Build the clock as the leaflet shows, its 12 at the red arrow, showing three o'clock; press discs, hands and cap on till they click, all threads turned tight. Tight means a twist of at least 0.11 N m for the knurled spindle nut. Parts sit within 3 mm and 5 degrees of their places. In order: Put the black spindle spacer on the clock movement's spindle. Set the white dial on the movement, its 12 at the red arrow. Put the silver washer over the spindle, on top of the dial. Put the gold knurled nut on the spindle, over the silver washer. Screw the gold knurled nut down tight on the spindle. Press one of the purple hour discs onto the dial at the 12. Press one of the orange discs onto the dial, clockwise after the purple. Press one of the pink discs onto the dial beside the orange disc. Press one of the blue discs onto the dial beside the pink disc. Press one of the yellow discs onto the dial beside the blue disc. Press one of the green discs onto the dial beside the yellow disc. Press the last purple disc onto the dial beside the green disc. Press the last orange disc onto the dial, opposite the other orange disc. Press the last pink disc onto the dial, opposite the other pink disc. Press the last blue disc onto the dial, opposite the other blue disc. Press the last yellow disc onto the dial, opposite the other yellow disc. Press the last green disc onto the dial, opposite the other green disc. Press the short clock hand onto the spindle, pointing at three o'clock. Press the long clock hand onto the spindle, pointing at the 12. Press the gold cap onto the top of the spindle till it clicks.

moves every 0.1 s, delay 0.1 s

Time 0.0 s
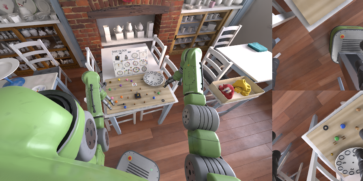C552 R567636363500600500408500539126t518426647i518574647m482574647r482426647e558589288 L438657344500600500592500460126t518574647i518426647m482426647r482574647e456615271 E524553

R500499498 L500499499
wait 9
R501497499 L501496498
R501490499e501490501 L501490498e500491500
R500481498e500483501 L500482499e500483501
R500476498e500479501 L500478499e500479501
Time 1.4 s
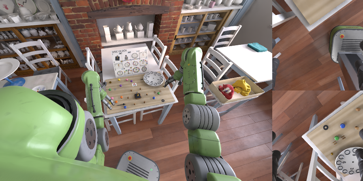C552 R567635363500600500408500539126t518426647i518574647m482574647r482426647e558589288 L438656343500600500592500460126t518574647i518426647m482426647r482574647e456615271 E524553

R500480498e500480501 L500479498e500480501
R501487498e501485501 L501486498e500486501
hold
hold
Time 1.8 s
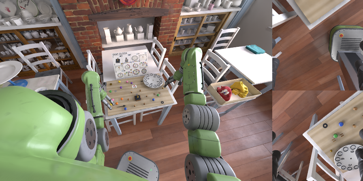C552 R567635363500600500408500539126t518426647i518574647m482574647r482426647e558589288 L438657343500600500592500460126t518574647i518426647m482426647r482574647e456615271 E524553

hold
L500499499
hold
R501503494t500505500i500495500m500495500r500505500 L503502500500509500500t500495500i500505500m500505500r500495500
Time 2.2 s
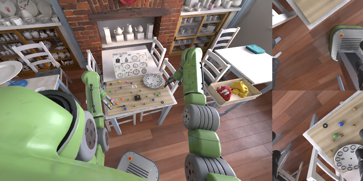C552 R567635363500600500408500539126t518426647i518574647m482574647r482426647e558588287 L438657343500600500592500460126t518574647i518426647m482426647r482574647e456614271 E524553

R502511485t500510500i500490500m500490500r500510500 L509508503500526500500t500489500i500511500m500511500r500489500
R505521475t500511500i500489500m500489500r500511500 L515515505501541500500t500489500i500512500m500512500r500488500
R507530466t500509500i500489500m500489500r500511500 L519519507501548500500t500491500i500511500m500511500r500489500
R508534461t500507500i500489500m500489500r500511500 L520520508500549500500t500493500i500511500m500511500r500489500
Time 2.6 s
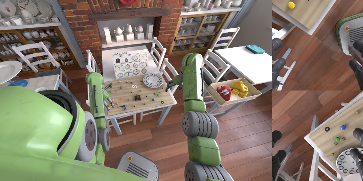C552 R568640358500600500408500539112t518436647i518564647m482564647r482436647e558593283 L441660345500600500574500433111t518564647i518436647m482436647r482564647e457618272 E524553

R508536459t500505500i500489500m500489500r500511500 L522522509500549500500t500495500i500511500m500511500r500489500
R508536459t500505500i500489500m500489500r500511500 L523523509500549499500t500495500i500511500m500511500r500489500
R508537460t500506499i500489498m500489498r500511498 L522523509501549499500t500493500i500510500m500510500r500490500
R508537460t500508500i500489494m500489494r500511494 L519520508501549500500t500492500i500504500m500504500r500496500
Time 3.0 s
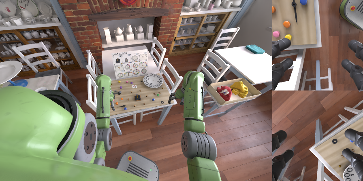C552 R571654342500600501408500539091t518444647i518551647m482551647r482449647e557607267 L450670349500600499513499401090t518556647i518450647m482450647r482550647e457625275 E524553

R508536460t500509500i500488488m500488488r500512488 L515515506501549500500t500492500i500503500m500503500r500497500
R508536460t500509498i500488486m500488486r500512486 L512511504500549500500t500501500i500505500m500505500r500495500
R507537459t500509494i500489490m500489490r500511490 L510509503500549499500t500492500i500520498m500520498r500480498
R507537459t500509490i500497495m500497495r500503495 L510510503500549500500t500498500i500500499m500500499r500500499
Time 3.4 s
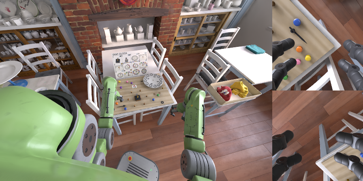C552 R575671324500600501408500539059t518457645i518532633m482532633r482468633e556618252 L457677353500600499439499421075t518549647i518458647m482458647r482542647e458630277 E524553

R508536459t500510487i500498498m500498498r500502498 L512513505500550500500t500497499i500495500m500495500r500505500
R508536460t500510490i500498500m500498500r500502500 L515515506500550500500
R508536460t500507498i500496499m500496499r500504499 L516516507500549499500
R507536461t500503504i500487496m500487496r500513496 L516516507501549499500
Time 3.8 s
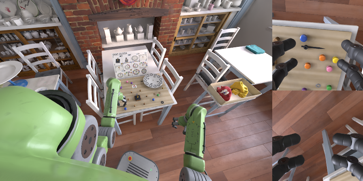C552 R579687308500600500408500539042t518470632i518528631m482528631r482472631e554625237 L463683356500600499402500480071t518544646i518457647m482457647r482543647e459633280 E524553

R507535461t500496502i500500501m500500501r500500501e490505471 L516517506501549500500i500499500m500499500r500501500
R506531465t500500496i500504501m500504501r500496501 L516517506501549500500
R505525472t500502495i500506502m500506502r500494502 L517517506500549500500
R503516482 L516516507500549500500
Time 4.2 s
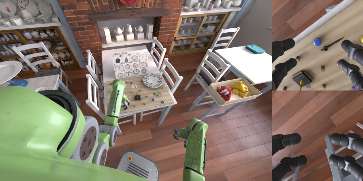C552 R582700293500600500408500539040t518470632i518526630m482526630r482474630e550628225 L469690359500600499412500548072t518544646i518456647m482456647r482544647e460635283 E524553

R501507491 L516517507501550499500
R500501497 L516517507501549499500
L516517506501549500500
L516516506500548500500
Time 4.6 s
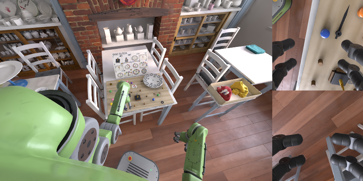C552 R582703290500600500408500539039t518472630i518527631m482527631r482473631e548629222 L476698362500600499464501593072t518544646i518456647m482456647r482544647e462637286 E524553

L515515506500546500500
L512511505501536500500
L507506502501520499500
hold
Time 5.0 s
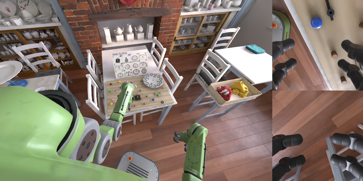C552 R582703290500600500408500539039t518472630i518527631m482527631r482473631e548629221 L482703365499600499521501598072t518544646i518456647m482456647r482544647e464637290 E524553

hold
hold
L499499499
hold
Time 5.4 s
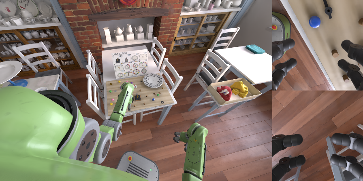C552 R582703290500600500408500539039t518472630i518527631m482527631r482473631e548629222 L482703365500600500523500597072t518544646i518456647m482456647r482544647e465637290 E524553

L499498499
hold
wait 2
B502499502
B508496511
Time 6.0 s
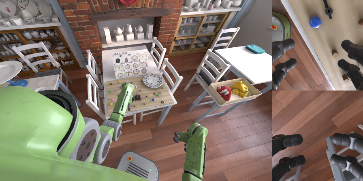C552 R582703290500600500408500539039t518472630i518527631m482527631r482473631e548629222 L481703365500600500523500597072t518544646i518456647m482456647r482544647e464637289 E524553

L500500499 B517492524
B527488538
B537485550
B545482561
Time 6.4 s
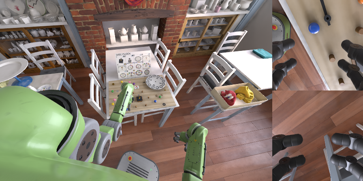C552 R583703291500600500408500539039t518472630i518527631m482527631r482473631e551629225 L482703365500600500523500597072t518544646i518456647m482456647r482544647e466637292 E524553

B551479569
B555478575
R500500500 B558478579
B559478580
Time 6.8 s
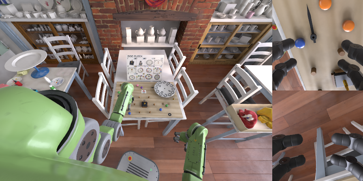C552 R582703290500600500408500539039t518472630i518527631m482527631r482473631e548629222 L481703365500600500523500597072t518544646i518456647m482456647r482544647e464637290 E524553

B558478578
B554479573
B549480567
B542482558
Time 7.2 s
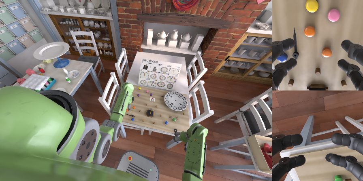C552 R582703290500600500408500539039t518472630i518527631m482527631r482473631e547629221 L481703364500600500523500597072t518544646i518456647m482456647r482544647e464637289 E524553

B534485548
B525489535
B515493521
hold
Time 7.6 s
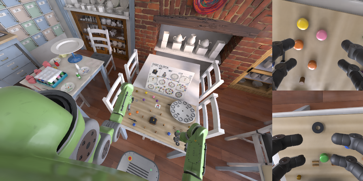C552 R581703289500600500408500539039t518472630i518527631m482527631r482473631e547628220 L481703364500600500523500597072t518544646i518456647m482456647r482544647e463637288 E524553

hold
hold
hold
L501500501
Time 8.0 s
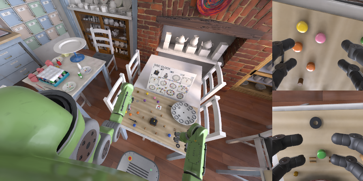C552 R582703290500600500408500539039t518472630i518527631m482527631r482473631e548629221 L481703364500600500523500597072t518544646i518456647m482456647r482544647e464637289 E524553

hold
hold
hold
hold
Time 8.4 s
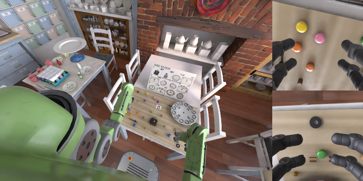C552 R582703290500600500408500539039t518472630i518527631m482527631r482473631e548629221 L481703364500600500523500597072t518544646i518456647m482456647r482544647e464637289 E524553

hold
E488506
E462517
E433531
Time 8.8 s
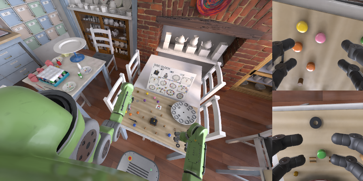C552 R582703290500600500408500539039t518472630i518527631m482527631r482473631e548629222 L481703365500600500523500597072t518544646i518456647m482456647r482544647e464637289 E524553

E414540
E417539
E441527
hold
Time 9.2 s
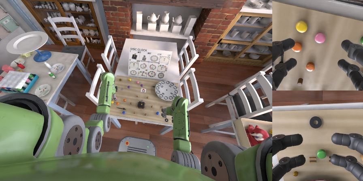C560 R561701315500600500400500510039t518472630i518527631m482527631r482473631e549626239 L442701356500600500492500600072t518544646i518456647m482456647r482544647e449635279 E506561

hold
hold
hold
hold
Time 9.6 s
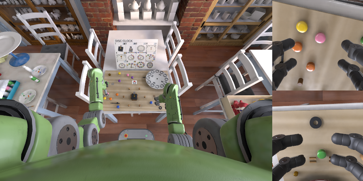C563 R552700322500600500400500499039t518472630i518527631m482527631r482473631e548626246 L429700350500600500481500598072t518544646i518456647m482456647r482544647e444634274 E500564

hold
R501509499
R502519499
R502524499
R502525499
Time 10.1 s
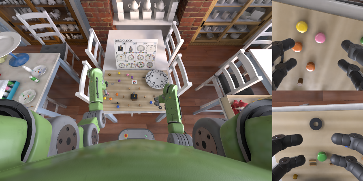C563 R552704323500600500400500498039t518472630i518527631m482527631r482473631e548627247 L429700350500600500481500598072t518544646i518456647m482456647r482544647e444634274 E500564

R503523499
R502519498
R501511498
hold
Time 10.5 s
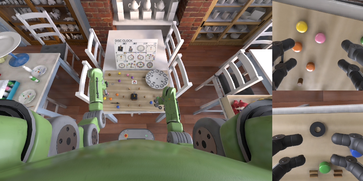C563 R553714322500600500400500498039t518472630i518527631m482527631r482473631e548629249 L429700350500600500481500598072t518544646i518456647m482456647r482544647e444634274 E500564

hold
hold
R500499500500501500500
R500501500
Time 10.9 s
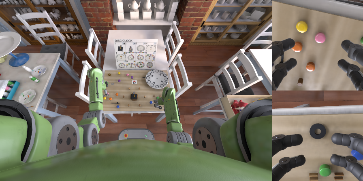C563 R553715322500600500400500499039t518472630i518527631m482527631r482473631e548629249 L429700350500600500481500598072t518544646i518456647m482456647r482544647e444634274 E500564

R500506501
R499512502
R499515502
R500515501
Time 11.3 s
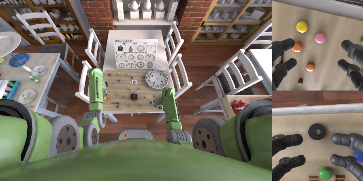C563 R552718323500600500400500499039t518472630i518527631m482527631r482473631e548630250 L429700350500600500481500598072t518544646i518456647m482456647r482544647e444634274 E500564

R500514499
R500513499
R500508499
hold
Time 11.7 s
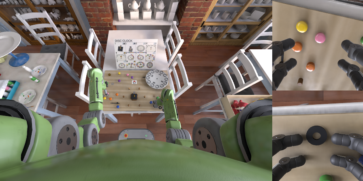C563 R552723324500600500400500499039t518472630i518527630m482527630r482473630e548631252 L429700350500600500481500598072t518544646i518456647m482456647r482544647e444634274 E500564

hold
hold
R501504498t500500501
R501502498i500502502m500502502r500499502
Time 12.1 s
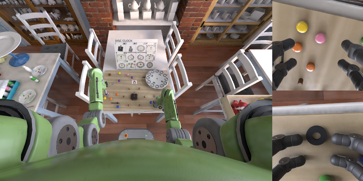C563 R553723324500600500400500499039t518472630i518527630m482527630r482473630e549632253 L429700350500600500481500598072t518544646i518456647m482456647r482544647e444634275 E500564

hold
Rt500500501
Rr500498502
hold
R500503498t500503500i500498501m500498501r500502501
Rt500508500i500492500m500492500r500505500
Rt500510500i500490500m500490500
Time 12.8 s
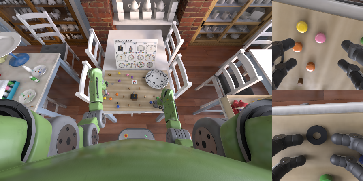C563 R553723324500600500400500499038t518473631i518527630m482527630r482474631e549631253 L429700350500600500481500598072t518544646i518456647m482456647r482544647e444634274 E500564

Rt500503500i500495500m500495500r500505500
Ri500496500m500496500r500505500
Rt500495500i500501500r500505500
Rt500497500i500499500m500499500r500501500
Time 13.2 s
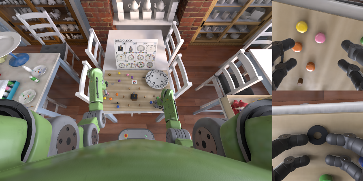C563 R552723324500600500400500499024t518480630i518520630m482518630r482480630e549631252 L429700350500600500481500598072t518544646i518456647m482456647r482544647e444634274 E500564

Rt500502499i500494498m500495498r500504498
R501501497t500504499i500493498m500494498r500505498
R501498497t500504499
R500494498r500502500
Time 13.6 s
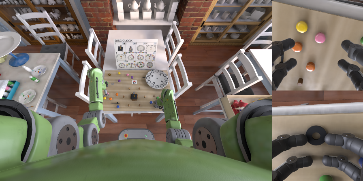C563 R553723324500600500400500499023t518479629i518518629m482513628r482485628e549631252 L429700350500600500481500598072t518544646i518456647m482456647r482544647e444634274 E500564

R500490499t500505499i500494498m500498500r500502500
R500487500t500506499i500493498m500497500r500503500
R498483500t500507498i500491497m500496499r500504499
R494480502t500507497i500489496m500495499r500505499
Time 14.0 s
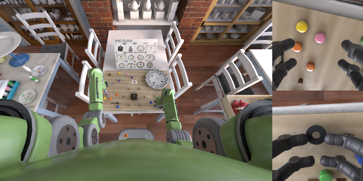C563 R552719323500600500400500499022t518480631i518518631m482510628r482488628e548631251 L429700350500600500481500598072t518544646i518456647m482456647r482544647e444634274 E500564

R484479507t500506497i500490496m500498499r500502499
R473481511t500505498i500492497m500501501r500499501
R464480516t500504498i500494497m500503502r500496502
R459479519i500495498m500504502r500496502
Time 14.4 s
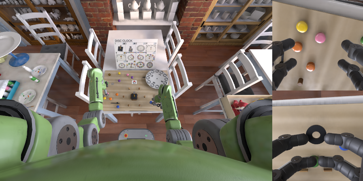C563 R544710327500600500400500499021t518480631i518517631m482508628r482490628e548629251 L429700350500600500481500598072t518544646i518456647m482456647r482544647e444634274 E500564

R456481520t500503498r500497501
R454483519i500496498m500503501r500498501
R454485520r500498501
R454487520t500502499i500496499
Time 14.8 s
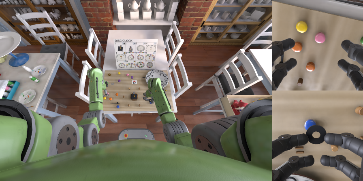C563 R528704334501600500400501499021t518480631i518517631m482511629r482487629e546628260 L429700350500600500481500598072t518544646i518456647m482456647r482544647e444634274 E500564

R453491520
R453494520
R454499520i500497498r500499500
R457503519
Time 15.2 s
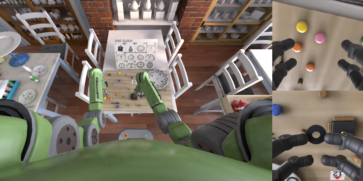C563 R506700343501600500400501499021t518480631i518517632m482513630r482486630e538626272 L429700349500600500481500598072t518544646i518456647m482456647r482544647e444634274 E500564

R466507515
R477507510
R489505504i500497499m500501501
hold
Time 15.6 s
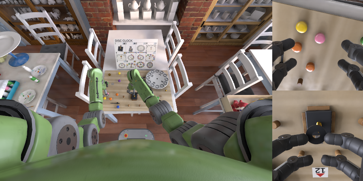C563 R494702349501600499400501499022t518480631i518517631m482513630r482485630e530623282 L429700349500600500481500598072t518544646i518456647m482456647r482544647e445634273 E500564

hold
R502499499
hold
hold
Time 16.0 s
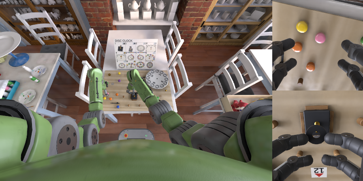C563 R493703349500600500400500499022t518480631i518517631m482513631r482485630e529623283 L429700349500600500481500598072t518544646i518456647m482456647r482544647e444634274 E500564

hold
hold
R502499499
hold
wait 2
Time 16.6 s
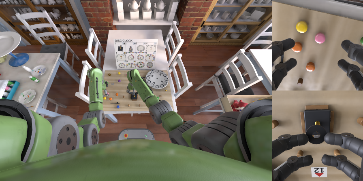C563 R493703349500600500400500499022t518480631i518517632m482513631r482485630e530623283 L429700349500600500481500598072t518544646i518456647m482456647r482544647e444634273 E500564

R500506500
R499513499
R500517499
R500517499
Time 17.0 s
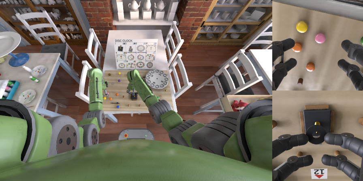C563 R493705349500600500400500499022t518480631i518517632m482513631r482485630e529623284 L429700349500600500481500598072t518544646i518456647m482456647r482544647e444634274 E500564

R501516499
R501514498
R501512499
R501511499
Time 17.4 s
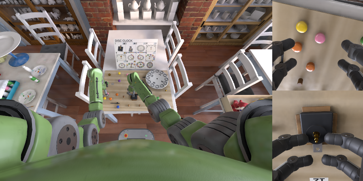C563 R493713349500600499400500499022t518480631i518517632m482513631r482485630e528624285 L429700349500600500481500598072t518544646i518456647m482456647r482544647e444634273 E500564

R501512499
R500510499
R501506499
hold
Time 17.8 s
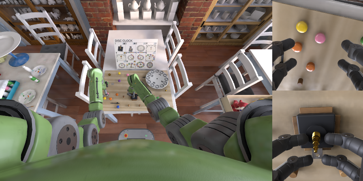C563 R493717349500600500400500499022t518480631i518517632m482513631r482485630e527624287 L429700349500600500481500598072t518544646i518456647m482456647r482544647e444634273 E500564

hold
hold
hold
Rt500501500i500498499
Ri500499500
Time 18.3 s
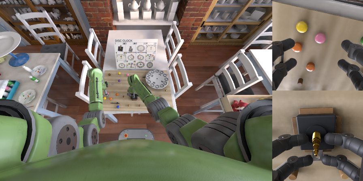C563 R493718349500600500400500499022t518480631i518517631m482513631r482485630e527624287 L429700349500600500481500598072t518544646i518456647m482456647r482544647e444634274 E500564

R500498499t500499500i500501500
R500497499t500498500i500502500m500502500r500498500
R501491499t500497500i500503500m500503500r500497500
R501483499t500494499i500507499m500511500r500492500e502496496
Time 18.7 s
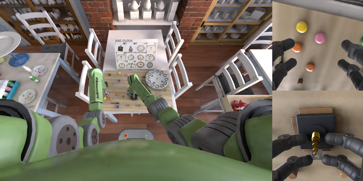C563 R493717349500600500400500499024t518479631i518518632m482514631r482484630e527624287 L429700349500600500481500598072t518544646i518456647m482456647r482544647e444634273 E500564

R501475499t500490499i500511499m500515500r500487500e503495494 Le500497501
R500470499t500488504i500515504m500518505r500483505
R501469499500500500500t500488510i500513510m500514510r500483512
R503469501t500488515i500512514m500512514r500488514 L503498499
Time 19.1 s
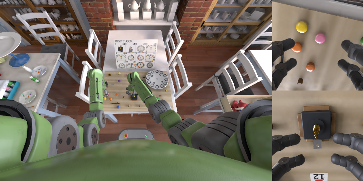C563 R493708349500600500400500499049t518466634i518532634m482531634r482469634e529624284 L429701349500600500481500598072t518544646i518456647m482456647r482544647e444634274 E500564

R515473506500504500500t500493510i500508510m500508510r500492510 L513495499500499500500
R527476511499509500500i500506506m500506506r500495505 L525490499500497500500
R538479517499512500500m500503502 L537485500500495500500
R544481520500514499500r500499501 L545482500500494500500
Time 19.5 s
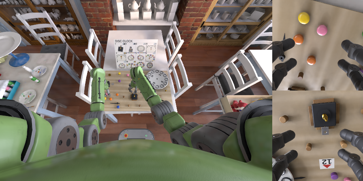C563 R500697353499600500400499507070t518458647i518544646m482543646r482456646e532623283 L436699349500600500478500598072t518544646i518456647m482456647r482544647e446634273 E500564

R547482521500515499500t500498500 L550481500500494500500
R547481521500515499500e514489513 L550481500500494500500e507499502
R546481521500515500500 L550481500500494500500
R546481521500515500500 L550481500500493499500
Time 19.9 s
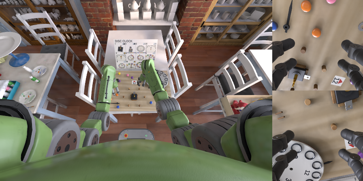C563 R519689362500600500404500528073t518456646i518544647m482544647r482456647e537620286 L455691350499600501470499595072t518544646i518456647m482456647r482544647e450634272 E500564

R546482521500515499500 L550480500499493499500
R546482520500514499500 L549480499499494499500
R546481521500514499500 L549480500500494500500
R546481521500515499500 L549481500500494499500
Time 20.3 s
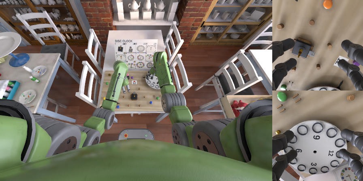C563 R538682371500600500412500548073t518456646i518544647m482544647r482456647e544616293 L476683350499600500461500592072t518544646i518456647m482456647r482544647e456631275 E500564

R545481521500515499500 L549481500500494499500
R546481520500515500500 L549480499500494499500
R546481520500515500500 L549480499500494500500
R545481520501515499500 L549480500499494499500
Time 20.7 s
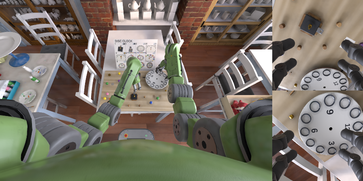C563 R557675380499600500424500565073t518456646i518544647m482544647r482456647e551610302 L496675351499600501453499588072t518544646i518456647m482456647r482544647e464626280 E500564

R544481520501514499500 L548480500499494499500
R542482519500513499500 L544482499500494499500
R534485516500511499500 L536485499500495500500
R524488511501508500500 L526489499500497499500
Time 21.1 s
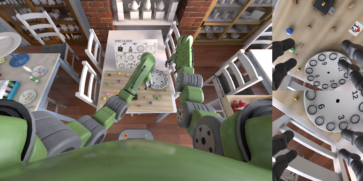C563 R574668389500600499439501579073t518456646i518544647m482544647r482456647e559601312 L515668351499600500445500584072t518544646i518456647m482456647r482544647e473619286 E500564

R512493504501504500500 L513493499500498499500
R503496500
hold
hold
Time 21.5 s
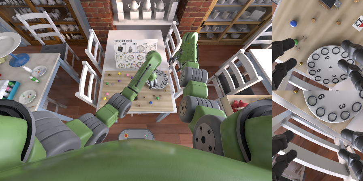C563 R579666392500600500443500582073t518456646i518544647m482544647r482456647e562596316 L520666351500600500443500582072t518544646i518456647m482456647r482544647e477616288 E500564

hold
hold
R499499498
R498499497
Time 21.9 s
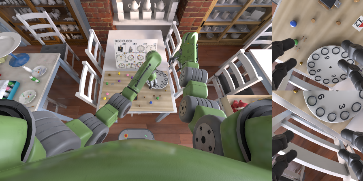C563 R579666392500600500443500582073t518456646i518544647m482544647r482456647e563597316 L521666351500600500443500582072t518544646i518456647m482456647r482544647e478616288 E500564

hold
R498498498
hold
hold
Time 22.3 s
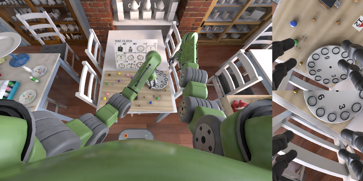C563 R579666391500600500443500582073t518456646i518544647m482544647r482456647e562597316 L521666351500600500443500582072t518544646i518456647m482456647r482544647e478616288 E500564

B503500500
B512500500
B524500500
B534500501
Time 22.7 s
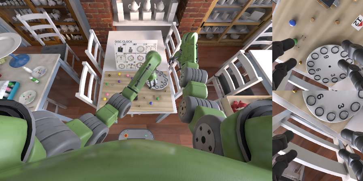C563 R579665392500600501443499582073t518456646i518544647m482544647r482456647e562597317 L521665352500600500443500582072t518544646i518456647m482456647r482544647e477616289 E500564

B539500501
B538500501
B531500500
B520500500
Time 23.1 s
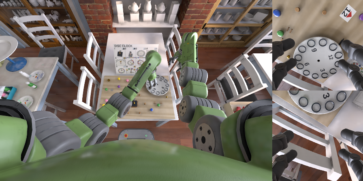C564 R579666391500600500443500582073t518456646i518544647m482544647r482456647e562596315 L521666351500600499443500582072t518544646i518456647m482456647r482544647e478616288 E500564

hold
hold
hold
hold
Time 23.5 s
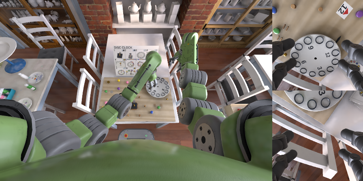C564 R579666390500600500443500582073t518456646i518544647m482544647r482456647e562598313 L521666350500600500443500582072t518544646i518456647m482456647r482544647e477616286 E500564

hold
hold
hold
hold
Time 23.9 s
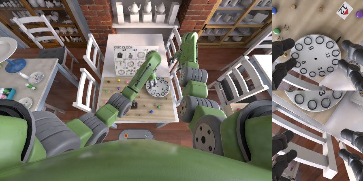C563 R579666391500600500443500582073t518456646i518544647m482544647r482456647e562597315 L521666351500600499443500582072t518544646i518456647m482456647r482544647e478616288 E500564

hold
hold
hold
R499502499 L499502500
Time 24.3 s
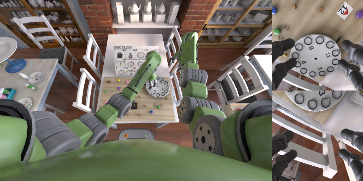C563 R579665391500600500443500582073t518456646i518544647m482544647r482456647e562597316 L521665351500600500443500582072t518544646i518456647m482456647r482544647e477616288 E500564

R499507500e500505503 L499508501e501506502
R499513500e500513502 L499514500e501514502
R499519499e500519501 L498519499e500520501
R499522498e500521502 L499523498e500522501
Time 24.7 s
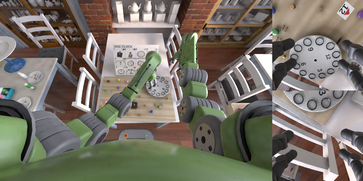C563 R579666391500600500443500582073t518456646i518544647m482544647r482456647e562596315 L521666351500600500443500582072t518544646i518456647m482456647r482544647e478615288 E500564

R499525498e500522502 L499526498e500523501
R499525498e500523502 L499526498e500524501
R499523499e500522502 L499523499e500523502
R499521499e500522502 L499521499e501522502
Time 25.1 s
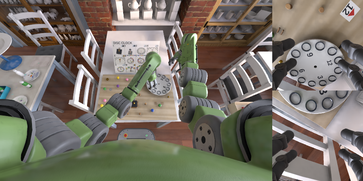C563 R579667392500600500443500582073t518456646i518544647m482544647r482456647e562596316 L521667351500600500443500582072t518544646i518456647m482456647r482544647e477615288 E500564

R498522498e500522502 L499522499e501523502
R499522498e500522501 L499523499e501523502
R499522498e500522502 L499522499e501523502
R499521499e500522502 L499522499e501522502
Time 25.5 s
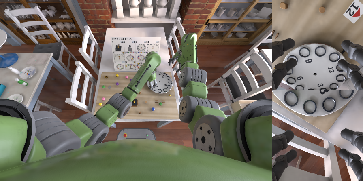C563 R579667391500600500443500582073t518456646i518544647m482544647r482456647e562596316 L521667351500600500443500582072t518544646i518456647m482456647r482544647e477615288 E500564

R499522498e500522502 L499523499e500523501
R499522498e500522502 L499523499e500523502
R499522498e500522502 L499522499e501523502
R499521499e500522502 L499521499e501522502
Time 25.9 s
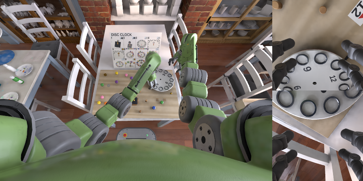C563 R579667391500600500443500582073t518456646i518544647m482544647r482456647e562596316 L521667351500600500443500582072t518544646i518456647m482456647r482544647e477615288 E500564

R499519499e500521502 L499520499e501521502
R499516499e500519501 L499516499e501520502
R499510498e500514501 L499510499e501515502
R499504498 L499504499
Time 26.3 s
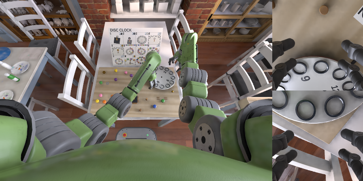C563 R579666391500600500443500582073t518456646i518544647m482544647r482456647e562596316 L521666351500600500443500582072t518544646i518456647m482456647r482544647e477616288 E500564

hold
hold
R499506496 L499507495
R500512494 L499513493
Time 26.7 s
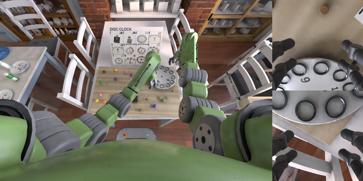C563 R579666391500600500443500582073t518456646i518544647m482544647r482456647e562597316 L521666351500600500443500582072t518544646i518456647m482456647r482544647e478616288 E500564

R500516493 L500516494
R499513496 L501513498
R495509496 L503508501
R493502495 L505503503
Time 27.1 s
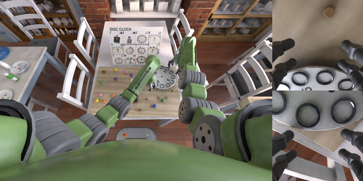C563 R579672390500600500443500582073t518456646i518544647m482544647r482456647e562600315 L521672350500600499443500582072t518544646i518456647m482456647r482544647e477619287 E500564

R492500493 L506500504
R493499495 L505499503
R493499495 L504498502
R493500494i500498499 L504498502501500499500
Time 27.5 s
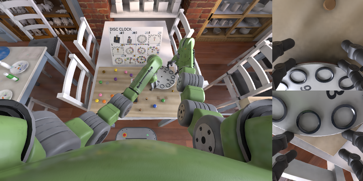C563 R577672388500600501443500582074t518456646i518546647m482544647r482456647e561602312 L523673351499600499443500582072t518544646i518456647m482455647r482544647e479617289 E500564

R493500495i500496499 L504498503m500502500
R493500495 L504497502
R493499495499499501500i500494499 L504495502m500503500
R494497495 L504493502m500504500
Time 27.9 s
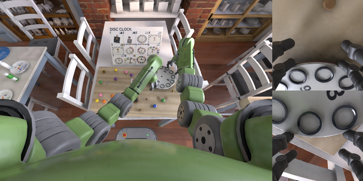C563 R577672388501600501444500583076t518456646i518547646m482544647r482456647e561603312 L523673352499600499444500583072t518544646i518456647m482454646r482544647e479617289 E500564

R494494496t501501500i500493500 L504490502r500501500
R494492496i500493500 L504487502m500505500
R493490495i500493500 L504484502
R494489495i500492500 L504482502m500505500
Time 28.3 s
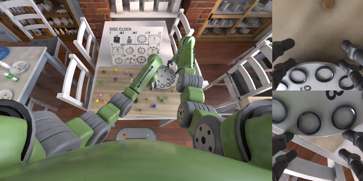C563 R577669388501600501445500583075t518455646i518546646m482544647r482456647e560602311 L523671351498600499444500583072t518544646i518456647m482455647r482544647e479617289 E500564

R494488495 L504481502
R494488495 L504482502m500505500
R493489496i500491500 L504483502
R494491496t501502501 L504484503m500506500
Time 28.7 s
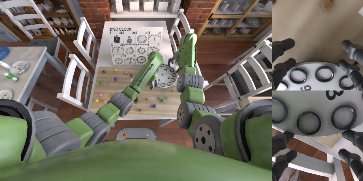C563 R577664388501600501445500583075t518455646i518546647m482544647r482456647e560601311 L523666351499600499444500583072t518544646i518456647m482455647r482544647e479615289 E500564

R494494495i500491500
Rt501503500i500491499
Ri500493500m500496500r500504500 L504493502
Rt500507499i500488499m500489499r500511499 L504493502
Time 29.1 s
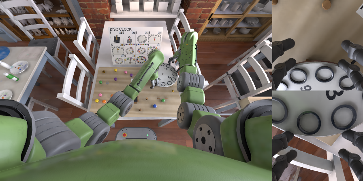C563 R577662388501600501445500583075t518455647i518546647m482544647r482456647e560600311 L523664351498600499444500583072t518544646i518456647m482455647r482544647e480614289 E500564

R493500495t500511498i500483498m500484498r500516498 L503493502m500506499r500499500
R490498490499500502500t500510499i500484499m500489499r500511499 L498491500501501498500
R487496484499502501500t501507499i500487499m500498500r500502500 L493489499501503498500m500506499
R484495480499504501500t501504500i500490500m500505501r500495501 L489488498501505498500
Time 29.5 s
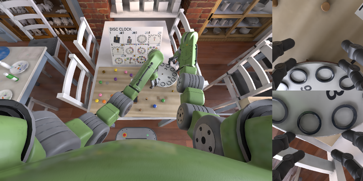C563 R576662386501600501446500584072t518458646i518546647m482530645r482470645e560601310 L522663351498600499445500584072t518544646i518456647m482455647r482545647e479614289 E500564

R483495478499505502500t501502500i500492500m500508501r500493501 L487488497501506498500
R482496476499506502500t501501500i500493500m500507501r500493501 L485489496501507498500m500507500
R480496474499506502500m500505500r500495500 L483490496501508498500
R477497471499507501500m500502500r500498500 L480491495501509498500
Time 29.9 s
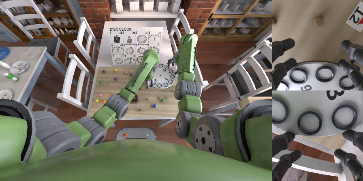C563 R573660380501600501453499588074t518457646i518547647m482536646r482464647e558605303 L516661349499600499452500588072t518544646i518456647m482456647r482545647e475616286 E500564

R475497468499509501500t501503500i500491500 L478491494501510498500m500507499r500498499
R473498464498510502500i500491499m500499500r500501500 L475493493500511499500
R470498461498511502500 L473493492500512499500
R468499459499512502500 L472494491500514498500
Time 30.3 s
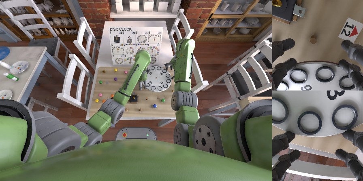C563 R565658367502600501469499595074t518457647i518547647m482538646r482462647e554611292 L503660346498600499468500595072t518544646i518456647m482456647r482545646e469619282 E500564

R466499457499513502500 L471494491500515498500
R464499455499514502500 L470495491500515498500r500497500
R462499455499514502500 L471496491500515499500
R462499455499514502500i500492500m500501500r500499500 L472497490500515499500r500496501
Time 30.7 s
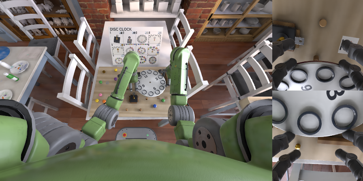C563 R554658350502600501490499599074t518457647i518547647m482538646r482462647e550617277 L489659342499600500488500599072t518544646i518456647m482456646r482545646e462621276 E500564

R462499456499514502500t500502500 L474497490500515499500
R463499459499513502500 L476497491500514498500
R464499461499512502500 L479497491500514498500
R466499465499511502500 L482497491500513499500r500496500
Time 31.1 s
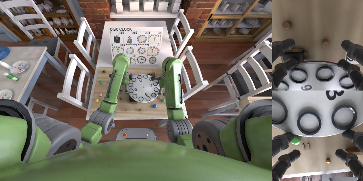C563 R543658335502600501508499600074t517457647i518547647m482538646r482462647e547620261 L478659339499600500507500600072t518544646i518456647m482456646r482545647e457624270 E500564

R468499468499510502500 L484498492499512499500
R470498471500508503500 L487498493499510499500
R473497475500507503500 L490498493500509498500m500506500r500495500
R476497478500506502500 L492498493500508498500
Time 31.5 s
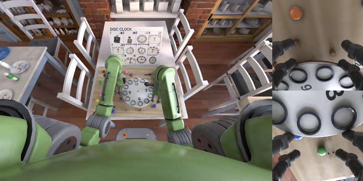C563 R531659320502600500526499597074t517457647i518546647m482538646r482461647e548622251 L469659336498600500524500597072t518544646i518456647m482456646r482544647e454624266 E500564

R478497481500505502500 L494498494499507499500
R479498483500505502500 L496499494499506499500
R481498486500504502500 L497499495500506499500r500496499
R487497492 L500499496500504498500
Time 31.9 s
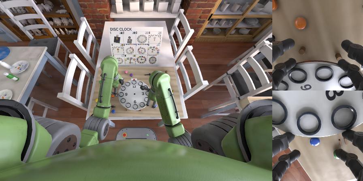C563 R525659312502600500535500594074t517457647i518546647m482538646r482461647e549623246 L464659334499600500533500594072t518544646i518456647m482455647r482544647e452624264 E500564

hold
R494497500 Lm500508499
hold
hold
R494498499501500501500 L507499499500502499500
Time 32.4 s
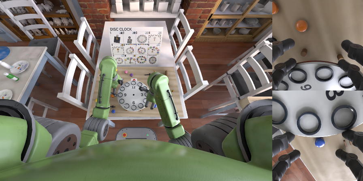C563 R524659311501600499537500593074t517457647i518546647m482538646r482461647e550623244 L463659334499600500535500594072t518544646i518456647m482456647r482544646e452624263 E500564

R493500497501502501500 L508501500500504499500r500496500
R494502497 L507504500e501499501
R495503499 L507506499e500498499
R495505501 L506507498
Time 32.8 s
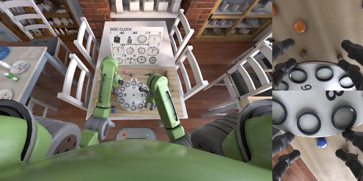C563 R523660310502600500540500592074t517457647i518546647m482538646r482461647e550625244 L463660335498600500538500592072t518544646i518456647m482456647r482544646e452625263 E500564

R495507501 L506508498
R494508501 L506510498
R494508501 L506511498
R495508501 L506510498
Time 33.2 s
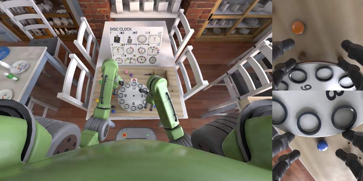C563 R523664310502600499540500592074t517457647i518546647m482538646r482461647e550628243 L463663335498600500538500592072t518544646i518456647m482456647r482544646e452626263 E500564

R495507501 L506509498
R495507501 L506509497
R495506501 L506508498
R495506501 L506508498m500508499
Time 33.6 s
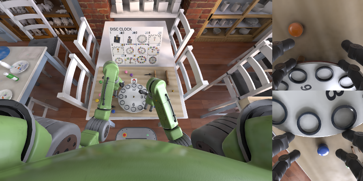C563 R523668310502600499540500592074t517457647i518546647m482538646r482461647e551631243 L463668335498600500539500592072t518544646i518456647m482456647r482544646e452628262 E500564

R495505502 L505507498
R495503501 L505504498
R496499501 L504501498
R497497500 L503499499m500508500
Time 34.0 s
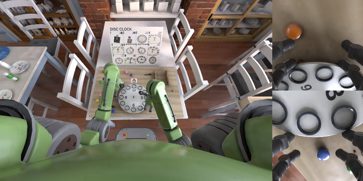C563 R523672310502600499540500592074t517457647i518546647m482538646r482461647e551632242 L463671335498600500538500592072t518544646i518456647m482456646r482544646e452630261 E500564

R498497500 L502499500
L500500501
R498497500t501503500 L497501501
L494501502r500496500
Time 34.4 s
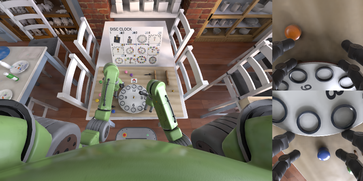C563 R523672310501600500540500592072t518457647i518545647m482538646r482461647e551632242 L463672335499600500539500592072t518544646i518456647m482457647r482544647e452630262 E500564

Rt501501500i500496500m500501500r500499500 L493500502
Ri500497500m500502500r500498500 L495499501m500499500r500501500
Ri500498500 Lm500494500r500503500
Rt500499500m500502500r500498500 L499500500m500493500
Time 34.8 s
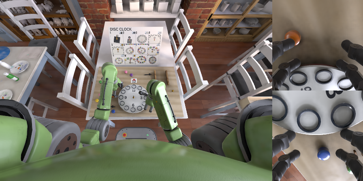C563 R523671310501600500539500592070t519458647i518544647m482539646r482461647e551632242 L461672336500600500539500592072t518544646i518456647m482463646r482540647e451630262 E500564

Ri500499500m500502500r500498500
Rm500502500r500498500
R499501501500499501500 Lr500501500
R499502502500498501500
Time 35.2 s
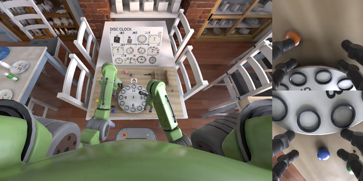C563 R523671310501600500539500592071t518457647i518544647m482541646r482459647e551632242 L461672336500600500539500592072t518544646i518456647m482457646r482543647e451630263 E500564

Rm500501500r500499500
R499501500
R500500499
R502500498
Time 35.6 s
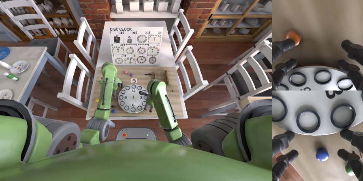C563 R523672310500600500538500593071t518457647i518544647m482542646r482458647e551633243 L461672336500600500539500592072t518544646i518456647m482456646r482544647e451630263 E500564

R506500497
R509500496
R507500496t500499500i500501500m500502500r500498500
hold
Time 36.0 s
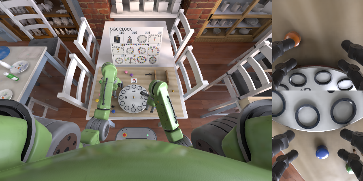C563 R526672309500600500537500593070t518457647i518543647m482542646r482458647e551633241 L461672336500600500539500592072t518544646i518456647m482456646r482544647e452630263 E500564

L500499499
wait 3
R500499500
R501499500
hold
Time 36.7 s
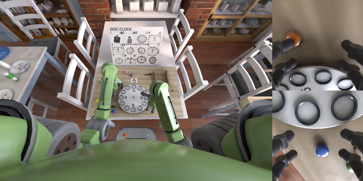C563 R526672309500600500537500593072t518456647i518544647m482544646r482456647e551633240 L461672336500600500539500592072t518544646i518456647m482456646r482544647e451630263 E500564

hold
hold
R500489499 L500489499
R500478499 L500478499
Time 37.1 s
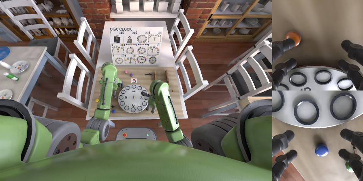C563 R527672309500600500537500593072t518456647i518544647m482544646r482456647e551633240 L461672336500600500539500592072t518544646i518456647m482456646r482544647e451630263 E500564

R500474499e499493503 L500474499e500482503
R500478499 L500477499
R499480500 L500480500
R500483500 L500483500
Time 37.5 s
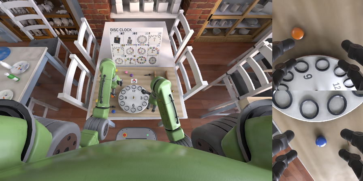C563 R527663309500600500537500593072t518456647i518544647m482544646r482456647e551630242 L461663336500600500539500592072t518544646i518456647m482456646r482544647e451626263 E500564

R500489499 L500489499
R500496499
hold
hold
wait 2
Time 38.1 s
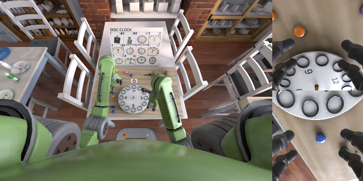C563 R526660309500600500537500593072t518456647i518544647m482544646r482456647e551625242 L461660336500600500539500592072t518544646i518456647m482456646r482544647e452623264 E500564

L500500500
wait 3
Lt500501501i500498501m500498501r500502501
Lt500509503i500491502m500491502r500509502
Lt500519503i500481502m500481502r500519502
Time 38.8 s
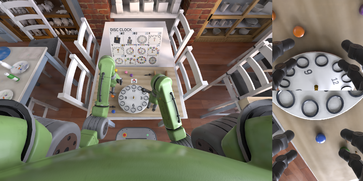C563 R526660309500600500537500593072t518456647i518544647m482544646r482456647e551625242 L461660336500600500539500592072t518544646i518456647m482456646r482544647e452623264 E500564

Lt500523500i500476500m500475500r500525500
Lt500518498i500480498m500480498r500520498
Lt500511498
hold
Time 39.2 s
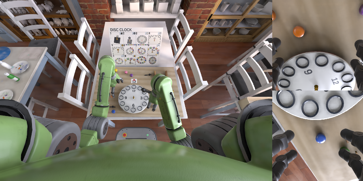C563 R526660309500600500537500593072t518456647i518544647m482544646r482456647e551625242 L461660336500600500539500592123t518569648i518431648m482430648r482570648e452623264 E500564

Lr500502499
hold
R505498503500494500500 L496500505500492499500t500493500i500505500m500505500r500495500
R513495511500483500500 L488501515500479499500t500488500i500510500m500511500r500489500
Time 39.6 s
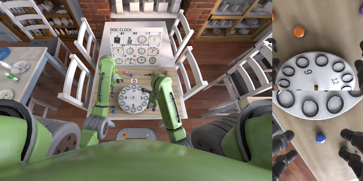C563 R526660309500600500537500593072t518456647i518544647m482544646r482456647e551625242 L461660336500600500539500592126t518574647i518427647m482427647r482574647e452623264 E500564

R521493519500471500500 L481503524500465500500t500489499i500511500m500511500r500488500
R527494524501462500500 L477506529500457500500t500492499i500510499m500510499r500489499
R530496527501457499500 L476509531500453500500t500494499i500510499m500511499r500489499
R530497527501456499500 L476511531501452500500t500495500i500511500m500511500r500488500
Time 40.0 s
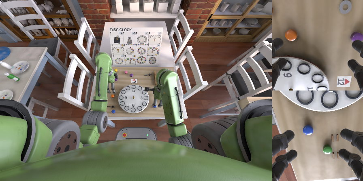C563 R534658317500600500501500600072t518456647i518544647m482544646r482456647e549621246 L454662345501600499496501600106t518561647i518440647m482440647r482560647e450621272 E500564

R530496527500455500500 L476513531501452501500t500494500i500512500m500512500r500487500
R531493528500455500500 L476516530501452501500t500493500i500512497m500513496r500487495
R531494528501455500500 L480518525501461501500t500492500i500512493m500512492r500488490
R531497527501455500500 L487518516501475501500t500491500i500513486m500512485r500487485
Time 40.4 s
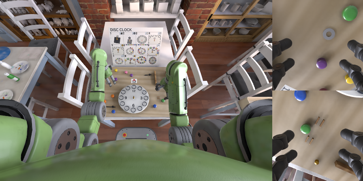C563 R545657327499600499448500585072t518456647i518544647m482544646r482456647e548616255 L445666357501600499441501581087t518554647i518452647m482452646r482546646e448618283 E500564

R531501527501455499500 L493513508501488501500t500491497i500512487m500511488r500489489
R530505526501457499500 L498506502502496500500t500491493i500510492m500510493r500491495
R527506524501462500500 L500501500t500491490i500503497m500503498r500497499
R522505519501469500500 Lt500488487i500503499m500504499r500497499
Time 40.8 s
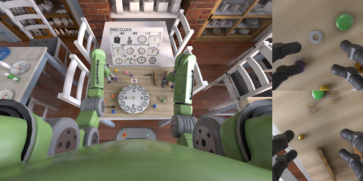C563 R559657340500600499405500531072t518456647i518544647m482544646r482456647e550612265 L440673363500600500418500557055t518541643i518470632m482470631r482529631e446618286 E500564

R515503513501479499500 Lt500490491i500503500
Lt500492495i500503500
Lt500502504i500504499m500504499r500495499
R499499499501500500500 Lt500498502i500513495m500513495r500487495
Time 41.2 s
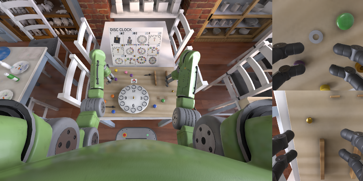C563 R566658346500600499400500499072t518456647i518544647m482544646r482456647e552610271 L440673363500600500418500558038t518528631i518474631m482474630r482526630e446618286 E500564

Lt500501499i500499500m500500501r500500501
Lt500499497i500496502m500496502
L501503498500503500500t500497497i500496502m500495502r500505502
L502509495499509500500t500497499i500498500m500497500r500503500
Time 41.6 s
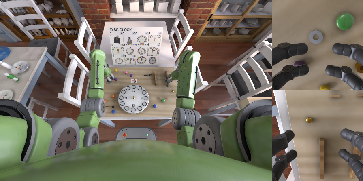C563 R566658346500600500400500499072t518456647i518544647m482544646r482456647e552610271 L440673363500600501418500558036t518528632i518477630m482477630r482522630e446618286 E500564

L502513493499510500500i500499500r500502500
L501514496500506500500m500499500
L500515498
L500514499
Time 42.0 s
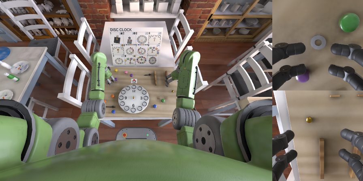C563 R566658346500600500400500499072t518456647i518544647m482544646r482456647e552611271 L441678361500600499425501566034t518525631i518475631m482475630r482525630e446621285 E500564

L499511499
L500505499
hold
hold
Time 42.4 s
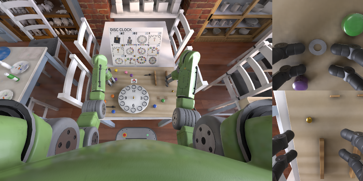C563 R566658346500600500400500499072t518456647i518544647m482544646r482456647e552611271 L440682361500600500425500566034t518525630i518475630m482475630r482525630e446622284 E500564

Lt500497500i500502500m500502500r500498500
Lt500491500i500508500m500508500r500492500
Lt500497500i500502500m500503500r500497500
Lt500499499i500504499m500503499r500497499
Lt500497498i500506497m500506497r500494497
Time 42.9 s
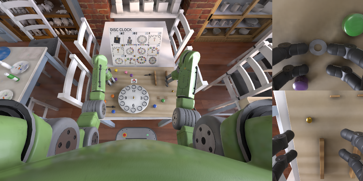C563 R566658346500600500400500499072t518456647i518544647m482544646r482456647e552611272 L441682361500600500425500566024t518519630i518480630m482480630r482521630e446622284 E500564

Lt500496498i500508497m500508497r500492497
L500500499t500495499i500507498r500493498
L500496499t500495499i500507498m500505499r500495499
L500492499i500508498r500496500
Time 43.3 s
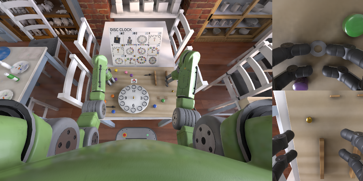C563 R566658346500600500400500499072t518456647i518544647m482544646r482456647e552610271 L441682361500600500425500566019t518518629i518483629m482486627r482514627e446622284 E500564

L500489499t500494498i500509497m500504500r500497500
L500488499t500493497i500510496r500497499
L502483499t500492497m500503500r500497500
L505479496i500510496
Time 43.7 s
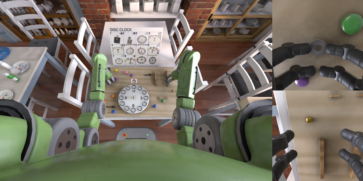C563 R566658346500600500400500499072t518456647i518544647m482544646r482456647e552610271 L441679361500600500425500566018t518518630i518483630m482490627r482510627e446621284 E500564

L515478490
L525480483t500493497i500509497m500499501r500501501
L534481477t500495497i500507497m500497501r500503501
L539480474t500496498i500506498m500496502r500504502
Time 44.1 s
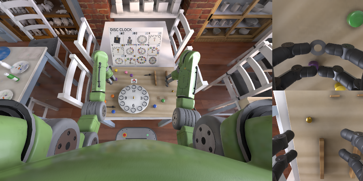C563 R566658346500600500400500499072t518456647i518544647m482544646r482456647e552610271 L446671357500600500425500566018t518517631i518483631m482492627r482508627e449619281 E500564

L541481473t500497498i500505498m500496502r500504502
L542483473i500504498m500496502r500504502
L542486472t500498499i500503498
L543488472r500502501
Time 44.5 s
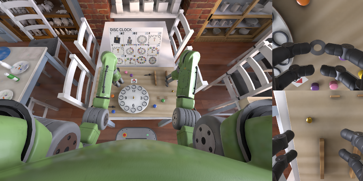C563 R566658346500600500400500499072t518456647i518544647m482544646r482456647e552610272 L461664349500600501425499566018t518516631i518483631m482488629r482512629e453617272 E500564

L544491471t500497499i500505498m500501500r500500499
L544495471t500495498i500507497m500503499r500497499
L543500471t500495497i500509496m500504498r500496498
L541504473
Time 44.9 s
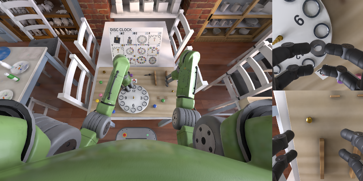C563 R566658346500600500400500499072t518456647i518544647m482544646r482456647e552610272 L481659336500600501425499566018t518517631i518483631m482487629r482513629e456614265 E500564

L533506478i500508496m500501499r500499499
L524506484i500507496
L513504490i500506497m500499501r500501501e502504499
Lt500496498m500498501r500502501
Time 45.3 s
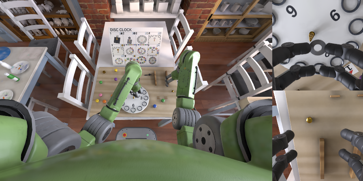C563 R566658346500600500400500499072t518456647i518544647m482544646r482456647e552610272 L495661328500600500425500566018t518517631i518483631m482490628r482511628e458614262 E500564

hold
Lt500497498i500505497
hold
hold
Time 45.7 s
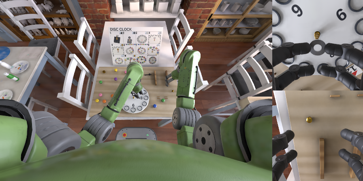C563 R566658346500600500400500499072t518456647i518544647m482544646r482456647e552610272 L496660327500600500425500566018t518517631i518483631m482488629r482512629e458615262 E500564

L498506497t500496498i500506497
L497513495i500507497m500501500r500499500
L498517496
L499518498
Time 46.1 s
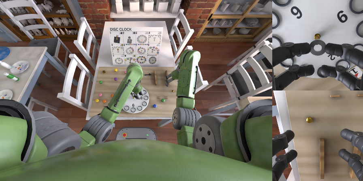C563 R566658346500600500400500499072t518456647i518544647m482544646r482456647e552610272 L496663326500600500425500566018t518517631i518483631m482488629r482512629e457616261 E500564

L500517499t500495497
L500516499i500506497
L500514499501500500500m500499500r500501500
L499512499t500496498i500506498
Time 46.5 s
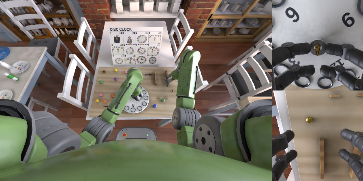C563 R566658346500600500400500499072t518456647i518544647m482544646r482456647e552610272 L496670325500600499425501566018t518517631i518483631m482489629r482512629e457619260 E500564

L499507499i500505498
hold
Li500506497
Li500507497
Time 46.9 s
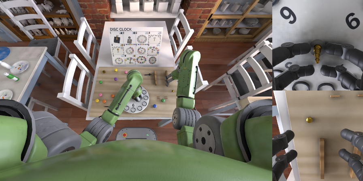C563 R566658346500600500400500499072t518456647i518544647m482544646r482456647e552610272 L496674325500600500425500566018t518516631i518483631m482488629r482512629e456620259 E500564

Li500505498
L499499499t500499499i500502499
Lt500501500i500499500
L500498499t500502500i500498500m500498500r500502500
L500497499t500503500i500497500m500497500r500503500
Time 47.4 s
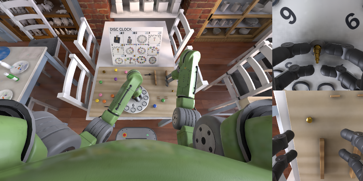C563 R566658346500600500400500499072t518456647i518544647m482544646r482456647e552610272 L495674325500600500425500566018t518516631i518482631m482488629r482512629e456620259 E500564

L500491499t500506500i500494500m500492501r500508501
L500483500t500507500i500493499m500489501r500510501
L500475500i500496499m500491501r500509501
L498471500i500498500
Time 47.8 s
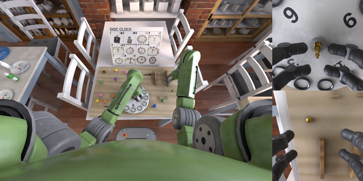C563 R566658346500600500400500499072t518456647i518544647m482544646r482456647e552610272 L496670325500600500425500566030t518523631i518477631m482481630r482520630e457619260 E500564

L493476504500496500500
L487485511500492500500m500499501
L478492519499487500500
L472494525499484500500r500500501
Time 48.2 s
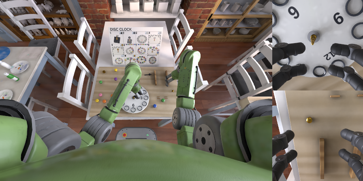C563 R566658346500600500400500499072t518456647i518544647m482544646r482456647e552610272 L493661328500600501421500562035t518525631i518475631m482476630r482525630e457615261 E500564

L469496528500481500500
L468497528501481501500
L468499527501481501500
L469500527501481501500
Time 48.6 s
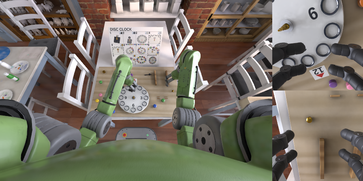C563 R566658346500600500400500499072t518456647i518544647m482544646r482456647e552610272 L481659339500600500408500540035t518525631i518475631m482475631r482525631e456612267 E500564

L469501527501481500500
L468501527501482500500
L468502528500482500500
L469504528500481501500
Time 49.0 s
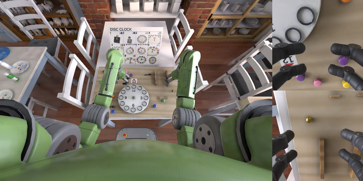C563 R566658346500600500400500499072t518456647i518544647m482544646r482456647e552610272 L468660350500600500401500515035t518525631i518475631m482475631r482525631e454611275 E500564

L469505528501481501500
L469505527502481501500
L468506527501481501500
L469507527501481500500
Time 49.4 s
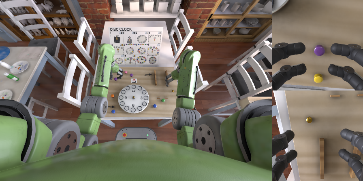C563 R566658346500600500400500499072t518456647i518544647m482544646r482456647e552610271 L455662362500600499401500487035t518525631i518475631m482475631r482525631e451609286 E500564

L469508527501481500500
L469509527501482501500
L469509528501481501500
L470510528502481501500
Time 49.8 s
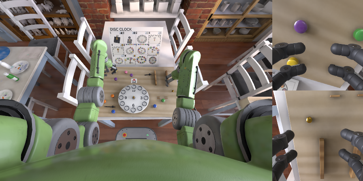C563 R566658346500600500400500499072t518456647i518544647m482544646r482456647e552610271 L441666373500600498408500461035t518525631i518475631m482475631r482525631e446606297 E500564

L470510528502481500500
L470511527501482500500
L474509523501485501500
L480507517502488501500
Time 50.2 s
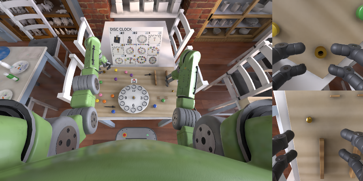C563 R566658346500600500400500499072t518456647i518544647m482544646r482456647e552610271 L429670385501600498422500438035t518525631i518475631m482475631r482525631e440599309 E500564

L490503509
hold
L501499499501500501500
hold
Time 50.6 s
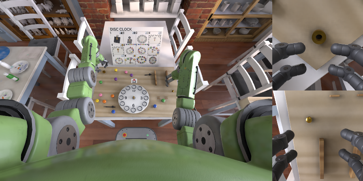C563 R566658346500600500400500499072t518456647i518544647m482544646r482456647e553610271 L423672389500600500429500430035t518525631i518475631m482475631r482525631e437596314 E500564

hold
Rt500495501i500504501m500505501r500496501
Rt500487502i500514501m500514502r500486502
Rt500476501i500523501m500523501r500477501
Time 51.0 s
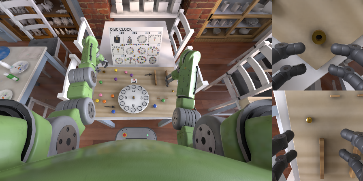C563 R566658346500600500400500499072t518456647i518544647m482544646r482456647e552610271 L423672389500600500429500430035t518525631i518475631m482475631r482525631e437596314 E500564

Rt500479499i500524499m500524499r500476499 L500498499
Rt500485498i500516498r500484498
Rt500493498
hold
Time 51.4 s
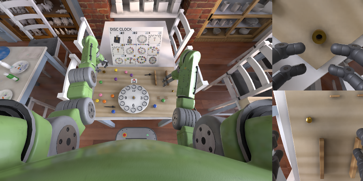C563 R566658346500600500400500499126t519429647i518571647m482572647r482429647e552610271 L423672390500600500429500430035t518525631i518475631m482475631r482525631e437596314 E500564

hold
Rt500505500i500498500m500498500r500502500 L501505496
Rt500514500i500492500m500492500r500508500 L502511493
Ri500489500m500489500r500511500 L502514494
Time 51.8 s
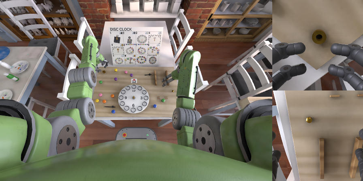C563 R566658346500600500400500499126t519428647i518573647m482573647r482427647e552610271 L423673389500600500429500430035t518525631i518475631m482475631r482525631e437597314 E500564

Rt500509500i500489500m500489500r500511500 L502514497
Rt500505500i500490499m500490499r500510499 L501513498
Rt500504500i500490499m500489499r500511499 L500513498
Rt500504500i500489500m500489500r500511500 L500507499
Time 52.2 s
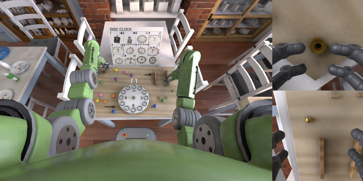C563 R566658346500600500400500499101t518442647i518559647m482559647r482441647e552610271 L424679388500600500429500430035t518525631i518475631m482475631r482525631e437599314 E500564

Rt500505500i500489500m500489500r500511500
Rt500507500i500495500m500494500r500506500
Rt500508500i500495500m500495500r500504500
Rt500499500i500498500m500498500r500502500
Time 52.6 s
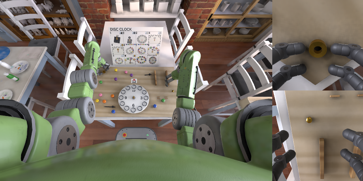C563 R566658346500600500400500499082t518449647i518547647m482546646r482454647e552610271 L424681388500600500429500430034t518525631i518475631m482475631r482525631e437599314 E500564

Rt500506500i500484499m500484499r500516499 Lt500496500i500504500m500504500r500496500
Rt500501500i500499500m500499500r500501500 Lt500490500i500510500m500510500r500490500
Ri500501500m500501500r500499500 Lt500499499i500502499m500502499r500498499
Rt500502499i500506500m500507500r500493500 Lt500498498i500504498m500504498r500496498
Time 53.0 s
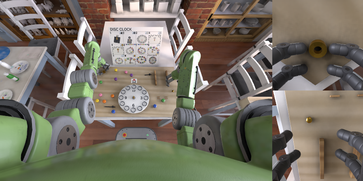C563 R566658346500600500400500499068t518454647i518538646m482537646r482463646e552610271 L424681388500600500429500430026t518521631i518479631m482479631r482521631e437599314 E500564

Rt500503500i500503500 L500499499t500499499i500503498m500503498r500497498
Rt500502500m500502500r500498500 L500494499i500504499
L500490499t500498500
L500488499i500502500m500501500r500499500
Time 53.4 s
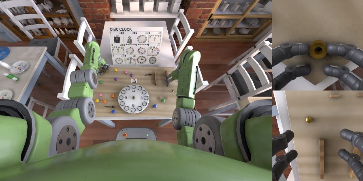C563 R566658346500600500400500499071t518456647i518543647m482543646r482456646e552610271 L424681388500600500429500430022t518520630i518482629m482483629r482517629e437599314 E500564

L501486498t500497499
L504482494500498500500
L510480489500493500500i500503499r500499500e506505488
Re500500501 L519481479500483500500m500501500e510511478
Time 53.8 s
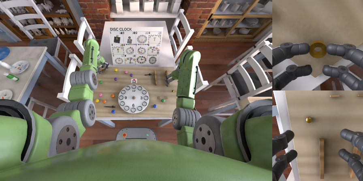C563 R566658346500600500400500499072t518456647i518543647m482544646r482456646e552610271 L424675387499600500430500429021t518519630i518482630m482484629r482516629e438599312 E500564

L528484469499474500500
L534485462499469499500t500497499i500505499m500502500r500498500
L537485460499466499500i500505498m500502500
L538485459499466500500t500496499i500506498m500502500r500498500
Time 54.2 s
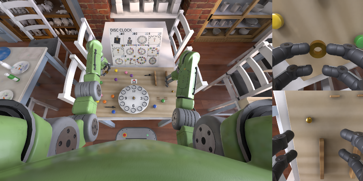C563 R566659346500600500400500499072t518456647i518543647m482544646r482456646e552612271 L435670377500600501455500411021t518518630i518482630m482485629r482515629e444605299 E500564

L538487459499466500500i500506498m500502500r500498500
L538488459499465499500t500495499
L539489459499465499500t500496498
L539491458499465499500e509500466
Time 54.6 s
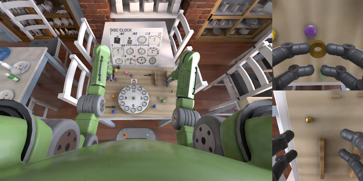C563 R566659346500600500400500499072t518456647i518543647m482544646r482456646e552612271 L450664361499600501503501400020t518518631i518482630m482488629r482512629e450606283 E500564

L539493458499465499500e508506468
L539494458498465499500e506508470
L539495458498465499500e504507472
Re500500501 L539498458499464499500e502508473
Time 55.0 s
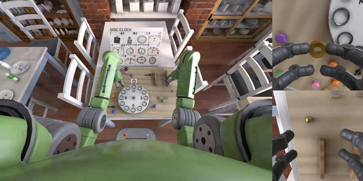C563 R566658346500600500400500499072t518456647i518543647m482544646r482456646e552611272 L466660344500600501550501413020t518517630i518482631m482488629r482512629e453607268 E500564

Re500498500 L539500458499464500500e501509475
L538502458499465499500
L535504461499468499500
L529505469499474499500
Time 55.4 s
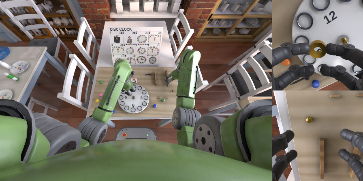C563 R566657346500600500400500499072t518456647i518543647m482544646r482456646e552610272 L483658327500600501585501448020t518517630i518482631m482488629r482512629e453608257 E500564

L520505478499482499500
L510503488499491499500
Lt500497499
Lt500498499i500505498m500498500r500502500
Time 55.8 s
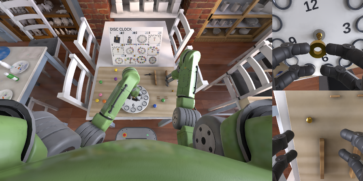C563 R566657346500600500400500499072t518456647i518543647m482544646r482456646e552610272 L491660318500600500596500473020t518517630i518482631m482488629r482512629e452607252 E500564

Lm500498501
L500502499
Re500499500 L501508500e501508502
L502513501
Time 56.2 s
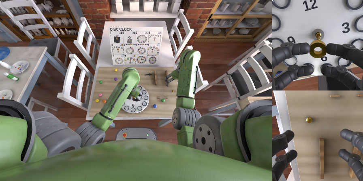C563 R566657346500600500400500499072t518456647i518543647m482544646r482456646e552610272 L492660318500600500596499473020t518518631i518482631m482486629r482514629e452607252 E500564

L501516501
L500517500
L499516499
L500513499
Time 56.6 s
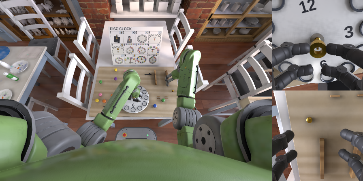C563 R566657346500600500400500499072t518456647i518543647m482544646r482456646e552609272 L492666319500600499596499473020t518518631i518482631m482486629r482514629e453610253 E500564

L500511499
L499509499
hold
L500501499
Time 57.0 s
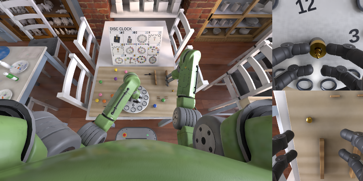C563 R566657346500600500400500499072t518456647i518543647m482544646r482456646e552609272 L492671319500600500596499473020t518518631i518482631m482486629r482514629e453612253 E500564

hold
hold
L497500500500523500500
L495500502500547500500t500497499m500501500
L494500504500559500500i500506498m500501499r500499500
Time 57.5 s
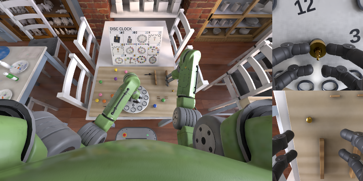C563 R566657346500600500400500499072t518456647i518543647m482544646r482456646e552609272 L492672319500600500593499462020t518518631i518482631m482486629r482514629e453612253 E500564

L495500505501560500500t500496499i500507497m500502499r500498500
L496500507501560500500t500496498i500508496m500503498r500497499
L497500508500560500500t500495498r500497499
L499500508500560501500i500509496m500503499r500497499
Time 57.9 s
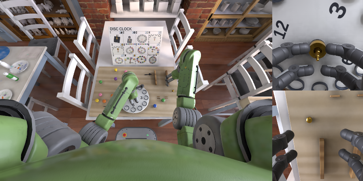C563 R566657346500600500400500499072t518456647i518543647m482544646r482456646e552609272 L490672321500600500533500406019t518517631i518482630m482488628r482512629e453615254 E500564

L501500509500560501500t500494497i500510496r500497499
L503500508500560500500i500509496m500502499
L504500508500560500500
L506500506500560500500
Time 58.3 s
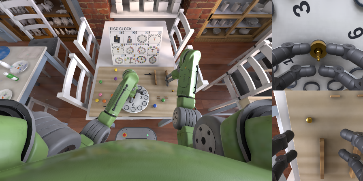C563 R566657346500600500400500499072t518456647i518543647m482544646r482456646e552609272 L490672325500600500450500413019t518518631i518483630m482491627r482509627e455618258 E500564

L507500505500560500500
L508500503500560499500
L509500502500560499500
L510500500501559500500
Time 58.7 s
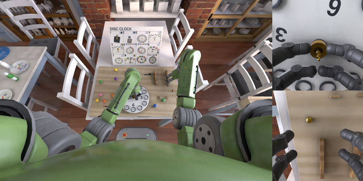C563 R566657346500600500400500499072t518456647i518543647m482544646r482456646e552609272 L492672327500600500404500471019t518518631i518483630m482491627r482508627e456621260 E500564

L510500498501559500500
L509500496500560500500
L508500494500560500500
L507500493500560500500
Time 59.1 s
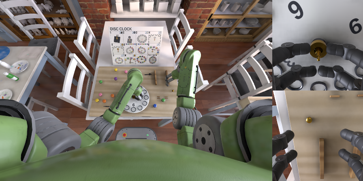C563 R566657347500600500400500499072t518456647i518543647m482544646r482456646e552609272 L496672326500600500415500553019t518518631i518483630m482491627r482508627e458624261 E500564

L505500492500560499500
L503500491500560500500
L502500490500560500500
L500500490500560500500
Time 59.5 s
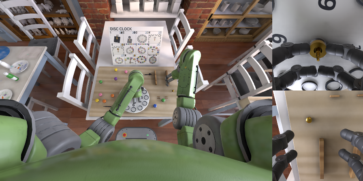C563 R566657346500600500400500499072t518456647i518543647m482544646r482456646e553609272 L498672324500600500484500599019t518518630i518482630m482491627r482508627e457627260 E500564

L498500490500560500500
L497500491500560500500
L496500492499556500500
L497500495499536500500
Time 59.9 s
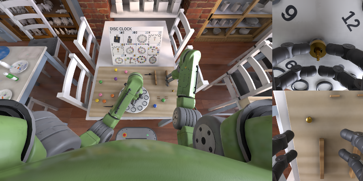C563 R566657346500600500400500499072t518456647i518543647m482544646r482456646e552609272 L497672320500600501564499576019t518518630i518482630m482491627r482508627e456630257 E500564

hold
Le501513502
L501500497500500500500
hold
Lt500496498i500507497
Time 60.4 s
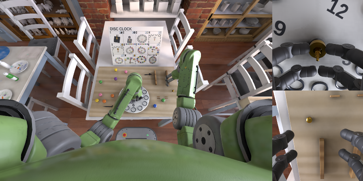C563 R566657346500600500400500499072t518456647i518543647m482544646r482456646e552609272 L496672319500600500590500543019t518517630i518482630m482491627r482508627e456631257 E500564

L502501499t500499499i500503499
L502501500500499500500t500501500i500499500m500499500r500501500
L501500499500498500500t500502500m500498500r500502500
L501500499500496500500t500503500i500499500m500497500r500503500
L502500500500491500500t500503500i500499500m500497500r500503500
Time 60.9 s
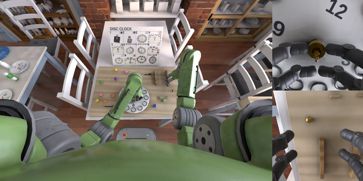C563 R566657346500600500400500499072t518456647i518543647m482544646r482456646e552609272 L496672319500600500590500543022t518518630i518480631m482491627r482509627e456631257 E500564

L503500501500484500500t500505500i500495500m500492501r500508501
L504500502500468500500i500493499m500489502r500511502
L505499504500452500500i500494499m500490503r500510502
L504499506501443500500i500498500r500507502
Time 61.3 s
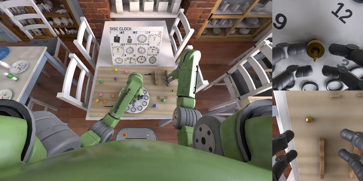C563 R566657346500600500400500499072t518456647i518543647m482544646r482456646e552609272 L497672320500600500576500565032t518523630i518475631m482483628r482517628e456630258 E500564

L503499507501441500500i500502501m500497502
L501500508500440500500i500504500m500498501
L500500508500441500500i500503500
L498499508501441500500
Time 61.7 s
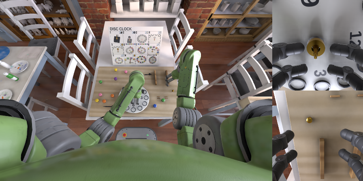C563 R566657346500600500400500499072t518456647i518543647m482544646r482456646e552609272 L498672323500600500504500600034t518524630i518474631m482477630r482523630e457626260 E500564

L496499507501441500500
L494499506500441500500e500495503
L493500505500441500500
L492499504501441500500
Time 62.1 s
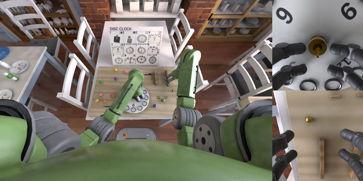C563 R566657346500600500400500499072t518456647i518543647m482544646r482456646e552609272 L497672326500600500428500569032t518524630i518476631m482476630r482524630e458622261 E500564

L491499502501441500500
L490499500500441500500
L491500498500442500500
L491500496500442500500
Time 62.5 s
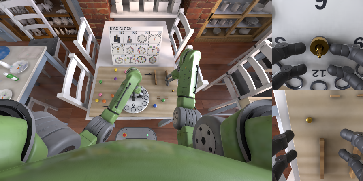C563 R566657346500600500400500499072t518456647i518543647m482544646r482456646e552609272 L494672327500600500400500491032t518524630i518476631m482476630r482524630e457619261 E500564

L492499495501441500500
L493499493501441500500e495495492
L495500492500441500500e496497492
L496500491500441500500
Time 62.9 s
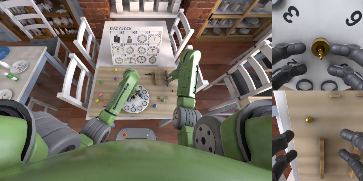C563 R566657346500600500400500499072t518456647i518543647m482544646r482456646e552609272 L490672326500600500440500420032t518524630i518476631m482476630r482524630e455616258 E500564

L498499491500441500500
L500500490500442500500
L502499490500442500500e497496494
L503500491500441500500e498499495
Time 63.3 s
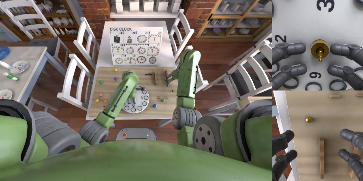C563 R566657346500600500400500499072t518456647i518543647m482544646r482456646e552609272 L490673323500600500509500400032t518524630i518476631m482476630r482524630e453613255 E500564

L505499493501440500500e499501497
L507499494500441500500e500499498
L507500494500445500500
L504499497500465500500
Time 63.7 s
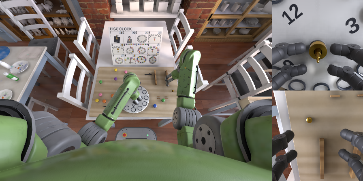C563 R566657346500600500400500499072t518456647i518543647m482544646r482456646e552609272 L492673319500600500586500450032t518524630i518476631m482476630r482524630e453613253 E500564

L501500498500486500500
hold
hold
Lt500497500i500503500m500503500r500498500
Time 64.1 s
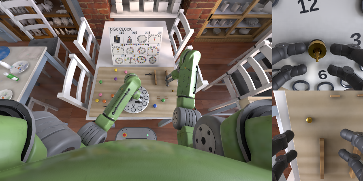C563 R566657346500600500400500499072t518456647i518543647m482544646r482456646e552609272 L493673319500600500598500479032t518524630i518476631m482476630r482524630e453612253 E500564

Lt500495500i500505500m500505500r500495500
Li500505500
Lt500497500i500505500m500505500r500495500
Li500505500m500505500r500495500
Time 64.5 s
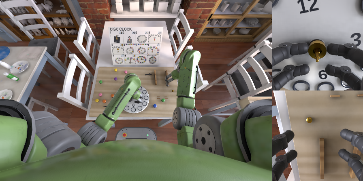C563 R566657346500600500400500499072t518456647i518543647m482544646r482456646e552609272 L493673319500600500598500479024t518520630i518480631m482480630r482520630e453612253 E500564

Lt500498500i500500499
Lt500501500i500502499m500501500r500499500
Lt500499499i500506497m500503498r500497498
Lt500497498i500509496m500506497r500495497
Lt500496498i500509496m500506497r500494497
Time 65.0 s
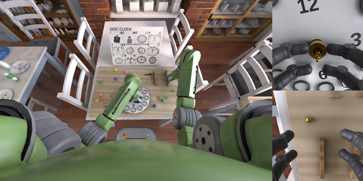C563 R566657346500600500400500499072t518456647i518543647m482544646r482456646e552609272 L493673319500600500598500479022t518519630i518481631m482485630r482515630e453612253 E500564

L500499500500504500500t500494498i500510496m500506498r500494498
L497499501500524500500i500510496
L494499502500546500500
L493499504501558500500
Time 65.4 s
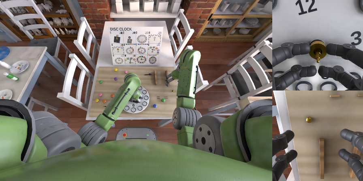C563 R566657346500600500400500499072t518456647i518543647m482544646r482456646e552609272 L492673319500600499594500466019t519518630i518483630m482492627r482508627e453612253 E500564

L493500506500561500500t500496498i500509497m500499501r500501501
Re500499500 L495500507500561500500t500497499i500507498m500497502r500503502e502512505
L497500508500561500500t500497499i500505498m500496502r500504502
L498500509500560500500t500497499i500503499m500496502r500504502
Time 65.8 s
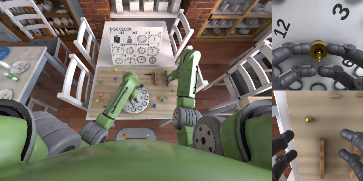C563 R566657346500600500400500499072t518456647i518543647m482544646r482456646e552609272 L490673321500600499547500412019t519519630i518484631m482492627r482508627e453616254 E500564

L500500509500560500500t500498499m500497501
L502500508500560500500r500502501
L504500508500561500500i500503499
L506500507500561500500t500496498i500504498m500501499r500499499
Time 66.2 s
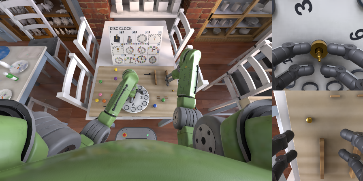C563 R566656346500600500400500499072t518456647i518543647m482544646r482456646e552608272 L490672325500600500454500411020t519520631i518483631m482488629r482512629e455618257 E500564

L508500505500561500500t500494497i500506497m500503498r500497498
L509499503500560500500t500493497i500507497m500504498r500496498
L509499501500560500500t500493497i500508496m500504498r500496498
L509499500500560500500
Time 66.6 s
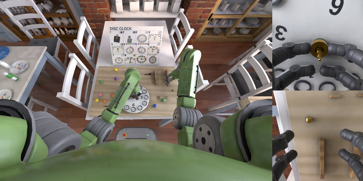C563 R566656346500600500400500499072t518456647i518543647m482544646r482456646e552608272 L493672327500600500402500478020t519519630i518484631m482490628r482510628e457621261 E500564

L509499498500561499500i500508497m500501500r500499500
L508499496500561499500t500495498i500507497m500499501r500501501
L507499494500561500500t500496499i500506498m500498502r500502502
L506499493500561500500t500497499i500505498m500497502r500503502
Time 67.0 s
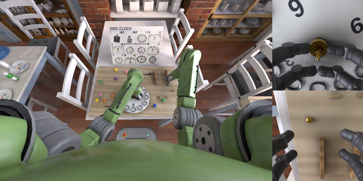C563 R566656346500600500400500499072t518456647i518543647m482544646r482456646e552608272 L496672327500600500420500560019t519518630i518483631m482492627r482508627e458624262 E500564

L505500492500560500500t500498499i500505498m500497501r500504501
L502500491500560500500i500504498m500497501r500503501
L500500490500561500500t500499499m500497501r500503501
L498500491500561500500r500501500
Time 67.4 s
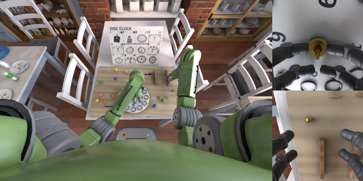C563 R566656346500600500400500499072t518456647i518543647m482544646r482456646e552608272 L498672323500600500494500600021t519518631i518482631m482488629r482512629e458627260 E500564

L496500491500561500500t500498499i500507498m500501500r500499500
L495500493499560500500t500497498i500509496m500504498r500497498
L494500494499557500500t500495498i500512495m500505497r500495497
L496499497500537500500i500511495r500496498
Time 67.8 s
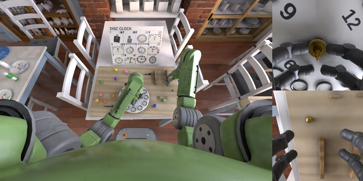C563 R566656346500600500400500499072t518456647i518543647m482544646r482456646e552608272 L497672320500600500572500569020t519518630i518481631m482488629r482512629e456630258 E500564

L499499498500515500500t500496499
L500499499500503500500i500510496m500500501
Lt500497499i500509497m500499501r500501501
L501500500t500498499i500507498m500498502r500503502
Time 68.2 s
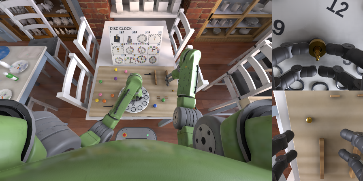C563 R566656346500600500400500499072t518456647i518543647m482544646r482456646e552608272 L496672319500600500591500542020t519517630i518482631m482492627r482508627e456631257 E500564

Lt500499499i500506498m500497502r500504502
Li500505498m500498501r500502501
Lt500499500i500502499m500500499r500499499
L501500500500498500500t500500501i500499500m500501499
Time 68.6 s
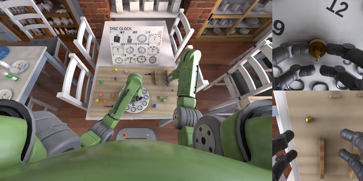C563 R566656346500600500400500499072t518456647i518543647m482544646r482456646e552608272 L496672319500600500591500542021t519518630i518481631m482489629r482511629e456631257 E500564

Lt500501500m500500499r500499499
L501500499500497500500t500502500i500499500m500499500r500501500
L501499499500492499500t500503500i500498500m500498500r500503500
L502499500500484499500t500506500i500495500m500492501r500508501
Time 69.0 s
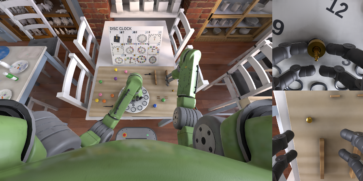C563 R566656346500600500400500499072t518456647i518543647m482544646r482456646e552608272 L496672319500600500590500544024t519519631i518479632m482489628r482510628e456631257 E500564

L503500503500467500500i500493499m500489502r500511502
L505500505500451500500i500497499m500490502r500510502
L505500506500443500500i500501499
L504499506500442500500m500497501
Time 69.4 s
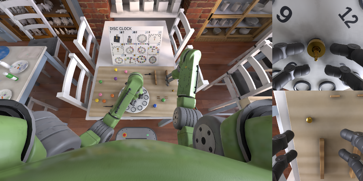C563 R566656346500600500400500499072t518456647i518543647m482544646r482456646e552608272 L497672320500600500562500578035t519524631i518473631m482480630r482520630e456629258 E500564

L501499507500441500500t500499500m500498500r500502501
L499499508500441500500
L497500508500441500500m500499500
L496499508501441500500
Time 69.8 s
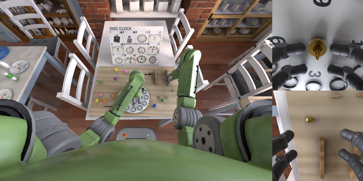C563 R566656346500600500400500499072t518456647i518543647m482544646r482456646e552608272 L498672324500600500483500599033t519524631i518475631m482476630r482524631e458625260 E500564

L495499507501441500500e500496502
L493499505501441500500
L492500503500441500500
L491500502500441500500
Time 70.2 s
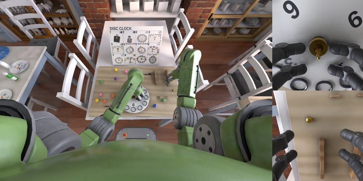C563 R566656346500600500400500499072t518456647i518543647m482544646r482456646e552608272 L496672327500600500415500553032t519524631i518475631m482476630r482524631e458622261 E500564

L491499500500441500500
L491499498500441500500
L491499496501441500500
L492500495501441500500
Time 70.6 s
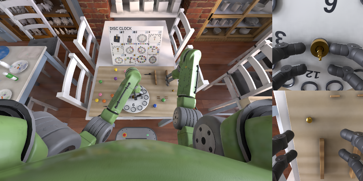C563 R566656346500600500400500499072t518456647i518543647m482544646r482456646e552608272 L493672327500600499404500472032t519524631i518475631m482476630r482524631e456618260 E500564

L493500493500442500500e496495493
L494499492500441500500
L496499491500441500500
L498500490500441500500
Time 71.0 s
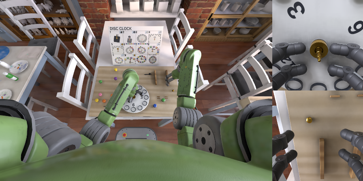C563 R566656346500600500400500499072t518456647i518543647m482544646r482456646e552608272 L490672325500600500448500414032t519524631i518475631m482476630r482524631e454615257 E500564

L500500491500441500500
L502499491500442500500e497496494
L504499491500442500500e498499495
L505499492500441500500e499502496
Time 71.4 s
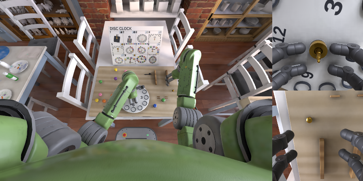C563 R566656346500600500400500499072t518456647i518543647m482544646r482456646e552608272 L490672321500600499540500408032t519524631i518475631m482476630r482524631e453612254 E500564

L506499494500441500500e500500498
L507500495500444500500e501498500
L505500497500464500500
L502500498500486500500
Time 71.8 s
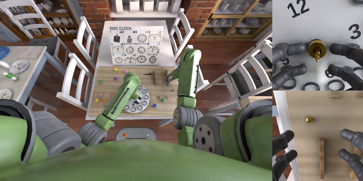C563 R566656346500600500400500499072t518456647i518543647m482544646r482456646e552608272 L493672319500600500594500467032t519524631i518475631m482476630r482524631e453612253 E500564

hold
hold
Lt500497500i500503500m500503500r500497500
Lt500495500i500505500m500505500r500495500
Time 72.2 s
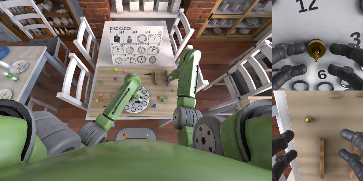C563 R566656346500600500400500499072t518456647i518543647m482544646r482456646e552608272 L493672319500600500598500479032t519524631i518475631m482476630r482524631e453612253 E500564

Li500505500r500495500
Lt500497500i500505500m500505500r500495500
Lt500498500i500500499m500505500r500495500
Lt500498500i500499500
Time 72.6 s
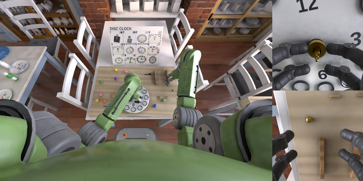C563 R566656346500600500400500499072t518456647i518543647m482544646r482456646e552608272 L493672319500600499598500479023t519518631i518480631m482482630r482518631e453612253 E500564

Lt500497500
Lt500501499i500504499m500502499r500498499
Lt500499498i500508497m500504498r500495497
Lt500500499i500506498m500502499r500497499
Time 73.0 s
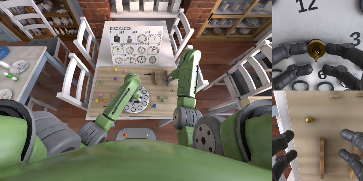C563 R566656346500600500400500499072t518456647i518543647m482544646r482456646e552608272 L493672319500600500598500479023t519518630i518479631m482485630r482514630e453612253 E500564

L499499500500504500500t500498499i500506498m500502499r500497499
L497499501501524500500t500497499m500502499
L494499502501546500500r500498499
L493499504500558500500t500496499i500506498m500503499r500498499
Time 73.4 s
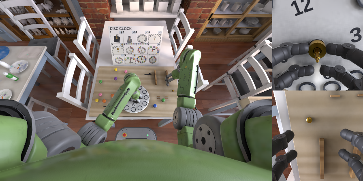C563 R566656346500600500400500499072t518456647i518543647m482544646r482456646e552608272 L492672319500600500591500458020t519517630i518481630m482488629r482511629e453612253 E500564

L493500506500561500500i500508497m500503499r500497499
L495500507500561500500t500495498m500503499r500497499
Re500499500 L496500508500561500500t500496498e503512507
L498500509500560500500i500506498m500500501r500500501
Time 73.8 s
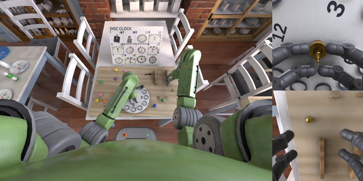C563 R566656346500600500400500499072t518456647i518543647m482544646r482456646e552608272 L490672321500600500537500407019t519517631i518482630m482491628r482508628e453615254 E500564

L500499509500560500500t499497498i500504499m500498501r500502501
L503499508500561500500t499497499i500502500m500497502r500503502
L504500508500561500500t500498499m500497501r500503501
L506500507500560500500i500501499m500497501r500503501
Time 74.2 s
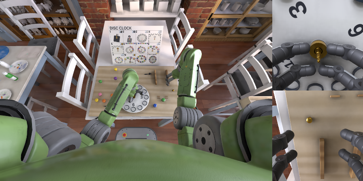C563 R566655346500600500400500499072t518456647i518543647m482544646r482456646e552607272 L490671325500600500444500417020t518519631i518482631m482490629r482510629e455618258 E500564

L507500506500560500500
L509499504501561500500i500501500
L509499502501561500500t500496498i500503499m500501499r500499499
L510500499500561500500t500494497i500505498m500503498r500497498
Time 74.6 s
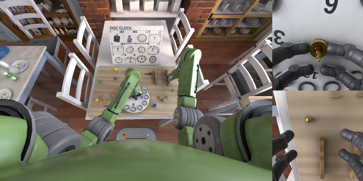C563 R566655346500600500400500499072t518456647i518543647m482544646r482456646e552607272 L493671327500600500401500489021t519519631i518482631m482487630r482512630e457621261 E500564

L510500497500560500500i500506497m500504498r500496498
L509499495500560499500t500494497i500507497m500504498r500496498
L508499494500561500500t500494498m500503499
L506499492500561500500m500501500r500499500
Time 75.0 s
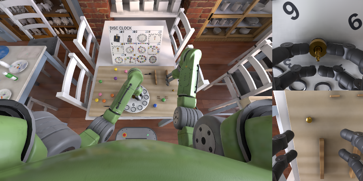C563 R566655346500600500400500499072t518456647i518543647m482544646r482456646e552607272 L496671326500600500420500560020t519518630i518482630m482491627r482508628e458624261 E500564

L505499491500561500500t500496498i500506498r500501501
L503500490500561500500t500497498i500505498m500498501r500502501
L500500490500560500500t500498499i500504499m500497502r500503502
L498500490499560500500i500503499m500496502r500503502
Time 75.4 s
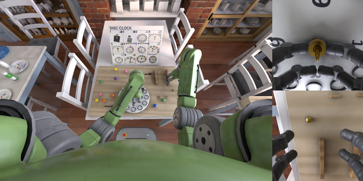C563 R566655346500600500400500499072t518456647i518543647m482544646r482456646e552607272 L498671323500600501505499600020t519517630i518481631m482491628r482509628e458627260 E500564

L497500491499561500500r500503501
L495500492500561500500t499499500i500503499m500498501
L494500494500557500500
L496500496500536500500t500498499i500505498m500501500
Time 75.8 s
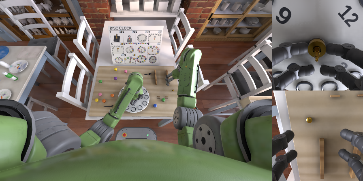C563 R566655346500600500400500499072t518456647i518543647m482544646r482456646e552607272 L497671320500600500573500569021t519517630i518480631m482488629r482512629e456630258 E500564

L498500498500515500500t500497498i500506498m500502499r500498499
Li500507497
Lm500502499r500497499
Lt500498499i500506498m500500499r500499500
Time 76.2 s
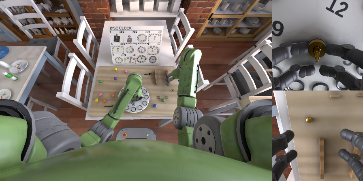C563 R566655346500600500400500499072t518456647i518543647m482544646r482456646e552607272 L496671319500600500591500541021t518517630i518481631m482489629r482511629e456631257 E500564

Li500504499m500499500
L501499499500499500500t500499500i500501500m500499500r500501500
Lt500501500i500499500r500502500
L500500499500498500500t500502500i500499500m500498501r500503500
L500500500500496500500t500503499i500499499m500497500r500503500
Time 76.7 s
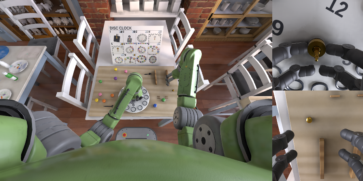C563 R566655346500600500400500499072t518456647i518543647m482544646r482456646e552607272 L496671319500600500591500542022t518518630i518479631m482489628r482510629e456631257 E500564

L501500500500491500500i500498499m500497500r500503500
L502499501500482500500t500506500i500493500m500490501r500510501
L504499502500464500500t500504501i500494500r500510502
L505499505500449500500i500498500m500492501
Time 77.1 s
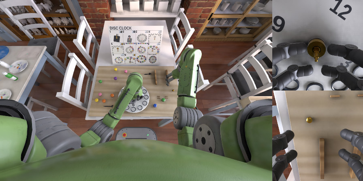C563 R566655346500600500400500499072t518456647i518543647m482544646r482456646e552607272 L496671319500600500586500551027t518520630i518477631m482486629r482514629e456630257 E500564

L504500506500442500500i500502500m500496501r500504501
L503500507501441500500
L501499508501441500500
L499499508500441500500i500501500r500501500
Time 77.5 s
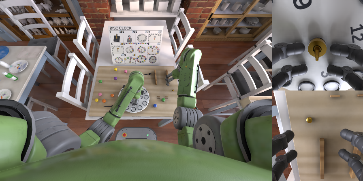C563 R566655346500600500400500499072t518456647i518543647m482544646r482456646e552607272 L498671322500600500522500598033t518524631i518475631m482477630r482523630e457627259 E500564

L497500508500441500500
L496500507500441500500e501495504
L494499506501442500500
L493499505501442500500
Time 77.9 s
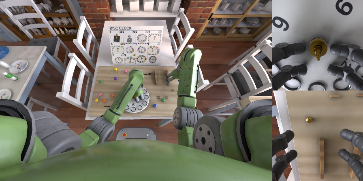C563 R566655346500600500400500499072t518456647i518543647m482544646r482456646e552607272 L498672325500600500441500581033t518524631i518476631m482477631r482524631e458623261 E500564

L492499503500442500500
L491499502500441500500
L491499500500441500500
L491500498500441500500
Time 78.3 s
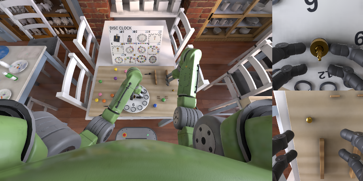C563 R566655346500600500400500499072t518456647i518543647m482544646r482456646e552607272 L494671327500600500401500511033t518524631i518476631m482477631r482524631e457620261 E500564

L491500496500441500500
L492499495501441500500e495495493
L493499493501441500500e495497492
L495499492500441500500
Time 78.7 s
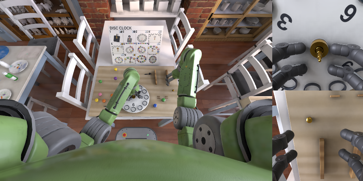C563 R566655346500600500400500499072t518456647i518543647m482544646r482456646e552607272 L491671326500600500426500433033t518524631i518476631m482477631r482524631e455617258 E500564

L496500491500441500500
L498500490500442500500
L500500490500442500500
L502499491500441500500e498497495
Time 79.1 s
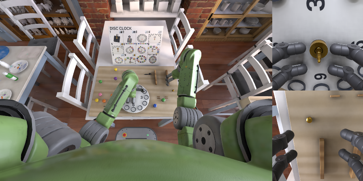C563 R566656346500600500400500499072t518456647i518543647m482544646r482456646e552607272 L490672323500600500491500400033t518524631i518476631m482477631r482524631e453614255 E500564

L504500491500441500500e498500496
L505500492500441500500e499502497
L507499494500441500500e500499499
L507500495500448500500e501500500
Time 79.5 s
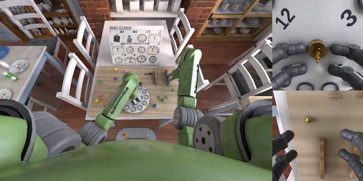C563 R566655346500600500400500499072t518456647i518543647m482544646r482456646e552607272 L491671320500600500575500434033t518524631i518476631m482477631r482524631e453613253 E500564

L504499497500469500500
hold
hold
Lt500499500i500501500m500501500r500499500
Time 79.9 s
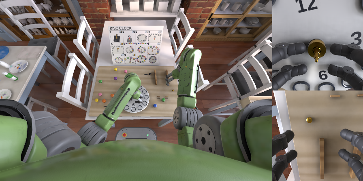C563 R566655346500600500400500499072t518456647i518543647m482544646r482456646e552607272 L493671319500600500597500478033t518524631i518476631m482477631r482524631e453612253 E500564

Lt500495500i500505500m500505500r500495500
Li500505500
Lt500496500i500505500m500505500r500495500
Lt500498500i500502500m500505500r500495500
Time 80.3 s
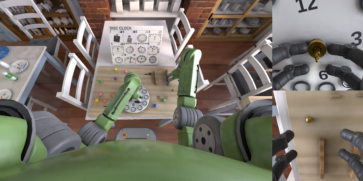C563 R566655346500600500400500499072t518456647i518543647m482544646r482456646e552607272 L493671319500600500597500477024t518520631i518480631m482481631r482520631e453612253 E500564

Lt500498500i500500499
Lt500502500i500501499m500501500r500499500
Lt500500499i500505498m500502499r500498499
Lm500502498r500498498
L498500501500517500500t500498499i500506498m500503498r500497498
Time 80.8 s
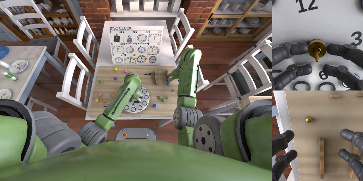C563 R566655346500600500400500499072t518456647i518543647m482544646r482456646e552607272 L493672319500600500597500477023t518519630i518481631m482485630r482516630e453612253 E500564

L495500502500540500500
L493499504500556500500t500498499i500506498m500502499r500498499
L493499505500560500500i500506497m500502499r500498499
L495499507500561500500t500497499i500507497m500503499r500497499
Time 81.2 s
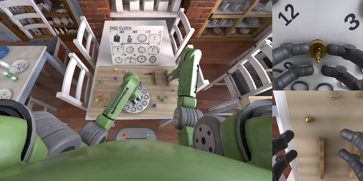C563 R566655346500600500400500499072t518456647i518543647m482544646r482456646e552607272 L491672320500600499576500435021t518519630i518482630m482487628r482513628e453614253 E500564

Re500499500 L497500508500561500500t500496498m500503499r500497499e503512506
L499499508500561500500i500507497
L500499508500560500500
L502499508500561500500t500493498i500510497m500504499r500496499
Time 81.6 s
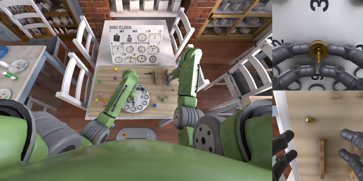C563 R566654346500600500400500499072t518456647i518543647m482544646r482456646e552605272 L490670323500600500500500400020t518519630i518483630m482490627r482510627e454617256 E500564

L504500508500561500500
L506500507500561500500t500494498i500508497m500502500r500498500
L507500505500561500500t500496498i500504498m500497502r500503502
L508500503500561500500i500503499m500496502r500504502
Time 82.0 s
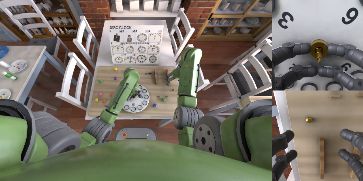C563 R566654346500600500400500499072t518456647i518543647m482544646r482456646e552605272 L491671326500600500424500436019t518519631i518484631m482493627r482507627e456620259 E500564

L509500502500560500500t500498499i500501500m500494503r500506503
L509500500500560500500
L509500498500560500500
L508500495500561500500t500497499i500503499m500501500r500499500
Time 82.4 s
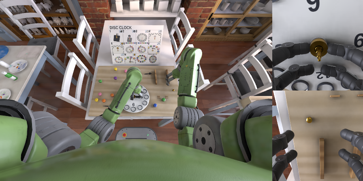C563 R566654346500600500400500499072t518456647i518543647m482544646r482456646e552605272 L495671327500600500404499527021t518519631i518483631m482487630r482513630e457623262 E500564

L507500494500561500500t500495498i500505498m500503499r500498499
L506500492500561500500t500494498i500507497m500504498r500496498
L504500491500561500500t500495498
L502500491500560500500t500496498i500506497m500501499r500499499
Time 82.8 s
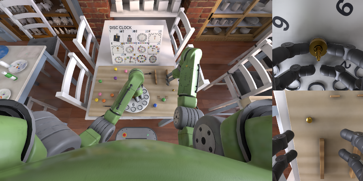C563 R566654346500600500400500499072t518456647i518543647m482544646r482456646e552605272 L498671325500600501459499591020t518518631i518482631m482490629r482511629e458626261 E500564

L501500490499560500500i500505498m500499500r500501500
L499500491499561500500t500498499m500498501r500502501
L496500491500561500500
L494500492500561500500
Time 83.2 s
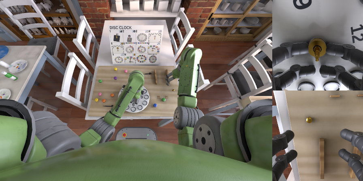C563 R566654346500600500400500499072t518456647i518543647m482544646r482456646e552605272 L498671322500600500532500595020t518518630i518481631m482490629r482511629e457628260 E500564

L493500493500560500500
L495500496500544500500
L498500498500520500500
hold
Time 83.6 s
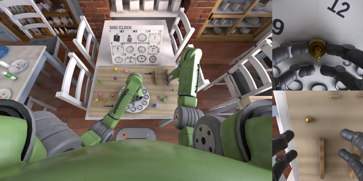C563 R566654346500600500400500499072t518456647i518543647m482544646r482456646e552605272 L496671319500600500590500544021t518518630i518481631m482489629r482512629e456631257 E500564

hold
Lt500499500i500504499
Li500501500
L500500500500498500500t500501500i500499500m500499500r500501500
L501500500500496500500t500502500i500499500m500498500r500502500
L501500500500492500500t500503500i500498500m500497500r500503500
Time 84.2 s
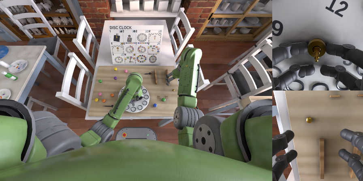C563 R566654346500600500400500499072t518456647i518543647m482544646r482456646e552605272 L496671319500600500591500542023t518518631i518480631m482488629r482512629e456632257 E500564

L502500500500485500500t500503500i500498500m500497500r500503500
L503500502500469500500t500506499i500494499m500490500r500509500
L505500504500454500500t500504500i500493499m500491501r500509501
L504500506500446500500i500495499m500492501
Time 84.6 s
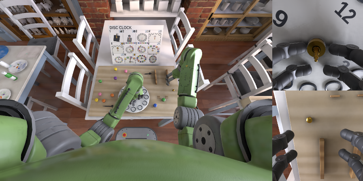C563 R566654346500600500400500499072t518456647i518543647m482544646r482456646e552605272 L497671319500600500579500562030t518522630i518477631m482484629r482517629e456630258 E500564

L504499507500444500500i500499500
L502499507500444499500i500502500
L500499507501444500500t500499500i500504500
L498499507501444500500i500503500
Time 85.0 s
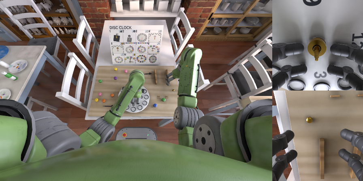C563 R566654346500600500400500499072t518456647i518543647m482544646r482456646e552605271 L498671323500600500502500600035t518525631i518474630m482476630r482523630e458627260 E500564

L497499507500445500500
L495500507500445500500
L494500506501444500500
L493499504501445500500
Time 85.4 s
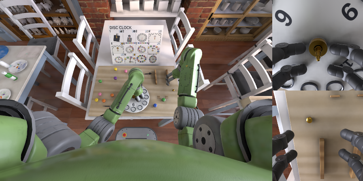C563 R566654346500600500400500499072t518456647i518543647m482544646r482456646e552605271 L497671326500600500430500571032t518524631i518476630m482476630r482523630e458623261 E500564

L492499503500445500500
L492499502500445500500
L492500500500448500500
L495499499501467500500
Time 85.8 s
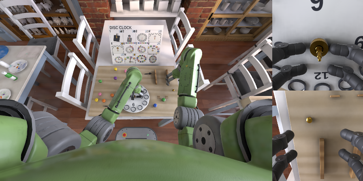C563 R566654346500600500400500499072t518456647i518543647m482544646r482456646e552605271 L494671328499600500400499500032t518524631i518476630m482476630r482523630e457619261 E500564

L497499499501487500500
hold
L500500499
L500500499t500498500i500503500m500502500r500498500
Lt500496500i500505500m500505500r500495500
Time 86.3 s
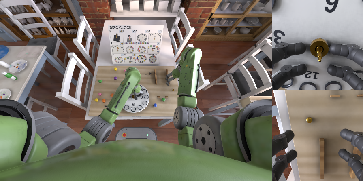C563 R566654346500600500400500499072t518456647i518543647m482544646r482456646e552605271 L493671327500600500402500480032t518524631i518476630m482476630r482523630e456618260 E500564

Lt500496500
Lt500496500i500505500m500505500r500495500
Lt500502499i500505500m500505500r500495500
Lt500501499i500501500m500501500r500499500
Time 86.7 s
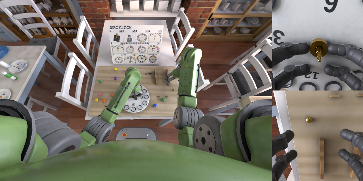C563 R566654346500600500400500499072t518456647i518543647m482544646r482456646e552605271 L493671327500600500402500480023t518520631i518481630m482481630r482518630e456618260 E500564

Lt500498498i500503498m500503498r500498498
Lt500495498i500506496m500505497r500495497
L500499499500503500500t500495498i500507496m500506497r500494497
L503499499500522500500t500494498i500508497m500506498r500494498
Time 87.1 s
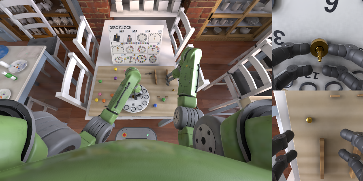C563 R566654346500600500400500499072t518456647i518543647m482544646r482456646e552605271 L493671327500600500402500480022t518521630i518483630m482485629r482515629e456618260 E500564

L507499499500544500500t500494498i500509497r500496499
L508499498500556500500t500493498m500503499r500497499
L508499496500557500500i500509497m500502500r500498500
L507499495500557500500
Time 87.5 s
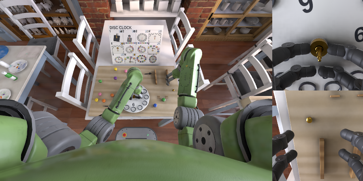C563 R566654346500600500400500499072t518456647i518543647m482544646r482456646e552605271 L496671327500600500409500541020t518519630i518483630m482491627r482508627e457620261 E500564

L506500493500557500500
L504500492499558500500t500495498i500508497m500499501r500501501
L503500492499558500500t500496499i500506498m500497502r500503502
L501500491500558500500t500497499i500505498m500496502r500504502
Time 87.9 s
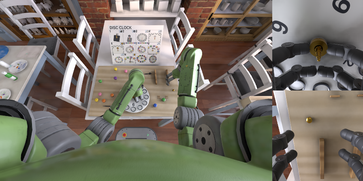C563 R566654346500600500400500499072t518456647i518543647m482544646r482456646e552605272 L498671324500600500468500595020t518518631i518483631m482491627r482508627e458623261 E500564

L499500491500558500500t500498499i500505498m500496502r500504502
L497500491500558500500t500499499i500504498m500497501
L496500492500557500500i500503499m500497501r500503501
L494500493500558500500t500498499i500506498m500500499r500500499
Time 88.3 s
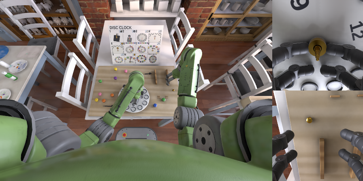C563 R566654346500600500400500499072t518456647i518543647m482544646r482456646e552605272 L498671321500600500538500592021t518518631i518481631m482488629r482512629e457626259 E500564

L493500495499554500500i500508497m500502499r500498499
L495500497499535500500t500496498i500512495m500505498r500495498
L498499499500514500500t500495498i500513494m500505498r500495498
Lt500496499i500510496m500503499r500497499
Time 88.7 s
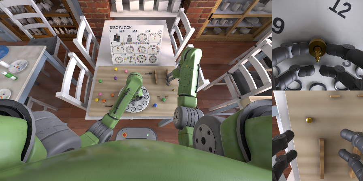C563 R566654346500600500400500499072t518456647i518543647m482544646r482456646e552605272 L496671319500600500590500544020t518518630i518482631m482490628r482510628e455628257 E500564

Lt500498499i500507497m500498501r500502501
Lt500499499i500505498m500498501r500502501
L501500500500499500500i500502499m500499500r500501500
L501500500500498500500t500501500i500501500m500501499r500499499
Li500499500m500500499r500500499
L500499500500496500500t500502500i500499500m500498500r500502500
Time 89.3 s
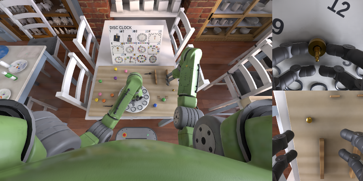C563 R566654346500600500400500499072t518456647i518543647m482544646r482456646e552605272 L496671319500600500590500544022t518518630i518481631m482490628r482510628e455628257 E500564

Re500499500 L501498501500491500500t500503500i500498500m500497500r500503500e502504503
L502497501500484500500t500506500i500495499m500492501r500508501
L504494502500470500500t500507500i500491499m500487502r500513502
L504491504500455500500i500493499m500488502r500512502
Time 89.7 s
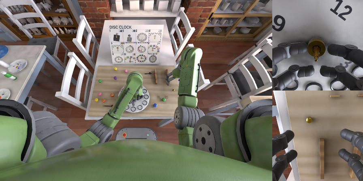C563 R566653346500600500400500499072t518456647i518543647m482544646r482456646e552604271 L496669319500600500584500555028t518522630i518478631m482487628r482513628e456628257 E500564

L504490506500447500500t500502501i500498500m500492502r500508502
L503489507500445500500i500502500r500504501
L502489507500446500500t500499500r500502501
L500490507500449500500
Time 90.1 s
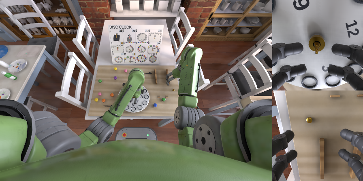C563 R566653346500600500400500499072t518456647i518543647m482544646r482456646e552604271 L498665322500600500529500596038t518527631i518472631m482475630r482524630e457623260 E500564

L500494504500467500500m500499500
Lr500501500
L499499499501498500500
L499499499
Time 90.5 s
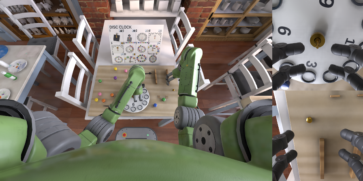C563 R566653346500600500400500499072t518456647i518543647m482544646r482456646e552604271 L498663324500600500481500598036t518526631i518474631m482474630r482525631e458619261 E500564

hold
hold
Lt500506506i500494506m500494506r500506506
Lt500517513i500480514m500480514r500520514
Lt500533516i500464516m500464516r500536516
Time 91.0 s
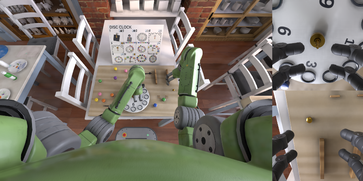C563 R566653346500600500400500499072t518456647i518543647m482544646r482456646e552604271 L498663324500600500480500598037t518526631i518474631m482474631r482526631e458619261 E500564

Lt501539509i500461509m500461509r500539509
hold
Lt500514499i500488499m500488499r500512499
Lt500505499i500497499
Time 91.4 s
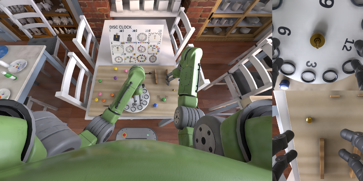C563 R566653346500600500400500499072t518456647i518543647m482544646r482456646e552604271 L498663324500600500480500598124t519569648i518429647m482429647r482571647e458619261 E500564

hold
L500500499500498499500t500495500i500503500m500503500r500497500
L499499501501489496500t500489500i500508500m500509500r500491500
L497498502502479493500t500488500i500512500m500512500r500489500
L497498503502473495500t500491500i500511500m500511500r500490500
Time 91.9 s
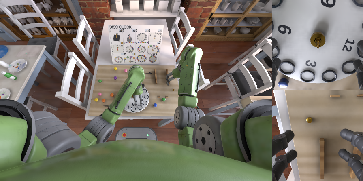C563 R566653346500600500400500499072t518456647i518543647m482544646r482456646e552604271 L498663324502600501475500597122t518568647i518430647m482430647r482570647e457619260 E500564

R497499498 L497499503501471498500t500494500i500510500m500511500r500490500
R487500496 L497500503500471500500t500495500i500510500m500511500r500490500
R475501492 L497500502500471500500t500495500i500510500m500511500r500490500
R464507486 L497500502500472500500t500494500i500510500m500511500r500490500
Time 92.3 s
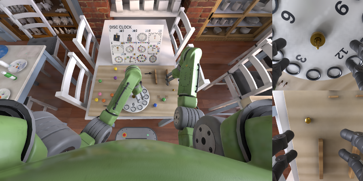C563 R564653346500600500400500499072t518456647i518543647m482544646r482456646e552604271 L497662326505600504439500579097t518557647i518445647m482445647r482556647e456618259 E500564

R457513480 L496499502501472500500t500493500i500511500m500511500r500490500
R456516474 L496499501501472500500t500492500i500511500m500511500r500489500
R458513470 L496499501500471500500t500492500i500511500m500512500r500489500
R461509466 L496501500500471500500t500492500i500512500m500512500r500489500
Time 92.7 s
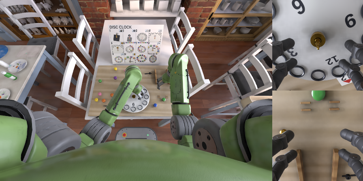C563 R548658338500600500400500499072t518456647i518543647m482544646r482456646e548608262 L496662327503600506412499548075t518549647i518458647m482459647r482544647e456616258 E500564

R465506466 L496503501500472500500t500492500i500512500m500512500r500488500
R473508472 L496504500500472500500t500491500i500506500m500506500r500489500
R483511481 L496504500501472500500t500488499i500506499m500505499r500494499
R492511491 L496504499501471500500t500488499r500496499
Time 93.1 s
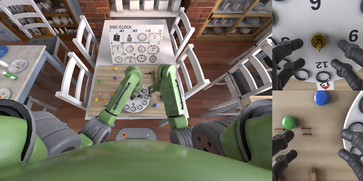C563 R534661325500600501400500499072t518456647i518543647m482544646r482456646e548612251 L494664328500600507400500509052t518538647i518470647m482472647r482530647e456615258 E500564

R497510497 L496504499500473500500t500493499i500513497m500512497r500488497
R500507500 L497502499500483500500t500499500i500501500m500501500r500499500
R500506499 Lt500497500i500504500m500503500r500496500
Lt500498500i500495501m500495501r500505501
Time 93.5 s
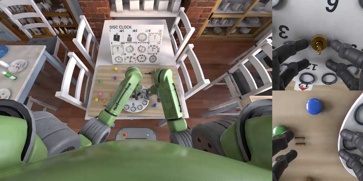C563 R531666323500600500400500499072t518456647i518543646m482544646r482456646e548614249 L493665327498600506404500474033t518528646i518479645m482479645r482521645e455613258 E500564

Li500497501
hold
Ri500501501m500501501
Ri500502501 Lt500498500i500503500m500502500r500498500
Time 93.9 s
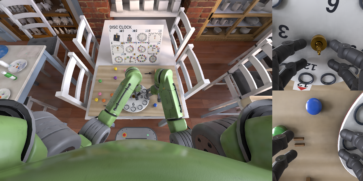C563 R531666323499600500400499499071t518456647i518543646m482543646r482456646e548614249 L493665328498600507404500473035t518526646i518475647m482475646r482526646e455613258 E500564

L499500499t500493500i500508500m500508500r500492500
Rm500502500 L499500498t500489500i500512500m500511500r500489500
Lt500489500i500511500m500511500r500489500
Lt500499499i500504498m500502499r500497499
Lt500489494i500519491m500514493r500485493
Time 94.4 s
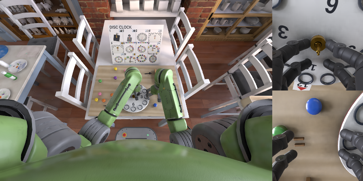C563 R531666323499600500400499499071t518456647i518543647m482544647r482456646e548614249 L493665327498600507404500473021t518519647i518482648m482484646r482516646e455613257 E500564

Ri500503500 Lt500478488i500533481m500527484r500473484
Lt500474486i500538477m500531481r500469481
Lm500523486r500478486
Lt500473486i500539477m500524485r500476485
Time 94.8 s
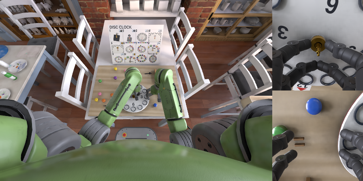C563 R531666323499600500400499499072t518456647i518543646m482544646r482456646e548614249 L493665327498600507404500473018t518517645i518483646m482495641r482505641e455614257 E500564

Lm500524486
Rm500501501 Lt500473487
Ri500503501
Ri500504501
hold
Rm500501500 L500499499500503500500
L502499499500519500500
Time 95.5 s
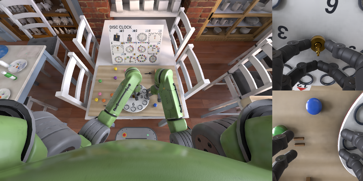C563 R531666323499600500400499499073t518456647i518544647m482544647r482456646e548614249 L493665327498600507404500474018t518517645i518483646m482495641r482505641e455614257 E500564

L505499499500537500500
Ri500502500 L507499499500547500500
L507499498500546500500
L504499498500529500500
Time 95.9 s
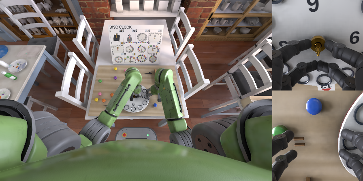C563 R531666323498600500400498499073t518456647i518544647m482544647r482456646e548614249 L494665327501600507401499516018t519517645i518483646m482495641r482505641e455615257 E500564

L501499499499512500500
L500499499
hold
Rm500500501 L500499499500503499500
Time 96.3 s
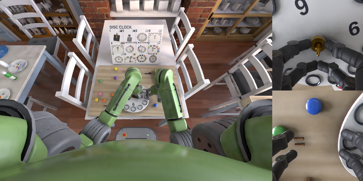C563 R531666323499600500400499499073t518456647i518544647m482544647r482456646e548614249 L495665327502600506409500542018t519517646i518483646m482495641r482505641e455616258 E500564

L502499498500519499500t500478490i500532484m500517491r500482491
L505499497500537500500t500484494i500524490m500509496r500490496
Rm500501500 L506499496500547500500t499486495i500521492m500507497r500493497
Ri500501500m500501500 L505499495500545500500t499483493i500524489m500511494r500488494
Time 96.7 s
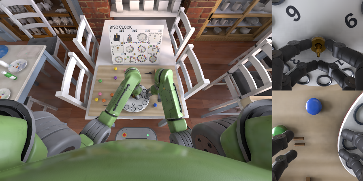C563 R532666324499600501400499499073t518456647i518545647m482544647r482456646e548614249 L497665326505600505429500570018t520518646i518484646m482495642r482506642e455617258 E500564

L504499497500529500500t499480491i500528486m500515492r500484492
Rm500501500 L503499499500512500500t499477489i500532483m500519489r500481489
L502499500500503499500t499474487i501535480m500522486r500478486
Lt498472485i501538477m500525484r500475484
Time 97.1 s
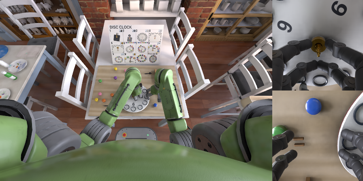C563 R531666323499600500400499499073t518456647i518544647m482544647r482456646e548614249 L497665325506600503456500590018t520518646i518484646m482495642r482505642e456618258 E500564

Ri500501500 Li501538477
L503499500500504500500i501538477
L504499497500521500500t499473486i501538477
L504499495500537500500
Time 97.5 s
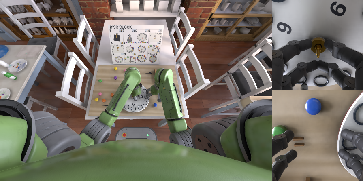C563 R532666323499600500400499499072t518456647i518544646m482543647r482456646e549614249 L497665325506600503458500591017t519517646i518484646m482495641r482505642e456619258 E500564

L504499496500531499500
Li501536479
Rm500502500 Li501536478
Ri500502501 Li501536478
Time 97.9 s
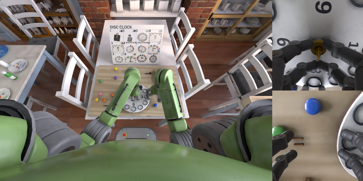C563 R532666323499600500400499499072t518456647i518544646m482543646r482456646e549614249 L497666323506600500493500600013t520515645i518486645m482495641r482505642e456620258 E500564

Rm500503500 Lt498481491i501528485m500519489r500481489
Lt499493497i500510496m500507497r500493497
Lt500501500i500500501m500499500r500501500
Li500499500
Lt500500499m500499500r500501500
Rm500499500 Lt500500499i500500499m500498500r500501500
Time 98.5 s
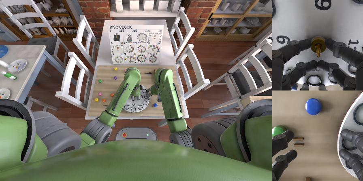C563 R531666323499600500400499499073t518456647i518544647m482545646r482456646e548614249 L498665323507600500493500600020t520518646i518483647m482493642r482507642e456619258 E500564

Lt499504500i500496499m500492501r500508501
Lt499508501i500492500m500486503r500514503
Lt498509501i500492500m500486503r500514503
Lt499504501i500495501m500489503r500511503
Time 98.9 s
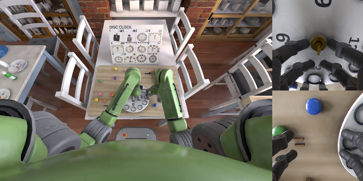C563 R531666323499600500400499499073t518456647i518545647m482545646r482456646e548614249 L498665323507600500493500600029t520523646i518478646m482486643r482514644e456619258 E500564

L500500500500497500500t499499500i500499500
Ri500500501 L499500502500481500500t500498500m500496501
L498500504500462500500r500502500
L497500505500452500500
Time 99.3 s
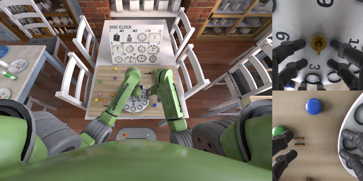C563 R531666323498600500400498499073t518456647i518545647m482545646r482456646e548614249 L498665323507600500489500599037t519527647i518474646m482476646r482524646e456619258 E500564

Ri500499500 L497500506501451500500
L496500505501451500500
L494500504500451500500
L493500503500450500500
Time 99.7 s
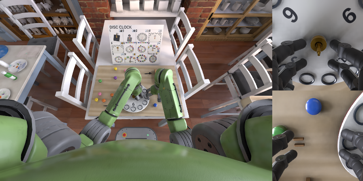C563 R531666323498600500400498499073t518456647i518544647m482544646r482456646e548614249 L497665326505600506424500565036t519526647i518474646m482474646r482526646e455617257 E500564

L493500502500450500500
L494499500500451500500
L494500499500454500500
L496500499500470500500
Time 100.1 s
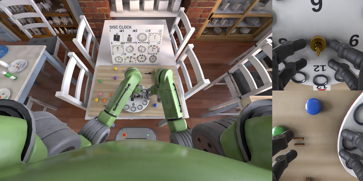C563 R531666323499600500400499499073t518456647i518544646m482544646r482456646e548614249 L494665327500600507400500500036t519526647i518474646m482474646r482526646e455613257 E500564

Rm500499501 L498499500500488500500
hold
hold
L500500499t500497500i500502500m500502500r500498500
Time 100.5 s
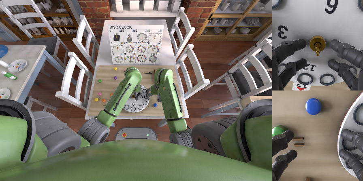C563 R531666323499600500400499499073t518456647i518544647m482544647r482456646e548614249 L493665327498600506404500473036t519526647i518474646m482474646r482526646e455612257 E500564

Lt500492500i500507500m500508500r500492500
Ri500499501 L499500500t500488500i500511500m500512500r500488500
Rm500499500 L499500500t500489500i500511500m500512500r500488500e500503500
Lt499500500i500503501m500505500r500495500e500503500
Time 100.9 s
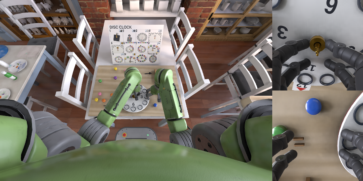C563 R531666323499600500400499499073t518456647i518544647m482544647r482456646e548614249 L492665327498600507404500473023t519518647i518480646m482481647r482519647e455612257 E500564

Lt500501499i500499499m500504500r500495500
Lt500486495i500517494m500514494r500486494
Lt500475489i500531485m500528485r500473485
Lt500469484i500541476m500534477r500467477
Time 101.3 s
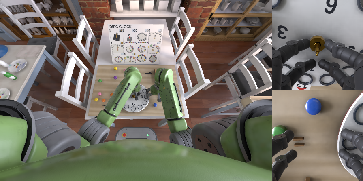C563 R531665323498600500400498499073t518456647i518544647m482544647r482456646e548614249 L492665327498600506404500473019t519516647i518481646m482494644r482506644e455612257 E500564

Ri500498500 Lm500529480r500471480
Li500541476
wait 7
L503500500500519500500
L506500500500536500500
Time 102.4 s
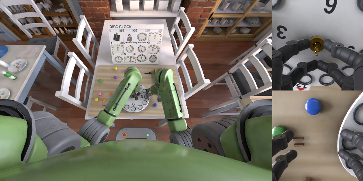C563 R531665323498600500400498499072t518456647i518544647m482544647r482456646e548614249 L492665327498600507403500475018t519515646i518482646m482495643r482505643e455612257 E500564

L505500500500529500500
L502499501501512500500
hold
hold
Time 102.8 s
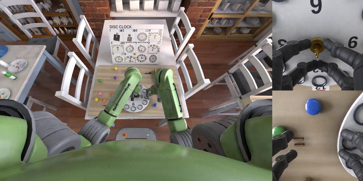C563 R531665324499600500400499499072t518456647i518544647m482544647r482456646e548614249 L494665327500600507400500508016t520515646i518483646m482495643r482505643e455613257 E500564

Lt499478489i500532484m500522487r500478487
Lt500492497i500512496m500508496r500492496
Lt500501500i500499500m500499500r500501500
Rm500501500 Lt500501500i500499500
Lt499501500i500499500m500499500r500501500
Lt499501500i500498500m500499500r500501500
Lt499505500i500495500m500493501r500507501
Lt499510499i500490500m500485502r500515502
L500500500m500485502r500515502
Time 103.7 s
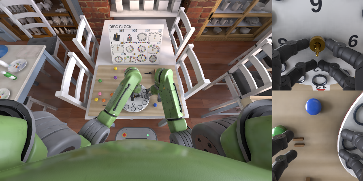C563 R531665323499600500400499499072t518456647i518544647m482544646r482456646e548614249 L494665327500600507400500508025t519519647i518479647m482491644r482509644e455613257 E500564

Lt499503500i500495500m500489502r500511502
L500500500500499500500i500498500m500494501r500506501
L499500500500494500500
L498501500500488500500i500499500m500498500
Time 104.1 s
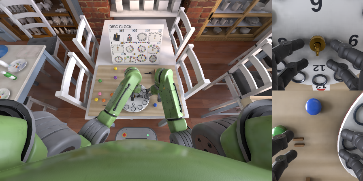C563 R531665323498600500400498499072t518456647i518544647m482544646r482456646e548614249 L494665327500600507400500507039t518526647i518471646m482476646r482524646e455613257 E500564

L497501499500484500500
L497500499500483500500
L498500499500484500500
L498500500500485500500
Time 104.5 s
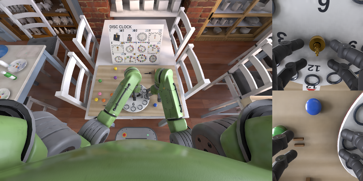C563 R531665323498600500400498499072t518456647i518544647m482544646r482456646e548614249 L493665327499600507400500490039t518526647i518471646m482474646r482525646e455612257 E500564

L499500499500490500500
hold
hold
L500500500
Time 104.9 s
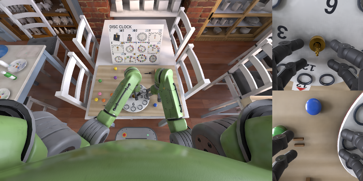C563 R531665323498600500400498499072t518456647i518544647m482544646r482456646e548614249 L492665327498600507404500473039t518526647i518471646m482474646r482525646e455612257 E500564

Li500500501
hold
L500501500
hold
Rm500501501
L499501500
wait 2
Ri500498500 Lt500494500i500506500m500505501r500495501
Lt500489500i500512500m500511501r500490501
Lt500488500i500513500m500512500r500488500
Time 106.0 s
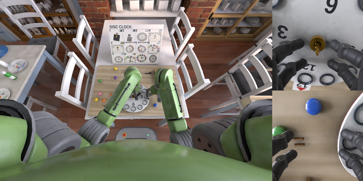C563 R531665323498600500400498499072t518456647i518544647m482544647r482456646e548614249 L492665327498600507404500473037t518524647i518472647m482475647r482524646e455612257 E500564

Lt500495500i500513500m500507500r500494500
Lt500501499i500501499m500506499r500494499
Lt500488495i500516494m500515494r500486494
Lt500476489i500530485m500528485r500472485
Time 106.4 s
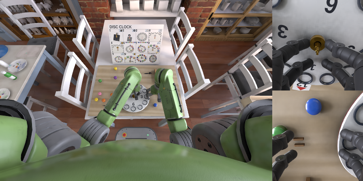C563 R531665323499600500400499499072t518456647i518543647m482544647r482456646e548614249 L492665327498600507404500473022t518518647i518481648m482486647r482514647e455611257 E500564

Lt500469484i500540476m500534477r500466477
Ri500499500 Lm500529480r500471480
Rm500501500 Li500541476
Lr500472481
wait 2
L503501500500520500500
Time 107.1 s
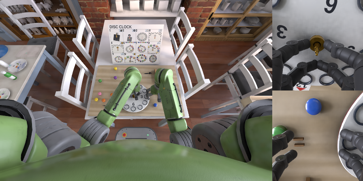C563 R531665323499600500400499499071t518456647i518543646m482544647r482456646e548614249 L492665327498600507404500473018t518515646i518482646m482495643r482505642e455612257 E500564

Ri500500501 L505501500500536500500
L504501500500529500500
hold
hold
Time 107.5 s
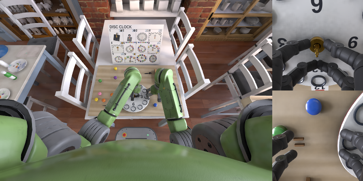C563 R531665324499600500400499499072t518456647i518543647m482544647r482456646e548614249 L494665327501600507400500507017t519515646i518482646m482495643r482505642e455613258 E500564

hold
Ri500501500 L502500501501512500500
Rm500499500 L503500501501522500500
L503500501501518500500
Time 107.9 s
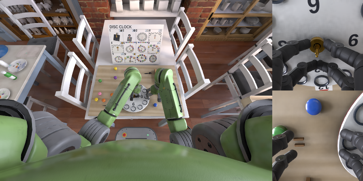C563 R531665324499600500400499499072t518456647i518543647m482544647r482456646e548614249 L494665327501600507402500517017t520515646i518483646m482495643r482505642e455613257 E500564

hold
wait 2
Lt499485494i501522491m500516492r500485492
Lt501500500i500501500m500501500r500499500
Ri500502500 Lt500501500i500499500m500499500r500501500
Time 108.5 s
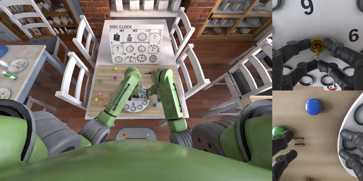C563 R531665324499600500400499499072t518456647i518543646m482544647r482456646e548614249 L495665327502600507404500528017t520516646i518482646m482495643r482505643e455614257 E500564

Lt499501500i500499500m500499500r500501500
L500501501t499501499i500498499m500499499r500501499
Lt499502500i500498500m500498500r500502500
L500501500500500500500t499508499i500491500m500487501r500513501
Lt498510500i500489501m500484503r500515503
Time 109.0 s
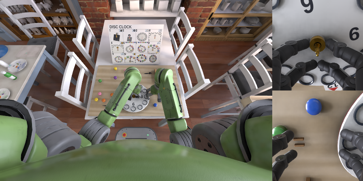C563 R531665323499600500400499499072t518456647i518544646m482544646r482456646e548614249 L495665327502600507404500528023t520519646i518480646m482492643r482508643e455614257 E500564

Lt498510500i500489500m500486502r500514502
Lt499502501i500491501r500508502
R501501500i500502501 L500500500498500501500t500498501i500493501m500496501
R501498500 L500498500495500502500t500500501i500499501
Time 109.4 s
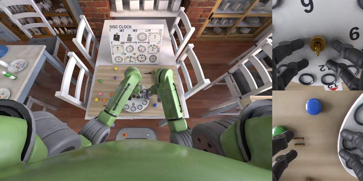C563 R531665323499600500400499499072t518456647i518544646m482544646r482456646e548614249 L495665327502600507404500528043t518529646i518470646m482477646r482523646e455614257 E500564

R501492500 L500494501494500502500t500494498i500511498m500508498r500492498
R500484499 L500487501t500499499i500506500m500499500r500501500
R504483504i500499499e499496506 L500479500
R512489512e498498513 L500472498e502490503
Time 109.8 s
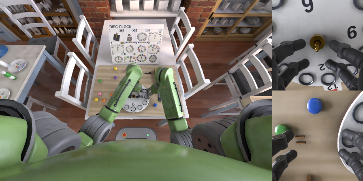C563 R532662323499600500400499499074t518456647i518546647m482544647r482456646e548612248 L495663327500600500404500528034t518524646i518475646m482479645r482521645e457611260 E500564

R522493522e498498520 L499473505e504493509
R530491529 L498482517e507496517
R535486532e501494530 L496491531
R538483530e504493530 L494496542499499500500
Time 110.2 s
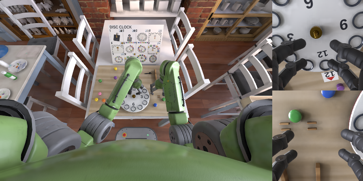C563 R540658332499600500400499499073t518456647i518544646m482544647r482456646e547611257 L494653330500600501404500528036t518526646i518474647m482474646r482525646e459609265 E500564

R540485525e507494527 L493500549500499500500e507496523
R543490520 L492503551501499500500
R540497514 L492508551
R531500509 L492512550501499500500
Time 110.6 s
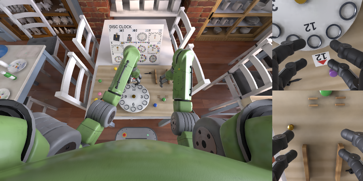C563 R556653343499600500400499499073t518456647i518544646m482544647r482456646e550608268 L491653349500600499404500527036t518526646i518474647m482474646r482525646e462605279 E500564

R520500505 L493517548
R509500501 L493520546
L493519540
L494515530502499500500
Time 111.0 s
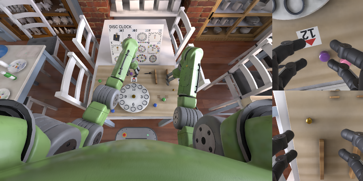C563 R566653345499600500400499499073t518456647i518544646m482544647r482456646e552607271 L488660369500600498404500526036t518526646i518474647m482474646r482525646e465603296 E500564

L497509518
L498504508
L499501501
hold
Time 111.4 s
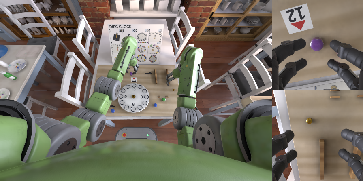C563 R566653345500600500400500499073t518456647i518544646m482544647r482456646e552607271 L487664378500600499403500526036t518526646i518474647m482474646r482525646e466601304 E500564

hold
hold
hold
R499499500
hold
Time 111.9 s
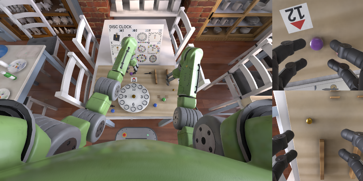C563 R566653345500600500400500499073t518456647i518544646m482544647r482456646e552607271 L487664378500600500403500525036t518526646i518474647m482474646r482525646e465602304 E500564

hold
R499499499
hold
L500500499t500499500i500503500m500502500r500498500e500494501
Re500497501 L500504497t500496500i500505500m500505500r500496500e500498499
L500508495i500505500r500496500e500502497
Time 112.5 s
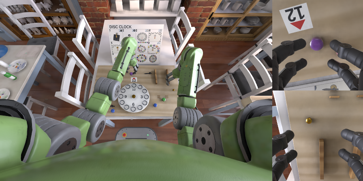C563 R565653346500600500400500499073t518456647i518544646m482544647r482456646e552607271 L487664378500600500403500525036t518526646i518474647m482474646r482525646e465601304 E500564

L499512494t500496500i500505500m500505500r500496500
L500510498t500496500i500505500m500505500r500496500
L500511499i500505500m500505500r500496500
L500510499t500497501i500505500m500505500r500496500
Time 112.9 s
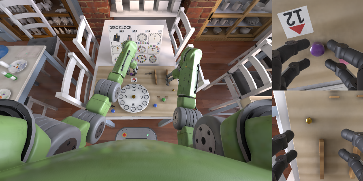C563 R565654346500600500400500499073t518456647i518544646m482544647r482456646e552608271 L487670377500600500403500525024t518521646i518481647m482481646r482520646e465604303 E500564

L499506499t500497501i500505500m500505500r500496500
Lt500496500i500505500m500505500r500496500
Lt500495500i500505500m500505500r500496500
Lt500495500i500505500m500505500r500496500
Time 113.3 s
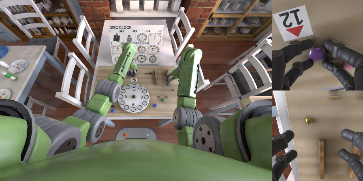C563 R565654346500600500400500499073t518456647i518544646m482544647r482456646e552608271 L487673377500600500403500526014t518516647i518486647m482487647r482515646e465605303 E500564

L500499499t500495500i500505500m500505500r500496500
Lt500495500i500505500m500505500r500496500
Lt500495500i500505500m500505500r500496500
Lt500495500r500496500
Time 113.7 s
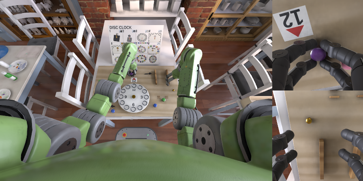C563 R565654346500600500400500499073t518456647i518544646m482544647r482456646e552608271 L487673377500600500403500526002t518510647i518492647m482492647r482511646e465605303 E500564

Lt500495500r500495500
L499498499r500495500
L499489499t500488494i500517492m500517492r500485493
L500480496t500481490i500527485m500526485r500475486
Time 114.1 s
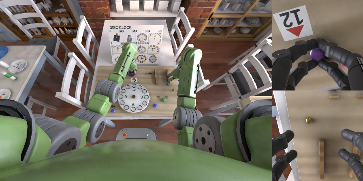C563 R565654346500600500400500499073t518456647i518544646m482544647r482456646e552608271 L487673377500600500403500526000t518507648i518493648m482494647r482508647e465605303 E500564

L502477488500498500500t500476485i500534477m500533478r500468479
L504480476500495500500t500474484i500537474m500536475r500466476
L507482463500491500500t500474483i500538473m500536474r500465475
L509485454499489500500t500473482i500539471m500537472r500464473
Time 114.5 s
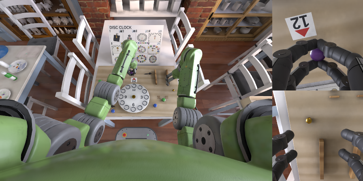C563 R565654345500600500400500499073t518456647i518544646m482544647r482456646e552608271 L487665374500600500403500524000t519504646i518495647m482496646r482506646e465604298 E500564

L509491450499488500500
L509497451499488500500i500540470m500538471r500463473
L508501459499490500500t499473482
Re500499501 L506503470498492500500e496506480
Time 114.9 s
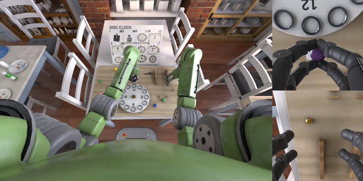C563 R565654346500600500400500499073t518456647i518544646m482544647r482456646e552608271 L492660354500600502400500506000t519504646i518495647m482496646r482506646e463606282 E500564

L503503483
hold
hold
hold
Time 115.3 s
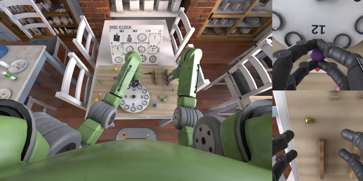C563 R565654346500600500400500499073t518456647i518544646m482544647r482456646e552607272 L494661346500600500400500499000t519504646i518495647m482496646r482506646e462608276 E500564

L499499499
hold
L499499498
L499499498
hold
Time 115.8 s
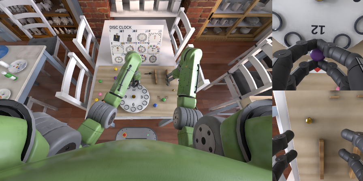C563 R565654346500600500400500499073t518456647i518544646m482544647r482456646e552607271 L493661346500600500400500499000t519504646i518495647m482496646r482506646e462608276 E500564

hold
hold
L500504500e500497500
L500510500
L500512500
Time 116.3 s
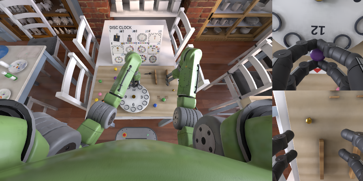C563 R565654346500600500400500499073t518456647i518544646m482544647r482456646e552608271 L493662346500600500400500499000t519504646i518495647m482496646r482506646e462608276 E500564

L499510499
L500504500
L499502499501500500500
hold
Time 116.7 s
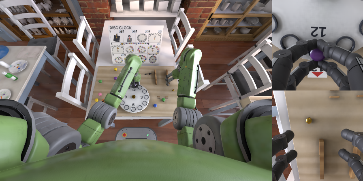C563 R565655346500600500400500499073t518456647i518544646m482544647r482456646e552608271 L494666346500600500400500499000t519504646i518495647m482496646r482506646e462609276 E500564

hold
Li500539471m500537472
Lt500481488i500530480m500528481r500472482
Lt500497496i500510493m500508494r500491494
Lt500508500i500494499m500492500r500506500
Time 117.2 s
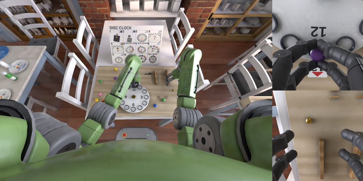C563 R565655346500600500400500499073t518456647i518544646m482544647r482456646e552608271 L493666346500600500400500499000t519504646i518495647m482496646r482506646e462609276 E500564

Lt499508501i500492501m500491501r500507501
Li500492501m500492501
Li500493501m500493501r500505501
L500500499t500501500i500494501m500495501
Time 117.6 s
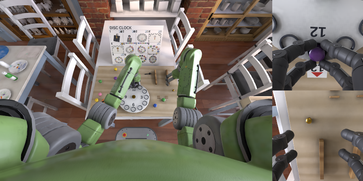C563 R565655346500600500400500499073t518456647i518544646m482544647r482456646e552608271 L493666346500600500400500499006t518512646i518490646m482490646r482511646e462609275 E500564

L500499499i500498501m500495502r500501500
L500494499
L500489500i500501500m500501500
L500488501
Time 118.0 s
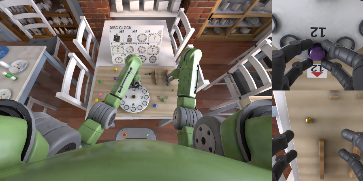C563 R565655346500600500400500499073t518456647i518544646m482544647r482456646e552608271 L493666346500600500400500499012t518513647i518485647m482485647r482514646e462609275 E500564

L499490504
L499494508i500501500
L500498511
L500503508
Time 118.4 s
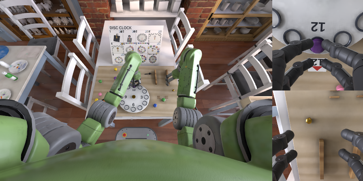C563 R565655346500600500400500499073t518456647i518544646m482544647r482456646e552608271 L493662347500600500400500499012t518513646i518486647m482486647r482514646e462607277 E500564

L499507504
L499510500
L499511498
L498513496
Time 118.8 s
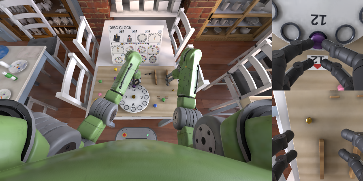C563 R565655346500600500400500499073t518456647i518544646m482544647r482456646e552608271 L493664350500600500400500499011t518513646i518486647m482486647r482514646e463607279 E500564

L497515496
L497515496
Lt500501501m500502500r500499500
Lt500498500i500506499m500507498r500494498
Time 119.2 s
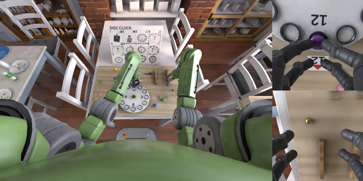C563 R565655346500600500400500499073t518456647i518544646m482544647r482456646e552608272 L493665351500600501400500499011t518513646i518486646m482486647r482514646e463608280 E500564

Lt500494498i500511496m500512495r500488495
L498514496t500491497i500515495m500514494r500486494
R499496500e500497499 L498511496t500492497i500514495m500509495r500491496e499504496
R499491500e500491499 L498505496e499498496
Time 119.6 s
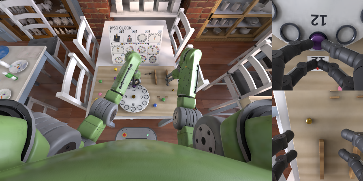C563 R565655346500600500400500499073t518456647i518544646m482544647r482456646e552608272 L493665351500600500400500499011t518512645i518486645m482494644r482506644e463608280 E500564

R499484500e500485500 L498497496m500507497e498491496
R499478499e500480500 L498487496e499484496
R499472498e500476500 L499475497e499479498
R499471498e500474501 L499471497t500506503i500493503m500492503r500507503e500475500
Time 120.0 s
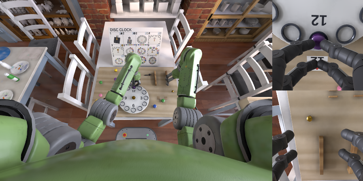C563 R565654345500600500400500499073t518456647i518544646m482544647r482456646e552608271 L493668349500600500400500499000t518508643i518493643m482494644r482506644e463609278 E500564

R500474498e500475501 L499473498i500492504e500475501
R500477499e500477501 L499476500e500476501
R500478500e500478501 L500478500e500478502
R500478500e500478501 L500478500e500478501
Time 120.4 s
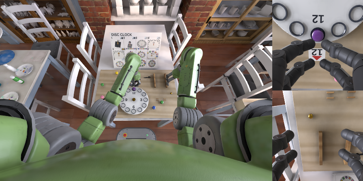C563 R565653346500600500400500499073t518456647i518544646m482544647r482456646e552607272 L493667350500600500400500499009t518513646i518488646m482488647r482512646e463609279 E500564

R499478499e500478500 L500477499e500478501
R499478498e500479500 L499477499e500478501
R499478499e500479501 L499478498e500479501
R500479499e500479501 L499479499e500479501
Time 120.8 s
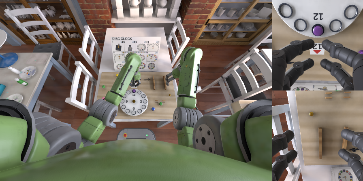C563 R565653346500600500400500499073t518456647i518544646m482544647r482456646e552607271 L493667349500600500400500499010t518513646i518487647m482487647r482513647e463609278 E500564

R500479499e500479501 L500479499e500479501
R499478499e500479500 L500479499e500479501
R499477499e500479501 L499478499e500479501
R499479499e500479501 L499479499e500479501
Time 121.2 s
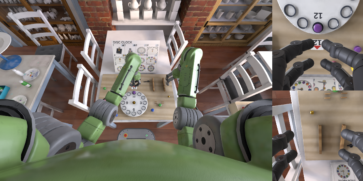C563 R565653346500600500400500499073t518456647i518544646m482544647r482456646e552607271 L493667349500600500400500499010t518513646i518487647m482487647r482513647e463609278 E500564

R500483499e500482500 L499483499e500481501
R500489499e500487500 L500489499e500486501
Re500494500 Le500493501
R499499499
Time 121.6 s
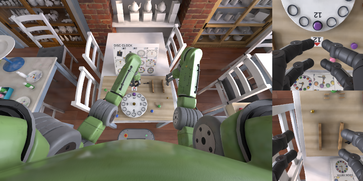C563 R565654346500600500400500499073t518456647i518544646m482544647r482456646e552607271 L493668349500600500400500499010t518513646i518487647m482487647r482513647e463609278 E500564

L499500499
hold
hold
L489508494t500504500i500496500m500496500r500504500
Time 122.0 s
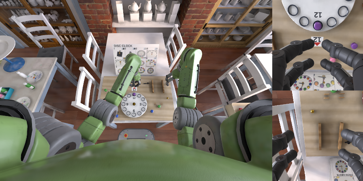C563 R565654346500600500400500499073t518456647i518544646m482544647r482456646e552607271 L493668349500600500400500499010t518513646i518487647m482487647r482513647e463609278 E500564

L478518489t500510500i500490500m500490500r500510500
L468528483t500512500i500488500m500488500r500512500
L463532481500500499500
L460536480r500505500
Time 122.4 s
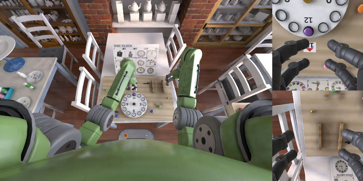C563 R565654346500600500400500499073t518456647i518544646m482544647r482456646e552607271 L484676345500600500400500499031t518524646i518477647m482477647r482523647e459613273 E500564

L460536480
L460536480
L460536480
L461536480
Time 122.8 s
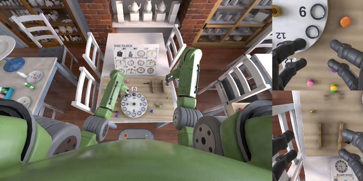C563 R565654346500600500400500499073t518456647i518544646m482544647r482456646e552607271 L470690338501600500400501499036t518526646i518474647m482474647r482526647e453620263 E500564

L463534480
L469527483
L477520488
L488511493
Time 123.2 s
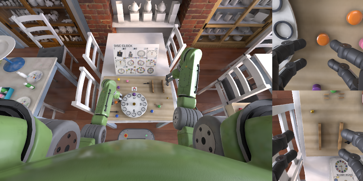C563 R565654346500600500400500499073t518456647i518544646m482544647r482456646e552607271 L455704330501600500400501499036t518526646i518474647m482474647r482526647e450624255 E500564

hold
hold
L500499500
L500500499t500498500i500503500m500503500r500497500
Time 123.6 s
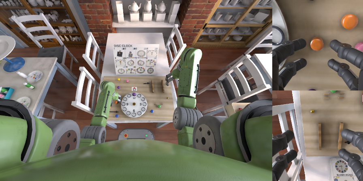C563 R565654346500600500400500499073t518456647i518544646m482544647r482456646e552607271 L452707329501600500400501499036t518526646i518474647m482474647r482526647e449625254 E500564

L500504498t500495500i500505500m500506500r500495500
L500509498i500505500r500495500
L500511498t500495500i500505500m500506500r500495500
L500511498t500496500i500505500m500506500r500495500
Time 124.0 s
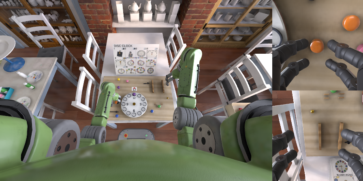C563 R565654346500600500400500499073t518456647i518544646m482544647r482456646e552607271 L452708328501600500400501499028t518522646i518478647m482478647r482522647e450626254 E500564

L500511498t500496500i500505500m500506500r500495500
L500510498t500496500i500505500m500506500r500495500
L501507498t500496500i500505500m500506500r500495500
Lt500496500i500505500m500506500r500495500
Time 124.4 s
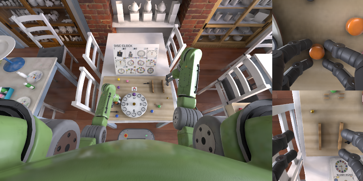C563 R565654346500600500400500499073t518456647i518544646m482544647r482456646e552607271 L452714328501600500400501499016t518516646i518485647m482486647r482515647e450627254 E500564

L500499499t500496500i500505500m500506500r500495500
Lt500496500i500505500m500506500r500495500
Lt500496500i500505500m500506499r500495500
Lt500496500i500506500r500495500
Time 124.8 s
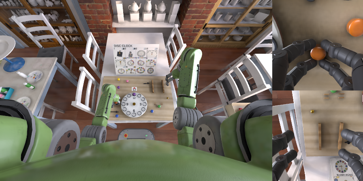C563 R565654346500600500400500499073t518456647i518544646m482544647r482456646e552607271 L452714328500600500400500499005t518511646i518490647m482493647r482510647e450627254 E500564

Lt501500500i500503499m500502499r500497499
Lt500490495i500515492m500516492r500485492
Lt500479489i500530481m500531481r500469481
L500498499t500473484i500536473m500539471r500461472
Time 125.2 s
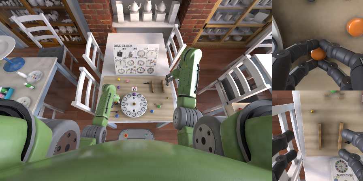C563 R565654346500600500400500499073t518456647i518544646m482544647r482456646e552607271 L452714328500600500400500499000t519508645i518496645m482496646r482507646e450627254 E500564

L500490499i500535474
L502480500
L508476502t500478486i500532477m500535475r500465476
L517476504t499482490i500527483m500530481r500470482
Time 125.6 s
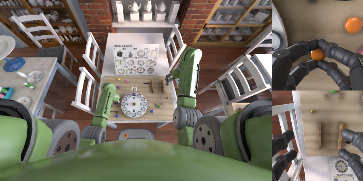C563 R565654346500600500400500499073t518456647i518544646m482544647r482456646e552607271 L453709328500600500400500499000t519506645i518497645m482496646r482506646e450626253 E500564

L529476507t499479488i500530480m500533477r500467478
L539476510t499477486i500533477m500536474r500464475
L545479512t500476485i500535475m500538472r500462473
L548484512
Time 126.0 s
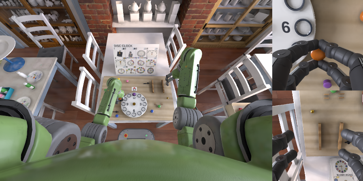C563 R565654346500600500400500499073t518456647i518544646m482544647r482456646e552607272 L465699332500600501400500499000t519506645i518496645m482497646r482506646e451623256 E500564

L550489513
L551493512m500537472
L551500513
L549506512
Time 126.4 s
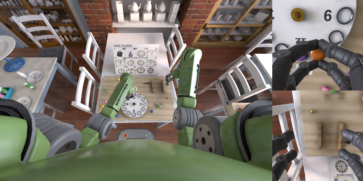C563 R565654346500600500400500499073t518456647i518544646m482544647r482456646e552607271 L486695337500600500400500499000t519506645i518497645m482497646r482506646e456621265 E500564

L544512511
L537514509
L523517506
L511518502
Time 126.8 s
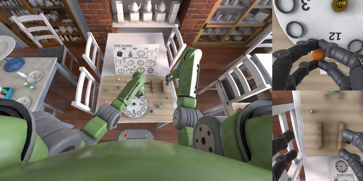C563 R565654346500600500400500499073t518456647i518544646m482544647r482456646e552607271 L502700342500600500400500499000t519506645i518497645m482497646r482506646e465619276 E500564

L503515500
L500510499
L498507499t499478486i500532478m500535475r500465476
L498505499t499483491i500525485m500528483r500472483
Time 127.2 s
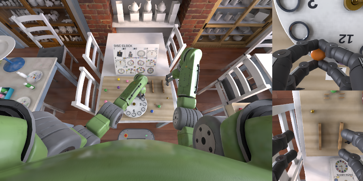C563 R565654346500600500400500499073t518456647i518544646m482544647r482456646e552607271 L505706342500600500400500499000t519506645i518497645m482497646r482506646e468620279 E500564

L499502500
Lm500528482
Lt500482490i500527483m500530481r500470482
Lt500479488i500530480m500533477r500467478
Lt500478487i500531479m500534476r500466477
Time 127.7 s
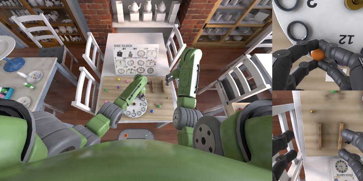C563 R565654346500600500400500499073t518456647i518544646m482544647r482456646e552607271 L505707343500600500400500499000t519506645i518496645m482496646r482506646e468620279 E500564

Lt500484491i500523485m500525483r500474484
Lt500497498i500505496m500506495r500492495
Lt500506501i500492501m500492500r500506500
Lt499507502i500490502m500491501r500507501
Lt499505501i500492502
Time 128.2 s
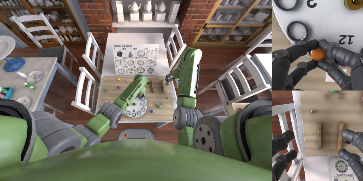C563 R565654346500600500400500499073t518456647i518544646m482544647r482456646e552607271 L505707343500600500400500499000t519509646i518493645m482493645r482508645e468620279 E500564

Li500495501r500505501
Lt500501500
L499499499
L499494499r500501500
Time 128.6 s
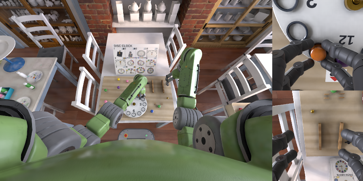C563 R565654346500600500400500499073t518456647i518544646m482544647r482456646e552607271 L505707342500600500400500499011t518513646i518487646m482487647r482513646e468620279 E500564

L499489499r500499500
L500488501r500499500
L500490504
L499493508
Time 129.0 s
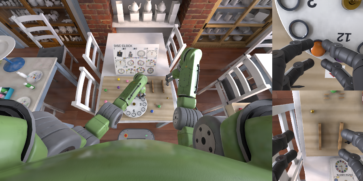C563 R565654346500600500400500499073t518456647i518544646m482544647r482456646e552607271 L505704343500600500400500499011t518513647i518486646m482487647r482514647e467620278 E500564

L498498511
L499503508
L499508504
L499511499
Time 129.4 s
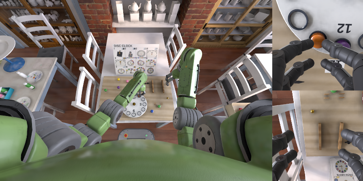C563 R565654346500600500400500499073t518456647i518544646m482544647r482456646e552607271 L505704346500600500400500499011t518513647i518486646m482487647r482513647e468619281 E500564

L499511497
L498512496i500500501
L497514496
L496513496
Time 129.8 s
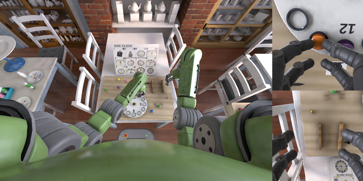C563 R565654346500600500400500499073t518456647i518544646m482544647r482456646e552607272 L505706348501600500400501499011t518514646i518487645m482487647r482513647e469619284 E500564

Li500499501m500501499r500499499
Lt500496499i500504499m500507498r500493498
Lt500495499i500506499m500509497r500492497
L497511495t500496499m500507498
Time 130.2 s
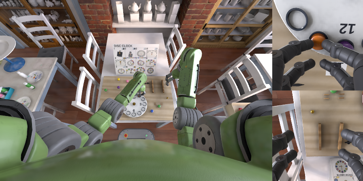C563 R565654346500600500400500499073t518456647i518544646m482544647r482456646e552607272 L505706348501600500400501499011t518513645i518486645m482491645r482510645e469619284 E500564

L498505497t500500499i500502500m500498500r500502500
L498498498t500507501i500494502m500488502r500512502
L499492498t500512501i500489501m500482502r500517502
L497487498t500512501i500488501m500484501r500515501
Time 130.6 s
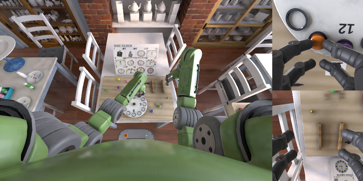C563 R565654346500600500400500499073t518456647i518544646m482544647r482456646e552607271 L504705347501600499400500499017t518517646i518484646m482487646r482514646e469619283 E500564

L488484496r500509501
L476485493t500502500m500496500
L462487491i500499500
L452490490
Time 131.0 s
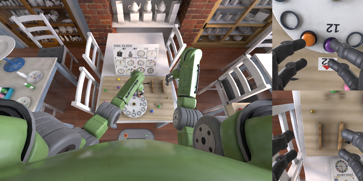C563 R565654346500600500400500499073t518456647i518544646m482544647r482456646e552607271 L498700345501600500400501499037t518526646i518474646m482474646r482526647e465619279 E500564

L446493489
L444496489
Re500499501 L445499489e482507479
L445502488e485507481
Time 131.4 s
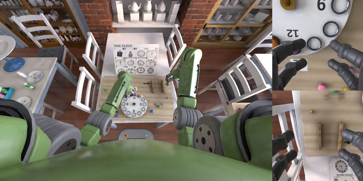C563 R565654346500600500400500499073t518456647i518544646m482544647r482456646e552607271 L477697341501600500400501499037t518526646i518474646m482474646r482526647e456620269 E500564

L445505488e487506483
Re500499501 L445507488e489505485
L445510489
L446512489
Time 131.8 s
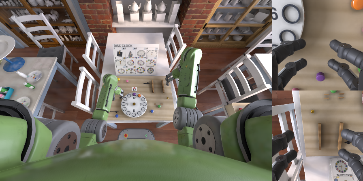C563 R565654346500600500400500499073t518456647i518544646m482544647r482456646e552607271 L454699336501600500400501499037t518526646i518474646m482474646r482526647e450623261 E500564

L448514489
L451514489
L459511491
L470509493
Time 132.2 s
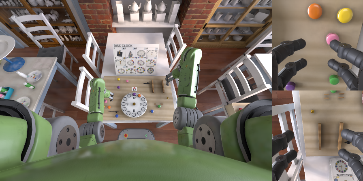C563 R565654346500600500400500499073t518456647i518544646m482544647r482456646e552606271 L434704332501600500400501499037t518526646i518474646m482474646r482526647e448625258 E500564

L484505496
hold
L499499500
hold
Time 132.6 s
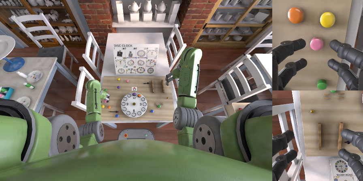C563 R565654346500600500400500499073t518456647i518544646m482544647r482456646e552606271 L428706331501600500400501499037t518526646i518474646m482474646r482526647e447626258 E500564

hold
hold
hold
L501500500
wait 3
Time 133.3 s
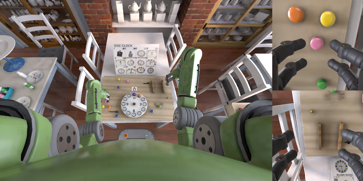C563 R565654346500600500400500499073t518456647i518544646m482544647r482456646e552606271 L428706331500600500400500499037t518526646i518474646m482474646r482526647e447626258 E500564

L501505497t500496500i500504500m500504500r500494499
L501509495
L501512495t500496500i500504500m500504500r500495500
L501512498t500496500i500504500m500504500r500496500
L500511499t500496500i500504500m500504500r500496500
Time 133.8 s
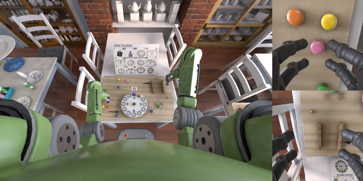C563 R565654346500600500400500499073t518456647i518544646m482544647r482456646e552606271 L428709330501600500400501499029t518522646i518477646m482478646r482521646e447626258 E500564

L500510499500500501500t500496500i500504500m500504500r500495500
L500506499t500496500i500504500m500504500r500496500
Lt500496500i500504500m500504500r500496500
Lt500496500i500504500m500504500r500495500
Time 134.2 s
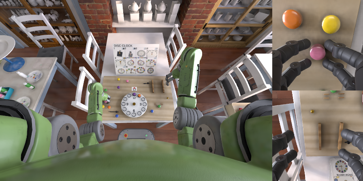C563 R565654346500600500400500499073t518456647i518544646m482544647r482456646e552606271 L428714330500600500400500499019t518517646i518482646m482483646r482516646e447627258 E500564

Lt500496500i500504500m500504500
Lt500496500i500504500m500504500r500495500
Lt500496500i500504500m500504500r500495500
Lt500496500i500504500m500504500r500495500
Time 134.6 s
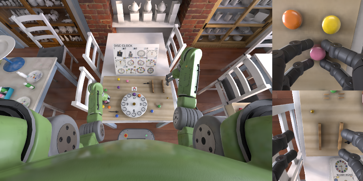C563 R565654346500600500400500499073t518456647i518544646m482544647r482456646e552606271 L428714330500600500400500499009t518512646i518486646m482487646r482511647e447627258 E500564

Lt500496500i500504500m500505500r500495500
Lt500496500i500504500m500505500
L500498499t500496500i500504500m500505500
L501489499i500505500
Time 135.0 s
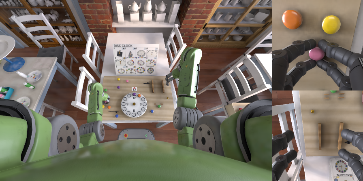C563 R565654346500600500400500499073t518456647i518544646m482544647r482456646e552606271 L428714330500600500400500499001t518507647i518490647m482491647r482506647e447627258 E500564

L503479500t500499500i500502500m500503499r500497499
L514476501t500488494i500517492m500518491r500481491
L527479500t500478487i500531481m500532480r500467480
L540480501t500472482i500538472m500540471r500460470
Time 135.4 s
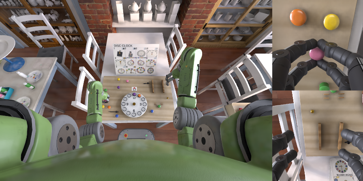C563 R565654346500600500400500499073t518456647i518544646m482544647r482456646e552606271 L431707330500600500400500499000t518505647i518493647m482493647r482505647e447626257 E500564

L549480501m500539471
L553480502
L554482501r500462471
L555483501
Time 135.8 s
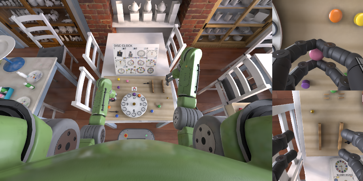C563 R565654346500600500400500499073t518456647i518544646m482544647r482456646e552606271 L449699331499600500400499499000t519503645i518494646m482495646r482504646e449623255 E500564

L555485501
L556487502
L557490502
L558494502
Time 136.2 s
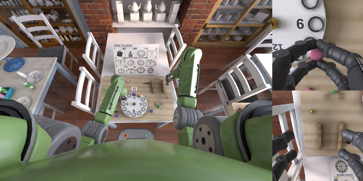C563 R565654346500600500400500499073t518456647i518544646m482544647r482456646e552606271 L472693332499600500400499499000t519503645i518494646m482495646r482504646e452620258 E500564

L557498502
L556506501
L554513501
L548519501
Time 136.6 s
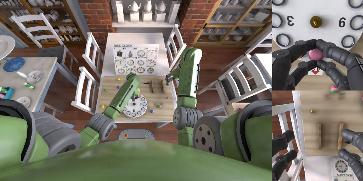C563 R565654346500600500400500499073t518456647i518544646m482544647r482456646e552606271 L495692333499600500400499499000t519503645i518494646m482495646r482504646e460619266 E500564

L540521501
L526522500
L513521500
L503517500
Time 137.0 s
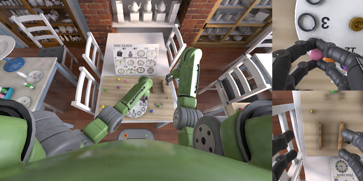C563 R565654346500600500400500499073t518456647i518544646m482544647r482456646e552606271 L511700334499600499400499499000t519503645i518494646m482495646r482504646e468619273 E500564

L500511499
L499506499
L499505499
hold
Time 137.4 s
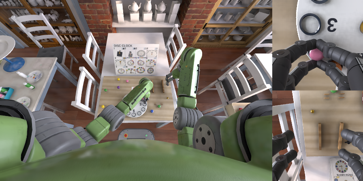C563 R565654346500600500400500499073t518456647i518544646m482544647r482456646e552606271 L513706334499600500400499499000t519503645i518494646m482495646r482504646e470620275 E500564

hold
hold
Lt500475483i500537473m500538472
Lt500483489i500528482m500529481r500472481
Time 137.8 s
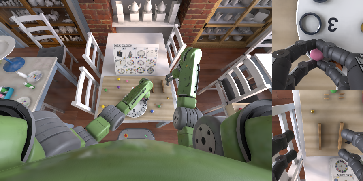C563 R565654346500600500400500499073t518456647i518544646m482544647r482456646e552607272 L513707334500600500400500499000t519503645i518494646m482495646r482504646e470620275 E500564

Lt499498497i500509494m500509494r500492494
Lt499509501i500495500m500494500r500507500
Lt500510502i500493501m500492501r500509501
Lt500507502m500493501
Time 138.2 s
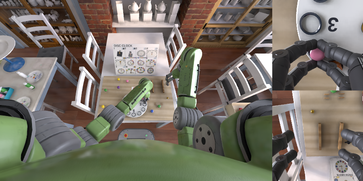C563 R565654346500600500400500499073t518456647i518544646m482544647r482456646e552607271 L513707334500600500400500499000t519506645i518493645m482493646r482506646e470620275 E500564

Lt500504501i500495501r500506501
Lt500501500
L499499499i500496501r500501500
L500494499i500499501
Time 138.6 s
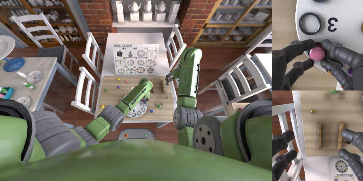C563 R565654346500600500400500499073t518456647i518544646m482544647r482456646e552606271 L513707334500600500400500499011t519514647i518487646m482487647r482514647e470621275 E500564

L500489499
L499488497i500501500
L499489495
L499494490
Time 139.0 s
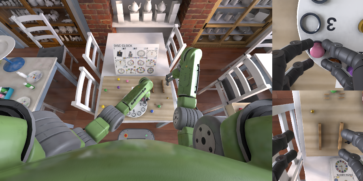C563 R565654346500600500400500499073t518456647i518544646m482544647r482456646e552606271 L513704333500600500400500499012t519513647i518486647m482486647r482514647e469620274 E500564

L500499488
L499504490
L499507494
L499511496
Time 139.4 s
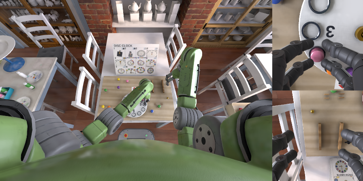C563 R565654346500600500400500499073t518456647i518544646m482544647r482456646e552606271 L513703330500600500400500499011t519513647i518486647m482486647r482514647e468620271 E500564

L499512498
L497513497m500501500
L496515496r500498500
Lm500501501
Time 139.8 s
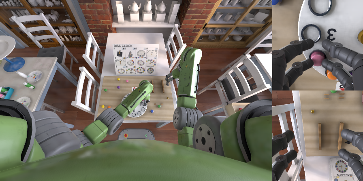C563 R565654346500600500400500499073t518456647i518544646m482544647r482456646e552607272 L514706330500600501400500499011t519513647i518486647m482486646r482515646e468621271 E500564

hold
Lr500497501
hold
Rt500503500i500497500m500497500r500503500 Lt500504500i500496500m500498502r500501502
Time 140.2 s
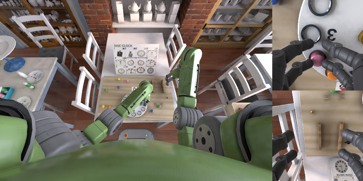C563 R565654346500600500400500499073t518456647i518544646m482544647r482456646e552607273 L514706331500600502400500499011t519513647i518486647m482486645r482515646e468621272 E500564

Rt500508500i500491500m500492500r500509500 L497506498t500509500i500491500m500491502r500508502
R499502500t500512500i500488500m500488500r500512500 L498499499t500512500i500488500m500485502r500513502
R493510493500502500500t500512500i500488500m500488500r500512500 L499493499t500508500m500483502r500515502
R485520484500504499500m500493500r500507500 L499485501r500508500
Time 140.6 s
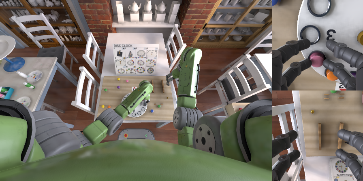C563 R565654346500600500400500499058t518464647i518537646m482537647r482463646e552607272 L513706329500600501400500499027t519522647i518479647m482479647r482521647e468621271 E500564

R478530475500505499500t500508498i500488498m500488498r500512498 L491480500m500499500r500501500
R474536470501506500500t500502500i500499500m500498500r500502500 L482478501m500503499r500498499
R473540469501507500500t500502500i500498500m500497500r500502500 L469476504m500504499
R473542470500507500500t500511497i500485496m500484495r500515496 L459477507
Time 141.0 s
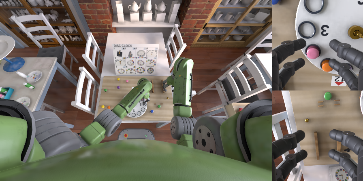C563 R558666337500600500400500506037t518474646i518526645m482525646r482475646e549614261 L510699330500600500400500499036t519526647i518474647m482471647r482527647e465619269 E500564

R472542471500507500500t500501500i500499500m500499500r500501500 L452482509
R472541470500507500500i500503501m500504501r500497501e499509481 L449488510e483503491
R472540469500507500500 L448493510
R472539468501507501500t500498501i500503501 L448495509
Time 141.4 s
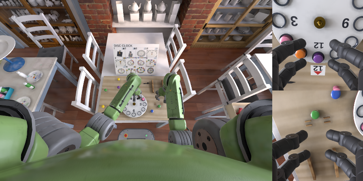C563 R547683325501600500401501516031t518476646i518523645m482522646r482478645e548621248 L492691333501600500400501499036t519526647i518474647m482473647r482526647e458619265 E500564

R473538468501507501500 L447498509
R475537471501506501500 L447500509
R481532478500504501500 L448502510
R488524487500503501500 L448504510
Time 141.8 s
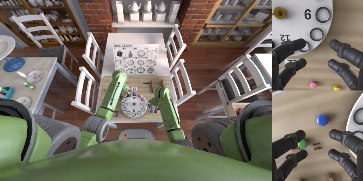C563 R536699313501600500403501526036t518474647i518526646m482526646r482474646e550625238 L470690337501600500400501499036t519526647i518474647m482473647r482526647e453620263 E500564

R494514494 L448505510
L448507509
L449508509
L452508508
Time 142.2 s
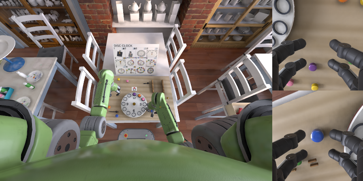C563 R532706309500600500404500528036t518474647i518526646m482526646r482474646e551626236 L448692341501600500400501499036t519526647i518474647m482473647r482526647e449621265 E500564

L461506507
L471505505
L485503502
L495501500
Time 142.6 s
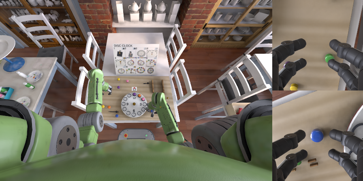C563 R533706309500600500404500528036t518474647i518526646m482526646r482474646e552626236 L432695344501600500400501499036t519526647i518474647m482473647r482526647e446622269 E500564

hold
hold
hold
hold
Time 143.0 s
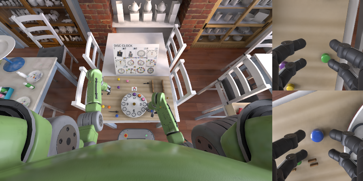C563 R533706309500600500404500528036t518474647i518526646m482526646r482474646e551626236 L430695344500600500400500499036t519526647i518474647m482473647r482526647e445622269 E500564

hold
R501500499
hold
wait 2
R500504499t500503500i500498500m500498500r500502500
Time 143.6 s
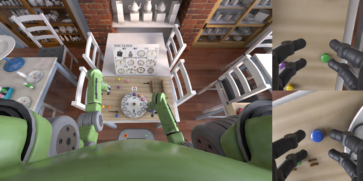C563 R533706309500600500404500528036t518474647i518526646m482526646r482474646e551626236 L431696344500600500400500499036t519526647i518474647m482473647r482526647e445622269 E500564

R500509499t500505500i500496500m500496500r500504500
R500512499t500505500i500496500m500496500
R500512498t500505500i500496500m500496500r500504500
R500511499501499500500t500505500i500496500m500496500r500504500
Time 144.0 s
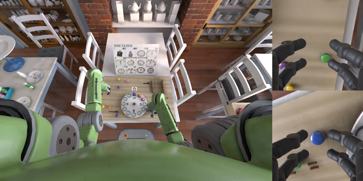C563 R533709309500600500404500528029t518479647i518523646m482523646r482477646e551627237 L431696344500600500400500499036t519526647i518474647m482473647r482526647e445622270 E500564

R500511498t500505500i500496500m500496500r500504500
Rt500505500i500496500m500496500r500504500
R500502499t500505500i500496500m500496500r500504500
Rt500505500i500496500m500496500r500504500
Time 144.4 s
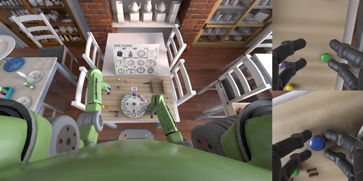C563 R533714309500600500404500527018t518485647i518518646m482518646r482482646e551628237 L431695344500600500400500499036t519526647i518474647m482473647r482526647e445622269 E500564

Rt500505500i500496500m500496500r500504500
Rt500505500i500496500m500496500r500504500
Rt500505500i500496500m500496500r500504500
Rt500505500i500496500m500496500r500504500
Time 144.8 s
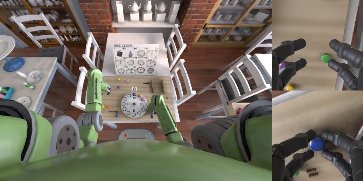C563 R533714309500600500404500527007t518491647i518514646m482514646r482486646e551628237 L431696344500600500400500499036t519526647i518474647m482473647r482526647e445622269 E500564

Ri500496500m500496500r500504500
Ri500496500m500495500r500504500
R500498499i500496500m500501500r500504500
R500491499i500495500r500505500
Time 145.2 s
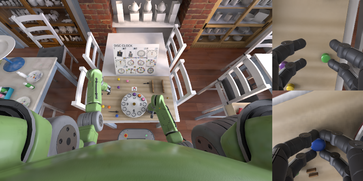C563 R533714309500600500404500527000t519495647i518510647m482510647r482491646e551628237 L431695344500600500400500499036t519526647i518474647m482473647r482526647e445622269 E500564

R500483500t500502499i500499499m500498499r500501499
R497479503500498500500t500512494i500484492m500482492r500515492
R492479507500495500500t500522487i500470481m500468482r500528482
R483481514499491500500t500528481i500462473m500462474r500535474
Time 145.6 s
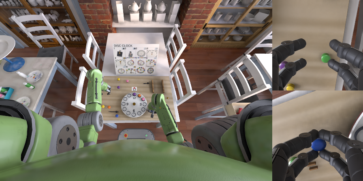C563 R532708309500600501404500527000t519496647i518508646m482508646r482495645e551627237 L431695344500600500400500499036t519526647i518474647m482473647r482526647e445622269 E500564

R476482521500488500500m500464475
R472487524500485500500t500524484i500466477m500468478r500532478
R473493522500485500500i500464476m500467477r500533477
R479500517500489500500t500525482i500463473m500465475r500534475
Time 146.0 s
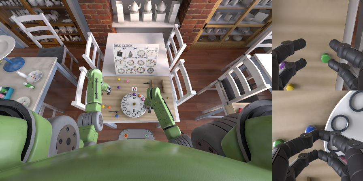C563 R523701317500600501401500511000t519498646i518507646m482505645r482496645e550627245 L431696344500600500400500499036t519526647i518474647m482473647r482526647e445622270 E500564

R487504511500494500500
R494504504t499525483i500463474
R498501501500499501500
Rt500522485i500466477m500469478r500531478
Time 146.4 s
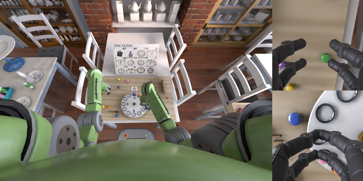C563 R517702322501600500400501500000t519498645i518507646m482505645r482496645e547627252 L431696344500600500400500499036t519526647i518474647m482473647r482526647e445622269 E500564

Rt500516490i500475485m500477486r500523486
R501500499501498500500t500512492i500480488m500483489r500517489
R505497496500489500500t500503495i500490493m500492494r500508494
R509495493500478500500t500486500i500508500m500510500r500489500
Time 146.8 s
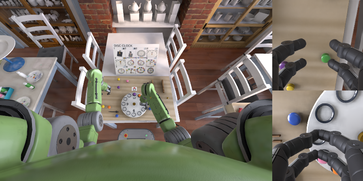C563 R517702322500600500400500499000t519497645i518507646m482505645r482495645e547627252 L431695344500600500400500499036t519526647i518474647m482473647r482526647e445622269 E500564

R512496491500466500500t500476501i500521502m500522502r500477502
R513499490500457500500t500477502i500523503m500523503r500477503
R513501489500453500500t500487501i500515502m500515502r500485502
R514503489500453500500t500497501m500506501
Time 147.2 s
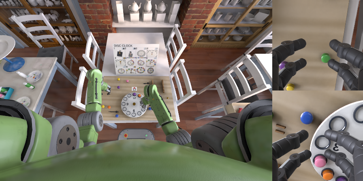C563 R520701320500600500407500463024t519479646i518519646m482519645r482481645e549626248 L431696344500600500400500499036t519526647i518474647m482473647r482526647e445622269 E500564

R513504490500453500500i500501500m500501500r500499500
R512506491500455500500t500501500i500499500m500499500
R510510492500467500500t500501500r500501500
R508513494500481500500
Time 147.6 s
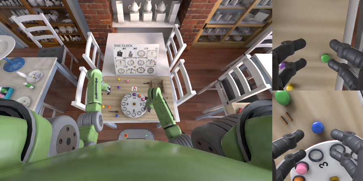C563 R526703316499600500457500410040t519472647i518528647m482528647r482472646e550625244 L431696344500600500400500499036t519526647i518474647m482473647r482526647e445622269 E500564

R505510496500492500500t500501500m500499500r500501500
Ri500499500r500501500
Rt500501500m500499500r500501500
Rm500499500r500501500
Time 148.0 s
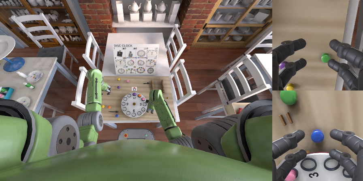C563 R528706314499600500474500404038t519473647i518527647m482527647r482473646e550625242 L431696344500600500400500499036t519526647i518474647m482473647r482526647e445622269 E500564

R500500499t500503500i500497500m500497500r500502500
R500504499t500505500i500494500m500495500r500504500
R500509499t500505500m500495500r500504500
R500511499500500499500t500505500i500494500m500495500r500504500
R500511500t500505500i500494500m500495500r500504500
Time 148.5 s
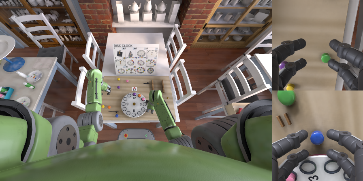C563 R528709314499600500473499404027t519479647i518521647m482522647r482477646e550626243 L431695344500600500400500499036t519526647i518474647m482473647r482526647e445622269 E500564

R500511499t500505500i500494500m500495500r500504500
R500510499t500505500i500494500m500495500r500504500
R500506499t500505500i500494499m500495500r500504500
R501503499t500505500i500494499m500495500r500504500
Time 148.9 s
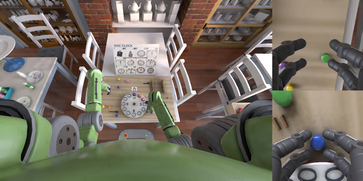C563 R528713314500600500473500404015t519484647i518515647m482517647r482481646e550627244 L431696344500600500400500499036t519526647i518474647m482473647r482526647e445622269 E500564

Rt500505500i500494500m500495500r500504500
Rt500505500m500495500r500504500
Rt500505500i500495500m500495500r500504500
R500499499t500505500i500495500m500495500r500504500
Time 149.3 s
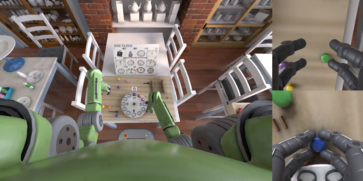C563 R529714314500600500473500404001t519491647i518508647m482510647r482486646e550627244 L431696344500600500400500499036t519526647i518474647m482473647r482526647e445622269 E500564

Rm500495500r500504500
Rr500505500
Rm500497499r500505500
R500498499r500505500
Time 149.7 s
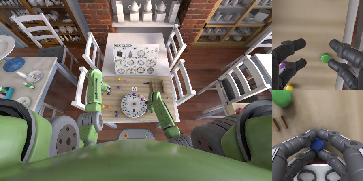C563 R529714314500600500473500404000t519493647i518507648m482507647r482490647e550627244 L431696344500600500400500499036t519526647i518474647m482473647r482526647e445622269 E500564

R500489499t500507497i500491496m500492496r500507497
R500479500501501500500t500517491i500475486m500477487r500522488
R498475501500505500500t500526484i500463474m500465476r500534477
R496476502500512500500t499529481i500460470m500462472r500537473
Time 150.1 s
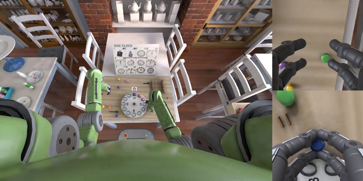C563 R528709314500600500473500404000t519495647i518506647m482505646r482493646e550626243 L431696344500600500400500499036t519526647i518474647m482473647r482526647e445622269 E500564

R492481505500526500500
R488488508500540500500t500525484i500463474m500467476r500533477
R485492510500547500500t500527482i500460470m500464473r500536474
R485495510500549500500
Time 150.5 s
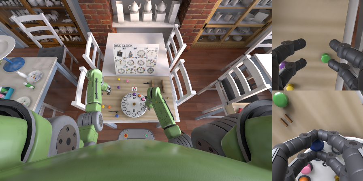C563 R524701317500600501435501424000t519496646i518505647m482503645r482493646e550625244 L431695344500600500400500499036t519526647i518474647m482473647r482526647e445622270 E500564

R486497510500549500500e495500514
R487499509500547501500e495500513
R489502507500538501500e495503511 Le500499500
R491506505500527501500
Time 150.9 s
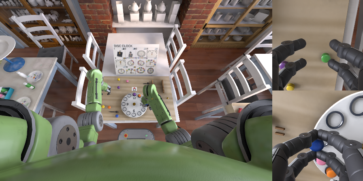C563 R519701321500600500402500481000t519496646i518505647m482503645r482493646e548626250 L431696344500600500400500499036t519526647i518474647m482473647r482526647e445622269 E500564

R495504503500514500500
hold
R500500499500501500500t499525484i500463474m500467476r500534477
Rt499520488i500470481m500473483r500527484
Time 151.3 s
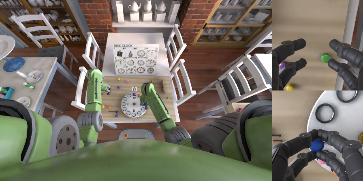C563 R517702322501600500400501499000t519496646i518505647m482503645r482493646e547628252 L431696344500600500400500499036t519526647i518474647m482473647r482526647e445621269 E500564

hold
R501500499
R501505499
R501510499
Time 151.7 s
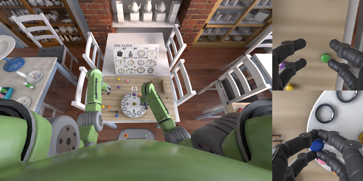C563 R517702322500600500400500499000t519496646i518505647m482503646r482493646e547628252 L431695344500600500400500499036t519526647i518474647m482473647r482526647e445621269 E500564

R501511499
R501509499
R500505499
R500502499
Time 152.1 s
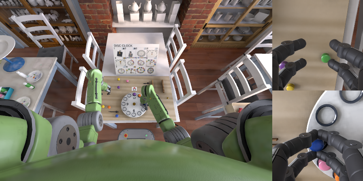C563 R517707322500600500400500499000t519496646i518505647m482503646r482493646e547629253 L431695344500600500400500499036t519526647i518474647m482473647r482526647e445621269 E500564

Rt500523486i500466477m500470479r500530480
Rt500525484i500463474m500467476r500534477
Rt500526483i500462473m500466475r500535476
Rt499518488i500472481m500475483r500526483
Rt499503496i500491494m500494495r500508495
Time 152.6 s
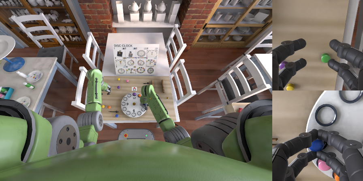C563 R517707322500600500400500499000t519496646i518505647m482503645r482494646e547629253 L431696344500600500400500499036t519526647i518474647m482473647r482526647e445621270 E500564

Rt499492500i500507499m500509500r500495500
Rt499492501i500508500m500510501r500493501
Rt499493502
R501499499t499495501i500505501r500494502
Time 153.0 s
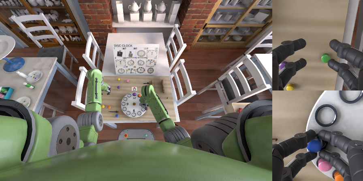C563 R517707322500600500400500499005t519489646i518510646m482511645r482490645e547629253 L431695344500600500400500499036t519526647i518474647m482473647r482526647e445621269 E500564

R501495499t500496501i500502501m500503501r500495502
R500491499
R500488498m500500501r500497501
R500489494t499500500
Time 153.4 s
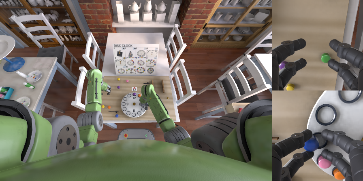C563 R517704322500600500400500499013t519485647i518514647m482514646r482485647e547628252 L431695344500600500400500499036t519526647i518474647m482473647r482526647e445621269 E500564

R500494490r500499500
R500498488t499501500
R500504490r500501500
R500508494
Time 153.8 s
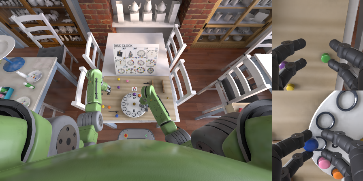C563 R517702319500600500400500499013t519485647i518514647m482513647r482484647e548628249 L431695344500600500400500499036t519526647i518474647m482473647r482526647e445621269 E500564

R501511497t499501500
R501512498t499502500r500501500
R501511497
R501509497r500501500
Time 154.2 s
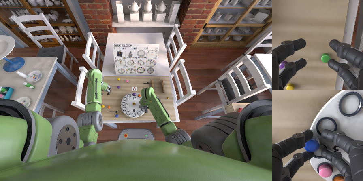C563 R517707318500600500400500499011t518486647i518514647m482513647r482487646e548629249 L431695344500600500400500499036t519526647i518474647m482473647r482526647e445621269 E500564

hold
R500508497
Rr500498502
hold
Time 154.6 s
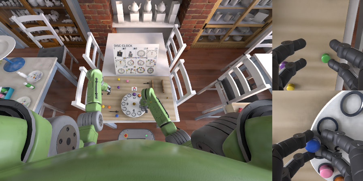C563 R517707318501600501400501500011t518487647i518514647m482513647r482488645e548629249 L430695345500600500400500499036t519526647i518474647m482473647r482526647e445621270 E500564

Rm500501500r500498503
Rt500494500i500505500m500507500r500492504
Rt501487499i500511500m500514499r500485503
Rt501484499i500512500m500518500r500480504
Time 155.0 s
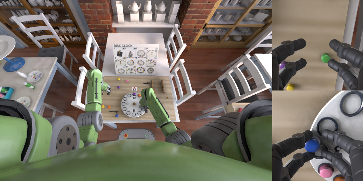C563 R517707318501600501400501500017t518483647i518516647m482514646r482487645e548629249 L430695345500600500400500499036t519526647i518474647m482473647r482526647e445621270 E500564

Rt500490499m500518500r500478503
Rt500498500i500509501m500519502r500477504
Rt500502500i500510501m500512502r500481503
R501499499t500503500i500501501m500497501r500508499
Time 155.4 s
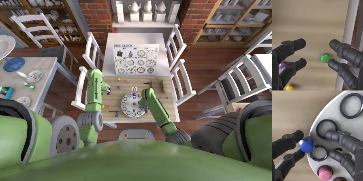C563 R517708317500600500400500499032t518472646i518520645m482528645r482467648e548629249 L431695345500600500400500499036t519526647i518474647m482473647r482526647e445621270 E500564

R500491499t500510497i500489497m500482497r500527493
R500484499t500519493i500474490m500469490r500539486
R500481499t500498501i500507502m500502502r500498501
R500484504
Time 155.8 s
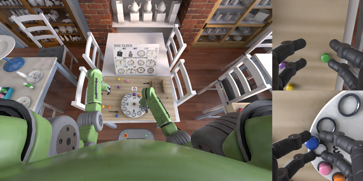C563 R517704317500600500400500499004t518486642i518506640m482508640r482494639e549628248 L431695344500600500400500499036t519526647i518474647m482473647r482526647e445621269 E500564

R498486516r500481506
R498490518
R499495511
hold
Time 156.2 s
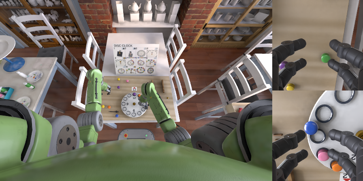C563 R517699323500600500400500499035t518474646i518525647m482525647r482475646e547627252 L431695344500600500400500499036t519526647i518474647m482473647r482526647e445621270 E500564

hold
hold
hold
R504500494
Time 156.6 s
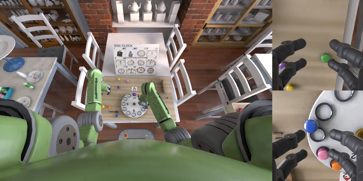C563 R517699323500600500400500499036t518474646i518526647m482525647r482474647e547627252 L431695344500600500400500499036t519526647i518474647m482473647r482526647e445621269 E500564

R507500489
R508500486
R507500488
R505501492
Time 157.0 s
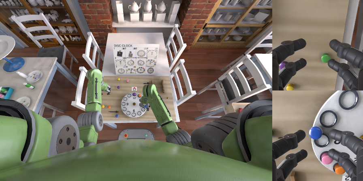C563 R519699319500600500400500499036t518474646i518526647m482525647r482474647e548627248 L431696344500600500400500499036t519526647i518474647m482473647r482526647e445621269 E500564

hold
hold
hold
R500504499t500505500i500495500m500494500r500505500
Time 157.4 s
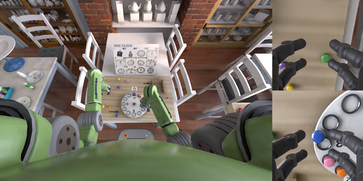C563 R520699317500600500400500499036t518474646i518526647m482525647r482474647e549627247 L431695344500600500400500499036t519526647i518474647m482473647r482526647e445621270 E500564

R500509499
R500512499t500505500i500495500m500494500r500505500
R500511499t500505500i500495500m500494500r500505500
R500511498t500505500i500495500m500494500r500505500
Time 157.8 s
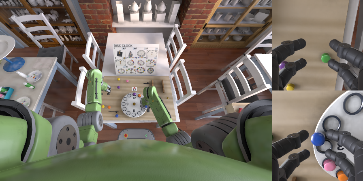C563 R520703317500600500400500499025t518480646i518521647m482519647r482479647e549628247 L431695344500600500400500499036t519526647i518474647m482473647r482526647e445621269 E500564

R500510499t500505500i500495500m500494500r500505500
R500507499t500505500i500495500m500494500r500505500
Rt500505500i500495500m500494500r500505500
Rt500505500i500495500m500494500r500505500
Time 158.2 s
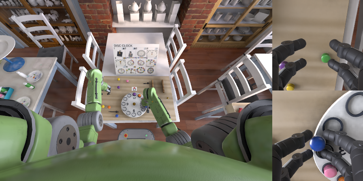C563 R520707317500600500400500499014t518485646i518516647m482513647r482484647e549629248 L431695344500600500400500499036t519526647i518474647m482473647r482526647e445621269 E500564

Rt500505500i500495500m500494499r500505500
R501500499t500505500i500501500m500494499r500505500
Rt500505500i500502500r500505500
Rt500504500r500505500
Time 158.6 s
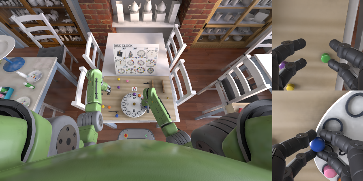C563 R520707317500600500400500499004t519492647i518512646m482506647r482491647e549629248 L431695344500600500400500499036t519526647i518474647m482473647r482526647e445621269 E500564

Rt500505498i500492498m500493497r500508497
Rt500515492i500476489m500477487r500523487
R500499500501499501500t500524485i500464478m500464475r500535476
R499491502501494501500t500526483i500464475m500461471r500538472
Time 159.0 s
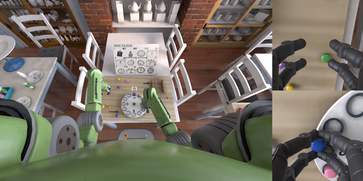C563 R520707317500600500400500499000t519496646i518507645m482504646r482494646e549629247 L431695344500600500400500499036t519526647i518474647m482473647r482526647e445621269 E500564

R497483504500486500500r500537473
R494483509500471500500m500463472
R493490512500460500500
R494502511500466500500
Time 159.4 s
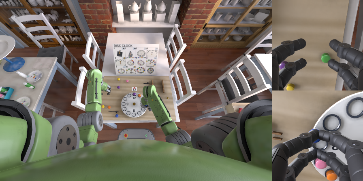C563 R518702319500600500402500478000t519497645i518507645m482503646r482494646e548628249 L431695344500600500400500499036t519526647i518474647m482473647r482526647e445621270 E500564

R496512507500480500500
R498513503500491500500
R500510500t499524484
R501511498
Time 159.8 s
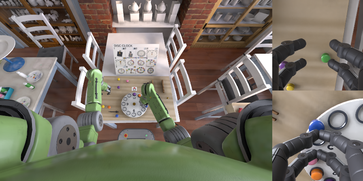C563 R516704323500600500416500446000t519498644i518507645m482503646r482494646e546628253 L431696344500600500400500499036t519526647i518474647m482473647r482526647e445621270 E500564

R501513498
hold
hold
R503501498t499523486i500465477m500464473e502498495
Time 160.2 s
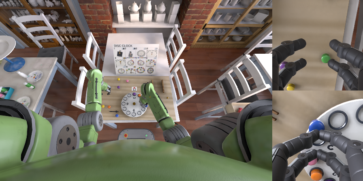C563 R516704324500600500416500446000t519498644i518507644m482503646r482494646e546628255 L430695345500600500400500499036t519526647i518474647m482473647r482526647e445621271 E500564

R506491499t499512492i500476486m500475483r500525483e503494494 Le500502500
R516483506t500493499i500499497m500501496r500501496
R528480511t500480502i500517502m500520501r500482501
R538481515t500479502i500520503m500522502r500481502
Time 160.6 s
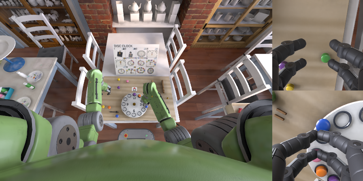C563 R521700324500600500416500446000t519493644i518506643m482505644r482493644e547627252 L431697344500600500400500499036t519526647i518474647m482473647r482526647e445623269 E500564

R543485517
R546489519
R547492521m500503500r500497500
R547496520
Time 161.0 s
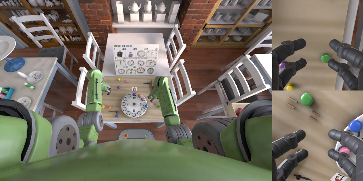C563 R538695333499600500416499446035t519474646i518525647m482525647r482475647e547625256 L430696344500600500400500499036t519526647i518474647m482473647r482526647e445623270 E500564

R546498520
R545501519
R543503518
R535504514
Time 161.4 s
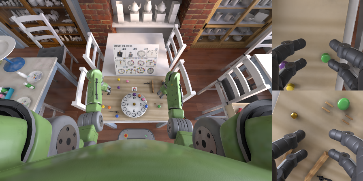C563 R557695341499600500416499446036t519474646i518526647m482526647r482474647e549624263 L431696344500600500400500499036t519526647i518474647m482473647r482526647e445623269 E500564

R525504510
R513501505
R504500501
hold
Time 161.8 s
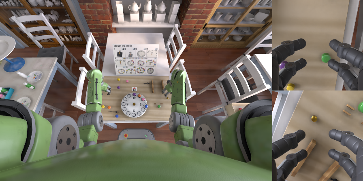C563 R566696345499600500416499446036t519474646i518526647m482526647r482474647e552624270 L430696344500600500400500499036t519526647i518474647m482473647r482526647e445623269 E500564

L500499499
hold
hold
R489497493500504500500
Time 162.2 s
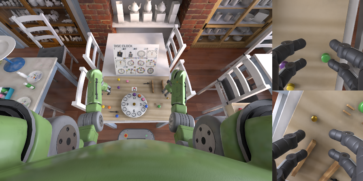C563 R566696345500600500416500446036t519474646i518526647m482526647r482474647e552624270 L431696344500600500400500499036t519526647i518474647m482473647r482526647e445623269 E500564

R478495487500508500500
R466494480500511500500
R459494476500514500500
R456497474500516500500
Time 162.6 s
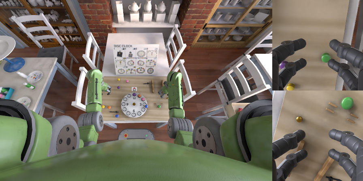C563 R556694339500600500410500457036t519474646i518526647m482526647r482474647e550625264 L430696344500600500400500499036t519526647i518474647m482473647r482526647e445623269 E500564

R456500474500516500500
R456504475500516501500
R456508475500516501500e499502482
R457511475500515501500e501502486
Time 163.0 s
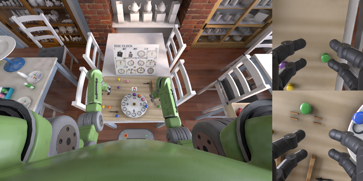C563 R538695329501600501402501479036t519474646i518526647m482526647r482474647e548626253 L431696344500600500400500499036t519526647i518474647m482473647r482526647e445623269 E500564

R459512477500514501500
R467511481500511501500
R477508486500508501500
R488504492
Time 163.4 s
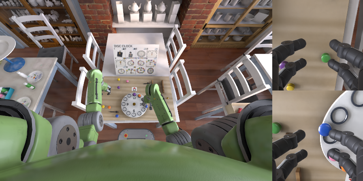C563 R522700320501600501400501497036t519474646i518526647m482526647r482474647e549628248 L431696344500600500400500499036t519526647i518474647m482473647r482526647e445623269 E500564

hold
hold
R500500500
R500501499t500502500i500497500m500497500r500503500
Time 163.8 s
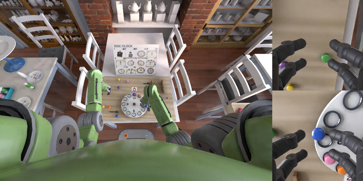C563 R520700319500600500400500499036t519474646i518526647m482526647r482474647e549628248 L431696344500600500400500499036t519526647i518474647m482473647r482526647e445623269 E500564

R499504497t500505500i500495500m500495500r500505500
R499509495i500495500m500495500r500505500
R499511496t500505500i500495500m500495500r500505500
R500512498t500505500i500495500m500495500r500505500
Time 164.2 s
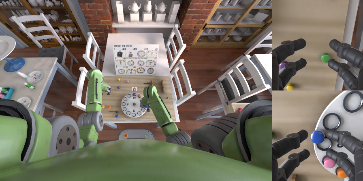C563 R520703318500600500400500499027t519478646i518521647m482521647r482479647e549629247 L431696344500600500400500499036t519526647i518474647m482473647r482526647e445623269 E500564

R500511500500501501500t500505500i500495500m500495500r500505500
R501511499t500505500i500495500m500495500r500505500
R500506499500500500500t500505500i500495500m500495500r500505500
Rt500505500i500495500m500495500r500505500
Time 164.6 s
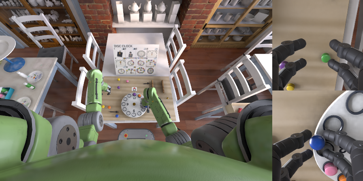C563 R520708318500600500400500500015t519485646i518515647m482515647r482485647e549630248 L431696344500600500400500499036t519526647i518474647m482473647r482526647e445623269 E500564

Rt500505500i500495500m500495500r500505500
Rt500505500i500501500m500495500r500505500
Rt500505500i500502500m500495500r500506500
Rt500505500m500494500r500506500
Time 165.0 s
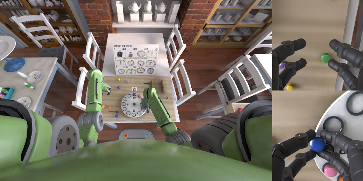C563 R520708318500600500400500499005t519490647i518511647m482510647r482490647e549630248 L431696344500600500400500499036t519526647i518474647m482473647r482526647e445623269 E500564

Rt500504498i500493498m500493497r500507497
Rt500515492i500476489m500477487r500522487
Rt499524485i500464478m500465476r500534476
R500498500500499500500t499525484i500464475m500462472r500537473
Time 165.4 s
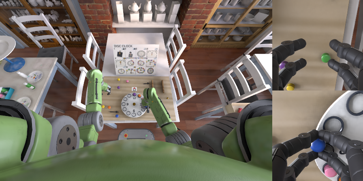C563 R520708318500600500400500499000t519496645i518507645m482506646r482495646e549630248 L431696344500600500400500499036t519526647i518474647m482473647r482526647e445623269 E500564

R499491501500494500500m500463473
R497484504500486500500
R494484508500471500500
R493490511500460500500
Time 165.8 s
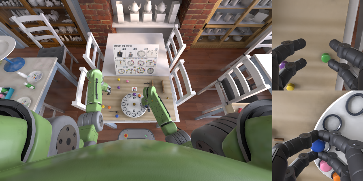C563 R519704319500600500401500485000t519497645i518507645m482505646r482496645e548629248 L431696344500600500400500499036t519526647i518474647m482473647r482526647e445623269 E500564

R494502509500466500500
R496512505500479500500
R498513502500491500500
R500510500
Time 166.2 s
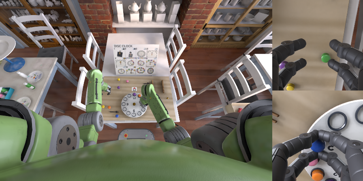C563 R517705322500600500416500446000t519497645i518507645m482505646r482496645e547629252 L431696344500600500400500499036t519526647i518474647m482473647r482526647e445623269 E500564

R500506499t500522486i500468479m500466477r500533477
R500505498t500516491i500475486m500473484r500527484
R500502499
Rt499518490i500473484m500471482r500528482
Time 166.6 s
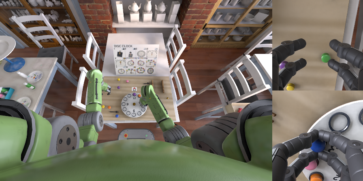C563 R516708323500600500416500446000t519497645i518507645m482505646r482495645e546629253 L431696344500600500400500499036t519526647i518474647m482473647r482526647e445623269 E500564

Rt499520487i500469480m500468478r500532478
Rt499523485i500466477m500465475r500535475
Ri500465476m500464474r500536474
Rt500516490i500473484m500472482r500527483
Rt500502498i500491496m500492495r500508495
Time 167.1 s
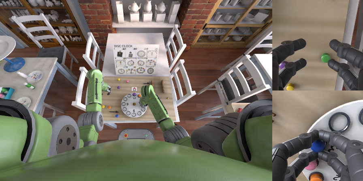C563 R516708323500600500416500446000t519497645i518507645m482505646r482496645e546629253 L431696344500600500400500499036t519526647i518474647m482473647r482526647e445623269 E500564

Rt500491501i500505501m500506500r500493500
Rt499491502i500507502m500508501r500492501
hold
R501500499t500496502i500506502m500506502r500495502
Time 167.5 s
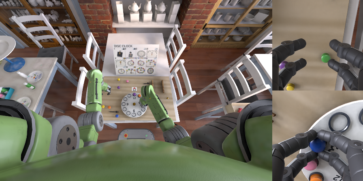C563 R516708323500600500416500446003t519490645i518509645m482509645r482491645e546629253 L431696344500600500400500499036t519526647i518474647m482473647r482526647e445623269 E500564

R501495499t500498500i500506502m500504501
R501490498t500499500i500506502m500501500r500499500
R501488497i500502501
R503490495i500499500
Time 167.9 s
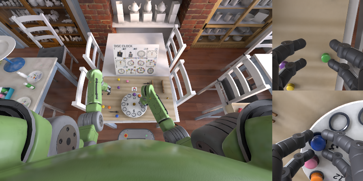C563 R517707323500600500416500446012t518486647i518514647m482514647r482487647e546629253 L431696344500600500400500499036t519526647i518474647m482473647r482526647e445623269 E500564

R505494492
R507498490
R506504491
R504508495
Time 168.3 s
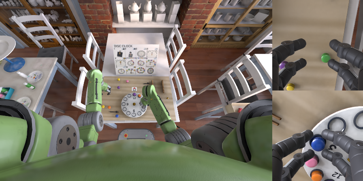C563 R518704320500600500416500446012t518486647i518514647m482514647r482487646e548628250 L431696344500600500400500499036t519526647i518474647m482473647r482526647e445623269 E500564

R502511496
R501512497
R501514496
R502516496
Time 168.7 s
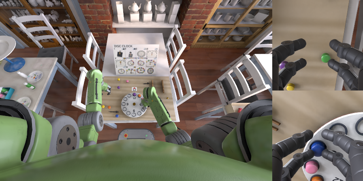C563 R519706319499600501416500446012t518486647i518514647m482514645r482486646e548629249 L431696345500600500400500499036t519526647i518474647m482473647r482526647e445623270 E500564

hold
R503515497m500500504r500503501
hold
hold
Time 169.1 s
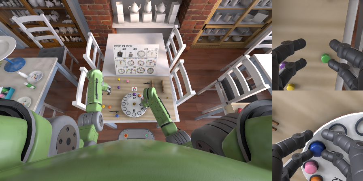C563 R519707320498600502416500446012t518486647i518514647m482513644r482484646e549629249 L431696345500600500400500499036t519526647i518474647m482473647r482526647e445623271 E500564

R502508499t500497500i500503499m500505504r500500501 L497502491
R502501500t500491500i500509500m500512505r500493501 L494505480
R502496500t500489500i500512500m500518504r500488501 L491510468
R502490500m500520503r500488500 L490513462
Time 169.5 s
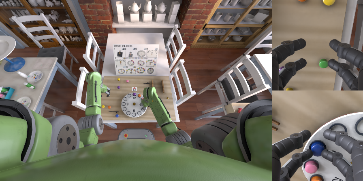C563 R519706319499600501416500446023t518480647i518519647m482518648r482481647e549629248 L429698339500600500400500499036t519526647i518474647m482473647r482526647e446623266 E500564

R507483504500503500500t500496500m500506499r500494500 L489516459
R517482507500506500500m500498498r500499500 L490518461
R530483515500510500500m500496498r500501500e498492507 L492516469e504504484
R539485522500513499500 L494513479e504505486
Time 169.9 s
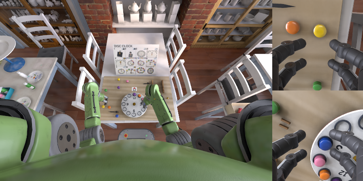C563 R524700322499600500413499451036t518474647i518526647m482528648r482473647e549628249 L425705323500600500400500499036t519526647i518474647m482473647r482526647e448626253 E500564

R545487526500516499500 L497507490e502504492
R547490526499516499500 L500504495e501503496
R547493526500516500500 Le500500500
R547497525500517499500
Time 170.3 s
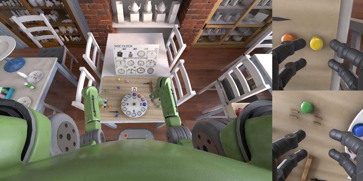C563 R540695331499600500405499468036t518474647i518526647m482526647r482474647e548626254 L424707319500600500400500499036t519526647i518474647m482473647r482526647e449627248 E500564

R547501524500517499500
R544503524500515499500
R537504519500512499500
R527503514501509499500
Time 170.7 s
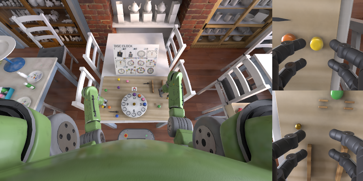C563 R560696342499600499400499493036t518474647i518526647m482526647r482474647e550626265 L424707319500600500400500499036t519526647i518474647m482473647r482526647e449627248 E500564

R514502507501505499500
hold
R500499499
hold
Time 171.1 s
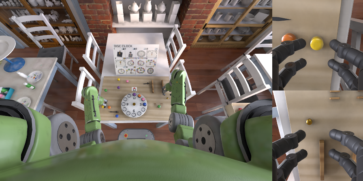C563 R566697345499600500400499499036t518474647i518526647m482526647r482474647e552626270 L423707319500600500400500499036t519526647i518474647m482473647r482526647e449627248 E500564

L500500499t500497500i500503500m500503500r500497500
L501504498t500495500i500506500m500505500r500495500
L501509496t500495500m500505500r500495500
L501512496t500495500i500506500m500505500r500495500
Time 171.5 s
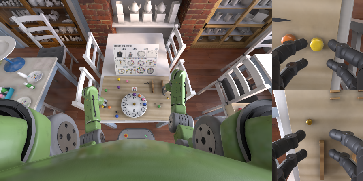C563 R566697345500600500400500499036t518474647i518526647m482526647r482474647e552626270 L424709319500600500400500499029t519522647i518477647m482477647r482523647e449627248 E500564

L500512497t500495500i500506500m500505500r500495500
L500511499t500495500i500506500m500505500r500495500
L500510499t500495500i500506500m500505500r500495500
L500507499t500495500i500506500m500505500r500495500
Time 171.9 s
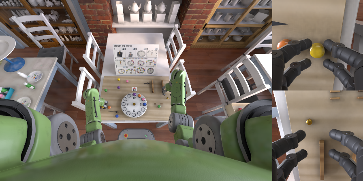C563 R566696345500600500400500499036t518474647i518526647m482526647r482474647e552626270 L424714318500600500400500499016t519516647i518484647m482482647r482517647e449629248 E500564

Lt500495500i500506500m500505500r500495500
Lt500495500i500506500m500505500r500495500
Lt500495500i500506500m500505500r500495500
Lt500495500i500506500m500505500r500495500
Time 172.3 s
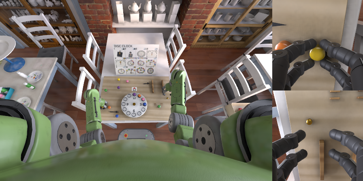C563 R566697345500600500400500499036t518474647i518526647m482526647r482474647e552626270 L424715318500600500400500499002t519509647i518491647m482488647r482511647e449629249 E500564

Lt500496500m500505500r500495500
Li500503499m500505500r500495500
Lt500488494i500517491m500515492r500485492
Lt500478487i500531480m500529482r500471482
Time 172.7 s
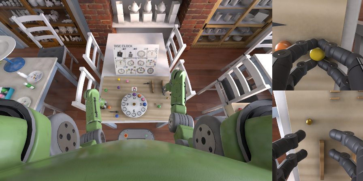C563 R566697345500600500400500499036t518474647i518526647m482526647r482474647e552626270 L424715318500600500400500499000t519507647i518493648m482492647r482508647e449629249 E500564

L500498499t500470480i500541469m500538471r500462471
L501489499t500472482i500540470m500537473r500463473
L503480500
L513477503m500536474
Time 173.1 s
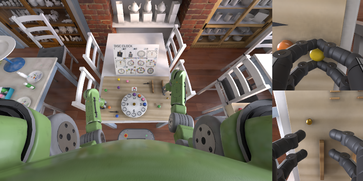C563 R566697345500600500400500499036t518474647i518526647m482526647r482474647e552626270 L424713317500600500400500499000t519504646i518495647m482495645r482505645e449629248 E500564

L524479505
L537481509
L546481510
L550482509
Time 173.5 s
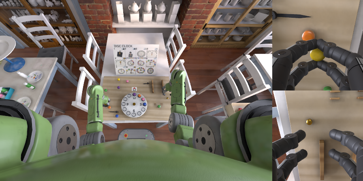C563 R566697345500600500400500499036t518474647i518526647m482526647r482474647e552626270 L436704321499600500400499499000t519504646i518495647m482495645r482505645e450626246 E500564

L551482508t499473482
L553483505
L554484503
L554486499
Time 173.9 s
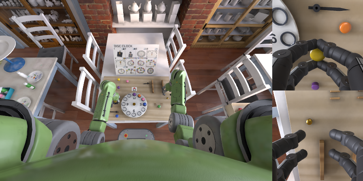C563 R566697345500600500400500499036t518474647i518526647m482526647r482474647e552626270 L457696324499600500400499499000t519504646i518495647m482495645r482505645e449623247 E500564

L554488496
L554491492
L554495489
L554499486
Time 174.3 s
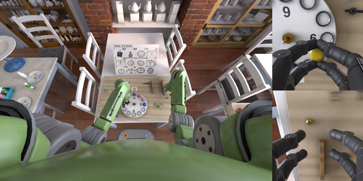C563 R566697345500600500400500499036t518474647i518526647m482526647r482474647e552626270 L479692322499600500400499499000t519504646i518495647m482495645r482505645e451621251 E500564

L552503483
L551509481
L549514481
L542519482
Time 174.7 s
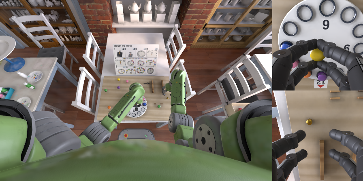C563 R566697345500600500400500499036t518474647i518526647m482526647r482474647e552626270 L498693317499600500400499499000t519504646i518495647m482495645r482505645e454621254 E500564

L533521485
L521523490
L511521495
L504517498
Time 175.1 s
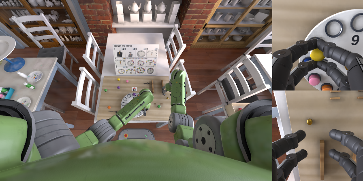C563 R565697345500600500400500499036t518474647i518526647m482526647r482474647e552626270 L512703311499600500400499499000t519504646i518495647m482495645r482505645e460623258 E500564

L501511499
L499507499
L499504499
hold
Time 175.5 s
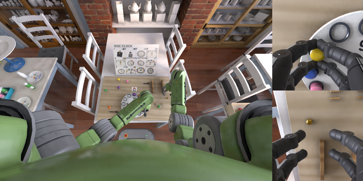C563 R566697345500600500400500499036t518474647i518526647m482526647r482474647e552626270 L513708311500600500400500499000t519504646i518495647m482495645r482505645e461624259 E500564

hold
Li500539471r500464474
Lt500481488i500530480m500527483r500473483
Lt500497496i500509493m500508495r500492495
Lt499508501i500494500m500493501r500507501
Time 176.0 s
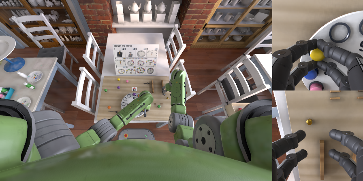C563 R566697345500600500400500499036t518474647i518526647m482526647r482474647e552626270 L513708311500600500400500499000t519504646i518495647m482495645r482505646e461624259 E500564

Lt499508501i500492500m500492501r500508501
Li500493501
Lt500504500i500494501m500495501r500506501
Lt500501500i500497501r500503501
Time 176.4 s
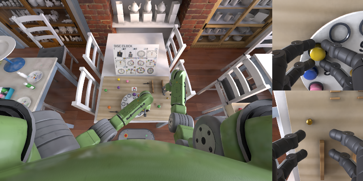C563 R566697345500600500400500499036t518474647i518526647m482526647r482474647e552626270 L513708311500600500400500499009t518513647i518488646m482488646r482512646e461624259 E500564

Li500499500m500499500r500501500
L500494500
L500489499
L499488497
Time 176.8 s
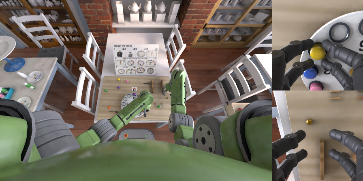C563 R566697345500600500400500499036t518474647i518526647m482526647r482474647e552626270 L513707311500600500400500499011t518513646i518486646m482486646r482514647e461624258 E500564

L499490494
L499494490
L500498488
L499504489
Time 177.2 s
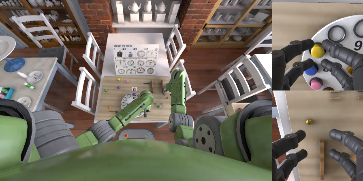C563 R566697345500600500400500499036t518474647i518526647m482526647r482474647e552626270 L513703309500600500400500499011t518513647i518486646m482486646r482514646e459623257 E500564

L500508494
L499511497
L498512498
L497513497
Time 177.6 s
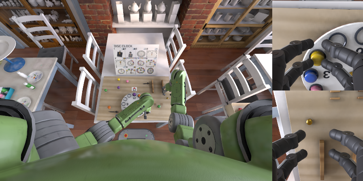C563 R566697345500600500400500499036t518474647i518526647m482526647r482474647e552626270 L513706306500600500400500499011t518513647i518486646m482486646r482514646e459624256 E500564

L497515497
L497515497m500501501r500499502
L497514497498500500500r500499503
Lm500502501r500499504
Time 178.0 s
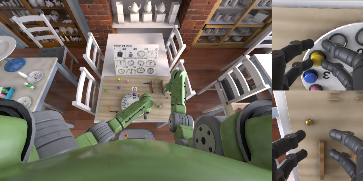C563 R566696346500600500400500499036t518474647i518526647m482526647r482474647e552626271 L514707307500600502400500499011t518513647i518486646m482486646r482514644e459624257 E500564

Lm500502501
R499500500500501500500 L497513497t500504500i500496500m500497501r500503504
R494502493500507500500 L498507498t500510500i500490500m500490501r500510504
R489503484500513500500 L499500499t500512500i500488500m500485501r500516504
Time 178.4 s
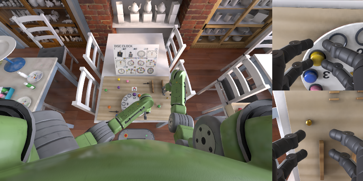C563 R566696346500600500400500500036t518474647i518526647m482526647r482474647e552626271 L514706307500600503400500499013t518514647i518486646m482486646r482514645e459624256 E500564

R486504479500516500500 L500494499m500486501r500518505
R485504478500517500500 L499487501m500495500r500510501
R486505478500517500500 L491480503m500501499r500500498
R487506479500517500500 L480477507r500497498
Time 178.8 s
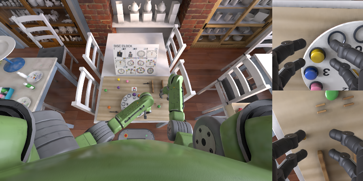C563 R559698336500600500403500523036t518474647i518526647m482526647r482474647e549628261 L513703306500600500400500499036t518526647i518474646m482472647r482529649e458623255 E500564

R487508481500517500500 L468476514
R486510481500517500500 L458478519
R485512479500518500500 L452483522
R485513478500517500500 L450488523
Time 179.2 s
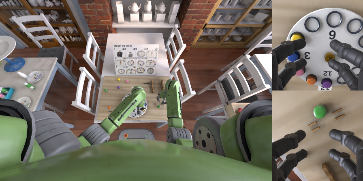C563 R554702329500600500412500547036t518474647i518526647m482526647r482474647e548629254 L499694313501600500400501499037t518526647i518474646m482474646r482527647e453621252 E500564

R487513480500515500500 L449492524
R489511483500513501500 L448495524
R493507489500508501500 L448497524
L448500524
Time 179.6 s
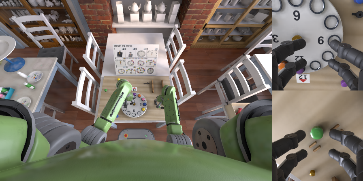C563 R549707321500600500423500564036t518474647i518526647m482526647r482474647e548631246 L478691323501600500400501499037t518526647i518474646m482474646r482527647e451620251 E500564

L448503524
R500500500500500500500 L448504525
L448505525
R500499499 L448507524
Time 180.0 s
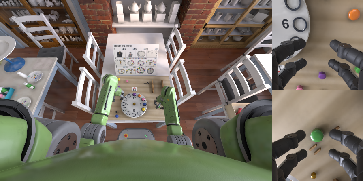C563 R549707321500600500424500565036t518474647i518526647m482526647r482474647e548631245 L457692333501600499400501499037t518526647i518474646m482474646r482527647e450621255 E500564

L449508523
L451508522
L460506518
L471505513
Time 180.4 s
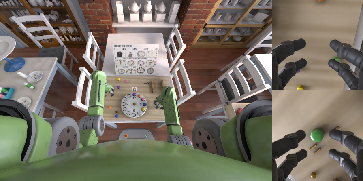C563 R549707321500600500424500565036t518474647i518526647m482526647r482474647e548631245 L438695341501600499400501499037t518526647i518474646m482474646r482527647e447622265 E500564

L484502507
hold
hold
L501500499
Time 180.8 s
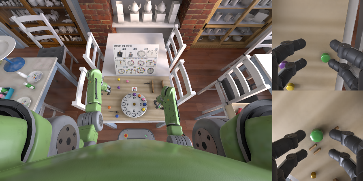C563 R549707321500600500424500565036t518474647i518526647m482526647r482474647e548631244 L430696344500600500400500499037t518526647i518474646m482474646r482527647e445622269 E500564

R500501499t500504500i500496500m500497500r500504500
R500505499t500506500i500494500m500495500r500506500
R500509499t500506500m500495500r500507500
R500511499t500506500i500494500m500495500r500507500
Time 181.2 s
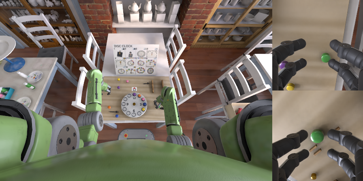C563 R549709320500600500424500565028t518479647i518522647m482523647r482478647e548631245 L430696344500600500400500499037t518526647i518474646m482474646r482527647e445622269 E500564

R500511499t500506500i500494500m500495500r500507500
R500512498t500506500i500494500m500495500r500507500
R501511499t500506500i500494500m500494500r500507500
Rt500506500i500494500m500494500r500507500
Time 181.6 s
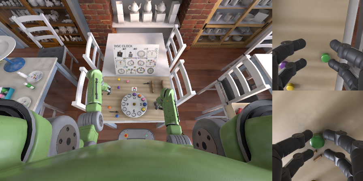C563 R549713320500600500424500565015t518485647i518516647m482518647r482485647e548632245 L430696344500600500400500499037t518526647i518474646m482474646r482527647e445622269 E500564

Rt500506500i500494500m500494500r500507500
Rt500506500i500494500m500494500r500502499
Rt500505500i500494500m500494500
Ri500495500m500494500
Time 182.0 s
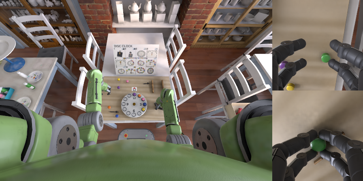C563 R549715320500600500424500565000t518494647i518509647m482510647r482490648e548633246 L430696344500600500400500499037t518526647i518474646m482474646r482527647e445622269 E500564

Rt500502499i500497499m500498499r500504499
R500500499t500507497i500490495m500492496r500511496
Rt500507496
Rt500508496i500490495m500492496r500511496
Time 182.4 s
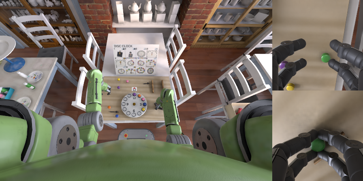C563 R549715320500600500424500565000t519495647i518507647m482506646r482493647e548633246 L430696344500600500400500499037t518526647i518474646m482474646r482527647e445622269 E500564

R500498500m500493497
R499490500t500507497
R498481499
R491478496500496500500t500508496i500488495m500491496r500510495e500491494 Le500501500
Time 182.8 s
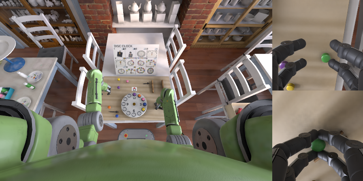C563 R549712320500600500424500565000t519495647i518507647m482506646r482494646e548632245 L430696344500600500400500499037t518526647i518474646m482474646r482527647e445622269 E500564

R483479493500492500500t500509496i500487494m500490496r500511495 L500499499
R473481489500487500500t500510496i500486494m500489495r500513494
R465481486500484500500t500511495i500485492m500487494r500514493
R461482484500482500500i500483492m500486494r500515493
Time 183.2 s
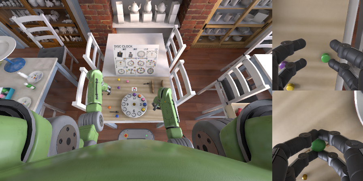C563 R543705318500600500417500556000t519495647i518507647m482506646r482494646e549630242 L430697344500600500400500499037t518526647i518474646m482474646r482527647e445623269 E500564

R460485484500481500500t500512494i500482491m500485493r500516492
R460491483499481501500t500513493i500481490m500484492r500517491
R460496484499482501500t500514493i500480489m500483491r500518490
R460502484499482501500t499514492i500478488m500482490r500520489
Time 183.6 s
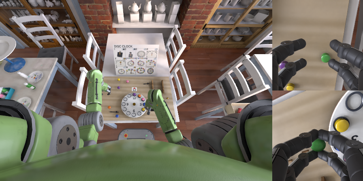C563 R524699311501600500405501530000t519496646i518507647m482506646r482495646e552628239 L431697345500600500400500499037t518526647i518474646m482474646r482527647e445623270 E500564

R461505484500482501500t499515492i500477488m500480489r500521489
R465507485500482501500t500516492i500476487m500479489r500522488
R470508488500484501500t500517491i500475486m500478488r500523487
R479513492499490501500t500517490i500474485m500477487r500524486
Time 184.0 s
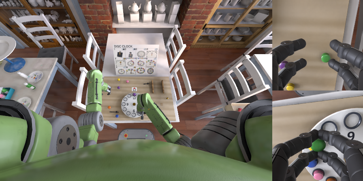C563 R511701305501600501400501508000t519496646i518507647m482505646r482495646e553629241 L431697344500600500400500499037t518526647i518474646m482474646r482527647e445623270 E500564

R489517495t499518490i500473484m500476486r500525485
R496515498t499519489i500472483m500475485r500526484
R499510498i500470482m500474484r500527483
R500506499t500520488i500469481m500473483r500528482
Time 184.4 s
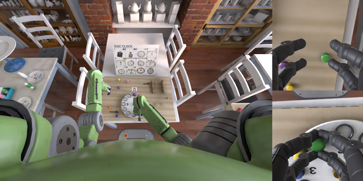C563 R505707303500600500400500499000t519497646i518507647m482505645r482495646e552631244 L431697344500600500400500499037t518526647i518474646m482474646r482527647e445623269 E500564

R501505499i500470482m500474484r500527483
hold
Rt499521487i500469480m500472482r500529481
Rt499523485i500466477m500469479r500532478
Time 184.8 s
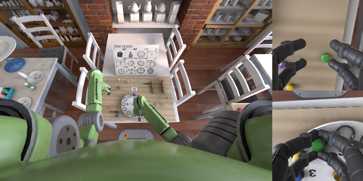C563 R505709303500600500400500499000t519497646i518506646m482505645r482495646e552631244 L431697345500600500400500499037t518526647i518474646m482474646r482527647e445623270 E500564

Rt500524484i500465476m500468478r500533477
hold
Rt500516490i500473484m500477486r500524485
Rt499502497i500492495m500494496r500507496
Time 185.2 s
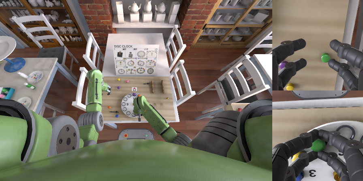C563 R505709303500600500400500499000t519497646i518506646m482505645r482495646e552631244 L431697345500600500400500499037t518526647i518474646m482474646r482527647e445623270 E500564

Rt499491501i500505500m500507501r500493501
Rt499491501i500507501m500508502r500492501
Ri500507501m500507501
Rt500494501i500506501m500504501r500494501
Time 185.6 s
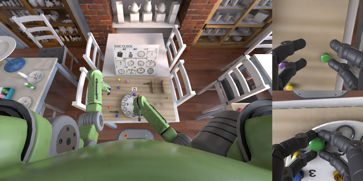C563 R505709303500600500400500499005t518489646i518509646m482511646r482491646e552631244 L431697345500600500400500499037t518526647i518474646m482474646r482527647e445623270 E500564

Rt500498500i500506501
R500499499r500499500
R500495499t500501500i500506502
R500490499i500503501
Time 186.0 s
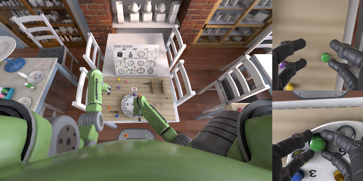C563 R505709303500600500400500499013t518486647i518514646m482513647r482486647e552631244 L430697345500600500400500499037t518526647i518474646m482474646r482527647e445623270 E500564

R500488497i500499500
R500490495
R501494490i500498500
R500498488
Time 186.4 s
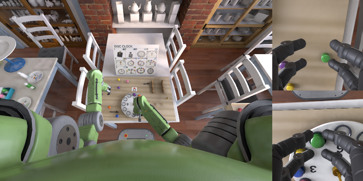C563 R505705301500600500400500499012t518487647i518515647m482513647r482486647e553630243 L431697344500600500400500499037t518526647i518474646m482474646r482527647e445623269 E500564

R500504490
R500509494
R501511497
R502512497
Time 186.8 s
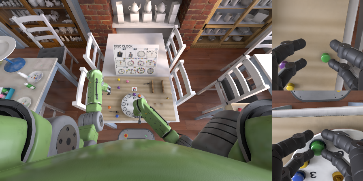C563 R505706299500600500400500499011t518487647i518514647m482514647r482486646e555630241 L430697345500600500400500499037t518526647i518474646m482474646r482527647e445623270 E500564

R503514496
R504515496
Rr500503501
hold
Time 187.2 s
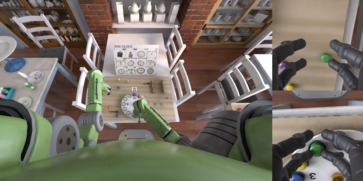C563 R505708299499600502400499499011t518487647i518514647m482514645r482484645e555631242 L431697345500600500400500499037t518526647i518474646m482474646r482527647e445623271 E500564

Rr500504502
Rm500500502
R503512497t500496500i500504500m500504503r500500502 L502500502
R502506498t500490500i500509500m500510503r500493502 L510502510
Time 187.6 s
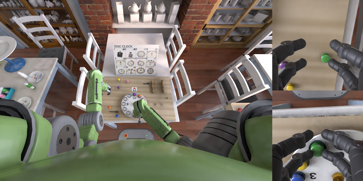C563 R505708299499600503400499499012t518486647i518514647m482514645r482485646e555631242 L431697345500600500400500499037t518526647i518474646m482474646r482527647e445623271 E500564

R501499499t500488500i500512500m500516502r500488502 L520504520
R501494499i500509500m500518502r500485502 L530508530
R501486502m500509500r500491500 L536511535
R509484506m500500499r500498499 L538515535
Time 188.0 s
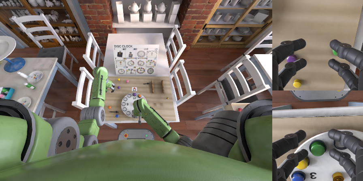C563 R505706298500600500400500499035t518474647i518525647m482529648r482473648e555631241 L440700354500600499400500499037t518526647i518474646m482474646r482527647e446622276 E500564

R518484512m500496499 L535518532
R529485520r500502499e495492497 L529517525e506496522
R537486527 L521513518e508497524
R541488530 L511508509
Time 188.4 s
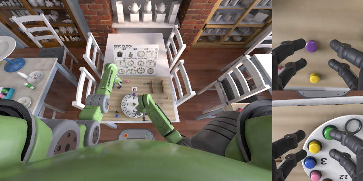C563 R511700303499600500400499499037t518474647i518526647m482527647r482473647e554628239 L451706365500600499400500499037t518526647i518474646m482474646r482527647e450620292 E500564

R542489531m500499500 L504502504
R543491531
R543493532
R543496532
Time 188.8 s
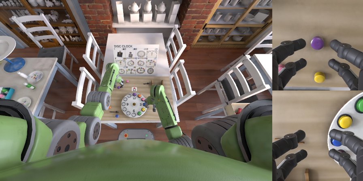C563 R531695318499600500400499499037t518474647i518526647m482526647r482474646e550627242 L454708368500600500400500499037t518526647i518474646m482474646r482527647e451619295 E500564

R544498533
R544500533
R544502533
R543503532
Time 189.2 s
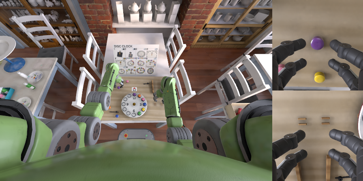C563 R548695332499600499400499499037t518474647i518526647m482526647r482474646e548627253 L454708368500600500400500499037t518526647i518474646m482474646r482527647e451619295 E500564

R541504530
R533504524
R524503518
R512501509
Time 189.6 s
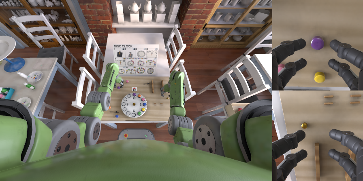C563 R564697343499600499400499499037t518474647i518526647m482526647r482474646e551626266 L454708368500600500400500499037t518526647i518474646m482474646r482527647e451619295 E500564

R504499503
L499499498
hold
hold
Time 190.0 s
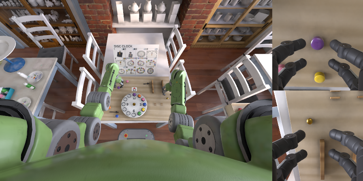C563 R566697345500600500400500499037t518474647i518526647m482526647r482474646e552626269 L454708368500600500400500499037t518526647i518474646m482474646r482527647e451619295 E500564

hold
L500504497t500495500i500505500m500504500r500494499
L500509495
L500512495t500495500m500504500r500494500
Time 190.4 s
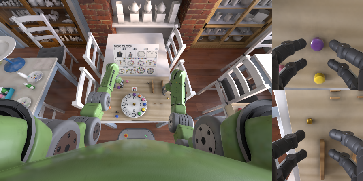C563 R566697345500600500400500499037t518474647i518526647m482526647r482474646e552626269 L454709367500600500400500499032t518523647i518476646m482476646r482524647e451619295 E500564

L500511498t500495500i500504500m500504500r500495500
L500511499t500495500i500504500m500504500r500496500
L500510499t500495500i500504500m500504500r500495500
L500506499t500495500i500504500m500504500r500495500
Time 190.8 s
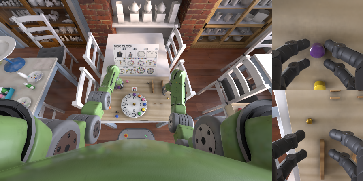C563 R566697345500600500400500499037t518474647i518526647m482526647r482474646e552626269 L454714367500600500400500499020t518517647i518481646m482480646r482518646e451620296 E500564

Lt500495500i500504500m500504500r500495500
Lt500495500i500504500m500504500r500495500
Lt500495500i500504500m500504500r500495500
Lt500495500i500504500m500504500r500495500
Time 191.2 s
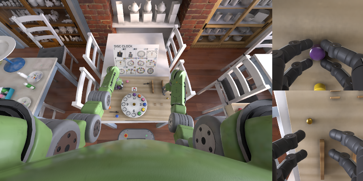C563 R566697345500600500400500499037t518474647i518526647m482526647r482474646e552626269 L454715366500600500400500499009t518511647i518485646m482485646r482512647e451620296 E500564

Lt500495500i500505500m500504500r500495500
Lt500496500i500505500m500504500r500495500
Li500505500m500505500r500495500
Li500505500m500505500
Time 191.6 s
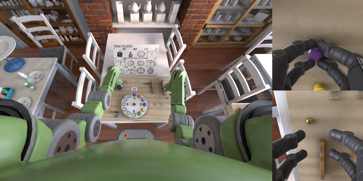C563 R566697345500600500400500499037t518474647i518526647m482526647r482474646e552626269 L454715366500600500400500499000t518505647i518490647m482489647r482507647e451620296 E500564

L500498498i500505500m500505500
L500490498t500498499i500503499m500502499r500497499
L501480497t500487494i500518491m500517492r500482491
L505477490t500477487i500531480m500531481r500468480
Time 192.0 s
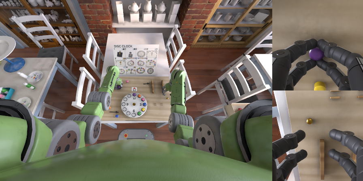C563 R566697345500600500400500499037t518474647i518526647m482526647r482474646e552626269 L454713366500600500400500499000t518506647i518492647m482491647r482506647e451620295 E500564

L511479479t500471481i500539471m500539472r500461470
L517481468
L521480460i500538472m500537473r500463471
L524481455
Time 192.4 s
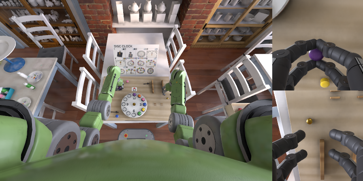C563 R566697345500600500400500499037t518474647i518526647m482526647r482474646e552626269 L460704357500600501400500499000t519503646i518493646m482493646r482503646e452622284 E500564

L525482454
L526484454
L526486454
L526488453
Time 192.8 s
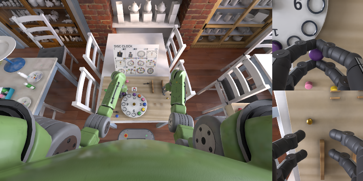C563 R566697345500600500400500499037t518474647i518526647m482526647r482474646e552626270 L470697339500600501400500499000t519503646i518493646m482493646r482503646e453623266 E500564

L525490453
L526495453
L526500452
L526509453
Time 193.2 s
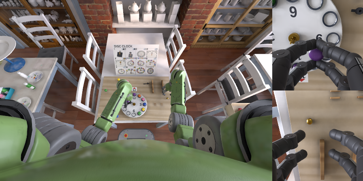C563 R566697346500600500400500499037t518474647i518526647m482526647r482474646e552626270 L481693321499600501400499499000t519503646i518493646m482493646r482503646e451622251 E500564

L524516455
L521521460
L517520467
L512521478
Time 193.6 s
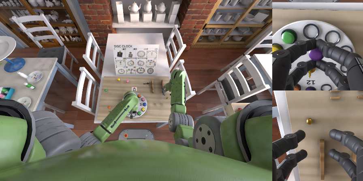C563 R566697346500600500400500499037t518474647i518526647m482526647r482474646e552626270 L491700304499600501400499499000t519503646i518493646m482493646r482503646e446622243 E500564

L506520488
L502516495
L500511498
L500507498
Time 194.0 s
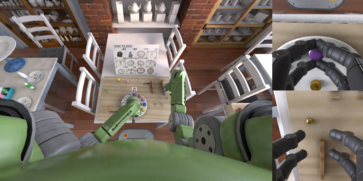C563 R566697346500600500400500499037t518474647i518526647m482526647r482474646e552626270 L493707300500600500400500499000t519503646i518493646m482493646r482503646e445624243 E500564

L500504499
L500502499
hold
hold
Lt500477484i500535476m500534476r500467475
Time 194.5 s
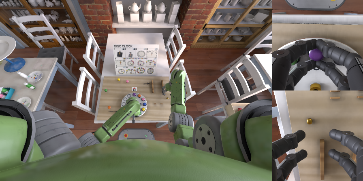C563 R566697346500600500400500499037t518474647i518526647m482526647r482474646e552626270 L493708300500600500400500499000t519503646i518494646m482493646r482503646e446624243 E500564

Lt500489492i500520488m500519488r500482488
Lt500505499i500501498m500501498r500503498
Lt499510501i500493501m500493501r500510501
hold
Li500493501r500507501
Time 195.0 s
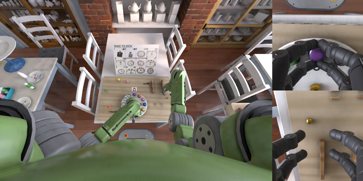C563 R566697346500600500400500499037t518474647i518526647m482526647r482474646e552626270 L493709299500600500400500499000t519508645i518493645m482492645r482507645e446624243 E500564

Li500494501m500496501r500504501
Li500495501m500496501
L500498499m500495501
L500492499i500500501m500495502
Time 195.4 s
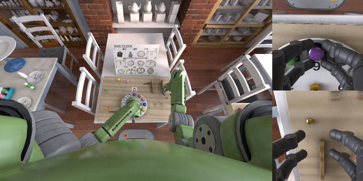C563 R566697346500600500400500499037t518474647i518526647m482526647r482474646e552626270 L493709299500600500400500499012t518513647i518486646m482489646r482514647e446624243 E500564

L500488501i500501500m500498501
L500488503m500501500
L499493505
L500496509i500501500
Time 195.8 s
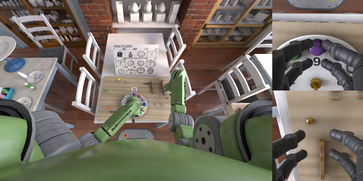C563 R566697346500600500400500499037t518474647i518526647m482526647r482474646e552626270 L493705300500600500400500499012t518513647i518485647m482485647r482514647e445623242 E500564

L500501510
L500506506
L499510502
L498512498
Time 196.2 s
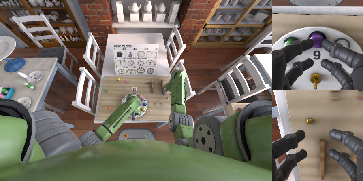C563 R566697346500600500400500499037t518474647i518526647m482526647r482474646e552626270 L493705303500600500400500499011t518513647i518486647m482486647r482514647e447624245 E500564

L498512497
L496514496
L496514496
L495514496i500500501m500502499r500498499
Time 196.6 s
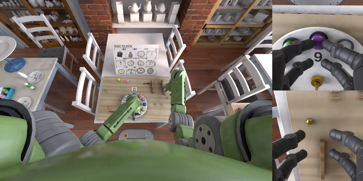C563 R566697346500600500400500499037t518474647i518526647m482526647r482474646e552626271 L494707305501600500400501499012t518514646i518486645m482486647r482514647e448624246 E500564

Lt500496499i500505499m500508497r500492497
Lt500492498i500511497m500513495r500487495
Lt500488495i500518493m500518492r500482492
L496509497t500490497i500516495m500511495r500489495
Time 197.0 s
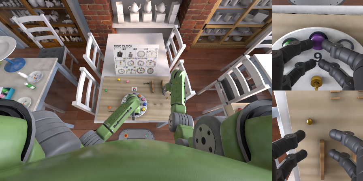C563 R566697346500600500400500499037t518474647i518526647m482526647r482474646e552626271 L493708305501600500400501499011t518513645i518486645m482493644r482507644e448625246 E500564

L497502498t500500499i500505498m500498499r500502499
L498496499t500510501i500493501m500485502r500516502
L499490499t500514502i500489502m500480503r500520503
L495485502t500513502i500487502m500484503
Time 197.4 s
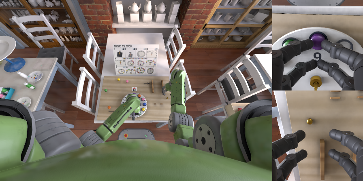C563 R566697346500600500400500499037t518474647i518526647m482526647r482474646e552626270 L493707304500600499400500499011t518512645i518486645m482493644r482507644e448624245 E500564

L488484505t500506501i500493501
L476486510
L466488516
L459492519t500499500
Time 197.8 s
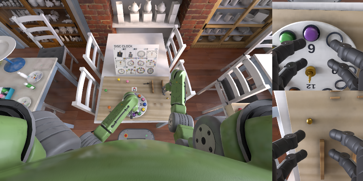C563 R566697346500600500400500499037t518474647i518526647m482526647r482474646e552626270 L490702305500600500400500499037t518526647i518474647m482475647r482525647e447622243 E500564

L455495520
L453500517
L452503514
L452507511
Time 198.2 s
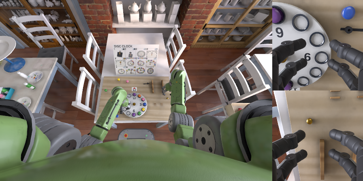C563 R566697346500600500400500499037t518474647i518526647m482526647r482474646e552626270 L473699313501600499400501499036t518526647i518474647m482475647r482526647e448622241 E500564

L452510508
L453513505
L455515502
L461514501
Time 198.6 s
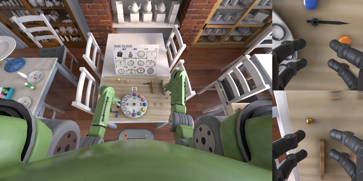C563 R566697346500600500400500499037t518474647i518526647m482526647r482474646e552626270 L453702317501600500400501499036t518526647i518474647m482475647r482526647e449624242 E500564

L469512499
L480508499
hold
hold
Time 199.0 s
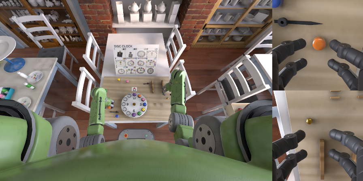C563 R566697346500600500400500499037t518474647i518526647m482526647r482474646e552626270 L438708318501600500400501499036t518526647i518474647m482475647r482526647e450626244 E500564

hold
hold
L500505497t500497500i500503500m500503500r500497500
L501509496t500495500i500505500m500505500r500495500
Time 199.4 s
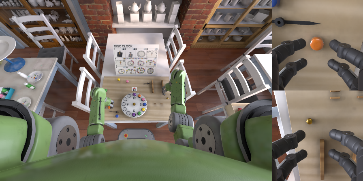C563 R566697346500600500400500499037t518474647i518526647m482526647r482474646e552626270 L437708318500600500400500499036t518526647i518474647m482475647r482526647e450626244 E500564

L501512496t500495500i500505500m500505500r500495500
L501511498t500495500i500505500m500505500r500495500
L500512499t500495500i500505500m500505500r500495500
L500510500t500495500i500505500m500505500r500495500
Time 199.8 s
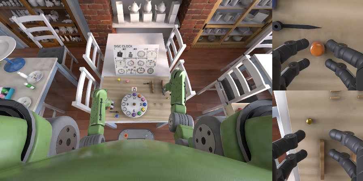C563 R566697346500600500400500499037t518474647i518526647m482526647r482474646e552626270 L438712316500600500400500499026t518521647i518479647m482479647r482521647e450627244 E500564

L500506499t500495500i500505500m500506500r500495500
L500502499t500495500i500505500m500506500r500495500
Lt500495500i500505500m500506500r500495500
Lt500495500i500505500m500506500r500495500
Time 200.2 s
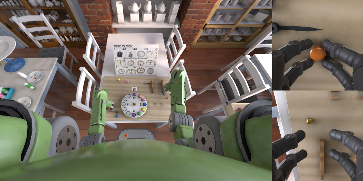C563 R566697346500600500400500499037t518474647i518526647m482526647r482474646e552626270 L438715316500600500400500499012t518513647i518485647m482486647r482515647e450628244 E500564

Lt500495500i500505500m500506500r500495500
Lt500495500i500505500m500506500r500495500
Lt500499500i500506500r500495500
Lt500498499i500502499m500503499r500498499
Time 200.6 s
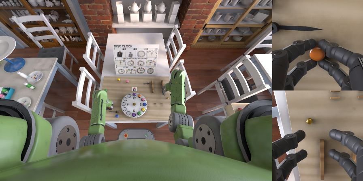C563 R566697346500600500400500499037t518474647i518526647m482526647r482474646e552626270 L438715317500600500400500499001t518507647i518491647m482493647r482509647e450628244 E500564

Lt500487494i500517491m500518490r500483491
L500498499t500477487i500530480m500532479r500469480
L500489499t500472482i500538473m500539471r500462473
L503480500
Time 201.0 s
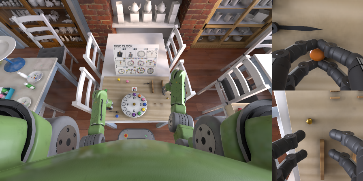C563 R566697346500600500400500499037t518474647i518526647m482526647r482474646e552626270 L438715317500600500400500499000t519504646i518494646m482495646r482506646e450628244 E500564

L512477503i500536474
L523478506i500536474m500537472
L535480506
L545482504
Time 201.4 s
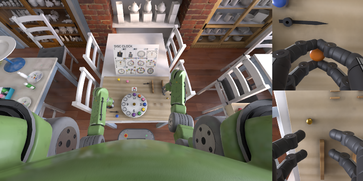C563 R566697346500600500400500499037t518474647i518526647m482526647r482474646e552626270 L443707318500600500400500499000t519504646i518494645m482496646r482505645e450626243 E500564

L551486496
L551490487
L548496476
L545500469
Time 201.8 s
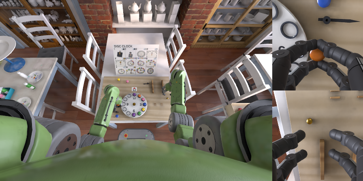C563 R566697345500600500400500499037t518474647i518526647m482526647r482474646e552626270 L462701317499600500400499499000t519504646i518494645m482496646r482505645e448623242 E500564

L539504467
L532506470
L521512479
L511516488
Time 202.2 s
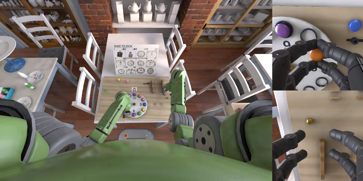C563 R566697346500600500400500499037t518474647i518526647m482526647r482474646e552626270 L479702306499600501400499499000t519504646i518494645m482496646r482505645e445622239 E500564

L504515494
L501510498
L500507499
L500505498
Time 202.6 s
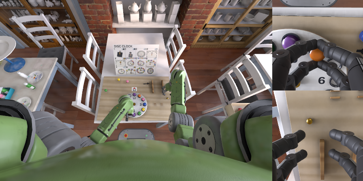C563 R566697346500600500400500499037t518474647i518526647m482526647r482474646e552626270 L482707303500600500400500499000t519504646i518494645m482496646r482505645e444623239 E500564

L500502499
hold
hold
Lt500477485i500533477m500534476r500467477
Lt500489493i500519489m500518488r500481489
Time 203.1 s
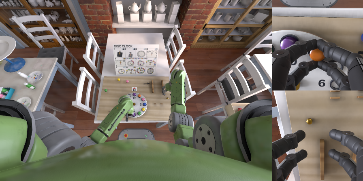C563 R566697346500600500400500499037t518474647i518526647m482526647r482474646e552626270 L482709303500600500400500499000t519504646i518494645m482496646r482505645e444624239 E500564

Lt500504500i500500499m500498499r500500499
Lt499509501i500492501m500491501r500508501
Lm500492501
hold
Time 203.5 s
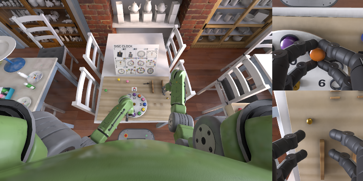C563 R566697346500600500400500499037t518474647i518526647m482526647r482474646e552626270 L482709303500600500400500499004t518510646i518491645m482492645r482509645e444624239 E500564

Li500496501m500495501r500504501
L500500499i500499500m500498500
L500497499r500501500
L500492499
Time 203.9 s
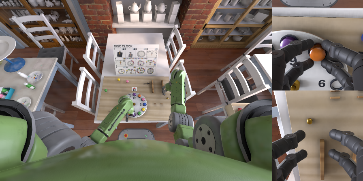C563 R566697346500600500400500499037t518474647i518526647m482526647r482474646e552626270 L482709302500600500400500499011t518513647i518486646m482486646r482514647e444624239 E500564

L500488500r500499500
L499489502
L499492506
L499496511
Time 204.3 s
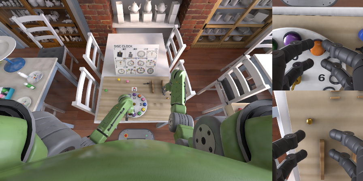C563 R566697346500600500400500499037t518474647i518526647m482526647r482474646e552626270 L482705303500600500400500499011t518513647i518487646m482486646r482514646e444623238 E500564

L500501510
L500506506
L500509502
L499512499
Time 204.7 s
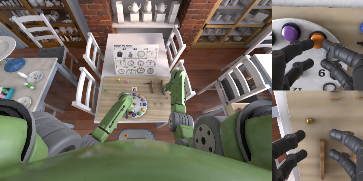C563 R566697346500600500400500499037t518474647i518526647m482526647r482474646e552626270 L482706307500600500400500499011t518513647i518487646m482486646r482513646e446623241 E500564

L498512496
L497514495i500500501
L497515495t500499500i500503500m500503499r500496499
Lt500496499i500508498m500508497r500491497
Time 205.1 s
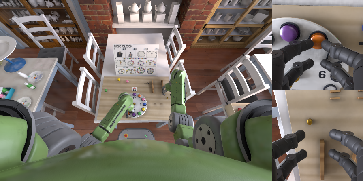C563 R566697346500600500400500499037t518474647i518526647m482526647r482474646e552626271 L482707308500600500400500499011t518513645i518486646m482486646r482513646e447624243 E500564

Lr500492497
hold
hold
R499488500 L498507497t500498500i500506499m500499500r500501500
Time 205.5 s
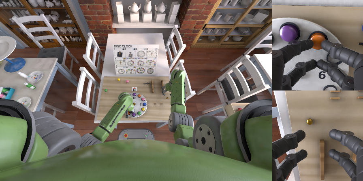C563 R566697346500600500400500499037t518474647i518526647m482526647r482474646e552626271 L482707308500600500400500499011t518512644i518485645m482492644r482506644e447624243 E500564

R499477500 L499499498t500504501i500499500m500493501r500508501
R499470501 L499494498t500511502i500491501m500485502r500516502
R499468500 L499488500t500513502i500489501m500483502r500518502
R500468499 L499483508i500490501
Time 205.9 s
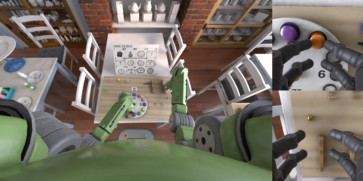C563 R566688346500600500400500499037t518474647i518526647m482526647r482474646e552624269 L481706307500600499400500499022t518519646i518481646m482483646r482517646e446623241 E500564

R500468498 L499481518m500494501
R500469499 L498480531
R500469500 L497480542
R500469501 L497480548
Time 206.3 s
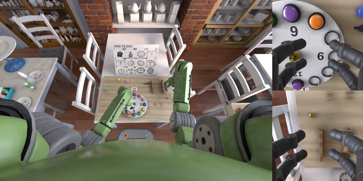C563 R566675346500600501400500499037t518474647i518526647m482526647r482474646e552620270 L481698317500600500400500499036t518526647i518474646m482474647r482526646e449622246 E500564

R500469500 L496481548
R499471499e501482503 L496480548e508498523
R499475499e500488502 L496480547e511494541
R499485498e500490502 L496480547e507495526
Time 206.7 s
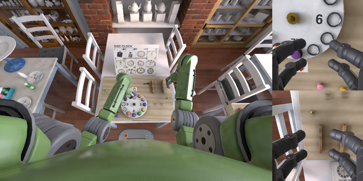C563 R565663345500600500400500499037t518474647i518526647m482526647r482474646e552615270 L479691336500600500400500499036t518526647i518474646m482474647r482526646e454621261 E500564

L496480548
Re500498501 L496481549e509483547
L496480549
L496481547
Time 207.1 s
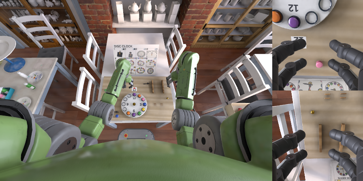C563 R565660346500600500400500499037t518474647i518526647m482526647r482474646e552612271 L477683354500600499400500499036t518526647i518474646m482474647r482526646e458617280 E500564

L496480547
L496480546
L496481543
L497485535
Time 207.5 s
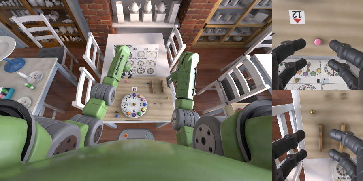C563 R565660345500600500400500499037t518474647i518526647m482526647r482474646e552613270 L475675376500600499400500499036t518526647i518474646m482474647r482526646e460607299 E500564

L498488526
L499494513
L499497503
hold
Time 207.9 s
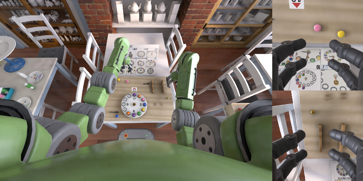C563 R565660345500600500400500499037t518474647i518526647m482526647r482474646e552613270 L475671386500600499400500499036t518526647i518474646m482474647r482526646e461599310 E500564

hold
hold
hold
hold
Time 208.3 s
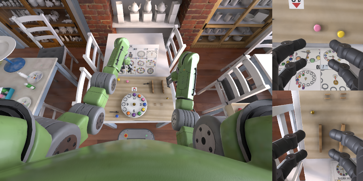C563 R565660345500600500400500499037t518474647i518526647m482526647r482474646e552613271 L475671386500600500400500499036t518526647i518474646m482474647r482526646e461599310 E500564

L499500499
hold
hold
hold
R500501499e500501501 L500501498e500503501
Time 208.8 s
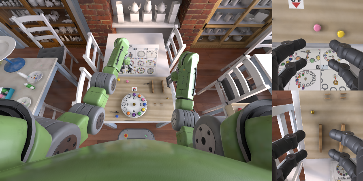C563 R565660345500600500400500499037t518474647i518526647m482526647r482474646e552613270 L474671386500600500400500499036t518526647i518474646m482474647r482526646e461599310 E500564

R500505499e500505501 L500506499e501508502
R499512499e500512501 L500512499e500512502
R499519499e500518501 L499518499e500515502
R499522499e500520501 L499521499e500517502
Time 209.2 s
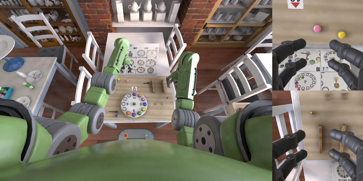C563 R565660345500600500400500499037t518474647i518526647m482526647r482474646e552611270 L475672386500600500400500499036t518526647i518474646m482474647r482526646e461599310 E500564

R500521499e500520501 L499521499e500518502
R500519499e500519501 L500518499e500518501
R500517499e500519501 L500517498e500518501
R499517499e500518501 L500517498e500518501
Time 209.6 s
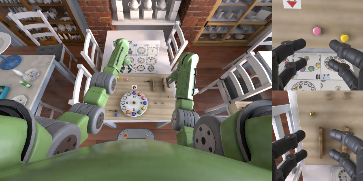C563 R566662345500600500400500499037t518474647i518526647m482526647r482474646e552612270 L474673386500600500400500499036t518526647i518474646m482474647r482526646e461599310 E500564

R499516499e500518501 L500517499e500517502
R499517499e500518501 L499517499e500517502
R500517499e500518501 L499517499e500517501
R500517499e500518501 L499517499e500518501
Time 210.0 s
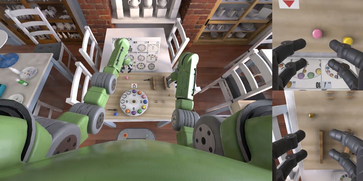C563 R565661345500600500400500499037t518474647i518526647m482526647r482474646e552612270 L474673386500600500400500499036t518526647i518474646m482474647r482526646e461599310 E500564

R500518499e500519501 L500518499e500518501
R499518499e500519501 L500517499e500518501
R499519499e500519501 L500518498e500518501
R500517499e500518501 L500517498e500517501
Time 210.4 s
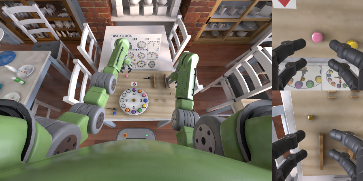C563 R565661345500600500400500499037t518474647i518526647m482526647r482474646e552612270 L474672386500600500400500499036t518526647i518474646m482474647r482526646e461599310 E500564

R500517499e500518501 L499517499e500517501
R500516499e500518501 L499516499e500517502
R499515499e500517501 L499515499e500517501
R499510499e501514502 L500510499e501515501
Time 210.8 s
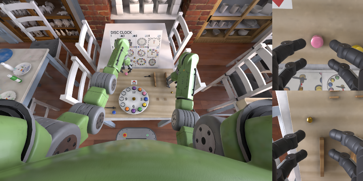C563 R566661345500600500400500499037t518474647i518526647m482526647r482474646e552612270 L474673386500600500400500499036t518526647i518474646m482474647r482526646e461599310 E500564

Re501508502 Le501508501
hold
hold
hold
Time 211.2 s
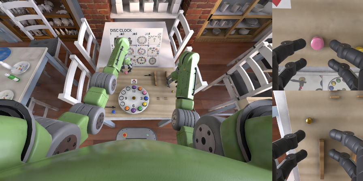C563 R565660345500600500400500499037t518474647i518526647m482526647r482474646e552612271 L475671386500600500400500499036t518526647i518474646m482474647r482526646e461600310 E500564

hold
L499505496t500496500i500504500m500504500r500496500
L500509494t500495500i500505500m500505500r500495500
L500512495t500495500m500505500
L500511497t500495500i500505500m500505500r500495500
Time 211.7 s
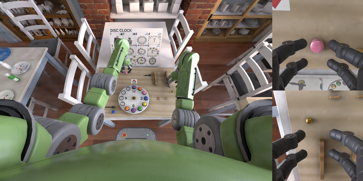C563 R565660345500600500400500499037t518474647i518526647m482526647r482474646e552612271 L475673385500600500400500499030t518522647i518477646m482477647r482523646e461601309 E500564

L499511499t500495500i500505500m500505500r500495500
L499510499t500495500i500505500m500505500r500495500
L499506499t500495500i500505500m500506500r500495500
Lt500495500i500505500m500506500r500495500
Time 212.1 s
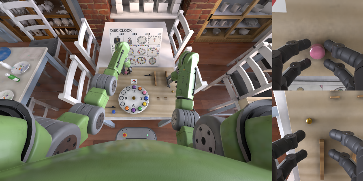C563 R565660345500600500400500499037t518474647i518526647m482526647r482474646e552612271 L475677384500600500400500499019t518517647i518482646m482482647r482519646e461602309 E500564

Lt500495500i500505500m500506500r500495500
Lt500495500i500505500m500506500r500495500
Lt500495500i500505500m500506500r500495500
Lt500495500i500505500m500506500r500495500
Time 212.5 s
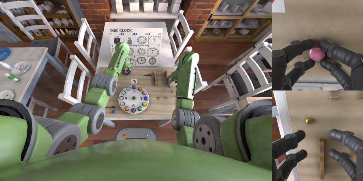C563 R565660345500600500400500499037t518474647i518526647m482526647r482474646e552612271 L475678384500600500400500499006t518510647i518488647m482489647r482512647e461602309 E500564

Li500505500m500505500r500495500
Lt500497500i500505500m500504499r500495500
Lt500490495i500514493m500516492r500486493
L500498498t500479488i500528483m500530481r500472483
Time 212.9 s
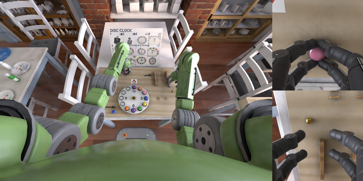C563 R565660345500600500400500499037t518474647i518526647m482526647r482474646e552612271 L475678384500600500400500499000t518507647i518492647m482493648r482508647e461602309 E500564

L500489498t500470480i500539471m500541469r500462471
L499480496t500472482m500539471r500463473
L499478486
L499480474
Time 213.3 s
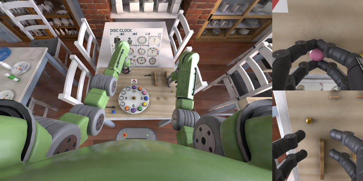C563 R565660345500600500400500499037t518474647i518526647m482526647r482474646e552612270 L475674384500600500400500499000t519503646i518494646m482496646r482505646e461602308 E500564

L498482460
L498484451
L498486445
L498488445
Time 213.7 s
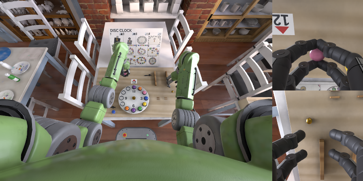C563 R565660345500600500400500499037t518474647i518526647m482526647r482474646e552612271 L474667370500600501400500499000t519503646i518494646m482496646r482505646e459606293 E500564

L498491444
L498494444
L498497444
L498500443e489508453
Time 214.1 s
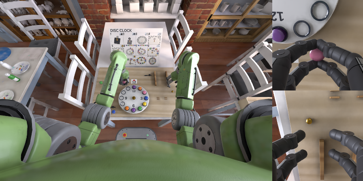C563 R565660346500600500400500499037t518474647i518526647m482526647r482474646e552612271 L474663350500600502400500499000t519503646i518494646m482496646r482505646e455609272 E500564

Re500501501 L498503443e488514453
Re500499500 L498505444e487512454
L498506448
L498508454
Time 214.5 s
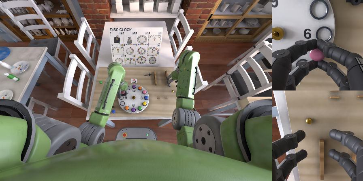C563 R565658346500600500400500499037t518474647i518526647m482526647r482474646e552611271 L473661325500600502400500499000t519503646i518494646m482496646r482505646e451612251 E500564

L499513468
L500517482
L500516493
L500512497
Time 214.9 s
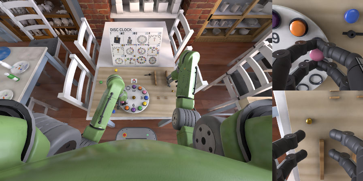C563 R565658346500600500400500499037t518474647i518526647m482526647r482474646e552611272 L473665312500600501400500499000t519503646i518494646m482496646r482505646e446613240 E500564

L500507499
L500504499
L500502499
hold
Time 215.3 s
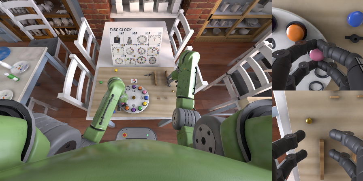C563 R565659346500600500400500499037t518474647i518526647m482526647r482474646e552611271 L473670311500600500400500499000t519503646i518494646m482496646r482505646e446614239 E500564

hold
Lt500476484i500534476m500535475r500466476
Lt500489492i500519488m500519488r500481489
Lt500504499i500500498m500499498r500501498
R500499499 Lt500510501i500493501m500491501r500508501
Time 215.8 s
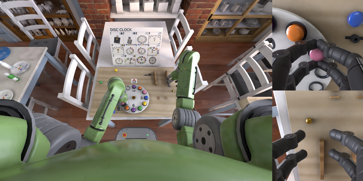C563 R565659346500600500400500499037t518474647i518526647m482526647r482474646e552611272 L473670311500600500400500499000t519504646i518494646m482496646r482506646e446614239 E500564

hold
Li500493502m500492502
Li500494501m500493501
Li500494501m500494501
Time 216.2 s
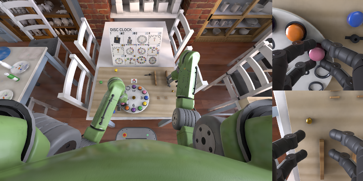C563 R566658346500600500400500499037t518474647i518526647m482526647r482474646e552611272 L473670311500600500400500499007t519513646i518490646m482491646r482512646e446614239 E500564

L500498499i500498500m500494501
L500492499i500501500m500497501
L499488500m500501500
L500488503
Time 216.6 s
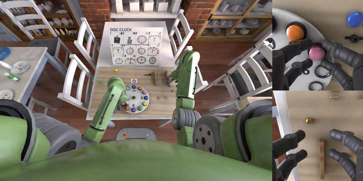C563 R566658346500600500400500499037t518474647i518526647m482526647r482474646e552611271 L473669311500600500400500499013t519514647i518485647m482484647r482513647e446614239 E500564

L500492506m500502500
L500496511
L500501511
L500506506
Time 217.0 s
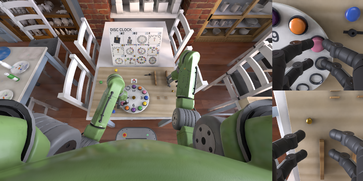C563 R566658346500600500400500499037t518474647i518526647m482526647r482474646e552611272 L473666314500600500400500499012t519514647i518486647m482486647r482513647e447613242 E500564

L500509501
L499511498
L499512497
L498514496
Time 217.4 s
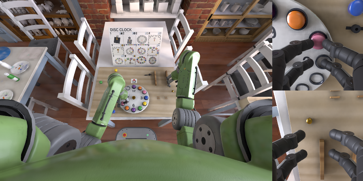C563 R565658346500600500400500499037t518474647i518526647m482526647r482474646e552611271 L473668315500600500400500499012t519514647i518486646m482486647r482513647e448614243 E500564

L497514496t499500500
L497514496i500499501m500502499r500498499
Lt500496499i500505499m500508497r500493497
Lt500495499i500507499m500509497r500491497
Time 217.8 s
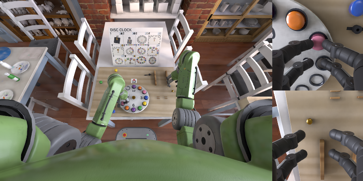C563 R565659346500600500400500499037t518474647i518526647m482526647r482474646e552611272 L473669316500600500400500499012t518514646i518486645m482486647r482513647e448614244 E500564

hold
L499509497t500497500i500506500m500501500r500499500
L499502499t500504501i500499501m500493501r500508501
L499495499t500511501i500491502m500484502r500516502
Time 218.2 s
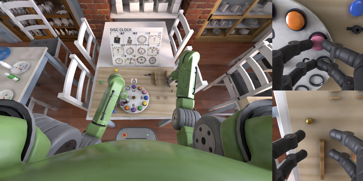C563 R565658346500600500400500499037t518474647i518526647m482526647r482474646e552611272 L473669316500600500400500499012t518513645i518485645m482493644r482507644e448614244 E500564

L499490499t500513501i500489502m500482502r500518502
L497486496501499500500i500489501
L492486491501498500500i500495500m500494500
L484490482500496500500r500502500
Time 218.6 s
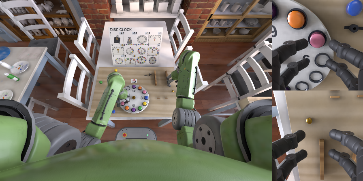C563 R566658346500600500400500499037t518474647i518526647m482526647r482474646e552611271 L473665315500600500400500499034t518525646i518476647m482476647r482524647e448612242 E500564

L476496475500495500500
L472504471500494500500
L472512472500494500500
L477515476500495500500
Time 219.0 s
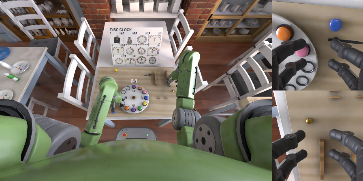C563 R566658346500600500400500499037t518474647i518526647m482526647r482474646e552611271 L464664306500600500400500492036t518526646i518474646m482474646r482526647e445610232 E500564

L483514482500496501500
L489510489
hold
L499501498
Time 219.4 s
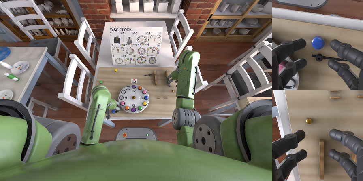C563 R566658346500600500400500499037t518474647i518526647m482526647r482474646e552611272 L457669299500600501401500486036t518526646i518474646m482474646r482526647e446613222 E500564

hold
hold
Re500499500 L500504499500502500500t500495500i500505500m500505500r500495500e501507501
L500509499500504500500
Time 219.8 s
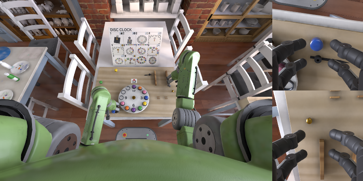C563 R566658346500600500400500499037t518474647i518526647m482526647r482474646e552611272 L457670298500600500401500486036t518526646i518474646m482474646r482526647e446613222 E500564

L501512498500506500500t500495500r500495500
L501512498500506500500t500495500i500505500m500505500r500495500
L501512498500506500500t500495500i500505500r500495500
L500510498500506500500t500495500i500505500m500505500r500495500
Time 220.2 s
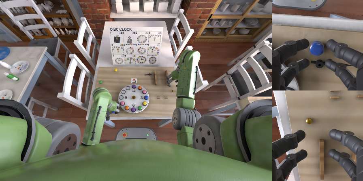C563 R566658346500600500400500499037t518474647i518526647m482526647r482474646e552610271 L457673298500600500400500493025t518520646i518479646m482479646r482520647e446616222 E500564

L500506498t500495500i500505500m500505500r500495500
L500502499t500496500i500505500m500505500r500495500
Lt500495500i500505500m500505500r500495500
Lt500495500i500505500m500505500r500495500
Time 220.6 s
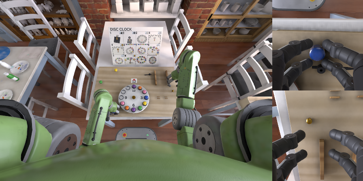C563 R566658346500600500400500499037t518474647i518526647m482526647r482474646e552610272 L457676297500600500400500499012t518514646i518486647m482485646r482514647e445617221 E500564

Lt500495500i500505500m500505500r500495500
Lt500495500i500505500m500505500r500495500
Lt500495500i500505500m500505500r500495500
Li500505500m500505500r500495500
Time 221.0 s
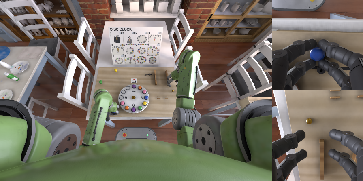C563 R566658346500600500400500499037t518474647i518526647m482526647r482474646e552610272 L457676297500600500400500499000t519507647i518491647m482491647r482509647e445617221 E500564

Lt500490495i500516493m500515493r500484493
L500498499t500479488i500531481m500530482r500470481
L500489500t500471481i500540470m500539471r500460470
L501478502r500462471
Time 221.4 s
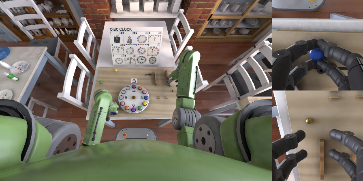C563 R566658346500600500400500499037t518474647i518526647m482526647r482474646e552610272 L457676297500600500400500499000t519505646i518494647m482494646r482505646e445617221 E500564

L505472509
L510472517
L517476530
L522481541
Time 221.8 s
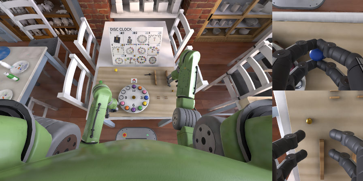C563 R566658346500600500400500499037t518474647i518526647m482526647r482474646e552610272 L458667300500600500400500499000t519504646i518494646m482495646r482504646e445614226 E500564

L524491545
L522502541500500499500
L515512528
L508517514
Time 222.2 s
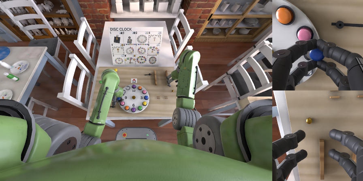C563 R565658346500600500400500499037t518474647i518526647m482526647r482474646e552610271 L468662318500600499400500499000t519504646i518494646m482495646r482504646e449613245 E500564

L503516504
L501511500
L499507499
L499505499
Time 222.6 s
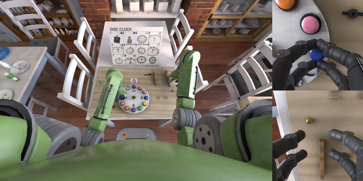C563 R566658346500600500400500499037t518474647i518526647m482526647r482474646e552610271 L470668322500600499400500499000t519504646i518494646m482495646r482504646e450616249 E500564

hold
L500501499t499476484i500536475m500535476r500465475
Lt499475483i500537473m500536474r500464473
Lt499473482i500538471m500538472r500463471
Lt500474483i500538472m500537473r500463472
Lt500481488i500529481m500528481r500472481
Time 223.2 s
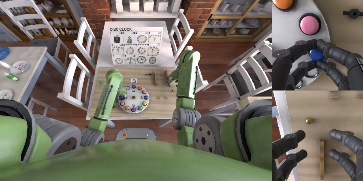C563 R566658346500600500400500499037t518474647i518526647m482526647r482474646e552610271 L470669322500600500400500499000t519504646i518494646m482495646r482504646e450616249 E500564

Lt500497496i500509494m500509494r500492494
Lt499508500i500494500m500494500r500507500
Lt499509501i500492501m500492501r500509501
hold
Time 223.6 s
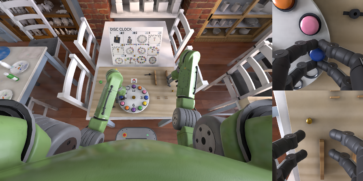C563 R565658346500600500400500499037t518474647i518526647m482526647r482474646e552610271 L470669322500600500400500499000t519507645i518494645m482493645r482506645e450616249 E500564

Li500493501r500506501
Lr500505501
L500499499i500499500
L500494499r500502501
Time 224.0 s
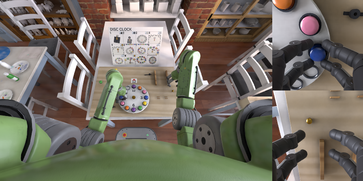C563 R565658346500600500400500499037t518474647i518526647m482526647r482474646e552610271 L470669322500600500400500499012t518514646i518485646m482487647r482514646e450616249 E500564

L500490500r500499500
L499488502
L499490504
L500493508
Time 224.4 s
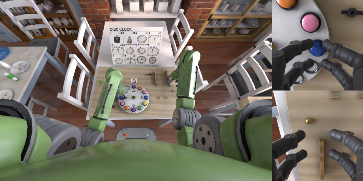C563 R566658346500600500400500499037t518474647i518526647m482526647r482474646e552610271 L470666323500600500400500499012t518514647i518486646m482487647r482514647e450615249 E500564

L500499510
L500504509
L500508504
L500510500
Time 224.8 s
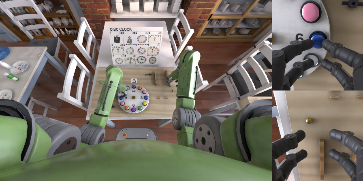C563 R565658346500600500400500499037t518474647i518526647m482526647r482474646e552610271 L470666327500600500400500499012t518514647i518486646m482487647r482514647e451615253 E500564

L499511497
L499513496
L499515496
L499514496t500499500i500503500m500504499r500496499
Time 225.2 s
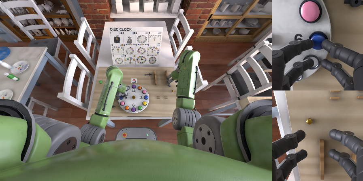C563 R565658346500600500400500499037t518474647i518526647m482526647r482474646e552610272 L470668328500600500400500499012t518513646i518486646m482487647r482514647e451616254 E500564

L499514496t500495499i500508498m500509497r500491497
hold
Lm500505498
L499512496t500496499i500507498r500498499
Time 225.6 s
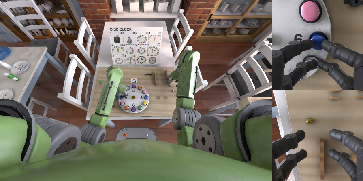C563 R565658346500600500400500499037t518474647i518526647m482526647r482474646e552610272 L470668328500600500400500499011t518513645i518486645m482493644r482507644e451616254 E500564

L499506497t501500500i500503499m500497500r500503500
L500499499t500507502i500495501m500488502r500512502
L500493499t500512501i500489501m500482502r500518502
L499488501t500513502i500488502m500484502
L497485510i500492501r500509501
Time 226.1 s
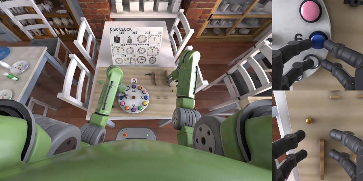C563 R565658346500600500400500499037t518474647i518526647m482526647r482474646e552610271 L470667327500600499400500499017t518516646i518484645m482487645r482514645e451615253 E500564

L494486521t500502500m500496500
L490488536
L487491547r500501500
L486494552
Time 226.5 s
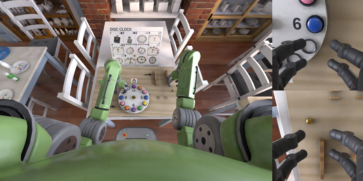C563 R566657346500600500400500499037t518474647i518526647m482526647r482474646e552610272 L468662336500600500400500499036t518526646i518474647m482474647r482525647e452613262 E500564

L485497553
L485501552
L485504551
L486507551
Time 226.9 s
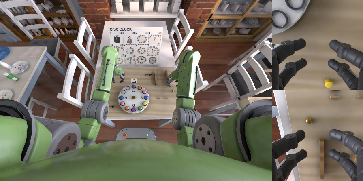C563 R565658346500600500400500499037t518474647i518526647m482526647r482474646e552610271 L461661357501600499400501499036t518526646i518474647m482474647r482526647e453609282 E500564

L486509552
L486512551
L487513547
L489511538
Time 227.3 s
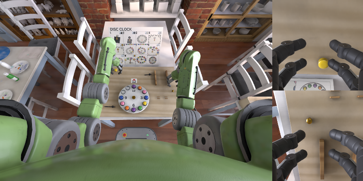C563 R566658345500600500400500499037t518474647i518526647m482526647r482474646e552610271 L455665378501600498400501499036t518526646i518474647m482474647r482526647e452604302 E500564

L492508528
L496504514
L499501504
hold
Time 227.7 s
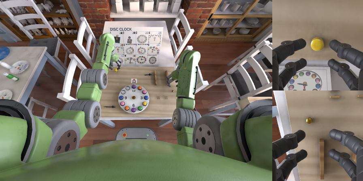C563 R566658345500600500400500499037t518474647i518526647m482526647r482474646e552610270 L452668390501600498400501499036t518526646i518474647m482474647r482526647e450597314 E500564

hold
hold
hold
L501505497t500496500i500505500m500505500r500494500e501497500
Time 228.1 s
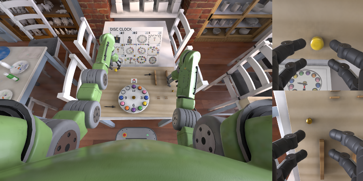C563 R566658345500600500400500499037t518474647i518526647m482526647r482474646e552610271 L452669391500600500400500499036t518526646i518474647m482474647r482526647e450598314 E500564

L501509494
L501511495t500496500i500505500m500505500
L500511497t500496500i500505500m500505500r500494500
L500511499t500496500i500505500m500505500r500495500
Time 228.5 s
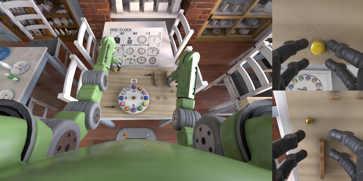C563 R566659345500600500400500499037t518474647i518526647m482526647r482474646e552610270 L452672390500600500400500499028t518522646i518478647m482478647r482521647e450599313 E500564

L499511499t500496500i500505500m500505500r500494500
L499506499t500496500i500505500m500505500r500494500
Lt500496500i500505500m500505500r500494500
Lt500496500i500505500m500505500r500494500
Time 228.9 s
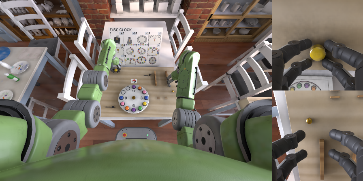C563 R566659345500600500400500499037t518474647i518526647m482526647r482474646e552610270 L452677390500600500400500499018t518517646i518483647m482483647r482515647e450600314 E500564

Lt500496500i500505500m500505500r500494500
Lt500496501i500505500m500505500r500494500
Lt500496501i500506500m500505500r500495500
Lt500495500i500506500m500505500
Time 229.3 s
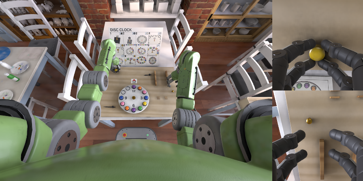C563 R566659345500600500400500499037t518474647i518526647m482526647r482474646e552610270 L452677390500600500400500499006t518511647i518490647m482490647r482508647e450600313 E500564

L500499499t500494500m500505500
Lt500489494i500516492m500516492r500483491
L500498499t500478488i500531481m500530481r500469480
L500489498t500475485i500536476m500535476r500464475
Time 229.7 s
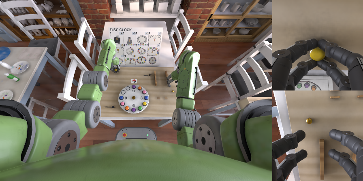C563 R566659345500600500400500499037t518474647i518526647m482526647r482474646e552610270 L452677390500600500400500499000t518506647i518494647m482494647r482506647e450600313 E500564

L501480496t500479488i500531480m500531480r500468479
L504477488t500480489i500529482m500529482r500471481
L508480477t500478487i500533478m500532479r500467478
L512483465t500475485i500536475m500536476r500464475
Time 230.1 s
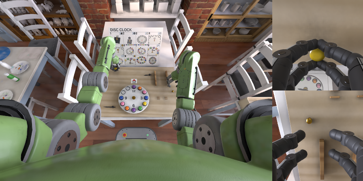C563 R566659345500600500400500499037t518474647i518526647m482526647r482474646e552610270 L453671388500600500400500499000t519505646i518495646m482495646r482504646e451600310 E500564

L515484456t500473483i500539471m500538472r500461471
L517486451
L517488449e504512457
L518492448e504512458
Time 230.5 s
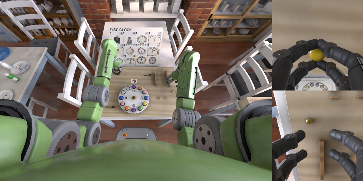C563 R566659345500600500400500499037t518474647i518526647m482526647r482474646e552610271 L459664372500600501400500499000t519505646i518495646m482495646r482504646e453606294 E500564

L518495448
L518499448
L518503449
L516505453
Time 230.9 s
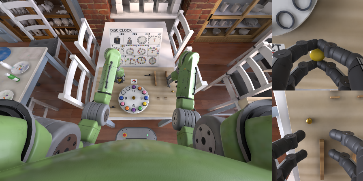C563 R566660346500600500400500499037t518474647i518526647m482526647r482474646e552611271 L467662351500600501400500499000t519504646i518495646m482495646r482504646e454611275 E500564

L514507459
L509513472
L505517484
L502516493t500476485i500536475m500535476r500464475
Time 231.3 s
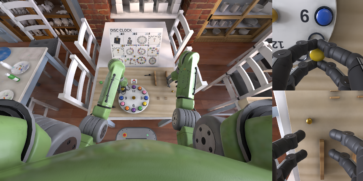C563 R565659346500600500400500499037t518474647i518526647m482526647r482474646e552611271 L472665336500600501400500499000t519504646i518495646m482495646r482504646e453613261 E500564

L501511498t500481489i500529482m500529483r500471482
L500507499
L500504499m500529482
L500502499
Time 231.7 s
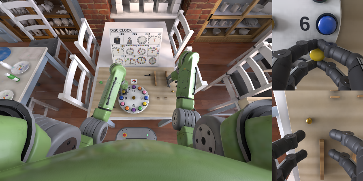C563 R565660346500600500400500499037t518474647i518526647m482526647r482474646e552611271 L473671334500600500400500499000t519505646i518495646m482495646r482504647e453615260 E500564

Lt499479488i500531480m500531480r500469480
Lt499477486i500534477m500534477r500466476
Lt500475484i500537473m500537474r500463473
Lt500474483i500538472m500538472r500462471
Lt500481489i500529481m500529481r500471481
Lt500496497i500509494m500509494r500491494
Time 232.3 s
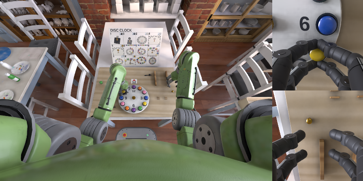C563 R566660346500600500400500499037t518474647i518526647m482526647r482474646e552611271 L473671334500600500400500499000t519505646i518495646m482495646r482504646e453615260 E500564

Lt500507501i500493500m500494500r500507500
Lt500508500i500491500m500492500r500509500
Lt499507501i500493501m500493501
Li500494501m500495501r500506501
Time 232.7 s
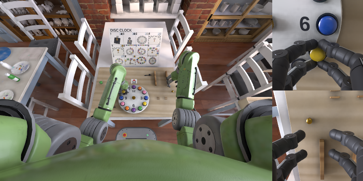C563 R565660346500600500400500499037t518474647i518526647m482526647r482474646e552611271 L473671334500600500400500499000t519508646i518492646m482492646r482507646e453615260 E500564

Li500498501r500505502
L499499499r500505502
L499495499r500503501
L499490500r500499500
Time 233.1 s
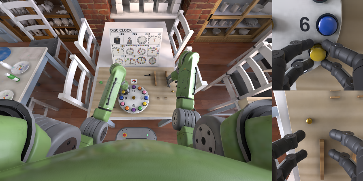C563 R565660346500600500400500499037t518474647i518526647m482526647r482474646e552611271 L473671334500600500400500499012t518513647i518486647m482486646r482514647e453615260 E500564

L500488501
L500489504
L500493508
L500498512
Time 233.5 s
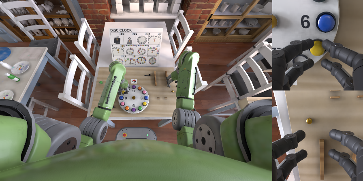C563 R566660346500600500400500499037t518474647i518526647m482526647r482474646e552611271 L473667335500600500400500499011t518514647i518486647m482486646r482514647e453614261 E500564

L499504509
L499508504
L499511499
L499512497
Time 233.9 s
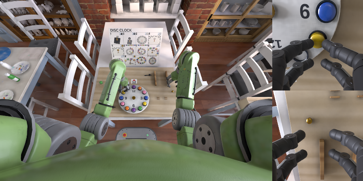C563 R565660346500600500400500499037t518474647i518526647m482526647r482474646e552611271 L473668338500600500400500499011t518514647i518486647m482486646r482514647e454614264 E500564

L498514496
L498516496t501500500
L497516496t501499500
Li500497502m500501500r500498499
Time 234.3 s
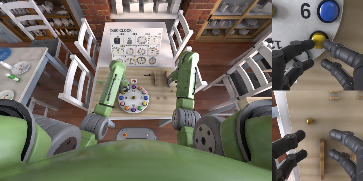C563 R565660346500600500400500499037t518474647i518526647m482526647r482474646e552611272 L473670340501600501400501499011t518515646i518488644m482486646r482514647e453615265 E500564

Lt500495499i500503500m500507498r500493497
Lt500491497i500510498m500513495r500487495
L498514496500500501500t500489496i500513497m500514494r500486494
L499507497t500495498i500507499m500504498r500496498
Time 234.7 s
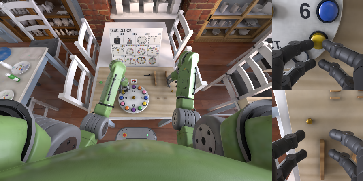C563 R565660346500600500400500499037t518474647i518526647m482526647r482474646e552611272 L473670339501600500400501499011t518514646i518487644m482492645r482507644e453615265 E500564

L499500498t500505500i500496501m500490501r500510501
L499495499t500512501i500488502m500481502r500519502
L497489499t500514502i500486503r500519503
L490484503t500509501i500490502r500512502
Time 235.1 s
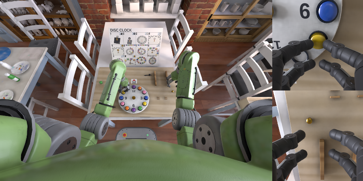C563 R565660346500600500400500499037t518474647i518526647m482526647r482474646e552611271 L473669338500600499400500499019t518518646i518483645m482485645r482514645e454614264 E500564

L479484507t500503500i500496501m500495501
L466488514
L457492519
L452497522
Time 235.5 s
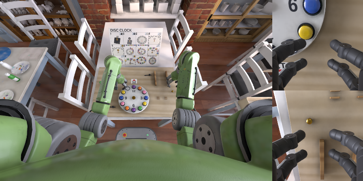C563 R565659346500600500400500499037t518474647i518526647m482526647r482474646e552611271 L465663342500600500400500499036t518526646i518474647m482474647r482525647e452612267 E500564

L450501522
Re500499500 L450506521e488506522
L452509520
L454513520
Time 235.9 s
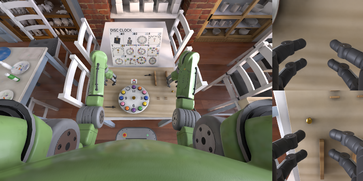C563 R566659346500600500400500499037t518474647i518526647m482526647r482474646e552610271 L445663351501600500400501499036t518526646i518474647m482474647r482526647e448612274 E500564

L456513519
L464513515
L474510511
L486505505
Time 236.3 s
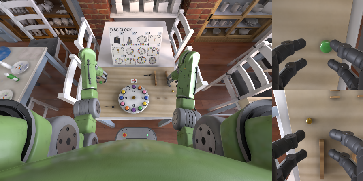C563 R566659346500600500400500499037t518474647i518526647m482526647r482474646e552609271 L427668358501600499400501499036t518526646i518474647m482474647r482526647e442612283 E500564

hold
L500499499
hold
hold
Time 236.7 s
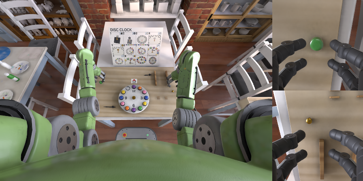C563 R566658346500600500400500499037t518474647i518526647m482526647r482474646e552609271 L424670360500600500400500499036t518526646i518474647m482474647r482526647e441613285 E500564

hold
hold
L501499500
hold
hold
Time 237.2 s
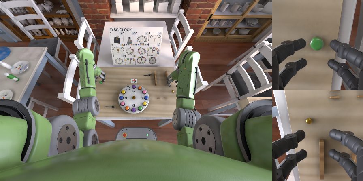C563 R566659346500600500400500499037t518474647i518526647m482526647r482474646e552609271 L424670360500600500400500499036t518526646i518474647m482474647r482526647e441613285 E500564

hold
Rt500498501i500502501m500502501r500498501
Rt500486503i500514503m500514503r500486503
Rt500473504i500531503m500531503r500469504
Rt500462500i500539500m500538500r500463501
Rt500468496i500533496m500533496r500467496
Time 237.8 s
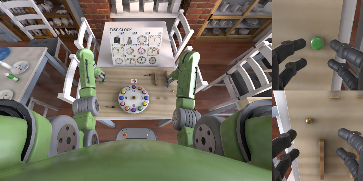C563 R566659346500600500400500499079t518453651i518548651m482548651r482452651e552609271 L424670360500600500400500499036t518526646i518474647m482474647r482526647e441613285 E500564

Rt500481496
Rt500491497
Rt500497499r500496499
Rt500499500
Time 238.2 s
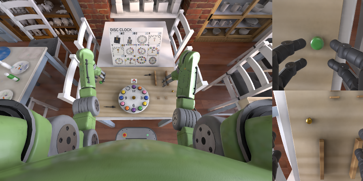C563 R566659346500600500400500499126t518427647i518572647m482572647r482428647e552609271 L424670360500600500400500499036t518526646i518474647m482474647r482526647e441613285 E500564

Rt500503501i500498500m500498500r500502500 L500500499t500499500i500502500m500502500r500498500
Rt500514500i500492500m500492500r500509500 L500503498t500495500i500505500m500505500r500495500
Rt500512500i500488500m500488500r500512500 L501508498i500505500m500505500r500495500
Rt500509499i500488500m500488500r500512500 L501511498t500495500i500505500m500505500r500495500
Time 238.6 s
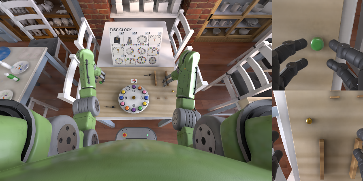C563 R566659346500600500400500499122t518431647i518570647m482570647r482430647e552609271 L424670360500600500400500499033t518524646i518476647m482476647r482524647e441613285 E500564

Rt500506500i500489500m500488500r500512500 L501511498t500495500i500505500m500505500r500495500
Rt500505500i500489500m500488500r500512500 L501511497t500496500i500505500m500505500r500495500
Rt500505500i500488500m500488500r500512500 L501511497t500496500i500505500m500505500r500495500
Rt500506500i500488498m500488497r500512498 L500507498t500496500i500505500m500505500r500495500
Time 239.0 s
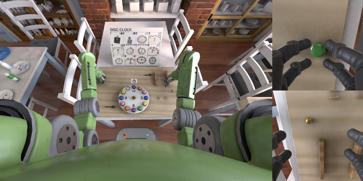C563 R566659346500600500400500499096t518443647i518554647m482554647r482446647e552609271 L424675359500600500400500499020t518518646i518482647m482482647r482518647e441615284 E500564

Rt500507500i500488493m500488492r500512493 Lt500496500i500505500m500505500r500495500
Rt500508500i500487487m500487486r500513487 Lt500496500i500506500m500506500r500495500
Rt500509497i500488486m500488487r500512486 Lt500496500i500506500m500506500r500494500
Rt500509494i500489491m500489492r500510491 Lt500496500i500506500m500506500r500494500
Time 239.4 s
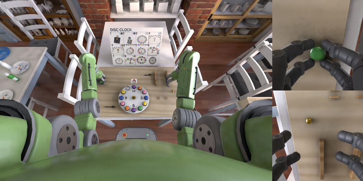C563 R566659346500600500400500499070t518451647i518537640m482536639r482463640e552609271 L424677359500600500400500499009t518513646i518488647m482488647r482512647e441616283 E500564

Rt500509490i500490496m500490497r500510496 Lt500496501i500506500m500506500r500494500
Rt500511487i500494499m500494499r500506499 Lt500495500
Rt500511490i500495500m500495500r500505500 Lt500497499i500505498m500505498r500495498
Rt500509495i500496500m500497500r500504500 Lt500485492i500522488m500522488r500477488
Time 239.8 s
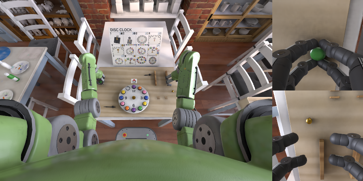C563 R566659346500600500400500499044t518465636i518525631m482524631r482475631e552609271 L424677359500600500400500499000t518509647i518493648m482493648r482507648e441616283 E500564

Rt500507499 Lt500476486i500535477m500535477r500464477
Rt500506500 L501491499t500474484i500538473m500539472r500461472
Rt500505500 L502481499t500480489i500530481m500531480r500469480
Rt500504499i500497499m500497499r500503499 L509477496t500481489i500528482m500530481r500471481
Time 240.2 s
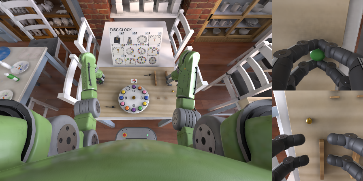C563 R566659346500600500400500499030t518476631i518521631m482521631r482479631e552609271 L424676359500600500400500499000t519506646i518496646m482495647r482505647e441615283 E500564

Rt500501500i500499500m500499500r500501500 L520479493
Rt500501500i500501500 L533481489t500478487i500532479m500533478r500467478
Ri500501500m500501500r500499500 L542482487t500476485i500535475m500536474r500464474
Rm500501500r500499500 L548484485t500473483i500538472m500539471r500461471
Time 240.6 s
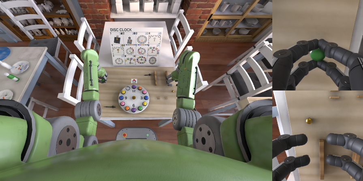C563 R566659346500600500400500499026t518479631i518520630m482520630r482480630e552609271 L434666356500600501400500499000t519506646i518496646m482495647r482505647e444613280 E500564

L551486484
L552489483
L552492484
L552497484
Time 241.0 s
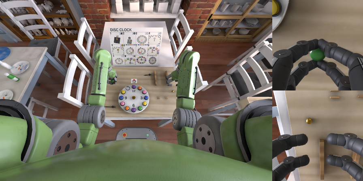C563 R566659346500600500400500499026t518479631i518521630m482521630r482479630e552609271 L452661351499600501400499499000t519505646i518496646m482495646r482505646e450610274 E500564

L552502484
L548506485
L541509486
L529513490t499474483
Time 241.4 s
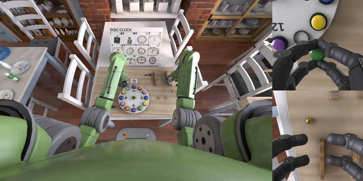C563 R565659346500600500400500499026t518479631i518521630m482521630r482479630e552609271 L475662345499600500400499499000t519505646i518496646m482495646r482505646e455609271 E500564

L516517494t499475484i500536473m500538472r500463472
L506516497t499477486i500533477m500535476r500466476
L501511499t500481489i500528482m500530481r500471481
L500507499
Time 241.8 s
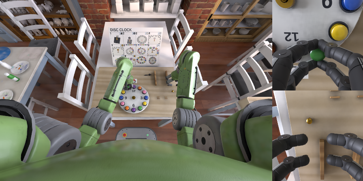C563 R565659346500600500400500499026t518479631i518521630m482521630r482479630e552609271 L482668343500600500400500499000t518506646i518496646m482495646r482505647e457612270 E500564

L500505499
hold
Lt500480489i500530481m500531480r500469480
L499501499i500530480
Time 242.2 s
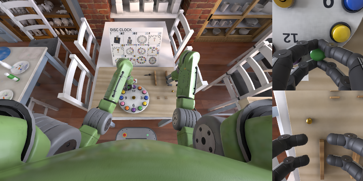C563 R565659346500600500400500499026t518479631i518521630m482521630r482479630e552609271 L482670343500600500400500499000t519506646i518496646m482495647r482505647e457612270 E500564

Lt499479488i500532479m500533478r500467478e501505502
Lt499476485i500535475m500536474r500464474
Lt500474483i500538472m500539471r500461471
Lt500474483
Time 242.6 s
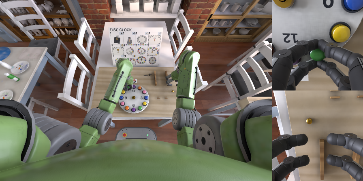C563 R565659346500600500400500499026t518479631i518521630m482521630r482479630e552609271 L482670343500600500400500499000t519506646i518496646m482495646r482505646e457613270 E500564

Lt500479487i500531478m500532478r500468478
Lt500493496i500512492m500513492r500487492
Lt500505500i500494499m500495499r500505499
Lt499507501i500491501m500492500r500509500
hold
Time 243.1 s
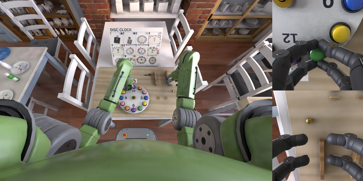C563 R565659346500600500400500499026t518479631i518521630m482521630r482479630e552609271 L482670343500600500400500499000t519508645i518493645m482493645r482507645e457613270 E500564

Lt500504501i500493501m500494501
Li500494501m500497501r500503501
Li500494501
L500495500i500499501
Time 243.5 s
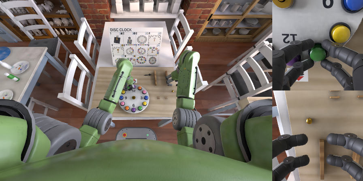C563 R565659346500600500400500499026t518479631i518521630m482521630r482479630e552609271 L482670343500600500400500499012t519513647i518486646m482486647r482514646e457613270 E500564

L500490500
L500488501i500502500
L499489502
L499492507
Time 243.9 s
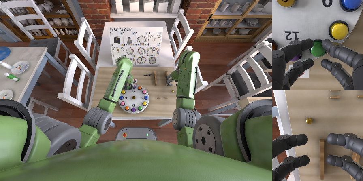C563 R565659346500600500400500499026t518479631i518521630m482521630r482479630e552609271 L482667343500600500400500499012t519514647i518486647m482486647r482514647e457612270 E500564

L499497511
L499503509
L499507505
L499510500
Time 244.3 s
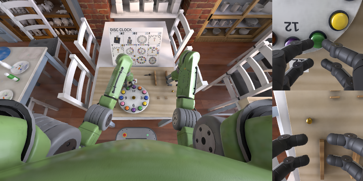C563 R565659346500600500400500499026t518479631i518521630m482521630r482479630e552609271 L481667347500600500400500499011t519514647i518486647m482486647r482514647e458611273 E500564

L499511498
L498512496
L498515496
L497514496
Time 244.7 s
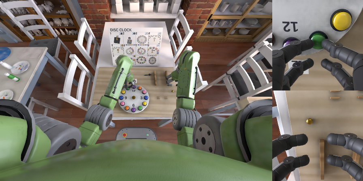C563 R565659346500600500400500499026t518479631i518521630m482521630r482479630e552609271 L481669348501600501400501499011t519513646i518486646m482486647r482514647e457612274 E500564

L497514496t500501501i500498502m500501500r500499500
Lt500497500i500504500m500506498r500494498
Lt500495498i500507498m500509496r500491496
R499499501500499500500 L498513496
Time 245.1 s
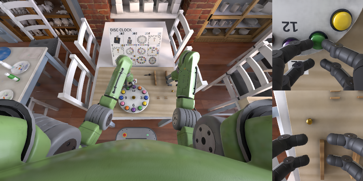C563 R565659346500600500400500499026t518479631i518521630m482521630r482479630e552610272 L481669348501600500400501499011t519513646i518486645m482489646r482511646e457612275 E500564

R490500507500490500500 L498507497t500499499i500504499m500501499r500500499
R480500516500479500500 L499500499t500506501i500496501m500490502r500510502
R469501524500466500500 L499494499t500512502i500490502m500483503r500517503
R462502529501456500500 L498488499t500513502i500488502m500483502r500516502
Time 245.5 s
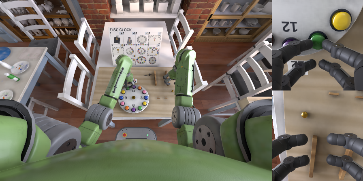C563 R560659350500600500402500479026t518479631i518521630m482521630r482479630e551609274 L481669347500600499400500499015t519516645i518484645m482488645r482512645e458612274 E500564

R458504531501452500500 L492483498
R457507532501451501500 L483482498t500503500i500496500
R457512533501451501500 L470483498i500499500
R458516533501451501500 L459485498
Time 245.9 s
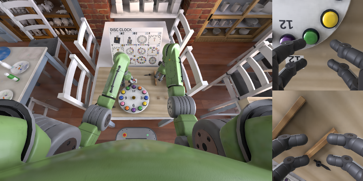C563 R543662363500600499437499422026t518479631i518521630m482521630r482479630e547606285 L477662347500600500400500499036t519526647i518474646m482474646r482525646e457610273 E500564

R459519532501452501500 L452487497
R460521530501455501500 L450489497
R467519524502463501500 L449493497
R476514518502472501500 L449496497
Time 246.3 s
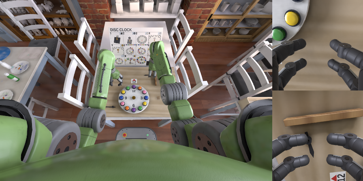C563 R527670376500600498498498400026t518479631i518521630m482521630r482479630e540603299 L457657346501600501400501499036t519526647i518474646m482474646r482526646e452608270 E500564

R486508510502483501500 L450500497
L453502497
L461504497
L471503498
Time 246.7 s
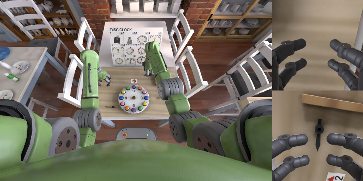C563 R522673379500600500519500402026t518479631i518521630m482521630r482479630e537601304 L437658344501600500400501499036t519526647i518474646m482474646r482526646e447609269 E500564

L483502499
hold
L500500499500500501500
L501499499
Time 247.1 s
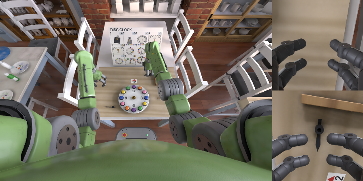C563 R522673380499600500518500402026t518479631i518521630m482521630r482479630e537601304 L431659344501600500400501499036t519526647i518474646m482474646r482526646e445610270 E500564

hold
hold
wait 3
R501505499
R501511498
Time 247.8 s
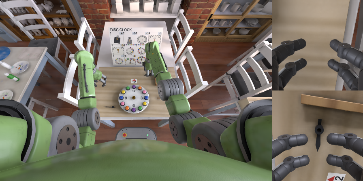C563 R522673380499600500518500402026t518479631i518521630m482521630r482479630e537601304 L431659344500600500400500499036t519526647i518474646m482474646r482526646e445610270 E500564

R501515497
R501514498
R501514498
R501512498e499500503
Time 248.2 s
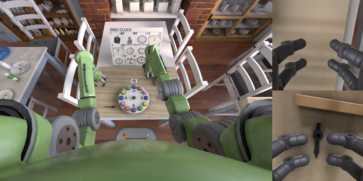C563 R522679379499600500518500402026t518479631i518521630m482521630r482479630e537604304 L431659344500600500400500499036t519526647i518474646m482474646r482526646e445610270 E500564

R500507498e499499502
R500502498
hold
hold
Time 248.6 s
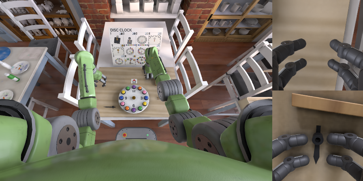C563 R522682379499600500518500402025t518479630i518521630m482521630r482479630e537604304 L431659344500600500400500499036t519526647i518474646m482474646r482526646e445610270 E500564

Rt500503500i500498500m500498500r500502500
Rt500505500i500496500m500495500r500505500
Ri500496500
Rt500503500i500496500m500495500r500505500
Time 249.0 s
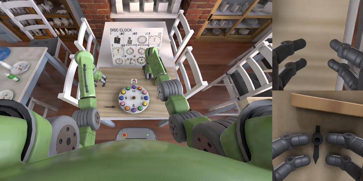C563 R522682379499600500518500402021t518482630i518519630m482519630r482481630e537604304 L431659344500600500400500499036t519526647i518474646m482474646r482526646e445610270 E500564

Rt500502500i500496500m500496500r500505500
Rt500502500i500496500m500496500r500505500
Rt500503501i500496501m500496501r500504501
Rt500499500i500499500m500499500r500501500
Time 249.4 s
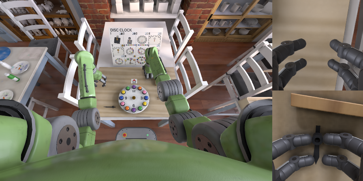C563 R522682379499600500518500402014t518485630i518515630m482513630r482487630e537604304 L431659344500600500400500499036t519526647i518474646m482474646r482526646e445610270 E500564

Rt500501499i500496498m500497498r500503498
Rt500501498i500495497r500503497
R501500499t500504499i500494498m500496498r500504498
R501496499t500504499
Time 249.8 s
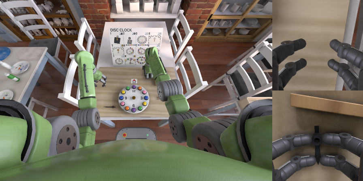C563 R522683379499600500518500402013t518485630i518514630m482511629r482489629e537604304 L431659344500600500400500499036t519526647i518474646m482474646r482526646e445610270 E500564

R500492499
R500489499i500496498m500498499r500502499
R500487499t500502499r500501500
R500482497i500496498
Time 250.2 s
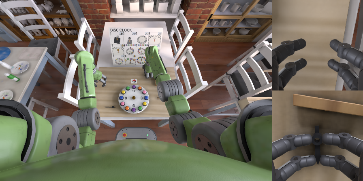C563 R522680379499600500518500402012t518486630i518514630m482510629r482489630e537604304 L431659344500600500400500499036t519526647i518474646m482474646r482526646e445610270 E500564

R499478495500503499500
R495479489500517499500e499495498 Le500507503
R492482482499533500500t500503498r500503498e498502486
R490484475499543500500i500495498m500499500
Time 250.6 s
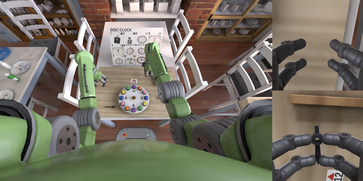C563 R521671376500600500503500400012t518486630i518514630m482509628r482490630e537602301 L431659344500600500400500499036t519526647i518474646m482474646r482526646e445610270 E500564

R489483471500547500500
R488484470500548500500
R488486470499549500500
R487487470499549500500r500501500
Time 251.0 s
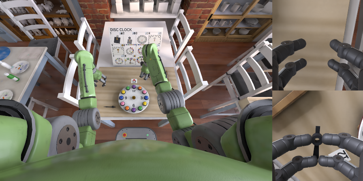C563 R516664365500600501441501419012t518486630i518513630m482508628r482492628e537606291 L431658344500600500400500499036t519526647i518474646m482474646r482526646e445611270 E500564

R487488471499549500500
R487490470499549500500
R488492470499548500500
R488493470499548500500
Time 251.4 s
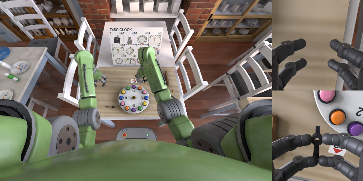C563 R511660353500600501403500476012t518486630i518513630m482508628r482493628e537610281 L431658345500600500400500499036t519526647i518474646m482474646r482526646e445611270 E500564

R487495470499549500500
R487498470499549500500
R488501470499549500500e502508481
R488502470500549501500
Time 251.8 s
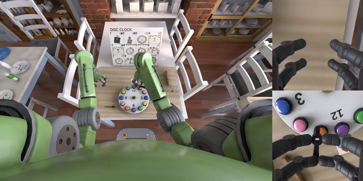C563 R506658341500600501410500544012t518486630i518513630m482508628r482493628e537614273 L431658345500600500400500499036t519526647i518474646m482474646r482526646e445611270 E500564

R488504470500548500500
R488506470499548500500
R488506472499547500500
R490507477500538500500
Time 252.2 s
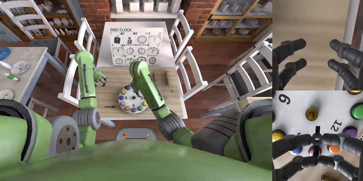C563 R501660329500600500459500591012t518486630i518513630m482508628r482493628e538619266 L431659345500600500400500499036t519526647i518474646m482474646r482526646e445611270 E500564

R493506484500527500500
R497504491500514501500
hold
Rt500502499r500499500
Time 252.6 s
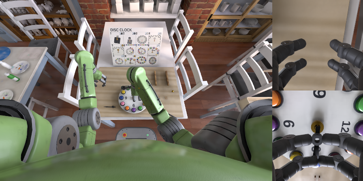C563 R498662323500600501491499600012t518486630i518513630m482508628r482493628e539624262 L431659345500600500400500499036t519526647i518474646m482474646r482526646e445611270 E500564

Rt500501500i500497499m500502501r500498501
R500500499
R499504500i500497498
R499509500t500502499
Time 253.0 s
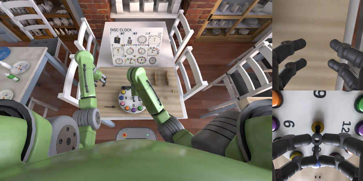C563 R498663323500600500490500600012t518485631i518513630m482510629r482491629e539624262 L431659345500600500400500499036t519526647i518474646m482474646r482526646e445611270 E500564

R500511500
R500511500500500500500
R500510499
R501511499
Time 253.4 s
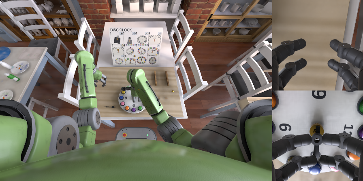C563 R498667323500600500490500600012t518485631i518513630m482510629r482491629e539626262 L431659345500600500400500499036t519526647i518474646m482474646r482526646e445611270 E500564

R501510499
R500509499
R500506499
hold
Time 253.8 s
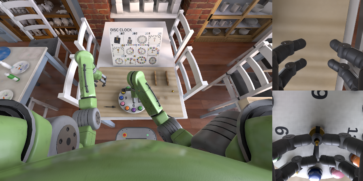C563 R498671323500600500490500600012t518485631i518513630m482510629r482491629e540628262 L431659345500600500400500499036t519526647i518474646m482474646r482526646e445611270 E500564

hold
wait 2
Ri500498499
Rt500501500i500499500
Rt500499500i500501500
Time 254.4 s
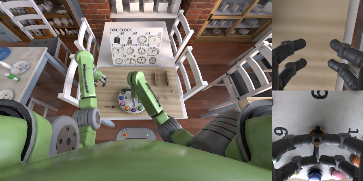C563 R498672323500600500490500600012t518485630i518513630m482510629r482491629e540629261 L431659345500600500400500499036t519526647i518474646m482474646r482526646e445611270 E500564

Rt500498500i500501500m500502500r500498500
Rt500498500i500502500m500503500r500497500
Rt500497500i500502500m500503500r500497500
Rt500495500i500506500m500507501r500492501
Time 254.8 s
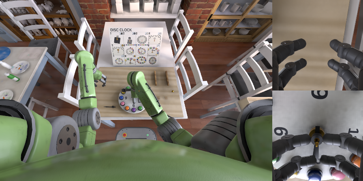C563 R498672323500600500490500600016t518483631i518515630m482511629r482490629e540629261 L431659345500600500400500499036t519526647i518474646m482474646r482526646e445611270 E500564

Ri500505500m500508501r500491501
Rt500498500
hold
Rm500502500
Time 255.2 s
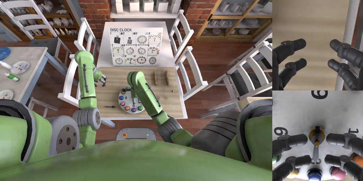C563 R498672323500600500490500600026t518479631i518520630m482519630r482481630e540629261 L431659345500600500400500499036t519526647i518474646m482474646r482526646e445611270 E500564

hold
R501499499500501501500
R502499499499502507500
R502499499499502514500
R502499499499502518500
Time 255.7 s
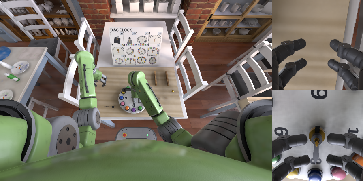C563 R498672323496600500492500600026t518479631i518521630m482521630r482480630e541629261 L431659345500600500400500499036t519526647i518474646m482474646r482526646e445611270 E500564

R501499498499503519500
R500499498499503520500
R500499499500503519500
R500499499500503515500 L500499499
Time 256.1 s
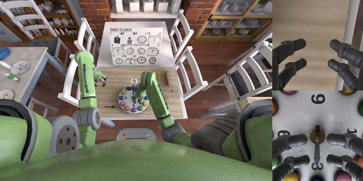C563 R497671323474596498495500600026t518479631i518521630m482521630r482480630e545633256 L431659345500600500400500499036t519526647i518474646m482474646r482526646e445611270 E500564

R500499499500502511500
R499501499500502509500
R499500499500501509500
R500498499500501506500
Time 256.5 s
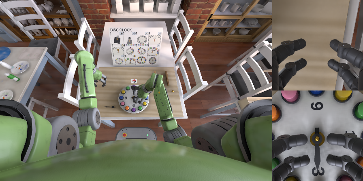C563 R497671323455589499498500600026t518479631i518521630m482521630r482480630e547635252 L431659345500600500400500499036t519526647i518474646m482474646r482526646e445611270 E500564

R501498500501500503500
hold
R500499499500500500500
hold
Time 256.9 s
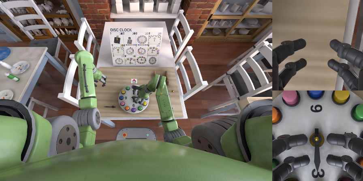C563 R496671323449586500499500600026t518479631i518521630m482521630r482480630e548637251 L431659345500600500400500499036t519526647i518474646m482474646r482526646e445611270 E500564

Rt500503500i500499500m500499500r500501500
Rt500506500i500495500m500493500r500504500
Rm500490500
Rt500504500i500495500m500495500r500504500
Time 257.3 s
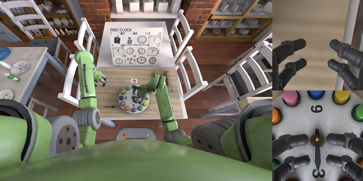C563 R496670323449586500499500600022t518482631i518519630m482519630r482481630e548637251 L431659345500600500400500499036t519526647i518474646m482474646r482526646e445611270 E500564

Ri500495500m500496500r500504500
Rt500502500i500495500r500504500
Rt500503500m500498500r500504500
Rt500500499i500499500r500501500
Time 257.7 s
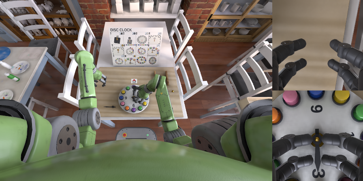C563 R496670323449586499499500600011t518486631i518513631m482512631r482486630e548637251 L431659345500600500400500499036t519526647i518474646m482474646r482526646e445611270 E500564

Ri500499500m500498500
Rt500499500r500501500
Rr500501500
hold
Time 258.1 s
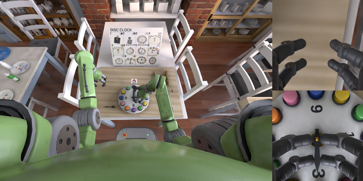C563 R496670323449586500499500600009t518486630i518511630m482511631r482487630e548637251 L431659345500600500400500499036t519526647i518474646m482474646r482526646e445611270 E500564

Rt500501500
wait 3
R500501499500499498500m500499499
R501503499500498495500
R501505499500499495500
R501506500500500495500
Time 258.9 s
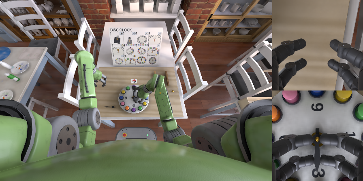C563 R496671323452587499498500600008t518487630i518511630m482511630r482487630e547637252 L431659345500600500400500499036t519526647i518474646m482474646r482526646e445611270 E500564

R501509499500500496500
R501511499500500496500
R501511499
Ri500501503
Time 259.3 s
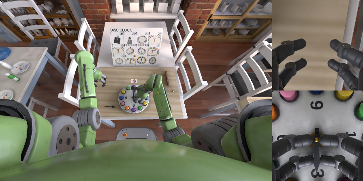C563 R496672324457590500497499600008t518486630i518510627m482510630r482487631e547637254 L431659345500600500400500499036t519526647i518474646m482474646r482526646e445611271 E500564

R502504498499500501500
R502499498499500503500
R501495499499500506500
R501492499499500506500i500500501
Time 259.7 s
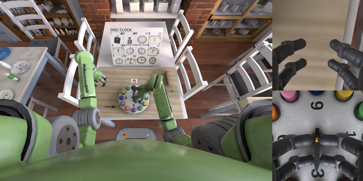C563 R497672323454589499497500600008t518487631i518510629m482510630r482487631e547637253 L431659345500600500400500499036t519526647i518474646m482474646r482526646e445611271 E500564

R500493499500500504500i500500501
R500496499
Ri500499500
Rt500501500r500501500
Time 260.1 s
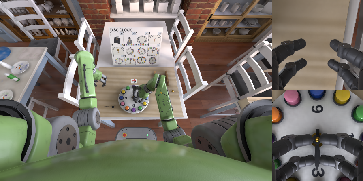C563 R496670323450586499497500600008t518487630i518511630m482510630r482488630e547637252 L431659345500600500400500499036t519526647i518474646m482474646r482526646e445611270 E500564

Lr500501500
Lt500507502i500493502m500493502r500507502
Lt500519504i500478504m500478504r500522504
Rm500499500 Lt500534502i500463502m500465502r500535502
Lt500537498i500461498m500463498r500537498
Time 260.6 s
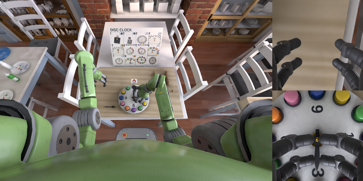C563 R496670323450586499497500600006t518488630i518510630m482510630r482488631e547637252 L431659345500600500400500499065t519540650i518460650m482460650r482540650e445611270 E500564

Li500473496m500473496r500527496
Rt500501500i500499500r500501500 Lt500514497
Lt500507498
hold
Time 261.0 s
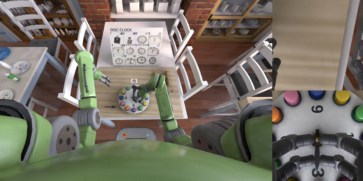C563 R496670323450586499497500600005t518488630i518510630m482509630r482488631e547637252 L431659345500600500400500499126t519573647i518427647m482427647r482573647e445611270 E500564

Lt500501500r500501500
Rt500499500i500501500m500501500r500500499 Lt500499500
Rt500495500i500506501m500506501r500495500
Rt500491500i500511500m500511500r500492500
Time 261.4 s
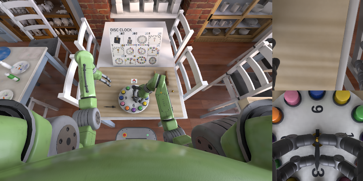C563 R496670323450586499498500600006t518488630i518510630m482510630r482488630e547637252 L431659345500600500400500499126t519574647i518426647m482427647r482574647e445611270 E500564

Rt500492500i500510500m500510500r500492500
hold
Rr500497500
hold
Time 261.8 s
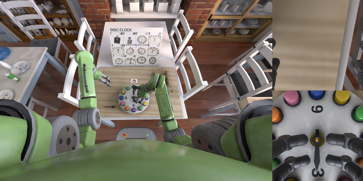C563 R496670323450586499497500600025t518479630i518520630m482520630r482480630e547637252 L431659345500600500400500499126t519574646i518426647m482426647r482574647e445611270 E500564

hold
R501495499500500495500
R501488499500500489500
R501483499500500484500
R501483499500500481500
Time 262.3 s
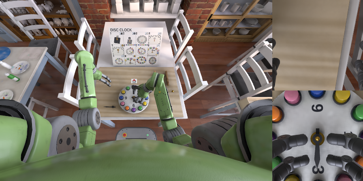C563 R497669323454589499497500600026t518479630i518521630m482521630r482479630e546636254 L431659345500600500400500499126t519574646i518426647m482426647r482574647e445611270 E500564

R500485500500500480500
R500488500500500480500
R500492499500500481500
R500494499500500481500
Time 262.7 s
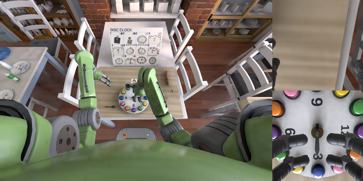C563 R498663323478598499498500600026t518479630i518521630m482521630r482479630e542631261 L431659345500600500400500499126t519574646i518426647m482426647r482574647e445611270 E500564

R501496499500500487500
R501498499501500494500
hold
hold
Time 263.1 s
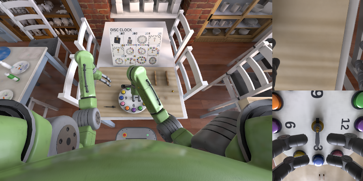C563 R498661323500600500498500600026t518479630i518521630m482521630r482479630e539625263 L431659345500600500400500499126t519574646i518426647m482426647r482574647e445611270 E500564

R501498499e500494500 L501498499
R501493499e500489500 L501492499
R501485499500500500500e500484501 L501484499e499487501
R500480499e499481501 L500480499e499483502
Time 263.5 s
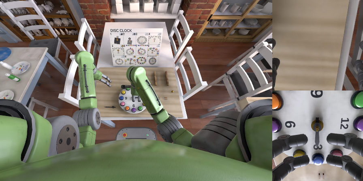C563 R498661323501600500498500600026t518479630i518521630m482521630r482479630e539625263 L431660344500600500400500499126t519574646i518426647m482426647r482574647e445611270 E500564

R500479499e499480501 L500480499e499481501
R501485499e500486500 L500486499e500486501
R501494499e500494500 L501494499e500494500
hold
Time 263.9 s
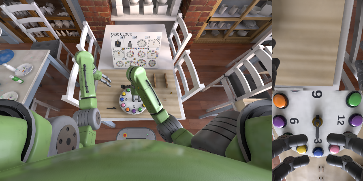C563 R498661323501600500498500600026t518479630i518521630m482521630r482479630e539625263 L431659345500600500400500499126t519574646i518426647m482426647r482574647e445612270 E500564

hold
hold
hold
R514498504500491500500 L508504494500483500500t500495500i500504500m500504500r500496500
R529496509500482501500 L515510489500465500500t500489500i500510500m500510500r500490500
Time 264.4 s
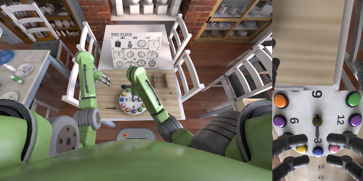C563 R498661323501600500498500600026t518479630i518521630m482521630r482479630e539625263 L431659345500600500400500499126t519574646i518426647m482426647r482574647e445612270 E500564

R543495513500473501500 L520514485500456500500t500488500i500511500m500512500r500489500
R551495515500467500500 L521514485500455500500t500490500i500510500m500511500r500489500
R555497517500464500500 L521514486500454500500t500493500i500510500m500511500r500489500
R555499518500464499500 L520514487500453500500t500495500i500510500m500511500r500489500
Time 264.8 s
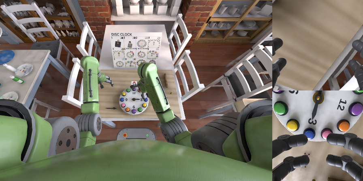C563 R511660327499600500469500595026t518479630i518521630m482521630r482479630e543622261 L437664341500600500412500453109t519562647i518437647m482438647r482563647e448612264 E500564

R555502518501464499500 L519514486500453500500t500496500i500510500m500511500r500489500e504506485
R554505518501464499500 L519514486501455500500t500494500i500510499m500511498r500489499e503508485
R554508517500464499500 L516515488501460500500t500493500i500510497m500511493r500489494
R554510517500464499500 L513515491500467500500t500492500i500511492m500512488r500488489
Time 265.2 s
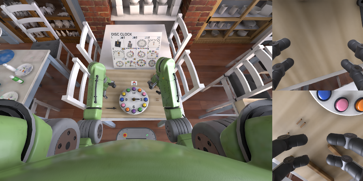C563 R536660336499600500422499563026t518479630i518521630m482521630r482479630e546619263 L446670335500600500467500406087t519554647i518451647m482453646r482548647e449613258 E500564

R553513517501465499500 L508519494500480499500t500492498i500513486m500512487r500488486
R550513516501468499500 L504520497t500491494i500512487m500511490r500489489
R541511514501473499500 L501514498500499500500t500491491i500510492m500510495r500490494
R530509510501480499500 Lt500491488i500510497m500509498r500490498
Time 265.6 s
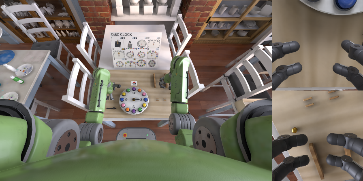C563 R555665343499600499403499523026t518479630i518521630m482521630r482479630e550617269 L450677332500600500498500400062t519544646i518466636m482468634r482533634e449614255 E500564

R516505505501489499500 Lt500489490i500506499m500505500r500495500
Lt500491493i500506499m500504500r500496500
R500499499 Lt500492497r500498500
Lt500493499
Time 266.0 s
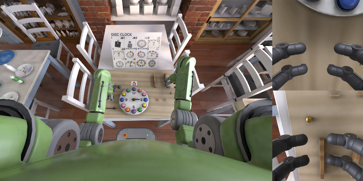C563 R566668346499600500400499499026t518479630i518521630m482521630r482479630e552617271 L450680332500600500498500400038t519530632i518476631m482477631r482523631e449615255 E500564

Lt500496499i500502499m500502499r500498499
Lt500494498i500509496m500509496r500491496
Lt500500501i500500501m500501500r500499500 B496500500
Lt500497499i500505498m500505498r500494498 B484500500
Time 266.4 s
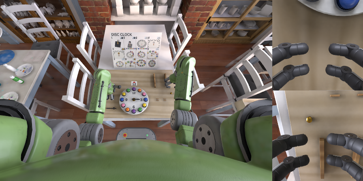C563 R566668347500600500400500499026t518479630i518521630m482521630r482479630e552617271 L450680332500600500498500400025t519522629i518481629m482481629r482519629e449615255 E500564

Lt500500501i500496502m500495502r500504502 B467500500
B454500500
Lt500501501 B450500500
B454500500
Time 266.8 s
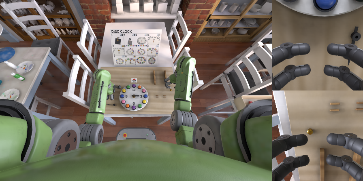C564 R566669344500600499400500499026t518479630i518521630m482521630r482479630e552617268 L450680330500600499498499400024t519520630i518481630m482481630r482519630e449615251 E500564

B467500500
R500503506 B485500500
hold
hold
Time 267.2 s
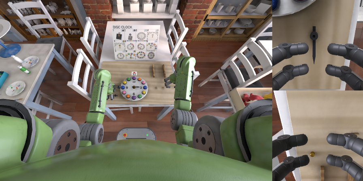C563 R566667349500600501400500500026t518479630i518521630m482521630r482479630e552617276 L450679334500600501498501400026t519521630i518479630m482479630r482520630e449615259 E500564

hold
hold
hold
hold
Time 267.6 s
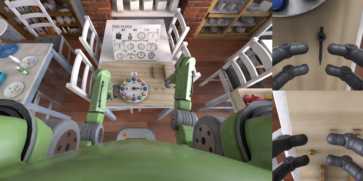C564 R566669346500600499400500499026t518479630i518521630m482521630r482479630e552617269 L450680331500600499498499400026t519521630i518479630m482479630r482520630e449615253 E500564

hold
hold
hold
hold
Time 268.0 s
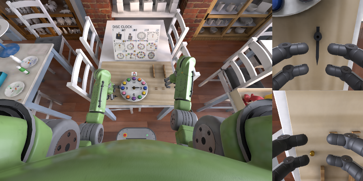C563 R566668347500600500400500500026t518479630i518521630m482521630r482479630e552617272 L450680332500600500498500400026t519521630i518479630m482479630r482520630e449615255 E500564

L500505498
L501511498
L501514499
L501514500
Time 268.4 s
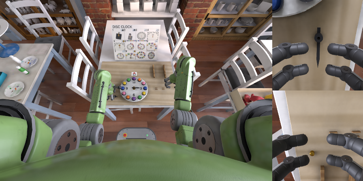C563 R566668346500600500400500499026t518479630i518521630m482521630r482479630e552617271 L450682332500600500498500400026t519521630i518479630m482479630r482520630e449616255 E500564

L501515499
L501514499
L501514499
L501512499
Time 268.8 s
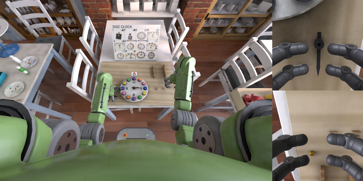C563 R566668346500600500400500499026t518479630i518521630m482521630r482479630e552617271 L450688332500600499498499400026t519521630i518479630m482479630r482520630e449618255 E500564

L500508499
hold
L500500499
hold
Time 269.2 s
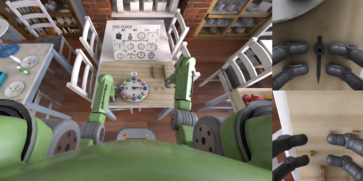C563 R566668346500600500400500500026t518479630i518521630m482521630r482479630e552617271 L451692332500600500498500400026t519521630i518479630m482479630r482520630e449619256 E500564

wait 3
L500501498
hold
Li500499501
hold
hold
Lt500495500i500504500m500505500r500495500
hold
Li500505500m500505500
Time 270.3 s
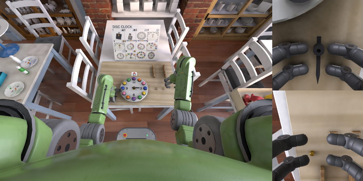C563 R566668346500600500400500499026t518479630i518521630m482521630r482479630e552617271 L451692332500600500498500400024t519520630i518480630m482480630r482520630e449619256 E500564

Lt500498500i500504500m500505500r500495500
Lt500498501i500504501
Lt500498501i500504501m500504501r500496501
Lt500497500i500504500m500504500r500496500
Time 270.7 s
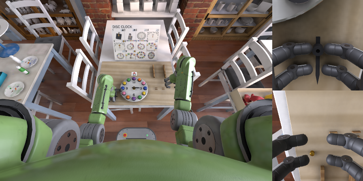C563 R566668346500600500400500500026t518479630i518521630m482521630r482479630e552617271 L451692332500600500498500400014t519515630i518485630m482486630r482513630e449619256 E500564

Lt500501500i500499500m500505500r500495500
Li500499500m500505500r500495500
Lm500505500r500495500
Lt500499500m500501500r500499500
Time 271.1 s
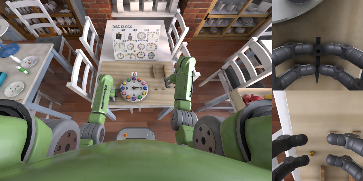C563 R566668346500600500400500499026t518479630i518521630m482521630r482479630e552617271 L451692332500600500498500400013t519515630i518486630m482490630r482509630e449619256 E500564

Lt500497499i500504499m500503498r500497498
Lt500496498i500506497m500505496r500495496
Lm500505497r500495497
L500499499i500504498
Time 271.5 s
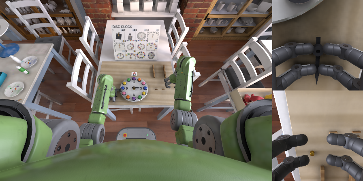C563 R566668346500600500400500499026t518479630i518521630m482521630r482479630e552617271 L451692332500600500498500400011t519514630i518487630m482491630r482509630e449619256 E500564

L500495499
L500491500i500503499
L499488500t500499500i500502499m500504498r500496498
L499485499
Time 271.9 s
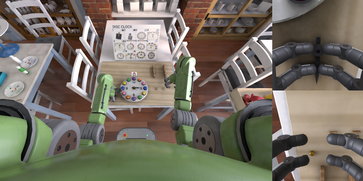C563 R566668346500600500400500499026t518479630i518521630m482521630r482479630e552617271 L451690332500600500498500400011t519513630i518487630m482491630r482509630e450618255 E500564

L500479499
L502474500500501500500
L504473501500503500500
L512474506500512500500t500498499i500503499r500495498
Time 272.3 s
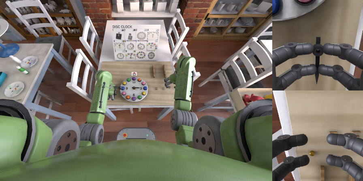C563 R566668346500600500400500500026t518479630i518521630m482521630r482479630e552617271 L451681332500600500497500400011t519514630i518487630m482491630r482509630e450616255 E500564

L525476512500527500500r500496498
L537479517499540500500
L544480520499547500500
L548484522499549499500r500495497
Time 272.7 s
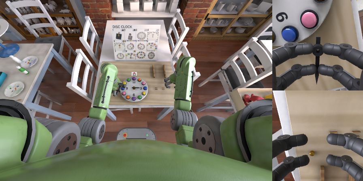C563 R566668346500600500400500500026t518479630i518521630m482521630r482479630e552617271 L462671338499600500456500410011t519514630i518487630m482491630r482509631e451613260 E500564

L548491522500549499500i500504498m500505497r500494497
L547499521500549499500
L546505520500548499500
L540508518500542499500t500497499
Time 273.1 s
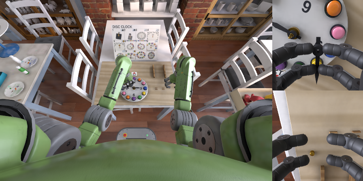C563 R566668346500600500400500500026t518479630i518521630m482521630r482479630e552617271 L482669347500600499408499461011t519514630i518487630m482491630r482509631e457612273 E500564

L530509513501531499500
L517507508501519499500
L507503502501508499500
Lt500498499i500503499r500495498
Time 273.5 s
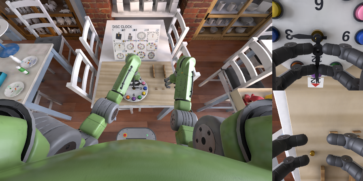C563 R566668346500600500400500499026t518479630i518521630m482521630r482479630e552617271 L493672352500600499400500499011t519513630i518487630m482491630r482508631e463612281 E500564

Lt500499499m500504498r500496498
hold
L499500500
L499501500
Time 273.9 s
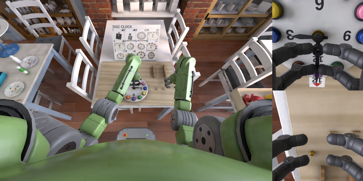C563 R566668346500600500400500500026t518479630i518521630m482521630r482479630e552617271 L493672352500600500400500499011t519514630i518487630m482491631r482508631e463612281 E500564

L498504497e499505499
Re500501501 L498508495e499508496
L498511495
L499510498
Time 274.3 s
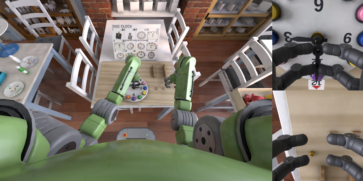C563 R566667346500600500400500499026t518479630i518521630m482521630r482479630e552617271 L493674351500600500400500499011t519514630i518487630m482491631r482508631e463613280 E500564

L500510499
L500510499
L500507499
L499502499
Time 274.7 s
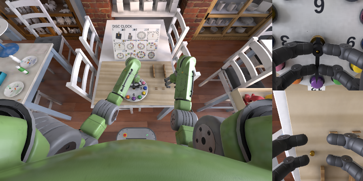C563 R566668346500600500400500500026t518479630i518521630m482521630r482479630e552616271 L493678351500600500400500499011t519513630i518487630m482491631r482508631e463615280 E500564

hold
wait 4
L498499500
hold
Li500502499r500496497
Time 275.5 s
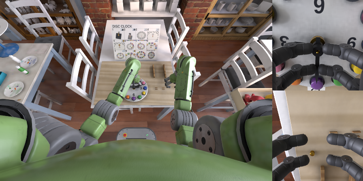C563 R566667346500600500400500499026t518479630i518521630m482521630r482479630e552616271 L493678351500600500400500499011t519513630i518487630m482491631r482508631e463615280 E500564

L499499499i500503499r500495497
Li500504498m500505497
Li500502499m500503499r500497499
Lt500501500i500501500m500501500r500500501
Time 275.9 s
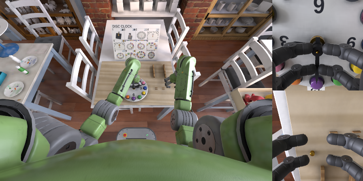C563 R566668346500600500400500499026t518479630i518521630m482521630r482479630e552616271 L493678351500600500400500499011t519513630i518486631m482491631r482508631e463615280 E500564

Li500499500m500499500r500501500
Lt500502500i500498500m500498500r500502500
Lt500503500i500497500m500497500r500503500
Lt500503500i500497500m500496500r500504500
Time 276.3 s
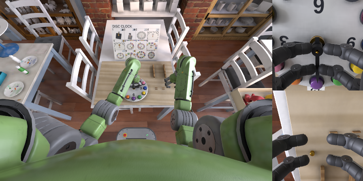C563 R566667346500600500400500500026t518479630i518521630m482521630r482479630e552616271 L493678351500600500400500499015t519515630i518484631m482490631r482510631e463615280 E500564

Lt500507501i500493500m500490500r500511500
Lt500504501i500496500
hold
hold
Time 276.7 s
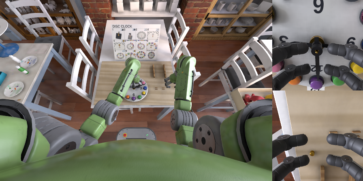C563 R566667346500600500400500499026t518479630i518521630m482521630r482479630e552616271 L493678351500600500400500499026t519521631i518479631m482481631r482519631e463615280 E500564

hold
hold
L500500500496500500500
L500500501489500500500
L500499502484500500500
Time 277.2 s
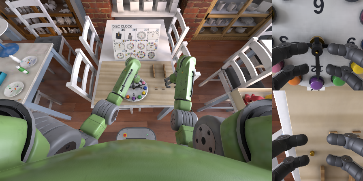C563 R566667346500600500400500499026t518479630i518521630m482521630r482479630e552616271 L493678351500600498400500499026t519521631i518479631m482479631r482521631e463615281 E500564

L500498501481500500500
L499498500481500500500
L499497499481500500500
L499498498481500500500
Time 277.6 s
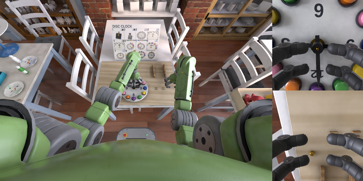C563 R566668346500600500400500500026t518479630i518521630m482521630r482479630e552616271 L493678351500596473400500499026t519521631i518479631m482479631r482521631e467606296 E500564

L499498498482500500500
L500497498486500500500
L500497499493500500500
hold
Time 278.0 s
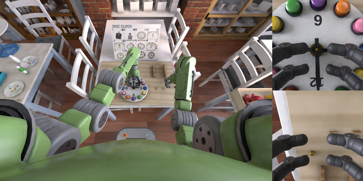C563 R566667346500600500400500500026t518479630i518521630m482521630r482479630e552616271 L493677350500586450400500499026t519521631i518479631m482479631r482521631e470595312 E500564

L499499498
hold
Lt500494500i500505500m500505500r500494500
hold
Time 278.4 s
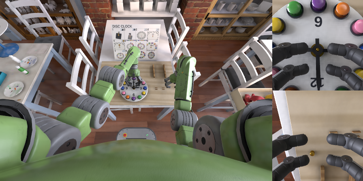C563 R566667346500600500400500500026t518479630i518521630m482521630r482479630e552616271 L493677350500586448400500499026t519521631i518479631m482479631r482521631e471594314 E500564

Li500505500m500505500r500494500
L499499499t500497500i500506500m500506500r500494500
Li500505500m500506500r500494500
Lt500497500i500505500
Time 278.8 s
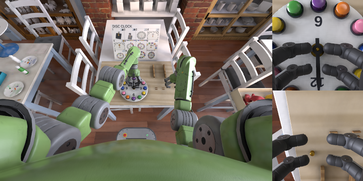C563 R566668346500600500400500499026t518479630i518521630m482521630r482479630e552616271 L493677350500586448400500499014t519515631i518485631m482485631r482514631e471595314 E500564

Lt500496499r500498499
Lt500500499i500502499m500502499r500498499
hold
Lt500501500i500501499m500502499r500497499
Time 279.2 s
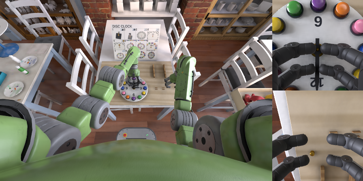C563 R566667346500600500400500499026t518479630i518521630m482521630r482479630e552616271 L493677350500586448400500499006t519512630i518490631m482490631r482510631e471595314 E500564

hold
Li500501500
hold
Lt500498500i500499500m500501500r500501500
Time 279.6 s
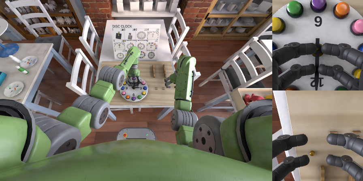C563 R566667346500600500400500499026t518479630i518521630m482521630r482479630e552616271 L493677350500586448400500499006t519512630i518491630m482490631r482509630e471595314 E500564

Lm500501500r500502500
L499500499501500500500m500501500
L499502499504500500500m500500499
L499504498505500500500
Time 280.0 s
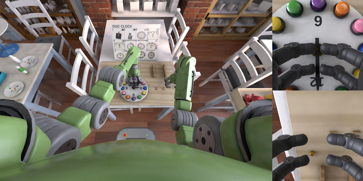C563 R566668346500600500400500499026t518479630i518521630m482521630r482479630e552616271 L493677350500586449400500499005t519510630i518490630m482490631r482511631e470595314 E500564

L499505498505500500500
L499507498504500500500i500500501
L499510498504500500500i500500501r500499500
L499511498
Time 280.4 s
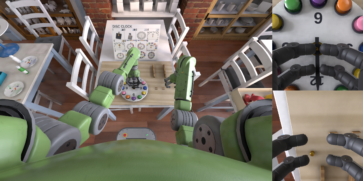C563 R566667346500600500400500500026t518479630i518521630m482521630r482479630e552617272 L493679351500590455400500499004t519510629i518490629m482490630r482511631e470598310 E500564

L499510498501500500500
L499508498499500500500
L499503498497499500500
L499499498494499500500
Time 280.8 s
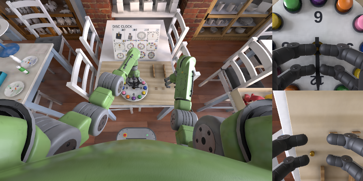C563 R566667347500600500400500500026t518479630i518521630m482521630r482479630e552617272 L493679352501590456400500499003t519510628i518490628m482490630r482511631e469599310 E500564

L499495498493500500500
L499493497495500500500
L499494497498500500500
Lm500500501
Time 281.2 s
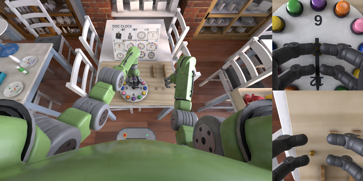C563 R566668346500600500400500499026t518479630i518521630m482521630r482479630e552616270 L493677350501586449400500499004t519510630i518490630m482490630r482511631e470595312 E500564

L500498498
hold
hold
R501503510500499500500t500501500i500499500m500499500r500501500 Lt500506501i500494501m500494500r500506500
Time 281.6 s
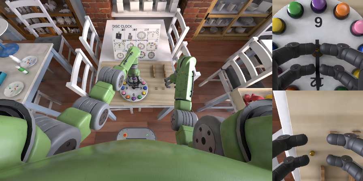C563 R566667346500600500400500500026t518479630i518521630m482521630r482479630e552616271 L493677350501586449400500499004t519510630i518490630m482490631r482510631e470594313 E500564

R503508521500497500500 L499498499501500500500t500511501i500489501m500489500r500513500
R505514532500495500500 L499493500507500500500i500490500r500511500e496510483
R506518537500494500500e504499521 L499487500513500500500r500506500e493517467
R506521537501494500500e507499537 L499483498517500500500r500501500
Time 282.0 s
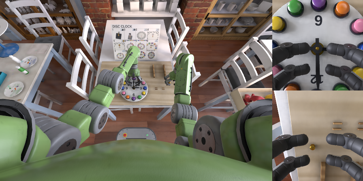C563 R567673356500600499400500495024t518480630i518520630m482520630r482480630e553617278 L493676350501589455400500499024t519520631i518480631m482480631r482521631e470596310 E500564

R505522534501495500500e506499535 L499483498519500500500
R504519528501496500500e505497529 L500486498519500500500e492514462
R502514520502497500500 L499489499519500500500e493511465
R501507510 L499492499518501500500e493514467
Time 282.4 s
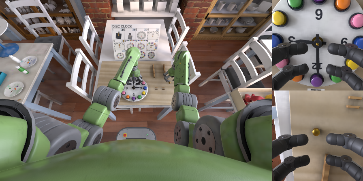C563 R569681369500600498401499488024t518480630i518520630m482520630r482480630e556615293 L493669351501598480400500499027t519521631i518479631m482479631r482521631e466603293 E500564

Re500499503 L497494499517501500500
L488493500511500500500
L475492501
L462492502
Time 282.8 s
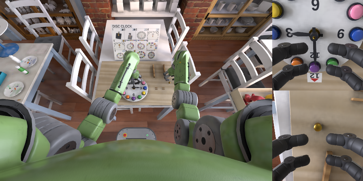C563 R569682371499600500401499487024t518480630i518520630m482520630r482480630e556614295 L490666352501600500400501499027t519521631i518479631m482479631r482521631e462608280 E500564

L454490503
L450491503
L449494502500500501500
L448497502
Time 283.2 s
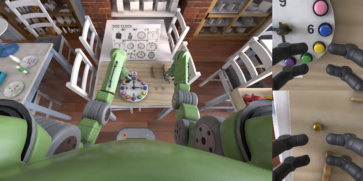C563 R569682371499600500401500487024t518480630i518520630m482520630r482480630e556614295 L474663353501600500400501499027t519521631i518479631m482479631r482521631e456608278 E500564

L448500502
Re500499501 L449503503e486507504
L449506503
L451508503
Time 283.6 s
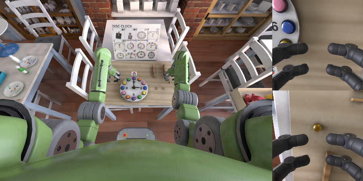C563 R570681371500600500401500487024t518480630i518520630m482520630r482480630e556613295 L450663355501600500400501499027t519521631i518479631m482479631r482521631e450609278 E500564

L454509502
L462508501
L473506501
L486503500
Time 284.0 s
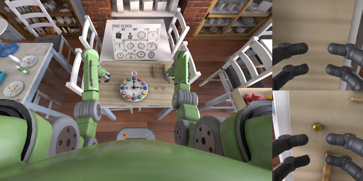C563 R570681371500600500401500487024t518480630i518520630m482520630r482480630e556613295 L434666355501600500400501499027t519521631i518479631m482479631r482521631e445611279 E500564

L495501499
hold
hold
hold
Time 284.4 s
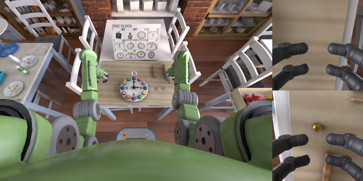C563 R570681371500600500401500487024t518480630i518520630m482520630r482480630e556613295 L430667356500600500400500499027t519521631i518479631m482479631r482521631e443611280 E500564

hold
R500499498 L501499500
hold
L501499499
hold
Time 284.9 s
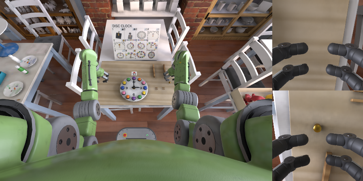C563 R570681371500600500401500487024t518480630i518520630m482520630r482480630e556613294 L430667356500600500400500499027t519521631i518479631m482479631r482521631e443611280 E500564

hold
R500506499500502500500
R500511498500504500500
R501514497500506500500
R501514498500506499500
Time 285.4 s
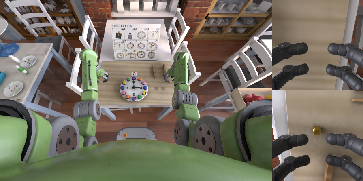C563 R570684370500600500400500491024t518480630i518520630m482520630r482480630e556614295 L430667356500600500400500499027t519521631i518479631m482479631r482521631e444611280 E500564

R500514497500506500500
R500513497500505500500
R501507498
hold
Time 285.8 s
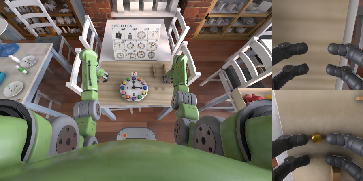C563 R570690370500600499400500498024t518480630i518520630m482520630r482480630e557616295 L430667356500600500400500499027t519521631i518479631m482479631r482521631e444611280 E500564

R500500499
hold
Rt500502501i500498501m500498501r500502501
Rt500504500i500495500m500496500r500504500
Rt500504500m500495500r500505500
Rt500504500i500495500m500495500r500505500
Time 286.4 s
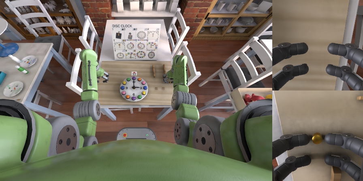C563 R570690370500600500400500499018t518483631i518517630m482517630r482483630e557616295 L430667356500600500400500499027t519521631i518479631m482479631r482521631e444611280 E500564

Ri500495500m500496500r500505500
Rt500503500i500495500m500496500r500504500
Rt500499500i500499500m500500501r500500501
Rt500501499i500497499m500498499r500502499
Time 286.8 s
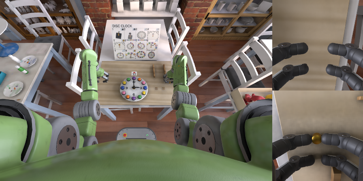C563 R570690370500600500400500499012t518486631i518513631m482513630r482488630e557616295 L430667356500600500400500499027t519521631i518479631m482479631r482521631e444611280 E500564

R500500499t500502498i500496497m500497497r500503497
R500496499m500497498r500503498
R500492499t500504499i500495498m500496499r500504499
R500489500
R500488499
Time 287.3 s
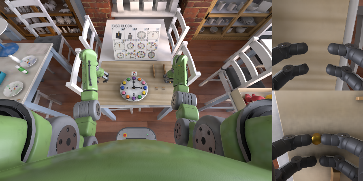C563 R570689370500600500400500499010t518486630i518512630m482509628r482491628e556616294 L430667356500600500400500499027t519521631i518479631m482479631r482521631e444611280 E500564

R498482499i500494498
R494478498t500502499i500496499m500501501r500499501
R483478496
R470482493
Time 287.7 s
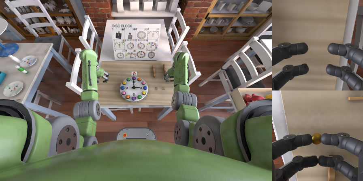C563 R569682370500600500400500499010t518486631i518512631m482508629r482492629e556615293 L430667356500600500400500499027t519521631i518479631m482479631r482521631e443611280 E500564

R460483491
R453483489i500495498
R449484488t500503498i500495497m500499499r500501499
R448486488t500505498i500493497m500497499r500503499
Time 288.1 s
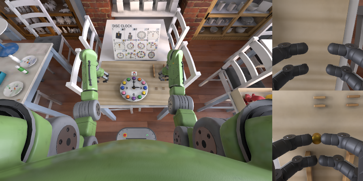C563 R554675366500600500400500499010t518486631i518512631m482508629r482492629e550615289 L430667356500600500400500499027t519521631i518479631m482479631r482521631e444611280 E500564

R448487489
R448489489
R448491488
R447493487
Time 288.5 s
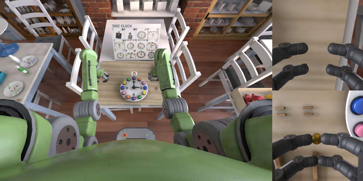C563 R535670362501600500400501499009t518487631i518512631m482507629r482493629e543615285 L430667356500600500400500499027t519521631i518479631m482479631r482521631e444611280 E500564

R448495488
R448497488
R449501489t500504498r500501499
R452503489
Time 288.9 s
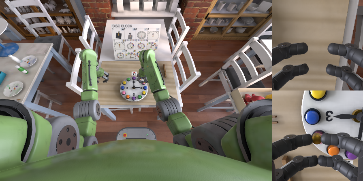C563 R511668357501600500400501499009t518487631i518512631m482507629r482493629e536615284 L430667356500600500400500499027t519521631i518479631m482479631r482521631e444611280 E500564

R462506491
R474507493
R487504496
Ri500494497m500499500r500501500
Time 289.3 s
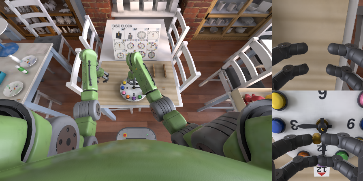C563 R496670353501600499400501499009t518487631i518512631m482507629r482493629e530616285 L430667356500600500400500499027t519521631i518479631m482479631r482521631e444611280 E500564

R501499499t500503499i500495498m500501501r500499501
hold
R501500499
hold
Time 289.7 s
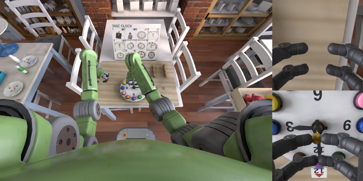C563 R493670353500600499400500499010t518486631i518512631m482507629r482493629e529616285 L430667356500600500400500499027t519521631i518479631m482479631r482521631e444611280 E500564

R500501499
R500503498501501500500
R500505497
R500506497
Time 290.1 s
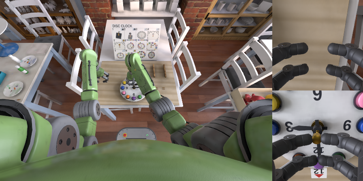C563 R493671352500600500400500499010t518486631i518512631m482508630r482492629e529617284 L430667356500600500400500499027t519521631i518479631m482479631r482521631e444611280 E500564

R500503499
hold
hold
hold
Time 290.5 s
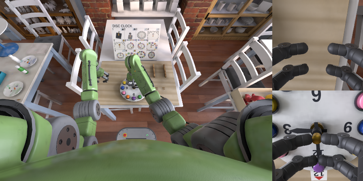C563 R493673352500600500400500500010t518486631i518512631m482508630r482492629e529617284 L430667356500600500400500499027t519521631i518479631m482479631r482521631e444611280 E500564

hold
hold
R502500499
hold
R501499499
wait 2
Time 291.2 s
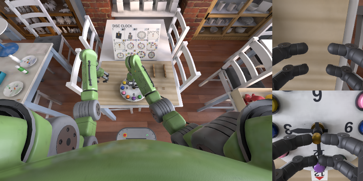C563 R493673352500600500400500500010t518486631i518512631m482508630r482492629e529618284 L430667356500600500400500499027t519521631i518479631m482479631r482521631e444611280 E500564

R500499500
hold
R500500500
R500500499
hold
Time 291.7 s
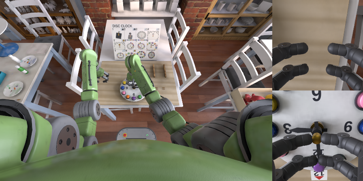C563 R493673352500600500400500500010t518486631i518512631m482508630r482492629e529617284 L430667356500600500400500499027t519521631i518479631m482479631r482521631e444611280 E500564

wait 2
R501501498
R501502498
R500503499
R500503500
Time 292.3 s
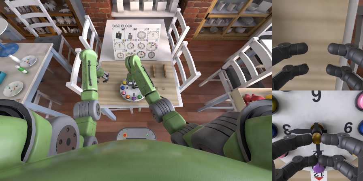C563 R493674352500600500400500500010t518486631i518512631m482508630r482492629e529618284 L430667356500600500400500499027t519521631i518479631m482479631r482521631e444611280 E500564

R501503499
hold
hold
hold
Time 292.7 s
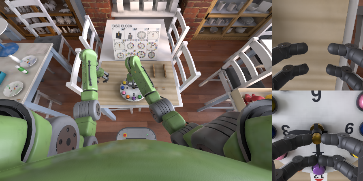C563 R493675352500600500400500500010t518486631i518512631m482508630r482492629e529618284 L430667356500600500400500499027t519521631i518479631m482479631r482521631e444611280 E500564

R500500499t500502499i500497499
Rt500501500i500499500
Rt500499500i500501500m500501500r500499500
Rt500498500i500502500m500502500r500498500
Rt500497500i500502500m500503500r500497500
Rt500497500i500503500m500504500r500496500
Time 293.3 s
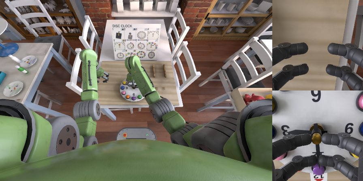C563 R493675352500600500400500500013t518485632i518513631m482508630r482491629e529618284 L430667356500600500400500499027t519521631i518479631m482479631r482521631e444611280 E500564

Rt500496499i500505499m500508500r500492500
Rt500499499i500504499m500507501r500493501
hold
hold
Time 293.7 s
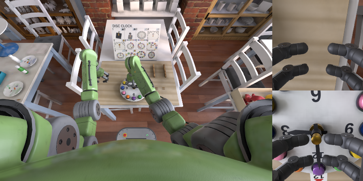C563 R493675352500600500400500500020t518481631i518517631m482514630r482486630e529618284 L430667356500600500400500499027t519521631i518479631m482479631r482521631e444611280 E500564

R501497500
R502494500m500501500e500495502
R502491500i500499500e500494502
R501490499e500495502
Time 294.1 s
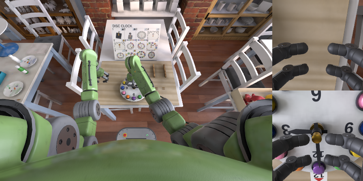C563 R493674352500600500400500500021t518482631i518519631m482517630r482483630e529618284 L430667356500600500400500499027t519521631i518479631m482479631r482521631e444611280 E500564

R500492499e499497502
R500495499e499498502
R501498499e500499501
Re500499501 Le500505502
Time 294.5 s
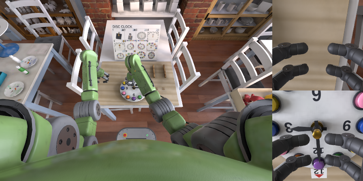C563 R493672352500600500400500500020t518482631i518518631m482518630r482483630e529617284 L430668356500600500400500499027t519521631i518479631m482479631r482521631e444612280 E500564

hold
hold
hold
Rt500505500i500495500m500495500r500505500
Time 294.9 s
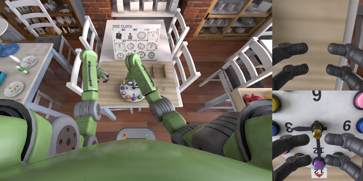C563 R493672352500600500400500500020t518482631i518518631m482518630r482483630e529617284 L430668356500600500400500499027t519521631i518479631m482479631r482521631e444613280 E500564

hold
Rt500505500i500495500m500495500r500505500
Rt500503500i500495500m500495500r500505500
Rt500503500
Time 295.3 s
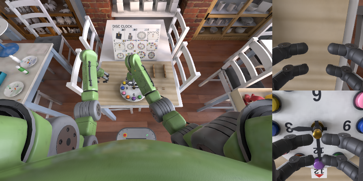C563 R493672352500600500400500500009t518487631i518513631m482513631r482488630e529617284 L430668356500600500400500499027t519521631i518479631m482479631r482521631e444613280 E500564

Rt500499500i500499500m500499500r500501500
Rt500503498i500494497m500494497r500506497
Rt500501500i500499500m500499500r500501500
R501501499t500502499i500496498m500496498r500504498
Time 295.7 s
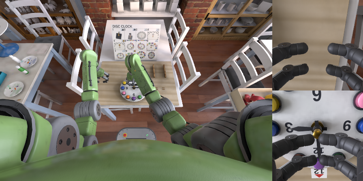C563 R493672352500600500400500500002t518490630i518508629m482508629r482492629e529617284 L430668356500600500400500499027t519521631i518479631m482479631r482521631e444613280 E500564

R501503499t500500501i500502501m500502501r500498501
R501505499i500502501r500498501
R500505499
R500505499
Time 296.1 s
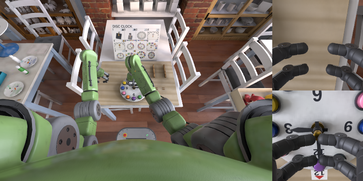C563 R493673352500600500400500500002t518490630i518508630m482509630r482492630e529617284 L430668356500600500400500499027t519521631i518479631m482479631r482521631e444613280 E500564

R501506498
R501509498t501501501i500502502
R501510498
R501511498t500500501i500502502r500501500
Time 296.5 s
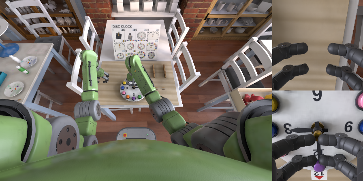C563 R493674353500600501400500500003t518490629i518508628m482510630r482491630e529618285 L430668356500600500400500499027t519521631i518479631m482479631r482521631e444613281 E500564

Rt500502500i500498500m500496498r500504498
Ri500497500r500505497
Rm500496498r500504498
hold
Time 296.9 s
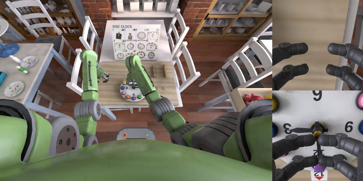C563 R493674353500600500400500499003t519490628i518508627m482507629r482493629e529618285 L430668356500600500400500499027t519521631i518479631m482479631r482521631e444613281 E500564

R501506497t500501501i500498501m500499499r500501499
R500499498t500497503i500504503m500504501r500495501
R500495498t500492503i500509504m500510502r500489502
R500494498t500491502i500511503m500511502r500488502
Ri500509502r500491501
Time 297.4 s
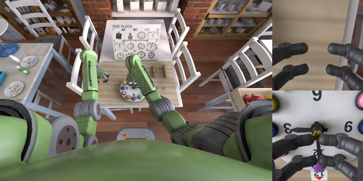C563 R493674353500600500400500500005t519488629i518509628m482509629r482491629e529617284 L430668356500600500400500499027t519521631i518479631m482479631r482521631e444613280 E500564

Ri500504500
R501500499m500502500
R501503500
R501505500
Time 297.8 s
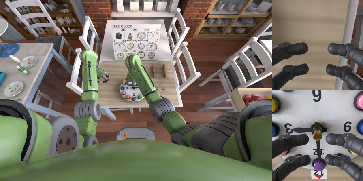C563 R493673352500600500400500500023t519481630i518519630m482519631r482481631e529617284 L430668356500600500400500499027t519521631i518479631m482479631r482521631e444613280 E500564

R500505499
R500504499
hold
R501500499
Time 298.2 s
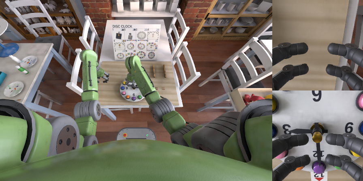C563 R493675352500600500400500500023t519481630i518519630m482519631r482481631e529618284 L430668356500600500400500499027t519521631i518479631m482479631r482521631e444613280 E500564

hold
hold
Rt500506500i500495500m500495500r500505500
hold
Rm500495500r500505500
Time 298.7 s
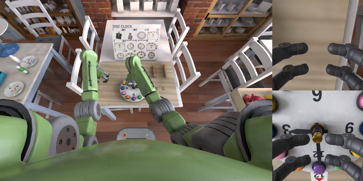C563 R493675352500600500400500500017t519484630i518517630m482517631r482483631e529618284 L430668356500600500400500499027t519521631i518479631m482479631r482521631e444613280 E500564

Rt500503500i500495500m500494500r500505500
Ri500495500m500495500r500505500
Rt500498500i500499500m500499499r500501499
Rt500499499i500499499m500500499r500501499
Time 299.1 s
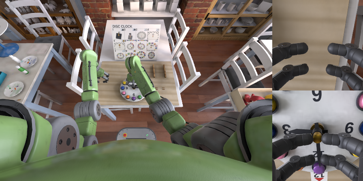C563 R493675352500600500400500500011t519487631i518513631m482511631r482489631e529618284 L430668356500600500400500499027t519521631i518479631m482479631r482521631e444613280 E500564

Rm500500499r500500499
Rt500502500i500497499m500498500r500502500
R501498499t500502500
R501496499m500498500
R501496499
R501497499i500497499r500501500
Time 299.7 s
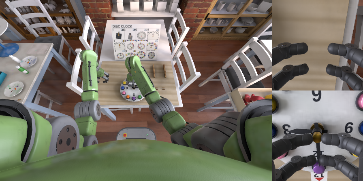C563 R493675352500600500400500500010t519487630i518513631m482510630r482490630e529618284 L430668356500600500400500499027t519521631i518479631m482479631r482521631e444613280 E500564

Rt500501500m500499500
Ri500497499
Rt500501500r500501500
Rm500499500
R501497499i500498500
R501495499t500500499i500500499m500501500r500499500
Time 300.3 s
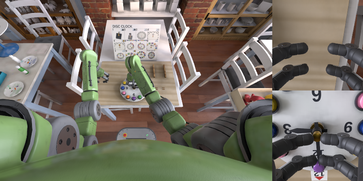C563 R493674352500600500400500500008t519488630i518512631m482508630r482491630e529618284 L430668356500600500400500499027t519521631i518479631m482479631r482521631e444613280 E500564

R500490499t500499500i500501500m500502500r500498500
R500486499t500496500i500504500m500506500r500494500
R504482500t500491501i500509500m500511500r500489500
R512481500t500487501i500514500m500516501r500485501
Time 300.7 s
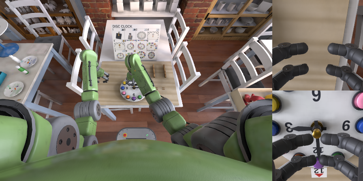C563 R493670352500600501400500500011t519486630i518513631m482510630r482489630e529617284 L430668356500600500400500499027t519521631i518479631m482479631r482521631e444613280 E500564

R524482500t500484502i500517500m500518500r500483500
R538486501t500485506i500518507m500519507r500482507
R548490501t500490506i500513508m500514508r500486508
R553493501t500495504
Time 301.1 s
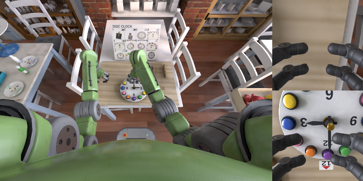C563 R502664353500600501400500500047t519468634i518531633m482530632r482470632e533615283 L431668356500600500400500499027t519521631i518479631m482479631r482521631e444613280 E500564

R554495502
R553498502
R553500502
R553502501e516496498 Le500501501
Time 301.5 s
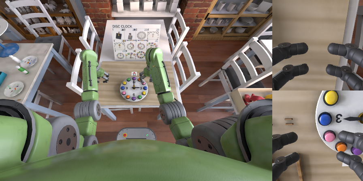C563 R521661354499600501400499500059t519463638i518538639m482539639r482462638e541615280 L430668356500600500400500499027t519521631i518479631m482479631r482521631e444613280 E500564

R553504502t500499501
R553507501
R552509501t500499501
R550509502
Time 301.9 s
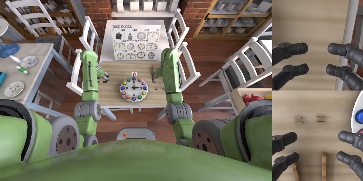C563 R546664355499600500400499500060t519463638i518538639m482539639r482462638e548615279 L430668356500600500400500499027t519521631i518479631m482479631r482521631e444614280 E500564

R543509502
R534508500
R521504500
R509501499500500499500
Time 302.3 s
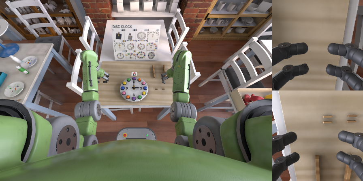C563 R562668356499600500400499500060t519462639i518538639m482539639r482462638e553615280 L430668356500600500400500499027t519521631i518479631m482479631r482521631e443614280 E500564

hold
hold
hold
hold
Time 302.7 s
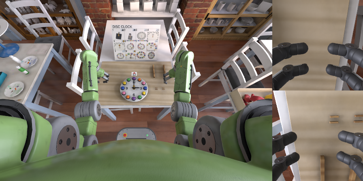C563 R566668357500600500400500499060t519462639i518538639m482539639r482462638e553615281 L430668356500600500400500499027t519521631i518479631m482479631r482521631e444614280 E500564

hold
hold
R499500500
hold
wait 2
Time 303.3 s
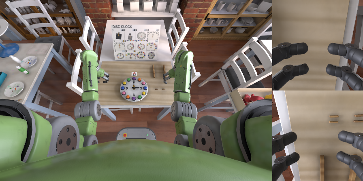C563 R565668357500600500400500499060t519462639i518538639m482539639r482462638e553616281 L430668356500600500400500499027t519521631i518479631m482479631r482521631e444614280 E500564

hold
hold
hold
hold
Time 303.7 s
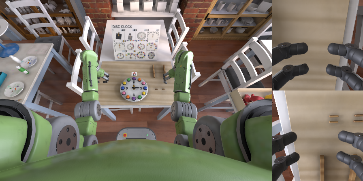C563 R565668357500600500400500499060t519462639i518538639m482539639r482462638e553615281 L430668356500600500400500499027t519521631i518479631m482479631r482521631e444614280 E500564

R500499499
hold
hold
hold
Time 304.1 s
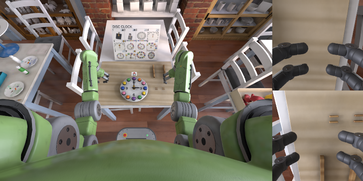C563 R565668357500600500400500499060t519462639i518538639m482539639r482462638e553615281 L430668356500600500400500499027t519521631i518479631m482479631r482521631e444614280 E500564

done
